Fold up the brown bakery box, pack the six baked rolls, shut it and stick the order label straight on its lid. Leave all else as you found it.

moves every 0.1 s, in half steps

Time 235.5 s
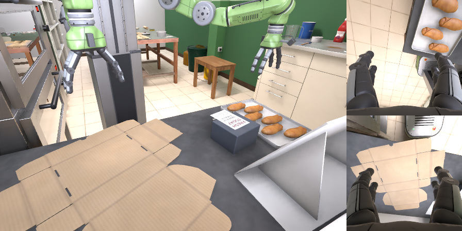C530 R441547379500600500581500559126t518426647i518574647m482574647r482426647e408511443 L606561463500600500419500441126t518574647i518426647m482426647r482574647e534506489

R497500501 L497498501
E510495
E533483
E558470
E570464
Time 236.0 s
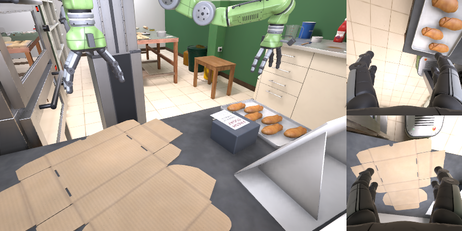C530 R441547379500600500581500559126t518426647i518574647m482574647r482426647e408511443 L606561463500600500419500441126t518574647i518426647m482426647r482574647e534506489

E559470
hold
hold
hold
hold
hold
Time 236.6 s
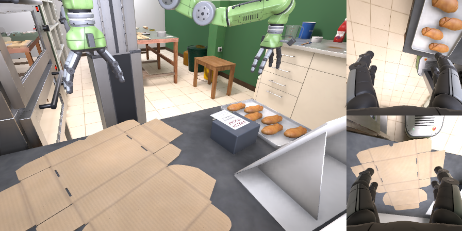C530 R441547379500600500581500559126t518426647i518574647m482574647r482426647e408511443 L606561463500600500419500441126t518574647i518426647m482426647r482574647e534506489

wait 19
R502498494 L491498496t500499500i500501500m500501500r500499500
R529498457t500506500i500494500m500494500r500506500 L454498471t500494500i500506500m500506500r500494500
R558500418500496500500t500512500i500489500m500489500r500511500 L413500443500502500500t500488500i500512500m500512500r500488500
R568502398500482500500i500489500m500489500r500511500 L390502426500504500500t500489500i500512500m500512500r500488500
R560506398498462499500t500509499i500489499m500489499r500511499 L385502423t500491500i500511500m500511500r500489500
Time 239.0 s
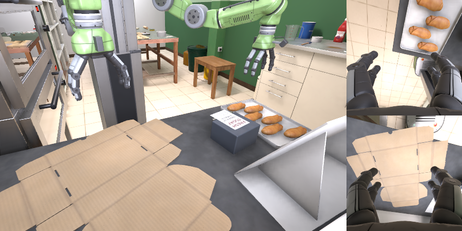C530 R451548365499600501577500563111t518437647i518564647m482564647r482436647e417510428 L592561454500600500419500442111t518563647i518437647m482437647r482563647e523510488

R534508423498436496500t500506500i500489500m500489500r500511500 L386502426t500494500i500511500m500511500r500489500
R510510453498414496500t500505500i500489500m500489500r500511500 L386502428499502502500t500495500i500511500m500511500r500489500e442514492
R496512472497404498500t500506500i500488500m500488500r500512500 L388500430499504502500t500495500i500511500m500511500r500489500e449512492
R493512475497402498500t500507500i500489499m500489499r500511499e500498493 L387500431t500493500i500511498m500511498r500489498e454506491
R493514475498402499500t500508500i500489494m500489494r500511494e502504491 L387502427t500492500i500511494m500511494r500489494e458500489
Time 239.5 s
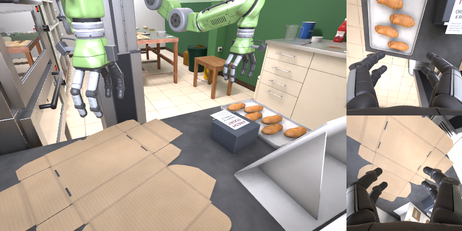C530 R456551351500600501515499599085t518446647i518547647m482547647r482453647e422508417 L563562435501600500417501444086t518554647i518452647m482452647r482548647e507513486

R493518472498402499500t500508500i500488489m500488489r500512489e503506490 L389504425500502503500t500492500i500512489m500512489r500488489e465500487
R494516471498404499500t500508499i500487485m500487485r500513485 L390504424500504503500t500491499i500513486m500513486r500488486
R493516472498404499500t500509495i500496493m500496493r500504493 L389502425t500491494i500504493m500504493r500496493
R492514474498404499500t500509492i500497494m500497494r500503494 L386502428499502502500t500491491i500503494m500503494r500496494
R491514476498404499500t500510488i500499497m500499497r500501497 L388500430t500491488i500501497m500501497
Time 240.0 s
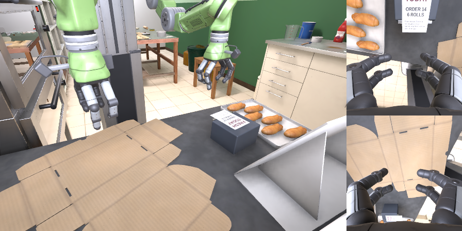C530 R454556344500600501434499575058t518460642i518533633m482533633r482467633e422506413 L535563415501600501416501445057t518540642i518467633m482467633r482533633e498512482

R492512477497404500500t500511490i500497499m500497499r500503499 L388502430499504502500t500489491i500503499m500503499r500497499
R492514477497402500500t500514496i500485494m500485494r500515494 L389500428t500486497i500515494m500515494r500486494e479494457
R493514475498402499500t500499500i500499500m500499500r500501500 L389502428498504503500t500501500i500501499m500501499r500500499e477494453
R495516474500404500500t500498497 L390502426t500501497i500499499m500499499r500500499e475490447
R495514474498404499500t500496496i500507502m500507502r500493502 L390500426499502502500t500504497i500493502m500493502r500507502e471484441
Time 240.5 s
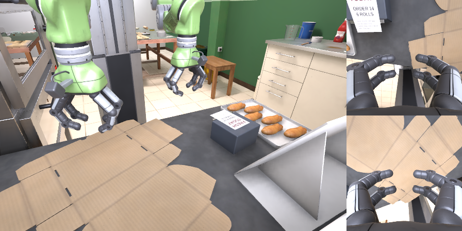C530 R452560337500600501400500497042t518469634i518527630m482527630r482473630e423503408 L506564396500600501415501448042t518531634i518473629m482473629r482527630e492509471

R493516475498402499500 L395500433499502502500t500500497
R492514477498402499500 L431498459
R494512478497410500500 L472498487t500500499
R498506489497442500500
hold
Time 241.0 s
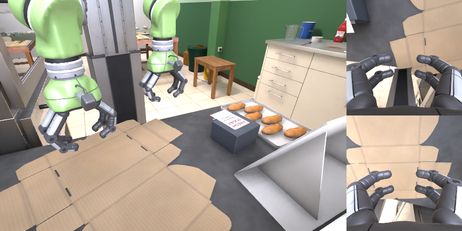C530 R451564330500600500431500428046t518469631i518531631m482531631r482469631e423500403 L492564387500600501414501448046t518531631i518470631m482470631r482531631e488507464

hold
hold
Re502454491
Re502454491
R498498503
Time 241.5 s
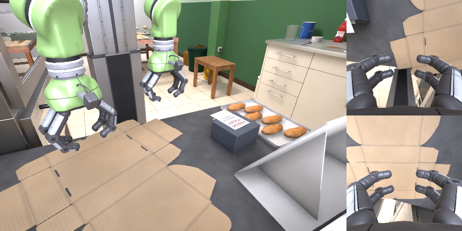C530 R451564330500600500432500427046t518469631i518531631m482531631r482469631e423500403 L492564387500600500414500448046t518531631i518469631m482469631r482531631e488507464

R499496504
hold
hold
Re502456491
Re502456491 L500498503
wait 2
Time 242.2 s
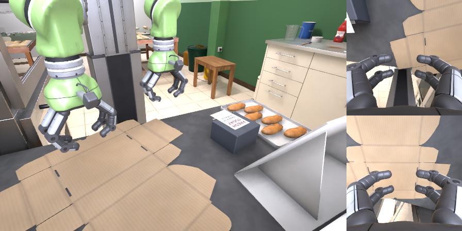C530 R451564330500600500432500427046t518469631i518531631m482531631r482469631e423500403 L492564387500600500414500448046t518531631i518469631m482469631r482531631e488507464

B498500495
B492501481
B485502462
B479503448
B477503443
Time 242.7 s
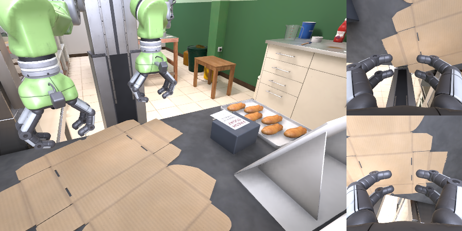C530 R434564334500600500425500434046t518469631i518531631m482531631r482469631e412500410 L480564386499600501410500457046t518531631i518469631m482469631r482531631e482507464

B479502448
B484501462
L508502497500500500500 B492501481
hold
hold
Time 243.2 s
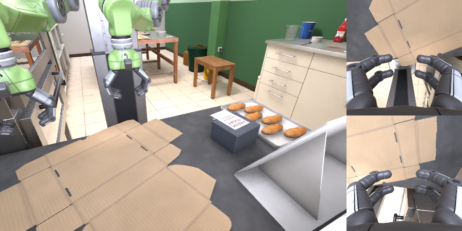C530 R411563342500600500418500443046t518469631i518531631m482531631r482469631e400500418 L463563389501600500406501467046t518531631i518469631m482469631r482531631e475507464

hold
hold
hold
hold
hold
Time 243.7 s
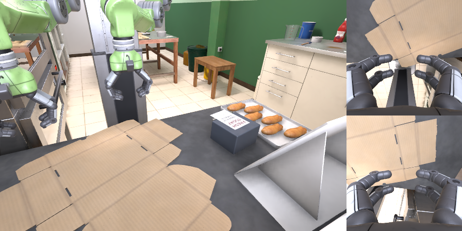C530 R412563341500600500418500443046t518469631i518531631m482531631r482469631e400500418 L463564388500600500406500467046t518531631i518469631m482469631r482531631e475507464

hold
hold
hold
R501502503 L501502503
R498512505e501514498 L498512505e501514498
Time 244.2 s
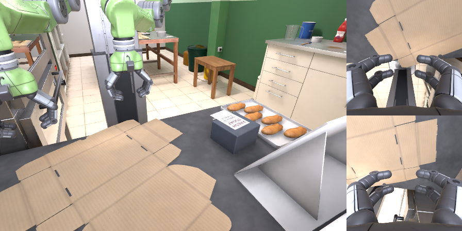C530 R412564341500600500418500442046t518469631i518531631m482531631r482469631e400500418 L464564388500600500406500467046t518531631i518469631m482469631r482531631e475507464

R498528505e501530498 L499528506e501530498
R500544504e502542496 L500544504e501542498
R502550501e502546496 L502552501e502546496
R502550501e502546496 L502550501e499546497
R502544501e501546498 L502544501e501544498
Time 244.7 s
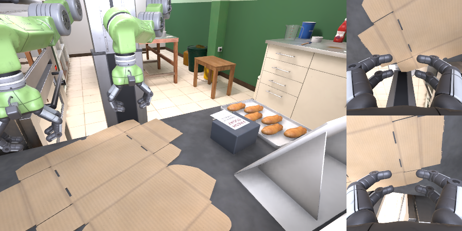C530 R412575341500600500418500442046t518469631i518531631m482531631r482469631e400510418 L464575388500600500406500467046t518531631i518469631m482469631r482531631e475517464

R501540503e501544498 L501542503e501544498
R500534504e501542498 L500536504e501542498
R500520504e501530498 L500520504e499532497
hold
hold
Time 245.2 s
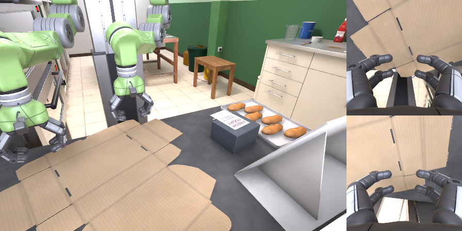C530 R412583341500600500418500443046t518469631i518531631m482531631r482469631e400519418 L464583388500600500406500467046t518531631i518469631m482469631r482531631e475526464

hold
hold
hold
R498528504 L499530502
R496560505 L497560503
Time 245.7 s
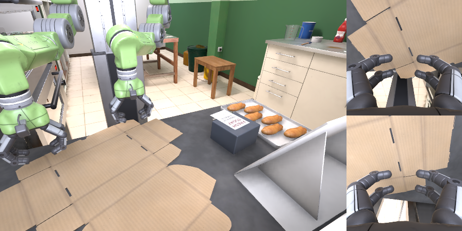C530 R412587342500600500418500442046t518469631i518531631m482531631r482469631e400519418 L463587388500600501406500467046t518531631i518469631m482469631r482531631e475526464

R493576506 L494576504500502500500
R494572504 L495572502
R496562505 L497564503
R498550504 L500552504
R500540504 L500542504
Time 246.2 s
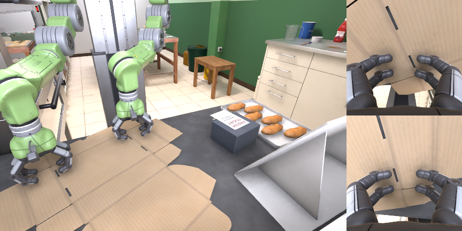C530 R410604342500600500418500443046t518469631i518531631m482531631r482469631e399525417 L462604388500600501405501468046t518531631i518469631m482469631r482531631e475531464

R501532503 L501532503
R502522505 L500522504
L502522505
R502522510503504499500t500500501r500499502 L508522506502502501500
R505522518503506499500 L517522506502506501500m500499502r500501502
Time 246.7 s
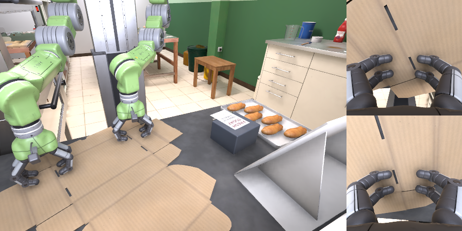C530 R411604342500600499417499444045t518469630i518531630m482531629r482471629e400525416 L463604388500600499405499469045t518531630i518470629m482470629r482532629e475531463

R512520532503512499500m500500502 L532522508503512499500i500499502
R517520545504516500500r500497503 L546520510503516499500m500497503
R523520555504520500500r500496503 L558520513503520499500i500497503r500499503
R529520562503522499500r500495503 L564520514503522499500t500499501
R531522567503524499500i500500502m500499503 L567522513502524496500m500495504
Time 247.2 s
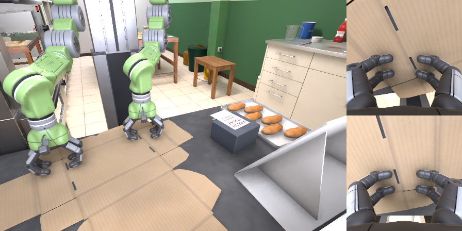C530 R415604351500600498409499458045t518470630i518531630m482532629r482472629e400529425 L474604388499600499401499484044t518531630i518471629m482472629r482533630e479532465

R529522566504524500500t500498502r500494504 L565522512502524496500t500499501i500496503r500498503
R528522559504524500500r500493504 L559522510503522499500i500495503m500494504
R525522551503520499500t500498501 L551522508503518499500
R520522542503514499500r500492504 L538522509501514498500i500494503m500493504r500497503
R514522533504510500500 L527522508501510498500
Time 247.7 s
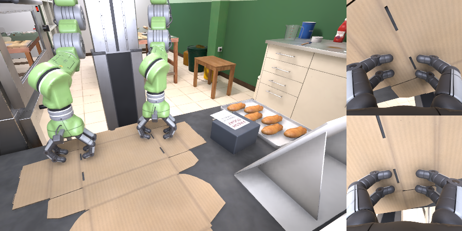C530 R421604362500600498404499473045t518469631i518530631m482531630r482471630e401533435 L484604388499600499400499501044t518530631i518471630m482471630r482532630e483533465

Ri500501501m500500503r500492504 L518524508i500494503m500492504
R504516515r500491504 L512518508i500494503
R503486512m500501503 L509486509503500499500m500492504e500508509
R499454513503498499500i500502501r500491503e498500510 L509456515502496501500i500494502m500492503e501502516
R471446520501490494500i500501500m500501500r500496501 L508448545497476505500t500500499i500498500m500497500r500499500
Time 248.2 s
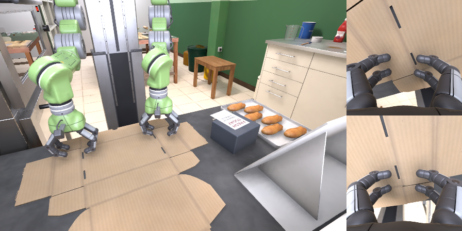C530 R421599363501600501404501473047t518468631i518531632m482531633r482463633e400533438 L487599390499600500400499499050t518530631i518465633m482464634r482530633e484534467

R436462539502482490500t500501499i500500499m500500498r500504498 L510462588498452510500i500503498m500503498r500501498
R415478551504478486500r500506497 L512478613498440514500i500504498m500505497
R419480547504478486500 L511480606498440514500
R452490528503486493500r500503499 L507490567500462509500m500503499
R483498508503494499500 L504498524501484503500
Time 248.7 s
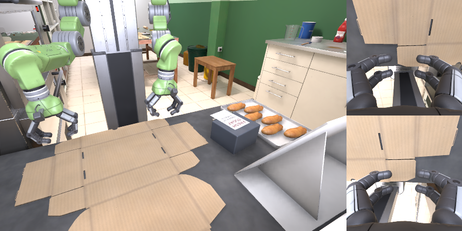C530 R405594373510599503410510458046t518469630i518531631m482531631r482468631e394532447 L488594412491599495409489459046t518531630i518468631m482468631r482531631e484536490

hold
L503502499502500501500
hold
hold
hold
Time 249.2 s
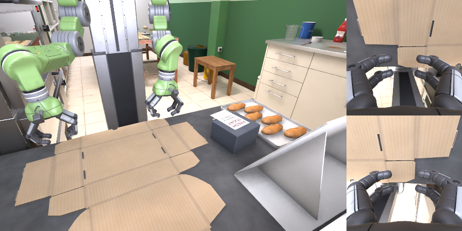C530 R405594373509599504410510458046t518469630i518531631m482531631r482469631e394532447 L489594411490599496410489458046t518531630i518468631m482469631r482531631e484536491

hold
R499500502
R499500502 L501502503
L501502503
hold
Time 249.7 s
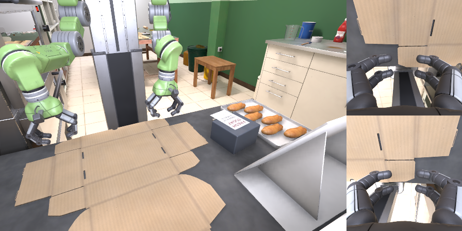C530 R405594373509599504410510458046t518469630i518531631m482531631r482469631e393532447 L489594412490599496410490458046t518531630i518468631m482469631r482531631e484536491

hold
hold
R496526498500498500500 L495526502500498500500
R495552496 L490552502
R497552497 L490552502500498500500
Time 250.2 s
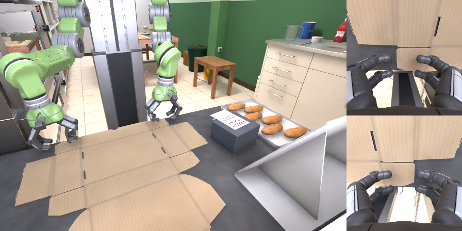C530 R404601372509599505410510457046t518469630i518531631m482531631r482469631e393534446 L488601412491599496410490457046t518531630i518468631m482469631r482531631e484537491

R500534500 L494534499
R508516506 L490516498
R517506512 L484506497
R520502514 L478502494
R521500512 L479500493
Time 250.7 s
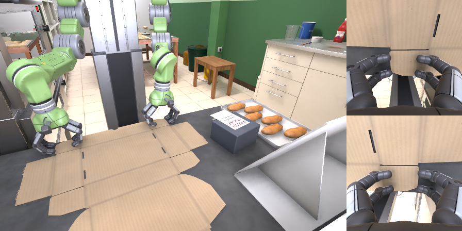C530 R407604373508600504410509457050t518469630i518535631m482535631r482469631e394535447 L485604410492600496410491457050t518531630i518465631m482465631r482531631e484538490

R517492510 L483492494i500503500
R514484508i500494499m500493499 L488482497i500507499m500506499
R510474507i500490498m500490498 L489474495i500509498m500509498
R511468509i500489498m500488498 L489466495i500511498m500511498
R517466512i500487497m500487497 L485462495i500513497m500512497
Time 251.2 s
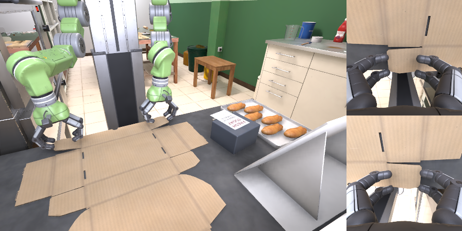C530 R408598374508600503410509458053t518469630i518538632m482538632r482469631e394534448 L483598410492600496410491457053t518530630i518462632m482462632r482531631e483537489

R520464514i500486497m500486497 L481460493i500514497m500514497
R527462517i500485496m500484496 L475458488i500515496m500515496
R533464519i500485496m500484496 L465460484i500515496m500515496
R544470524i500486496m500485496 L456466480i500515496m500515496
R549478527i500489498m500488498 L449474477i500513497
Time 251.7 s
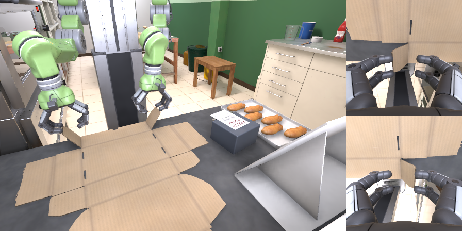C530 R415586377508600503410509457040t518469630i518525627m482525627r482469631e395531450 L477587407492600495410491457041t518531630i518474627m482474627r482531631e482533486

R553490529 L445486475m500509500e489498475
R555498529503498497500i500499502m500498502e505484513 L447494476i500503502m500503502e493506486
R557514530505498494500i500503503m500502503 L465498484i500498504m500498504e492502483
R557530530505500489500i500506504m500505504 L485500493i500495504m500495504e497498492
R550544530507500485500i500508505m500508505 Li500493504m500493504e500498500
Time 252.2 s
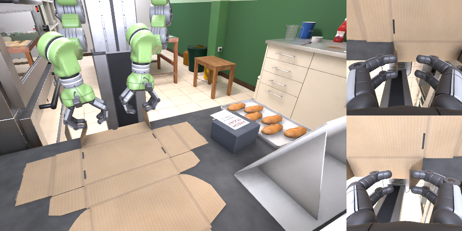C530 R429589384512599506411514457038t518469630i518523629m482523629r482469631e396530453 L468585402491600496410490457036t518530630i518479628m482479628r482531631e480532481

R545544523507500484500i500508503m500509504 Li500491504m500491504
R529540513508500482500i500506501m500507503 Li500490504m500490504
R516542509509500480500m500506501 L499508502i500490504m500490504
R506544505507500484500m500505501 L479522493498500505500i500491503m500491504
R504540502504502486500m500504500 L459538484496500509500i500491503m500491504
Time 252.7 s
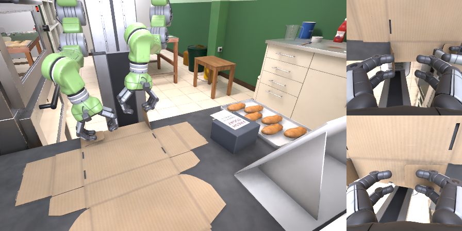C530 R435600387526596513414529459045t518469630i518530631m482531631r482469631e396535452 L464585401489599494411488457041t518531630i518474628m482473628r482531631e480531481

R501526498502502492500 L454554481496500514500i500490504m500490505
R502518501502500496500i500502501 L463564485495500515500i500489505m500488506
L475548482491500520500i500499501m500495502
Ri500506503m500507505 L483544488488500521500i500504498m500499500
Ri500508505m500509506r500496500 L487548494491500516500t500503501m500502499r500504501
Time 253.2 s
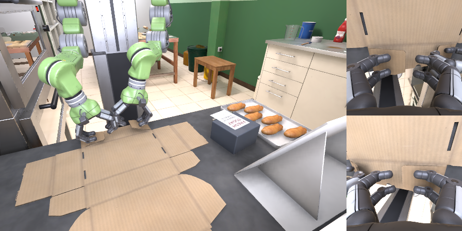C530 R434601386529595513414532460039t518471630i518526628m482527627r482474631e396536452 L457599397473595487414470459045t518529630i518468631m482464633r482527630e480537482

R506504505500498500500i500509505m500510507r500494500 L488546497495500511500t500504501m500503499r500505501
R492464498497498512500t500497501i500510506m500511507r500492500 L493532497498500504500t500504501m500503499r500506501
R475422488491498524500t500496501i500510505m500511506r500491500 Lm500502501
R457396469488500525500i500502500r500492499 Lm500500503r500504501
R448404454491500520500t500499500i500497498m500498499r500499500 L496506505502500496500t500499500i500497503r500501500
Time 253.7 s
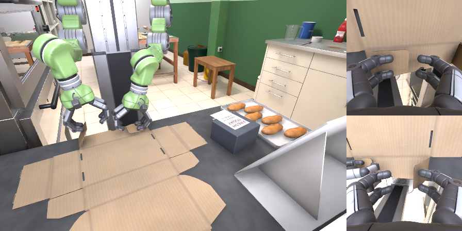C530 R428586382516598507411518458051t518468631i518535633m482538634r482466630e396531452 L457601396472595486414469459045t518533631i518472628m482470628r482533631e480537482

R467434423t500501500m500494497r500502500 L510466511506500487500m500498505r500499500
R494464394499500506500 L529420518510500478500i500496503m500497504r500498499
R512484378i500498499m500496498r500502500 L553394518510500478500i500499501
R521498382496500505500m500498499 L571404513510500483500i500500499m500500499
R522532409489500515500e515486443 L584436479507500490500i500501499m500501498r500499500e515474458
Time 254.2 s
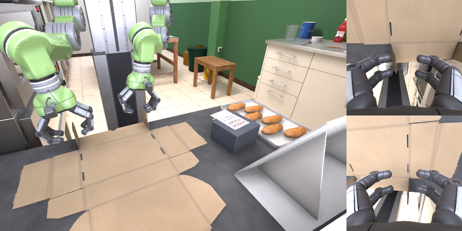C530 R427581355511599506410512457046t518469631i518531631m482532631r482468631e401523428 L469582399486599493411485458046t518531631i518469631m482468632r482532630e481531481

R518560442485500524500 L589466440
R511550472489500519500 L589486415502500496500
R505518489 L581500410502502495500
L558534430505508485500
R498498504 L536560455507512475500
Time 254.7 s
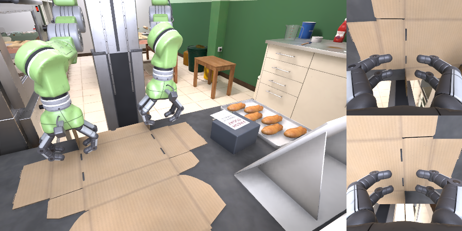C530 R429589349500600500410500457046t518469631i518531631m482531631r482469631e406523422 L488585379493600499408493460046t518531631i518469631m482469631r482531630e486524459

L515550481506510478500
hold
hold
hold
R501536494 L498536499
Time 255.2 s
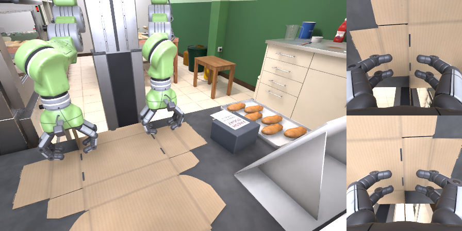C530 R429589349500600500410500457046t518469631i518531631m482531631r482469631e406523423 L490589378500600500407500463046t518531631i518469631m482469631r482531630e485524455

R500570487499498502500 L496572494500498500500
R498574490 L496576494
R500556496 L500556496
R499542502 L499542502
R500532504 L499532506
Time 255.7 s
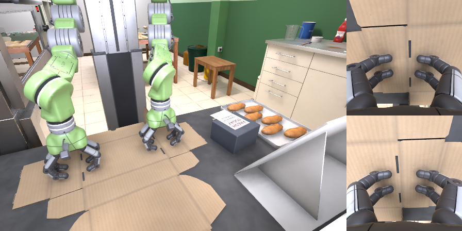C530 R429604346500600500410500456046t518469630i518531630m482531630r482469630e407527419 L489604376500600500407500462046t518531630i518469630m482469630r482530630e485526452

R499522506i500499500m500499500r500501500 L498522508
R499522506t500502500i500494499m500494499r500506499
R498522510t500506498i500490497m500490498r500510498 L499522511
R495520515t500504499i500493498m500493499r500507499 L498522514m500500502r500501502
R489520524t500502501i500499501m500498501r500502501 L494522523i500499502
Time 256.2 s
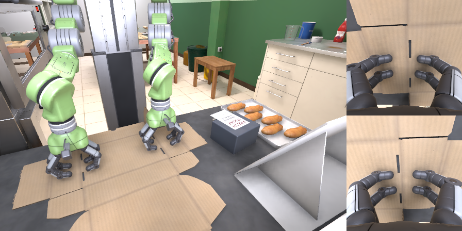C530 R429605347500600499410500456034t518473627i518523627m482524627r482477627e406527420 L489604376500600499407500462045t518531630i518470629m482469629r482531629e485527452

R488516532t500499502i500503502m500503502r500497502 L490522535m500500503
R488516545502502501500t500497503i500505503m500504503r500495503 L490522546r500501503
R491516553m500505503 L494522552503502499500m500499503r500501503
R498516558504502502500i500505502r500495503 L501522555i500498502
R505518557m500505503r500495503 L509522557502502501500i500498503r500501503
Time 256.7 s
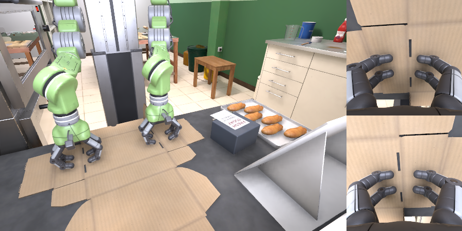C530 R427605357500600499410500457036t518473629i518526629m482526628r482475628e404531429 L488604385500600499407500463045t518531631i518470630m482471630r482531630e484531461

R510518555504502502500t500497502i500504502e498510523 L516522556m500498503e504532548
R513518552e496512538 L518522552504502500500i500497502m500497503r500501503
R513518543e497514531 L518524543i500496503m500495504
R511512534t500497502r500495502e496510523 L515518533i500495503r500500503
R506484520e498502514 L511488525i500494503m500494504
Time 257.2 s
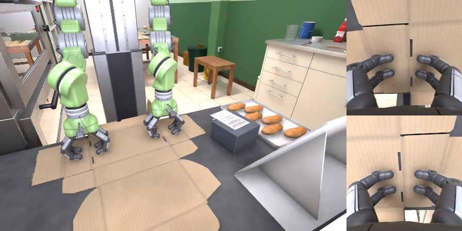C530 R430604365500600499409500458040t518472629i518528629m482527629r482473629e403533437 L491604393500600500407500464044t518531631i518471631m482471631r482532631e485535469

R502454505e498490504 L510460511m500493503r500499503e501498512
R501448465502500496500e504478467 L531452481497498503500i500497500m500496501r500499501e514492484
R499468431503500493500t500499500i500502500m500502500r500498501e511470428 L557468458497496507500i500501498m500501498r500499498e529478456
R498482409504500491500t500499500 L572482445496494509500i500503498m500503498
R498486404504502491500t500499500 L574486439496494509500m500503498
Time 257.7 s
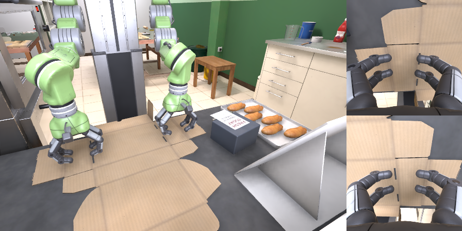C530 R430596351505600503409505458045t518470631i518531630m482531631r482469631e405528426 L503596385495600498408495461047t518531631i518468631m482468632r482531631e490531463

R497486406504500491500 L575486442497494507500r500500499
R497486415502500492500 L570486448497494507500m500501499
R497488448 L545490470496496505500
R497492483499500497500
hold
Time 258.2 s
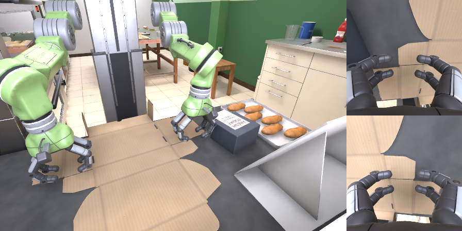C530 R430594336509599505410511458046t518469631i518531630m482531631r482469631e406519408 L514594375490599496410489459046t518531631i518469631m482469631r482531631e498523452

L498496505
hold
hold
R503502499 L501502498
R503502499 L501502498
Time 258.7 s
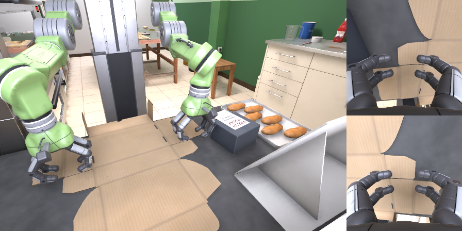C530 R430594336509599505410511458046t518469631i518531630m482531631r482469631e406519408 L514595375490599496410490459046t518531631i518469631m482469631r482531631e498523452

R502500501
hold
L498496504
hold
R501510498 L497510501500498500500
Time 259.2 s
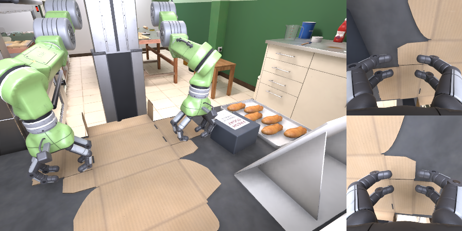C530 R430595336509599505410511458046t518469631i518531630m482531631r482469631e406519408 L514594375491599496410490458046t518531631i518469631m482469631r482531631e498523452

R499536488500498500500 L496538498500496500500
R500550487 L495552496
R501542494498498499500 L496544498
R504526502 L494526499
R509510509 L488510501
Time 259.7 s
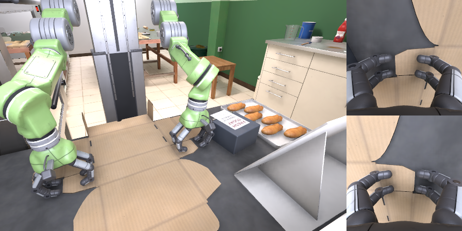C530 R431604333509599505410510457045t518469631i518531630m482531630r482469631e407518403 L513604374491599496410490457046t518531631i518469630m482469630r482531631e498524449

R514502513 L485502500
R516502514 L484502497
R514502513i500500501m500500501 L486502496
R510502518503502499500
R505502522503504499500i500495500m500495500 L495502502499504502500
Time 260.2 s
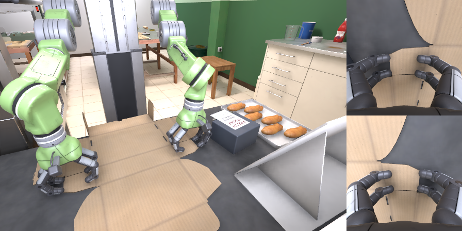C530 R433603336509600504410510457051t518469631i518536631m482536631r482469631e408519405 L511604373492600496410491457050t518531631i518465631m482465631r482531631e497523448

R502504525503504499500 Li500505500m500505500
R504506524503504499500i500492499m500492499 L494504504499504502500m500506500
R509508519i500491499m500491499 L491504500i500506499
R513502515i500490498m500490499 L487500499i500507499m500507500
R514492513i500489498m500489498 L487490499i500508499m500508499
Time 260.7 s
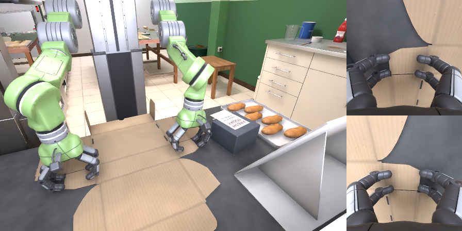C530 R433603338509600504409509459052t518469631i518537632m482537632r482469631e408521408 L511603373492600496409491459051t518531631i518464632m482464632r482531631e497523449

R514482513i500487497m500487498 L487480499i500509499m500510499
R515472511501500498500i500486497m500486497 L488470497i500512497m500512497
R516466514i500485496m500485496 L485464495i500513497m500514497
R519464515i500484496m500484496 L478462494i500515496m500515496
R525464518i500483495m500483495 L473460492i500515495m500516495
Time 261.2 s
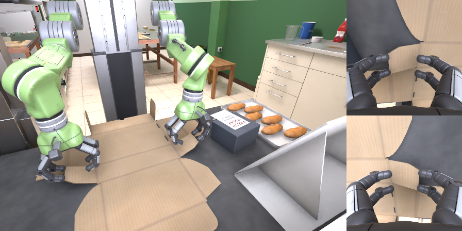C530 R435593339508600503409509459049t518469631i518534631m482534631r482469631e408520411 L509594373492600496409491459051t518531631i518464632m482464632r482531631e496522450

R532464521i500484495 L466460489i500516495m500517495
R539468525i500484495m500484496 L459464483i500516495m500517495
R547476528 L452472480i500514496m500515496e482490485
R551488528i500493499 L444484479e481494485
R555494529i500499501m500499502 L442492478i500504501m500505501e480492482
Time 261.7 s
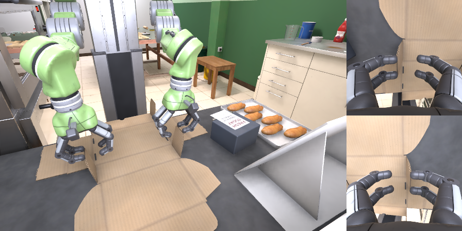C530 R445586343509600503409509459033t518469631i518518625m482518625r482469631e411519413 L499586368491600496409490459035t518531631i518481625m482480625r482531631e493519447

R555504529503500497500i500504503m500503504 L451496482i500499504m500499504
R557520530503500493500i500507504m500507505 L474498490i500495505m500495505
R553536529506500487500i500510505m500509506 Li500492505m500493505
R546548525507500485500i500512506m500512507 Li500491504m500492504
R538542517507500484500i500508502m500509503 Li500490504m500491504
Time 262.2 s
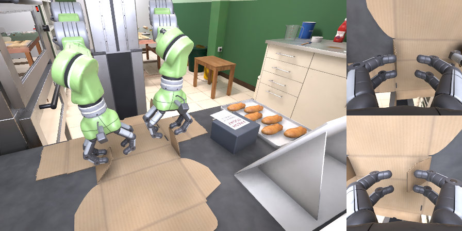C530 R458593350516598508410518460043t518469631i518528631m482527631r482469631e416522415 L494585366491600496409490459038t518531631i518477629m482477628r482531631e490517445

R525542512507500481500m500507501 Li500489504m500490504
R513538506506502483500m500506500 L497510503i500489504m500490504
R505528502504502486500 L487518499498500504500i500490504m500490504
R502520501503500493500 L480524495499500506500i500491503m500491504
R501522498502500495500m500501500 L478530494499500506500i500491504m500491504
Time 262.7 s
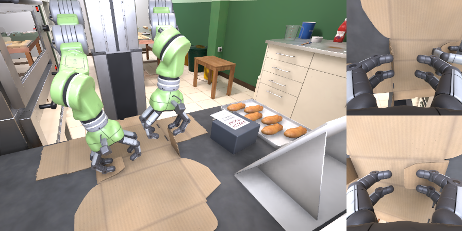C530 R461600351527595512413530461046t518469631i518531631m482533630r482469631e415524413 L491585364490599495409489459044t518531631i518471629m482472629r482531631e489517444

R501522498502500496500m500501500 L480536495499500506500
R501520503502500496500 L478544494498500510500i500490504m500490505
R502516505m500503503 L473558492496500514500i500489505m500489506
Ri500504503m500504504 L472560489494500519500i500494502m500493503
Ri500505504m500504505 L479542488489500519500i500504499
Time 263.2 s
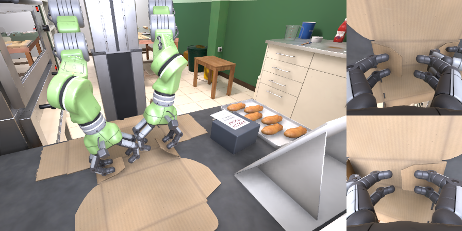C530 R460601350528595512413531462040t518471631i518526628m482528627r482472631e414530413 L484595362480598492411478460051t518529630i518462633m482462634r482528630e489518442

Ri500507505m500506506 L485542495490500517500i500506498m500502499
Rt500498500i500508505m500508506r500495500 L487546499493500515500i500506498m500503499r500504501
R497486505497498505500i500509505m500508507r500493500 L490538498497500507500t500502500m500504498r500505501
R482438496493498519500t500497500i500510505m500508506r500492500 L492524498499498502500t500502500m500504500
R456400486489498524500i500505501m500506503 L490520502r500504501
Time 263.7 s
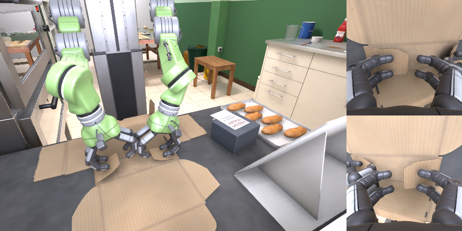C530 R458593349521597509411523460050t518469630i518535633m482535634r482468631e414530414 L483601360471595486414468461043t518531631i518472628m482470628r482532631e491519442

R427394477490500522500t500499500i500498498m500500499 Li500497502r500501500
R397424490495500515500t500501500i500496497m500496497r500501500 L501488512503500493500t500499500i500495503m500499504r500499500
R377456505498500508500i500496498m500495497r500502500 L518436519510500483500t500499500m500498505
R364482523 L544396529511500476500
R360492533m500498499r500502500 L567390546507500479500i500500499m500500501e510496531
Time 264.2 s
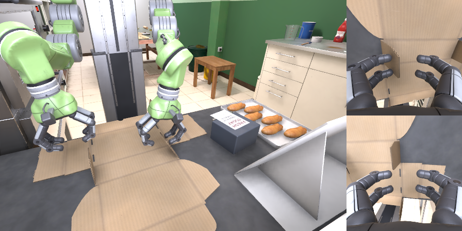C530 R428580349514599505410515459046t518469630i518531631m482532631r482468631e404531420 L489588364483598492410481460047t518531631i518468631m482468633r482532631e490519445

R363498536 L578422575507500485500i500501500m500501499
R365504535 L580456600m500501498
R390538529500500504500e465546524 L576486618i500501500e512516545
R431584517498500508500e483538508 L573494624e515534593
R468592507498500508500 L570500625e509540595
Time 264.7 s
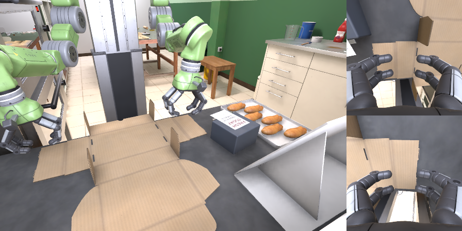C530 R402591356511599505410512459046t518469630i518531631m482531631r482469631e393538429 L509579391487599493410486460046t518531631i518469631m482469631r482532631e494526466

R489548504 L570506625e505532590
L558538604505500498500
L535582567505500494500
R501500503499500502500 L516590532505500494500
L506552511
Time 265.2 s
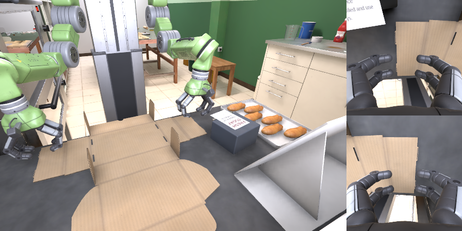C530 R401594356510599504409511459046t518469630i518531631m482531631r482469631e393539430 L519594409490599496409489459046t518531631i518469631m482469631r482532631e493535482

hold
hold
hold
hold
hold
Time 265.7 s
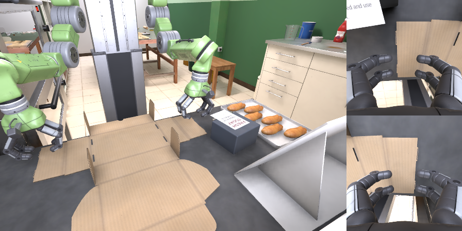C530 R401594356510599504409510459046t518469630i518531631m482531631r482469631e393539430 L519594409490599496409489459046t518531631i518469631m482469631r482532631e493536482

R498496504 L501496503
hold
hold
hold
R496524498 L500526500
R494550493 L500550496
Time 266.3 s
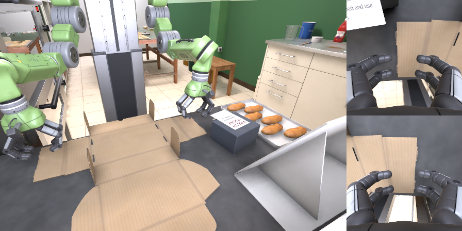C530 R401596356509599504409510459046t518469630i518531631m482531631r482469631e393540430 L519596409490599496409490459046t518531631i518469631m482469631r482532631e493536482

R496552494 L498552495
R501534498 L497534497
R508516506 L490518498
R517504512 L482504496
R520500514 L478500494
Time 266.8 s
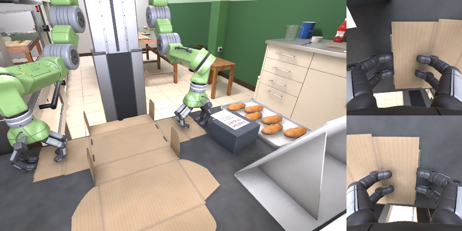C530 R402604356509599504409510459046t518469630i518531630m482531630r482469631e393541430 L517604407490599496409490459046t518531631i518469630m482469630r482532631e493538481

R521498512 L481498493
R517492510 L485492495
R512484508i500494499m500494499 L488484497m500505500
R511476505i500491498m500491498 L491476496i500508499m500508499
R512472508i500490498m500490498 L490472498i500510498m500510498
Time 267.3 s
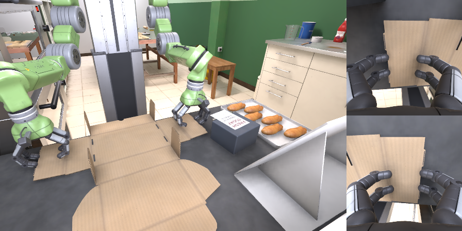C530 R404601356509600504409510459052t518469630i518538632m482538632r482469631e394541432 L515601406491600496409490459053t518531631i518462632m482462632r482532631e492537481

R515470511i500488497m500489497 L486468496i500511497m500512497
R518470513i500487497m500487497 L481468493i500513497m500513497
R525468513i500486497m500486497 L476466491i500514496m500514496
R532468517i500485496m500486496 L468466488i500514496m500515496
R539472520i500485496m500485496 L461470484i500515496m500516496
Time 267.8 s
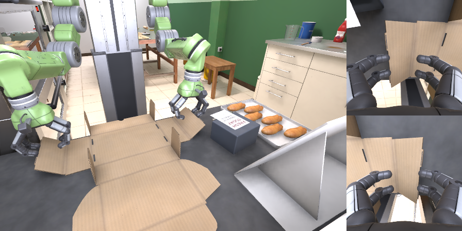C530 R407591358508600503409509459049t518469630i518534631m482535631r482469631e395539432 L512592405492600496409491459050t518531631i518465631m482465630r482532631e491534480

R546480523 L454478481i500514497m500515497
R550492525i500490498m500490499e508500506 L448490478i500511498e491500487
R552500526i500495500 L450498479i500506500e490504489
R556510528505500494500i500499502m500499503 L466502487i500501502m500502502
R557520528507500490500i500503503m500503504 Li500497503m500498504
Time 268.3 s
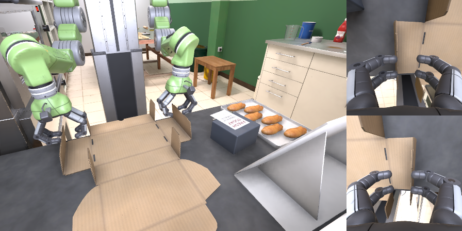C530 R419588363510599504409511459035t518469630i518520626m482520626r482469631e398539435 L501587400491600496409490459035t518531631i518480627m482480626r482532631e489533477

R551530528507500484500i500506504m500506505 Li500494504m500495504
R542536524508500482500i500509505m500509505 Li500492504m500493505
R530540516509500480500i500509503m500509504 Li500491504m500491504
R520540509508500477500m500508502 L496508500i500491504m500491504
R509538504508502477500i500504500m500506501 L476516491498500505500i500491503m500491504
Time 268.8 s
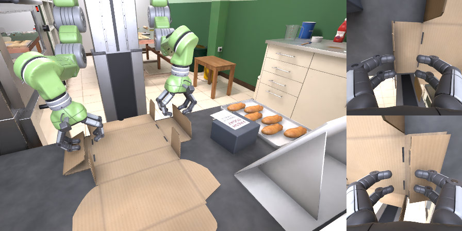C530 R430596368525596511412527461044t518469630i518529631m482529631r482469631e398542436 L501586400491600496409490459041t518531631i518474629m482474629r482532631e489532477

R502534501507502479500m500506501 L456526482497502512500i500491503m500492504
R498522499506500487500 L452538480495502515500m500492505
R498512499502500495500 L459548483493500519500i500491504m500490505
L470548488490500522500i500496502
Ri500502501m500506502 L481540493488500521500i500502499
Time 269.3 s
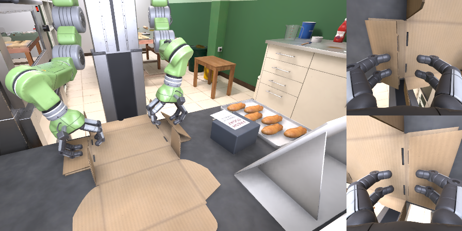C530 R430600368534593515415537463045t518469630i518530630m482530630r482469631e397543435 L490595395479597491411477460050t518531631i518465632m482465633r482532631e488535476

Ri500502501 L489538499488500521500i500504498m500499500
R498500504i500502501 L497534501490500522500m500500499
R491482500496498509500 L501522503493498515500m500501500
R482460496491498520500m500505502 Lm500501500
R481446493488500525500
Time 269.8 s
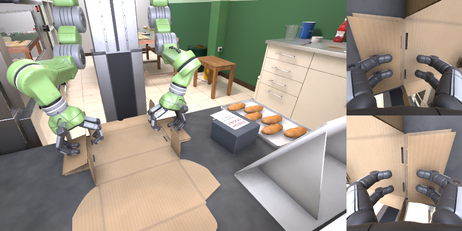C530 R428597368527596512413530461047t518469630i518532631m482533632r482469631e398542436 L489600394466593485415463462046t518531631i518469630m482468630r482532631e490537478

R480440491488500525500i500499500 L498502504500500500500
R471432487490500522500m500500499 L506484507504500491500m500499502
R461432484493500519500m500497499e502478486 L513460510509500480500m500500502
R450464479497500512500m500496499e496484480 L517444510510500474500m500499502
R446506478m500496499e490490484 L519440511510502474500e492484488
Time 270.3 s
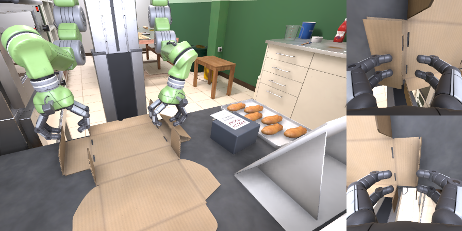C530 R419583364510599504409511460046t518469630i518531631m482533631r482469631e398538435 L492594396477597490412475460046t518531631i518469630m482468632r482532631e489534478

R461550484 L528434515511500476500
R483572494499500502500 L538432517508500482500m500501499
R497554501 L551464523507500490500m500501499
L556508526
L539550520m500501499
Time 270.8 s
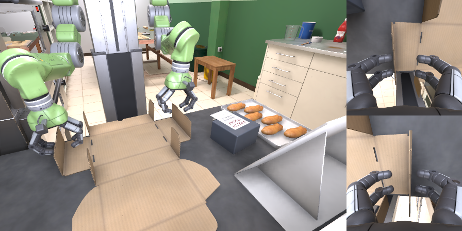C530 R414595361509599505409511460046t518469630i518531631m482531631r482469631e397540434 L502584401490599496409489459046t518531631i518469630m482468631r482532631e489532478

R501498503 L517572510
L503554503
L500520500499500497500
hold
hold
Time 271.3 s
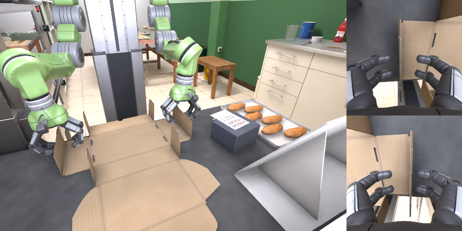C530 R414595361509599504409510460046t518469630i518531631m482531631r482469631e397541435 L505595402491599496409490459046t518531631i518469630m482469631r482532631e490535479

R500524500 L495526502
R503548499500498500500 L493550501500498500500
R504550500 L493550501
R506530501 L495530498
R510514507 L488514497
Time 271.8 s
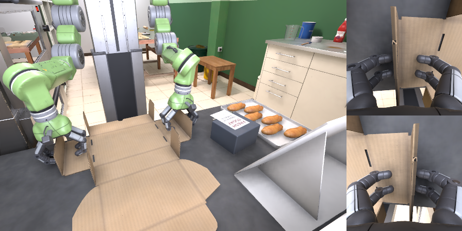C530 R415603361509599505410510459046t518469630i518531631m482531631r482469631e397542434 L503604401491600497410490458046t518531631i518469630m482469631r482532631e489537478

R515502511 L483502494
R518500513 L480498495
R517498510 L483498494
R514490508 L487490494
R510480507i500497499 L491480496i500503500
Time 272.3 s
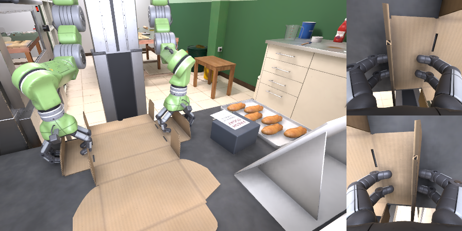C530 R418603363509600504409510459049t518469630i518535632m482535631r482469631e398542436 L500603400491600496410490458049t518531631i518465631m482465631r482532631e488537477

R510472507m500495499 L490472498m500505499
R512468508i500494498 L488466497i500506499
R514466508m500493498 L485464495m500507499
R516464509i500493498 L485464495i500508499
R517466510i500492498m500492498 L483466494i500508498m500508498
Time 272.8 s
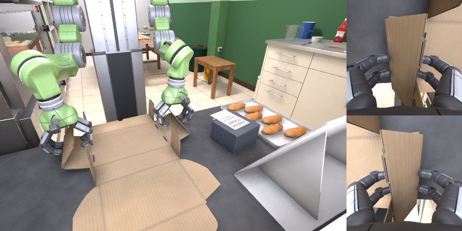C530 R420595363509600504409510459049t518469630i518534631m482534631r482469631e399541436 L498595399491600496410490458049t518531631i518465631m482465631r482532631e488534477

R514472508i500492498m500492498 L486470496i500509498m500509498e499496493
R486488496i500492498m500492498 L514486508e505504502
R459496483m500493499 L542496519i500507498m500507498
R461468484 L540470518
R485434495i500501501m500500501 L516434509498500499500i500499500m500499500
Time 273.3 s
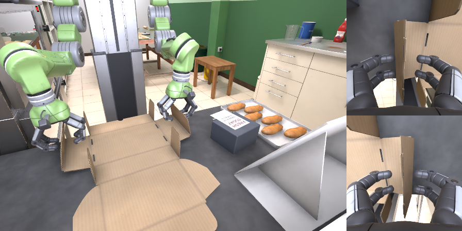C530 R416590361510599505410511459041t518469630i518526629m482526629r482469631e397539434 L502590401490599496410490458041t518531631i518474629m482474629r482531631e489534478

R513422506495500502500i500504501m500504501e506470501 L489420495498500495500i500496501m500496501e501486498
R534428513489500506500e505482502 L470428484496500489500e488478483
R557446520481500507500i500503501m500504501 L451446469495500482500i500496501m500497501
R568466520479502508500 L441468462494500480500m500498501
R549482514487500505500 L457484474496500485500
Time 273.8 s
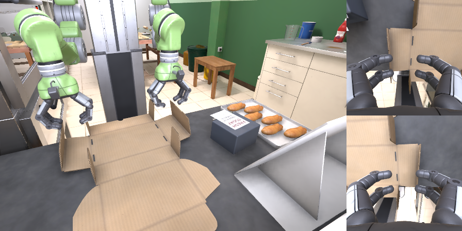C530 R426574364505600492409501459045t518469630i518530630m482530631r482469631e401537438 L494574395502600492409498459045t518531631i518470630m482470630r482531631e485529475

Lm500499500
L499498502
hold
hold
Lt500505505i500495505m500495505r500505505
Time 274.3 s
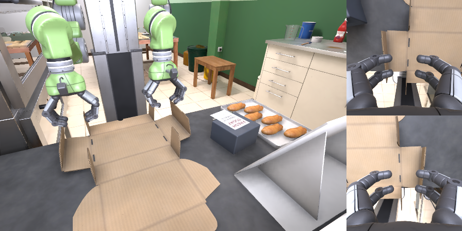C530 R428574364504599491409500458045t518469630i518531631m482531631r482469631e401537439 L492574394505599491409500459046t518531631i518469631m482469631r482532631e484529474

Lt500518514i500482514m500482514r500518514
Lt500529516i500467516m500467516r500533516
Lt500535511i500464511m500464511r500536511
Lr500524503
Lt500515499i500488499m500488499r500512499
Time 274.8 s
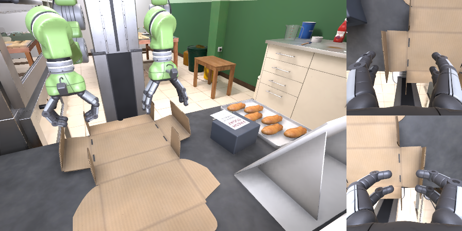C530 R428574364505599491409500458045t518469630i518531631m482531631r482469631e401537439 L492574394504599491409500459126t518570648i518428647m482428647r482572647e484529474

Li500496499m500496499r500503499
hold
Ri500501500 Li500499500m500499500
Rt500495505i500506505m500505505r500495505
Rt500485513i500519513m500519513r500482513
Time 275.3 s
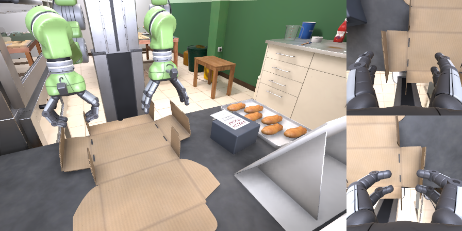C530 R428574364505599491409500458051t518467633i518534633m482533633r482467633e401537439 L492574394504599491409500459126t518574646i518426646m482426646r482574647e484529474

Rt500471516i500533516m500533516r500467516
Rt500465511i500536510m500536510r500463510
Rt500475505i500525504m500525504r500475504
Rt500485500i500512500m500512500r500488500
Rt500494499
Rr500499500
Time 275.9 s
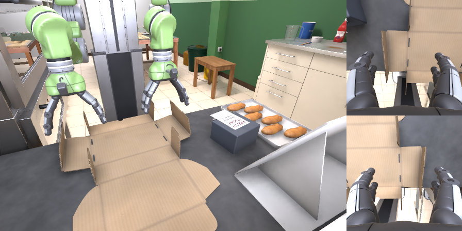C530 R428574364505599491409500458126t519428647i518574647m482574647r482426647e401537439 L492574394504599491409500459126t518574646i518426646m482426646r482574647e484529474

R505500498t500504499i500497500m500497500r500503500 L491500500t500496500i500503500m500503500r500497500
R532500473496502498500t500510500i500491500m500492500r500509500 L452502495506500501500t500491500i500509500m500509500r500491500
R560500446493502497500t500512500i500488500m500489500r500512500 L410510490513500501500t500487500i500512500m500512500r500488500
R572504430493500497500t500510500i500489500m500489500r500511500 L401534485514500502500t500489500i500512500m500512500r500489500
R571512431493500497500t500507500i500489500m500489500r500511500 L420566488513500501500t500492500i500510500m500510500r500491500
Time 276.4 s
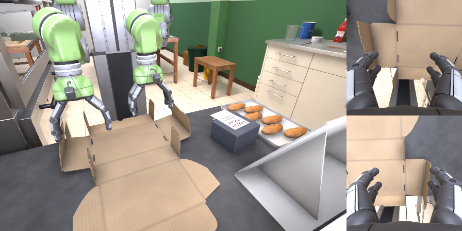C530 R438574355506599488409500459107t519439647i518562647m482563647r482438647e407535430 L477577392504600498409503459108t518562647i518438647m482438647r482562647e480526469

R554540450493500497500t500505500i500496500m500491500r500504500 L456594495508500502500t500494500i500505500m500505500r500496500
R533564471t500504500i500496500m500496500r500504500 L484604501t500500501i500501500m500501500r500499500
R507556490t500501500i500499500m500501500r500500499 L499570506t500496502i500516501m500516501r500483501
R485528500496500498500t500504501i500483500m500486500r500517500 L502526505t500504500i500502500m500501500r500498500
R472514503t500498500i500499500m500499500r500501500 Lt500498499i500501500m500501500r500499500
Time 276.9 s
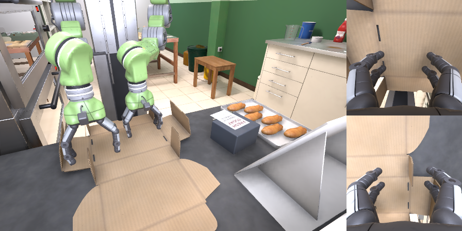C530 R444585346507599485409500459093t519445647i518554647m482555647r482446647e410536426 L472596391504600502409504459090t518557648i518450648m482450648r482549648e478530467

R471512502t500501500i500497500m500498500r500504500 Li500494499m500494499r500507499
R482508501i500506499m500505499r500494499
hold
R500500500r500497500 Li500499500
Ri500501500 L501502503
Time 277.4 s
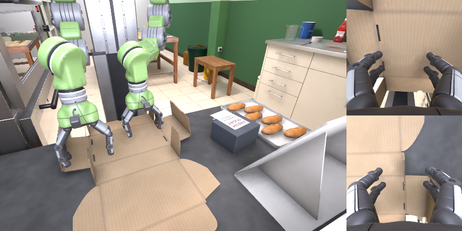C530 R441587346507599485409500459092t519445647i518554646m482553647r482446646e408537427 L472596391503600502409504459095t518556647i518445647m482445647r482556647e478530467

L501514503
L499526502
L499532502
L501532503
L502528505
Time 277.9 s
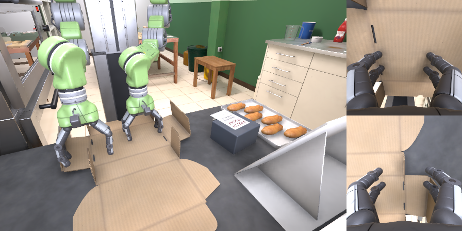C530 R440587346507599484409500459092t519446647i518554646m482554646r482446647e408537427 L471600390502600501409502459095t518556646i518444647m482444647r482555645e478531466

hold
hold
Lr500501502
hold
Lt500501500r500502502
R501500498
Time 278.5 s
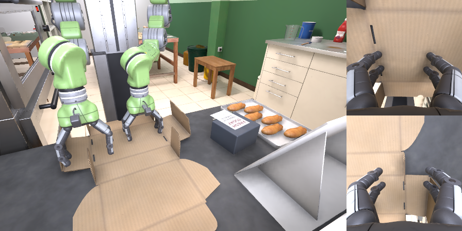C530 R440587347507599484409500459092t519446647i518554646m482554646r482446647e408537427 L471600390501600500409501460096t518556646i518444646m482444646r482555646e478531466

R502502495
Lr500503502
hold
hold
Rt500515499i500487500m500494500r500492500 Li500501500r500503502
R498500499t500531500i500480501r500493501 Lr500504502
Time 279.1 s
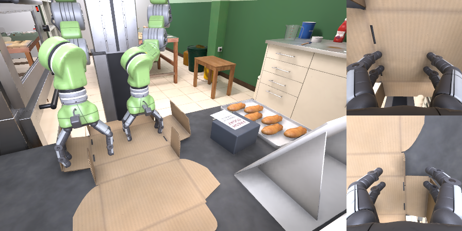C530 R441587346507599484409500459088t519448647i518552647m482553646r482445647e408537426 L471600390500600500409500460097t518556646i518444646m482444646r482555646e478531466

Rt500527501i500480499r500493500 Lm500500501
Rt500523501i500480498r500494500
Rt500522498i500480496r500493500 L501526507
Rt500521497i500481495
Ri500481494r500494499 Lm500499500r500505501
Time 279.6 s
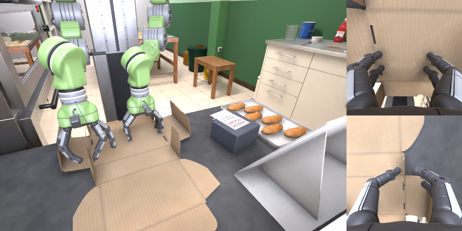C530 R441587346507599484409500459015t519489646i518521644m482548646r482432647e408537426 L471600390500600501408500460096t518556646i518444646m482444647r482555647e478531466

Ri500482492
R501500498i500483491
Ri500483491r500499500
Rt500503498i500484490 Lr500506501
Rt500506496i500484490
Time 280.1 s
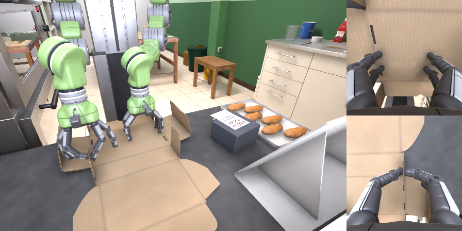C530 R441587346507599484409500459000t519492647i518506638m482548646r482429646e408537426 L471600390500600501408500460096t518556646i518444646m482444647r482555647e478531466

Rt500511494i500484489
Rt500515492
Rt500518492i500485489 Li500499500
Lr500507500
R497498501 Lm500498500
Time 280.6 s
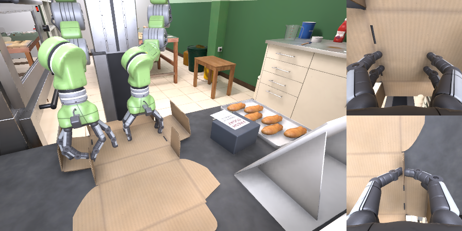C530 R441587346507599485409500459000t518493646i518506637m482548646r482429647e408537426 L471600390500600501408500460096t518556646i518444646m482445647r482555647e478531466

R492494514
R485490528
R483490538
R483494543 L503526508
R493500549 L514526513i500499501
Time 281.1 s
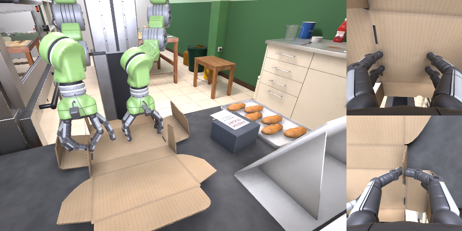C530 R437586354507598484409500459000t519493646i518506637m482548646r482429647e405539433 L471600390500600501408501460094t518556646i518446646m482445647r482560646e478531466

R506504553 L528526521m500497500e505518518
R513512559 L537526526i500495501m500495500r500501501e508520521
R517518558t499503498 L540526527t500499500r500497501e511516520
R520528557502500501500t498506497 L540526527i500491500m500498500r500493502e511512518
R521536556t497509495 L539526526t500498501i500488500m500501500r500490502e510512518
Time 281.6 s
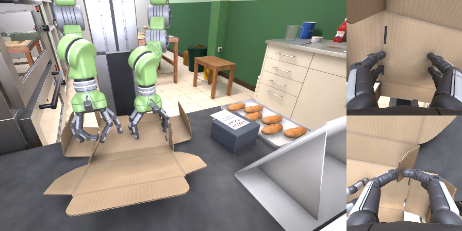C530 R440589367507598483409500459000t519489647i518503633m482548646r482429647e403544444 L478600394502600500408502460090t518557646i518451647m482442647r482566645e480533470

R521540551t496515493e494510523 L539526526i500486499m500502500r500488502e511514518
R520548549t496522490 L539526526t500497501i500485499r500486502
R512556536504498502500t497528487 L529526522i500482498r500485502
R503564523503498503500 L518526517t501496500i500479498r500485502
R497568516502498505500 Li500496499m500502500r500488502
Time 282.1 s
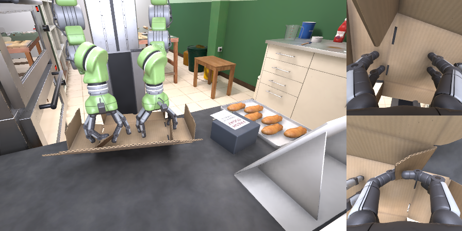C530 R445595373507598479408499460002t518484649i518503625m482548646r482429647e401546450 L484600396502600500409501459106t518558646i518436646m482447646r482563645e482535473

R491572516503498508500t501515494 Lt500488501i500520501m500512501r500481503
R486562516506496507500t501525489 Lt500481500i500535500m500523500r500471502
R483548512t501532483 Lt500478500i500533499m500525499r500468502
Rt499533481r500502501 Lt500486500i500516500m500517500r500475501
Rm500499501r500504502 Lt500499501i500498501m500503501r500483501
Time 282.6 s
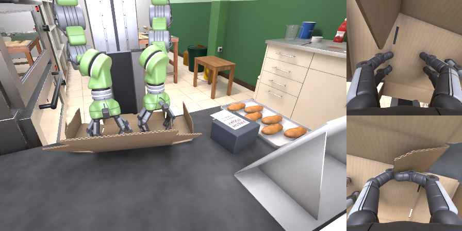C530 R446599373507597479409498459000t522486647i518491619m482548646r482428646e401547451 L484600396501600500409500459055t519540646i518469646m482464646r482554646e483535473

Rr500505502 Lt500507501i500488502m500493502r500489501
Lt500509500i500485501m500489501r500493501
Lt500510500i500485501m500487501r500496501
Rt499508496i500505508r500503501 Lt500508500i500485501m500486501r500498501
Rt500478501i500513511r500505501 Lt500499500i500488500m500492500r500495501
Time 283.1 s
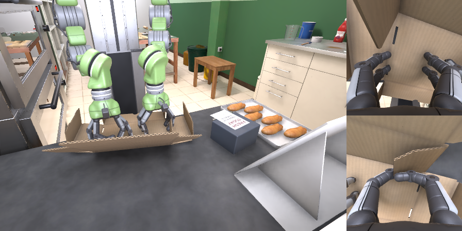C530 R446599373506598479409497459000t521488645i518491618m482547646r482426646e401547451 L484600396501600500409501459071t519551647i518464647m482460647r482551646e482535472

Rm500501501r500507502 Lt500503500i500480500m500485500r500500501
Rt500479500i500513511m500504501r500512503 Lt500505499i500473498m500479498r500505501
Rt500477498i500515509m500508502r500519506 Lt500507499i500470497m500477498r500507501
Rt500489499i500516508m500509501r500521506 Li500471497m500475498r500509502
Rt500496500i500517508m500510501 Lt500502500i500483497m500484498r500508502
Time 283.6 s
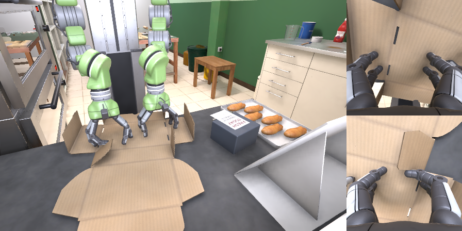C530 R445599374506598480409497459038t521456645i518511634m482546646r482426645e401547451 L484600396501600500409501459106t519556646i518433644m482438646r482554646e482535473

Ri500517507m500510501 Li500503501r500507502
Rt500503501i500518506m500509501 Li500511502m500498499
Li500513502m500501500
Ri500519504m500499501 Li500510502m500506501r500505501
R487536505i500519503 Li500508502m500509502
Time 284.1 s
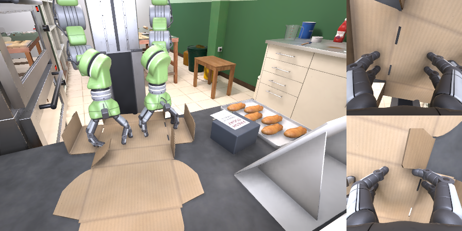C530 R445599374506598481408498460049t521460646i518525639m482549646r482428646e401547451 L485600397500600500409500458100t519556646i518440646m482437645r482556646e483535473

Ri500519503m500497501 Li500508502
Ri500519503m500496502 Lm500506501
Ri500519502 Li500507501
Ri500519502m500495503 Lm500504500
hold
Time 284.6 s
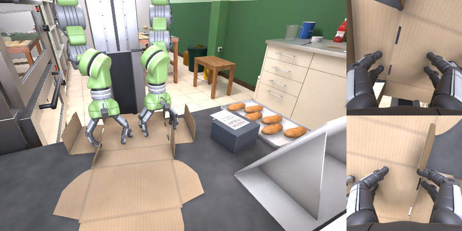C530 R445599374506598480408497460058t521460646i518534639m482548647r482428646e401547451 L485600397501600500409500458096t519556646i518445647m482444646r482556646e483535473

Lr500505502
hold
Lm500500501
Lm500499500
R488528501t497502500i500502507m500497499r500508501 L495520506t500495500i500506500m500507500r500498500
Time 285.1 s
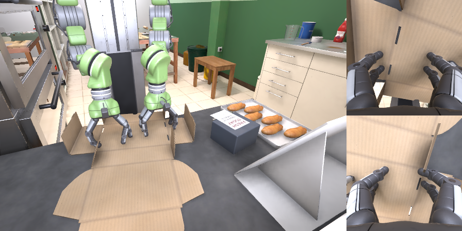C530 R445599375505598480408497460060t521460646i518536640m482547648r482428646e401547451 L485600397500600499409500458094t519556646i518446647m482445647r482556648e483535473

R487512505m500491499r500513501 L494506508t500489500i500511500m500512500r500492499
R488496508m500491499r500514501 L494492508t500488500i500511500m500512500
R491478509i500501502m500495500r500516502 L497476507t500491500i500512500m500512500r500489500
R495470520502502501500m500497500r500515501 L497470507500506496500t500495500i500505500m500505500r500489500
R498476534506510501500r500513500 L497478512498512499500t500496500i500505500m500505500r500490500
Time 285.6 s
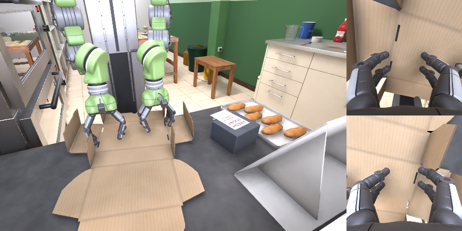C530 R442595377505598482408497461060t518462646i518538646m482539647r482446647e400547453 L484596398503600501408503461067t519543646i518459647m482459646r482544647e482534474

R498488543512516503500r500512500 L496488514499516502500t500495500r500495500
R498492543514518502500m500499500r500512500 L495492511501518503500t500501500i500501500m500501500r500499500
R499492541514518502500t500503500i500496500m500495500r500503500 L495492506501518503500t500491499i500515498m500515498r500486498
R499494541514518502500t500511498i500484497m500484497r500513499 L495492506499518502500t500498500i500501500m500501500r500498500
R497494540514518502500t500500501i500501500m500500499r500503500 L496492509499518502500t500490499i500512498m500512498r500488498
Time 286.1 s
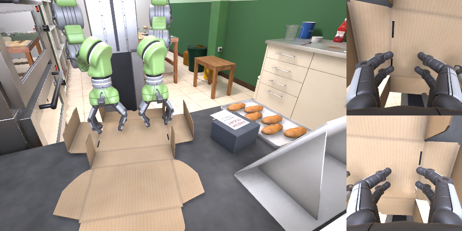C530 R442592389501600495403500478045t518468645i518529645m482529645r482463646e399545455 L483593400501600500402501478052t519536646i518467646m482467646r482534646e482534477

R496492542514520502500i500504500m500504500r500504500 L495492511499518502500t500502501i500494501m500494501r500505501
R498494534511516501500t500494501 L497494507499514502500
R501498518
L499500502500502500500t500502500i500496500r500503500
hold
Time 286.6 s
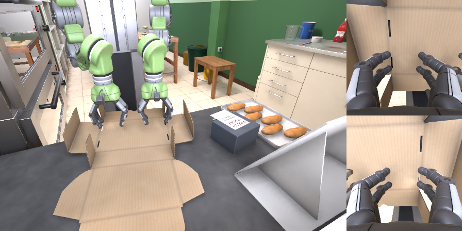C530 R442591394500600500401500485059t518462647i518538646m482538646r482462646e399545456 L482592401500600500401500484059t519538647i518463647m482463647r482538647e482534478

Lm500499500
hold
R498498504
R498498505 L499500502
R498500505
hold
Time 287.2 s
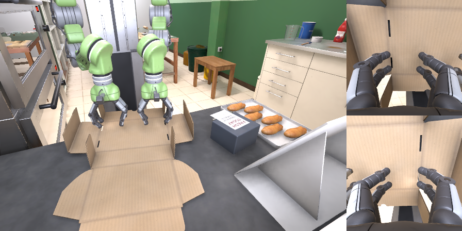C530 R441591394500600500401500485059t518462647i518538646m482538646r482462646e398545457 L482592401500600500401500484060t519538647i518462647m482462647r482538647e482534478

hold
hold
R501528498 L496526498
R501554494 L494552493
R500560496 L495556496
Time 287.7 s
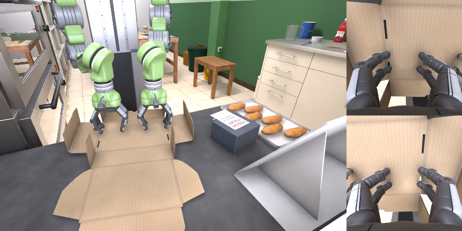C530 R441599393500600500401500484059t518462646i518538646m482538646r482462646e398546456 L482599400500600500401500484060t519538647i518462647m482462647r482538647e482535477

R501542498500500500500 L499542497
R499524502 L498526504
Ri500500501 L502526505
R500524500502496501500m500499501 L505526504503498499500
R504524495502494501500m500499502r500499502 L508526506504494500500i500502501r500502502
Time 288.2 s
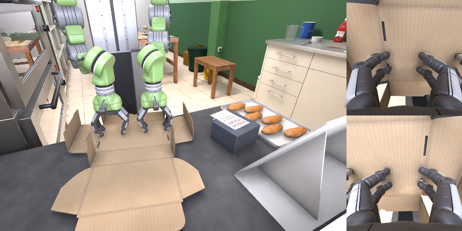C530 R442600393500600500401500484060t518463646i518539646m482539646r482463645e399547455 L481600399500600499401500484061t518538647i518461646m482462647r482537645e482536476

R513524486502488501500t500499500 L513526506504488500500
R520524476500482500500r500498502 L519526507503482499500
R526524468500476500500i500497502m500497502r500496502 L524526505503476499500i500499502
R530524463501474498500r500494502 L527526504503474499500r500499502
R531526466501476498500i500496501r500492502 L528526502503476499500i500493502r500497502
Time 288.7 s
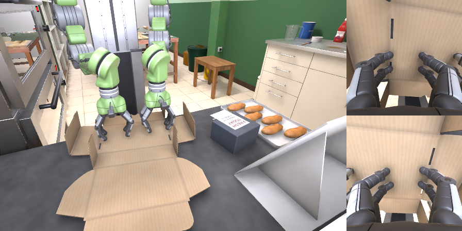C530 R447600387499600500405499468063t518462646i518541647m482540647r482467646e404545449 L485600400499600498405499468053t518538647i518469646m482466646r482542646e483535476

R529526471501478498500i500495501m500496501r500491502 L524526505503478497500i500491502m500496500r500496502
R523526480501484498500m500495501r500490502 L519526506503484497500i500489503m500495501r500495502
R516520485500488496500i500494501r500489503 L516526507503488497500i500488503m500494501r500494502
R511492490m500494501r500488503 Li500486503m500494501r500493502
R506458492499496497500i500494500r500488502 Li500484502m500493501r500492501
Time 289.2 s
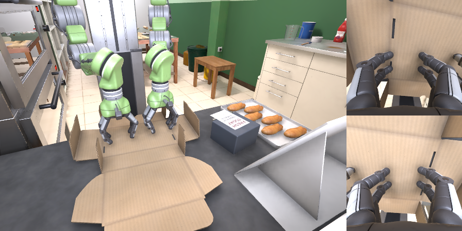C530 R451598383500600500409500458058t518462646i518536648m482536648r482458648e407544445 L487600399499600498409498459054t518538647i518469646m482465647r482541647e484535477

R505428485495500498500i500499499m500499499r500495499 L510528507i500483502m500492501
R504416478491500496500i500502499m500502499r500504498 Li500483501r500493500
R503418475487500494500m500503499r500506498 Li500482501m500493500
R504424473487500494500r500505499 Li500482501r500494500
R504454482493500497500r500503500 Li500482501
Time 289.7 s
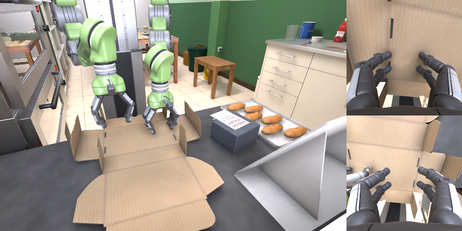C530 R451578377505599490409500458059t518462646i518537647m482537647r482461646e408540443 L487600399499600498409499458057t518538647i518465646m482461646r482538646e484535476

R504482491i500501500 Li500482501
Li500482501
Li500481501
Lr500496501
hold
R504502500 Lm500496501
R507502499
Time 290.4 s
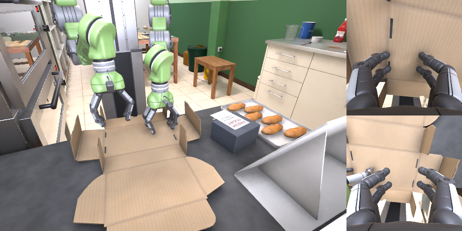C530 R451577377505599490409500458060t518462646i518538647m482538647r482462647e408539443 L487600399500600498409499458061t518538647i518461646m482461646r482537646e484535476

R507502499
Lm500497501r500497502
Li500486502
Li500487502
R500498487498504499500t500496500i500504500m500504500r500496500 L508520512t500504500i500482501m500492500r500502501
R491488448493514497500t500491500i500510500m500510500r500491500 L503500512t500510500i500475499m500485499r500510501
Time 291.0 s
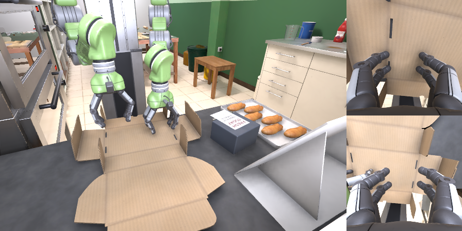C530 R452577374505599489408500460063t518460646i518539647m482539647r482460647e408539442 L487599399500600499409500458066t518540647i518458648m482459647r482536647e484535476

R486492415488522497500t500486500i500515500m500515500r500485500 L494484508503502499500t500515500i500468496m500478498r500519500
R494528412490518498500t500488500i500513500m500513500r500487500 L483482494503508499500t500514500i500469494m500484499r500523499
R498558433495510497500t500492500 L472488485502514496500i500497499m500494500r500513499
R487548466e502502486 L468494483503516495500i500511502m500501501r500504499e489500475
R476526489 L471496487502514496500i500516503
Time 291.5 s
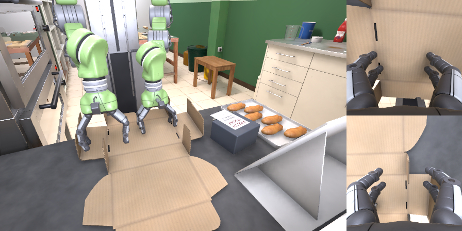C530 R449585357505599484405500470091t518446647i518553647m482553647r482446647e410538433 L482597396503600501406503467103t518556647i518437646m482442647r482557647e482534474

R471516500 L483496494501510498500m500502500
R473512501 L496502500
L502514501i500502500
R497502501 L502526501
L501532503
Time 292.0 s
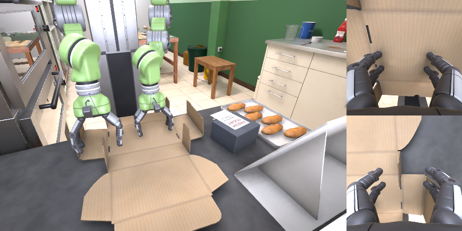C530 R445587357506598483405500470091t518446647i518554647m482553647r482446647e408540435 L481599395503600501404503471096t518556647i518444647m482444647r482556646e481534472

L499528502
L500528504
hold
L501526507t500501500
hold
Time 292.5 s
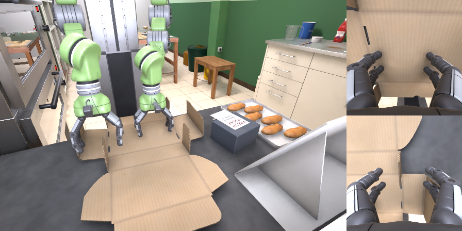C530 R445587357505598483405500470091t518446647i518554647m482553647r482446647e408540435 L481600395501600500404501471095t518555647i518444646m482444646r482555646e482535472

Lt500502500r500501502
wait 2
R497500497
hold
Lr500502502
Lm500501501
Lt500499500
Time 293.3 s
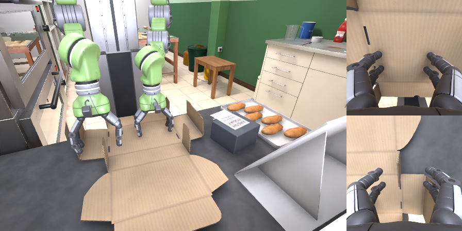C530 R445587357505598483405500470091t518446647i518554647m482553647r482446647e408540434 L481600395500600500404500471097t518557647i518444646m482444647r482556646e482535472

Rt500505500i500497500m500497500r500495500 Lt500499500r500502502
Rt500526500i500479500m500494500r500493501
Rt500525503i500483502r500493501 Lr500502502
Rt500524501i500479499r500493500
Rt500522499i500480497r500493500
Rt500524496i500480496r500492499 Lr500503502
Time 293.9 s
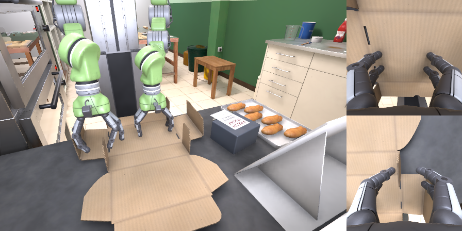C530 R445587357505598483405500470037t518477648i518530647m482548647r482436647e408540434 L481600395500600501404500471096t518556647i518444646m482444647r482556646e482534471

Rt500519497i500481495r500493499 Li500500501
Ri500481493
Rt500504499i500482492
Ri500483491
Rt500503498i500483491
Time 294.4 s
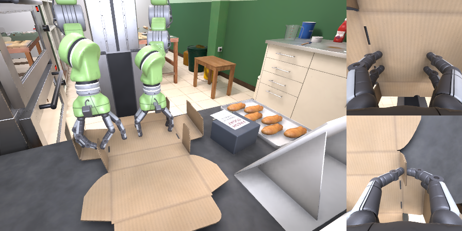C530 R445587357506598483405500470000t518493646i518509641m482548647r482430647e408540434 L481600395500600500404500471096t518556647i518444647m482444647r482556647e482535471

Rt500506497i500483490 Lm500499500
Rt500510496i500484490
Rt500514494i500484490
Rt500517493
Rt501519492 Li500500499
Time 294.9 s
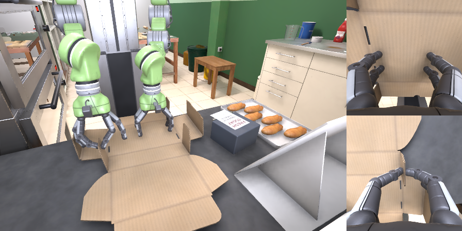C530 R445587357506598483405500470000t518493646i518507640m482548647r482430647e408540434 L481600395500600500404500471096t518556647i518444647m482444647r482556647e482535472

R496502498 Lr500504501
hold
hold
hold
R505498518 Lm500499499
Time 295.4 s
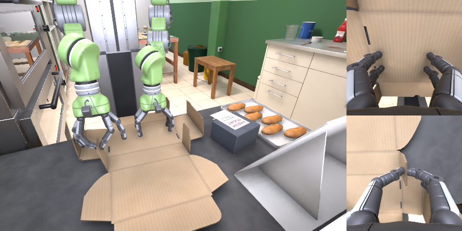C530 R444587357506598483405501470000t519495646i518509641m482548647r482430647e407540435 L481600395500600501404500471095t518556647i518444646m482445647r482556647e482534471

R508494535 Lr500504500
R503496541
R494500537
R490504535 Li500499501m500498500
R489508534
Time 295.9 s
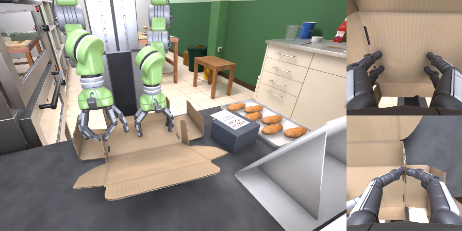C530 R445585365506598483405500470000t520496646i518509640m482548647r482430647e405542442 L481600395500600500404500471095t518556647i518444646m482444646r482556646e482535472

R488512536 Lm500498501
R489516534 L499526506m500500501
R489522533 Lr500503502
R489526533 Lm500502500
R490530531 Li500499501
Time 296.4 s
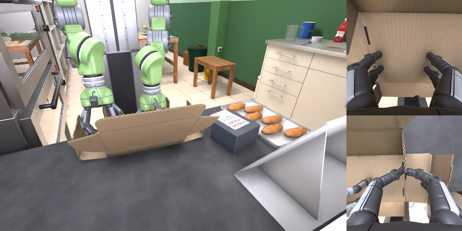C530 R442589375506598482405500470000t520496646i518509640m482548647r482430647e401545451 L481600395500600500404500471095t518556647i518444647m482443647r482556646e482535471

R490532526
R492536523
R493538519
R494542513501502503500 Li500499500r500504501
R498546505500502504500
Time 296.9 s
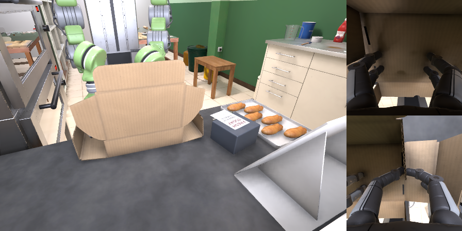C530 R440596379505598482404500470000t520496645i518509640m482548647r482430647e398546455 L481600395500600500404500471096t518556647i518444647m482444646r482556647e482535471

R500548500498500505500t498500499
R501546498t498499499
R498540499501500503500t497500498
Rt498506495m500499500r500501501 L499528506503498493500
Rt499513493m500499501r500503502 Lr500505501
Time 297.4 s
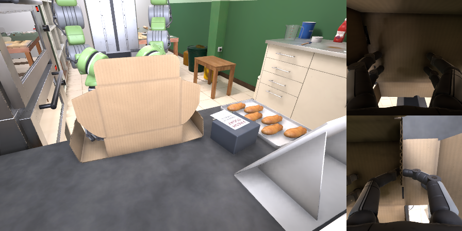C530 R440599379504598480405498470000t517488646i518502637m482548645r482428646e398547456 L481600395500600499404500470096t518556647i518444647m482444646r482556647e482535471

Rt500519492m500499502r500505503
Rt500521492m500498503r500506504 L500518504t500497500i500501500m500503500r500500501
L500476504t500495500i500504500m500506500r500496500
L502426510502500492500r500496500
Rm500499501r500501499 L514396528492500494500t500497500i500504500r500497499
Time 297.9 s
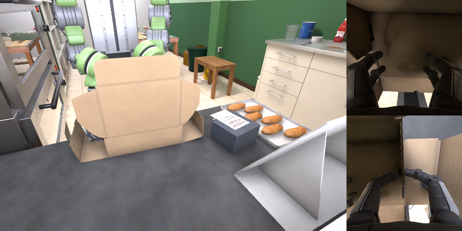C530 R440599379505598481405499470000t517492646i518505637m482548646r482428647e398547456 L481593397502600500405502470089t518552647i518446647m482448646r482553647e481533473

Rm500500502r500498498 L527404561485500495500i500504500r500497500
Rr500495496 L539428588480500495500t500493500i500514500m500515500r500486500
Rm500499503r500499497e497502507 L544454597479500497500t500501500i500501500m500501500r500498500e504520630
Rm500498503r500501499e500510504 L544512586487500499500t500495500i500509500m500508500r500491500
Rm500496504r500504502 L539558564t500503500i500495500m500493500r500505500
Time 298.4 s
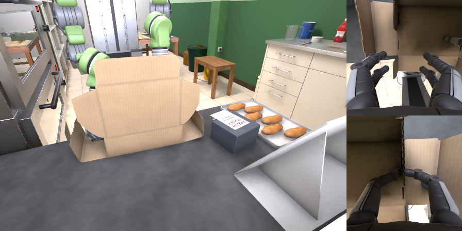C530 R441599380503598480404497471000t517493646i518506637m482549646r482427644e398547456 L490578417505598483405499470079t518549647i518454647m482455647r482546647e482536501

L524556533t500501500
Rm500499500r500503503 L509524509501500498500
Rm500498499r500507505
hold
Rm500497500
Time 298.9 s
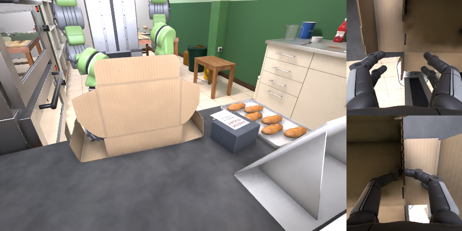C530 R440599379504598481405498470000t517493646i518506637m482548645r482426646e398547456 L493585422505598483405500470083t518550647i518451647m482451647r482549647e482538507

R499536502500500504500r500511505
Rm500497503r500514505 L502504495
Rm500496504r500516505 L504506491
R497536501m500499502r500502500 L504506491
Rm500498502r500499498 L502504492
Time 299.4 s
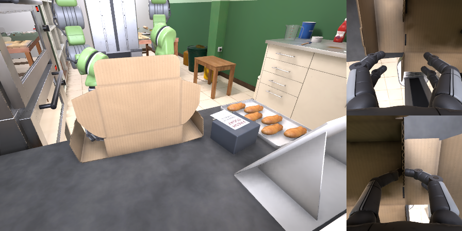C530 R441599380504598481405499470000t517493646i518506637m482549646r482428647e398547456 L493585422505598483405500470083t518550647i518451647m482450647r482549647e482538507

Rm500496502r500496497
Rr500497497
Rm500495503r500501499 Lt500498500i500502500m500502500r500498500
Rr500504501 Lt500483500i500517500m500518500r500481500
Rm500495503r500508503 Lm500513502r500486502
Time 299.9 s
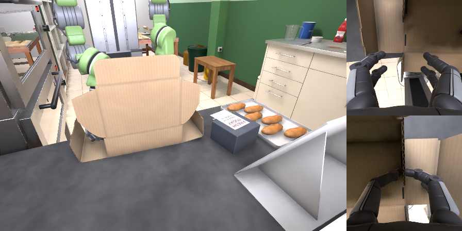C530 R441599379502598480404496471000t517493646i518506637m482548647r482426644e398547456 L493585421505598483405500470076t518546647i518454647m482454647r482546647e482538506

Lm500520498r500480498
Rm500499500r500503503 Lm500520496r500480496
Rr500507505 Lm500520496r500480496
Rm500498499 Lm500519494r500481494
Rm500497500r500508505 Lm500518493r500482493
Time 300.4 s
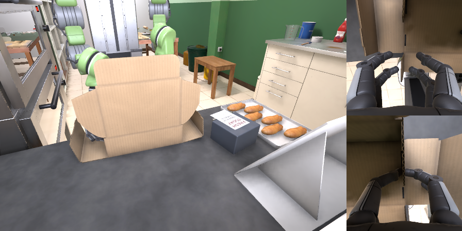C530 R440599379504598481405498470000t517493646i518506637m482548646r482426646e398547456 L493585421505598483405500470050t518533647i518467647m482483643r482516644e482538506

Rr500511505 Lm500518492r500482492
Rm500497503r500514505 Lm500517491r500483491
Rm500496504r500514504 Lm500516490r500484490
Lm500516490r500484490
Rm500498501r500500498
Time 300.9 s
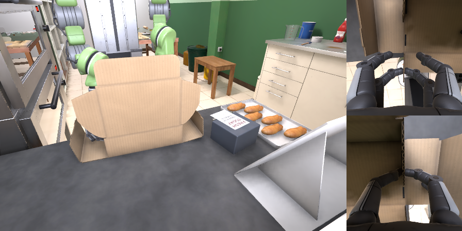C530 R441599380504598481405498470000t517493646i518506638m482549647r482428647e398547455 L493586421505598483405500470050t518533647i518467647m482493639r482506639e482538506

Rm500497501r500497497
R496538500m500496500r500496496
Rm500495501r500501498
Rm500495502r500504501 L500498496
Rm500495503r500507504
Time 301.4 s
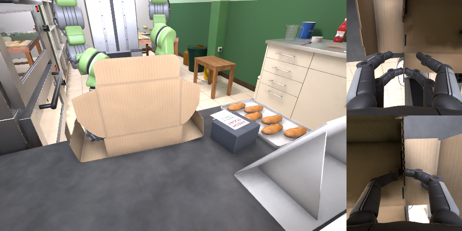C530 R441599379503598480404497471000t517493646i518506637m482548645r482426643e398547456 L493585421505598483405500470050t518533647i518467647m482493639r482506639e482538506

Rm500499501r500504504
Rm500499502r500507505
Rm500498502r500508505
L500500496
Rm500497503r500510505
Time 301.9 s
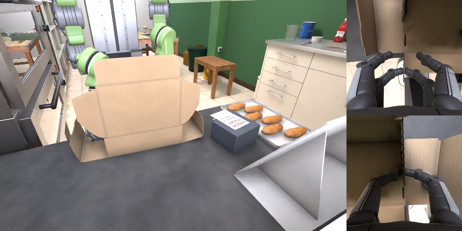C530 R441599379504598481405498470000t517493646i518506638m482548646r482427646e398547455 L493585421505598483405500470050t518533647i518467647m482493639r482506639e482538506

Rm500496504r500513505
Rr500515504 L502498490
L508494473
L513490453
L515494443
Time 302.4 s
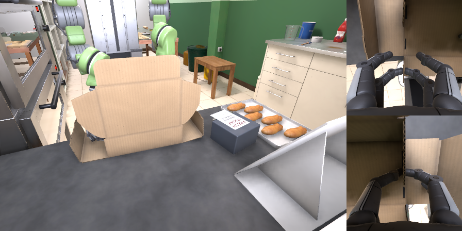C530 R441599380503598481404498471000t517493646i518506638m482549648r482429647e399547455 L494584417505598483405500470050t518533647i518467647m482493638r482506639e483538502

L516502441
L516512441
L515520443
L515530448
L515540454
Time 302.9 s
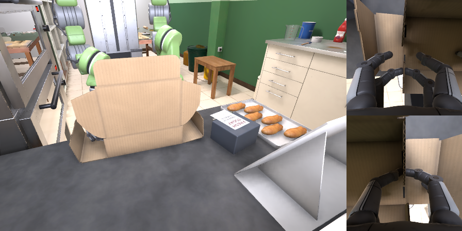C530 R441599379503598481404497471000t517493646i518506638m482549648r482428647e399547455 L498587404505598483405500470050t518533647i518467647m482493638r482506638e485537489

L511548461
L507552470
L503544484
R493534501 L500534496
R495516498 L499530502
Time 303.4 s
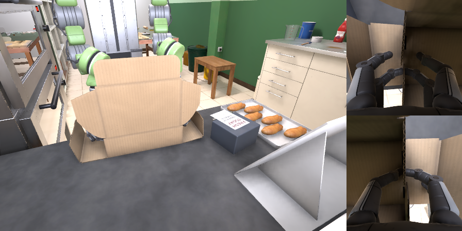C530 R441599379503598481404497471000t517493646i518506638m482549648r482428647e399547455 L500595398505598483405500470050t518533647i518467647m482493637r482506638e486538483

R495498496 L498528504
R497494497m500499497r500501500 L498520505
Rm500507496r500497498
Rm500508496
Rm500502499 L498508508
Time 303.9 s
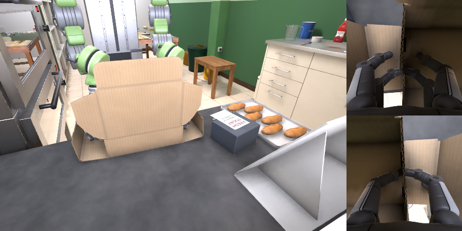C530 R441598379503598481405497470000t517493646i518506638m482551646r482431647e399547455 L500598397505598483405500470050t518533647i518467647m482493637r482506638e485539484

Rm500497500
Rm500496501
hold
Lt500485500i500514500m500514494r500486493
Lt500479500i500518497m500516490r500484490
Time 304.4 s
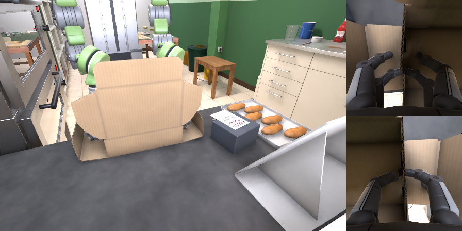C530 R441598379503598481405497470000t517493646i518506638m482548647r482429646e398547455 L500598397505598483405500470045t518530647i518469647m482493637r482506638e485539484

Lt500479499i500519495
Lt500483498i500519494
Li500518492
Li500517491
Lt500496498i500517490
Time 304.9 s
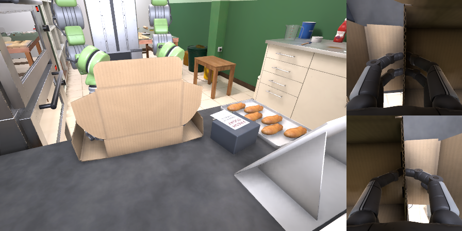C530 R441598379503598481405497470000t517493646i518506638m482548647r482429646e398547455 L500598397505598483405500470000t518508646i518493641m482493637r482506637e485539484

Lt500493497i500517490
hold
hold
hold
R500500500e502512496 Le500508500
Re502518495 L498504505t500489495e499516502
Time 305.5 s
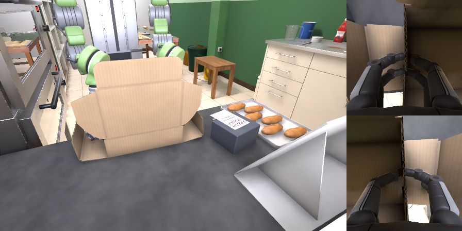C530 R441598379503598481405497470000t517493646i518506638m482548647r482429646e398548455 L500598397505598483405500470000t519509647i518495640m482493637r482506637e485539484

Re502522495 L498504505t500485493e500524500
Re505526494 Lt500482491e500528500
Re505530494 Lt499479489e500528500
Re506528492 Lt499477488e499530497
Re506526492 Le499528497
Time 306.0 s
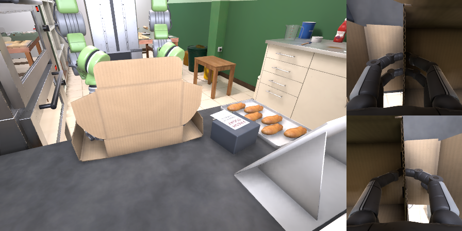C530 R441598379503598481405497470000t517493646i518506638m482548647r482429646e399554454 L500598397505598483405500470000t518505646i518492641m482493637r482506637e485546484

Re506524492 Le499524497
Re506522492 Le499520497
Re505518494 Le499518497
Re505514494 Le499516497
Re504512495 L499506506e499514497
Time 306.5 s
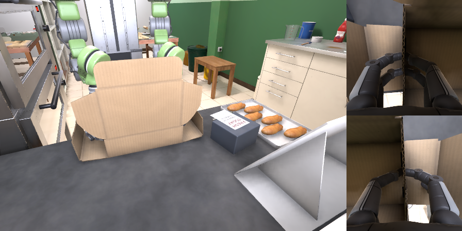C530 R441598379503598481405497470000t517493646i518506638m482548647r482429646e400560453 L500598397505598483405500470000t518504645i518491641m482493637r482506637e486551483

Re504512495 Le498512499
R500502500e504510495 Le498510499
Re503508497 Le498510499
Re503506497 L498506504e498508499
Re503506497 Le498506499
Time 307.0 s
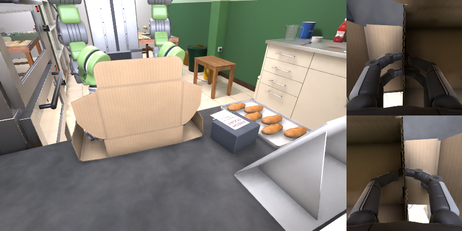C530 R441598379503598481405497470000t517493646i518506638m482548647r482429646e400562452 L500598397505598483405500470000t518504645i518491641m482493637r482506637e486553482

Re503504497 Le498506499
Re503504499 Le500506500
hold
Rt500494499i500512503r500507501
Rt500480501m500499500r500511502
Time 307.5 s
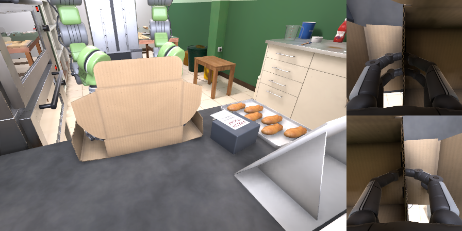C530 R441598379503598481405497470000t517493646i518507638m482548647r482430646e401563452 L500598397505598483405500470000t518504645i518491641m482493637r482506637e486554482

Rt500479501i500516505r500511502
Rt500475502i500517504r500511501
Rt500475499i500515502r500511501
Rt500480499i500514500r500513501
Rt500489499i500513499r500514500
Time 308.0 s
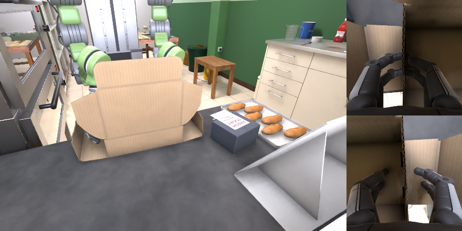C530 R441598379503598481405497470057t517456646i518530643m482547647r482444648e401563452 L500598397505598483405500470000t518504645i518491641m482493637r482506637e486554482

Ri500513499r500514500
Ri500514498r500512499
Ri500511498r500509498
R499500502i500507499m500501500r500504497
Rr500497498
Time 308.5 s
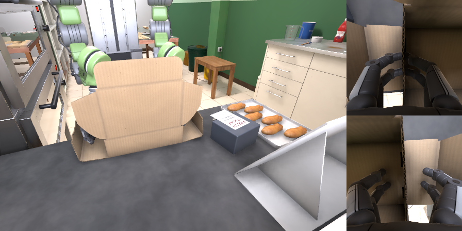C530 R441598379502598481405496470078t517453646i518547641m482547647r482460646e401563452 L500598397505598483405500470000t518504645i518491641m482493637r482506637e486554482

Rm500502500r500493500
Rr500493501
Rm500501500
R501498503m500499500
Rm500499500
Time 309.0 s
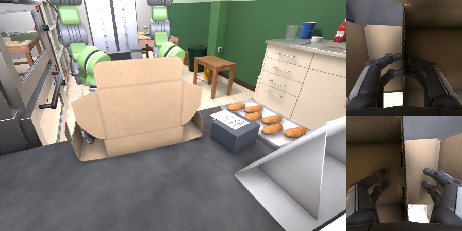C530 R441598379502598481405496470079t517453646i518548641m482548647r482453646e401563452 L500598397505598483405500470000t518504645i518491641m482493637r482506637e486554482

Ri500500502
R499498502t501500500i500500503
Rt501499500i500498504
R499498502i500499504 Lt501501499
R499468502t501494500i500505503m500505500r500494500
R500424500499500497500t501488500i500511502m500511500r500488500 Lt501501498
R502396496498498490500t500484500i500516500m500516500r500484500 L500508504t501495496i500513493
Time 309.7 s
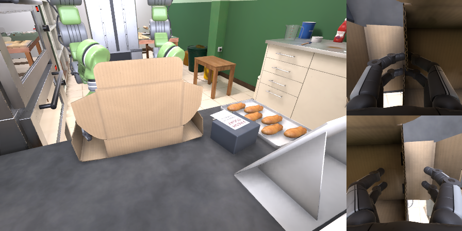C530 R441591379503598480405497470088t518448646i518552647m482552647r482448646e401561451 L500598397505598483405500470000t519510647i518496639m482493637r482506637e486554482

R500390491498498486500t500486500i500514500m500514500r500486500 Lt500488493i500510494
R487402476498498479500 Lt500482491
R470422455499498473500
R460474449500500471500e479484479 Le498504504
R458530452500500476500m500501500
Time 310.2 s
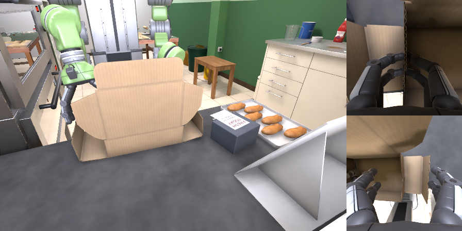C530 R436570371523595479406515469117t518434646i518566647m482565647r482435647e400554444 L500598397505598483405500470000t519508645i518494640m482493637r482506637e486554482

R472574470499502482500
R488596488501502489500
R500588500
R505562504
R506542505498500499500
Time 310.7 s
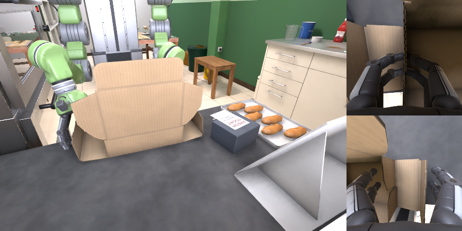C530 R433590367531593480408524470117t518434646i518566647m482566647r482434647e397561448 L500598397505598483405500470000t519507645i518494640m482493637r482506637e486554482

R506536505
R505526502
hold
hold
R520496509500500496500
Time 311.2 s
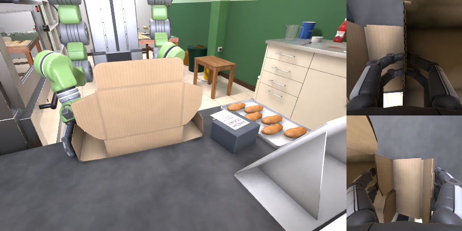C530 R434595367531593480408524470117t518434646i518566647m482566647r482434647e396562450 L500598397505598483405500470000t519507645i518494640m482493637r482506637e486554482

R538492513502500492500
R536480512503498488500
R526464510506498483500
R522456510508500477500m500495501
R524456511510500474500i500497500m500492502
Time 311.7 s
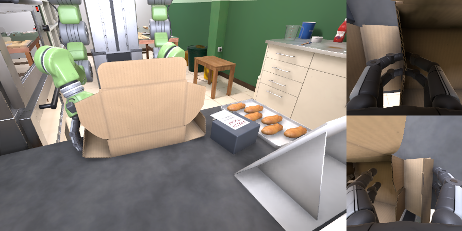C530 R441588369542589483412536470119t518434646i518569646m482574644r482434647e397561449 L500598397505598483405500470000t520507645i518493640m482493636r482506637e486554482

R524464511508500477500i500496501m500489503
R522474510507500481500i500495501m500486504 L497506503
R522484510507500484500i500495502m500483505
R522484510507500484500i500494502m500481505
R517488510506500487500i500494502m500479505
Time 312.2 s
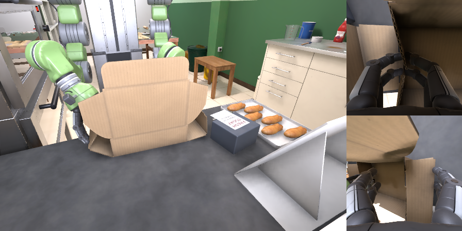C530 R446581371554583487418550472118t518434646i518568646m482576643r482434647e397563446 L501598398505598483405500470000t520506644i518492640m482492637r482506637e486554482

R512494508i500494502m500477506e501524487 Le498500504
Rm500477506
Rm500478505
Rm500479505
Ri500501501m500480504
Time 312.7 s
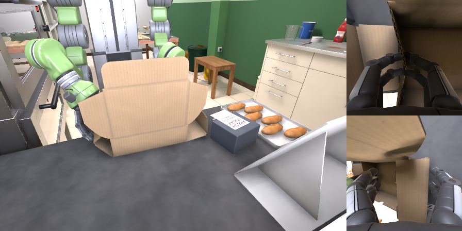C530 R447580371556582488419551473113t518434646i518563647m482559648r482434647e397566445 L501598398505598483405500470000t520506644i518492640m482492637r482506637e486553482

Ri500502500m500490502
Ri500503499m500494501
Ri500490500m500490499
Ri500479503m500482500
Ri500479502
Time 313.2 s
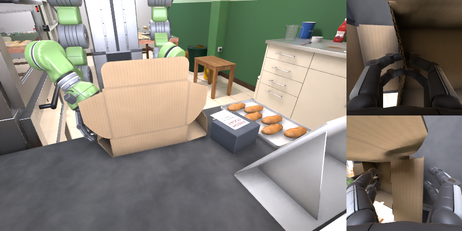C530 R448580372557581488419553473106t518434646i518556648m482550649r482434647e397566445 L501598397505598483405500470000t520506644i518492640m482492637r482506637e486553482

Ri500481500m500486501
Ri500488499
Ri500491498
Ri500494498
Ri500494498m500494500
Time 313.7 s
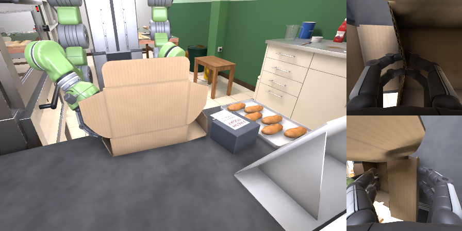C530 R448580371557581488419553473086t518434646i518536648m482540650r482434647e397566445 L501598397505598483405500470000t520506644i518492640m482492637r482506637e486553482

Ri500492497m500491499
Ri500491497m500490499
Ri500492497m500489498
Ri500495499m500489498
Ri500501501m500489498
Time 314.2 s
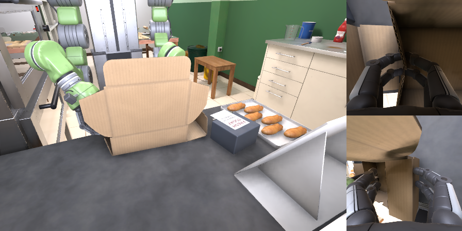C530 R448580372557581488419553473077t518434646i518527644m482533649r482434647e397566445 L501598397505598483405500470000t520506644i518492640m482492637r482506637e486553482

Ri500505502m500489498
Ri500506502
Rt500504500r500503500
Rt500528501m500494499r500515502
Rt500534501r500521503
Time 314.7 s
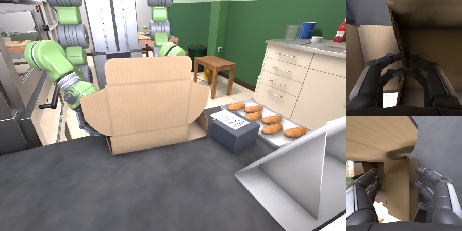C530 R448580372557581488419553473075t518441647i518532646m482527648r482438647e397566445 L501598397505598483405500470000t520506644i518492640m482492637r482506637e486553482

Rt500530500r500521502
Rr500521500
Rr500521499
Rr500518498
hold
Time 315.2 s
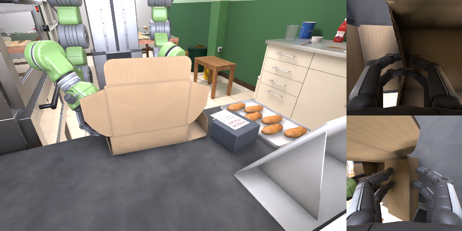C530 R448580372557581488419553473046t518470647i518532646m482527648r482470648e397566445 L501598397505598483405500470000t520506644i518492640m482492637r482506637e486553482

hold
hold
R502510501492504503500t500505500i500497501m500497499r500505500
R503520499483508508500t500510500i500491501r500506500
R502524501475512511500t500508500i500488500r500506500
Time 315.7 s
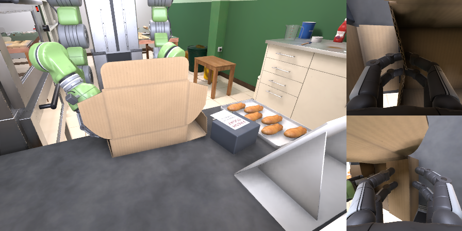C530 R448582371555582483418549472039t518475647i518530647m482526647r482477647e397567448 L500598397505598483405500470000t520506644i518492640m482492637r482506637e486553482

R502522501470512513500t500506499i500488499r500501499
R501522503466512511500t500504500i500494500
R498522504463514509500t500504499i500496499m500494499r500506498
R497520503461514508500t500506498i500494497m500490497r500512497
R497518503459512508500t500505498i500493497m500490497r500513497
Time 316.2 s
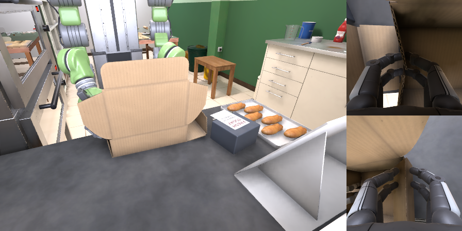C530 R448587370543577453410532470019t518483646i518518646m482521646r482479646e392569465 L500598397505598483405500470000t520506644i518492640m482492636r482506637e486553482

R496516505457512507500t500504498i500494498r500512497
R496512505456510509500t500503499i500496499m500494498r500511497
R496510505459506512500t500496502i500504503m500501502r500498501
R498510504467504514500m500502503
R499508502480502511500r500498502
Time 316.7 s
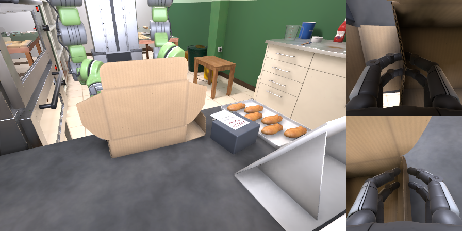C530 R447589371533560427406513468016t518484646i518516646m482517646r482480647e383569478 L500598397505598483405500470000t520506644i518493640m482492636r482506637e486553482

Rm500501501
Ri500501500
R497502501498500499500r500504499
hold
Rr500505499
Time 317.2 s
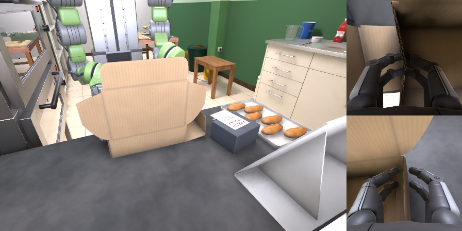C530 R447589371532557424406511468019t518482647i518518647m482518647r482478648e382568479 L500598397505598483405500470000t520506644i518493640m482492636r482506637e486553482

Rt500503500i500497500m500496500r500504499
R500502496498500505500t500505500i500495500m500494500 L498508504i500509496m500510495r500490495
R501502494495498511500t500505500i500495500r500503499 L498512504
R503502493493498515500t500505500i500495500m500494499 L498514504
R504502491492498512500t500505500i500495500m500499499 L498514505
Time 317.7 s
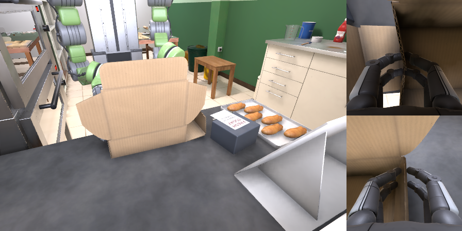C530 R447590370529557423406503467009t518488647i518513647m482514647r482477648e383569478 L500598397505598483405500470000t520505644i518492640m482492636r482506636e486553482

R502502492494498508500t500501500i500495500r500503499
Rt500504498i500492497m500491497r500510497
Rt500509496i500485493m500483494r500518494
R501502498t500514493i500480489m500478490r500525490
Rm500481491r500524491
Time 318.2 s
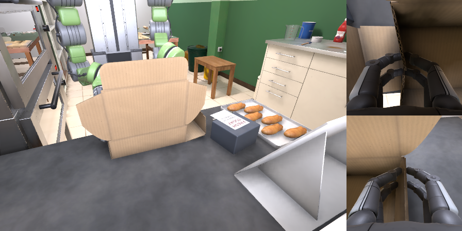C530 R447590369528556422406500466005t518490646i518510646m482511646r482479647e383569477 L500598397505598483405500470000t520505644i518492640m482492636r482506636e486553482

hold
Rr500522492 L500514504
hold
R500502500r500521492 L500516504508500502500
R500504500 L498516504514500504500
R500506500 L498518504515500505500
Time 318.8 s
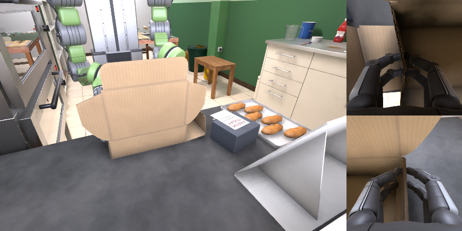C530 R447590369528556422406500466005t518490646i518510646m482511646r482479647e383569477 L500598397504599486405500470000t520505643i518491640m482492636r482506636e486552480

R500508500 L500518504515500505500
R500516500
R500524500
R500532500
R498540499
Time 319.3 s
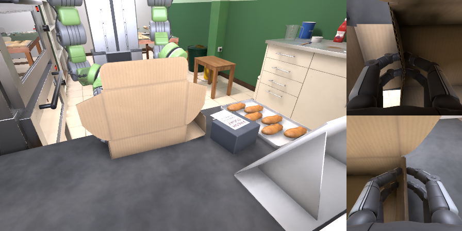C530 R447591369529554421406500466004t519490646i518510646m482511646r482481646e383569477 L500599397502600492405500470000t520503643i518490640m482492636r482506637e487551477

R498548499
R498554499
R497562501
R496566500
R496566500
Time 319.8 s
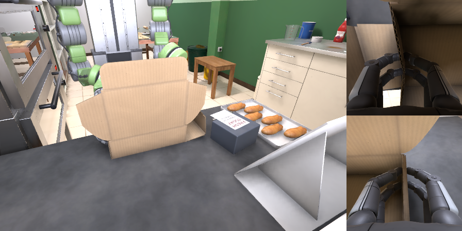C530 R447593369527557422406499467003t519491645i518511645m482511646r482491643e384569476 L500599398502600491405500470000t520503643i518490641m482492636r482506637e487551477

hold
L499516502
hold
hold
R496560500
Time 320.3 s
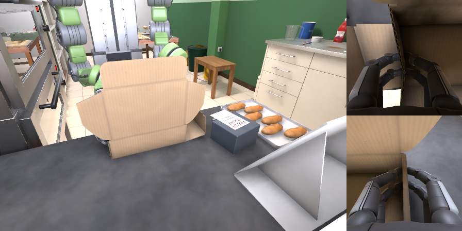C530 R447593369527557422406498467004t519491645i518511645m482511646r482491643e384569476 L500599398502600492405500470000t520503643i518490641m482492636r482506637e487551476

R494562499500498496500
R494566499
R494568499
R494568499501498494500
hold
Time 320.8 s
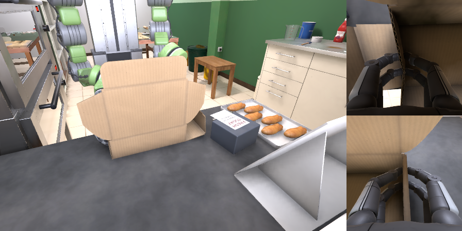C530 R448593369527556422406497465004t519492645i518512646m482511646r482491643e384569476 L500599398502600492405500470000t520503643i518490641m482492636r482506637e487551476

hold
hold
hold
R489572504
R489576506
R488580508
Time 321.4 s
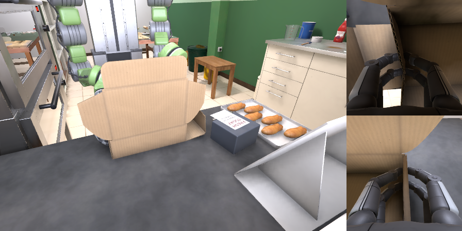C530 R448593368528555422407496464004t519492645i518512646m482511646r482491643e384569476 L500599398502600492405500470000t520503643i518490641m482492636r482506637e487551476

R487582509503504493500
hold
hold
hold
hold
R502504495500500500500 L502504495500500500500
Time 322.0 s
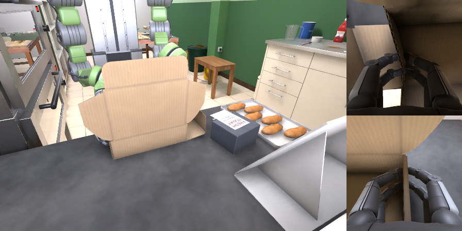C530 R449592368529555422407495463004t518492645i518512646m482511646r482491643e384569476 L500599398502600492405500470000t520503643i518490641m482492636r482506637e487551477

hold
hold
Ri500482492 L498506504502500501500
R498504504493498497500
L499506506t499496499i500507500m500500506r500500505
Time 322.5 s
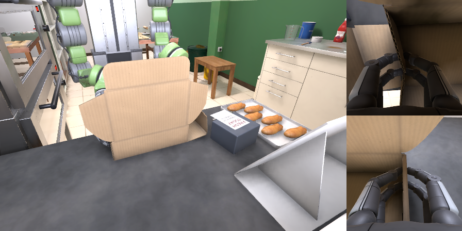C530 R449592367528557423407495463003t519491645i518511645m482510646r482490643e385569475 L501598397502600492405500469000t520503643i518490641m482492636r482506637e487550477

L503506503500496500500t499484491i500524489m500516497r500484496
L505506503500494500500t499474482i500536477m500530485r500471484
L507506503500492500500t499473481m500532479r500469479
L509506504500492500500
L509506504500492500500i500533478
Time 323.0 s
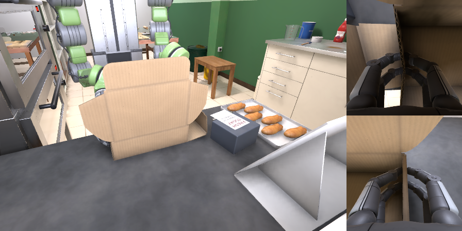C530 R449592367528557423407495463004t519491645i518511645m482510646r482490643e385569475 L502598397503600492406500465000t519504643i518491641m482493640r482505640e487550477

L507506503501494498500
Ri500483493 Lm500531478
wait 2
L499510502
L499514502t501475482r500470478
L499518502
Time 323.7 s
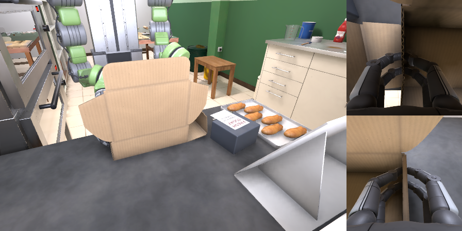C530 R449592367528557423407495463004t519491645i518511646m482510646r482490643e385569475 L503598397504600491407500462000t519503643i518491641m482493640r482505640e487550477

L501522503
L501524503502500501500
Lt500475482i500534477m500529481r500471481
L501524503
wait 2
Lt500506499i500499499
Lt500513497i500492498
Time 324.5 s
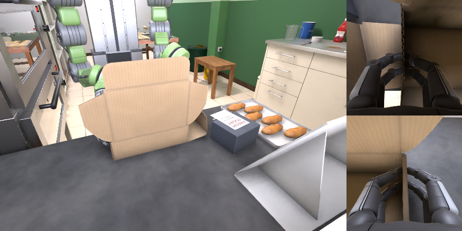C530 R449592367527557423407495464004t519491645i518511646m482510646r482490643e385569475 L503599397504600491407500462000t518506642i518492641m482493640r482505640e487550477

Lt500511495
Lt500512495i500492498
Lt500509502i500487502
Lt500505505i500489503
Lt500501505
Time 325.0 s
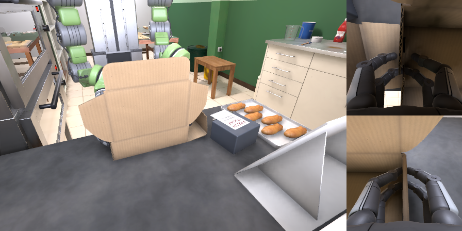C530 R449592367527557423407495464004t519491645i518511646m482510646r482490643e385569475 L503599397503600492407500462029t518521642i518476641m482493639r482505639e488550476

hold
hold
hold
L500518504487500494500t500504504i500497505m500508499r500491499
L499516506474500490500t500502503i500499504m500488507r500512507
L497514507468500488500t500500503m500488507r500513508
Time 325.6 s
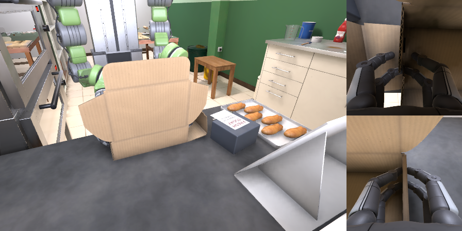C530 R449592367527557423407495464004t519491645i518511646m482510646r482490643e385569475 L503599397507598484407500462035t518523646i518471646m482491642r482506642e486553482

L498504505470500488500t500496501i500503501m500490505r500511505
L499502506480500491500t500496501i500504501
Lt500495500i500504501
Lt500494499i500505500
Lt500494499i500506499
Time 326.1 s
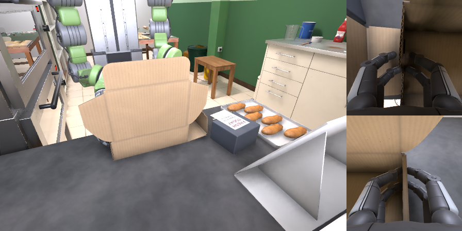C530 R449592367527557423407495464004t519491645i518511646m482510646r482490643e385569475 L503599397512595470407500462024t518516647i518476647m482488644r482512644e484556490

Lt500494500i500506500
Li500505500
Lt500496500i500504500
Lt500495500i500505500
Lt500495500i500505500
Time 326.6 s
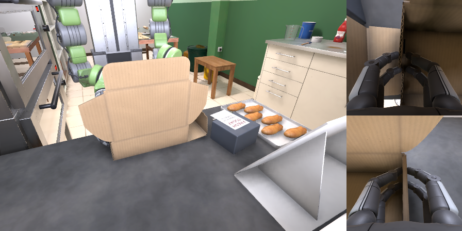C530 R449592367527557423407495464004t519491645i518511646m482510646r482490643e385569475 L503599397512595470407500462009t518509647i518483647m482488644r482512644e484556490

L499510502502500501500t500495500i500505500
L499510502505500502500i500505500
L499512502511500505500i500505500
L500514500515500507500i500502499m500496502r500503501
L502514501517500506500t500486492i500519490m500515494r500484493
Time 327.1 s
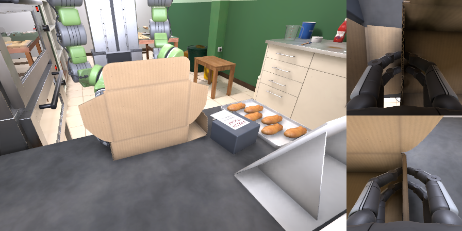C530 R449592367527557423407495464004t519491645i518511646m482510646r482490643e385569475 L503599397509597476407499462001t518505647i518488647m482487644r482512645e485555486

L501516503517500506500t500474483i500535477m500532482r500468481
Rt499512494m500484493r500512495 L499514502517500506500t500467475i500544466m500541471r500459470
L498510504511500505500m500535474r500465474
Lt500470477m500535475r500466475
hold
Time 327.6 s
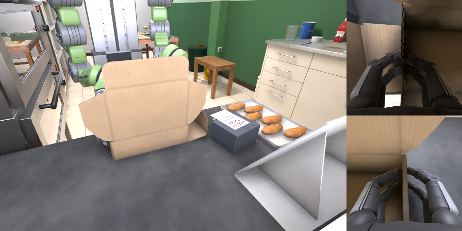C530 R449592367528557423407495464004t518491645i518511646m482510646r482490643e385569475 L503600397506599485407500462000t518502645i518490645m482493642r482505642e487552481

Lt500470478
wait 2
R500508500498498495500 Lt500475483i500538475m500529481r500472482
R498510499501500489500 L498508504t500479487i500532481m500523487r500477487
R498518499 Lt500482489i500528484m500519489r500481490
R498526499t500512494i500484494m500483492r500511495 Lt500484491i500525487m500517492r500484492
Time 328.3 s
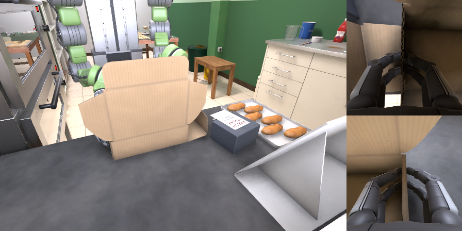C530 R449593367529557423407499464003t518491645i518510646m482510646r482490643e385569475 L503600397506599485407500462000t519502645i518490645m482493643r482506643e487552480

R497536501t500511495i500482492m500481491r500509496 Lt500485492i500523488m500515493r500486493
R496544500 Lt500486493i500522490m500513494r500487494
R496552500 Lt500487493i500520490m500512494r500488494
R496558500 Li500519491r500489495
R496558500 Lt500487494m500511495r500490495
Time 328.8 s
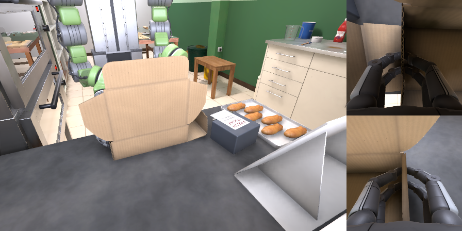C530 R449593367529558424407499464004t519491645i518510646m482510646r482490643e385569475 L503600397506599485407500462000t519503646i518490646m482492643r482506643e487552480

Lt500488494
Li500518492m500510495
hold
R496554500498498495500 Lr500491496
hold
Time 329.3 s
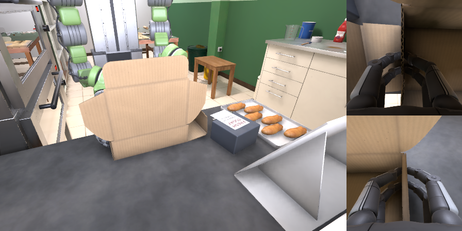C530 R449593367529557423407499464004t519491645i518511646m482510646r482490643e385569475 L503600397506599485407500462000t519503646i518490646m482492643r482506643e487552480

hold
Lt500504499i500497499m500496500r500504500
Lt500505499
Lt500507501i500496500m500495501r500505501
Lt500510502i500494501m500493502r500507502
Lt500511503i500493502m500492503r500508503
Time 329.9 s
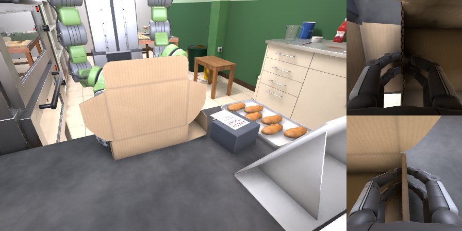C530 R449593367529557423407499464004t519491645i518511646m482510646r482490643e385569475 L503600398506599486407500462009t519511646i518486645m482490643r482509643e487552480

Lt500510502i500493502
Lt500510502i500493502m500492503r500508503
Lt500510501i500494501r500508503
hold
hold
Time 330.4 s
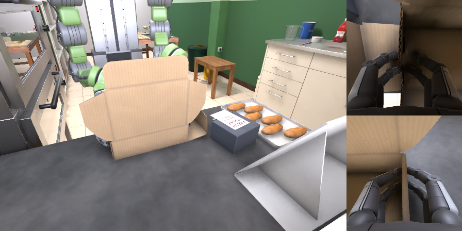C530 R449593367529557423407499464004t519491645i518511646m482510646r482490643e385569475 L503600398505599486407500462033t519526649i518477647m482487644r482514644e487552480

hold
hold
R496548500496498498500t500512495i500481491r500510496 L501464498t500507500i500496500m500495501r500505501
R496540500496498500500t500512494m500480490r500511495 L501418498498500499500t500502500i500499500m500499500r500501500
R497534501496498500500 L501388498492500503500t500499500i500499500m500498500r500502500
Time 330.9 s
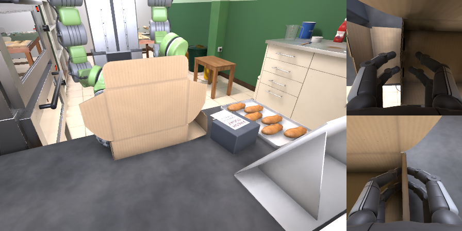C530 R449594367528558424407498464004t519491645i518511646m482510646r482490643e385569475 L503588398506599484407499462041t519531649i518474647m482483644r482517645e487549480

R497528501494498499500 L503390503487502505500t500500499i500495500m500492501r500509501e504472506
R497526501494498499500 L523400508482502510500t500506498i500490499m500484502r500516501e513482510
L542422508478500514500t500512498i500485499m500479502r500520501e520490514
L557480506480498519500t500515499i500483499m500478501r500521501e521504521
Re491500511 L556538502485498519500t500516499i500482499m500479500r500521500e520524524
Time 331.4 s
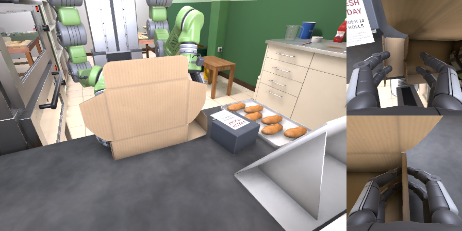C530 R449593367528558423407497463004t519491645i518511646m482510646r482490643e385569475 L511572399494594468409482464068t519543647i518459647m482461647r482539647e490546483

Re491498511 L538586500492500514500t500517500i500481500m500480500r500520500e508540526
Re491496511 L516600499495500506500t500517500i500481500m500480500r500520500e497544525
L501586498t500516500i500483500m500482500r500518500
L495558496
L493542492
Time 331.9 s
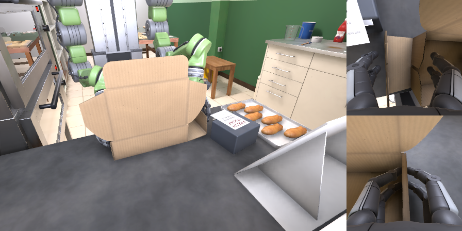C530 R449593367528558423407497463004t519491645i518511646m482510646r482490643e385569475 L514592399489593465410476464115t519566647i518434647m482434647r482566647e490555488

L494536493500500500500
L498522495
L499510497
hold
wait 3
L500502500
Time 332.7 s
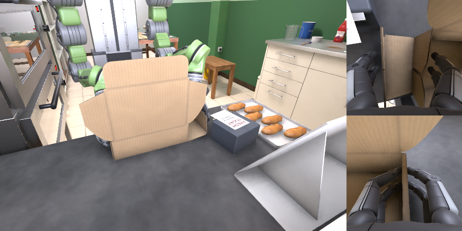C530 R449593367528558423407497463004t519491645i518511646m482510646r482490643e385569475 L514595398489593464410476464116t519566647i518434647m482434647r482566647e490555488

L499502502
hold
hold
hold
Rt499521489i500469481m500469481r500523487 L483500490498500504500
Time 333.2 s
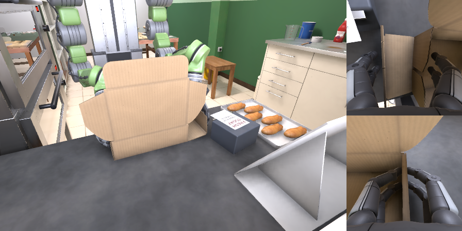C530 R449593367528558423407497463004t519491645i518511646m482510646r482490643e385569475 L513595399489593464410476464116t519566647i518434647m482434647r482566647e490555489

Rt499530480i500457467m500457467r500536475 L466494482497498507500
Rt500531479i500456466m500456466r500537474 L469480481494498513500
L482466483493500519500m500504501
L485458480490502526500i500506502m500510503
L483454475488502532500i500508503m500513504
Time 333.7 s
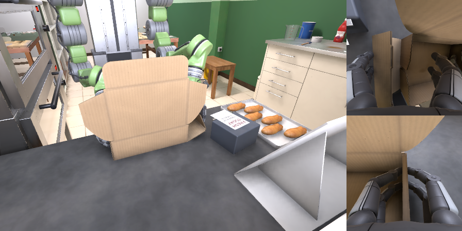C530 R449593367528558423407496463002t519492644i518511645m482510645r482491643e385569475 L508587395476588459415461465123t519566647i518427644m482423643r482566647e491553487

L478460472486502535500i500510503m500516505
L474466470486502535500i500512504m500519506
L483480479491500524500i500511503m500514503
hold
hold
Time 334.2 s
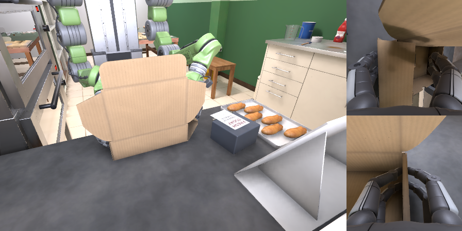C530 R449594367528558423407497464002t519492644i518511645m482509645r482491643e385569475 L504581390460579453424443469112t519566647i518438648m482438647r482566647e494551485

L499500497i500502500m500506501
Li500500499m500504501
Li500505499m500508500
Li500521502m500515501
Li500521502
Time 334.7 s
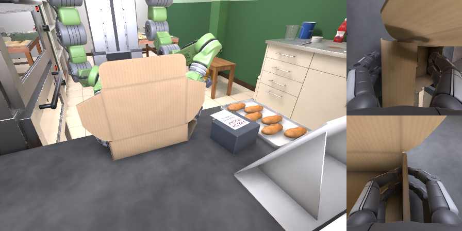C530 R449594367528558424407497464002t519492644i518511645m482509645r482491643e385569475 L504580390460578453424443469103t519566647i518447648m482444647r482566647e494551485

Li500521501
Li500521499m500508501
Li500521498m500507500
Li500521498
Li500518497
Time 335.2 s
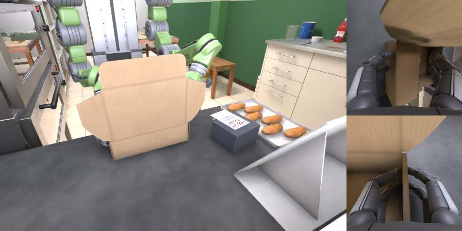C530 R449594367528558424407497463002t519492644i518511645m482509645r482491643e385569475 L504580390460578453424443469079t519566647i518471648m482456648r482566647e494551485

Li500511497m500502500
Li500502497m500501500
Li500493497
Li500491497
Li500488499
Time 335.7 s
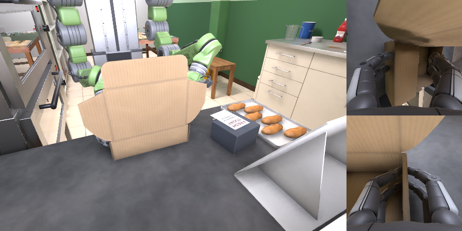C530 R449594367528558423407496463002t519492644i518511645m482509645r482491643e385569475 L504580390460578452424443469083t519567647i518468644m482457648r482566647e494551485

Li500486500
Li500490502m500501500
Li500498503m500505500
Li500506502m500507499
Li500509501m500509499
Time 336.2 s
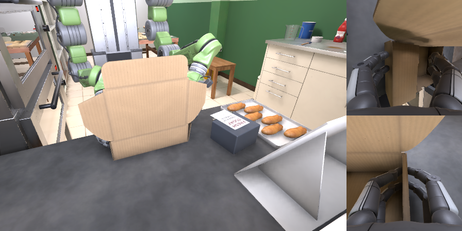C530 R449594367528558423407496463002t519492644i518511645m482509645r482491643e385569475 L504580390460578453424443469089t519566647i518461647m482458647r482566647e494551485

Li500508500m500509499
Lm500509499
Lm500508499
Lm500509499
Lm500508499
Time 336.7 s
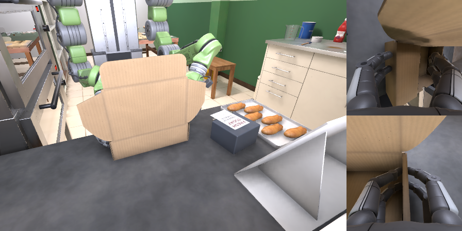C530 R449594367528558424407497463002t519492644i518511645m482509645r482491643e385569475 L504581390460578453424443469083t519566647i518467647m482464647r482566647e494551485

Lt500498500
Lt500479501m500506499r500487502
Lt500468502r500479503
Lt500469500r500479503
Lt500481498r500479501
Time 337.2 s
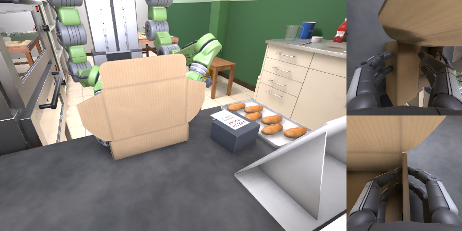C530 R449594367528558424407497463002t519492644i518511645m482509645r482491643e385569475 L504581390460578453424443469052t519535648i518467647m482466646r482547650e494551485

Lr500479499
Lm500507498r500482498
Lm500508498r500487497
Lm500509498r500493498
Lm500508498r500496499
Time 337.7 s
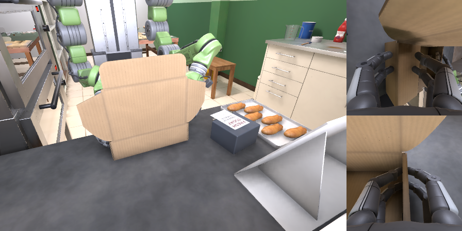C530 R449594367528558424407497463002t519492644i518511645m482509645r482491643e385569475 L504581390460578453424443469047t519530646i518467647m482469645r482526647e494551485

hold
hold
L500508496495496491500t500497500i500504500m500498502r500497500
L499518493492492483500t500492500i500509500r500495500
L496524494490488473500t500489500i500512500r500495500
L495526496487486466500t500496501i500509500r500499500
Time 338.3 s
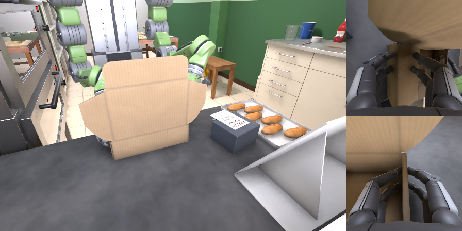C530 R449594367528558424407496463002t519492644i518510645m482509645r482491643e385569475 L504583389471580448420450468033t519523646i518474647m482466647r482521647e491554488

L496526498484486462500t500498499i500506498m500510498r500492497
L498522499482486463500r500492497
L500520500478486466500t500495498i500508497m500513498r500488497
L499520502474486466500t500495499r500490498
L499518502472488465500t500495499i500507499m500510499r500491498
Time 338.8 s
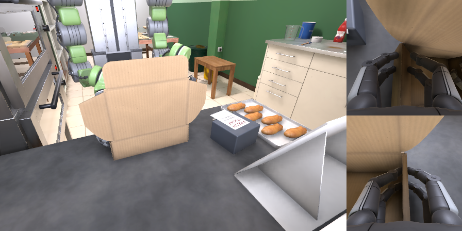C530 R449594367528558423407496463002t519492644i518511645m482509645r482491643e385569475 L505588389503574432412471464020t519518645i518482645m482475645r482513644e483560503

L497516501473490463500t500496499i500506498m500509498r500492498
L496512500479494464500t500497499i500506498m500509498r500493498
L496510500484496468500t500497499i500507498m500509498r500492497
L498508499491498481500t500497499i500508497m500510498r500490497
Lt500497499i500510496m500511497r500489496
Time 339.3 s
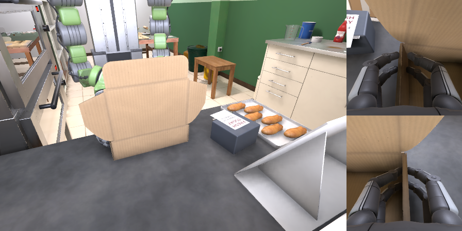C530 R449594367528558423407496463002t519492644i518510645m482509645r482491643e385569475 L505589390525558422408489463014t519513644i518483645m482479645r482511644e481562514

L499506497499500497500t500497498i500512495m500512496r500488495
Lt500497499i500513495m500513496r500487495
L500506496t500497499i500514495m500514495r500486494
Lt500497499i500515494m500515495r500485493
Lt500497499i500516494m500516495r500483493
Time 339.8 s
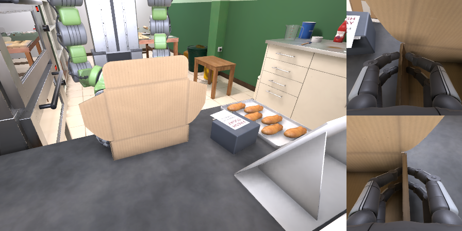C530 R449594367528558423407496463002t519492644i518510645m482509645r482491643e385569475 L505589390525557422408489463008t519509642i518484645m482481644r482511644e481562514

Lt500497499i500517493m500517494r500482492
Lt500510505i500497502m500501502r500508503
Li500497503m500501503r500510504
Rt499528482i500458469m500459469r500533477 Lt500506504i500495502m500496502r500507503
Rt499523487i500464477m500465477r500527484 L502506496501500494500t500498502i500498501r500502501
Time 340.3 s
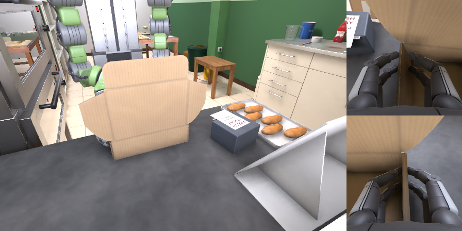C530 R449594367528558423407496463002t519492644i518510645m482509645r482491643e385569475 L505589390525557422408489463019t519516646i518481647m482478647r482519647e481562514

Rt499519490i500469482m500469482r500522488 L505504498503500488500t500496500
Rt500517491i500472484m500473484r500519490 L507504499504500486500t500495500
Rt500515493i500475487m500475487r500516492 L510504498504500486500t500495500
Rt500514493i500476488m500477488r500515493 L508504497502500490500t500495500
Rt499513494i500478489m500478489r500513494 L505504498t500495500r500497499
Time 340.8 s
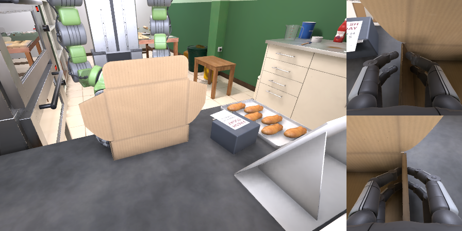C530 R449593367528558423407497463003t519491645i518511646m482510646r482490643e385569475 L506590390531556423407499463013t519509647i518480647m482477647r482522648e481563514

Ri500479490m500479490 Lt500498499i500505499m500505499r500492498
Rt499512494i500480490m500480490r500512495 Lt500493496i500513495m500512496r500484494
Rm500481490 Lt500488493i500520492m500519493r500477491
Ri500481491m500481491r500511495 Lt500487493i500518492m500517493r500477490
Lm500512495r500479491
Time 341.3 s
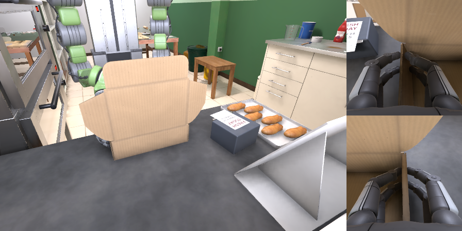C530 R449593367528558423407497463004t519491645i518511646m482510646r482490643e385569475 L506590389531556423407500463005t519507645i518486645m482485644r482519646e481563514

Rt500512495 Lr500480493
Rm500482491 Lm500511496
Rm500481491 Li500517493m500513495r500479492
Ri500480490m500481490r500512495 L506506501500502500500
L506508501500504500500
hold
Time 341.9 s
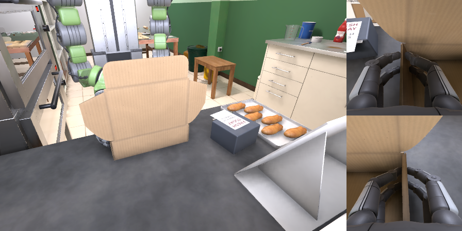C530 R449593367528558423407497463004t519490646i518510646m482510646r482490643e385569475 L506590390529555422406499465004t519507645i518486645m482486644r482518646e481563514

hold
hold
L504516502
L504526502
L505534502
L505542502
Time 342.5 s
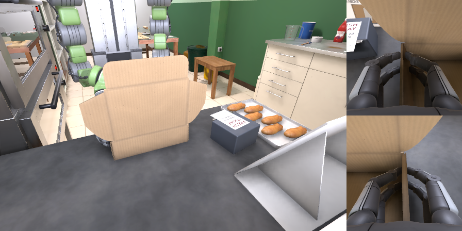C530 R449593367528558423407497463004t519490646i518510646m482510646r482490643e385569475 L506590390529554421406499465004t519507645i518486645m482486644r482517646e481563515

L505550504
L505556504
L505564504
L504570506
L504568506504500500500
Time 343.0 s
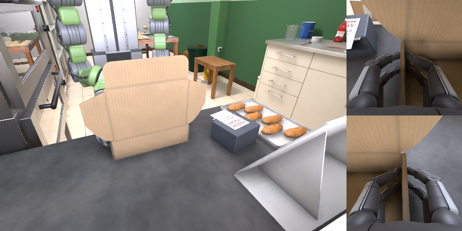C530 R449593367528558423407497463004t519490646i518510646m482510646r482489644e385569474 L506592390530556423407500464003t520506645i518486645m482486644r482507643e481563513

hold
hold
hold
hold
hold
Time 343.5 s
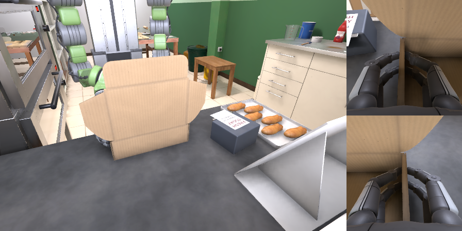C530 R449593367528558423407497463004t519490646i518510646m482510646r482490644e385569474 L506594390530559425407500463004t520506645i518485645m482486644r482506642e482563512

hold
hold
hold
hold
hold
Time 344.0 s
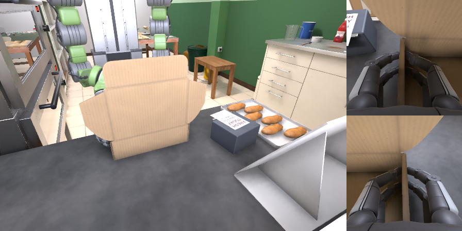C530 R449593367528558423407497463004t519490646i518510646m482510646r482489644e385569474 L506594390530559425407500463004t520506645i518485645m482486644r482506642e482563512

hold
hold
R497516501t500511495i500483492m500483492r500510496 L505534504t499491496i500515494m500512496r500493497
R499506502t500505498i500493497m500493497r500504498 L505516504t500496499i500507498m500505499r500497499
R500494500t500499500i500501500m500501500r500499500 L505498504t500501500i500499500m500499500r500500499
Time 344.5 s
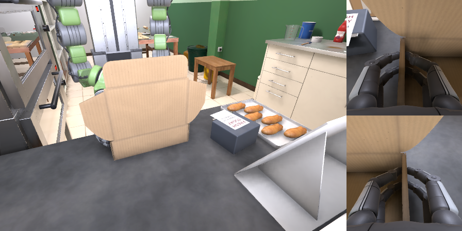C530 R449593367528558424407497463004t519490646i518511646m482510646r482489644e385569475 L506594390530559425407501463005t520506645i518486645m482486644r482507643e482563513

R499486502t500499500i500501500m500501500 L503484503r500501500
R499484502t500498500i500502500m500502500r500499500 L504482502t500501499i500498500m500498500r500501499
R498484504498500499500t500498500i500502500m500502500r500499500 L501482503496502500500t500501500i500498500m500497500r500501500
R495458506512500503500t500495500i500505500m500505500r500496500 L498458510511500505500t500504500i500495500m500495500r500504500
R492426514528500506500t500488500i500511500m500512500r500487501 L492428518525498512500t499517501i500489501m500488502r500514502
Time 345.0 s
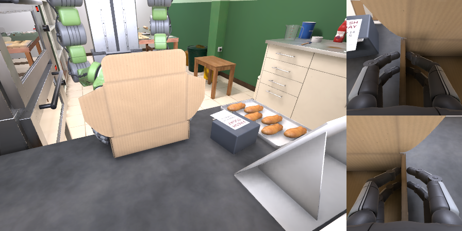C530 R449589368528560425407497463012t519486646i518514646m482513646r482485644e385569474 L507589391529560426407500464011t520510646i518482645m482482644r482510643e481562513

R484422530537500510500t500483500i500516500m500517500r500478501e526500468 L486424531537498515500t499525500i500483501m500482502r500523503e505480450
R481438546543500513500t500482501i500518501m500519501r500478502e545498441 L481438546541498517500t499522501i500482501m500480502r500522503
R478456558543500516500t500488500r500487501e542496442 L476456557541500517500i500488500m500487500
R474468565543500516500m500508500r500496501 L474470567543500517500i500495500m500494500
R472476571543500517500r500501501 L474474572543500517500t500501500i500501500m500501500
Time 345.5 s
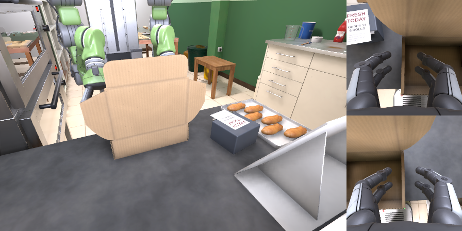C530 R442574382519586453407500462053t519465646i518534647m482534647r482463646e396567461 L501574405519586453407500462056t519535647i518464646m482462646r482534647e482554503

R472478571543500517500r500502500 L474478572541500517500i500502500m500503500
R477480564539500516500 L475480563537500515500i500501500
R481482555534500511500i500501500 L479482556535500514500
R484486545528500511500 L484486545530500512500
R488492525 L492492527
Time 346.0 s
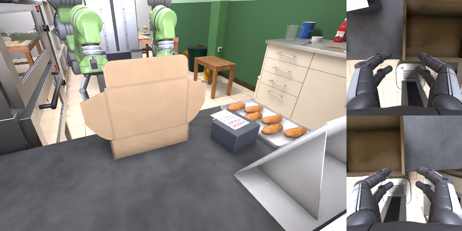C530 R436570396508597479407500462054t519465646i518535647m482535646r482465646e395553462 L496570419509597478407500462054t519535647i518465646m482464646r482535647e483544501

hold
hold
hold
hold
Le499488502
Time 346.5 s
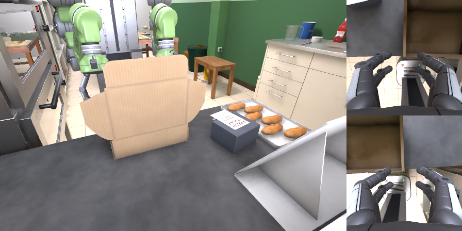C530 R436570397508598480407500462054t519465646i518535647m482535646r482465646e394551462 L495570420508598481407500462054t519535647i518465646m482464646r482535647e483543501

L498498505
hold
hold
hold
B501502500
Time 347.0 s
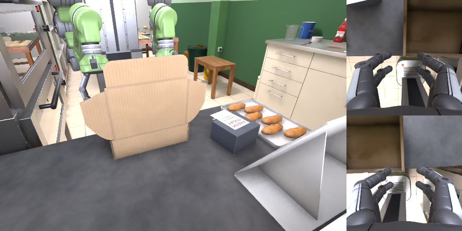C530 R436570397508598480407500462054t519465646i518535647m482535646r482465646e394551462 L495570421508598480407500462054t519535647i518465646m482464646r482535647e483542502

B505509500
L501500503 B512522500
B519536500
B524546500
R515500500 B526552500
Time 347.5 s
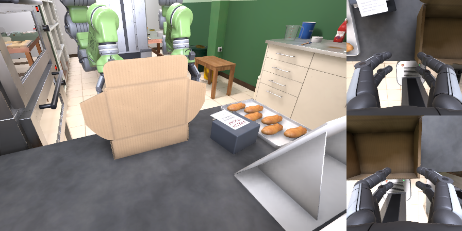C530 R454570396508598480407500462054t519465646i518535647m482535646r482465646e409551461 L513570420508598480407500462054t519535647i518465646m482464646r482535647e497543501

B527553500
B525549500
B521540500
R490500502501500498500 L490496502501500498500 B515529500
B508515500
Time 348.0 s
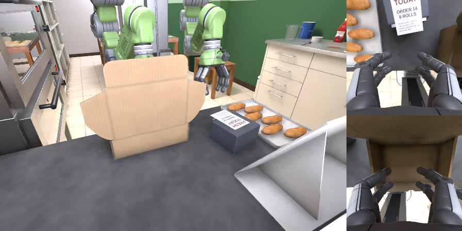C530 R479570395508598481407500462054t519465646i518535647m482535646r482465646e435551460 L538570419507598481407500462054t519535647i518465646m482464646r482535647e523542500

hold
hold
R493498501
hold
hold
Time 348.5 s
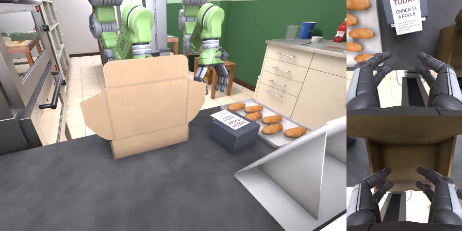C530 R477570395508598481407500462054t519465646i518535647m482535646r482465646e436551460 L537570419508598481407500462054t519535647i518465646m482464646r482535647e524542500

hold
hold
hold
hold
R462496487503524495500 L536506484503532497500e506498477
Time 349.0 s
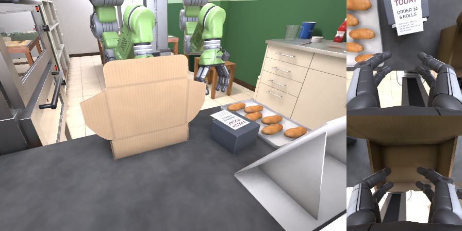C530 R477570395508598481407501463054t519465646i518535647m482535646r482465646e436551460 L538570419508598481407500464054t519535647i518465646m482465646r482535647e525542500

R428494474504548491500e491490511 L575514466509562495500
R412494466505560489500e490486513 L593518455511576496500
R410496465505560489500e495490506 L593516455511578496500
R408496465505560489500e500496496 L595516456509580495500e546496424
R409494467505560489500e500492491 L592516457510580493500e549492426
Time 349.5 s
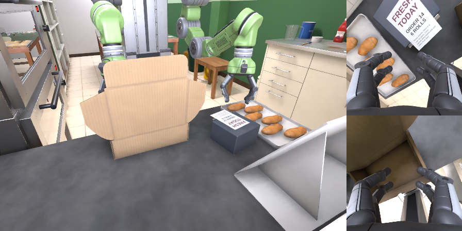C530 R455569386509598481402512516054t519465646i518535647m482535646r482465646e435549461 L561575407499599488405503532054t519535647i518465646m482465646r482535647e533542482

R411492468502562490500e499484488 L592514458510578493500e552490425
R409494467504562491500e498480486 L592514457510578493500e556486427
R410494465505560489500e496476480 L592516457507578494500e557486427
R410492465505560489500e494472475 L588524457507576494500
R411494468504560491500e490478469 L573552465507564494500e531504461
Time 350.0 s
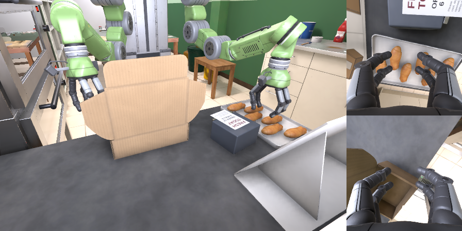C530 R431567377509598482426519565054t519465646i518535647m482535646r482465646e434543457 L585581396498600499447500585054t519535647i518465646m482465646r482535647e547539463

R409492467504560491500 L553574476504548495500
R409492467502560490500e480484458 L529554489502526496500e513522486
R415494470502556490500 L510520498
R447494482502536495500
R478494494500514500500
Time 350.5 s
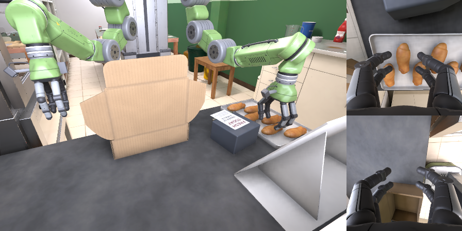C530 R413566370509598481462521590054t519465646i518535647m482535646r482465646e429539447 L590590394500600500461500592054t519535647i518465646m482465646r482535647e551541459

hold
hold
hold
hold
L500498500
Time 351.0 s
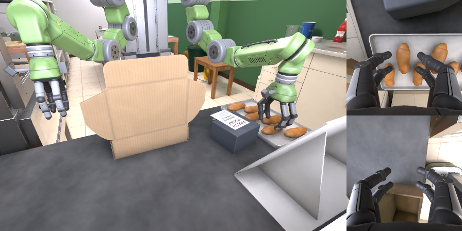C530 R413566370508598481462521590054t519465646i518535647m482535646r482465646e429540447 L590590394500600500461500592054t519535647i518465646m482465646r482535647e551541459

hold
hold
hold
L501518498500494500500t500494500i500505500m500505500r500494500
L502536496500490500500t500489500i500511500m500511500r500489500
R499500502 L501542498500492500500t500489500i500512500m500512500r500489500
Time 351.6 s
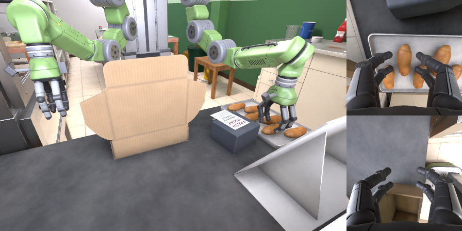C530 R413566370508598481462521590054t519465646i518535647m482535646r482465646e429540447 L590594393500600501458499591046t519530647i518468647m482468646r482531647e551542458

L500534500t500498499i500504499m500504499r500496499
L499520502t500498499i500504499m500504499r500496499
L498506504498500499500t500498500i500502500m500502500r500498500
Li500503500m500503500r500496500
Lt500498500
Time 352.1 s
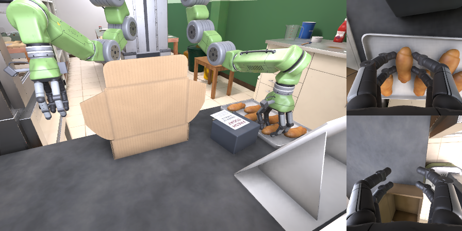C530 R413566370508598481462521590054t519465646i518535647m482535646r482465646e429540447 L590599393500600500457500590031t519524646i518476646m482476646r482524646e551544459

Lt500498500i500502500m500503500
L500496500i500502500r500497500
L499484502i500502500
L499466502t500498500i500502500m500503500
L499438502i500503499r500497499
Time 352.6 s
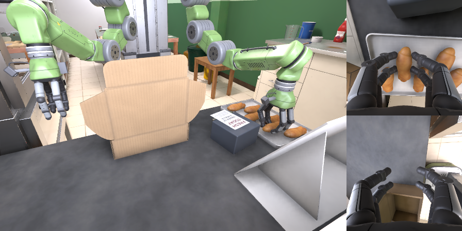C530 R413566369508598481462521590054t519465646i518535647m482535646r482465646e429540447 L590594393500600500457500590028t519522646i518478646m482477646r482522647e551543459

L499420502i500502500
L499442502
hold
L501498503m500501500r500499500
hold
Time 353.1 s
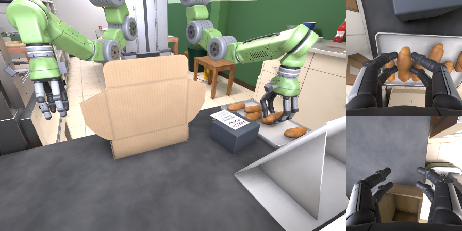C530 R413566369508598481462521590054t519465646i518535647m482535646r482465646e429540447 L590585393500600500457500590026t519521646i518479646m482478647r482521646e552538458

hold
hold
L498498504
L498498504
hold
hold
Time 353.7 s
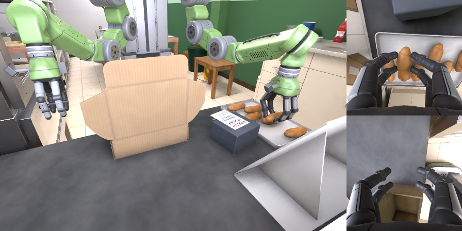C530 R413566370508598481462521590054t519465646i518535647m482535646r482465646e429540447 L590585393500600500457500590026t519521646i518479646m482478647r482521646e552538458

L466476517496500498500
L431456535493500497500
L403460548491502496500
L392476554493502497500
L386486556493502497500
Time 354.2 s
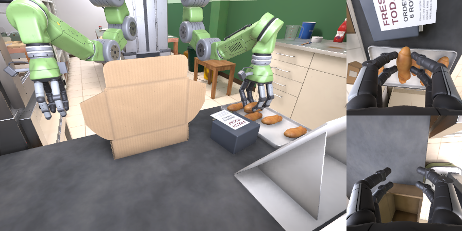C530 R413566370508598481462521590054t519465646i518535647m482535646r482465646e429540447 L567577404504600492458509590026t519521646i518479646m482478647r482521646e536543475

L387488554493500497500e440510583
L388490552492500498500e446506583
L387490550492502498500e454506580
L383490539490502498500e465506567
L379488524490502498500
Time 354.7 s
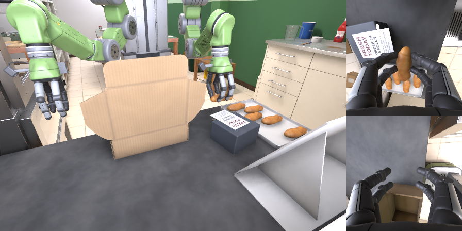C530 R413566370508598481462521590054t519465646i518535647m482535646r482465646e429539447 L540575414508598483459518589026t519521646i518479646m482478647r482521646e526545492

L377486501490502498500
L378488484490500498500
L378490473490500498500
L379492467490502498500
L383494462490502498500e470500455
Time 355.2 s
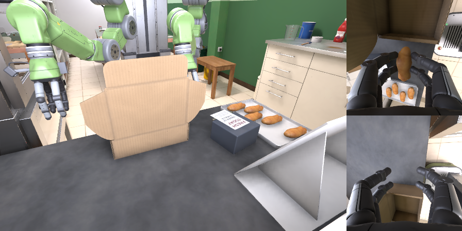C530 R413566369508598481462521590054t519465646i518535647m482535646r482465646e429539447 L509572407512596475461528588026t519521646i518479646m482478647r482521646e521544492

L384496456490502498500
L385498454490502498500
L386498452488502497500
L386498452488502497500
L386498452488502497500
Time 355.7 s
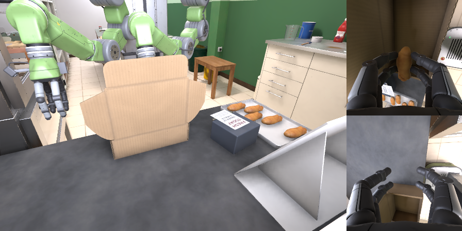C530 R413566369508598481462521590054t519465646i518535647m482535646r482465646e429540447 L479572394516593467463536586026t519521646i518479646m482478647r482521646e509541478

L388504451487502499500
L396514448487502499500
L427546444490502498500
L460578442492502498500
L495600445
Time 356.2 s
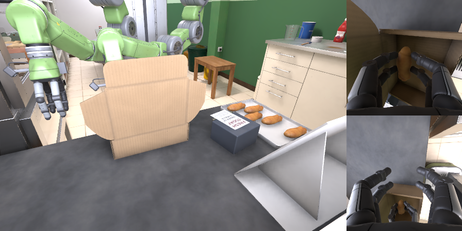C530 R413566369508598481462521590054t519465646i518535647m482535646r482465646e429540447 L460584380519590461465543583026t519521646i518479646m482478647r482521646e495539466

L514600451497502503500
L519574469
L511540485
L504514495
hold
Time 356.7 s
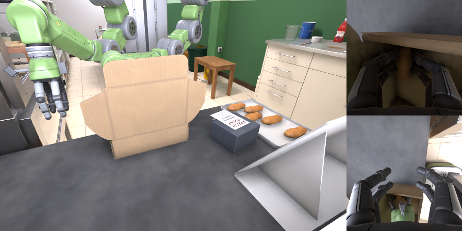C530 R413566370508598481462521590054t519465646i518535647m482535646r482465646e429540447 L463597373517590460465544583026t519521646i518479646m482478647r482521646e495541462

hold
hold
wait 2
L503498503
hold
hold
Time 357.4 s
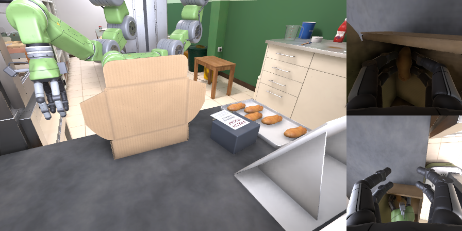C530 R413566369508598481462521590054t519465646i518535647m482535646r482465646e429540447 L463597373517590460465544583026t519521646i518479646m482478647r482521646e496542463

L502500501
hold
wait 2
Lt500501500i500499500m500499500r500501500
Lt500506500i500493500m500495500r500506500
Lt500512500i500488500m500489500r500511500
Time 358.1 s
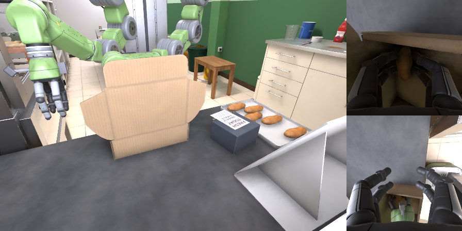C530 R413566369508598481462521590054t519465646i518535647m482535646r482465646e429540447 L463597373517590460465544583029t519523646i518478646m482477647r482523646e496542462

L501498503t500512500i500487500m500488500r500512500
Lt500512500m500491500
Lt500511501i500492501m500493500r500507501
Lt500511501i500493501m500494500r500507501
Li500493501m500494500r500507501
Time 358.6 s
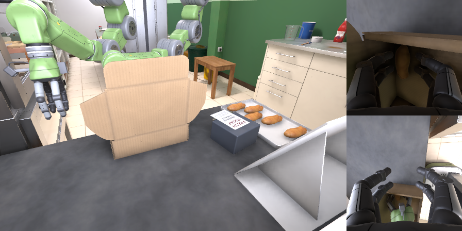C530 R413566370508598481462521590054t519465646i518535647m482535646r482465646e429540447 L463597373517590460465544583047t519531645i518468647m482468647r482531646e496542462

Lt500511502i500493500r500507501
Lm500494500r500508501
Lt500511502i500493500
Li500493500
L498480514t500511501m500495500r500507500
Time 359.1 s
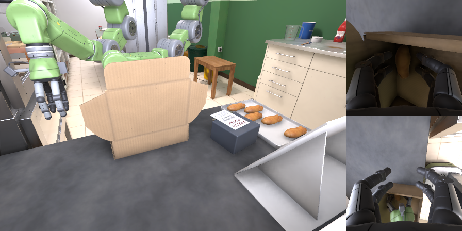C530 R413566370508598481462521590054t519465646i518535647m482535646r482465646e429540447 L463596373517590460465544583051t518533646i518466647m482466647r482534646e496542462

L489434534t500511501m500495500r500507500e498496519
L489396552t500502500i500500499m500500499r500500499e497494525
Re500502500 L501384564502500501500t500483498i500520497m500519497r500480497e505486528
L535408567504500500500t500499499i500502500m500502500r500498500
L578444564508500502500t500497500i500500501m500500501r500499501
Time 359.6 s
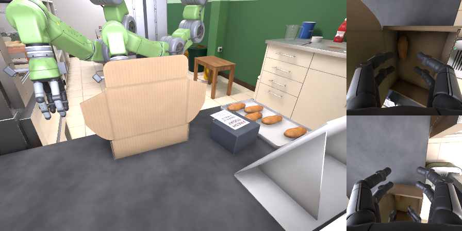C530 R413566370508598481462521590054t519465646i518535647m482535646r482465646e429540447 L463575386516590460465543583045t518533646i518472645m482472645r482529645e498540470

L609478559510500502500t500502500i500494501r500506501
L622492556512500503500
L626498556513500501500t500498500i500499500
L624498557513500501500
L624498557513500501500
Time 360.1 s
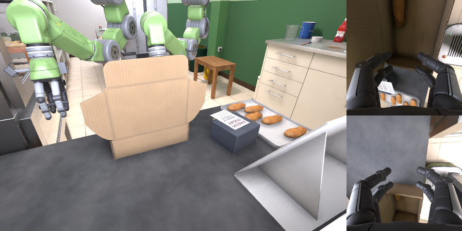C530 R413566369508598481462521590054t519465646i518535647m482535646r482465646e429540447 L493572401512594468465534587054t518535647i518465647m482465647r482535646e515544485

L624500555510502502500e544508553
L627502549510502502500e536510547
L629506544513500501500e525506538
L634508535513500501500e518502524
L633512528510500502500
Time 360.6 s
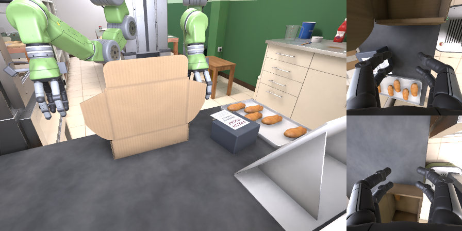C530 R413566370508598481462521590054t519465646i518535647m482535646r482465646e429540447 L526573412509597477465525590054t518535647i518465647m482465647r482535646e524546496

L633514512510500502500
L631512492511502501500
L632510472511502501500
L630510461510500502500
L630510456510500502500e558488417
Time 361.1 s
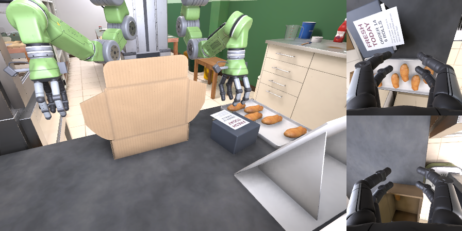C530 R413566370508598481462521590054t519465646i518535647m482535646r482465646e429540447 L559577409505599486466515593054t518535647i518465647m482465647r482535646e531544485

L630510456508502502500
L628508455508502502500
L628506455509500500500
L627508457509500500500
L626510456506502501500
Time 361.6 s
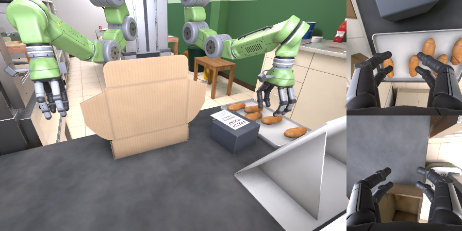C530 R413566370508598481462521590054t519465646i518535647m482535646r482465646e429540447 L592580397501600496466504594054t518535647i518465647m482465647r482535646e551536463

L615526460506502501500
L594552468504502500500
L562556480
L529530494
hold
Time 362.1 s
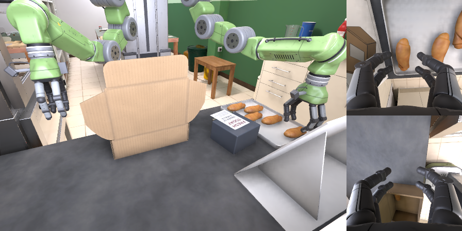C530 R413566369508598481462521590054t519465646i518535647m482535646r482465646e429540447 L612590390499600501467499595054t518535647i518465647m482465647r482535646e565528451

hold
hold
hold
L500502500
L498502499
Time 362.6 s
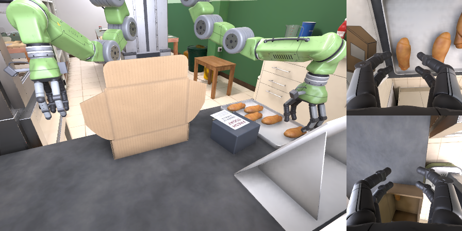C530 R413566370508598481462521590054t519465646i518535647m482535646r482465646e429540447 L612590390500600500467500595054t518535647i518465647m482465647r482535646e565529451

hold
L497498501
hold
hold
L499516506500496500500
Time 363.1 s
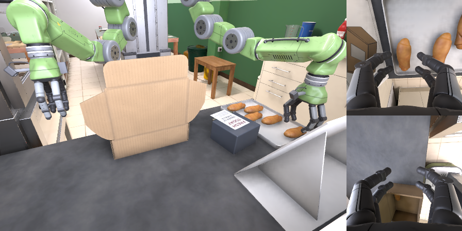C530 R413566370508598481462521590054t519465646i518535647m482535646r482465646e429540447 L612590390500600500467500595054t518535647i518465647m482465647r482535646e565529451

L499530511500492500500
L499526513
L499510513
L496502514
L494500517
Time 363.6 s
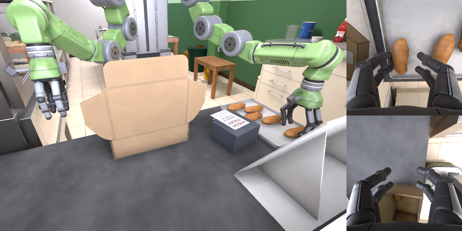C530 R413566370508598481462521590054t519465646i518535647m482535646r482465646e429540447 L612595392500600500464500593054t518535647i518465647m482465647r482535646e564532453

L493498519
L493498519
hold
hold
L499500502
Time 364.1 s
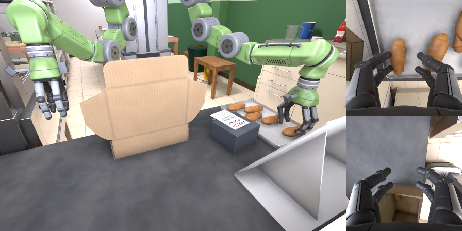C530 R413566370508598481462521590054t519465646i518535647m482535646r482465646e429540447 L611595395500600499464501593054t518535647i518465647m482465647r482535646e562535456

hold
hold
hold
L498498504
hold
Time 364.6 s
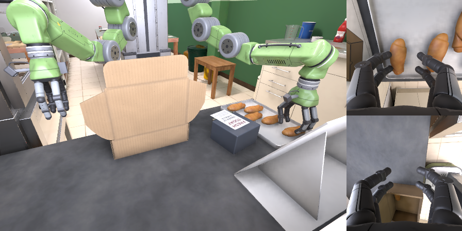C530 R413566370508598481462521590054t519465646i518535647m482535646r482465646e429540447 L611595395500600500464500593054t518535647i518465647m482465647r482535646e562535456

L498498504
hold
hold
hold
L504502491500508500500t500494500i500506500m500506500r500495500
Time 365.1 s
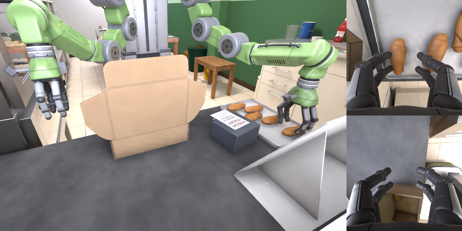C530 R413566370508598481462521590054t519465646i518535647m482535646r482465646e429540447 L611595395500600500465500594054t518535647i518465647m482465647r482535646e562535456

L508506482500514500500t500489500i500511500m500511500r500489500
L508514482500512500500t500497499i500504499m500504499r500496499
L505518489t500498499i500504499m500505499r500495499
L502512496t500497500i500503500m500503500r500498500
Lt500496501m500504501r500496501
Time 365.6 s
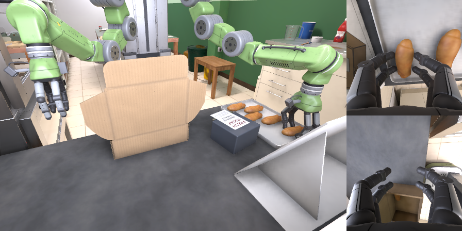C530 R413566370508598481462521590054t519465646i518535647m482535646r482465646e429540447 L612599392500600500471500596038t518527646i518473646m482475646r482527646e565532453

L498502504i500504501m500502501
Lt500499500i500503500m500502500r500498500
Lt500497499i500505499m500505499r500496499
L499496502
L499484502
L499466502
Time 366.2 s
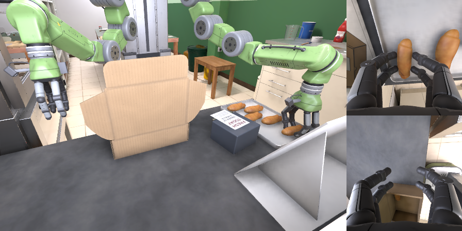C530 R413566369508598481462521590054t519465646i518535647m482535646r482465646e429540447 L612597392500600500471500596031t518524646i518477646m482479646r482523646e564532453

L499436502t500498500
L497420501
L497442501
L499476502t500498500i500503500m500503500r500498500
Lr500497500
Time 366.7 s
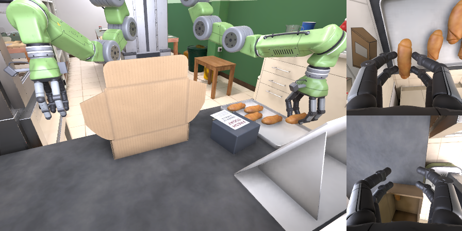C530 R413566370508598481462521590054t519465646i518535647m482535646r482465646e429540447 L612585392500600500471500596030t518523647i518477646m482480646r482523646e564528453

Lt500498499m500503499
L494494504m500502499
L465476515496498498500t500498500e475524517
L434460525495498498500m500501500r500499500e453538536
L407466534493498497500
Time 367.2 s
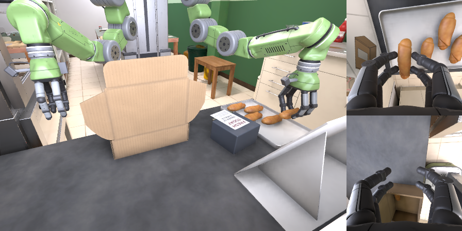C530 R413566370508598481462521590054t519465646i518535647m482535646r482465646e429540447 L604580395502600497470504595028t518522647i518478647m482480646r482522647e559533457

L394478539490498498500
L387492541490498498500
L387492541492498498500
L387494541492498498500
L389494540492498498500
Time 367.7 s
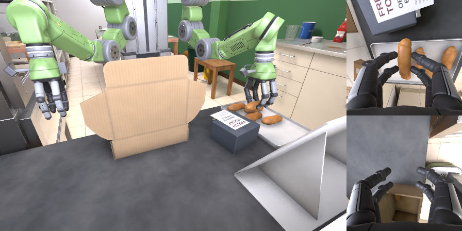C530 R413566370508598481462521590054t519465646i518535647m482535646r482465646e429540447 L575577405506599487469514594028t518522647i518478647m482480646r482522647e540542475

L387494541492498498500
L387492541489498499500e446518574
L387492541489498499500e453518573
L387492536490498498500e462512568
L385490524492496498500e472506557
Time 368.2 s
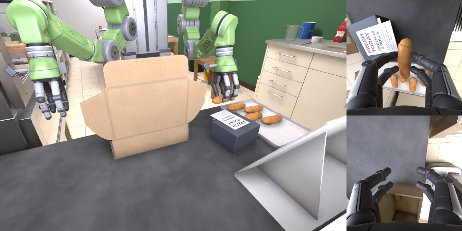C530 R413566370508598481462521590054t519465646i518535647m482535646r482465646e429540447 L546575414510597478467524591028t518522647i518478647m482480646r482522647e526547494

L385490511491496500500e483504538
L383490495489498499500
L384490484490498498500
L384490475490498498500
L387492468490498498500
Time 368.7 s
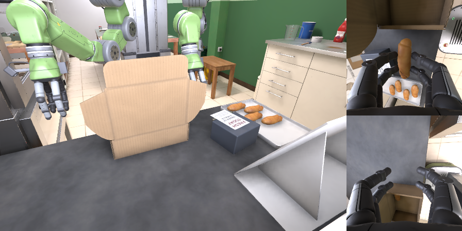C530 R413566370508598481462521590054t519465646i518535647m482535646r482465646e429540447 L516572410514594469466533588027t518522647i518478647m482480646r482522647e523547498

L390494463487498499500
L392498457487498499500
L396506453488500497500
L405518448490500498500
L435548444491500500500
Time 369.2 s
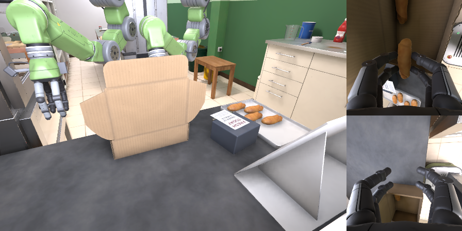C530 R413566369508598481462521590054t519465646i518535647m482535646r482465646e429540447 L490575397517591462465542584027t518522647i518478647m482480646r482522647e514546485

L470578445493500501500
L501598450
L516598455
L518570471
L511538485
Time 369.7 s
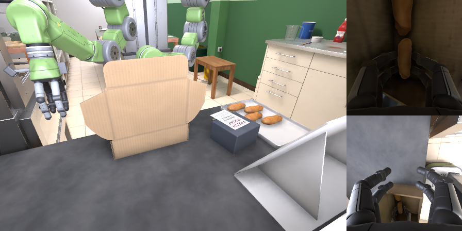C530 R413566369508598481462521590054t519465646i518535647m482535646r482465646e429540447 L490596386517590460465543583027t518522647i518478647m482480646r482522647e512551479

L504514495
L502504501
hold
hold
hold
hold
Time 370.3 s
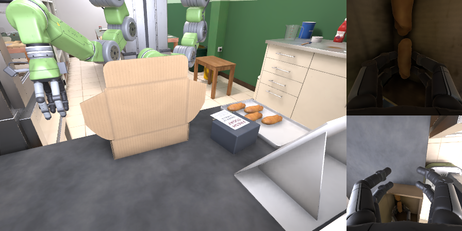C530 R413566369508598481462521590054t519465646i518535647m482535646r482465646e429540447 L490597385517590459465544583027t518522647i518478647m482480646r482522647e512552480

L502500501
L504500502
hold
hold
hold
R510498478e498492481 Lt500500499i500500499m500499500r500500499
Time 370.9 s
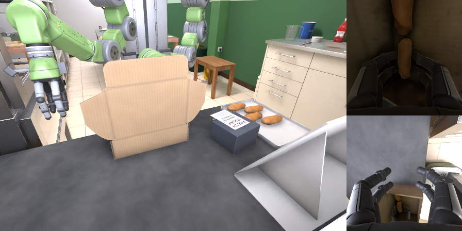C530 R413566369508598481462521590054t519465646i518535647m482535646r482465646e429540447 L491597385517590459465544583027t518522647i518478647m482480646r482522647e512552480

R517498453e495486463 Lt500505500i500495500m500494500r500505500e498506495
R523498440e495484454 Lt500511500i500489500m500487500r500511500
R523498440e497492450 L498492504t500512500i500488500m500486500r500512500e498506499
R523496440 L491452524t500512500e498496508
R521496446 L485408546t500510500i500495500e498486514
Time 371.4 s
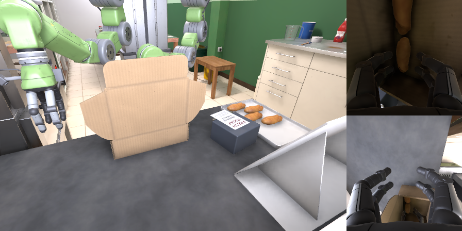C530 R418567353508598482462520590054t519465646i518535647m482535646r482465646e428537435 L489591388517590459465544583052t518535646i518467646m482466646r482534646e512552480

R513494466 L495384559502500501500t500503500r500502500
L514394566504500500500t500499500
L555426567508500502500
L594462565512500503500
L618488559515500505500
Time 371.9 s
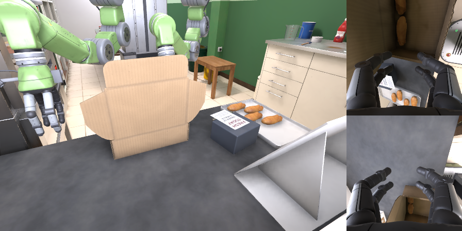C530 R419566350508598481462521590054t519465646i518535647m482535646r482465646e428537431 L501572404514592464465539585054t518535646i518465646m482465646r482535646e518547490

L625498553515500505500
L629504546515500505500e525500538
L629508539514500502500e517502525
L631510531514502502500e511500509
L632512525514502504500e511496494
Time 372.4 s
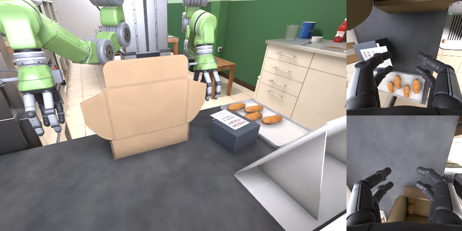C530 R419566350508598481462521590054t519465646i518535647m482535646r482465646e428537431 L534574414509597476465526590054t518535646i518465646m482465646r482535646e524547499

L634514515514500504500e517496473
L636514505514500504500e525494454
L637512499514502502500e537492442
L636512496514502502500e548488438
L636512496514500504500e558486436
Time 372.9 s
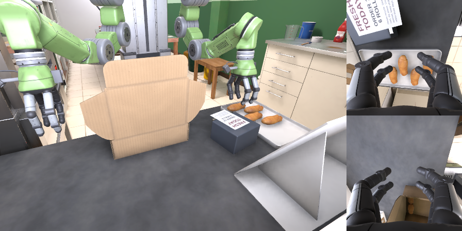C530 R419566350508598481462521590054t519465646i518535647m482535646r482465646e428537431 L569578415504599488465512593054t518535646i518465646m482465646r482535646e532545487

L636512496512500503500e567482436
Re501498498 L636512496513502501500e576484436
L630518494513502501500
L610542495510500502500
L584562499506500501500
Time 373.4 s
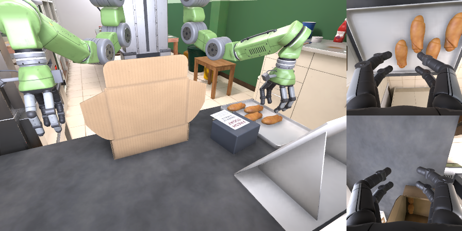C530 R420566350508598481462521590054t519465646i518535647m482535646r482465646e428537431 L600586413499600500466500594054t518535646i518465646m482465646r482535646e551541472

L546548501
L517516501
hold
hold
hold
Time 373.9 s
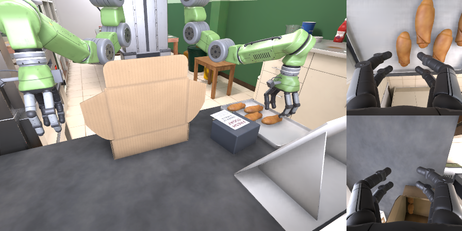C530 R419566351508598481462521590054t519465646i518535647m482535646r482465646e428537431 L604590413500600500466500594054t518535646i518465646m482465646r482535646e554543470

hold
R502500501 L500502500
hold
R501498503
hold
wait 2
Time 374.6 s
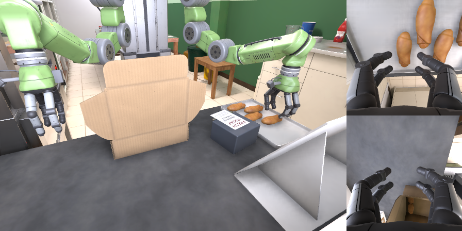C530 R420566350508598481462521590054t519465646i518535647m482535646r482465646e428537431 L604590413500600500466500594054t518535646i518465646m482465646r482535646e554543470

L502518501500496500500t500495500i500505500m500505500r500495500
L502536501500494500500t500489500i500511500m500511500r500489500
L502542501t500494500i500504500m500505500r500495500
L502534501i500504500m500504500r500496500
L501520503t500499500i500502500m500501500r500498500
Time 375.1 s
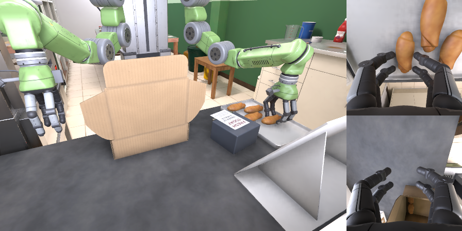C530 R420566350508598481462521590054t519465646i518535647m482535646r482465646e428537431 L604598413500600500464500593040t518528646i518472647m482472646r482528646e554546470

Lt500499500i500502500r500499500
Lt500497499i500503499m500503499r500497499
Lt500498500i500502500m500502500r500498500
Lm500502500
L499496502i500503500m500502500r500498500
L499484502t500498500m500503500r500497500
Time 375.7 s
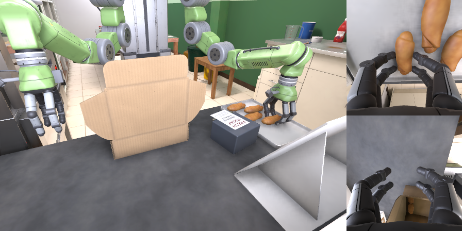C530 R420566350508598481462521590054t519465646i518535647m482535646r482465646e428537431 L604599413500600500464500593035t518526647i518475647m482475646r482525646e554546471

L499464502i500504499
L499438502t500497499
L499422502i500504499m500502499r500498499
L499444502
L499476502t500498500
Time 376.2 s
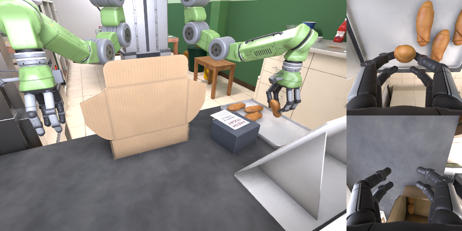C530 R420566350508598481462521590054t519465646i518535647m482535646r482465646e428537431 L604585413501600499464501593030t518524646i518477646m482478646r482521646e554540470

Lm500501500r500499500
hold
hold
Lt500498500
L500500500i500503500r500499500
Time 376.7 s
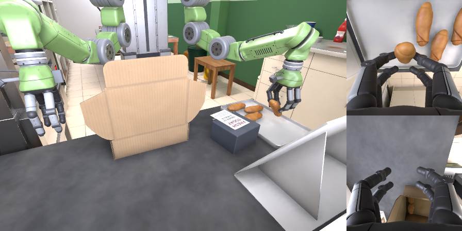C530 R420566350508598481462521590054t519465646i518535647m482535646r482465646e428537431 L604585413500600500464500593029t518523646i518478646m482479645r482520645e555540470

L505504489m500501500
L509510476
L512514468
L511514467
L505518476m500500501r500500501
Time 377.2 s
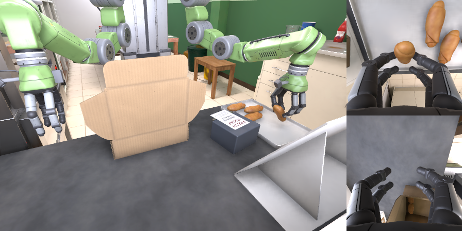C530 R420566350508598481462521590054t519465646i518535647m482535646r482465646e428537431 L607588407500600500464500593028t518522647i518479646m482480645r482520645e558538465

L495522482i500501500m500499501r500501501
L484528486
L476532489
L477532492
L481530493
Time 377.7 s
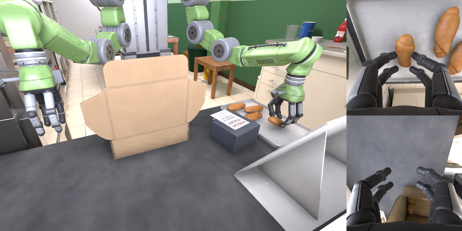C530 R420566350508598481462521590054t519465646i518535647m482535646r482465646e428537432 L603596403500600500464500593028t518522647i518478647m482479646r482520646e556541463

L487520494
L492512498
hold
hold
hold
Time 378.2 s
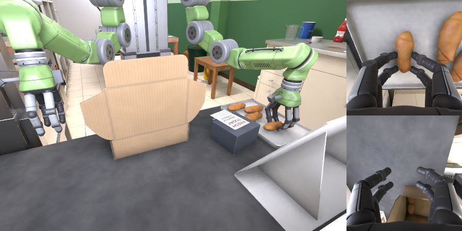C530 R420566350508598481462521590054t519465646i518535647m482535646r482465646e428537431 L601599402500600500464500593028t518522647i518478647m482479646r482521646e555542463

L499500502
hold
Lt500502500i500498500m500496500r500503500
Lt500508500i500491500m500490500r500510500
Lt500512500i500487500m500487500r500514500
Lt500510500m500489500
Lt500506500
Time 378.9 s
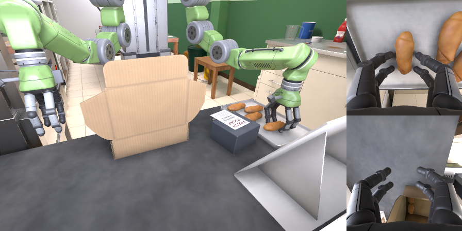C530 R420566350508598481462521590054t519465646i518535647m482535646r482465646e428537431 L601599402500600500464500593049t518533647i518468647m482468646r482532647e555542463

hold
hold
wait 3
L492498498
L485496495500502500500
L481496493
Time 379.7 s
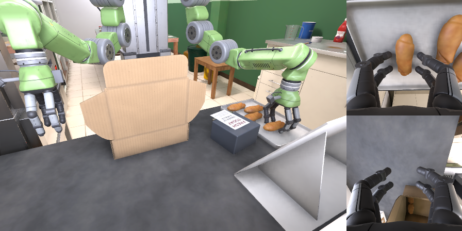C530 R420566350508598481462521590054t519465646i518535647m482535646r482465646e428537431 L600599401500600500464500593053t518535647i518465647m482465646r482535646e554542463

L484496493500502500500
L488498497500502500500
L496498500
hold
hold
hold
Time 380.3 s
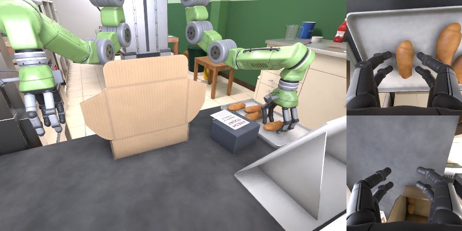C530 R420566350508598481462521590054t519465646i518535647m482535646r482465646e428537431 L598598400500600500465500594053t518535647i518465647m482465646r482535646e553542463

hold
L500498504
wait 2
L499498502
hold
Lt500497500i500503500m500503500r500497500
L499502502t500492500i500508500m500508500r500492500
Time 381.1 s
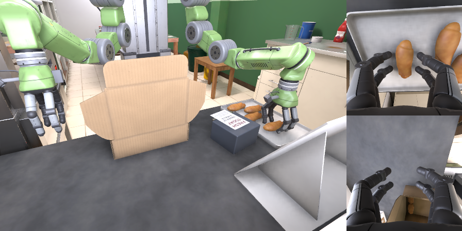C530 R420566350508598481462521590054t519465646i518535647m482535646r482465646e428537431 L598598400500600500465500594051t518533647i518466647m482466646r482534646e553542463

L499504502t500488500i500512500m500512500r500488500
Lt500498500i500503500m500503500r500497500
Lt500497499i500504499m500504499r500496499
Lt500496500i500504500m500503500r500497500
Lt500496499i500504499r500496499
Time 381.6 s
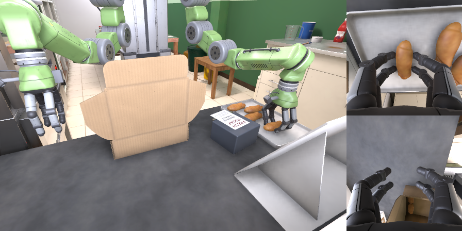C530 R420566350508598481462521590054t519465646i518535647m482535646r482465646e428537431 L598599400500600500465500594034t518525646i518475647m482475646r482525646e553543463

Lm500503500r500497500
Lt500498499i500504499m500503499r500497499
Lt500498500r500497500
L499496502
L499484502
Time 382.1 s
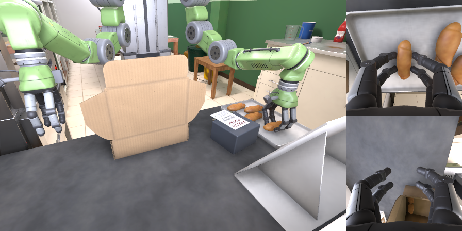C530 R420566350508598481462521590054t519465646i518535647m482535646r482465646e428537431 L598599400500600500465500594030t518523646i518477646m482477646r482523646e553543463

L499466502t500498500m500502500
Re501498498 L499436502e506482492
L499420502i500503500e507474490
Re499502497 L502442501m500502500r500498500
L502476501t500498500
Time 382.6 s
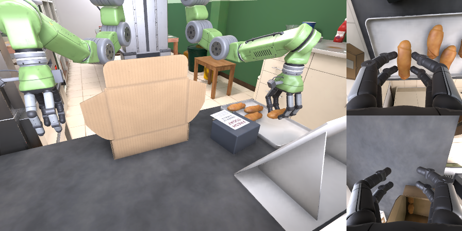C530 R420566350508598481462521590054t519465646i518535647m482535646r482465646e428536432 L597585400501600500465501594029t518522646i518478646m482478646r482522646e554538462

Lm500502500r500497500
Li500503499r500497499
Lt500497499m500503499r500497499
L493494506500502500500m500502500
L466476513497512501500t500498500i500502500r500499500
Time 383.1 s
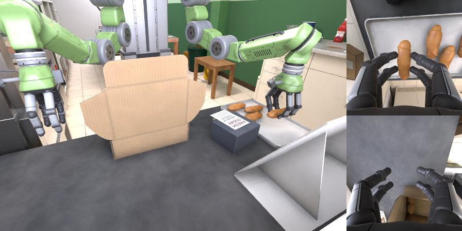C530 R420566350508598481462521590054t519465646i518535647m482535646r482465646e428537431 L597584400500600500467500594026t518521646i518479646m482479646r482521646e554538462

L431460521494522504500t500499500m500501500
L404464531491530505500i500501500
L389478535490536507500i500502500
Re501502498 L384488537490538507500e440506565
L383490534490538507500
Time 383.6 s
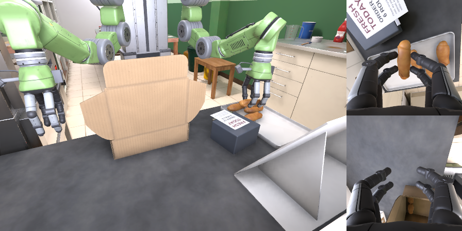C530 R420566350508598481462521590054t519465646i518535647m482535646r482465646e428537431 L570577408496600491495509600026t518521647i518478647m482479646r482521646e540541475

L383490534490538507500
L383490534490538507500
L383490530490540508500
L382490523490540508500
L381490509490540507500
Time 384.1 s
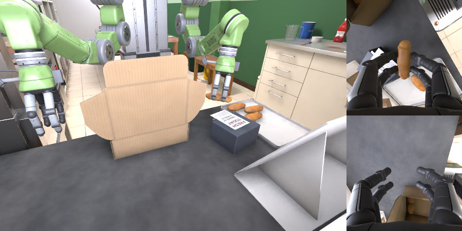C530 R420566350508598481462521590054t519465646i518535647m482535646r482465646e428537431 L540575414488598484528519594026t518521647i518479647m482479646r482521646e528543492

L382488494490540507500
L381488481490540508500
L383488473490538508500
L383490466490538508500
L385494463490538508500
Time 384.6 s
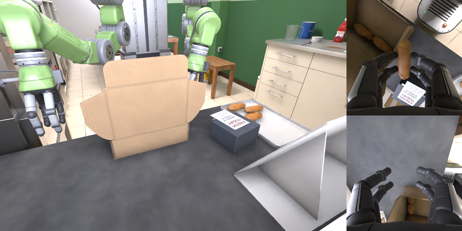C530 R420566350508598481462521590054t519465646i518535647m482535646r482465646e428537431 L509572408477596482557528577026t518521647i518479647m482479646r482521646e524543491

L386498461489540506500e481512454
L386498456489540506500
L387498455488538508500
L388498455488538508500
L389506458488536508500
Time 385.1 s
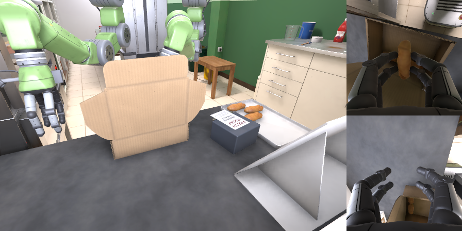C530 R420566350508598481462521590054t519465646i518535647m482535646r482465646e428537431 L480572396467593483578537550026t518521647i518479647m482479646r482521646e518545477

L394518458488534508500
R501498503 L407546464490524507500
L422574469492516503500
L438596476
L451598482
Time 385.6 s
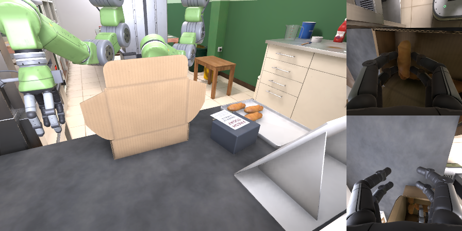C530 R419566350508598481462521590054t519465646i518535647m482535646r482465646e428537431 L459589387462591485584541535026t518521647i518479647m482479646r482521646e510547468

L467574489
L483540494
L494514499
hold
hold
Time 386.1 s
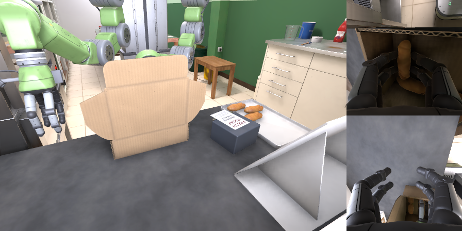C530 R420566350508598481462521590054t519465646i518535647m482535646r482465646e428537431 L455597386461591484584542535026t518521647i518479647m482479646r482521646e509550467

Li500501500r500499500
Lt500503500i500497500m500497500r500503500
Lt500509500i500491500m500491500r500509500
Lt500513500i500487500m500487500r500513500
Lt500511500i500489500m500489500
Lt500510500m500493500
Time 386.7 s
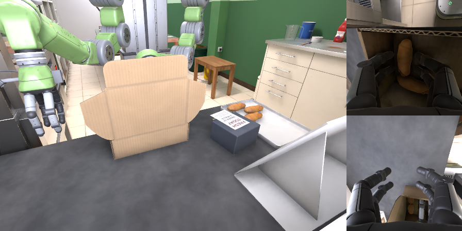C530 R420566350508598481462521590054t519465646i518535647m482535646r482465646e428537431 L455597386461591483584542535045t518530646i518469647m482469646r482531646e509550467

Lt500509500m500495500r500505500
Lt500509501i500495500
L501504503i500495500m500495501r500505501
Lt500508502i500494500
Lt500509502m500494501r500505501
Lt500510501i500493499
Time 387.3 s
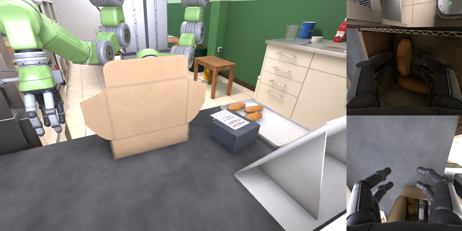C530 R420566350508598481462521590054t519465646i518535647m482535646r482465646e428537431 L455597386461591483584542535049t518532646i518468647m482467647r482533646e509550467

L503496503t500510501i500493500m500494500r500506501
L519456511t500511501
L539412520i500494500
L558388527500504500500t500498500i500500501m500501499r500498499
L573396533499512497500t500494500i500503500m500503500r500497499e523476508
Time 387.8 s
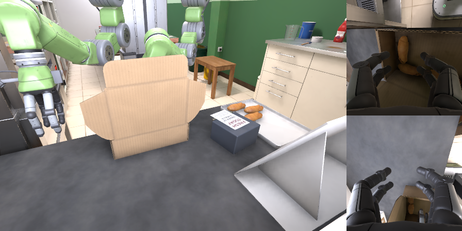C530 R419566350508598481462521590054t519465646i518535647m482535646r482465646e428537431 L464579390461591484584542534064t518541647i518461647m482462647r482538647e512547469

L592428540499526493500t500493499i500504500e528486511
L609460545497538488500m500502500r500498500
L619484548496544485500t500498500
L621494549496548485500
L623498550497550483500
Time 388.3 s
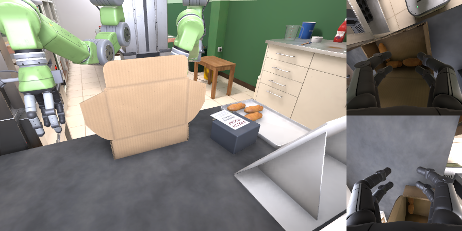C530 R420566350508598481462521590054t519465646i518535647m482535646r482465646e428537431 L493572401466594492594534500055t518535647i518465647m482465647r482535647e520545476

L623500550497550483500
L623502548497550483500
L625506544497550483500
L627508540497548483500
L627512536497548483500
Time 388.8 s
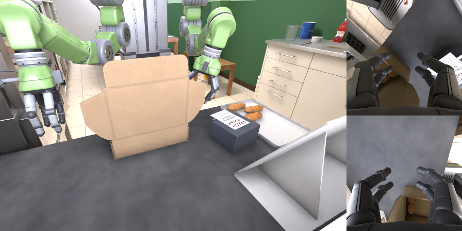C530 R420566350508598481462521590054t519465646i518535647m482535646r482465646e428537431 L525573412478597500589520458055t518535647i518465647m482465647r482535647e527539484

L627514530496550485500
L629516522494550484500
L630518513495550482500
L631520507495548482500e528510482
L630522505495548482500
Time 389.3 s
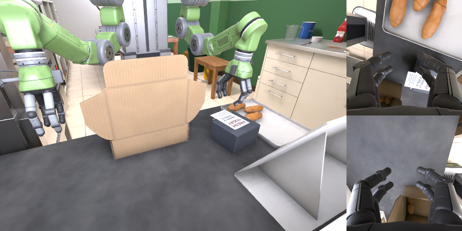C530 R420566350508598481462521590054t519465646i518535647m482535646r482465646e428537431 L559578416491600502564508424054t518535647i518465647m482465647r482535647e533538482

L624528504494548484500e532520482
L605550502493540486500
Re501498498 L580568504495530487500e520544496
L545552503
L516520503498506495500
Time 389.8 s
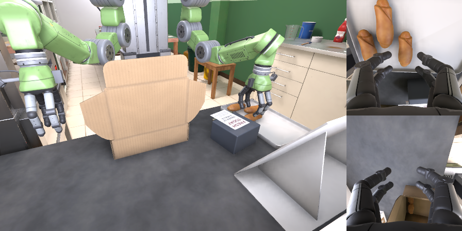C530 R420566350508598481462521590054t519465646i518535647m482535646r482465646e428537431 L580590416499600501542501409054t518535647i518465647m482465647r482535647e540546479

hold
hold
L499518502498496499500t500497500i500503500m500503500r500497500
L500538500500492500500t500491500i500508500m500508500r500492500
L500544500t500488500i500512500m500512500r500488500
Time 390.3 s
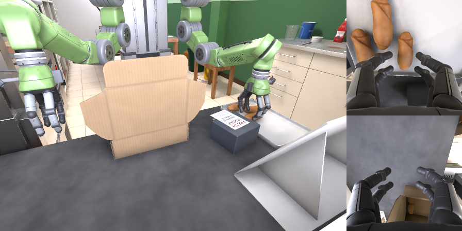C530 R420566350508598481462521590054t519465646i518535647m482535646r482465646e428537431 L579595416500600501545501411045t518530647i518469647m482469647r482531647e539548480

L500534500t500492500i500508500m500508500r500492500
L499520502498498499500t500497499i500504499m500504499r500496499
Lt500498500i500501500m500502500r500498500
Li500502500m500502500r500498500
Lt500497500i500503500m500503500r500497500
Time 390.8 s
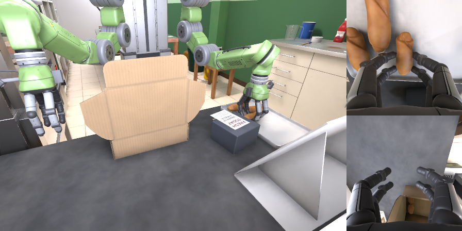C530 R420566350508598481462521590054t519465646i518535647m482535646r482465646e428537431 L579599416500600500546500411032t518524647i518475646m482476646r482524646e539550480

Lt500497499r500497499
L499498502t500497499i500504499m500503499r500497499
L499484502
L501466503r500498500
L501438503
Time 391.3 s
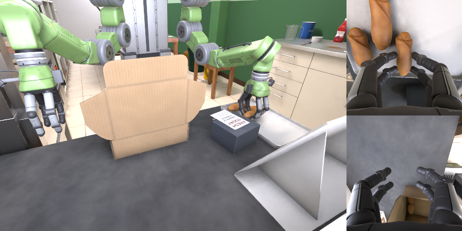C530 R420566350508598481462521590054t519465646i518535647m482535646r482465646e428537431 L579594416500600500546500411028t518522646i518477646m482478646r482521646e539549480

L499422502
L499442502t500498500
hold
Lm500502500
Lr500498500
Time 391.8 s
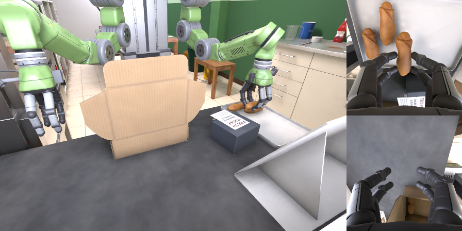C530 R420566350508598481462521590054t519465646i518535647m482535646r482465646e428537431 L579585416500600500546500411027t518521646i518478646m482479646r482521646e540543479

L495494502500498500500i500503500
L463474503500486496500t500498500m500502500
L428456502497472492500
L399458504494460489500m500502500e452476537
L384472504495454487500
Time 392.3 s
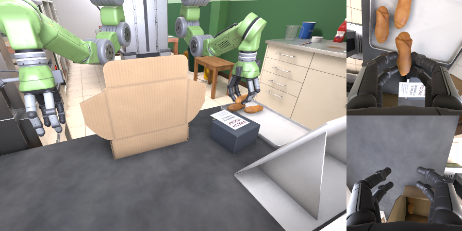C530 R420566350508598481462521590054t519465646i518535647m482535646r482465646e428537431 L564578416507600498564494423026t518520647i518479646m482480646r482520646e533540484

L378482501496452485500t500498499
L379488500495450487500m500501500e466492522
L380486493495450487500e472494503
L380486489495450487500t500499500i500501500
L379486480495450487500e472480470
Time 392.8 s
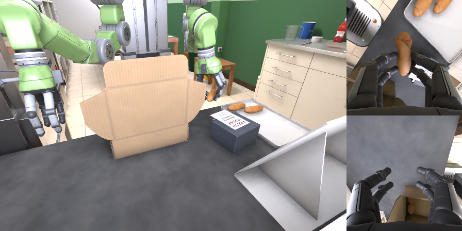C530 R420566350508598481462521590054t519465646i518535647m482535646r482465646e428536431 L533574414522597500589480458025t518520646i518479646m482480646r482520646e524536488

L379488475494450489500
L382490466494450489500
L383492462495450487500
L387494455493450486500e441454418
L389496449492450488500
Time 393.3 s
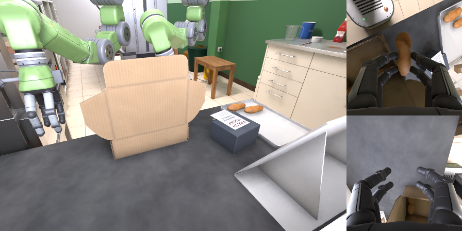C530 R420566350508598481462521590054t519465646i518535647m482535646r482465646e428537431 L503572404534594508594466501026t518520647i518478647m482480646r482520646e512526472

L391502446492450488500
L398510449492452488500e426458407
L433544465493462490500
L474580484494472493500
L514602504495484498500
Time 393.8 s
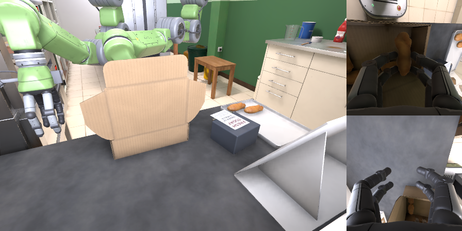C530 R419566350508598481462521590054t519465646i518535647m482535646r482465646e428537431 L486584395540590517583456534026t518520647i518478647m482480646r482520646e497520453

L535602516
L534576518
L522540510
L507514503
hold
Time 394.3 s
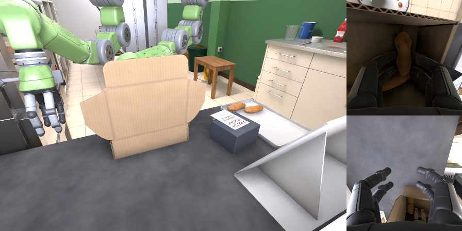C530 R420566350508598481462521590054t519465646i518535647m482535646r482465646e428537431 L491597397539591516583458535026t518520647i518478647m482480646r482520646e500531456

hold
hold
hold
hold
L503498503
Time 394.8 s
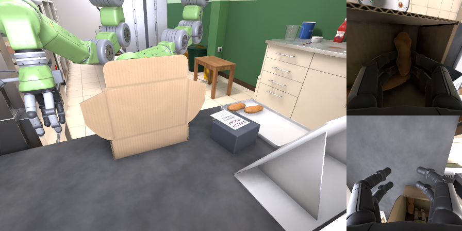C530 R420566350508598481462521590054t519465646i518535647m482535646r482465646e428537431 L491597397539591516583458535026t518520647i518478647m482480646r482520646e500531456

hold
hold
hold
Lt500501500i500500499m500499500r500501500
Lt500506500i500495500m500493500r500507500
Lt500513500i500489500m500487500r500513500
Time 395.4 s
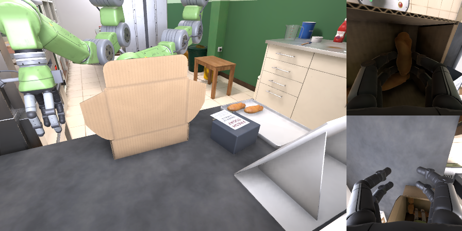C530 R420566350508598481462521590054t519465646i518535647m482535646r482465646e428537431 L491597397539591516583458535031t518523647i518476646m482477646r482523646e501531456

Lt500513500i500488500m500487500r500514500
Lr500510500
Li500492500m500493500
Li500493501m500493501r500505501
Li500493501m500493501r500506500
Li500492501m500493501
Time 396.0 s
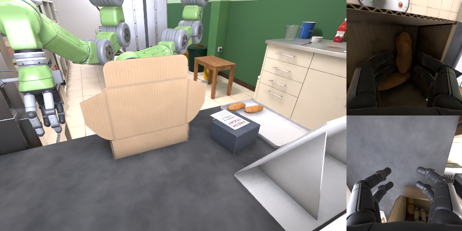C530 R419566350508598481462521590054t519465646i518535647m482535646r482465646e428537431 L491597397539591516584458535050t518535647i518468646m482468646r482532646e501531456

Li500492501m500492501r500506500
L492476498i500491501r500507500
L472432489m500492502r500508501
L466394487500504500500i500498501m500498501r500504501
L477382496501510503500i500503500m500503500r500499500
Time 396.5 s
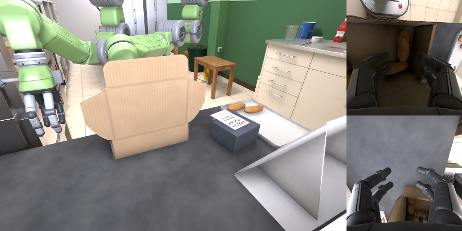C530 R420566350508598481462521590054t519465646i518535647m482535646r482465646e428537431 L486582395539591515584458533058t518535647i518461647m482461648r482539647e498523454

L515406516504522506500i500505500r500497500e516464523
L566446539507536510500
L604480556508546512500r500498500
L618496563508548512500
L621502562508548512500
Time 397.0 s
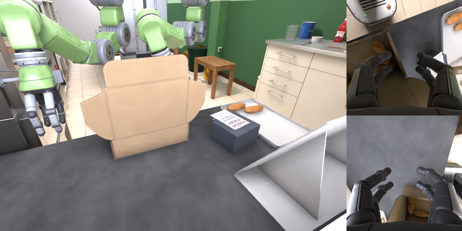C530 R420566350508598481462521590054t519465646i518535647m482535646r482465646e428537431 L506572406533594506595467500054t518535647i518465647m482464647r482536647e510525471

L621506558508548510500
L622510551508550510500
L624514546508550510500
L627516545508548512500
L627516545508548512500
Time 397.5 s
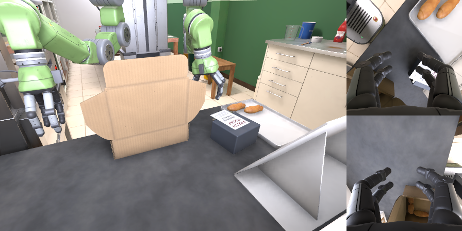C530 R419566350508598481462521590054t519465646i518535647m482535646r482465646e428537431 L537575417521598499588480457054t518535647i518465647m482464647r482535647e523538489

L627516545507550510500e520524538
L627516545507550510500e516508527
L627514545506550511500e518506513
L625514544506548511500e523506497
Re501498498 L625516544506548511500e532506484
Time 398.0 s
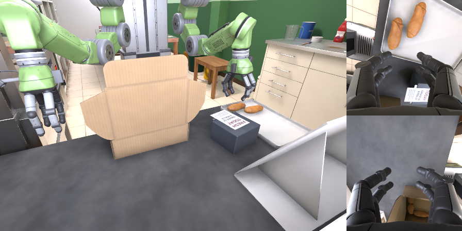C530 R420566350508598481462521590054t519465646i518535647m482535646r482465646e428537431 L569579428509600498563493423054t518535647i518465647m482464647r482535647e529542494

L626516542506550511500e541496477
Re500496500 L616530540505546509500e547506475
L594556534504536506500
L562564524503524503500
L529536513502512501500
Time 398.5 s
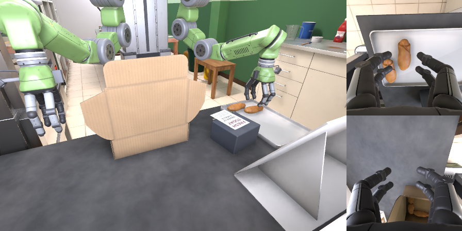C530 R420566350508598481462521590054t519465646i518535647m482535646r482465646e428536431 L592590435499600500535500406054t518535647i518465647m482464647r482535647e539545489

hold
L498500504
hold
hold
hold
L500502500
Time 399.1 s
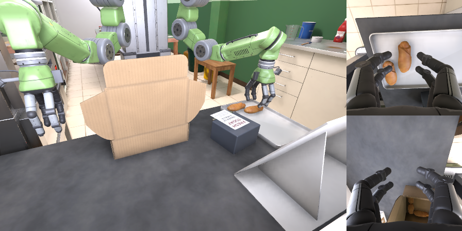C530 R420566350508598481462521590054t519465646i518535647m482535646r482465646e428536431 L592590435500600500535500406054t518535647i518465647m482464647r482535647e539546489

hold
hold
hold
L502518496500498500500t500495500i500505500m500506500r500495500
L503538493500496500500t500489500i500511500m500511500r500489500
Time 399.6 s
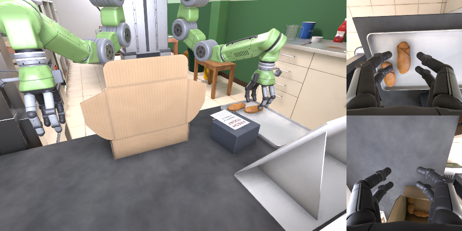C530 R420566350508598481462521590054t519465646i518535647m482535646r482465646e428536431 L592593435500600500536500407050t518532647i518467647m482466647r482534647e540547488

L502544496t500488500i500513500m500513500r500488500
L498534504498498499500t500497499i500504499m500504499r500496499
L498520505t500497499i500505499m500505499r500495499
Lt500498500i500503500m500504500r500496500
Li500505499m500505499r500495499
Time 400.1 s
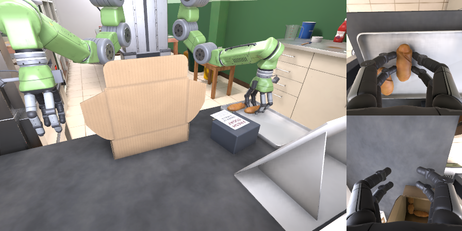C530 R420566350508598481462521590054t519465646i518535647m482535646r482465646e428536431 L592599435500600500537500407030t518523646i518477646m482476647r482524647e539550489

Lt500498500
L499500502i500501500m500501500r500499500
L499498502t500498500i500503500m500503500r500497500
L499484502t500498500
L499466502
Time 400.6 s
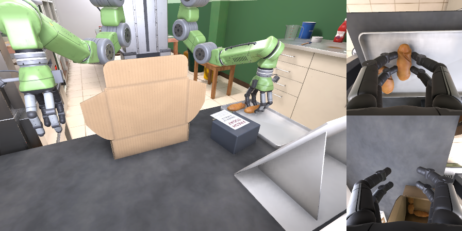C530 R420566350508598481462521590054t519465646i518535647m482535646r482465646e428536431 L592597435500600500537500407026t518521647i518480646m482478646r482522646e539549489

L498438504t500498499i500503499m500504499r500496499
L497422507
L499442506i500502500m500502500r500498500
Lt500499500i500501500
Lm500502500r500498500
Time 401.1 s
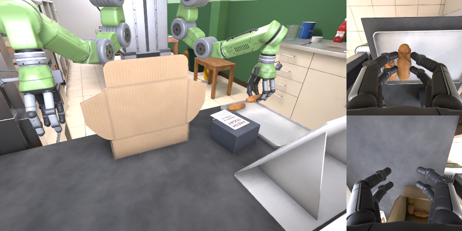C530 R420566350508598481462521590054t519465646i518535647m482535646r482465646e428536431 L592585435501600500537500407024t518520646i518480646m482479647r482521647e540543488

hold
L494494499r500498499
L467476491500490500500
L436458482500476500500r500499500
L411462474500468500500m500501500
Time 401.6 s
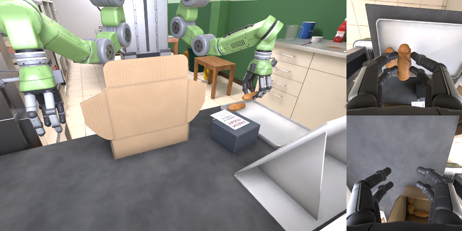C530 R420566350508598481462521590054t519465646i518535647m482535646r482465646e428536431 L583580432501600500547499412024t518520646i518480646m482479647r482521646e537540489

L398476469499462502500
L392488466499460502500
L392488466501460503500
L391488465501460503500
L391488465499460502500
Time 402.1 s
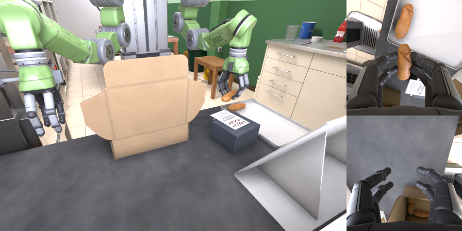C530 R420566350508598481462521590054t519465646i518535647m482535646r482465646e428536431 L552576422501600500577499436024t518520646i518480646m482479647r482521647e528534493

L390488467499460502500
L390488467499460502500
L389488464499460502500
L389488464498460504500
L391488465498460504500
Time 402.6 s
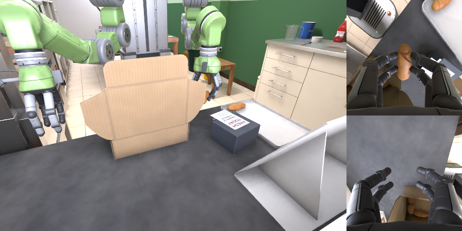C530 R420566350508598481462521590054t519465646i518535647m482535646r482465646e428536431 L527574414501600500593499463024t518520646i518480646m482479647r482521647e525533489

L391488465499460502500
L391490465499460502500
L390494463499460502500
L391496463498460504500
L391496463498460504500
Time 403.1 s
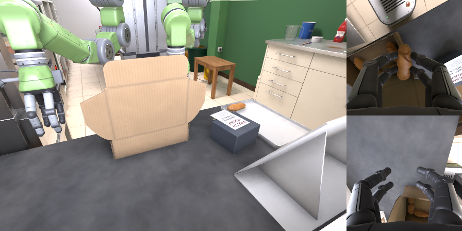C530 R420566350508598481462521590054t519465646i518535647m482535646r482465646e428536431 L498572404501600501600499498024t518520646i518480646m482479647r482521647e518528478

L390498463497460501500
L390498461497460501500
L392504462497460503500
L398514464497462503500
L420546472497470501500
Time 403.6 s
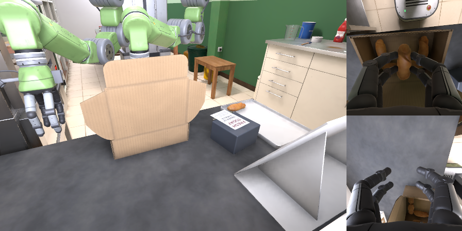C530 R419566350508598481462521590054t519465646i518535647m482535646r482465646e428536431 L471575394501600501595499532024t518520646i518480646m482479647r482521647e505522464

L447578482499480502500
L475604493498490504500
L494606499497496503500
L501578503
L502542501
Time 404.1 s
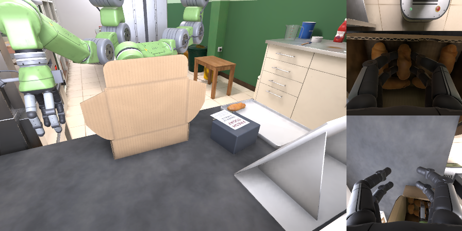C530 R420566350508598481462521590054t519465646i518535647m482535646r482465646e428536432 L466597393501600501592499539024t518520646i518480646m482479647r482521647e501531461

L502516501
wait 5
L501498503
hold
hold
hold
Lt500501500i500499500m500500499r500500499
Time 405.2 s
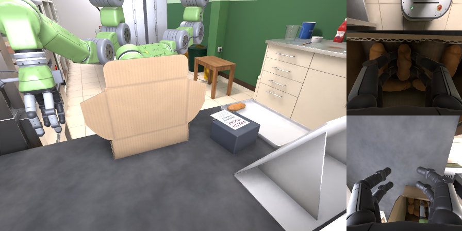C530 R420566350508598481462521590054t519465646i518535647m482535646r482465646e428536431 L466599392500600500592500539024t518520646i518480646m482479647r482521647e502532461

Lt500507501i500493501m500494500r500506500
Lt500513501i500487501m500488500r500512500
Lt500513500i500486500m500487500r500513500
hold
hold
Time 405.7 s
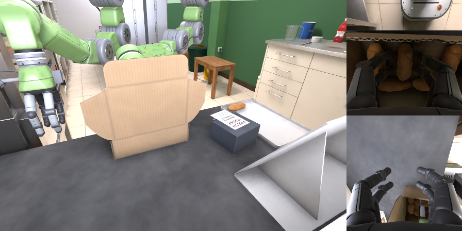C530 R420566350508598481462521590054t519465646i518535647m482535646r482465646e428536431 L466599392500600500592500539052t518534647i518466647m482466647r482534647e502532461

hold
hold
hold
hold
L501470503
L501422503
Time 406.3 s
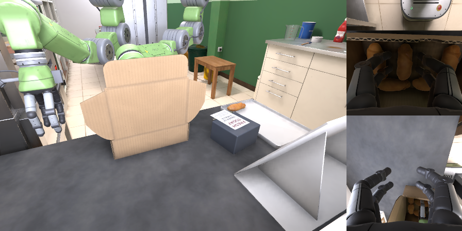C530 R420566350508598481462521590054t519465646i518535647m482535646r482465646e428536431 L466597393500600500592500539053t518535646i518465646m482465647r482535646e502531461

L509386504500504500500
L525382512500510500500
L555406523501520498500
L590446535501534498500e542498537
L614478544503544499500
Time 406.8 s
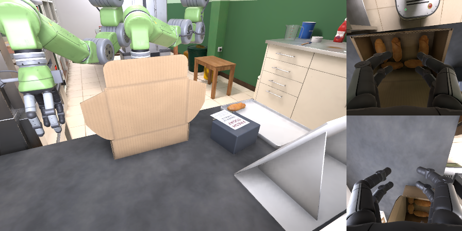C530 R419566350508598481462521590054t519465646i518535647m482535646r482465646e428536431 L476573396500600499597501525054t518535646i518465646m482465647r482535646e507523467

L623494548503548499500
L622498547503548499500
L622502547502548496500
L621504549502548496500
L620508551503548497500
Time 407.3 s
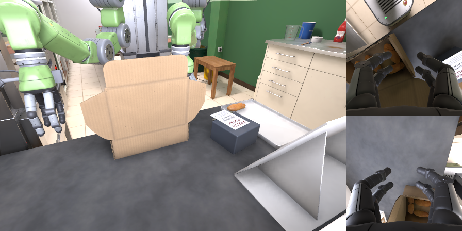C530 R420566350508598481462521590054t519465646i518535647m482535646r482465646e428537431 L507572408499600499598500482054t518535646i518465646m482465647r482535646e520531482

L618512554503550499500
L617516558501548498500
L617518562501548498500
L614520563502548496500
L615520561502548496500
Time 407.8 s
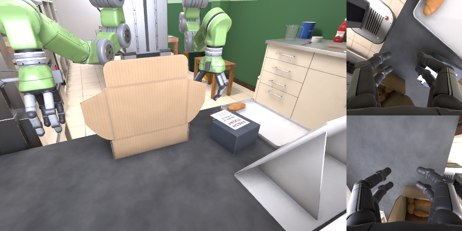C530 R420566350508598481462521590054t519465646i518535647m482535646r482465646e428537431 L537576422499600499582500443054t518535646i518465646m482465647r482535646e526538494

L613520561502548496500
L613520561501548498500
L615522561501550498500
L602536556501544498500
L580562546502534496500
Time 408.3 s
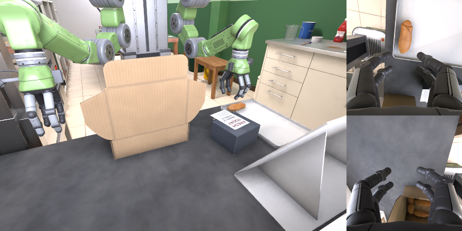C530 R420566350508598481462521590054t519465646i518535647m482535646r482465646e428537431 L568583437499600499548500413054t518535646i518465646m482465647r482535646e528550498

L552564530502522496500e503534503
L526536516e498508504
Le499498502
hold
hold
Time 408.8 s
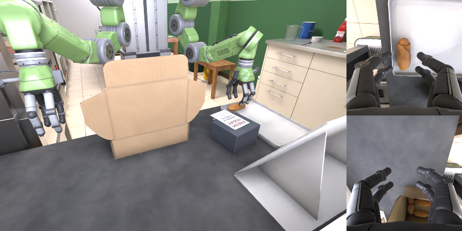C530 R420566350508598481462521590054t519465646i518535647m482535646r482465646e428536431 L572590440500600500542500409054t518535646i518465646m482465647r482535646e528551499

hold
hold
L499502502
hold
hold
hold
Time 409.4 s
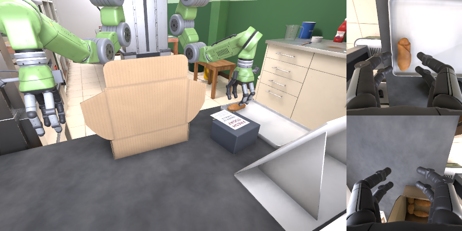C530 R420566350508598481462521590054t519465646i518535647m482535646r482465646e428536431 L572590440500600500542500409054t518535646i518465646m482465647r482535646e528551499

L501516498500498500500
Re500502500 L503530493500496500500e501502498
L504526491
L504512491
L504504491
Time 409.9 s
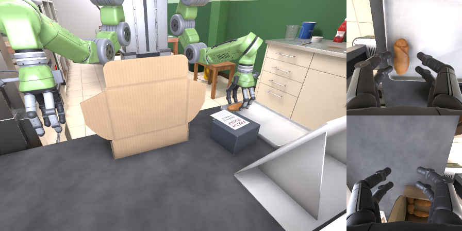C530 R420566350508598481462521590054t519465646i518535647m482535646r482465646e428536431 L573595438500600500544500410054t518535646i518465646m482465647r482535646e529552498

L505500489
L506498487
L508500488
hold
hold
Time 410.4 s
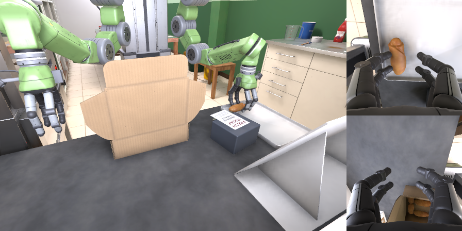C530 R420566350508598481462521590054t519465646i518535647m482535646r482465646e428536431 L575596435500600500544500410054t518535646i518465646m482465647r482535646e530552495

L499498502
hold
L498500504500498500500t500497500i500503500m500503500r500497500
L496504514500492500500t500492500i500508500m500508500r500492500
L493508521500488500500t500488500i500512500m500512500r500488500
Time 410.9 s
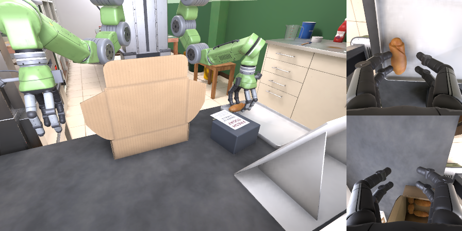C530 R420566350508598481462521590054t519465646i518535647m482535646r482465646e428536431 L574596436500600500546500411049t518532647i518467647m482467647r482533647e530552496

L493514521500490500500t500492500i500508500m500508500r500492500
L495520515t500498499i500504499m500504499r500496499
L498516508t500499500i500501500m500502500r500499500
Lt500499500i500502500m500502500r500498500
Lt500497500i500502500m500503500r500496500
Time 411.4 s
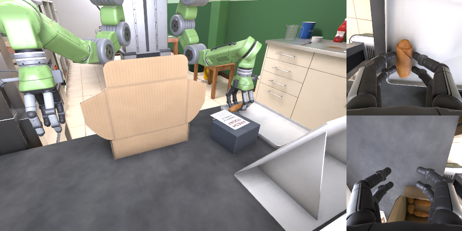C530 R420566350508598481462521590054t519465646i518535647m482535646r482465646e428536431 L573599439500600500550500413032t518524646i518476646m482475646r482525646e528553499

Li500502500
Lm500503500
L499498502t500498500i500502500
L499484502i500502500
L501466503m500503500r500498500
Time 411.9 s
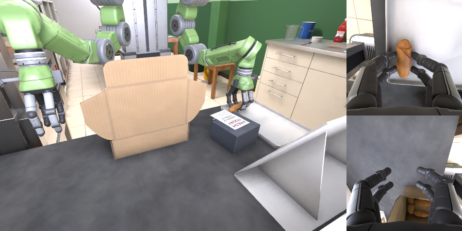C530 R420566350508598481462521590054t519465646i518535647m482535646r482465646e428536431 L573598439500600500550500413028t518522646i518477646m482477647r482523646e528553499

L501440503t500498499i500503499m500503499r500497499
L499424502
L499442502m500503499
hold
Lt500499500i500502500
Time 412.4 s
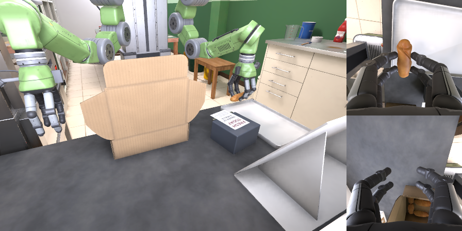C530 R420566350508598481462521590054t519465646i518535647m482535646r482465646e428536431 L573585439501600500550500413026t518521646i518479646m482478646r482521646e529546498

L502500501
hold
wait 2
Lr500498500
L499498502
L477482492500490500500e500500496
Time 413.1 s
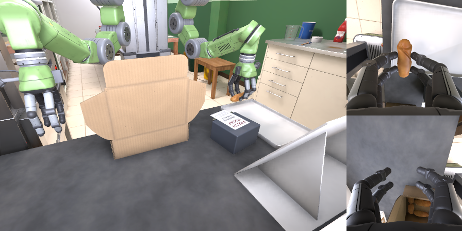C530 R420566350508598481462521590054t519465646i518535647m482535646r482465646e428536431 L573585439500600500551500414026t518521646i518479646m482479646r482521646e529546498

L445460475500476500500
L417456460500464500500
L398470453499456502500
L391482450499452502500e491478491
Re500502500 L389484449499450502500e493486481
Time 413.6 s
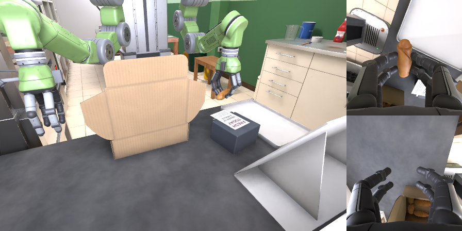C530 R419566350508598481462521590054t519465646i518535647m482535646r482465646e428537431 L549577427501600500578499437026t518521646i518479646m482479646r482521646e527539497

Re500504500 L390484447499450502500e493488473
Re501504498 L390484447499450502500e492488465
Re499504497 L390484447499452502500e489488457
L389484449498452504500e485488451
L389486449498450504500t500499500
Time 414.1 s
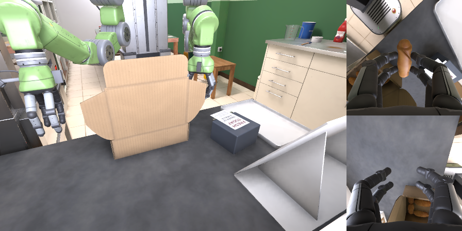C530 R420566350508598481462521590054t519465646i518535647m482535646r482465646e428537431 L521573413501600501597499476025t518521646i518479646m482479646r482521646e524536487

L388490451499450502500
L387492453497450501500
L387494455497452501500r500498500e463484446
L386500456497452503500t500499500i500502500m500502500
L386506456498452504500
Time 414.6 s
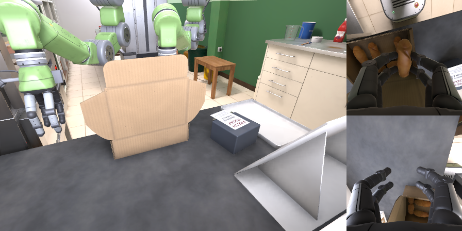C530 R420566350508598481462521590054t519465646i518535647m482535646r482465646e428538431 L492573401501600501598499520025t518520646i518479646m482479646r482521646e515530473

Re502492501 L403532462498458504500
L427568471497468501500
L460598486497482501500
L484612497i500501500
L499592502497498503500r500499500
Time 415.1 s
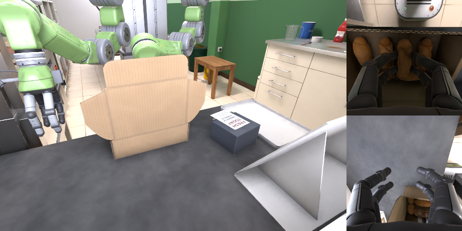C530 R419566350508598481462521590054t519465646i518535647m482535646r482465646e428537431 L478594396501600502592498539025t518520646i518479647m482479646r482520646e508535466

L504556502m500501500
L502522501
Li500501500
L501502503
hold
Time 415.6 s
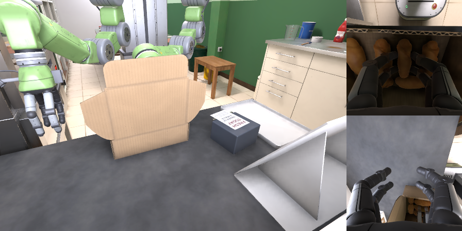C530 R419566350508598481462521590054t519465646i518535647m482535646r482465646e428537431 L478598396500600500592500539025t518520646i518479647m482479647r482521647e508539467

hold
Lr500499500
Lt500502501i500498500m500498500r500501500
Lt500508501i500493500m500493500r500507500
Lt500513500i500487500m500487500r500513500
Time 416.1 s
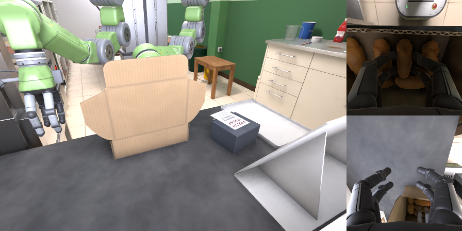C530 R420566350508598481462521590054t519465646i518535647m482535646r482465646e428537431 L478598396500600500592500539032t518525647i518476647m482476646r482524647e508539467

Lt500513500i500487500m500487500r500513500
Li500488500m500488500
Lt500503500i500492500m500491500r500504500
Li500494500
Li500497500
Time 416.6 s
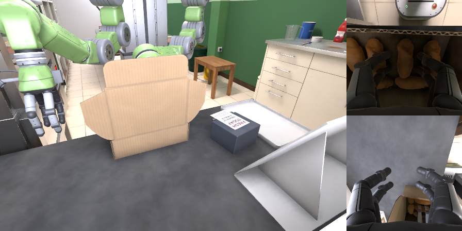C530 R420566350508598481462521590054t519465646i518535647m482535646r482465646e428537431 L478599396500600500592500539056t518535647i518462647m482462646r482535647e508539467

Li500501500
L501496503i500503500m500501500
R504496520 L501464503m500503500
R507494543 L501420503
R509492557 L505388504498506499500
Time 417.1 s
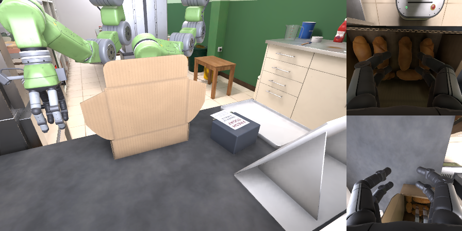C530 R420566355508598481462521590054t519465646i518535647m482535646r482465646e429537435 L479588395500600500592500539054t518535647i518464647m482464647r482535647e508536467

R511492562 L511382509499518497500
R516494560 L526400514498540495500m500501500
R525494556 L544428518498562490500
R534494546 L556458521499576488500
R543494540 L559474525497582488500
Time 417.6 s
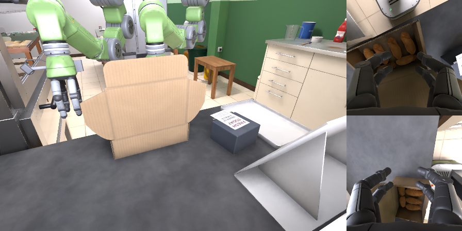C530 R426564369508598480462521590054t519465646i518535647m482535646r482465646e432538448 L488569399505600495600494492054t518535647i518465647m482465647r482535647e511529470

R550496536 L559484525497584488500
R551494532e510510522 L558488527497582488500e511512518
R538496522 L556488526495582487500
L558488527495582487500
L559488525495582487500
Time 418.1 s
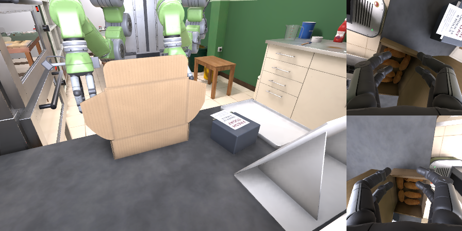C530 R435564374508598481462521590054t519465646i518535647m482535646r482465646e434540453 L503565405509598485566483427054t518535647i518465647m482465647r482535647e517536480

L557488524497580488500
L540492518498558490500e514514526
R501498503 L517496510
L503498503
L499500502500500500500
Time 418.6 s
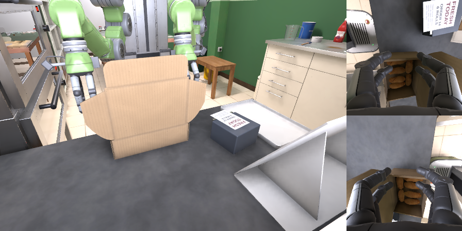C530 R435564374508598481462521590054t519465646i518535647m482535646r482465646e434540453 L510564408508598481538479410054t518535647i518465647m482465647r482535647e520539486

hold
hold
L501498503
hold
hold
R501498503 L501496503
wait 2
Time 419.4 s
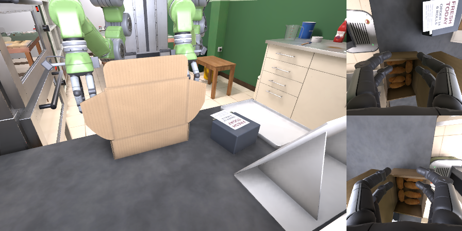C530 R435564374508598481462521590054t519465646i518535647m482535646r482465646e434540453 L510564408508598481538479410054t518535647i518465647m482465647r482535647e520539486

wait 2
R503498503 L502500501
R504498502 L504500500 B499499500
R507498499 L507498499 B498498500
R507500499 L507498499 B496497500
R507500499 L508498497 B496497500
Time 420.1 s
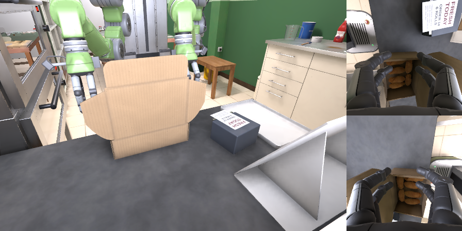C530 R436564374508598481462521590054t519465646i518535647m482535646r482465646e433540453 L510564407508598481538479410054t518535647i518465647m482465647r482535647e519539486

R510498498 L510498498 B495496500
R513498495 L512498497 B494495500
R516498494 L516500494 B493494500
R516498494 L516500494 B493494500
R519498493 L519498493 B492494500
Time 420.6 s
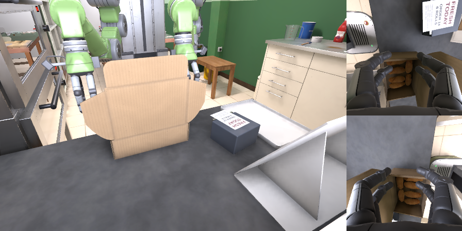C530 R435564374508598481462521590054t519465646i518535647m482535646r482465646e430540453 L510564407508598481538479410054t518535647i518465647m482465647r482535647e516539486

R521498492 L521498492 B491493500
R523498493 L523498493 B491492500
R521500492 L521500492 B491492500
R523498488 L523500488 B490491500
R526498487 L527500488 B489491500
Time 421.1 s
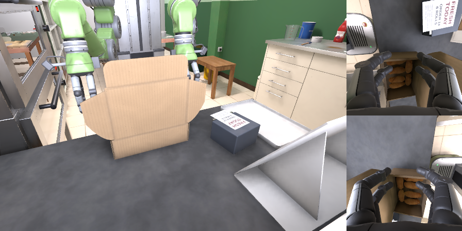C530 R435564374508598481462520590054t519465646i518535647m482535646r482465646e425540453 L510564407508598481538480410054t518535647i518465647m482465647r482535647e512540486

R529498489 L527498490 B488490500
R528500491 L527498490 B488490500
R529496489 L529498489 B487490500
R527498488 L530498487 B487490500
R530500487 L532498488 B487489500
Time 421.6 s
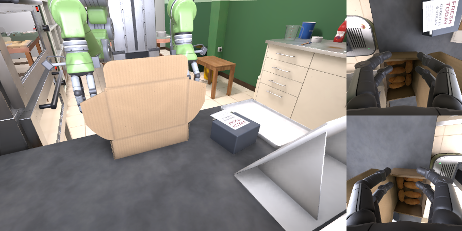C530 R435564374508598481462520590054t519465646i518535647m482535646r482465646e419540452 L510564407508598481538480410054t518535647i518465647m482465647r482535647e505540487

R531498486 L532498488 B487489500
R533498486 L531500486 B486489500
R532498488 L531498486 B486489500
R532496488 L532496488 B486488500
R532498488 L532498488 B486488500
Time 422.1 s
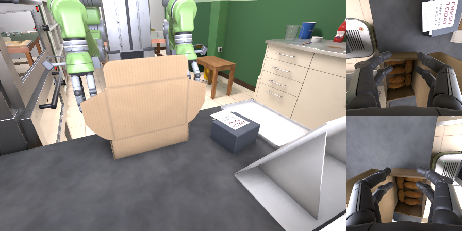C530 R435564374508598481462520590054t519465646i518535647m482535646r482465646e414540451 L510564407508598481538480410054t518535647i518465647m482465647r482535647e500539487

R533498486 L533500486 B486488500
R531498486 L531500486 B486489500
R531498486 L532498488 B487489500
R532498488 L532498488 B487489500
R532498488 L532498488 B487489500
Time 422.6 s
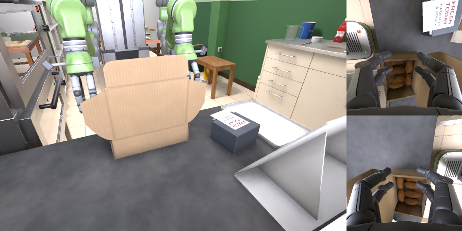C530 R435564374508598481462520590054t519465646i518535647m482535646r482465646e410539450 L510564407508598481538480410054t518535647i518465647m482465647r482535647e495539486

R529498489 L528498487 B487490500
R527498488 L527498488 B488490500
R527498490 L527498490 B488490500
R527498490 L527500490 B488490500
R527498490 L527498490 B489491500
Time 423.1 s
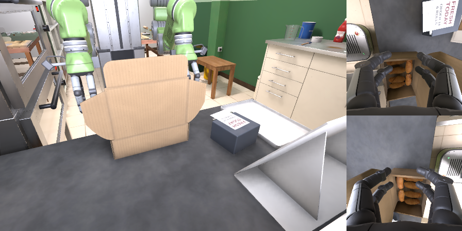C530 R435564374508598481462520590054t519465646i518535647m482535646r482465646e406539449 L510564407508598481538480410054t518535647i518465647m482465647r482535647e491538486

R524498491 L524498491 B490491500
R522498490 L524498491 B490492500
R522498490 L521500492 B490492500
R520498494 L519498493 B491493500
R518498495 L518496495 B492494500
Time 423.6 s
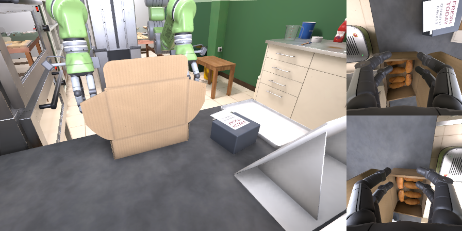C530 R435564374508598481462520590054t519465646i518535647m482535646r482465646e403538449 L510564407508598481538480410054t518535647i518465647m482465647r482535647e487538486

R516498494 L516498494 B493494500
R515500496 L516500494 B494495500
R513498495 L513498495 B495495500
R510498498 L510500498 B495496500
R507498499 L507498499 B496497500
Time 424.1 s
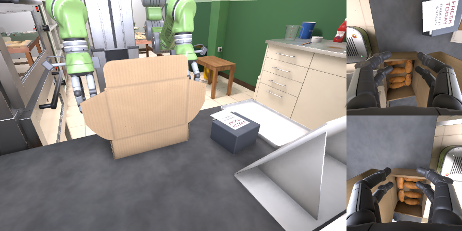C530 R435564374508598481462520590054t519465646i518535647m482535646r482465646e401537448 L510564407508598481538480410054t518535647i518465647m482465647r482535647e485537486

R504498500 L504496500 B497498500
R504498500 L506498501 B498498500
R504498500 L504500500
hold
hold
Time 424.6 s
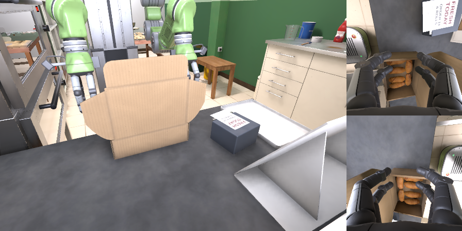C530 R435564374508598481462521590054t519465646i518535647m482535646r482465646e401537448 L510564407508598481538479410054t518535647i518465647m482465647r482535647e485537486

hold
hold
R498496504 L498496504
R499486502e501488498 L499486502e501488498
R499470502e502470496 L499470502e502470496
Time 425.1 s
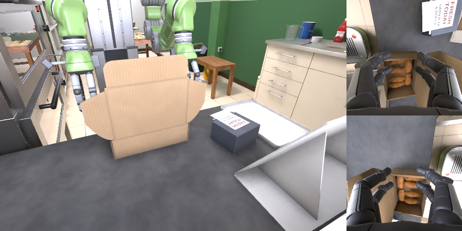C530 R435562374508598481462521590054t519465646i518535647m482535646r482465646e401536448 L510562407508598481538479410054t518535647i518465647m482465647r482535647e485536486

R499454502e502456496 L499454502e502456496
R499444502e502450496 L499446502e502450496
R499444502e502448496 L499444502e502448496
R499448502e502450496 L499448502e502450496
R498456504e501456498 L498454504e501454498
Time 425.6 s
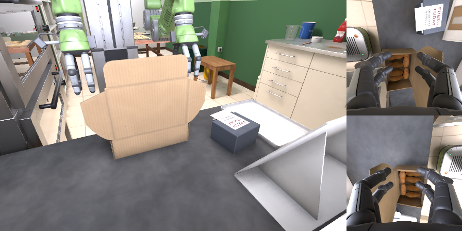C530 R435548374508598481462521590054t519465646i518535647m482535646r482465646e401524448 L510549407508598481538479410054t518535647i518465647m482465647r482535647e485523485

R499466502e500462500 L499466502e500462500
R499482502 L501482503
hold
hold
L499498502
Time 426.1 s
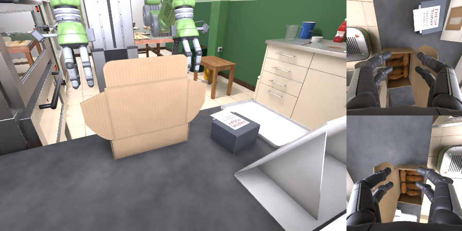C530 R435545374508598481462521590054t519465646i518535647m482535646r482465646e401519448 L510546407508598481538479410054t518535647i518465647m482465647r482535647e485519486

hold
R501496503t500502500i500497499m500498500r500502500 L497496501t500498500i500502500m500502500r500498500
R507480499513500495500t500507500i500492499m500492500r500508500 L501480489506502511500t500492500i500508500m500508500r500492500
R517462492527500490500t500512500i500488500m500488500r500512500 L505460476513504526500t500488500i500512500m500512500r500488500
R524450480534498487500t500512500i500489500m500488500r500511500e511408433 L510448463515504533500t500489500i500512500m500512500r500489500e526446463
R529454471534498487500t500508498i500489497m500489497r500511497 L514452456515502533500t500491498i500512497m500512497r500488497
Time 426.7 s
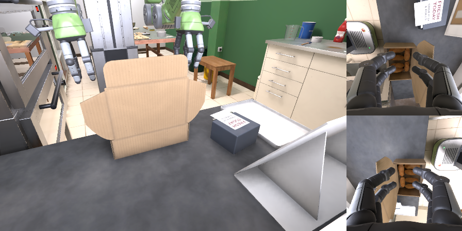C530 R439539372513599496462509592034t519475646i518525647m482525646r482475646e403508440 L510539403493599487539491408034t518524647i518474647m482474647r482525647e491508477

R529466447525500489500t500501500i500499500m500499500r500501500e516408422 L527466436513502526500t500498500i500502500m500501500r500498500
R531486424514500493500t500504499i500494499m500494499r500506499 L538484421506502516500i500501500m500501500r500499500
R531516422t500498501i500503502m500503502r500497502 L534516421t500501501
R529548436t500503499i500495499m500495499r500505499 L524548434497500501500
R523556464t500499501i500502501m500502501r500498501 L509556460
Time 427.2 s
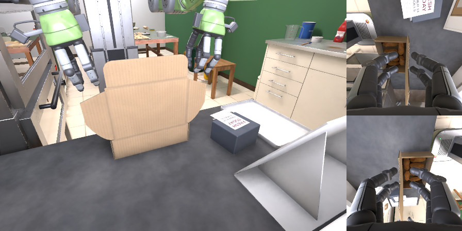C530 R447540355518598511462497592026t519478646i518520646m482520646r482479646e408492420 L518540384479598496537504407027t518522647i518478646m482478646r482521646e501493458

R513542491496502498500 L500542485
R506530505 L494530499
R502528510 L491528505
R501520507 L494520504
hold
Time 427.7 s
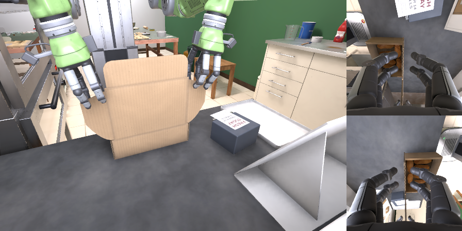C530 R449549354518598509462498593027t519478647i518521647m482521647r482479647e409497420 L517549382480598494538502407027t518522647i518478646m482478646r482521646e501496457

hold
hold
R498498504 L498498505
hold
hold
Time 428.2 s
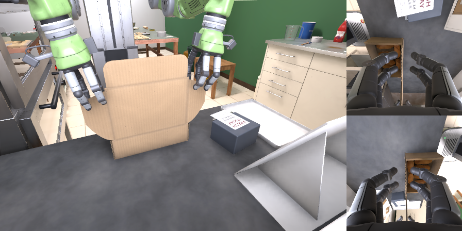C530 R449549354518598509462498593027t519478647i518521647m482521647r482479647e409497420 L517549381480598494538502407027t518522647i518478646m482478646r482521646e501496457

L494496508
hold
hold
hold
Rt500504500i500496500m500496500r500504500 L498498505t500496500i500504500m500503500r500497500
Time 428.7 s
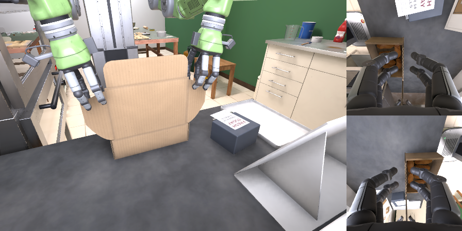C530 R449549354518598509462498593027t519478647i518521647m482521647r482479647e409497420 L517549382480598494538502407027t518521647i518478646m482478646r482521646e500497458

Rt500505500i500495500m500495500r500505500 Lt500495500i500505500m500504500r500495500
Rt500505500m500495500 Lt500495500
Rt500505500i500495500m500495500r500505500 Lt500495500i500505500m500504500r500495500
Rt500505500i500495500m500495500r500505500 Lt500495500i500505500m500504500r500495500
Rt500505500i500495500m500495500r500505500 Lt500495500m500504500r500495500
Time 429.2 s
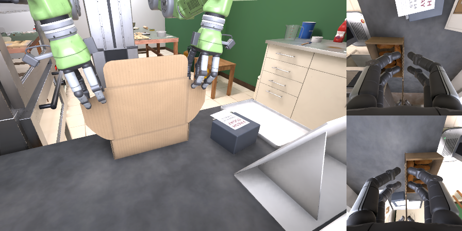C530 R449549354518598509462498593012t519486647i518514647m482514647r482486647e409497420 L517549382480598494538502407012t518513647i518485647m482484646r482515646e500497458

Rt500505500i500495500m500495500r500505500 Lt500495500i500505500m500504500r500495500
Rt500505500i500495500m500495500r500505500 Lt500495500i500505500m500504500r500495500
Rt500505500i500495500m500495500r500505500 Lt500495500i500505500m500504500r500495500
Rt499505500i500495500m500494500r500505500 Lt500495500i500505500m500504500r500495500
Rt499504500i500494500m500494500r500505500 Lt500498500i500505500m500504500r500495500
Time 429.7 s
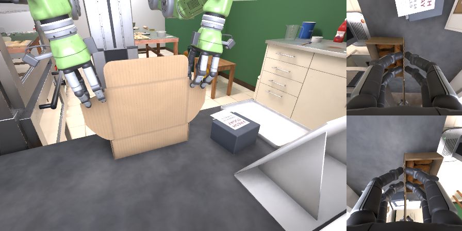C530 R449549354518598509462498593000t519493647i518509647m482509648r482492647e409497420 L517549382480598494538502407001t518507647i518491647m482489646r482508647e500497458

Rt500503498i500495497m500494497r500504498 Lt500500499i500501500m500504501r500498500
Rt500507496i500489494m500488494r500510495 Li500500499m500504500r500500499
Rt500511493i500483490m500483490r500516491 Lm500505500r500500499
Ri500484492 Lt500495498i500507497m500504497r500493497
Rt500511495m500485492 Lt500491497i500513495m500510495r500486495
Ri500485493 Lt500487495i500519492m500515492r500481492
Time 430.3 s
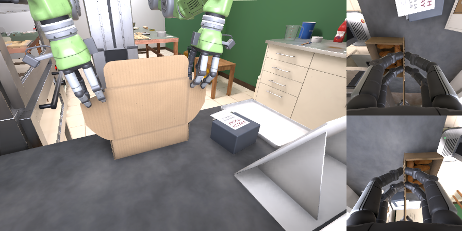C530 R449550354518598509462498593000t518493646i518507646m482507646r482493646e409497420 L517549382480598494538502407000t518507646i518492646m482492646r482507646e500497458

Rr500514493 Lm500516492
hold
hold
L498498505500498500500
R498498505498504499500 L498498508498496499500
R496496509498512499500 L497498512498488499500
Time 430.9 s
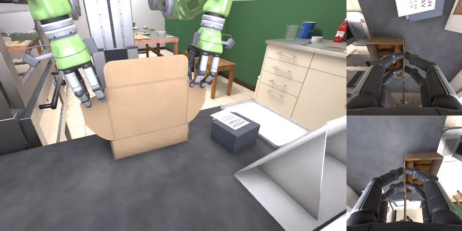C530 R449549354519598509463499593000t518493646i518507646m482507646r482493646e409498420 L517549382480598493539501408000t518506647i518493647m482492646r482506647e500498458

R495498515498528499500 L493498515498472499500
R494498522496546498500 L489498519496454498500
R493498530495566496500 L483498527494434499500
R493498539494582495500 L479500532491420500500
R497502545491592491500 L472502533488410501500
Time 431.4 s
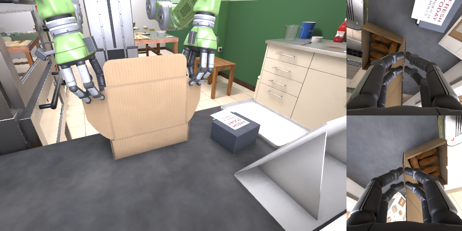C530 R448549359522598495509503600000t518493646i518507646m482508646r482494646e406511431 L514549386488597481576497435000t518507647i518493646m482491646r482505646e495511468

R503504547490594489500 L467504533486404502500t500488494r500486493
R505506546490596484500 L464508530481402502500
R508508545489594480500 L462510525478404505500
R511512543490590478500 L461510522476410509500
R513512539489586475500 L465510519475416511500
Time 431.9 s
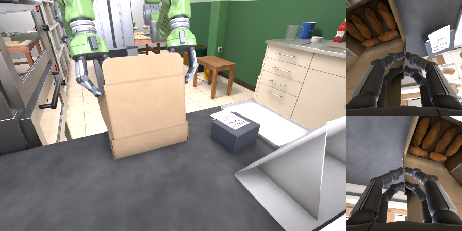C530 R449551369519592467581504558000t519493646i518507646m482508646r482494646e404529449 L506551394510593463599496515000t518507647i518493646m482492646r482506647e483525485

R512512536487576474500 L468514518473424510500
R508516536483562475500e497522531 L469516519471436506500e468546551
R500522539476540476500 L472522527464458501500
R493530543467520476500 L475530535461480493500
R487538547463506481500 L478538543460494486500
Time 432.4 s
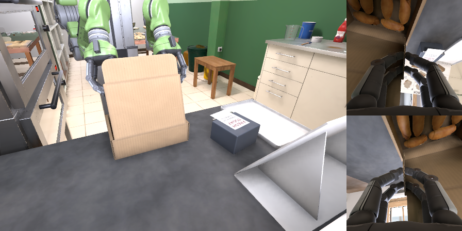C530 R449555378518580443598490516000t518493646i518507646m482507646r482494646e397541468 L500555399527580447581510558000t518507647i518493646m482492646r482506647e475538502

R484542543461498484500t501511494i499487493m499485492r499514493 L481544542462502483500
R484546539458494487500 L484548539461508480500
R486550535457490489500 L489550534462510476500
R486554531455490493500 L492554532463510474500
R486556526455492493500 L491556529462508474500
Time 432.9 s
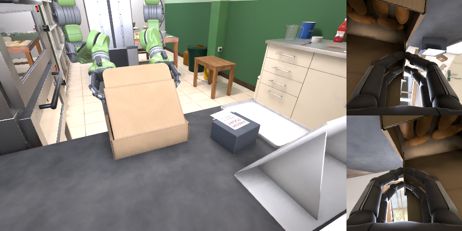C530 R445566387528551419596488526000t518493646i518507646m482507646r482494646e377549493 L497565409536552423587512549000t518507647i518493646m482492646r482506647e471547532

R487558523455494493500 L495558526462506474500
R493552521461492493500i499486494m499484492r499513494 L493554521466506478500
R500534515477494494500 L492534512480506486500
hold
hold
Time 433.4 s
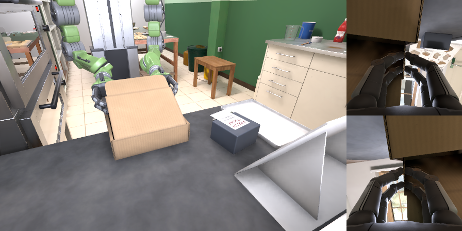C530 R443574390534527410594490533000t519493646i518507646m482507646r482493646e369550502 L496574413538528412590509542000t518507647i518493646m482492646r482506647e471549544

R502502501499498502500
hold
Ri499486494m499485493r499514493
Rt500507497i499491496m499490496r499509496 Lt500492496i500511494m500511495r500490495
Rt500502499i500498499m500498499r500502499 Lt500498499i500503499m500503499r500498499
Rt500499500i500501500m500501500r500499500 Lt500501500i500499500m500499500r500501500
Rt500499500i500502500m500502500r500499500 Lt500501500i500498500m500498500r500501500
Rt500498500i500502500m500502500r500499500 Lt500501500i500498500m500498500r500501500
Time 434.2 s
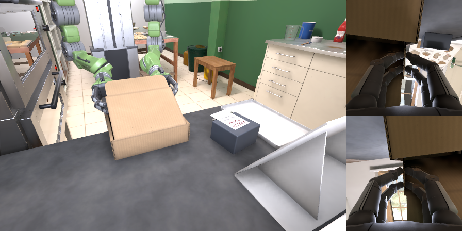C530 R443574390535527410594491533001t518491646i518508646m482508646r482491646e369550502 L496574413538528412590509542001t518509647i518492647m482491647r482508647e471549544

Rt500498500i500503500m500503500r500498500 Lt500502500i500497500m500497500r500502500
Rt500493499i500507500m500507500r500493499 Lt500506499i500493500m500493500r500507499
Rt500487499i500512500m500512500r500485499 Lt500512499i500488500m500488500r500514499
Rt500480499i500517501m500517501r500482500 Lt501518498i500484500m500484500r500517499
Rr500487501 Lt501521498i500482500m500481500r500518500
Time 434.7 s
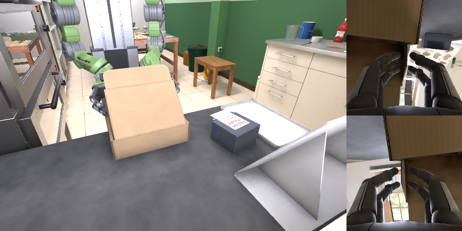C530 R443575390535527410594491533026t518477646i518519646m482519646r482479646e369550502 L496574412538528412590509542024t518522646i518481647m482480646r482520646e471549544

R499498502t500494500 Lt500518500i500481500m500481500r500518500
Rt500501501 Lt500515501i500481500m500480500r500518500
Rt500503501 Lt500511501i500483500m500484500r500516500
Li500489500m500490500
Rt500501500 Lm500496500
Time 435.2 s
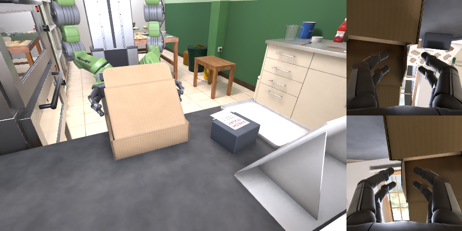C530 R443575390535527410594491533040t518471647i518528647m482528647r482473647e369550502 L496574412538528412590509542073t519545647i518456647m482455647r482544646e471549544

hold
R500494500502502501500 L500496500502500501500
R501482494511502505500 L504482495509498504500
R502468490518500508500 L507468494519500507500
R498458499521496512500 L504456502523502506500
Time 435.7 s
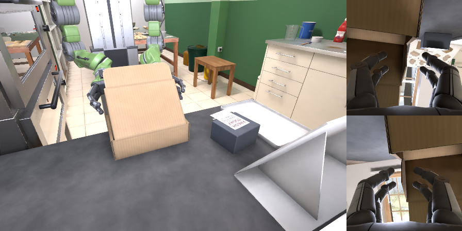C530 R443571389533536413594492532040t518472647i518528647m482528647r482472647e371549500 L497570411538537415590508543075t519546646i518454647m482454647r482545646e471548542

R485452504521492516500 L506452516526506501500
R461454500518488524500 L527454528528512495500
R437460489514482531500 L554462536531520490500
R419472480511470543500 L575476539537532482500e485494480
R419480480509462552500 L576490535539542478500e494502460
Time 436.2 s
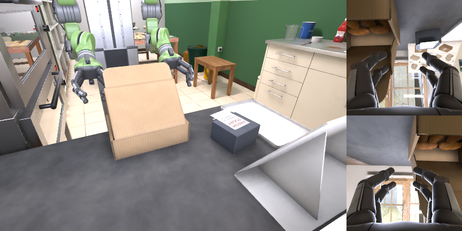C530 R432562388534555424589508545040t518472647i518528647m482528647r482472647e375547501 L506562419529555422595492530075t519546646i518454647m482454647r482546646e469546540

R441478495506464560500e524496471 L561498521536550479500
R467474515503472565500 L542504510534554483500
R489470534500478568500 L528506502534558487500
R502466545499482570500 L517508497533558491500
R506464549498482572500 L506510492532558493500
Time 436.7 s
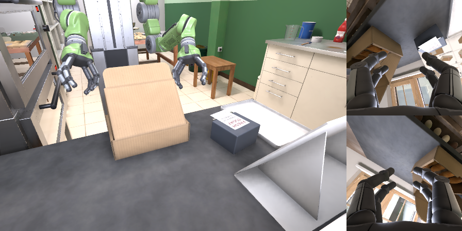C530 R423556392516572432558549565040t518472647i518528647m482528647r482472647e378545494 L516564421502575433594477477075t519546646i518454647m482454647r482546646e476545523

R509464548498482572500 L500514487534558493500
R515466549497484569500 L493518477534558493500
R529466542498484567500 L486522469534558493500
R558464533498484563500 L474526462534558493500
R586462524498486558500 L465530456532558493500
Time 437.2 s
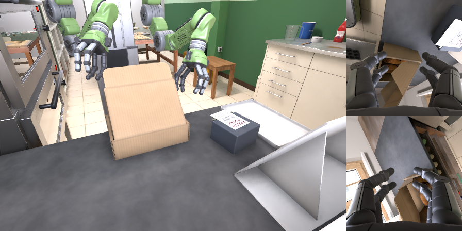C530 R429547403483570431510571570040t518472647i518528647m482528647r482472647e385539487 L513570415479591464567486427075t519546646i518454647m482454647r482546646e489536501

R604462517497488549500 L461534451531558494500
R611464511498490543500 L465538457528550495500
R612464510499490541500 L478544477515528496500
R599468510499490535500 L491548496503510497500
R557480511498492519500 L497548505
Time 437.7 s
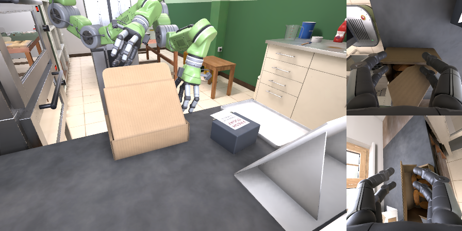C530 R456538406464559428475569568040t518472647i518528647m482528647r482472647e411528477 L506581407474596490538501407075t519546646i518454647m482454647r482546646e491530484

R516492508 L498538504
L496526505
L495526506
Lr500501501
hold
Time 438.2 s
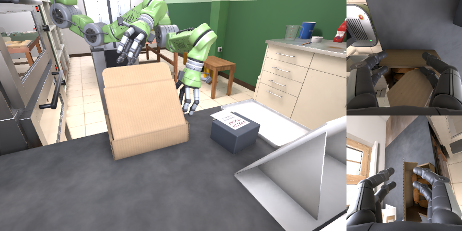C530 R458537407464557426472569567040t518472647i518528647m482528647r482472647e413527477 L506583407473596489538499407075t519546646i518454647m482453645r482546646e492530484

Lm500501502
Lr500502502
R499502497 Lm500503503
R498502495
Lm500503503r500503502
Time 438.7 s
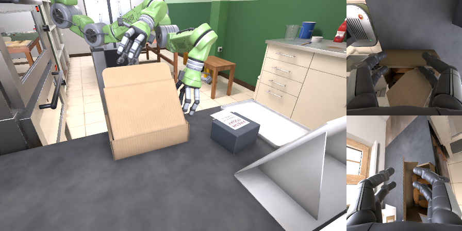C530 R458537406464557426472569567040t518472647i518528647m482528647r482472647e413527477 L507583407473596488538499407075t519546646i518454647m482453646r482545647e492530484

Lr500503501
Lm500503502
Ri500499500m500498500r500501500 Lr500504501
R492512483502502501500t500505500i500494500m500494500r500505500 Lm500504502
R479530460
R476536452500502500500t500505500i500494500m500494500r500505500
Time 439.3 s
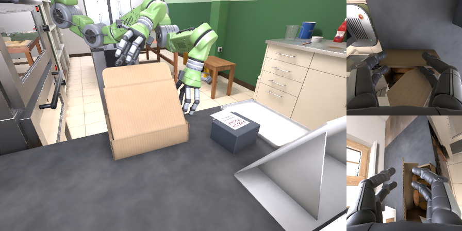C530 R456540403463558427472568568032t518475647i518524647m482524647r482476647e413529476 L507583407473596488538499407075t519546646i518454647m482453647r482545647e492530484

R481528460t500505500i500494500m500494500r500505500 Lr500504500
R487520472t500505500i500494500m500494500r500505500 Lr500505500
R488520474t500505500i500494500m500494500r500505500 Lm500504502
R491516481t500505500i500494500m500494500r500505500
R496506489t500505500i500494500m500494500r500505500 Lm500504502
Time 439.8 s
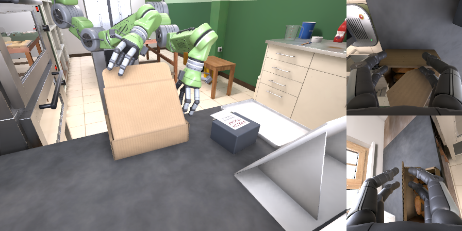C530 R453546395463557427473568568017t518482647i518516647m482516647r482482647e410532474 L507583407473596489537500407075t519546646i518454647m482453647r482545647e492530483

Rt500505500i500494500m500494500r500505500 Lr500505500
Rt500505500i500494500m500494500r500505500 Lm500505501
Rt500505500i500494500m500494500r500505500 Lr500506500
Rt500505500i500494499m500494499r500505500
Rt500505500i500495499m500495499r500506500
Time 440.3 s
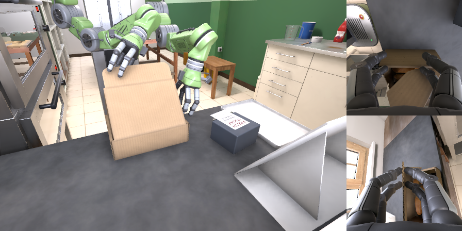C530 R452546395463557427473569568002t518490647i518507647m482508647r482489647e410532474 L506583407473596489537500407075t519546646i518454647m482454646r482546646e492530483

Rt500500499m500498500r500506500
R494518513491500496500t500502499i500498499m500497499r500502499 Lr500505501
R485542533475500488500t500512494i500483491m500482490r500516491
R481562546463500485500t500523488i500470481m500469480r500530481 L496526505
R482570544461500484500t500528483i500463473m500462472r500538473 Lm500505502r500506501
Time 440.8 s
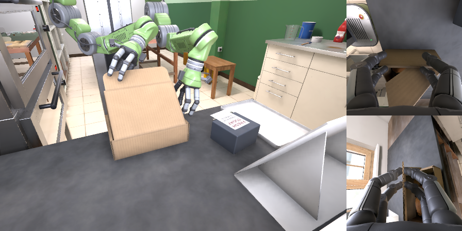C530 R450552401466548419478580556000t518492646i518505646m482505646r482492646e402538480 L506583407473596489537500407075t519546646i518454647m482454646r482546646e492530484

R485566537465500486500t500527484i500464474m500463474r500537475
R490556526472500489500t500526484r500536475
R497528512476500491500m500464474
R503498497477500492500
R508478486474500490500 Lr500506501
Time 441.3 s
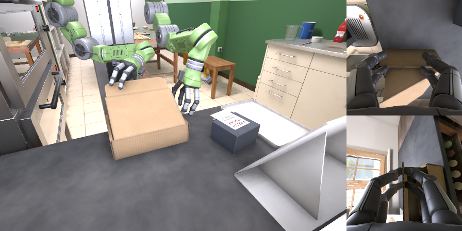C530 R448562406470528409487593533000t518492646i518504646m482505646r482493646e394544485 L506583407473596489537500407075t519546646i518454647m482454646r482546646e492530483

R509470480471500487500
R510470478472500485500 Lm500505502
R510476478477502483500i500467476r500534476
R507488484484502477500
R505500489487500472500i500469477r500533477 Lr500507501
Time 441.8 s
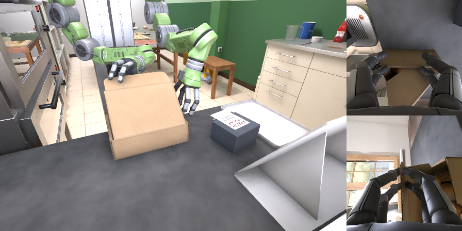C530 R450555401471513405499599513000t518490647i518502645m482507646r482495646e395545484 L506583407473596489537500407075t519546646i518454647m482454646r482546647e492530484

R503508493484498468500
R503516493481496465500
R503520493479494464500t501529483i500470478m500460472r500531478
R502522495478492466500
R502518495483492475500 Lr500506500
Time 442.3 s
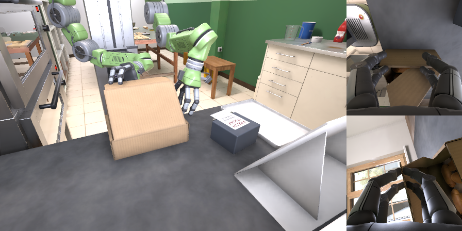C530 R450558400477503403526597497000t518490646i518502645m482509647r482497645e392547485 L506583407473596489537499407075t519546646i518454647m482454647r482546647e492530484

Ri500469478m500459471r500529479
hold
hold
R502500496
R499500493 L494528499 B499502500
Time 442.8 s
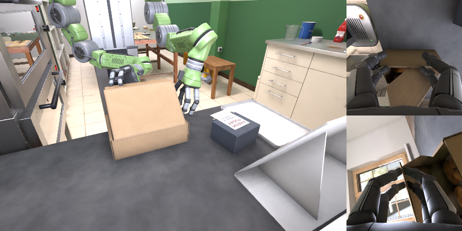C530 R450559400478501402530595494000t518491646i518503646m482509648r482497645e392547485 L506583407473596489537500407075t519546646i518454647m482454647r482546647e492530483

R494502489i500468477m500458470r500528481 L489528495 B498504500
R491502485 L485528493502498496500r500507500 B497507500
R487502481 L481528489 B496510500
R484502477 L479528484 B495512500
R482502476 L477528483 B494513500
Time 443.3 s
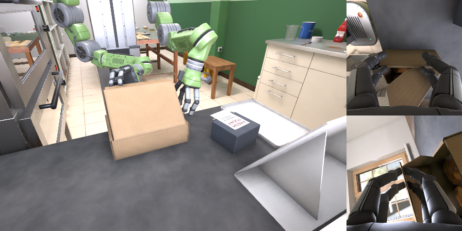C530 R450559400478501402530595494000t518491646i518503646m482509648r482497645e393547488 L506583407473596489538500407075t519546646i518454647m482454647r482546646e494528484

R482502476499498497500 L477528483 B494513500
R483502479m500458469 L477528483 B494513500
R485502480 L480526486 B495512500
R486500483 L481528489 B496510500
R491500487 L486528492m500504501 B497508500
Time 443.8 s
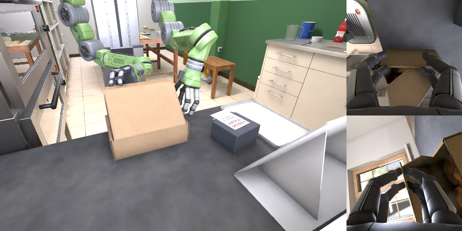C530 R450559400478501402530595494000t518491646i518503646m482509648r482497645e396547494 L506583407473596489538500407075t519546646i518454647m482454647r482547646e498526486

R495500491 L491528496 B497505500
Ri499468477m499457468r499527482
R501502498
L496526505
L496526505m500503502
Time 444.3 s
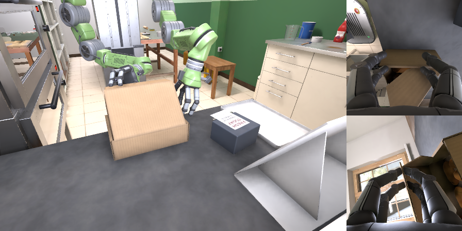C530 R450559400478501402530595494000t518491646i518503646m482509648r482497645e396547495 L506583407473596489538500407075t519546646i518454647m482454646r482547646e498526486

R503500499 Lr500505501
hold
hold
R502494501517498516500t501520490i499476486m499467480r499520489 L497514501501500498500
R500488504536494532500t500506498i500493497m500489496r500506498 L497524503502500496500
R501488507544484538500t500499500i500500499m500501500r500500499 L494528504m500502501
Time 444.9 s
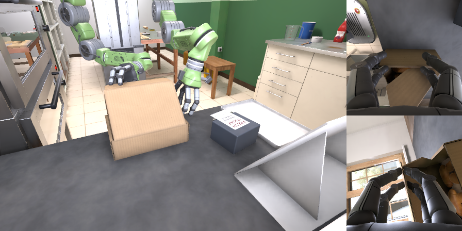C530 R450558401478510403518598506000t518491646i518504646m482508648r482495646e395546496 L506583407473596489537500407075t519546646i518454647m482453647r482547647e498526486

R501488512545476536500t500498500i500501499m500503500r500501499 L495528506r500505501
R503484523542468528500t500498500r500501498
R504480535536462517500 Lr500503501
R501476547523458506500r500503498
R497474549516458499500t500501500m500501500r500504498
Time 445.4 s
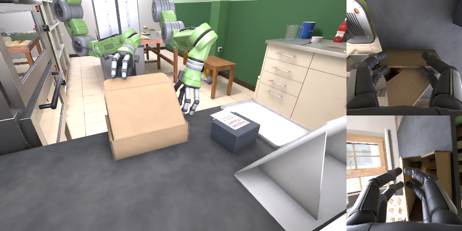C530 R451554408501538408491592538002t518488646i518506646m482511648r482492646e384543502 L506583407473596489538500407075t519546646i518454647m482453646r482547647e498526486

R508478535529464498500t500502499r500504498
R526480516547468504500t500502500i500503500m500502500r500499500
R539480507558470507500t500501500i500505500m500501499r500496501 Lr500502500
R540484505556472508500t500500501i500505501m500500499r500495502
R525488503537480506500
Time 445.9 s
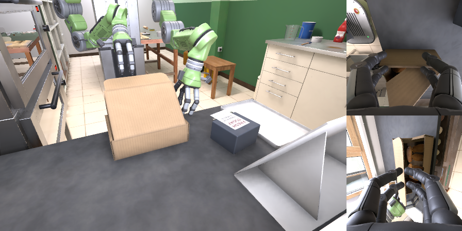C530 R458549415524570432475571565003t518490646i518509646m482512647r482492645e388537500 L506583407473596489538500407075t519546646i518454647m482454646r482547647e498526486

R509496500t500499500m500499500r500497501
Lr500502501
hold
hold
R501502498
hold
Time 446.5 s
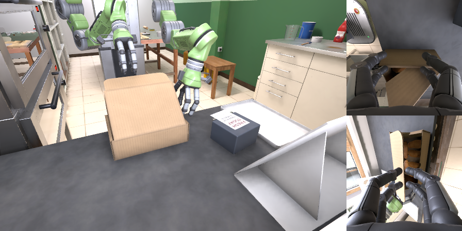C530 R459549416525574438472567569005t518489646i518510646m482511647r482489646e390536498 L506583407473596489538500407075t519546646i518454647m482453646r482547646e498526486

hold
R501502498 Lm500504502r500501501
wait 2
R503506493t500502500i500498500m500497499r500502500
R506510487502502501500t500504500i500496500m500494499r500504500
R505510485m500495500r500504500
R505510485503500499500t500504500i500496500m500496500r500505500
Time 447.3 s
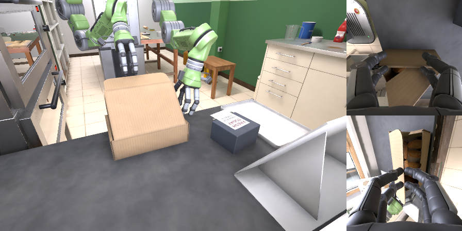C530 R460550414524575438472566569000t518492646i518508646m482507646r482492646e391536497 L506583407473596489537500407075t519546646i518454647m482453647r482547647e498526486

R508514484503500499500t501500500i500499500m500499500r500501500 Lr500500501
R507520485t500509496i500486494m500486494r500514494
R503530493495500497500t500521488i500470481m500470481r500530481
R498542499488500497500t500518490i500475485m500475485r500525485
R498548499485500495500t500513493i500480488m500479488r500521488 Lm500505501
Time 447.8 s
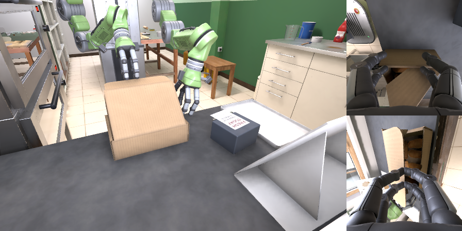C530 R461556412526573436473569567000t518496645i518504645m482504646r482495645e390538498 L506583407473596489538500407075t519546646i518454647m482454647r482547647e498526486

R500548496483500494500t500514493i500478487m500478487r500522487
R502552492483500494500t500515492i500476486m500477486r500523487
R504552486483500494500t500516491i500475485m500475485r500524486 Lr500499501
R507550479484500492500t500517490i500474484m500474484r500526485 Lr500498501
R510544474485500493500t500518490i500472483m500472483r500527484
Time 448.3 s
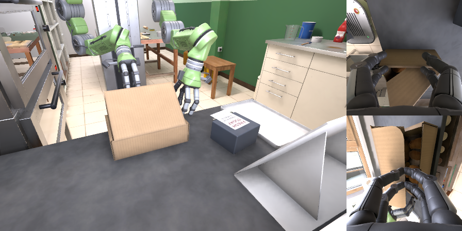C530 R462567410530561426477579556000t518495646i518505646m482505646r482495645e384542503 L506583407473596489538500407075t519546646i518454647m482454646r482547647e498526486

R509536471t500519489i500471482m500471482r500528483 Lm500504502
R510528469t500520488i500470480m500470480r500529481
R512520470i500469479m500469479r500530480 Lm500504502r500498501
R511516472t500521487i500468478m500468478r500531479 Lr500497501
R507510481500500500500t500522486i500467477m500467477r500532478
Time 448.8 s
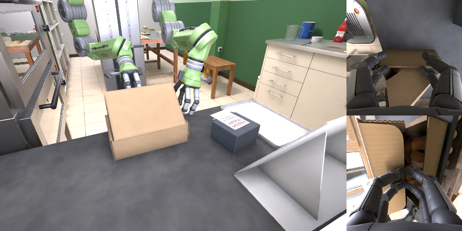C530 R464573403530558424479582553000t518496645i518505646m482505646r482495645e387544501 L506583407473596489538500407075t519546646i518454647m482454647r482547647e498526486

Rt500523486i500466476m500466476r500533477 Lr500497500
Rt500523485i500465475m500465475r500534476
Rt500524485i500464474m500465474r500535475
R499500502r500534475
R489488524t500512492i500477485m500478485r500521486
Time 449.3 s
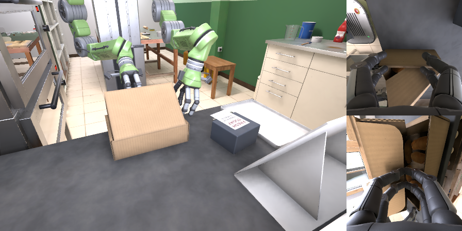C530 R464573403530557424479582553000t518496645i518505646m482505646r482495645e387544500 L506583407473596489537500407075t519546646i518454647m482453647r482546646e498526486

R481474546502500501500t500488500i500506498m500506498r500493498 Lm500505501
R477458555505500503500t500471502i500527501m500528501r500472502
R478448552511500505500t500472502i500530502m500530502r500471502
R485438537519500507500t500479501r500473502
R493432521528500511500r500488500 Lr500497501
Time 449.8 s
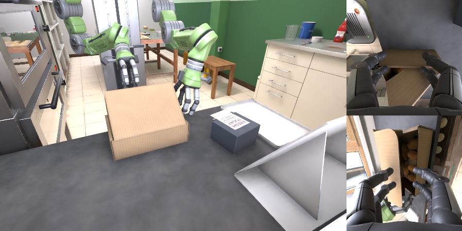C530 R459563415529564428476577559047t518467647i518530647m482531647r482469647e381541505 L506583407473596489537500407075t519546646i518454647m482453646r482547646e498526486

R505432489539500516500
R518440462546500519500
R526450444550500521500 Lm500505502r500496501
R525464441552500522500
R522488442553500520500
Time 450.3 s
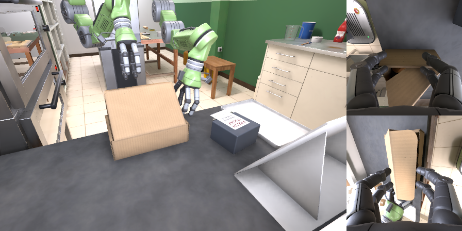C530 R462550408516590459466544583054t518465646i518535647m482535647r482465646e405528482 L506583407473596489538500407075t519546646i518454647m482453646r482546646e498526486

R520508447549500518500
R512512468532500512500 Lm500507501r500497501
hold
R497502501
hold
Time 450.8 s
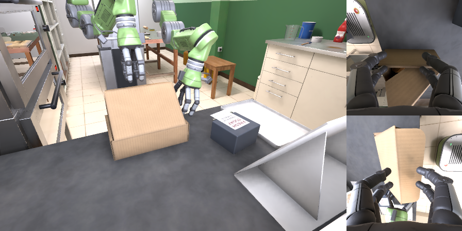C530 R465551401507598481464520591054t518465646i518535647m482535647r482465646e415518468 L507583407473596489538500407075t519546646i518454647m482452646r482546646e498526486

Lm500508502
Lm500508502
R503512493
R505528485500498500500
R502544486
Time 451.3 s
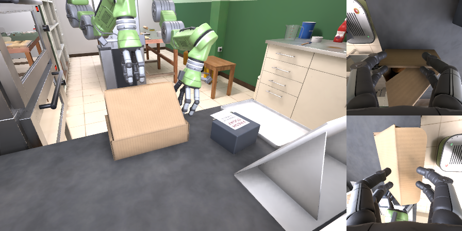C530 R465553400507598481463520591054t518465646i518535647m482535647r482465646e415519467 L506583407473596489538500407075t519546646i518454647m482453646r482546647e498526486

R500552496
R499550502496500498500
R501540498493500497500 Lm500509501
R502530490489500495500i500501500
R505528485489500495500 Lm500509501
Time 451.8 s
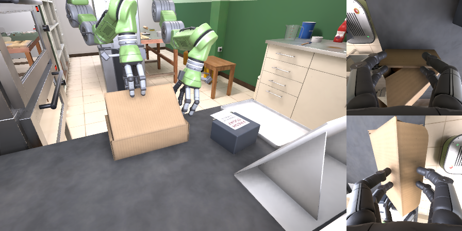C530 R466564399509597477463525590054t518465646i518535647m482535647r482465646e413525470 L506583407473596489538500407075t519546646i518454647m482453646r482546647e498526486

R505528485489500495500
R505530485491500496500m500499500
R504532486491500496500
R502534490489500495500 Lr500496501
R502534496487500494500i500498500m500497500 Lm500509502
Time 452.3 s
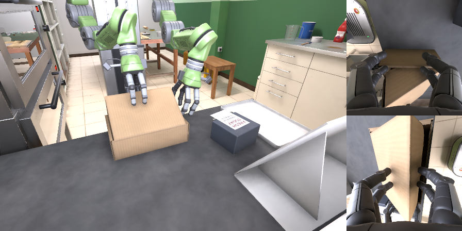C530 R467572396513594468464534587056t518465646i518537647m482537647r482465646e411532473 L506583407473596489538500407075t519546646i518454647m482454646r482547647e498526486

R499530502485500493500
R497526505485500493500t500504500i500494499m500494499r500506500
R495524506485500495500t500506500i500490499m500490499r500510499
R497520507i500491499 Lm500509501r500495501
R497516507504500502500t500506499m500492499
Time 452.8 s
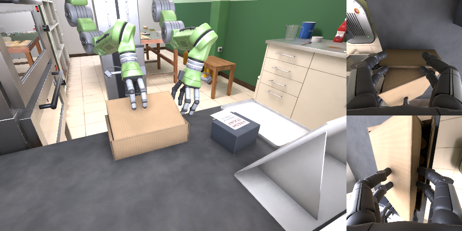C530 R466577397517589458466545583052t518466647i518534647m482534647r482466647e406536479 L506583407473596489538500407075t519546646i518454647m482454647r482547647e498526486

R496510509521500507500i500494499
R493506510535500514500i500496499m500495499
R495506511539500516500t500503499i500497499m500497499r500507499
R496510509537500515500t500501500i500499500m500499500r500505499
R496514509532500512500t500502501i500497500m500497500r500506500
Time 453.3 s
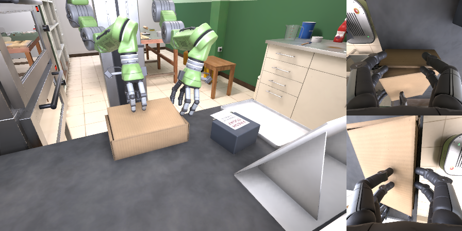C530 R465579401507598482463519591045t518469646i518531646m482531646r482469646e413530470 L506583407473596489538500407075t519546646i518454647m482453647r482546647e498526486

R497516507522500510500t500496501i500504501m500504501r500497501 Lm500510501
R497524505515500507500r500496501
R498528504509500504500r500496500 Lr500495500
R498522499505500503500t500498500r500497500
R498512499
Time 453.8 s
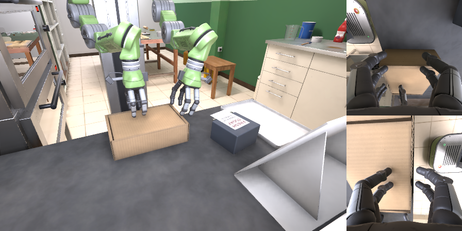C530 R464583402502600494462506592052t518466647i518534647m482534647r482465646e416527465 L506583407473596489538500407075t519546646i518454647m482454646r482547647e498526486

Ri500501500m500501500
Lm500510501
Rt500499500r500498501
Lr500494501
Rr500498502
R497490497t500505500i500494500m500494500r500504501 L497514507t500494500i500505500m500509500r500492500
R497456492t500511500i500489500m500489500r500510501e503472493 L500492509t500489500i500511500m500512500r500488500e494512508
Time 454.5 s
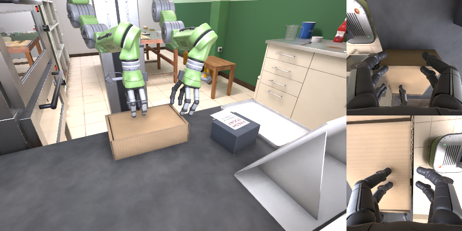C530 R464583402502600495462506592052t518466646i518534647m482534647r482464647e415527466 L506583407473596489538500407074t519545646i518455647m482455647r482547646e498526486

R491434472498498499500t500512500i500488500m500488500r500512500e503476493 L504468506t500488500i500512500m500512500e497498505
R479438451495498498500t500512500i500488500m500488500r500513500e501490487 L506446505t500488500i500512500m500512500r500488500e500484500
R468454435490500498500t500507498i500489497m500489497r500511497 L513450515492496490500t500490500i500512500m500510500r500488500
R464468424490500498500t500521492i500470487m500470487r500530487 L522472523476488476500t500491498i500513497m500513497r500487498
R464476420491500496500t500501500i500499500m500499500r500502500 L531486528464482464500t500499500i500502500m500501500r500499500
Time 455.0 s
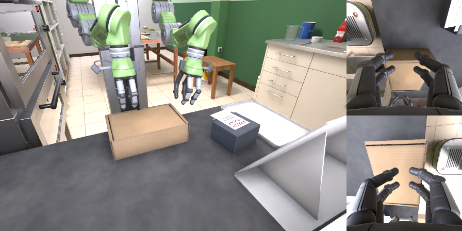C530 R459570388504599490462511592014t518484644i518514644m482514644r482485644e415523459 L510574409482597481541490409039t519527646i518473646m482473646r482528646e496529493

R464478420489500495500t500508498i500488496m500488496r500513496 L536492527461480460500t500499500i500501500m500501500r500498500
R472482437490500498500t500491505i500514507m500513506r500488506 L538494526459480459500t500490498i500514497m500513497r500486497
R486492467r500492503 L538496526459480459500t500499501i500501501m500500501r500499501
Ri500511504 L537498524459480459500t500493499i500510498m500510498r500490498
R501498503498500499500e498486504 L538502522457480458500t500505502i500493502m500493502r500506502e479526554
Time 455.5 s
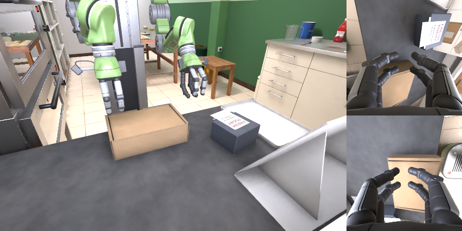C530 R453567375506599485462516591019t518482647i518517647m482517646r482483646e414520452 L521572415521584449544446429027t519523646i518479646m482479646r482522646e486544517

Rt500499500e498484504 L539510516455482459500e470536590
L539518507451484458500
L538532493454488461500t500502500
L533544476456494467500
L528554467461498471500
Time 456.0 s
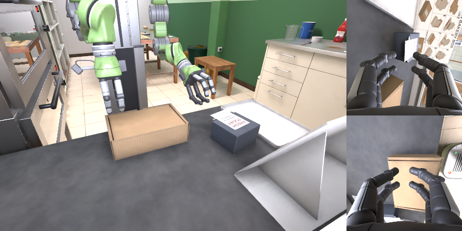C530 R454567375506599484462517591022t518481647i518519647m482519647r482481646e414518452 L532577413551548428528412461035t519526647i518475647m482474646r482526647e481550533

L513540475473502481500
hold
hold
L498498504498500499500
R498498504
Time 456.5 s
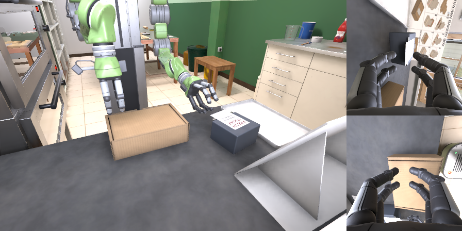C530 R454567375506599484462517591022t518481647i518519647m482519647r482481646e414518453 L534582410553535423520406471035t519526647i518474647m482474646r482526647e481551533

hold
hold
hold
R498498504 L500500500
R497496505 L501500498
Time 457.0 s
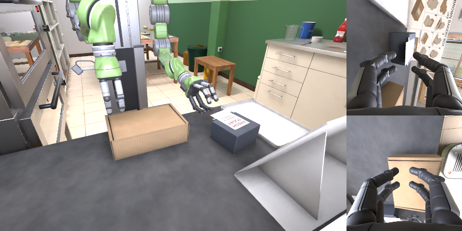C530 R454567375506599484462517591022t518481647i518519647m482519647r482481646e414518453 L534582410553535423520406472035t519526647i518474647m482474646r482526647e481551533

L501500498
hold
hold
hold
L514508478t500498500i500502500m500501500r500498500
L526514457500502500500t500495500i500505500m500505500r500495500
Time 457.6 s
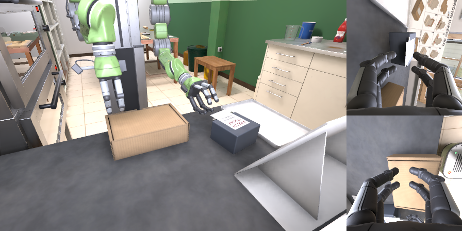C530 R453566376506599484462517591022t518481647i518519647m482519647r482481646e414518453 L535583408553534423520406472035t519526647i518475647m482474646r482525647e482551530

L526510457t500495500r500495500
L520506472t500495500i500505500m500505500r500495500
L514502480t500495500i500505500m500505500r500495500
L512498483t500495500i500505500m500505500r500495500
L508498493t500495500i500505500m500505500r500495500
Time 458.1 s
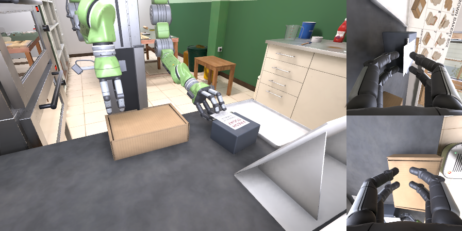C530 R454566375506599484462517591022t518481647i518519647m482519647r482481646e414518453 L540585399553535422519406471020t519518647i518482647m482481646r482518647e485549521

L503498497t500495500i500505500m500505500r500495500
Lt500495500i500505500m500505500r500495500
Lt500495500i500505500m500505500r500495500
Lt500495500i500506500m500505500r500495500
Lt500495500i500506500m500505500r500495500
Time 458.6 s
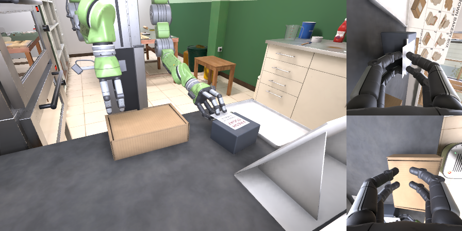C530 R453567376506599484462517591022t518481647i518519647m482519647r482481646e414518453 L541585398553535422520406471005t519510647i518489647m482488647r482511647e486549520

Lt500495500i500506500m500505500r500495500
Lt500499500i500505500m500505500r500494500
Lm500505500
L499498502t500494497i500508496m500506497r500492496
L498488504497500497500t500488494i500515492m500513493r500486492
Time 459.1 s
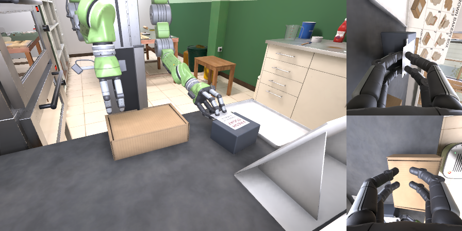C530 R453566376506599484462517591022t518481647i518519647m482519647r482481646e414518453 L541585399553535422520406472000t519508647i518493648m482493647r482508648e486549520

L497476505494500495500t500484492i500520488m500518489r500480488
L493464510492500494500t500486493
L492454514492500494500i500518490m500516491r500482490
L492448514492500494500m500516492r500483491
L492454512492500494500
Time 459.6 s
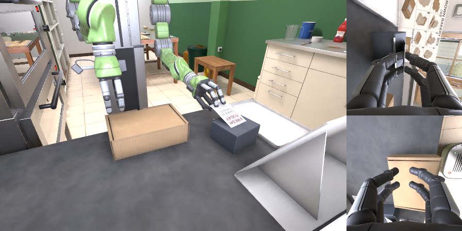C530 R453566376506599484462517591022t518481647i518519647m482519647r482481646e414518453 L540576401554527420515404477000t519506646i518495646m482495645r482506646e484550524

L495472506
hold
L500498500
hold
L493498501
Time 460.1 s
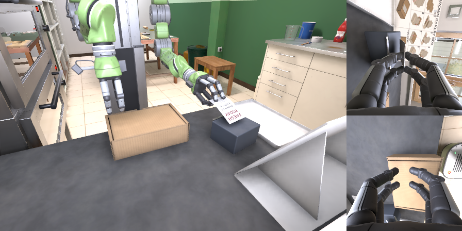C530 R454567375506599484462517591022t518481647i518519647m482519647r482481646e414518453 L539572401555525420513403479000t519506646i518495646m482495645r482506646e484550525

L457494498498504499500
L418492491500506500500
L398490488500508500500
L395488485500508500500
L395490485500510500500
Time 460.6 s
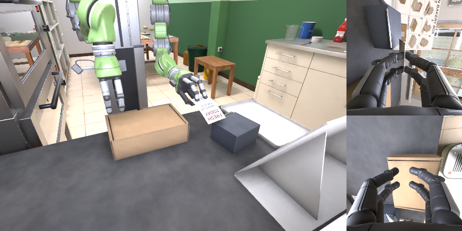C530 R453566376506599484462517591022t518481647i518519647m482519647r482481646e414518453 L520570398551524417512403479000t519506646i518495646m482495645r482506646e481550527

L395490485500510500500
L396492487500510500500
L396490487499510502500
L396490487499510502500
L396490487500508500500
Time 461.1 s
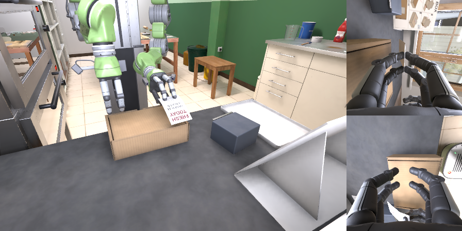C530 R453566376506599484462517591022t518481647i518519647m482519647r482481646e414518453 L492568394544524413511403478000t519506646i518495646m482495645r482506646e477550525

L396492487500508500500
R503498503 L399496489500510500500
R526494505504500502500 L411516501500508500500
R549488507507500503500 L428536513502506501500
R563484507509500504500 L459544517507504503500
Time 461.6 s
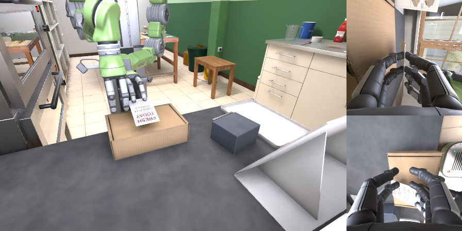C530 R458566376505599487462514591022t518481647i518519647m482519647r482481646e417515451 L468571393538525411509403477000t519506646i518495646m482495645r482506646e472549521

R566490510509500504500 L485534513515502507500
R564498509509500504500 L498524508518500508500
R555512510510500502500 L500512504520500509500
R535532505506500501500 L498508504522500510500
R514552504 L498508504522502510500
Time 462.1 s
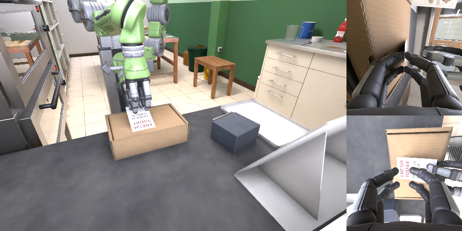C530 R473570378501600496461504592022t518481647i518519647m482519647r482481646e428509444 L466578395535543417517410461000t519506646i518495646m482495645r482506646e472548519

R503566503 L498504504515502507500
R498568504
R499550502
R499530502
R499520502
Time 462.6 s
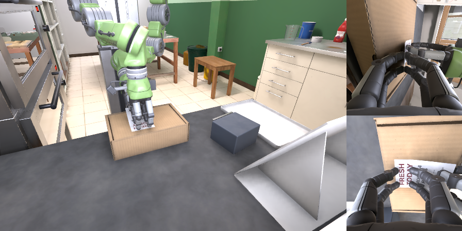C530 R473582378502600495461505592021t518481647i518518646m482518646r482481646e428512444 L465579395534547418518412456000t519506646i518495646m482495645r482506646e472548519

R497522505
R496522505
Rm500502501
Ri500502502
Rm500503502
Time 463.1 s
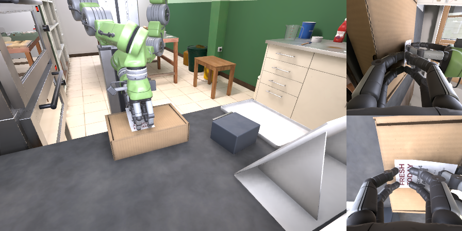C530 R473582378502600495462505592021t518481647i518518645m482518645r482481646e428512443 L466579396534547418518412457000t519506646i518495646m482495645r482506646e472548518

Lt500490495i500514493m500511494r500487493
Rm500503502 Lt500497498i500505498m500504498r500495498
Rr500499501 Lt500501500i500499500m500499500r500501500
Ri500502503m500504503 Lt500501500i500499500m500499500r500501500
Lt500502500i500498500m500498500r500502500
Ri500503503 L500498500t500503500i500498500m500498500r500502500
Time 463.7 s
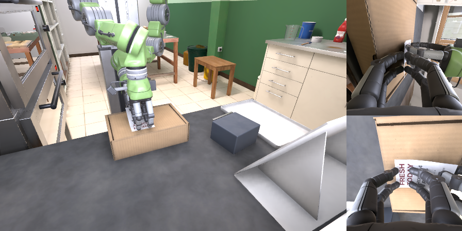C530 R473582378502600495462505592021t518481647i518518646m482518646r482481647e428512443 L465578396534547418518412457000t519508646i518493647m482492646r482508646e472548518

L500496500t500506500i500493500m500494500r500505500
Rm500505502 L500494500i500492499r500505500
L499494502i500492499r500505500
L496496509t500502500m500498501
Rm500505502 L493498519m500499501
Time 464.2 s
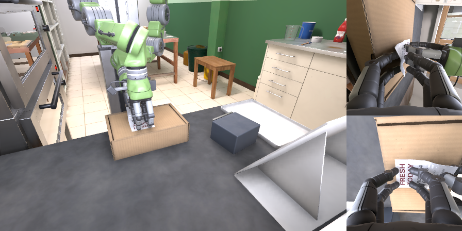C530 R474582377502600495462505592022t518481647i518519646m482519647r482481647e428511443 L465577396533547418518412457016t519514646i518482647m482487646r482513646e472548519

L489496533
R495524506i500502502 L488490545503496499500i500503498
L502484563506488501500i500504497
Ri500497501m500496501 L523478574513482506500i500507496
Ri500494500m500495500 L544470562517480510500
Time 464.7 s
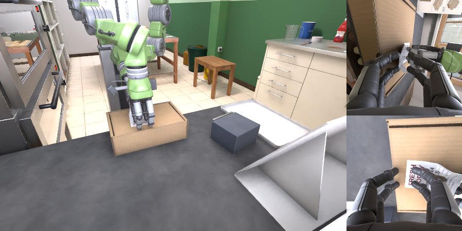C530 R474581378502600496462504592027t518481647i518524648m482525648r482481647e429511443 L466575407537550422522413455015t519514646i518484646m482482649r482514646e474549526

R495522502i500494501m500495500 L560462543523484513500i500502500m500504497
R495496502i500495501m500495500 L568456529525488513500i500500501m500505496e507496490
R494470504 L571456522526488514500e506496478
R490460517i500498500m500499500 L573454518526488514500i500500501m500502498
R482470538i500500499m500500499 L573452518526490514500
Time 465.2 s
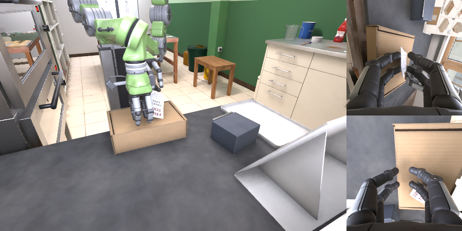C530 R473577379502600495462505592021t518481647i518518648m482519648r482481647e427513445 L484565414538569439538428442013t519514646i518485646m482487645r482514646e476548524

R474494561 L572454520525490513500m500501500
R475506563i500501499 L568456520523490513500m500500501
R483522543i500501499 L544472514516492509500m500499501
R493532515 L518490504m500499501
R499536502 Lm500499501
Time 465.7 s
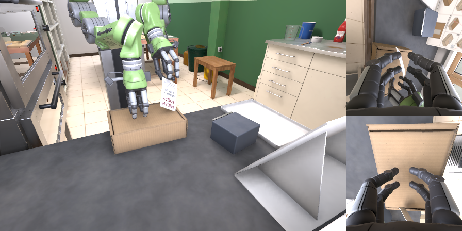C530 R468580390502600495462506592021t518481647i518519647m482519647r482481647e421521455 L497557418535581452548441435013t519515646i518485647m482487646r482514646e478544515

R500532500 Lm500498501
R499520502
R496514505
R496490505i500501501r500501500 L502500501
R494460504
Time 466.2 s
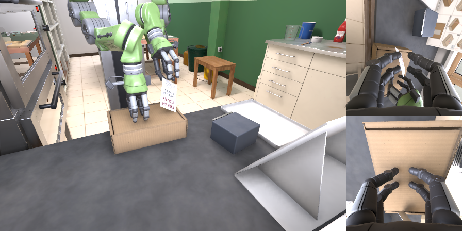C530 R468582390502600495461505592021t518481647i518518646m482518646r482480647e422521455 L497557418535581453548441435013t519515646i518485647m482485647r482514646e478544515

R478428496496500498500
R452418494491500496500
R425432490487500494500
R406448485483500494500
R396460481483500494500e444510531 Le502500496
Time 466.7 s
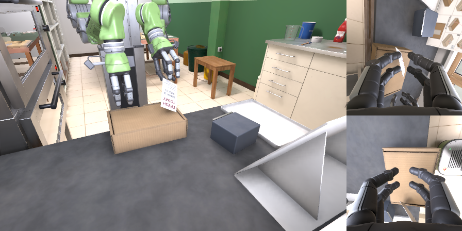C530 R455565386506599486462515591022t518481647i518519647m482519646r482481647e413521460 L497557418535581453548441435013t519515646i518485647m482485647r482514646e478544515

R395462478481500493500 Lm500500501
R398462477481500493500
R405466483483500494500
R439478490490500498500
R477490498
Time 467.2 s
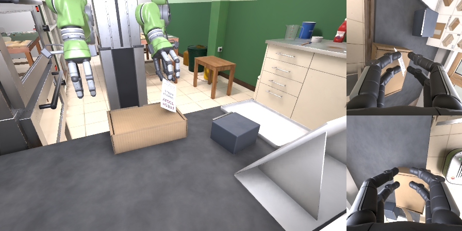C530 R431557381512595472463531588022t518481647i518519647m482519646r482481647e400524467 L497557418535581453548441435013t519515646i518485647m482485647r482514646e478544515

Lm500500499
hold
hold
hold
hold
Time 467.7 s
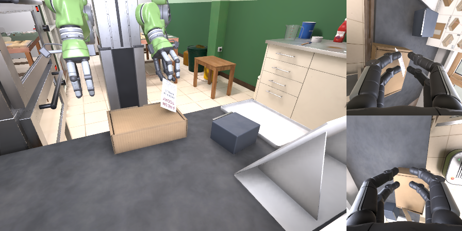C530 R431556381512595472463530588022t518481647i518519647m482519646r482481647e400524467 L497557418535581453548441435013t519515646i518485647m482485647r482514646e478544515

L498500504
hold
hold
hold
hold
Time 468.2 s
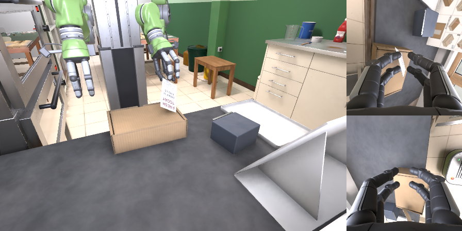C530 R431556381512595472463530588022t518481647i518519647m482519646r482481647e400524467 L497558418535581453548441435013t519515646i518485647m482485647r482514646e478544515

hold
hold
R511502496502500501500 L500474500
R522506490505502503500 L501452494
R530508487509502504500 L492446483m500501500
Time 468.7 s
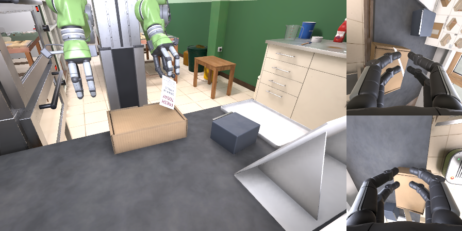C530 R433557380511596474463529589022t518481647i518519647m482519646r482481647e402523465 L497553417535581452548441435013t519515646i518485647m482485647r482514646e478542513

R530510487509502504500 L482458476
R527508488508500502500 L468474468
R527506490508500502500 L459488464
R527506488507502503500 L456494462
R527506488507502503500 L456496462
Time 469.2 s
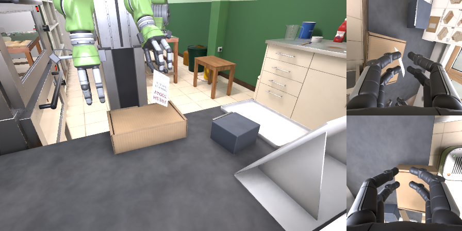C530 R440560376508598482464520591022t518481647i518519647m482519646r482481647e407519457 L489547409535581453548441435013t519515646i518485647m482486646r482514646e475537503

R529508489509502504500 L456498462m500499500
R527506490507502503500 L461498465
R518502495504500502500 L474498479
hold
R500498504 L498498504
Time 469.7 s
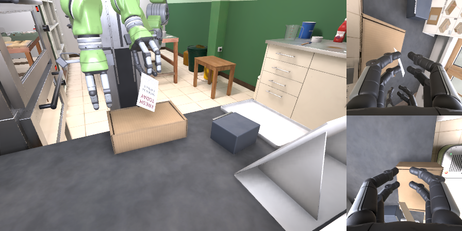C530 R446562374505599487464514592022t518481647i518519647m482519646r482481647e411515451 L481547401535581453548441435013t519515646i518485647m482485647r482514646e471534497

L500496504
R501498503
hold
L502500501
L502500501
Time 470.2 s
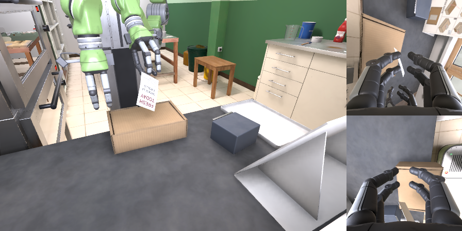C530 R446562374505599487464514592022t518481647i518519647m482519646r482481647e411516451 L481547401535581453548441435013t519515646i518485647m482485647r482514646e471534497

hold
L501498503
hold
L501498503m500501500
hold
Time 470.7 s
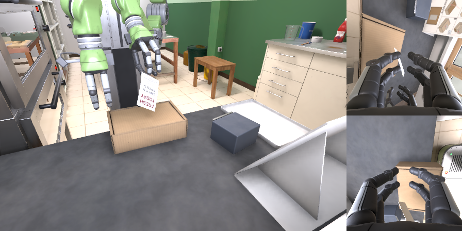C530 R446561374505599487464514592022t518481647i518519647m482519646r482481647e411516451 L481547401535581453548441435013t519515646i518485647m482485647r482514646e471534497

hold
R505488503505500503500 L494506504495506487500
R511478501511500505500 L487514505490512473500
R513470500515500507500 L483518508489516466500
R513472501515500505500 L483516508489516466500
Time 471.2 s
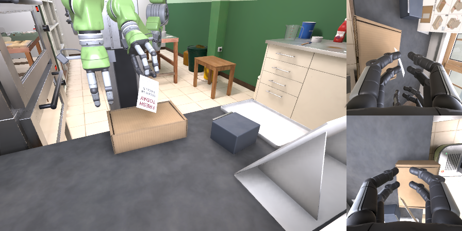C530 R447558374502600494464507593022t518481647i518519647m482519646r482481647e414510447 L479549401543573446534432435013t519515646i518485647m482486647r482514646e470538502

R514470502515500505500 L484518506488516468500m500499500
R514472502515500507500 L484520506486516467500
R513470500513500506500 L482520505487516466500
R513472500513500506500 L480520506487514466500
R514472502513500506500 L478522505488510464500
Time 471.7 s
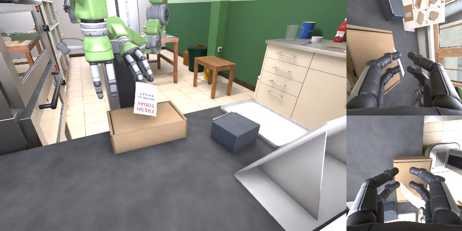C530 R451551373497600507464493593022t518481647i518519647m482519646r482481647e419498439 L475553402554552433503420440013t519515646i518485647m482485647r482514646e469544512

R514474504514500504500 L476528504490504465500
R508482502 L468532503491496467500
R502490501504500502500 L462534502492486470500
L459534499494476475500
L463528499495470482500
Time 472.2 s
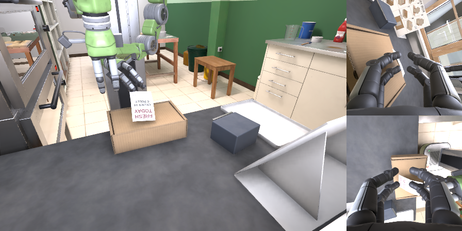C530 R452548374495599513464486592022t518481647i518519647m482519646r482481647e422491435 L467561402570530435484418445013t519515646i518485647m482485647r482514646e462543509

R498500504 L476514500498480490500
L492504503
hold
Lm500501500
hold
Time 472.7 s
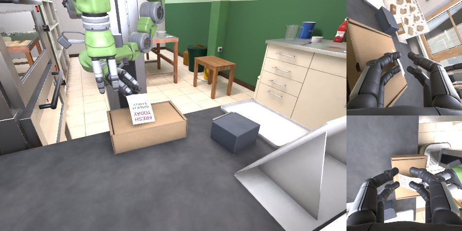C530 R452548374495599513464486592022t518481647i518519647m482519646r482481647e421491435 L464563402577526441485418444013t519515646i518485647m482485647r482514646e457540504

hold
hold
R500498504
hold
hold
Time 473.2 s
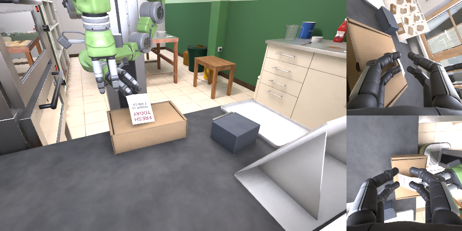C530 R452548374495599513464486592022t518481647i518519647m482519646r482481647e421491435 L464563402577526441485419444013t519515646i518485647m482486647r482514646e457540503

hold
Rt500501500i500499500m500499500r500502500 L502502505502508496500
R504502506498500499500t500510496i500486495m500487495r500515494 L504508506502514492500m500499500
R526520516493500497500t500503500i500498500m500498500r500503500 L503516508502512492500
R548540529489500495500t500508497i500490496m500490496r500511496 L500520509
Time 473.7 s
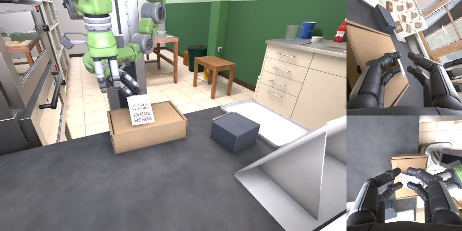C530 R454549375496599511464488592008t518487645i518512644m482512644r482490644e422494437 L464565402574524437478420444013t519515646i518485647m482486647r482514646e459542507

R558552536486500496500t500516493i500478489m500478489r500522489 L498524508
R559556534486500496500t500498501i500502502m500502502r500496502 L498524508
R551564532489500495500m500508504 L498522508
R544572529493500497500r500490504 L498520508
R536578527495500497500 L499512506
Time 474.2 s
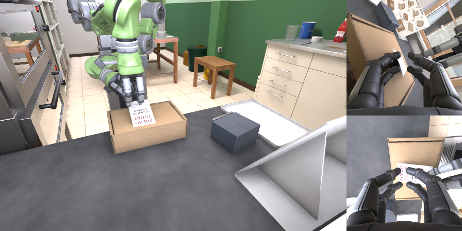C530 R468566382499600502463498593011t518486646i518513646m482513646r482487646e426509445 L463571404574523436477420445013t519515646i518485647m482485647r482514646e459542507

R529572524
R517546516i500501500
R506516507
hold
hold
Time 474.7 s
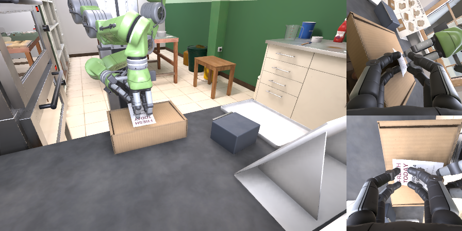C530 R472576385500600500463499593014t518485647i518515647m482515646r482485647e427514447 L463572404574523436477420444013t519515646i518485647m482485647r482514646e459542507

Lm500501500
hold
R499506502 L499500502
R500522504 L497500505m500500501
R499530506 L497500507500498500500
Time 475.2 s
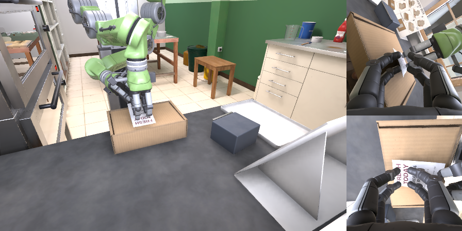C530 R472578385500600501463499593014t518485647i518515647m482515646r482485647e427515448 L463572404574523436477420444013t519515646i518485647m482486647r482514646e459542507

R499528506498500499500
R498522504
R499522502 Lm500501499
R498524504m500501501 Lm500501499
hold
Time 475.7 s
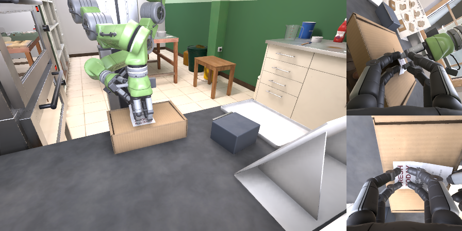C530 R472582385500600499463501593012t518486646i518515646m482514646r482487646e427516448 L463572405574523437478420444013t519515646i518485647m482484648r482514646e458542507

Lm500503498
Ri500501501r500497501
Rt500498502 Lm500503498
Rm500502501r500497502 Lm500503498
Rt501497502r500496502
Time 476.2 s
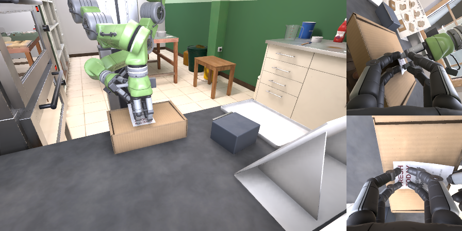C530 R472582385500600499463501593012t518487646i518515646m482515646r482486646e427516447 L463572405574523437478420444013t519515646i518485647m482485647r482514646e458542507

hold
Rt501496502i500500501m500501501
Rt501495502r500495502
hold
hold
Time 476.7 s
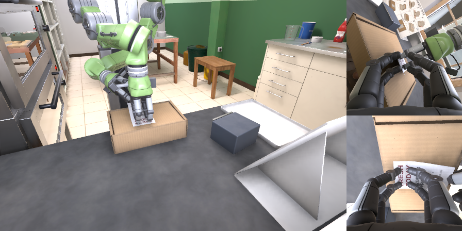C530 R472582385500600499463501593012t519487646i518515646m482514646r482486646e427516448 L463572405574523437478420444013t519515646i518485647m482486646r482514646e458542507

Rt500494502m500502501r500495502 L499500502
Rm500502501r500494502 L497500505
Rm500502502 L498500510m500500501
Rt500494503r500494503 L498500510m500499501
Rt500493503m500503502 L498500510
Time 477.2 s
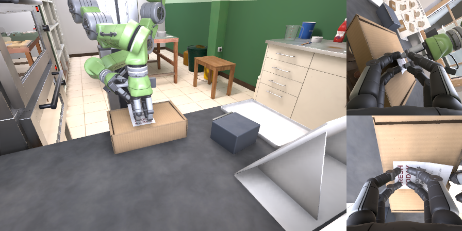C530 R472582385501600499463501593012t518486646i518514646m482514646r482486646e427516448 L462572407574523437478420444013t519515646i518485647m482486646r482514646e458542508

L498500510m500499500
Ri500501501r500494502 L498500508
Rr500493502 L497500507
Rm500504501 L498500508
Rt500492502i500502501 L498500508
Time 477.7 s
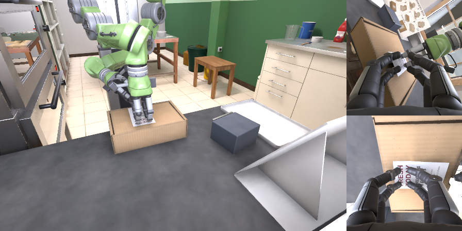C530 R472582385501600499463502593012t518486646i518514647m482514647r482486646e427516448 L461572409574523437478420444013t519515646i518485647m482486646r482514646e459543510

Rm500505501 L499500506
hold
Rm500505502r500493503
hold
Rt500492503
Ri500503502m500505502
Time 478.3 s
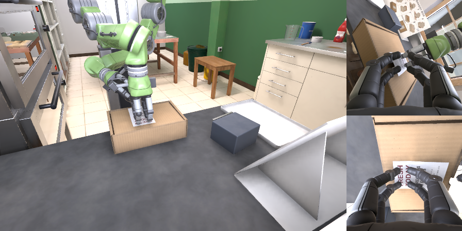C530 R472582385501600499464502593013t518485646i518514646m482514647r482486646e427516448 L461571410574523437478420444013t519515646i518485647m482486646r482514646e459543511

L501502498
Rr500492503
R498522504 L502504496
hold
Ri500504501m500506502
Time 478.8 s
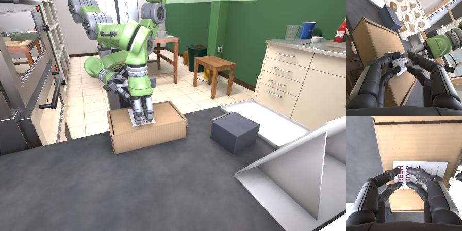C530 R472582385501600499464501593013t518485647i518514647m482515647r482485646e427516448 L461572410574523437478420444013t519515646i518485647m482486646r482514646e459543510

hold
L500500504500502504500
L498502519496506514500
R497516505r500491503 L497504536494512523500
R497492505 L498506543491514529500
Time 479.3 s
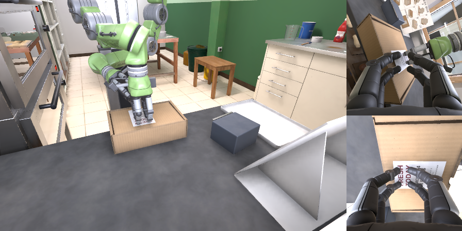C530 R472581385501600499463501593016t518484647i518516647m482516647r482484647e427516448 L460573414567530432484416448013t519515646i518485647m482486646r482514646e463546516

R495470511i500503501m500505501 L499510541491514529500
R488464530t500498501i500499500m500501500r500496501 L501516536489514528500
R477474555t500505498i500498499m500497498r500505498 L502518534487514527500
R471494573t500507498m500496499r500507498 L506526531487514527500
R475508568i500498499m500496499r500506498 L508532526487514527500
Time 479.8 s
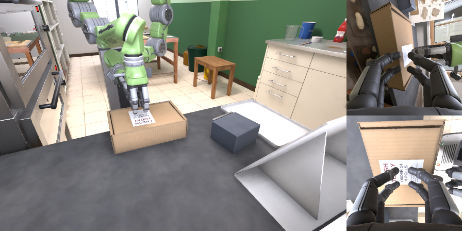C530 R468577396501600499463501593016t518483647i518516647m482517647r482483648e422521456 L460578422549538421501410457013t519515646i518485647m482486646r482514646e474550532

R485522542t500503499 L511540518489514528500
R496532514r500502499 L515548511490514526500
R500536500 L515558500494512522500
R500532500 L512560492500508515500
L507540494500504509500
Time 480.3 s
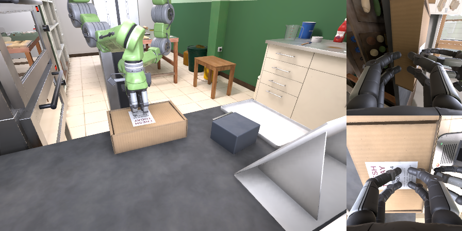C530 R467582399500600499463501593012t519487646i518515646m482515646r482486646e420525460 L463592423534542416515409461013t519515646i518485647m482486646r482514646e480551541

R496518505t500498501r500498501
Rt500497501
hold
Ri500500501
Rt500497502r500498502
Rt500496502r500497502
Ri500501501
R496512505t500492502i500504501m500504501r500493502
R496486505t500485502i500511501m500511501r500486502e499488502 Le500502500
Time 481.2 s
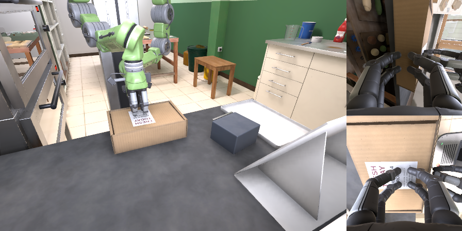C530 R467582399501600499463501593012t519486646i518515646m482515646r482486646e420525460 L463592423533542415515409461013t519515646i518485647m482486646r482514646e481551541

R495456502t500478501i500518500m500517500r500480501 L502500496
R487424490498500499500t500485500i500513500m500512500r500484500 L504498486
R473414481495500497500t500497499i500506500m500505500r500495499 L507498479
R451426469489500495500t500504499i500500499r500502499 L510498474500500500500
R431446459485500495500t500505499 L512498470
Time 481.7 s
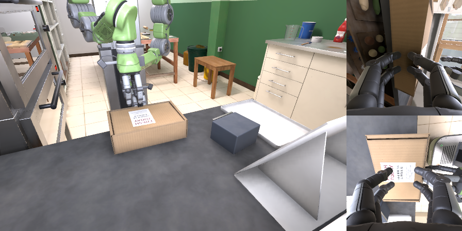C530 R461566395502600495463505593044t519469647i518529647m482529647r482469647e417520460 L465593418533542416515409461013t519514646i518485647m482486646r482514646e479551538

R418456454481500493500i500499500 L512498468
R417460451481500493500m500499499 L511498467
R419460452481500493500 L512500470t500501501
R427464458483502494500 L512500475
R455478477 L508500486
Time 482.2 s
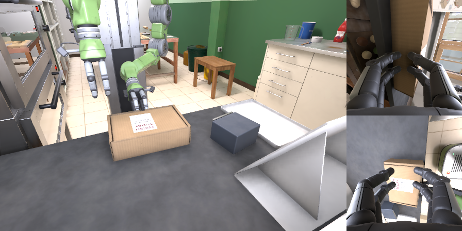C530 R441556382509597479465523591041t519472646i518529647m482527646r482471647e406521461 L468593410533542416515409461013t519515647i518485647m482486646r482514646e477551533

R485490493496500500500
R499498502 L502498501
hold
hold
hold
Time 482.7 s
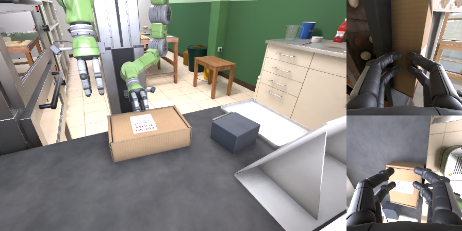C530 R439555381509597477465524590041t519472646i518529647m482527646r482471647e405521462 L468593409533542416515409461013t519514647i518485647m482486646r482514646e477551532

hold
Lt499500500
L498498504
hold
L498498504
Lt501500500
hold
Lr500501500
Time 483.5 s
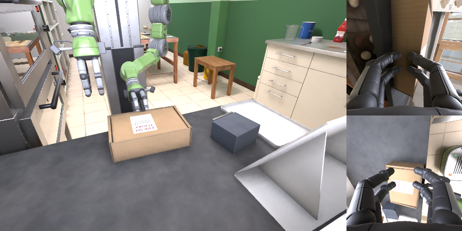C530 R439555381509597477465524590041t519472646i518529647m482527646r482471647e405521462 L468592410533542416515409461013t519514647i518485647m482486646r482514646e477551532

L499490526t500506500i500494500m500494500r500506500
L497478565502502501500t500512500i500488500m500488500r500512500
L513464583505502503500t500513500i500487500m500487500r500513500
L541450574509502504500
L560440561514502504500
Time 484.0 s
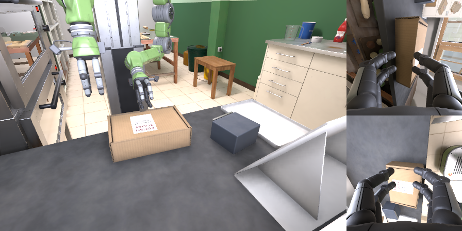C530 R439555381509597477465524590041t519472646i518529647m482527646r482471647e405521462 L473584425531547417517412456039t519528647i518473647m482473646r482527646e483550546

L567436555514504504500t500501500
L569436551514504504500
L569436551514504504500
L549452538510502502500e489492533
L522476519e492500512
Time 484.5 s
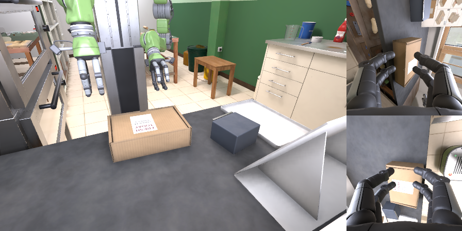C530 R439555381509597477465524590041t519472646i518529647m482527646r482471647e405522461 L488570437526557422518418446040t519528647i518472647m482472646r482528646e483547561

Le498504499
hold
hold
hold
hold
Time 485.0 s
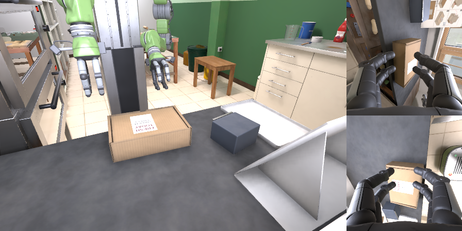C530 R439555381509597477465524590041t519472646i518529647m482527646r482471647e405522461 L488570436526557422518418446040t519528647i518472647m482472646r482528646e483547560

hold
hold
hold
hold
hold
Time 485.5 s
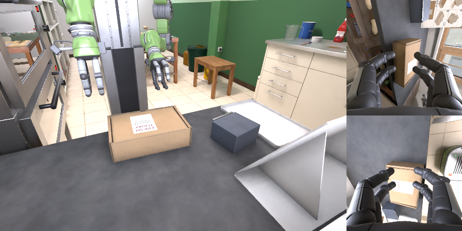C530 R439555381509597477465524590041t519472646i518529647m482527646r482471647e405522461 L488570437526557422518418446040t519528647i518472647m482472646r482528646e483547560

done
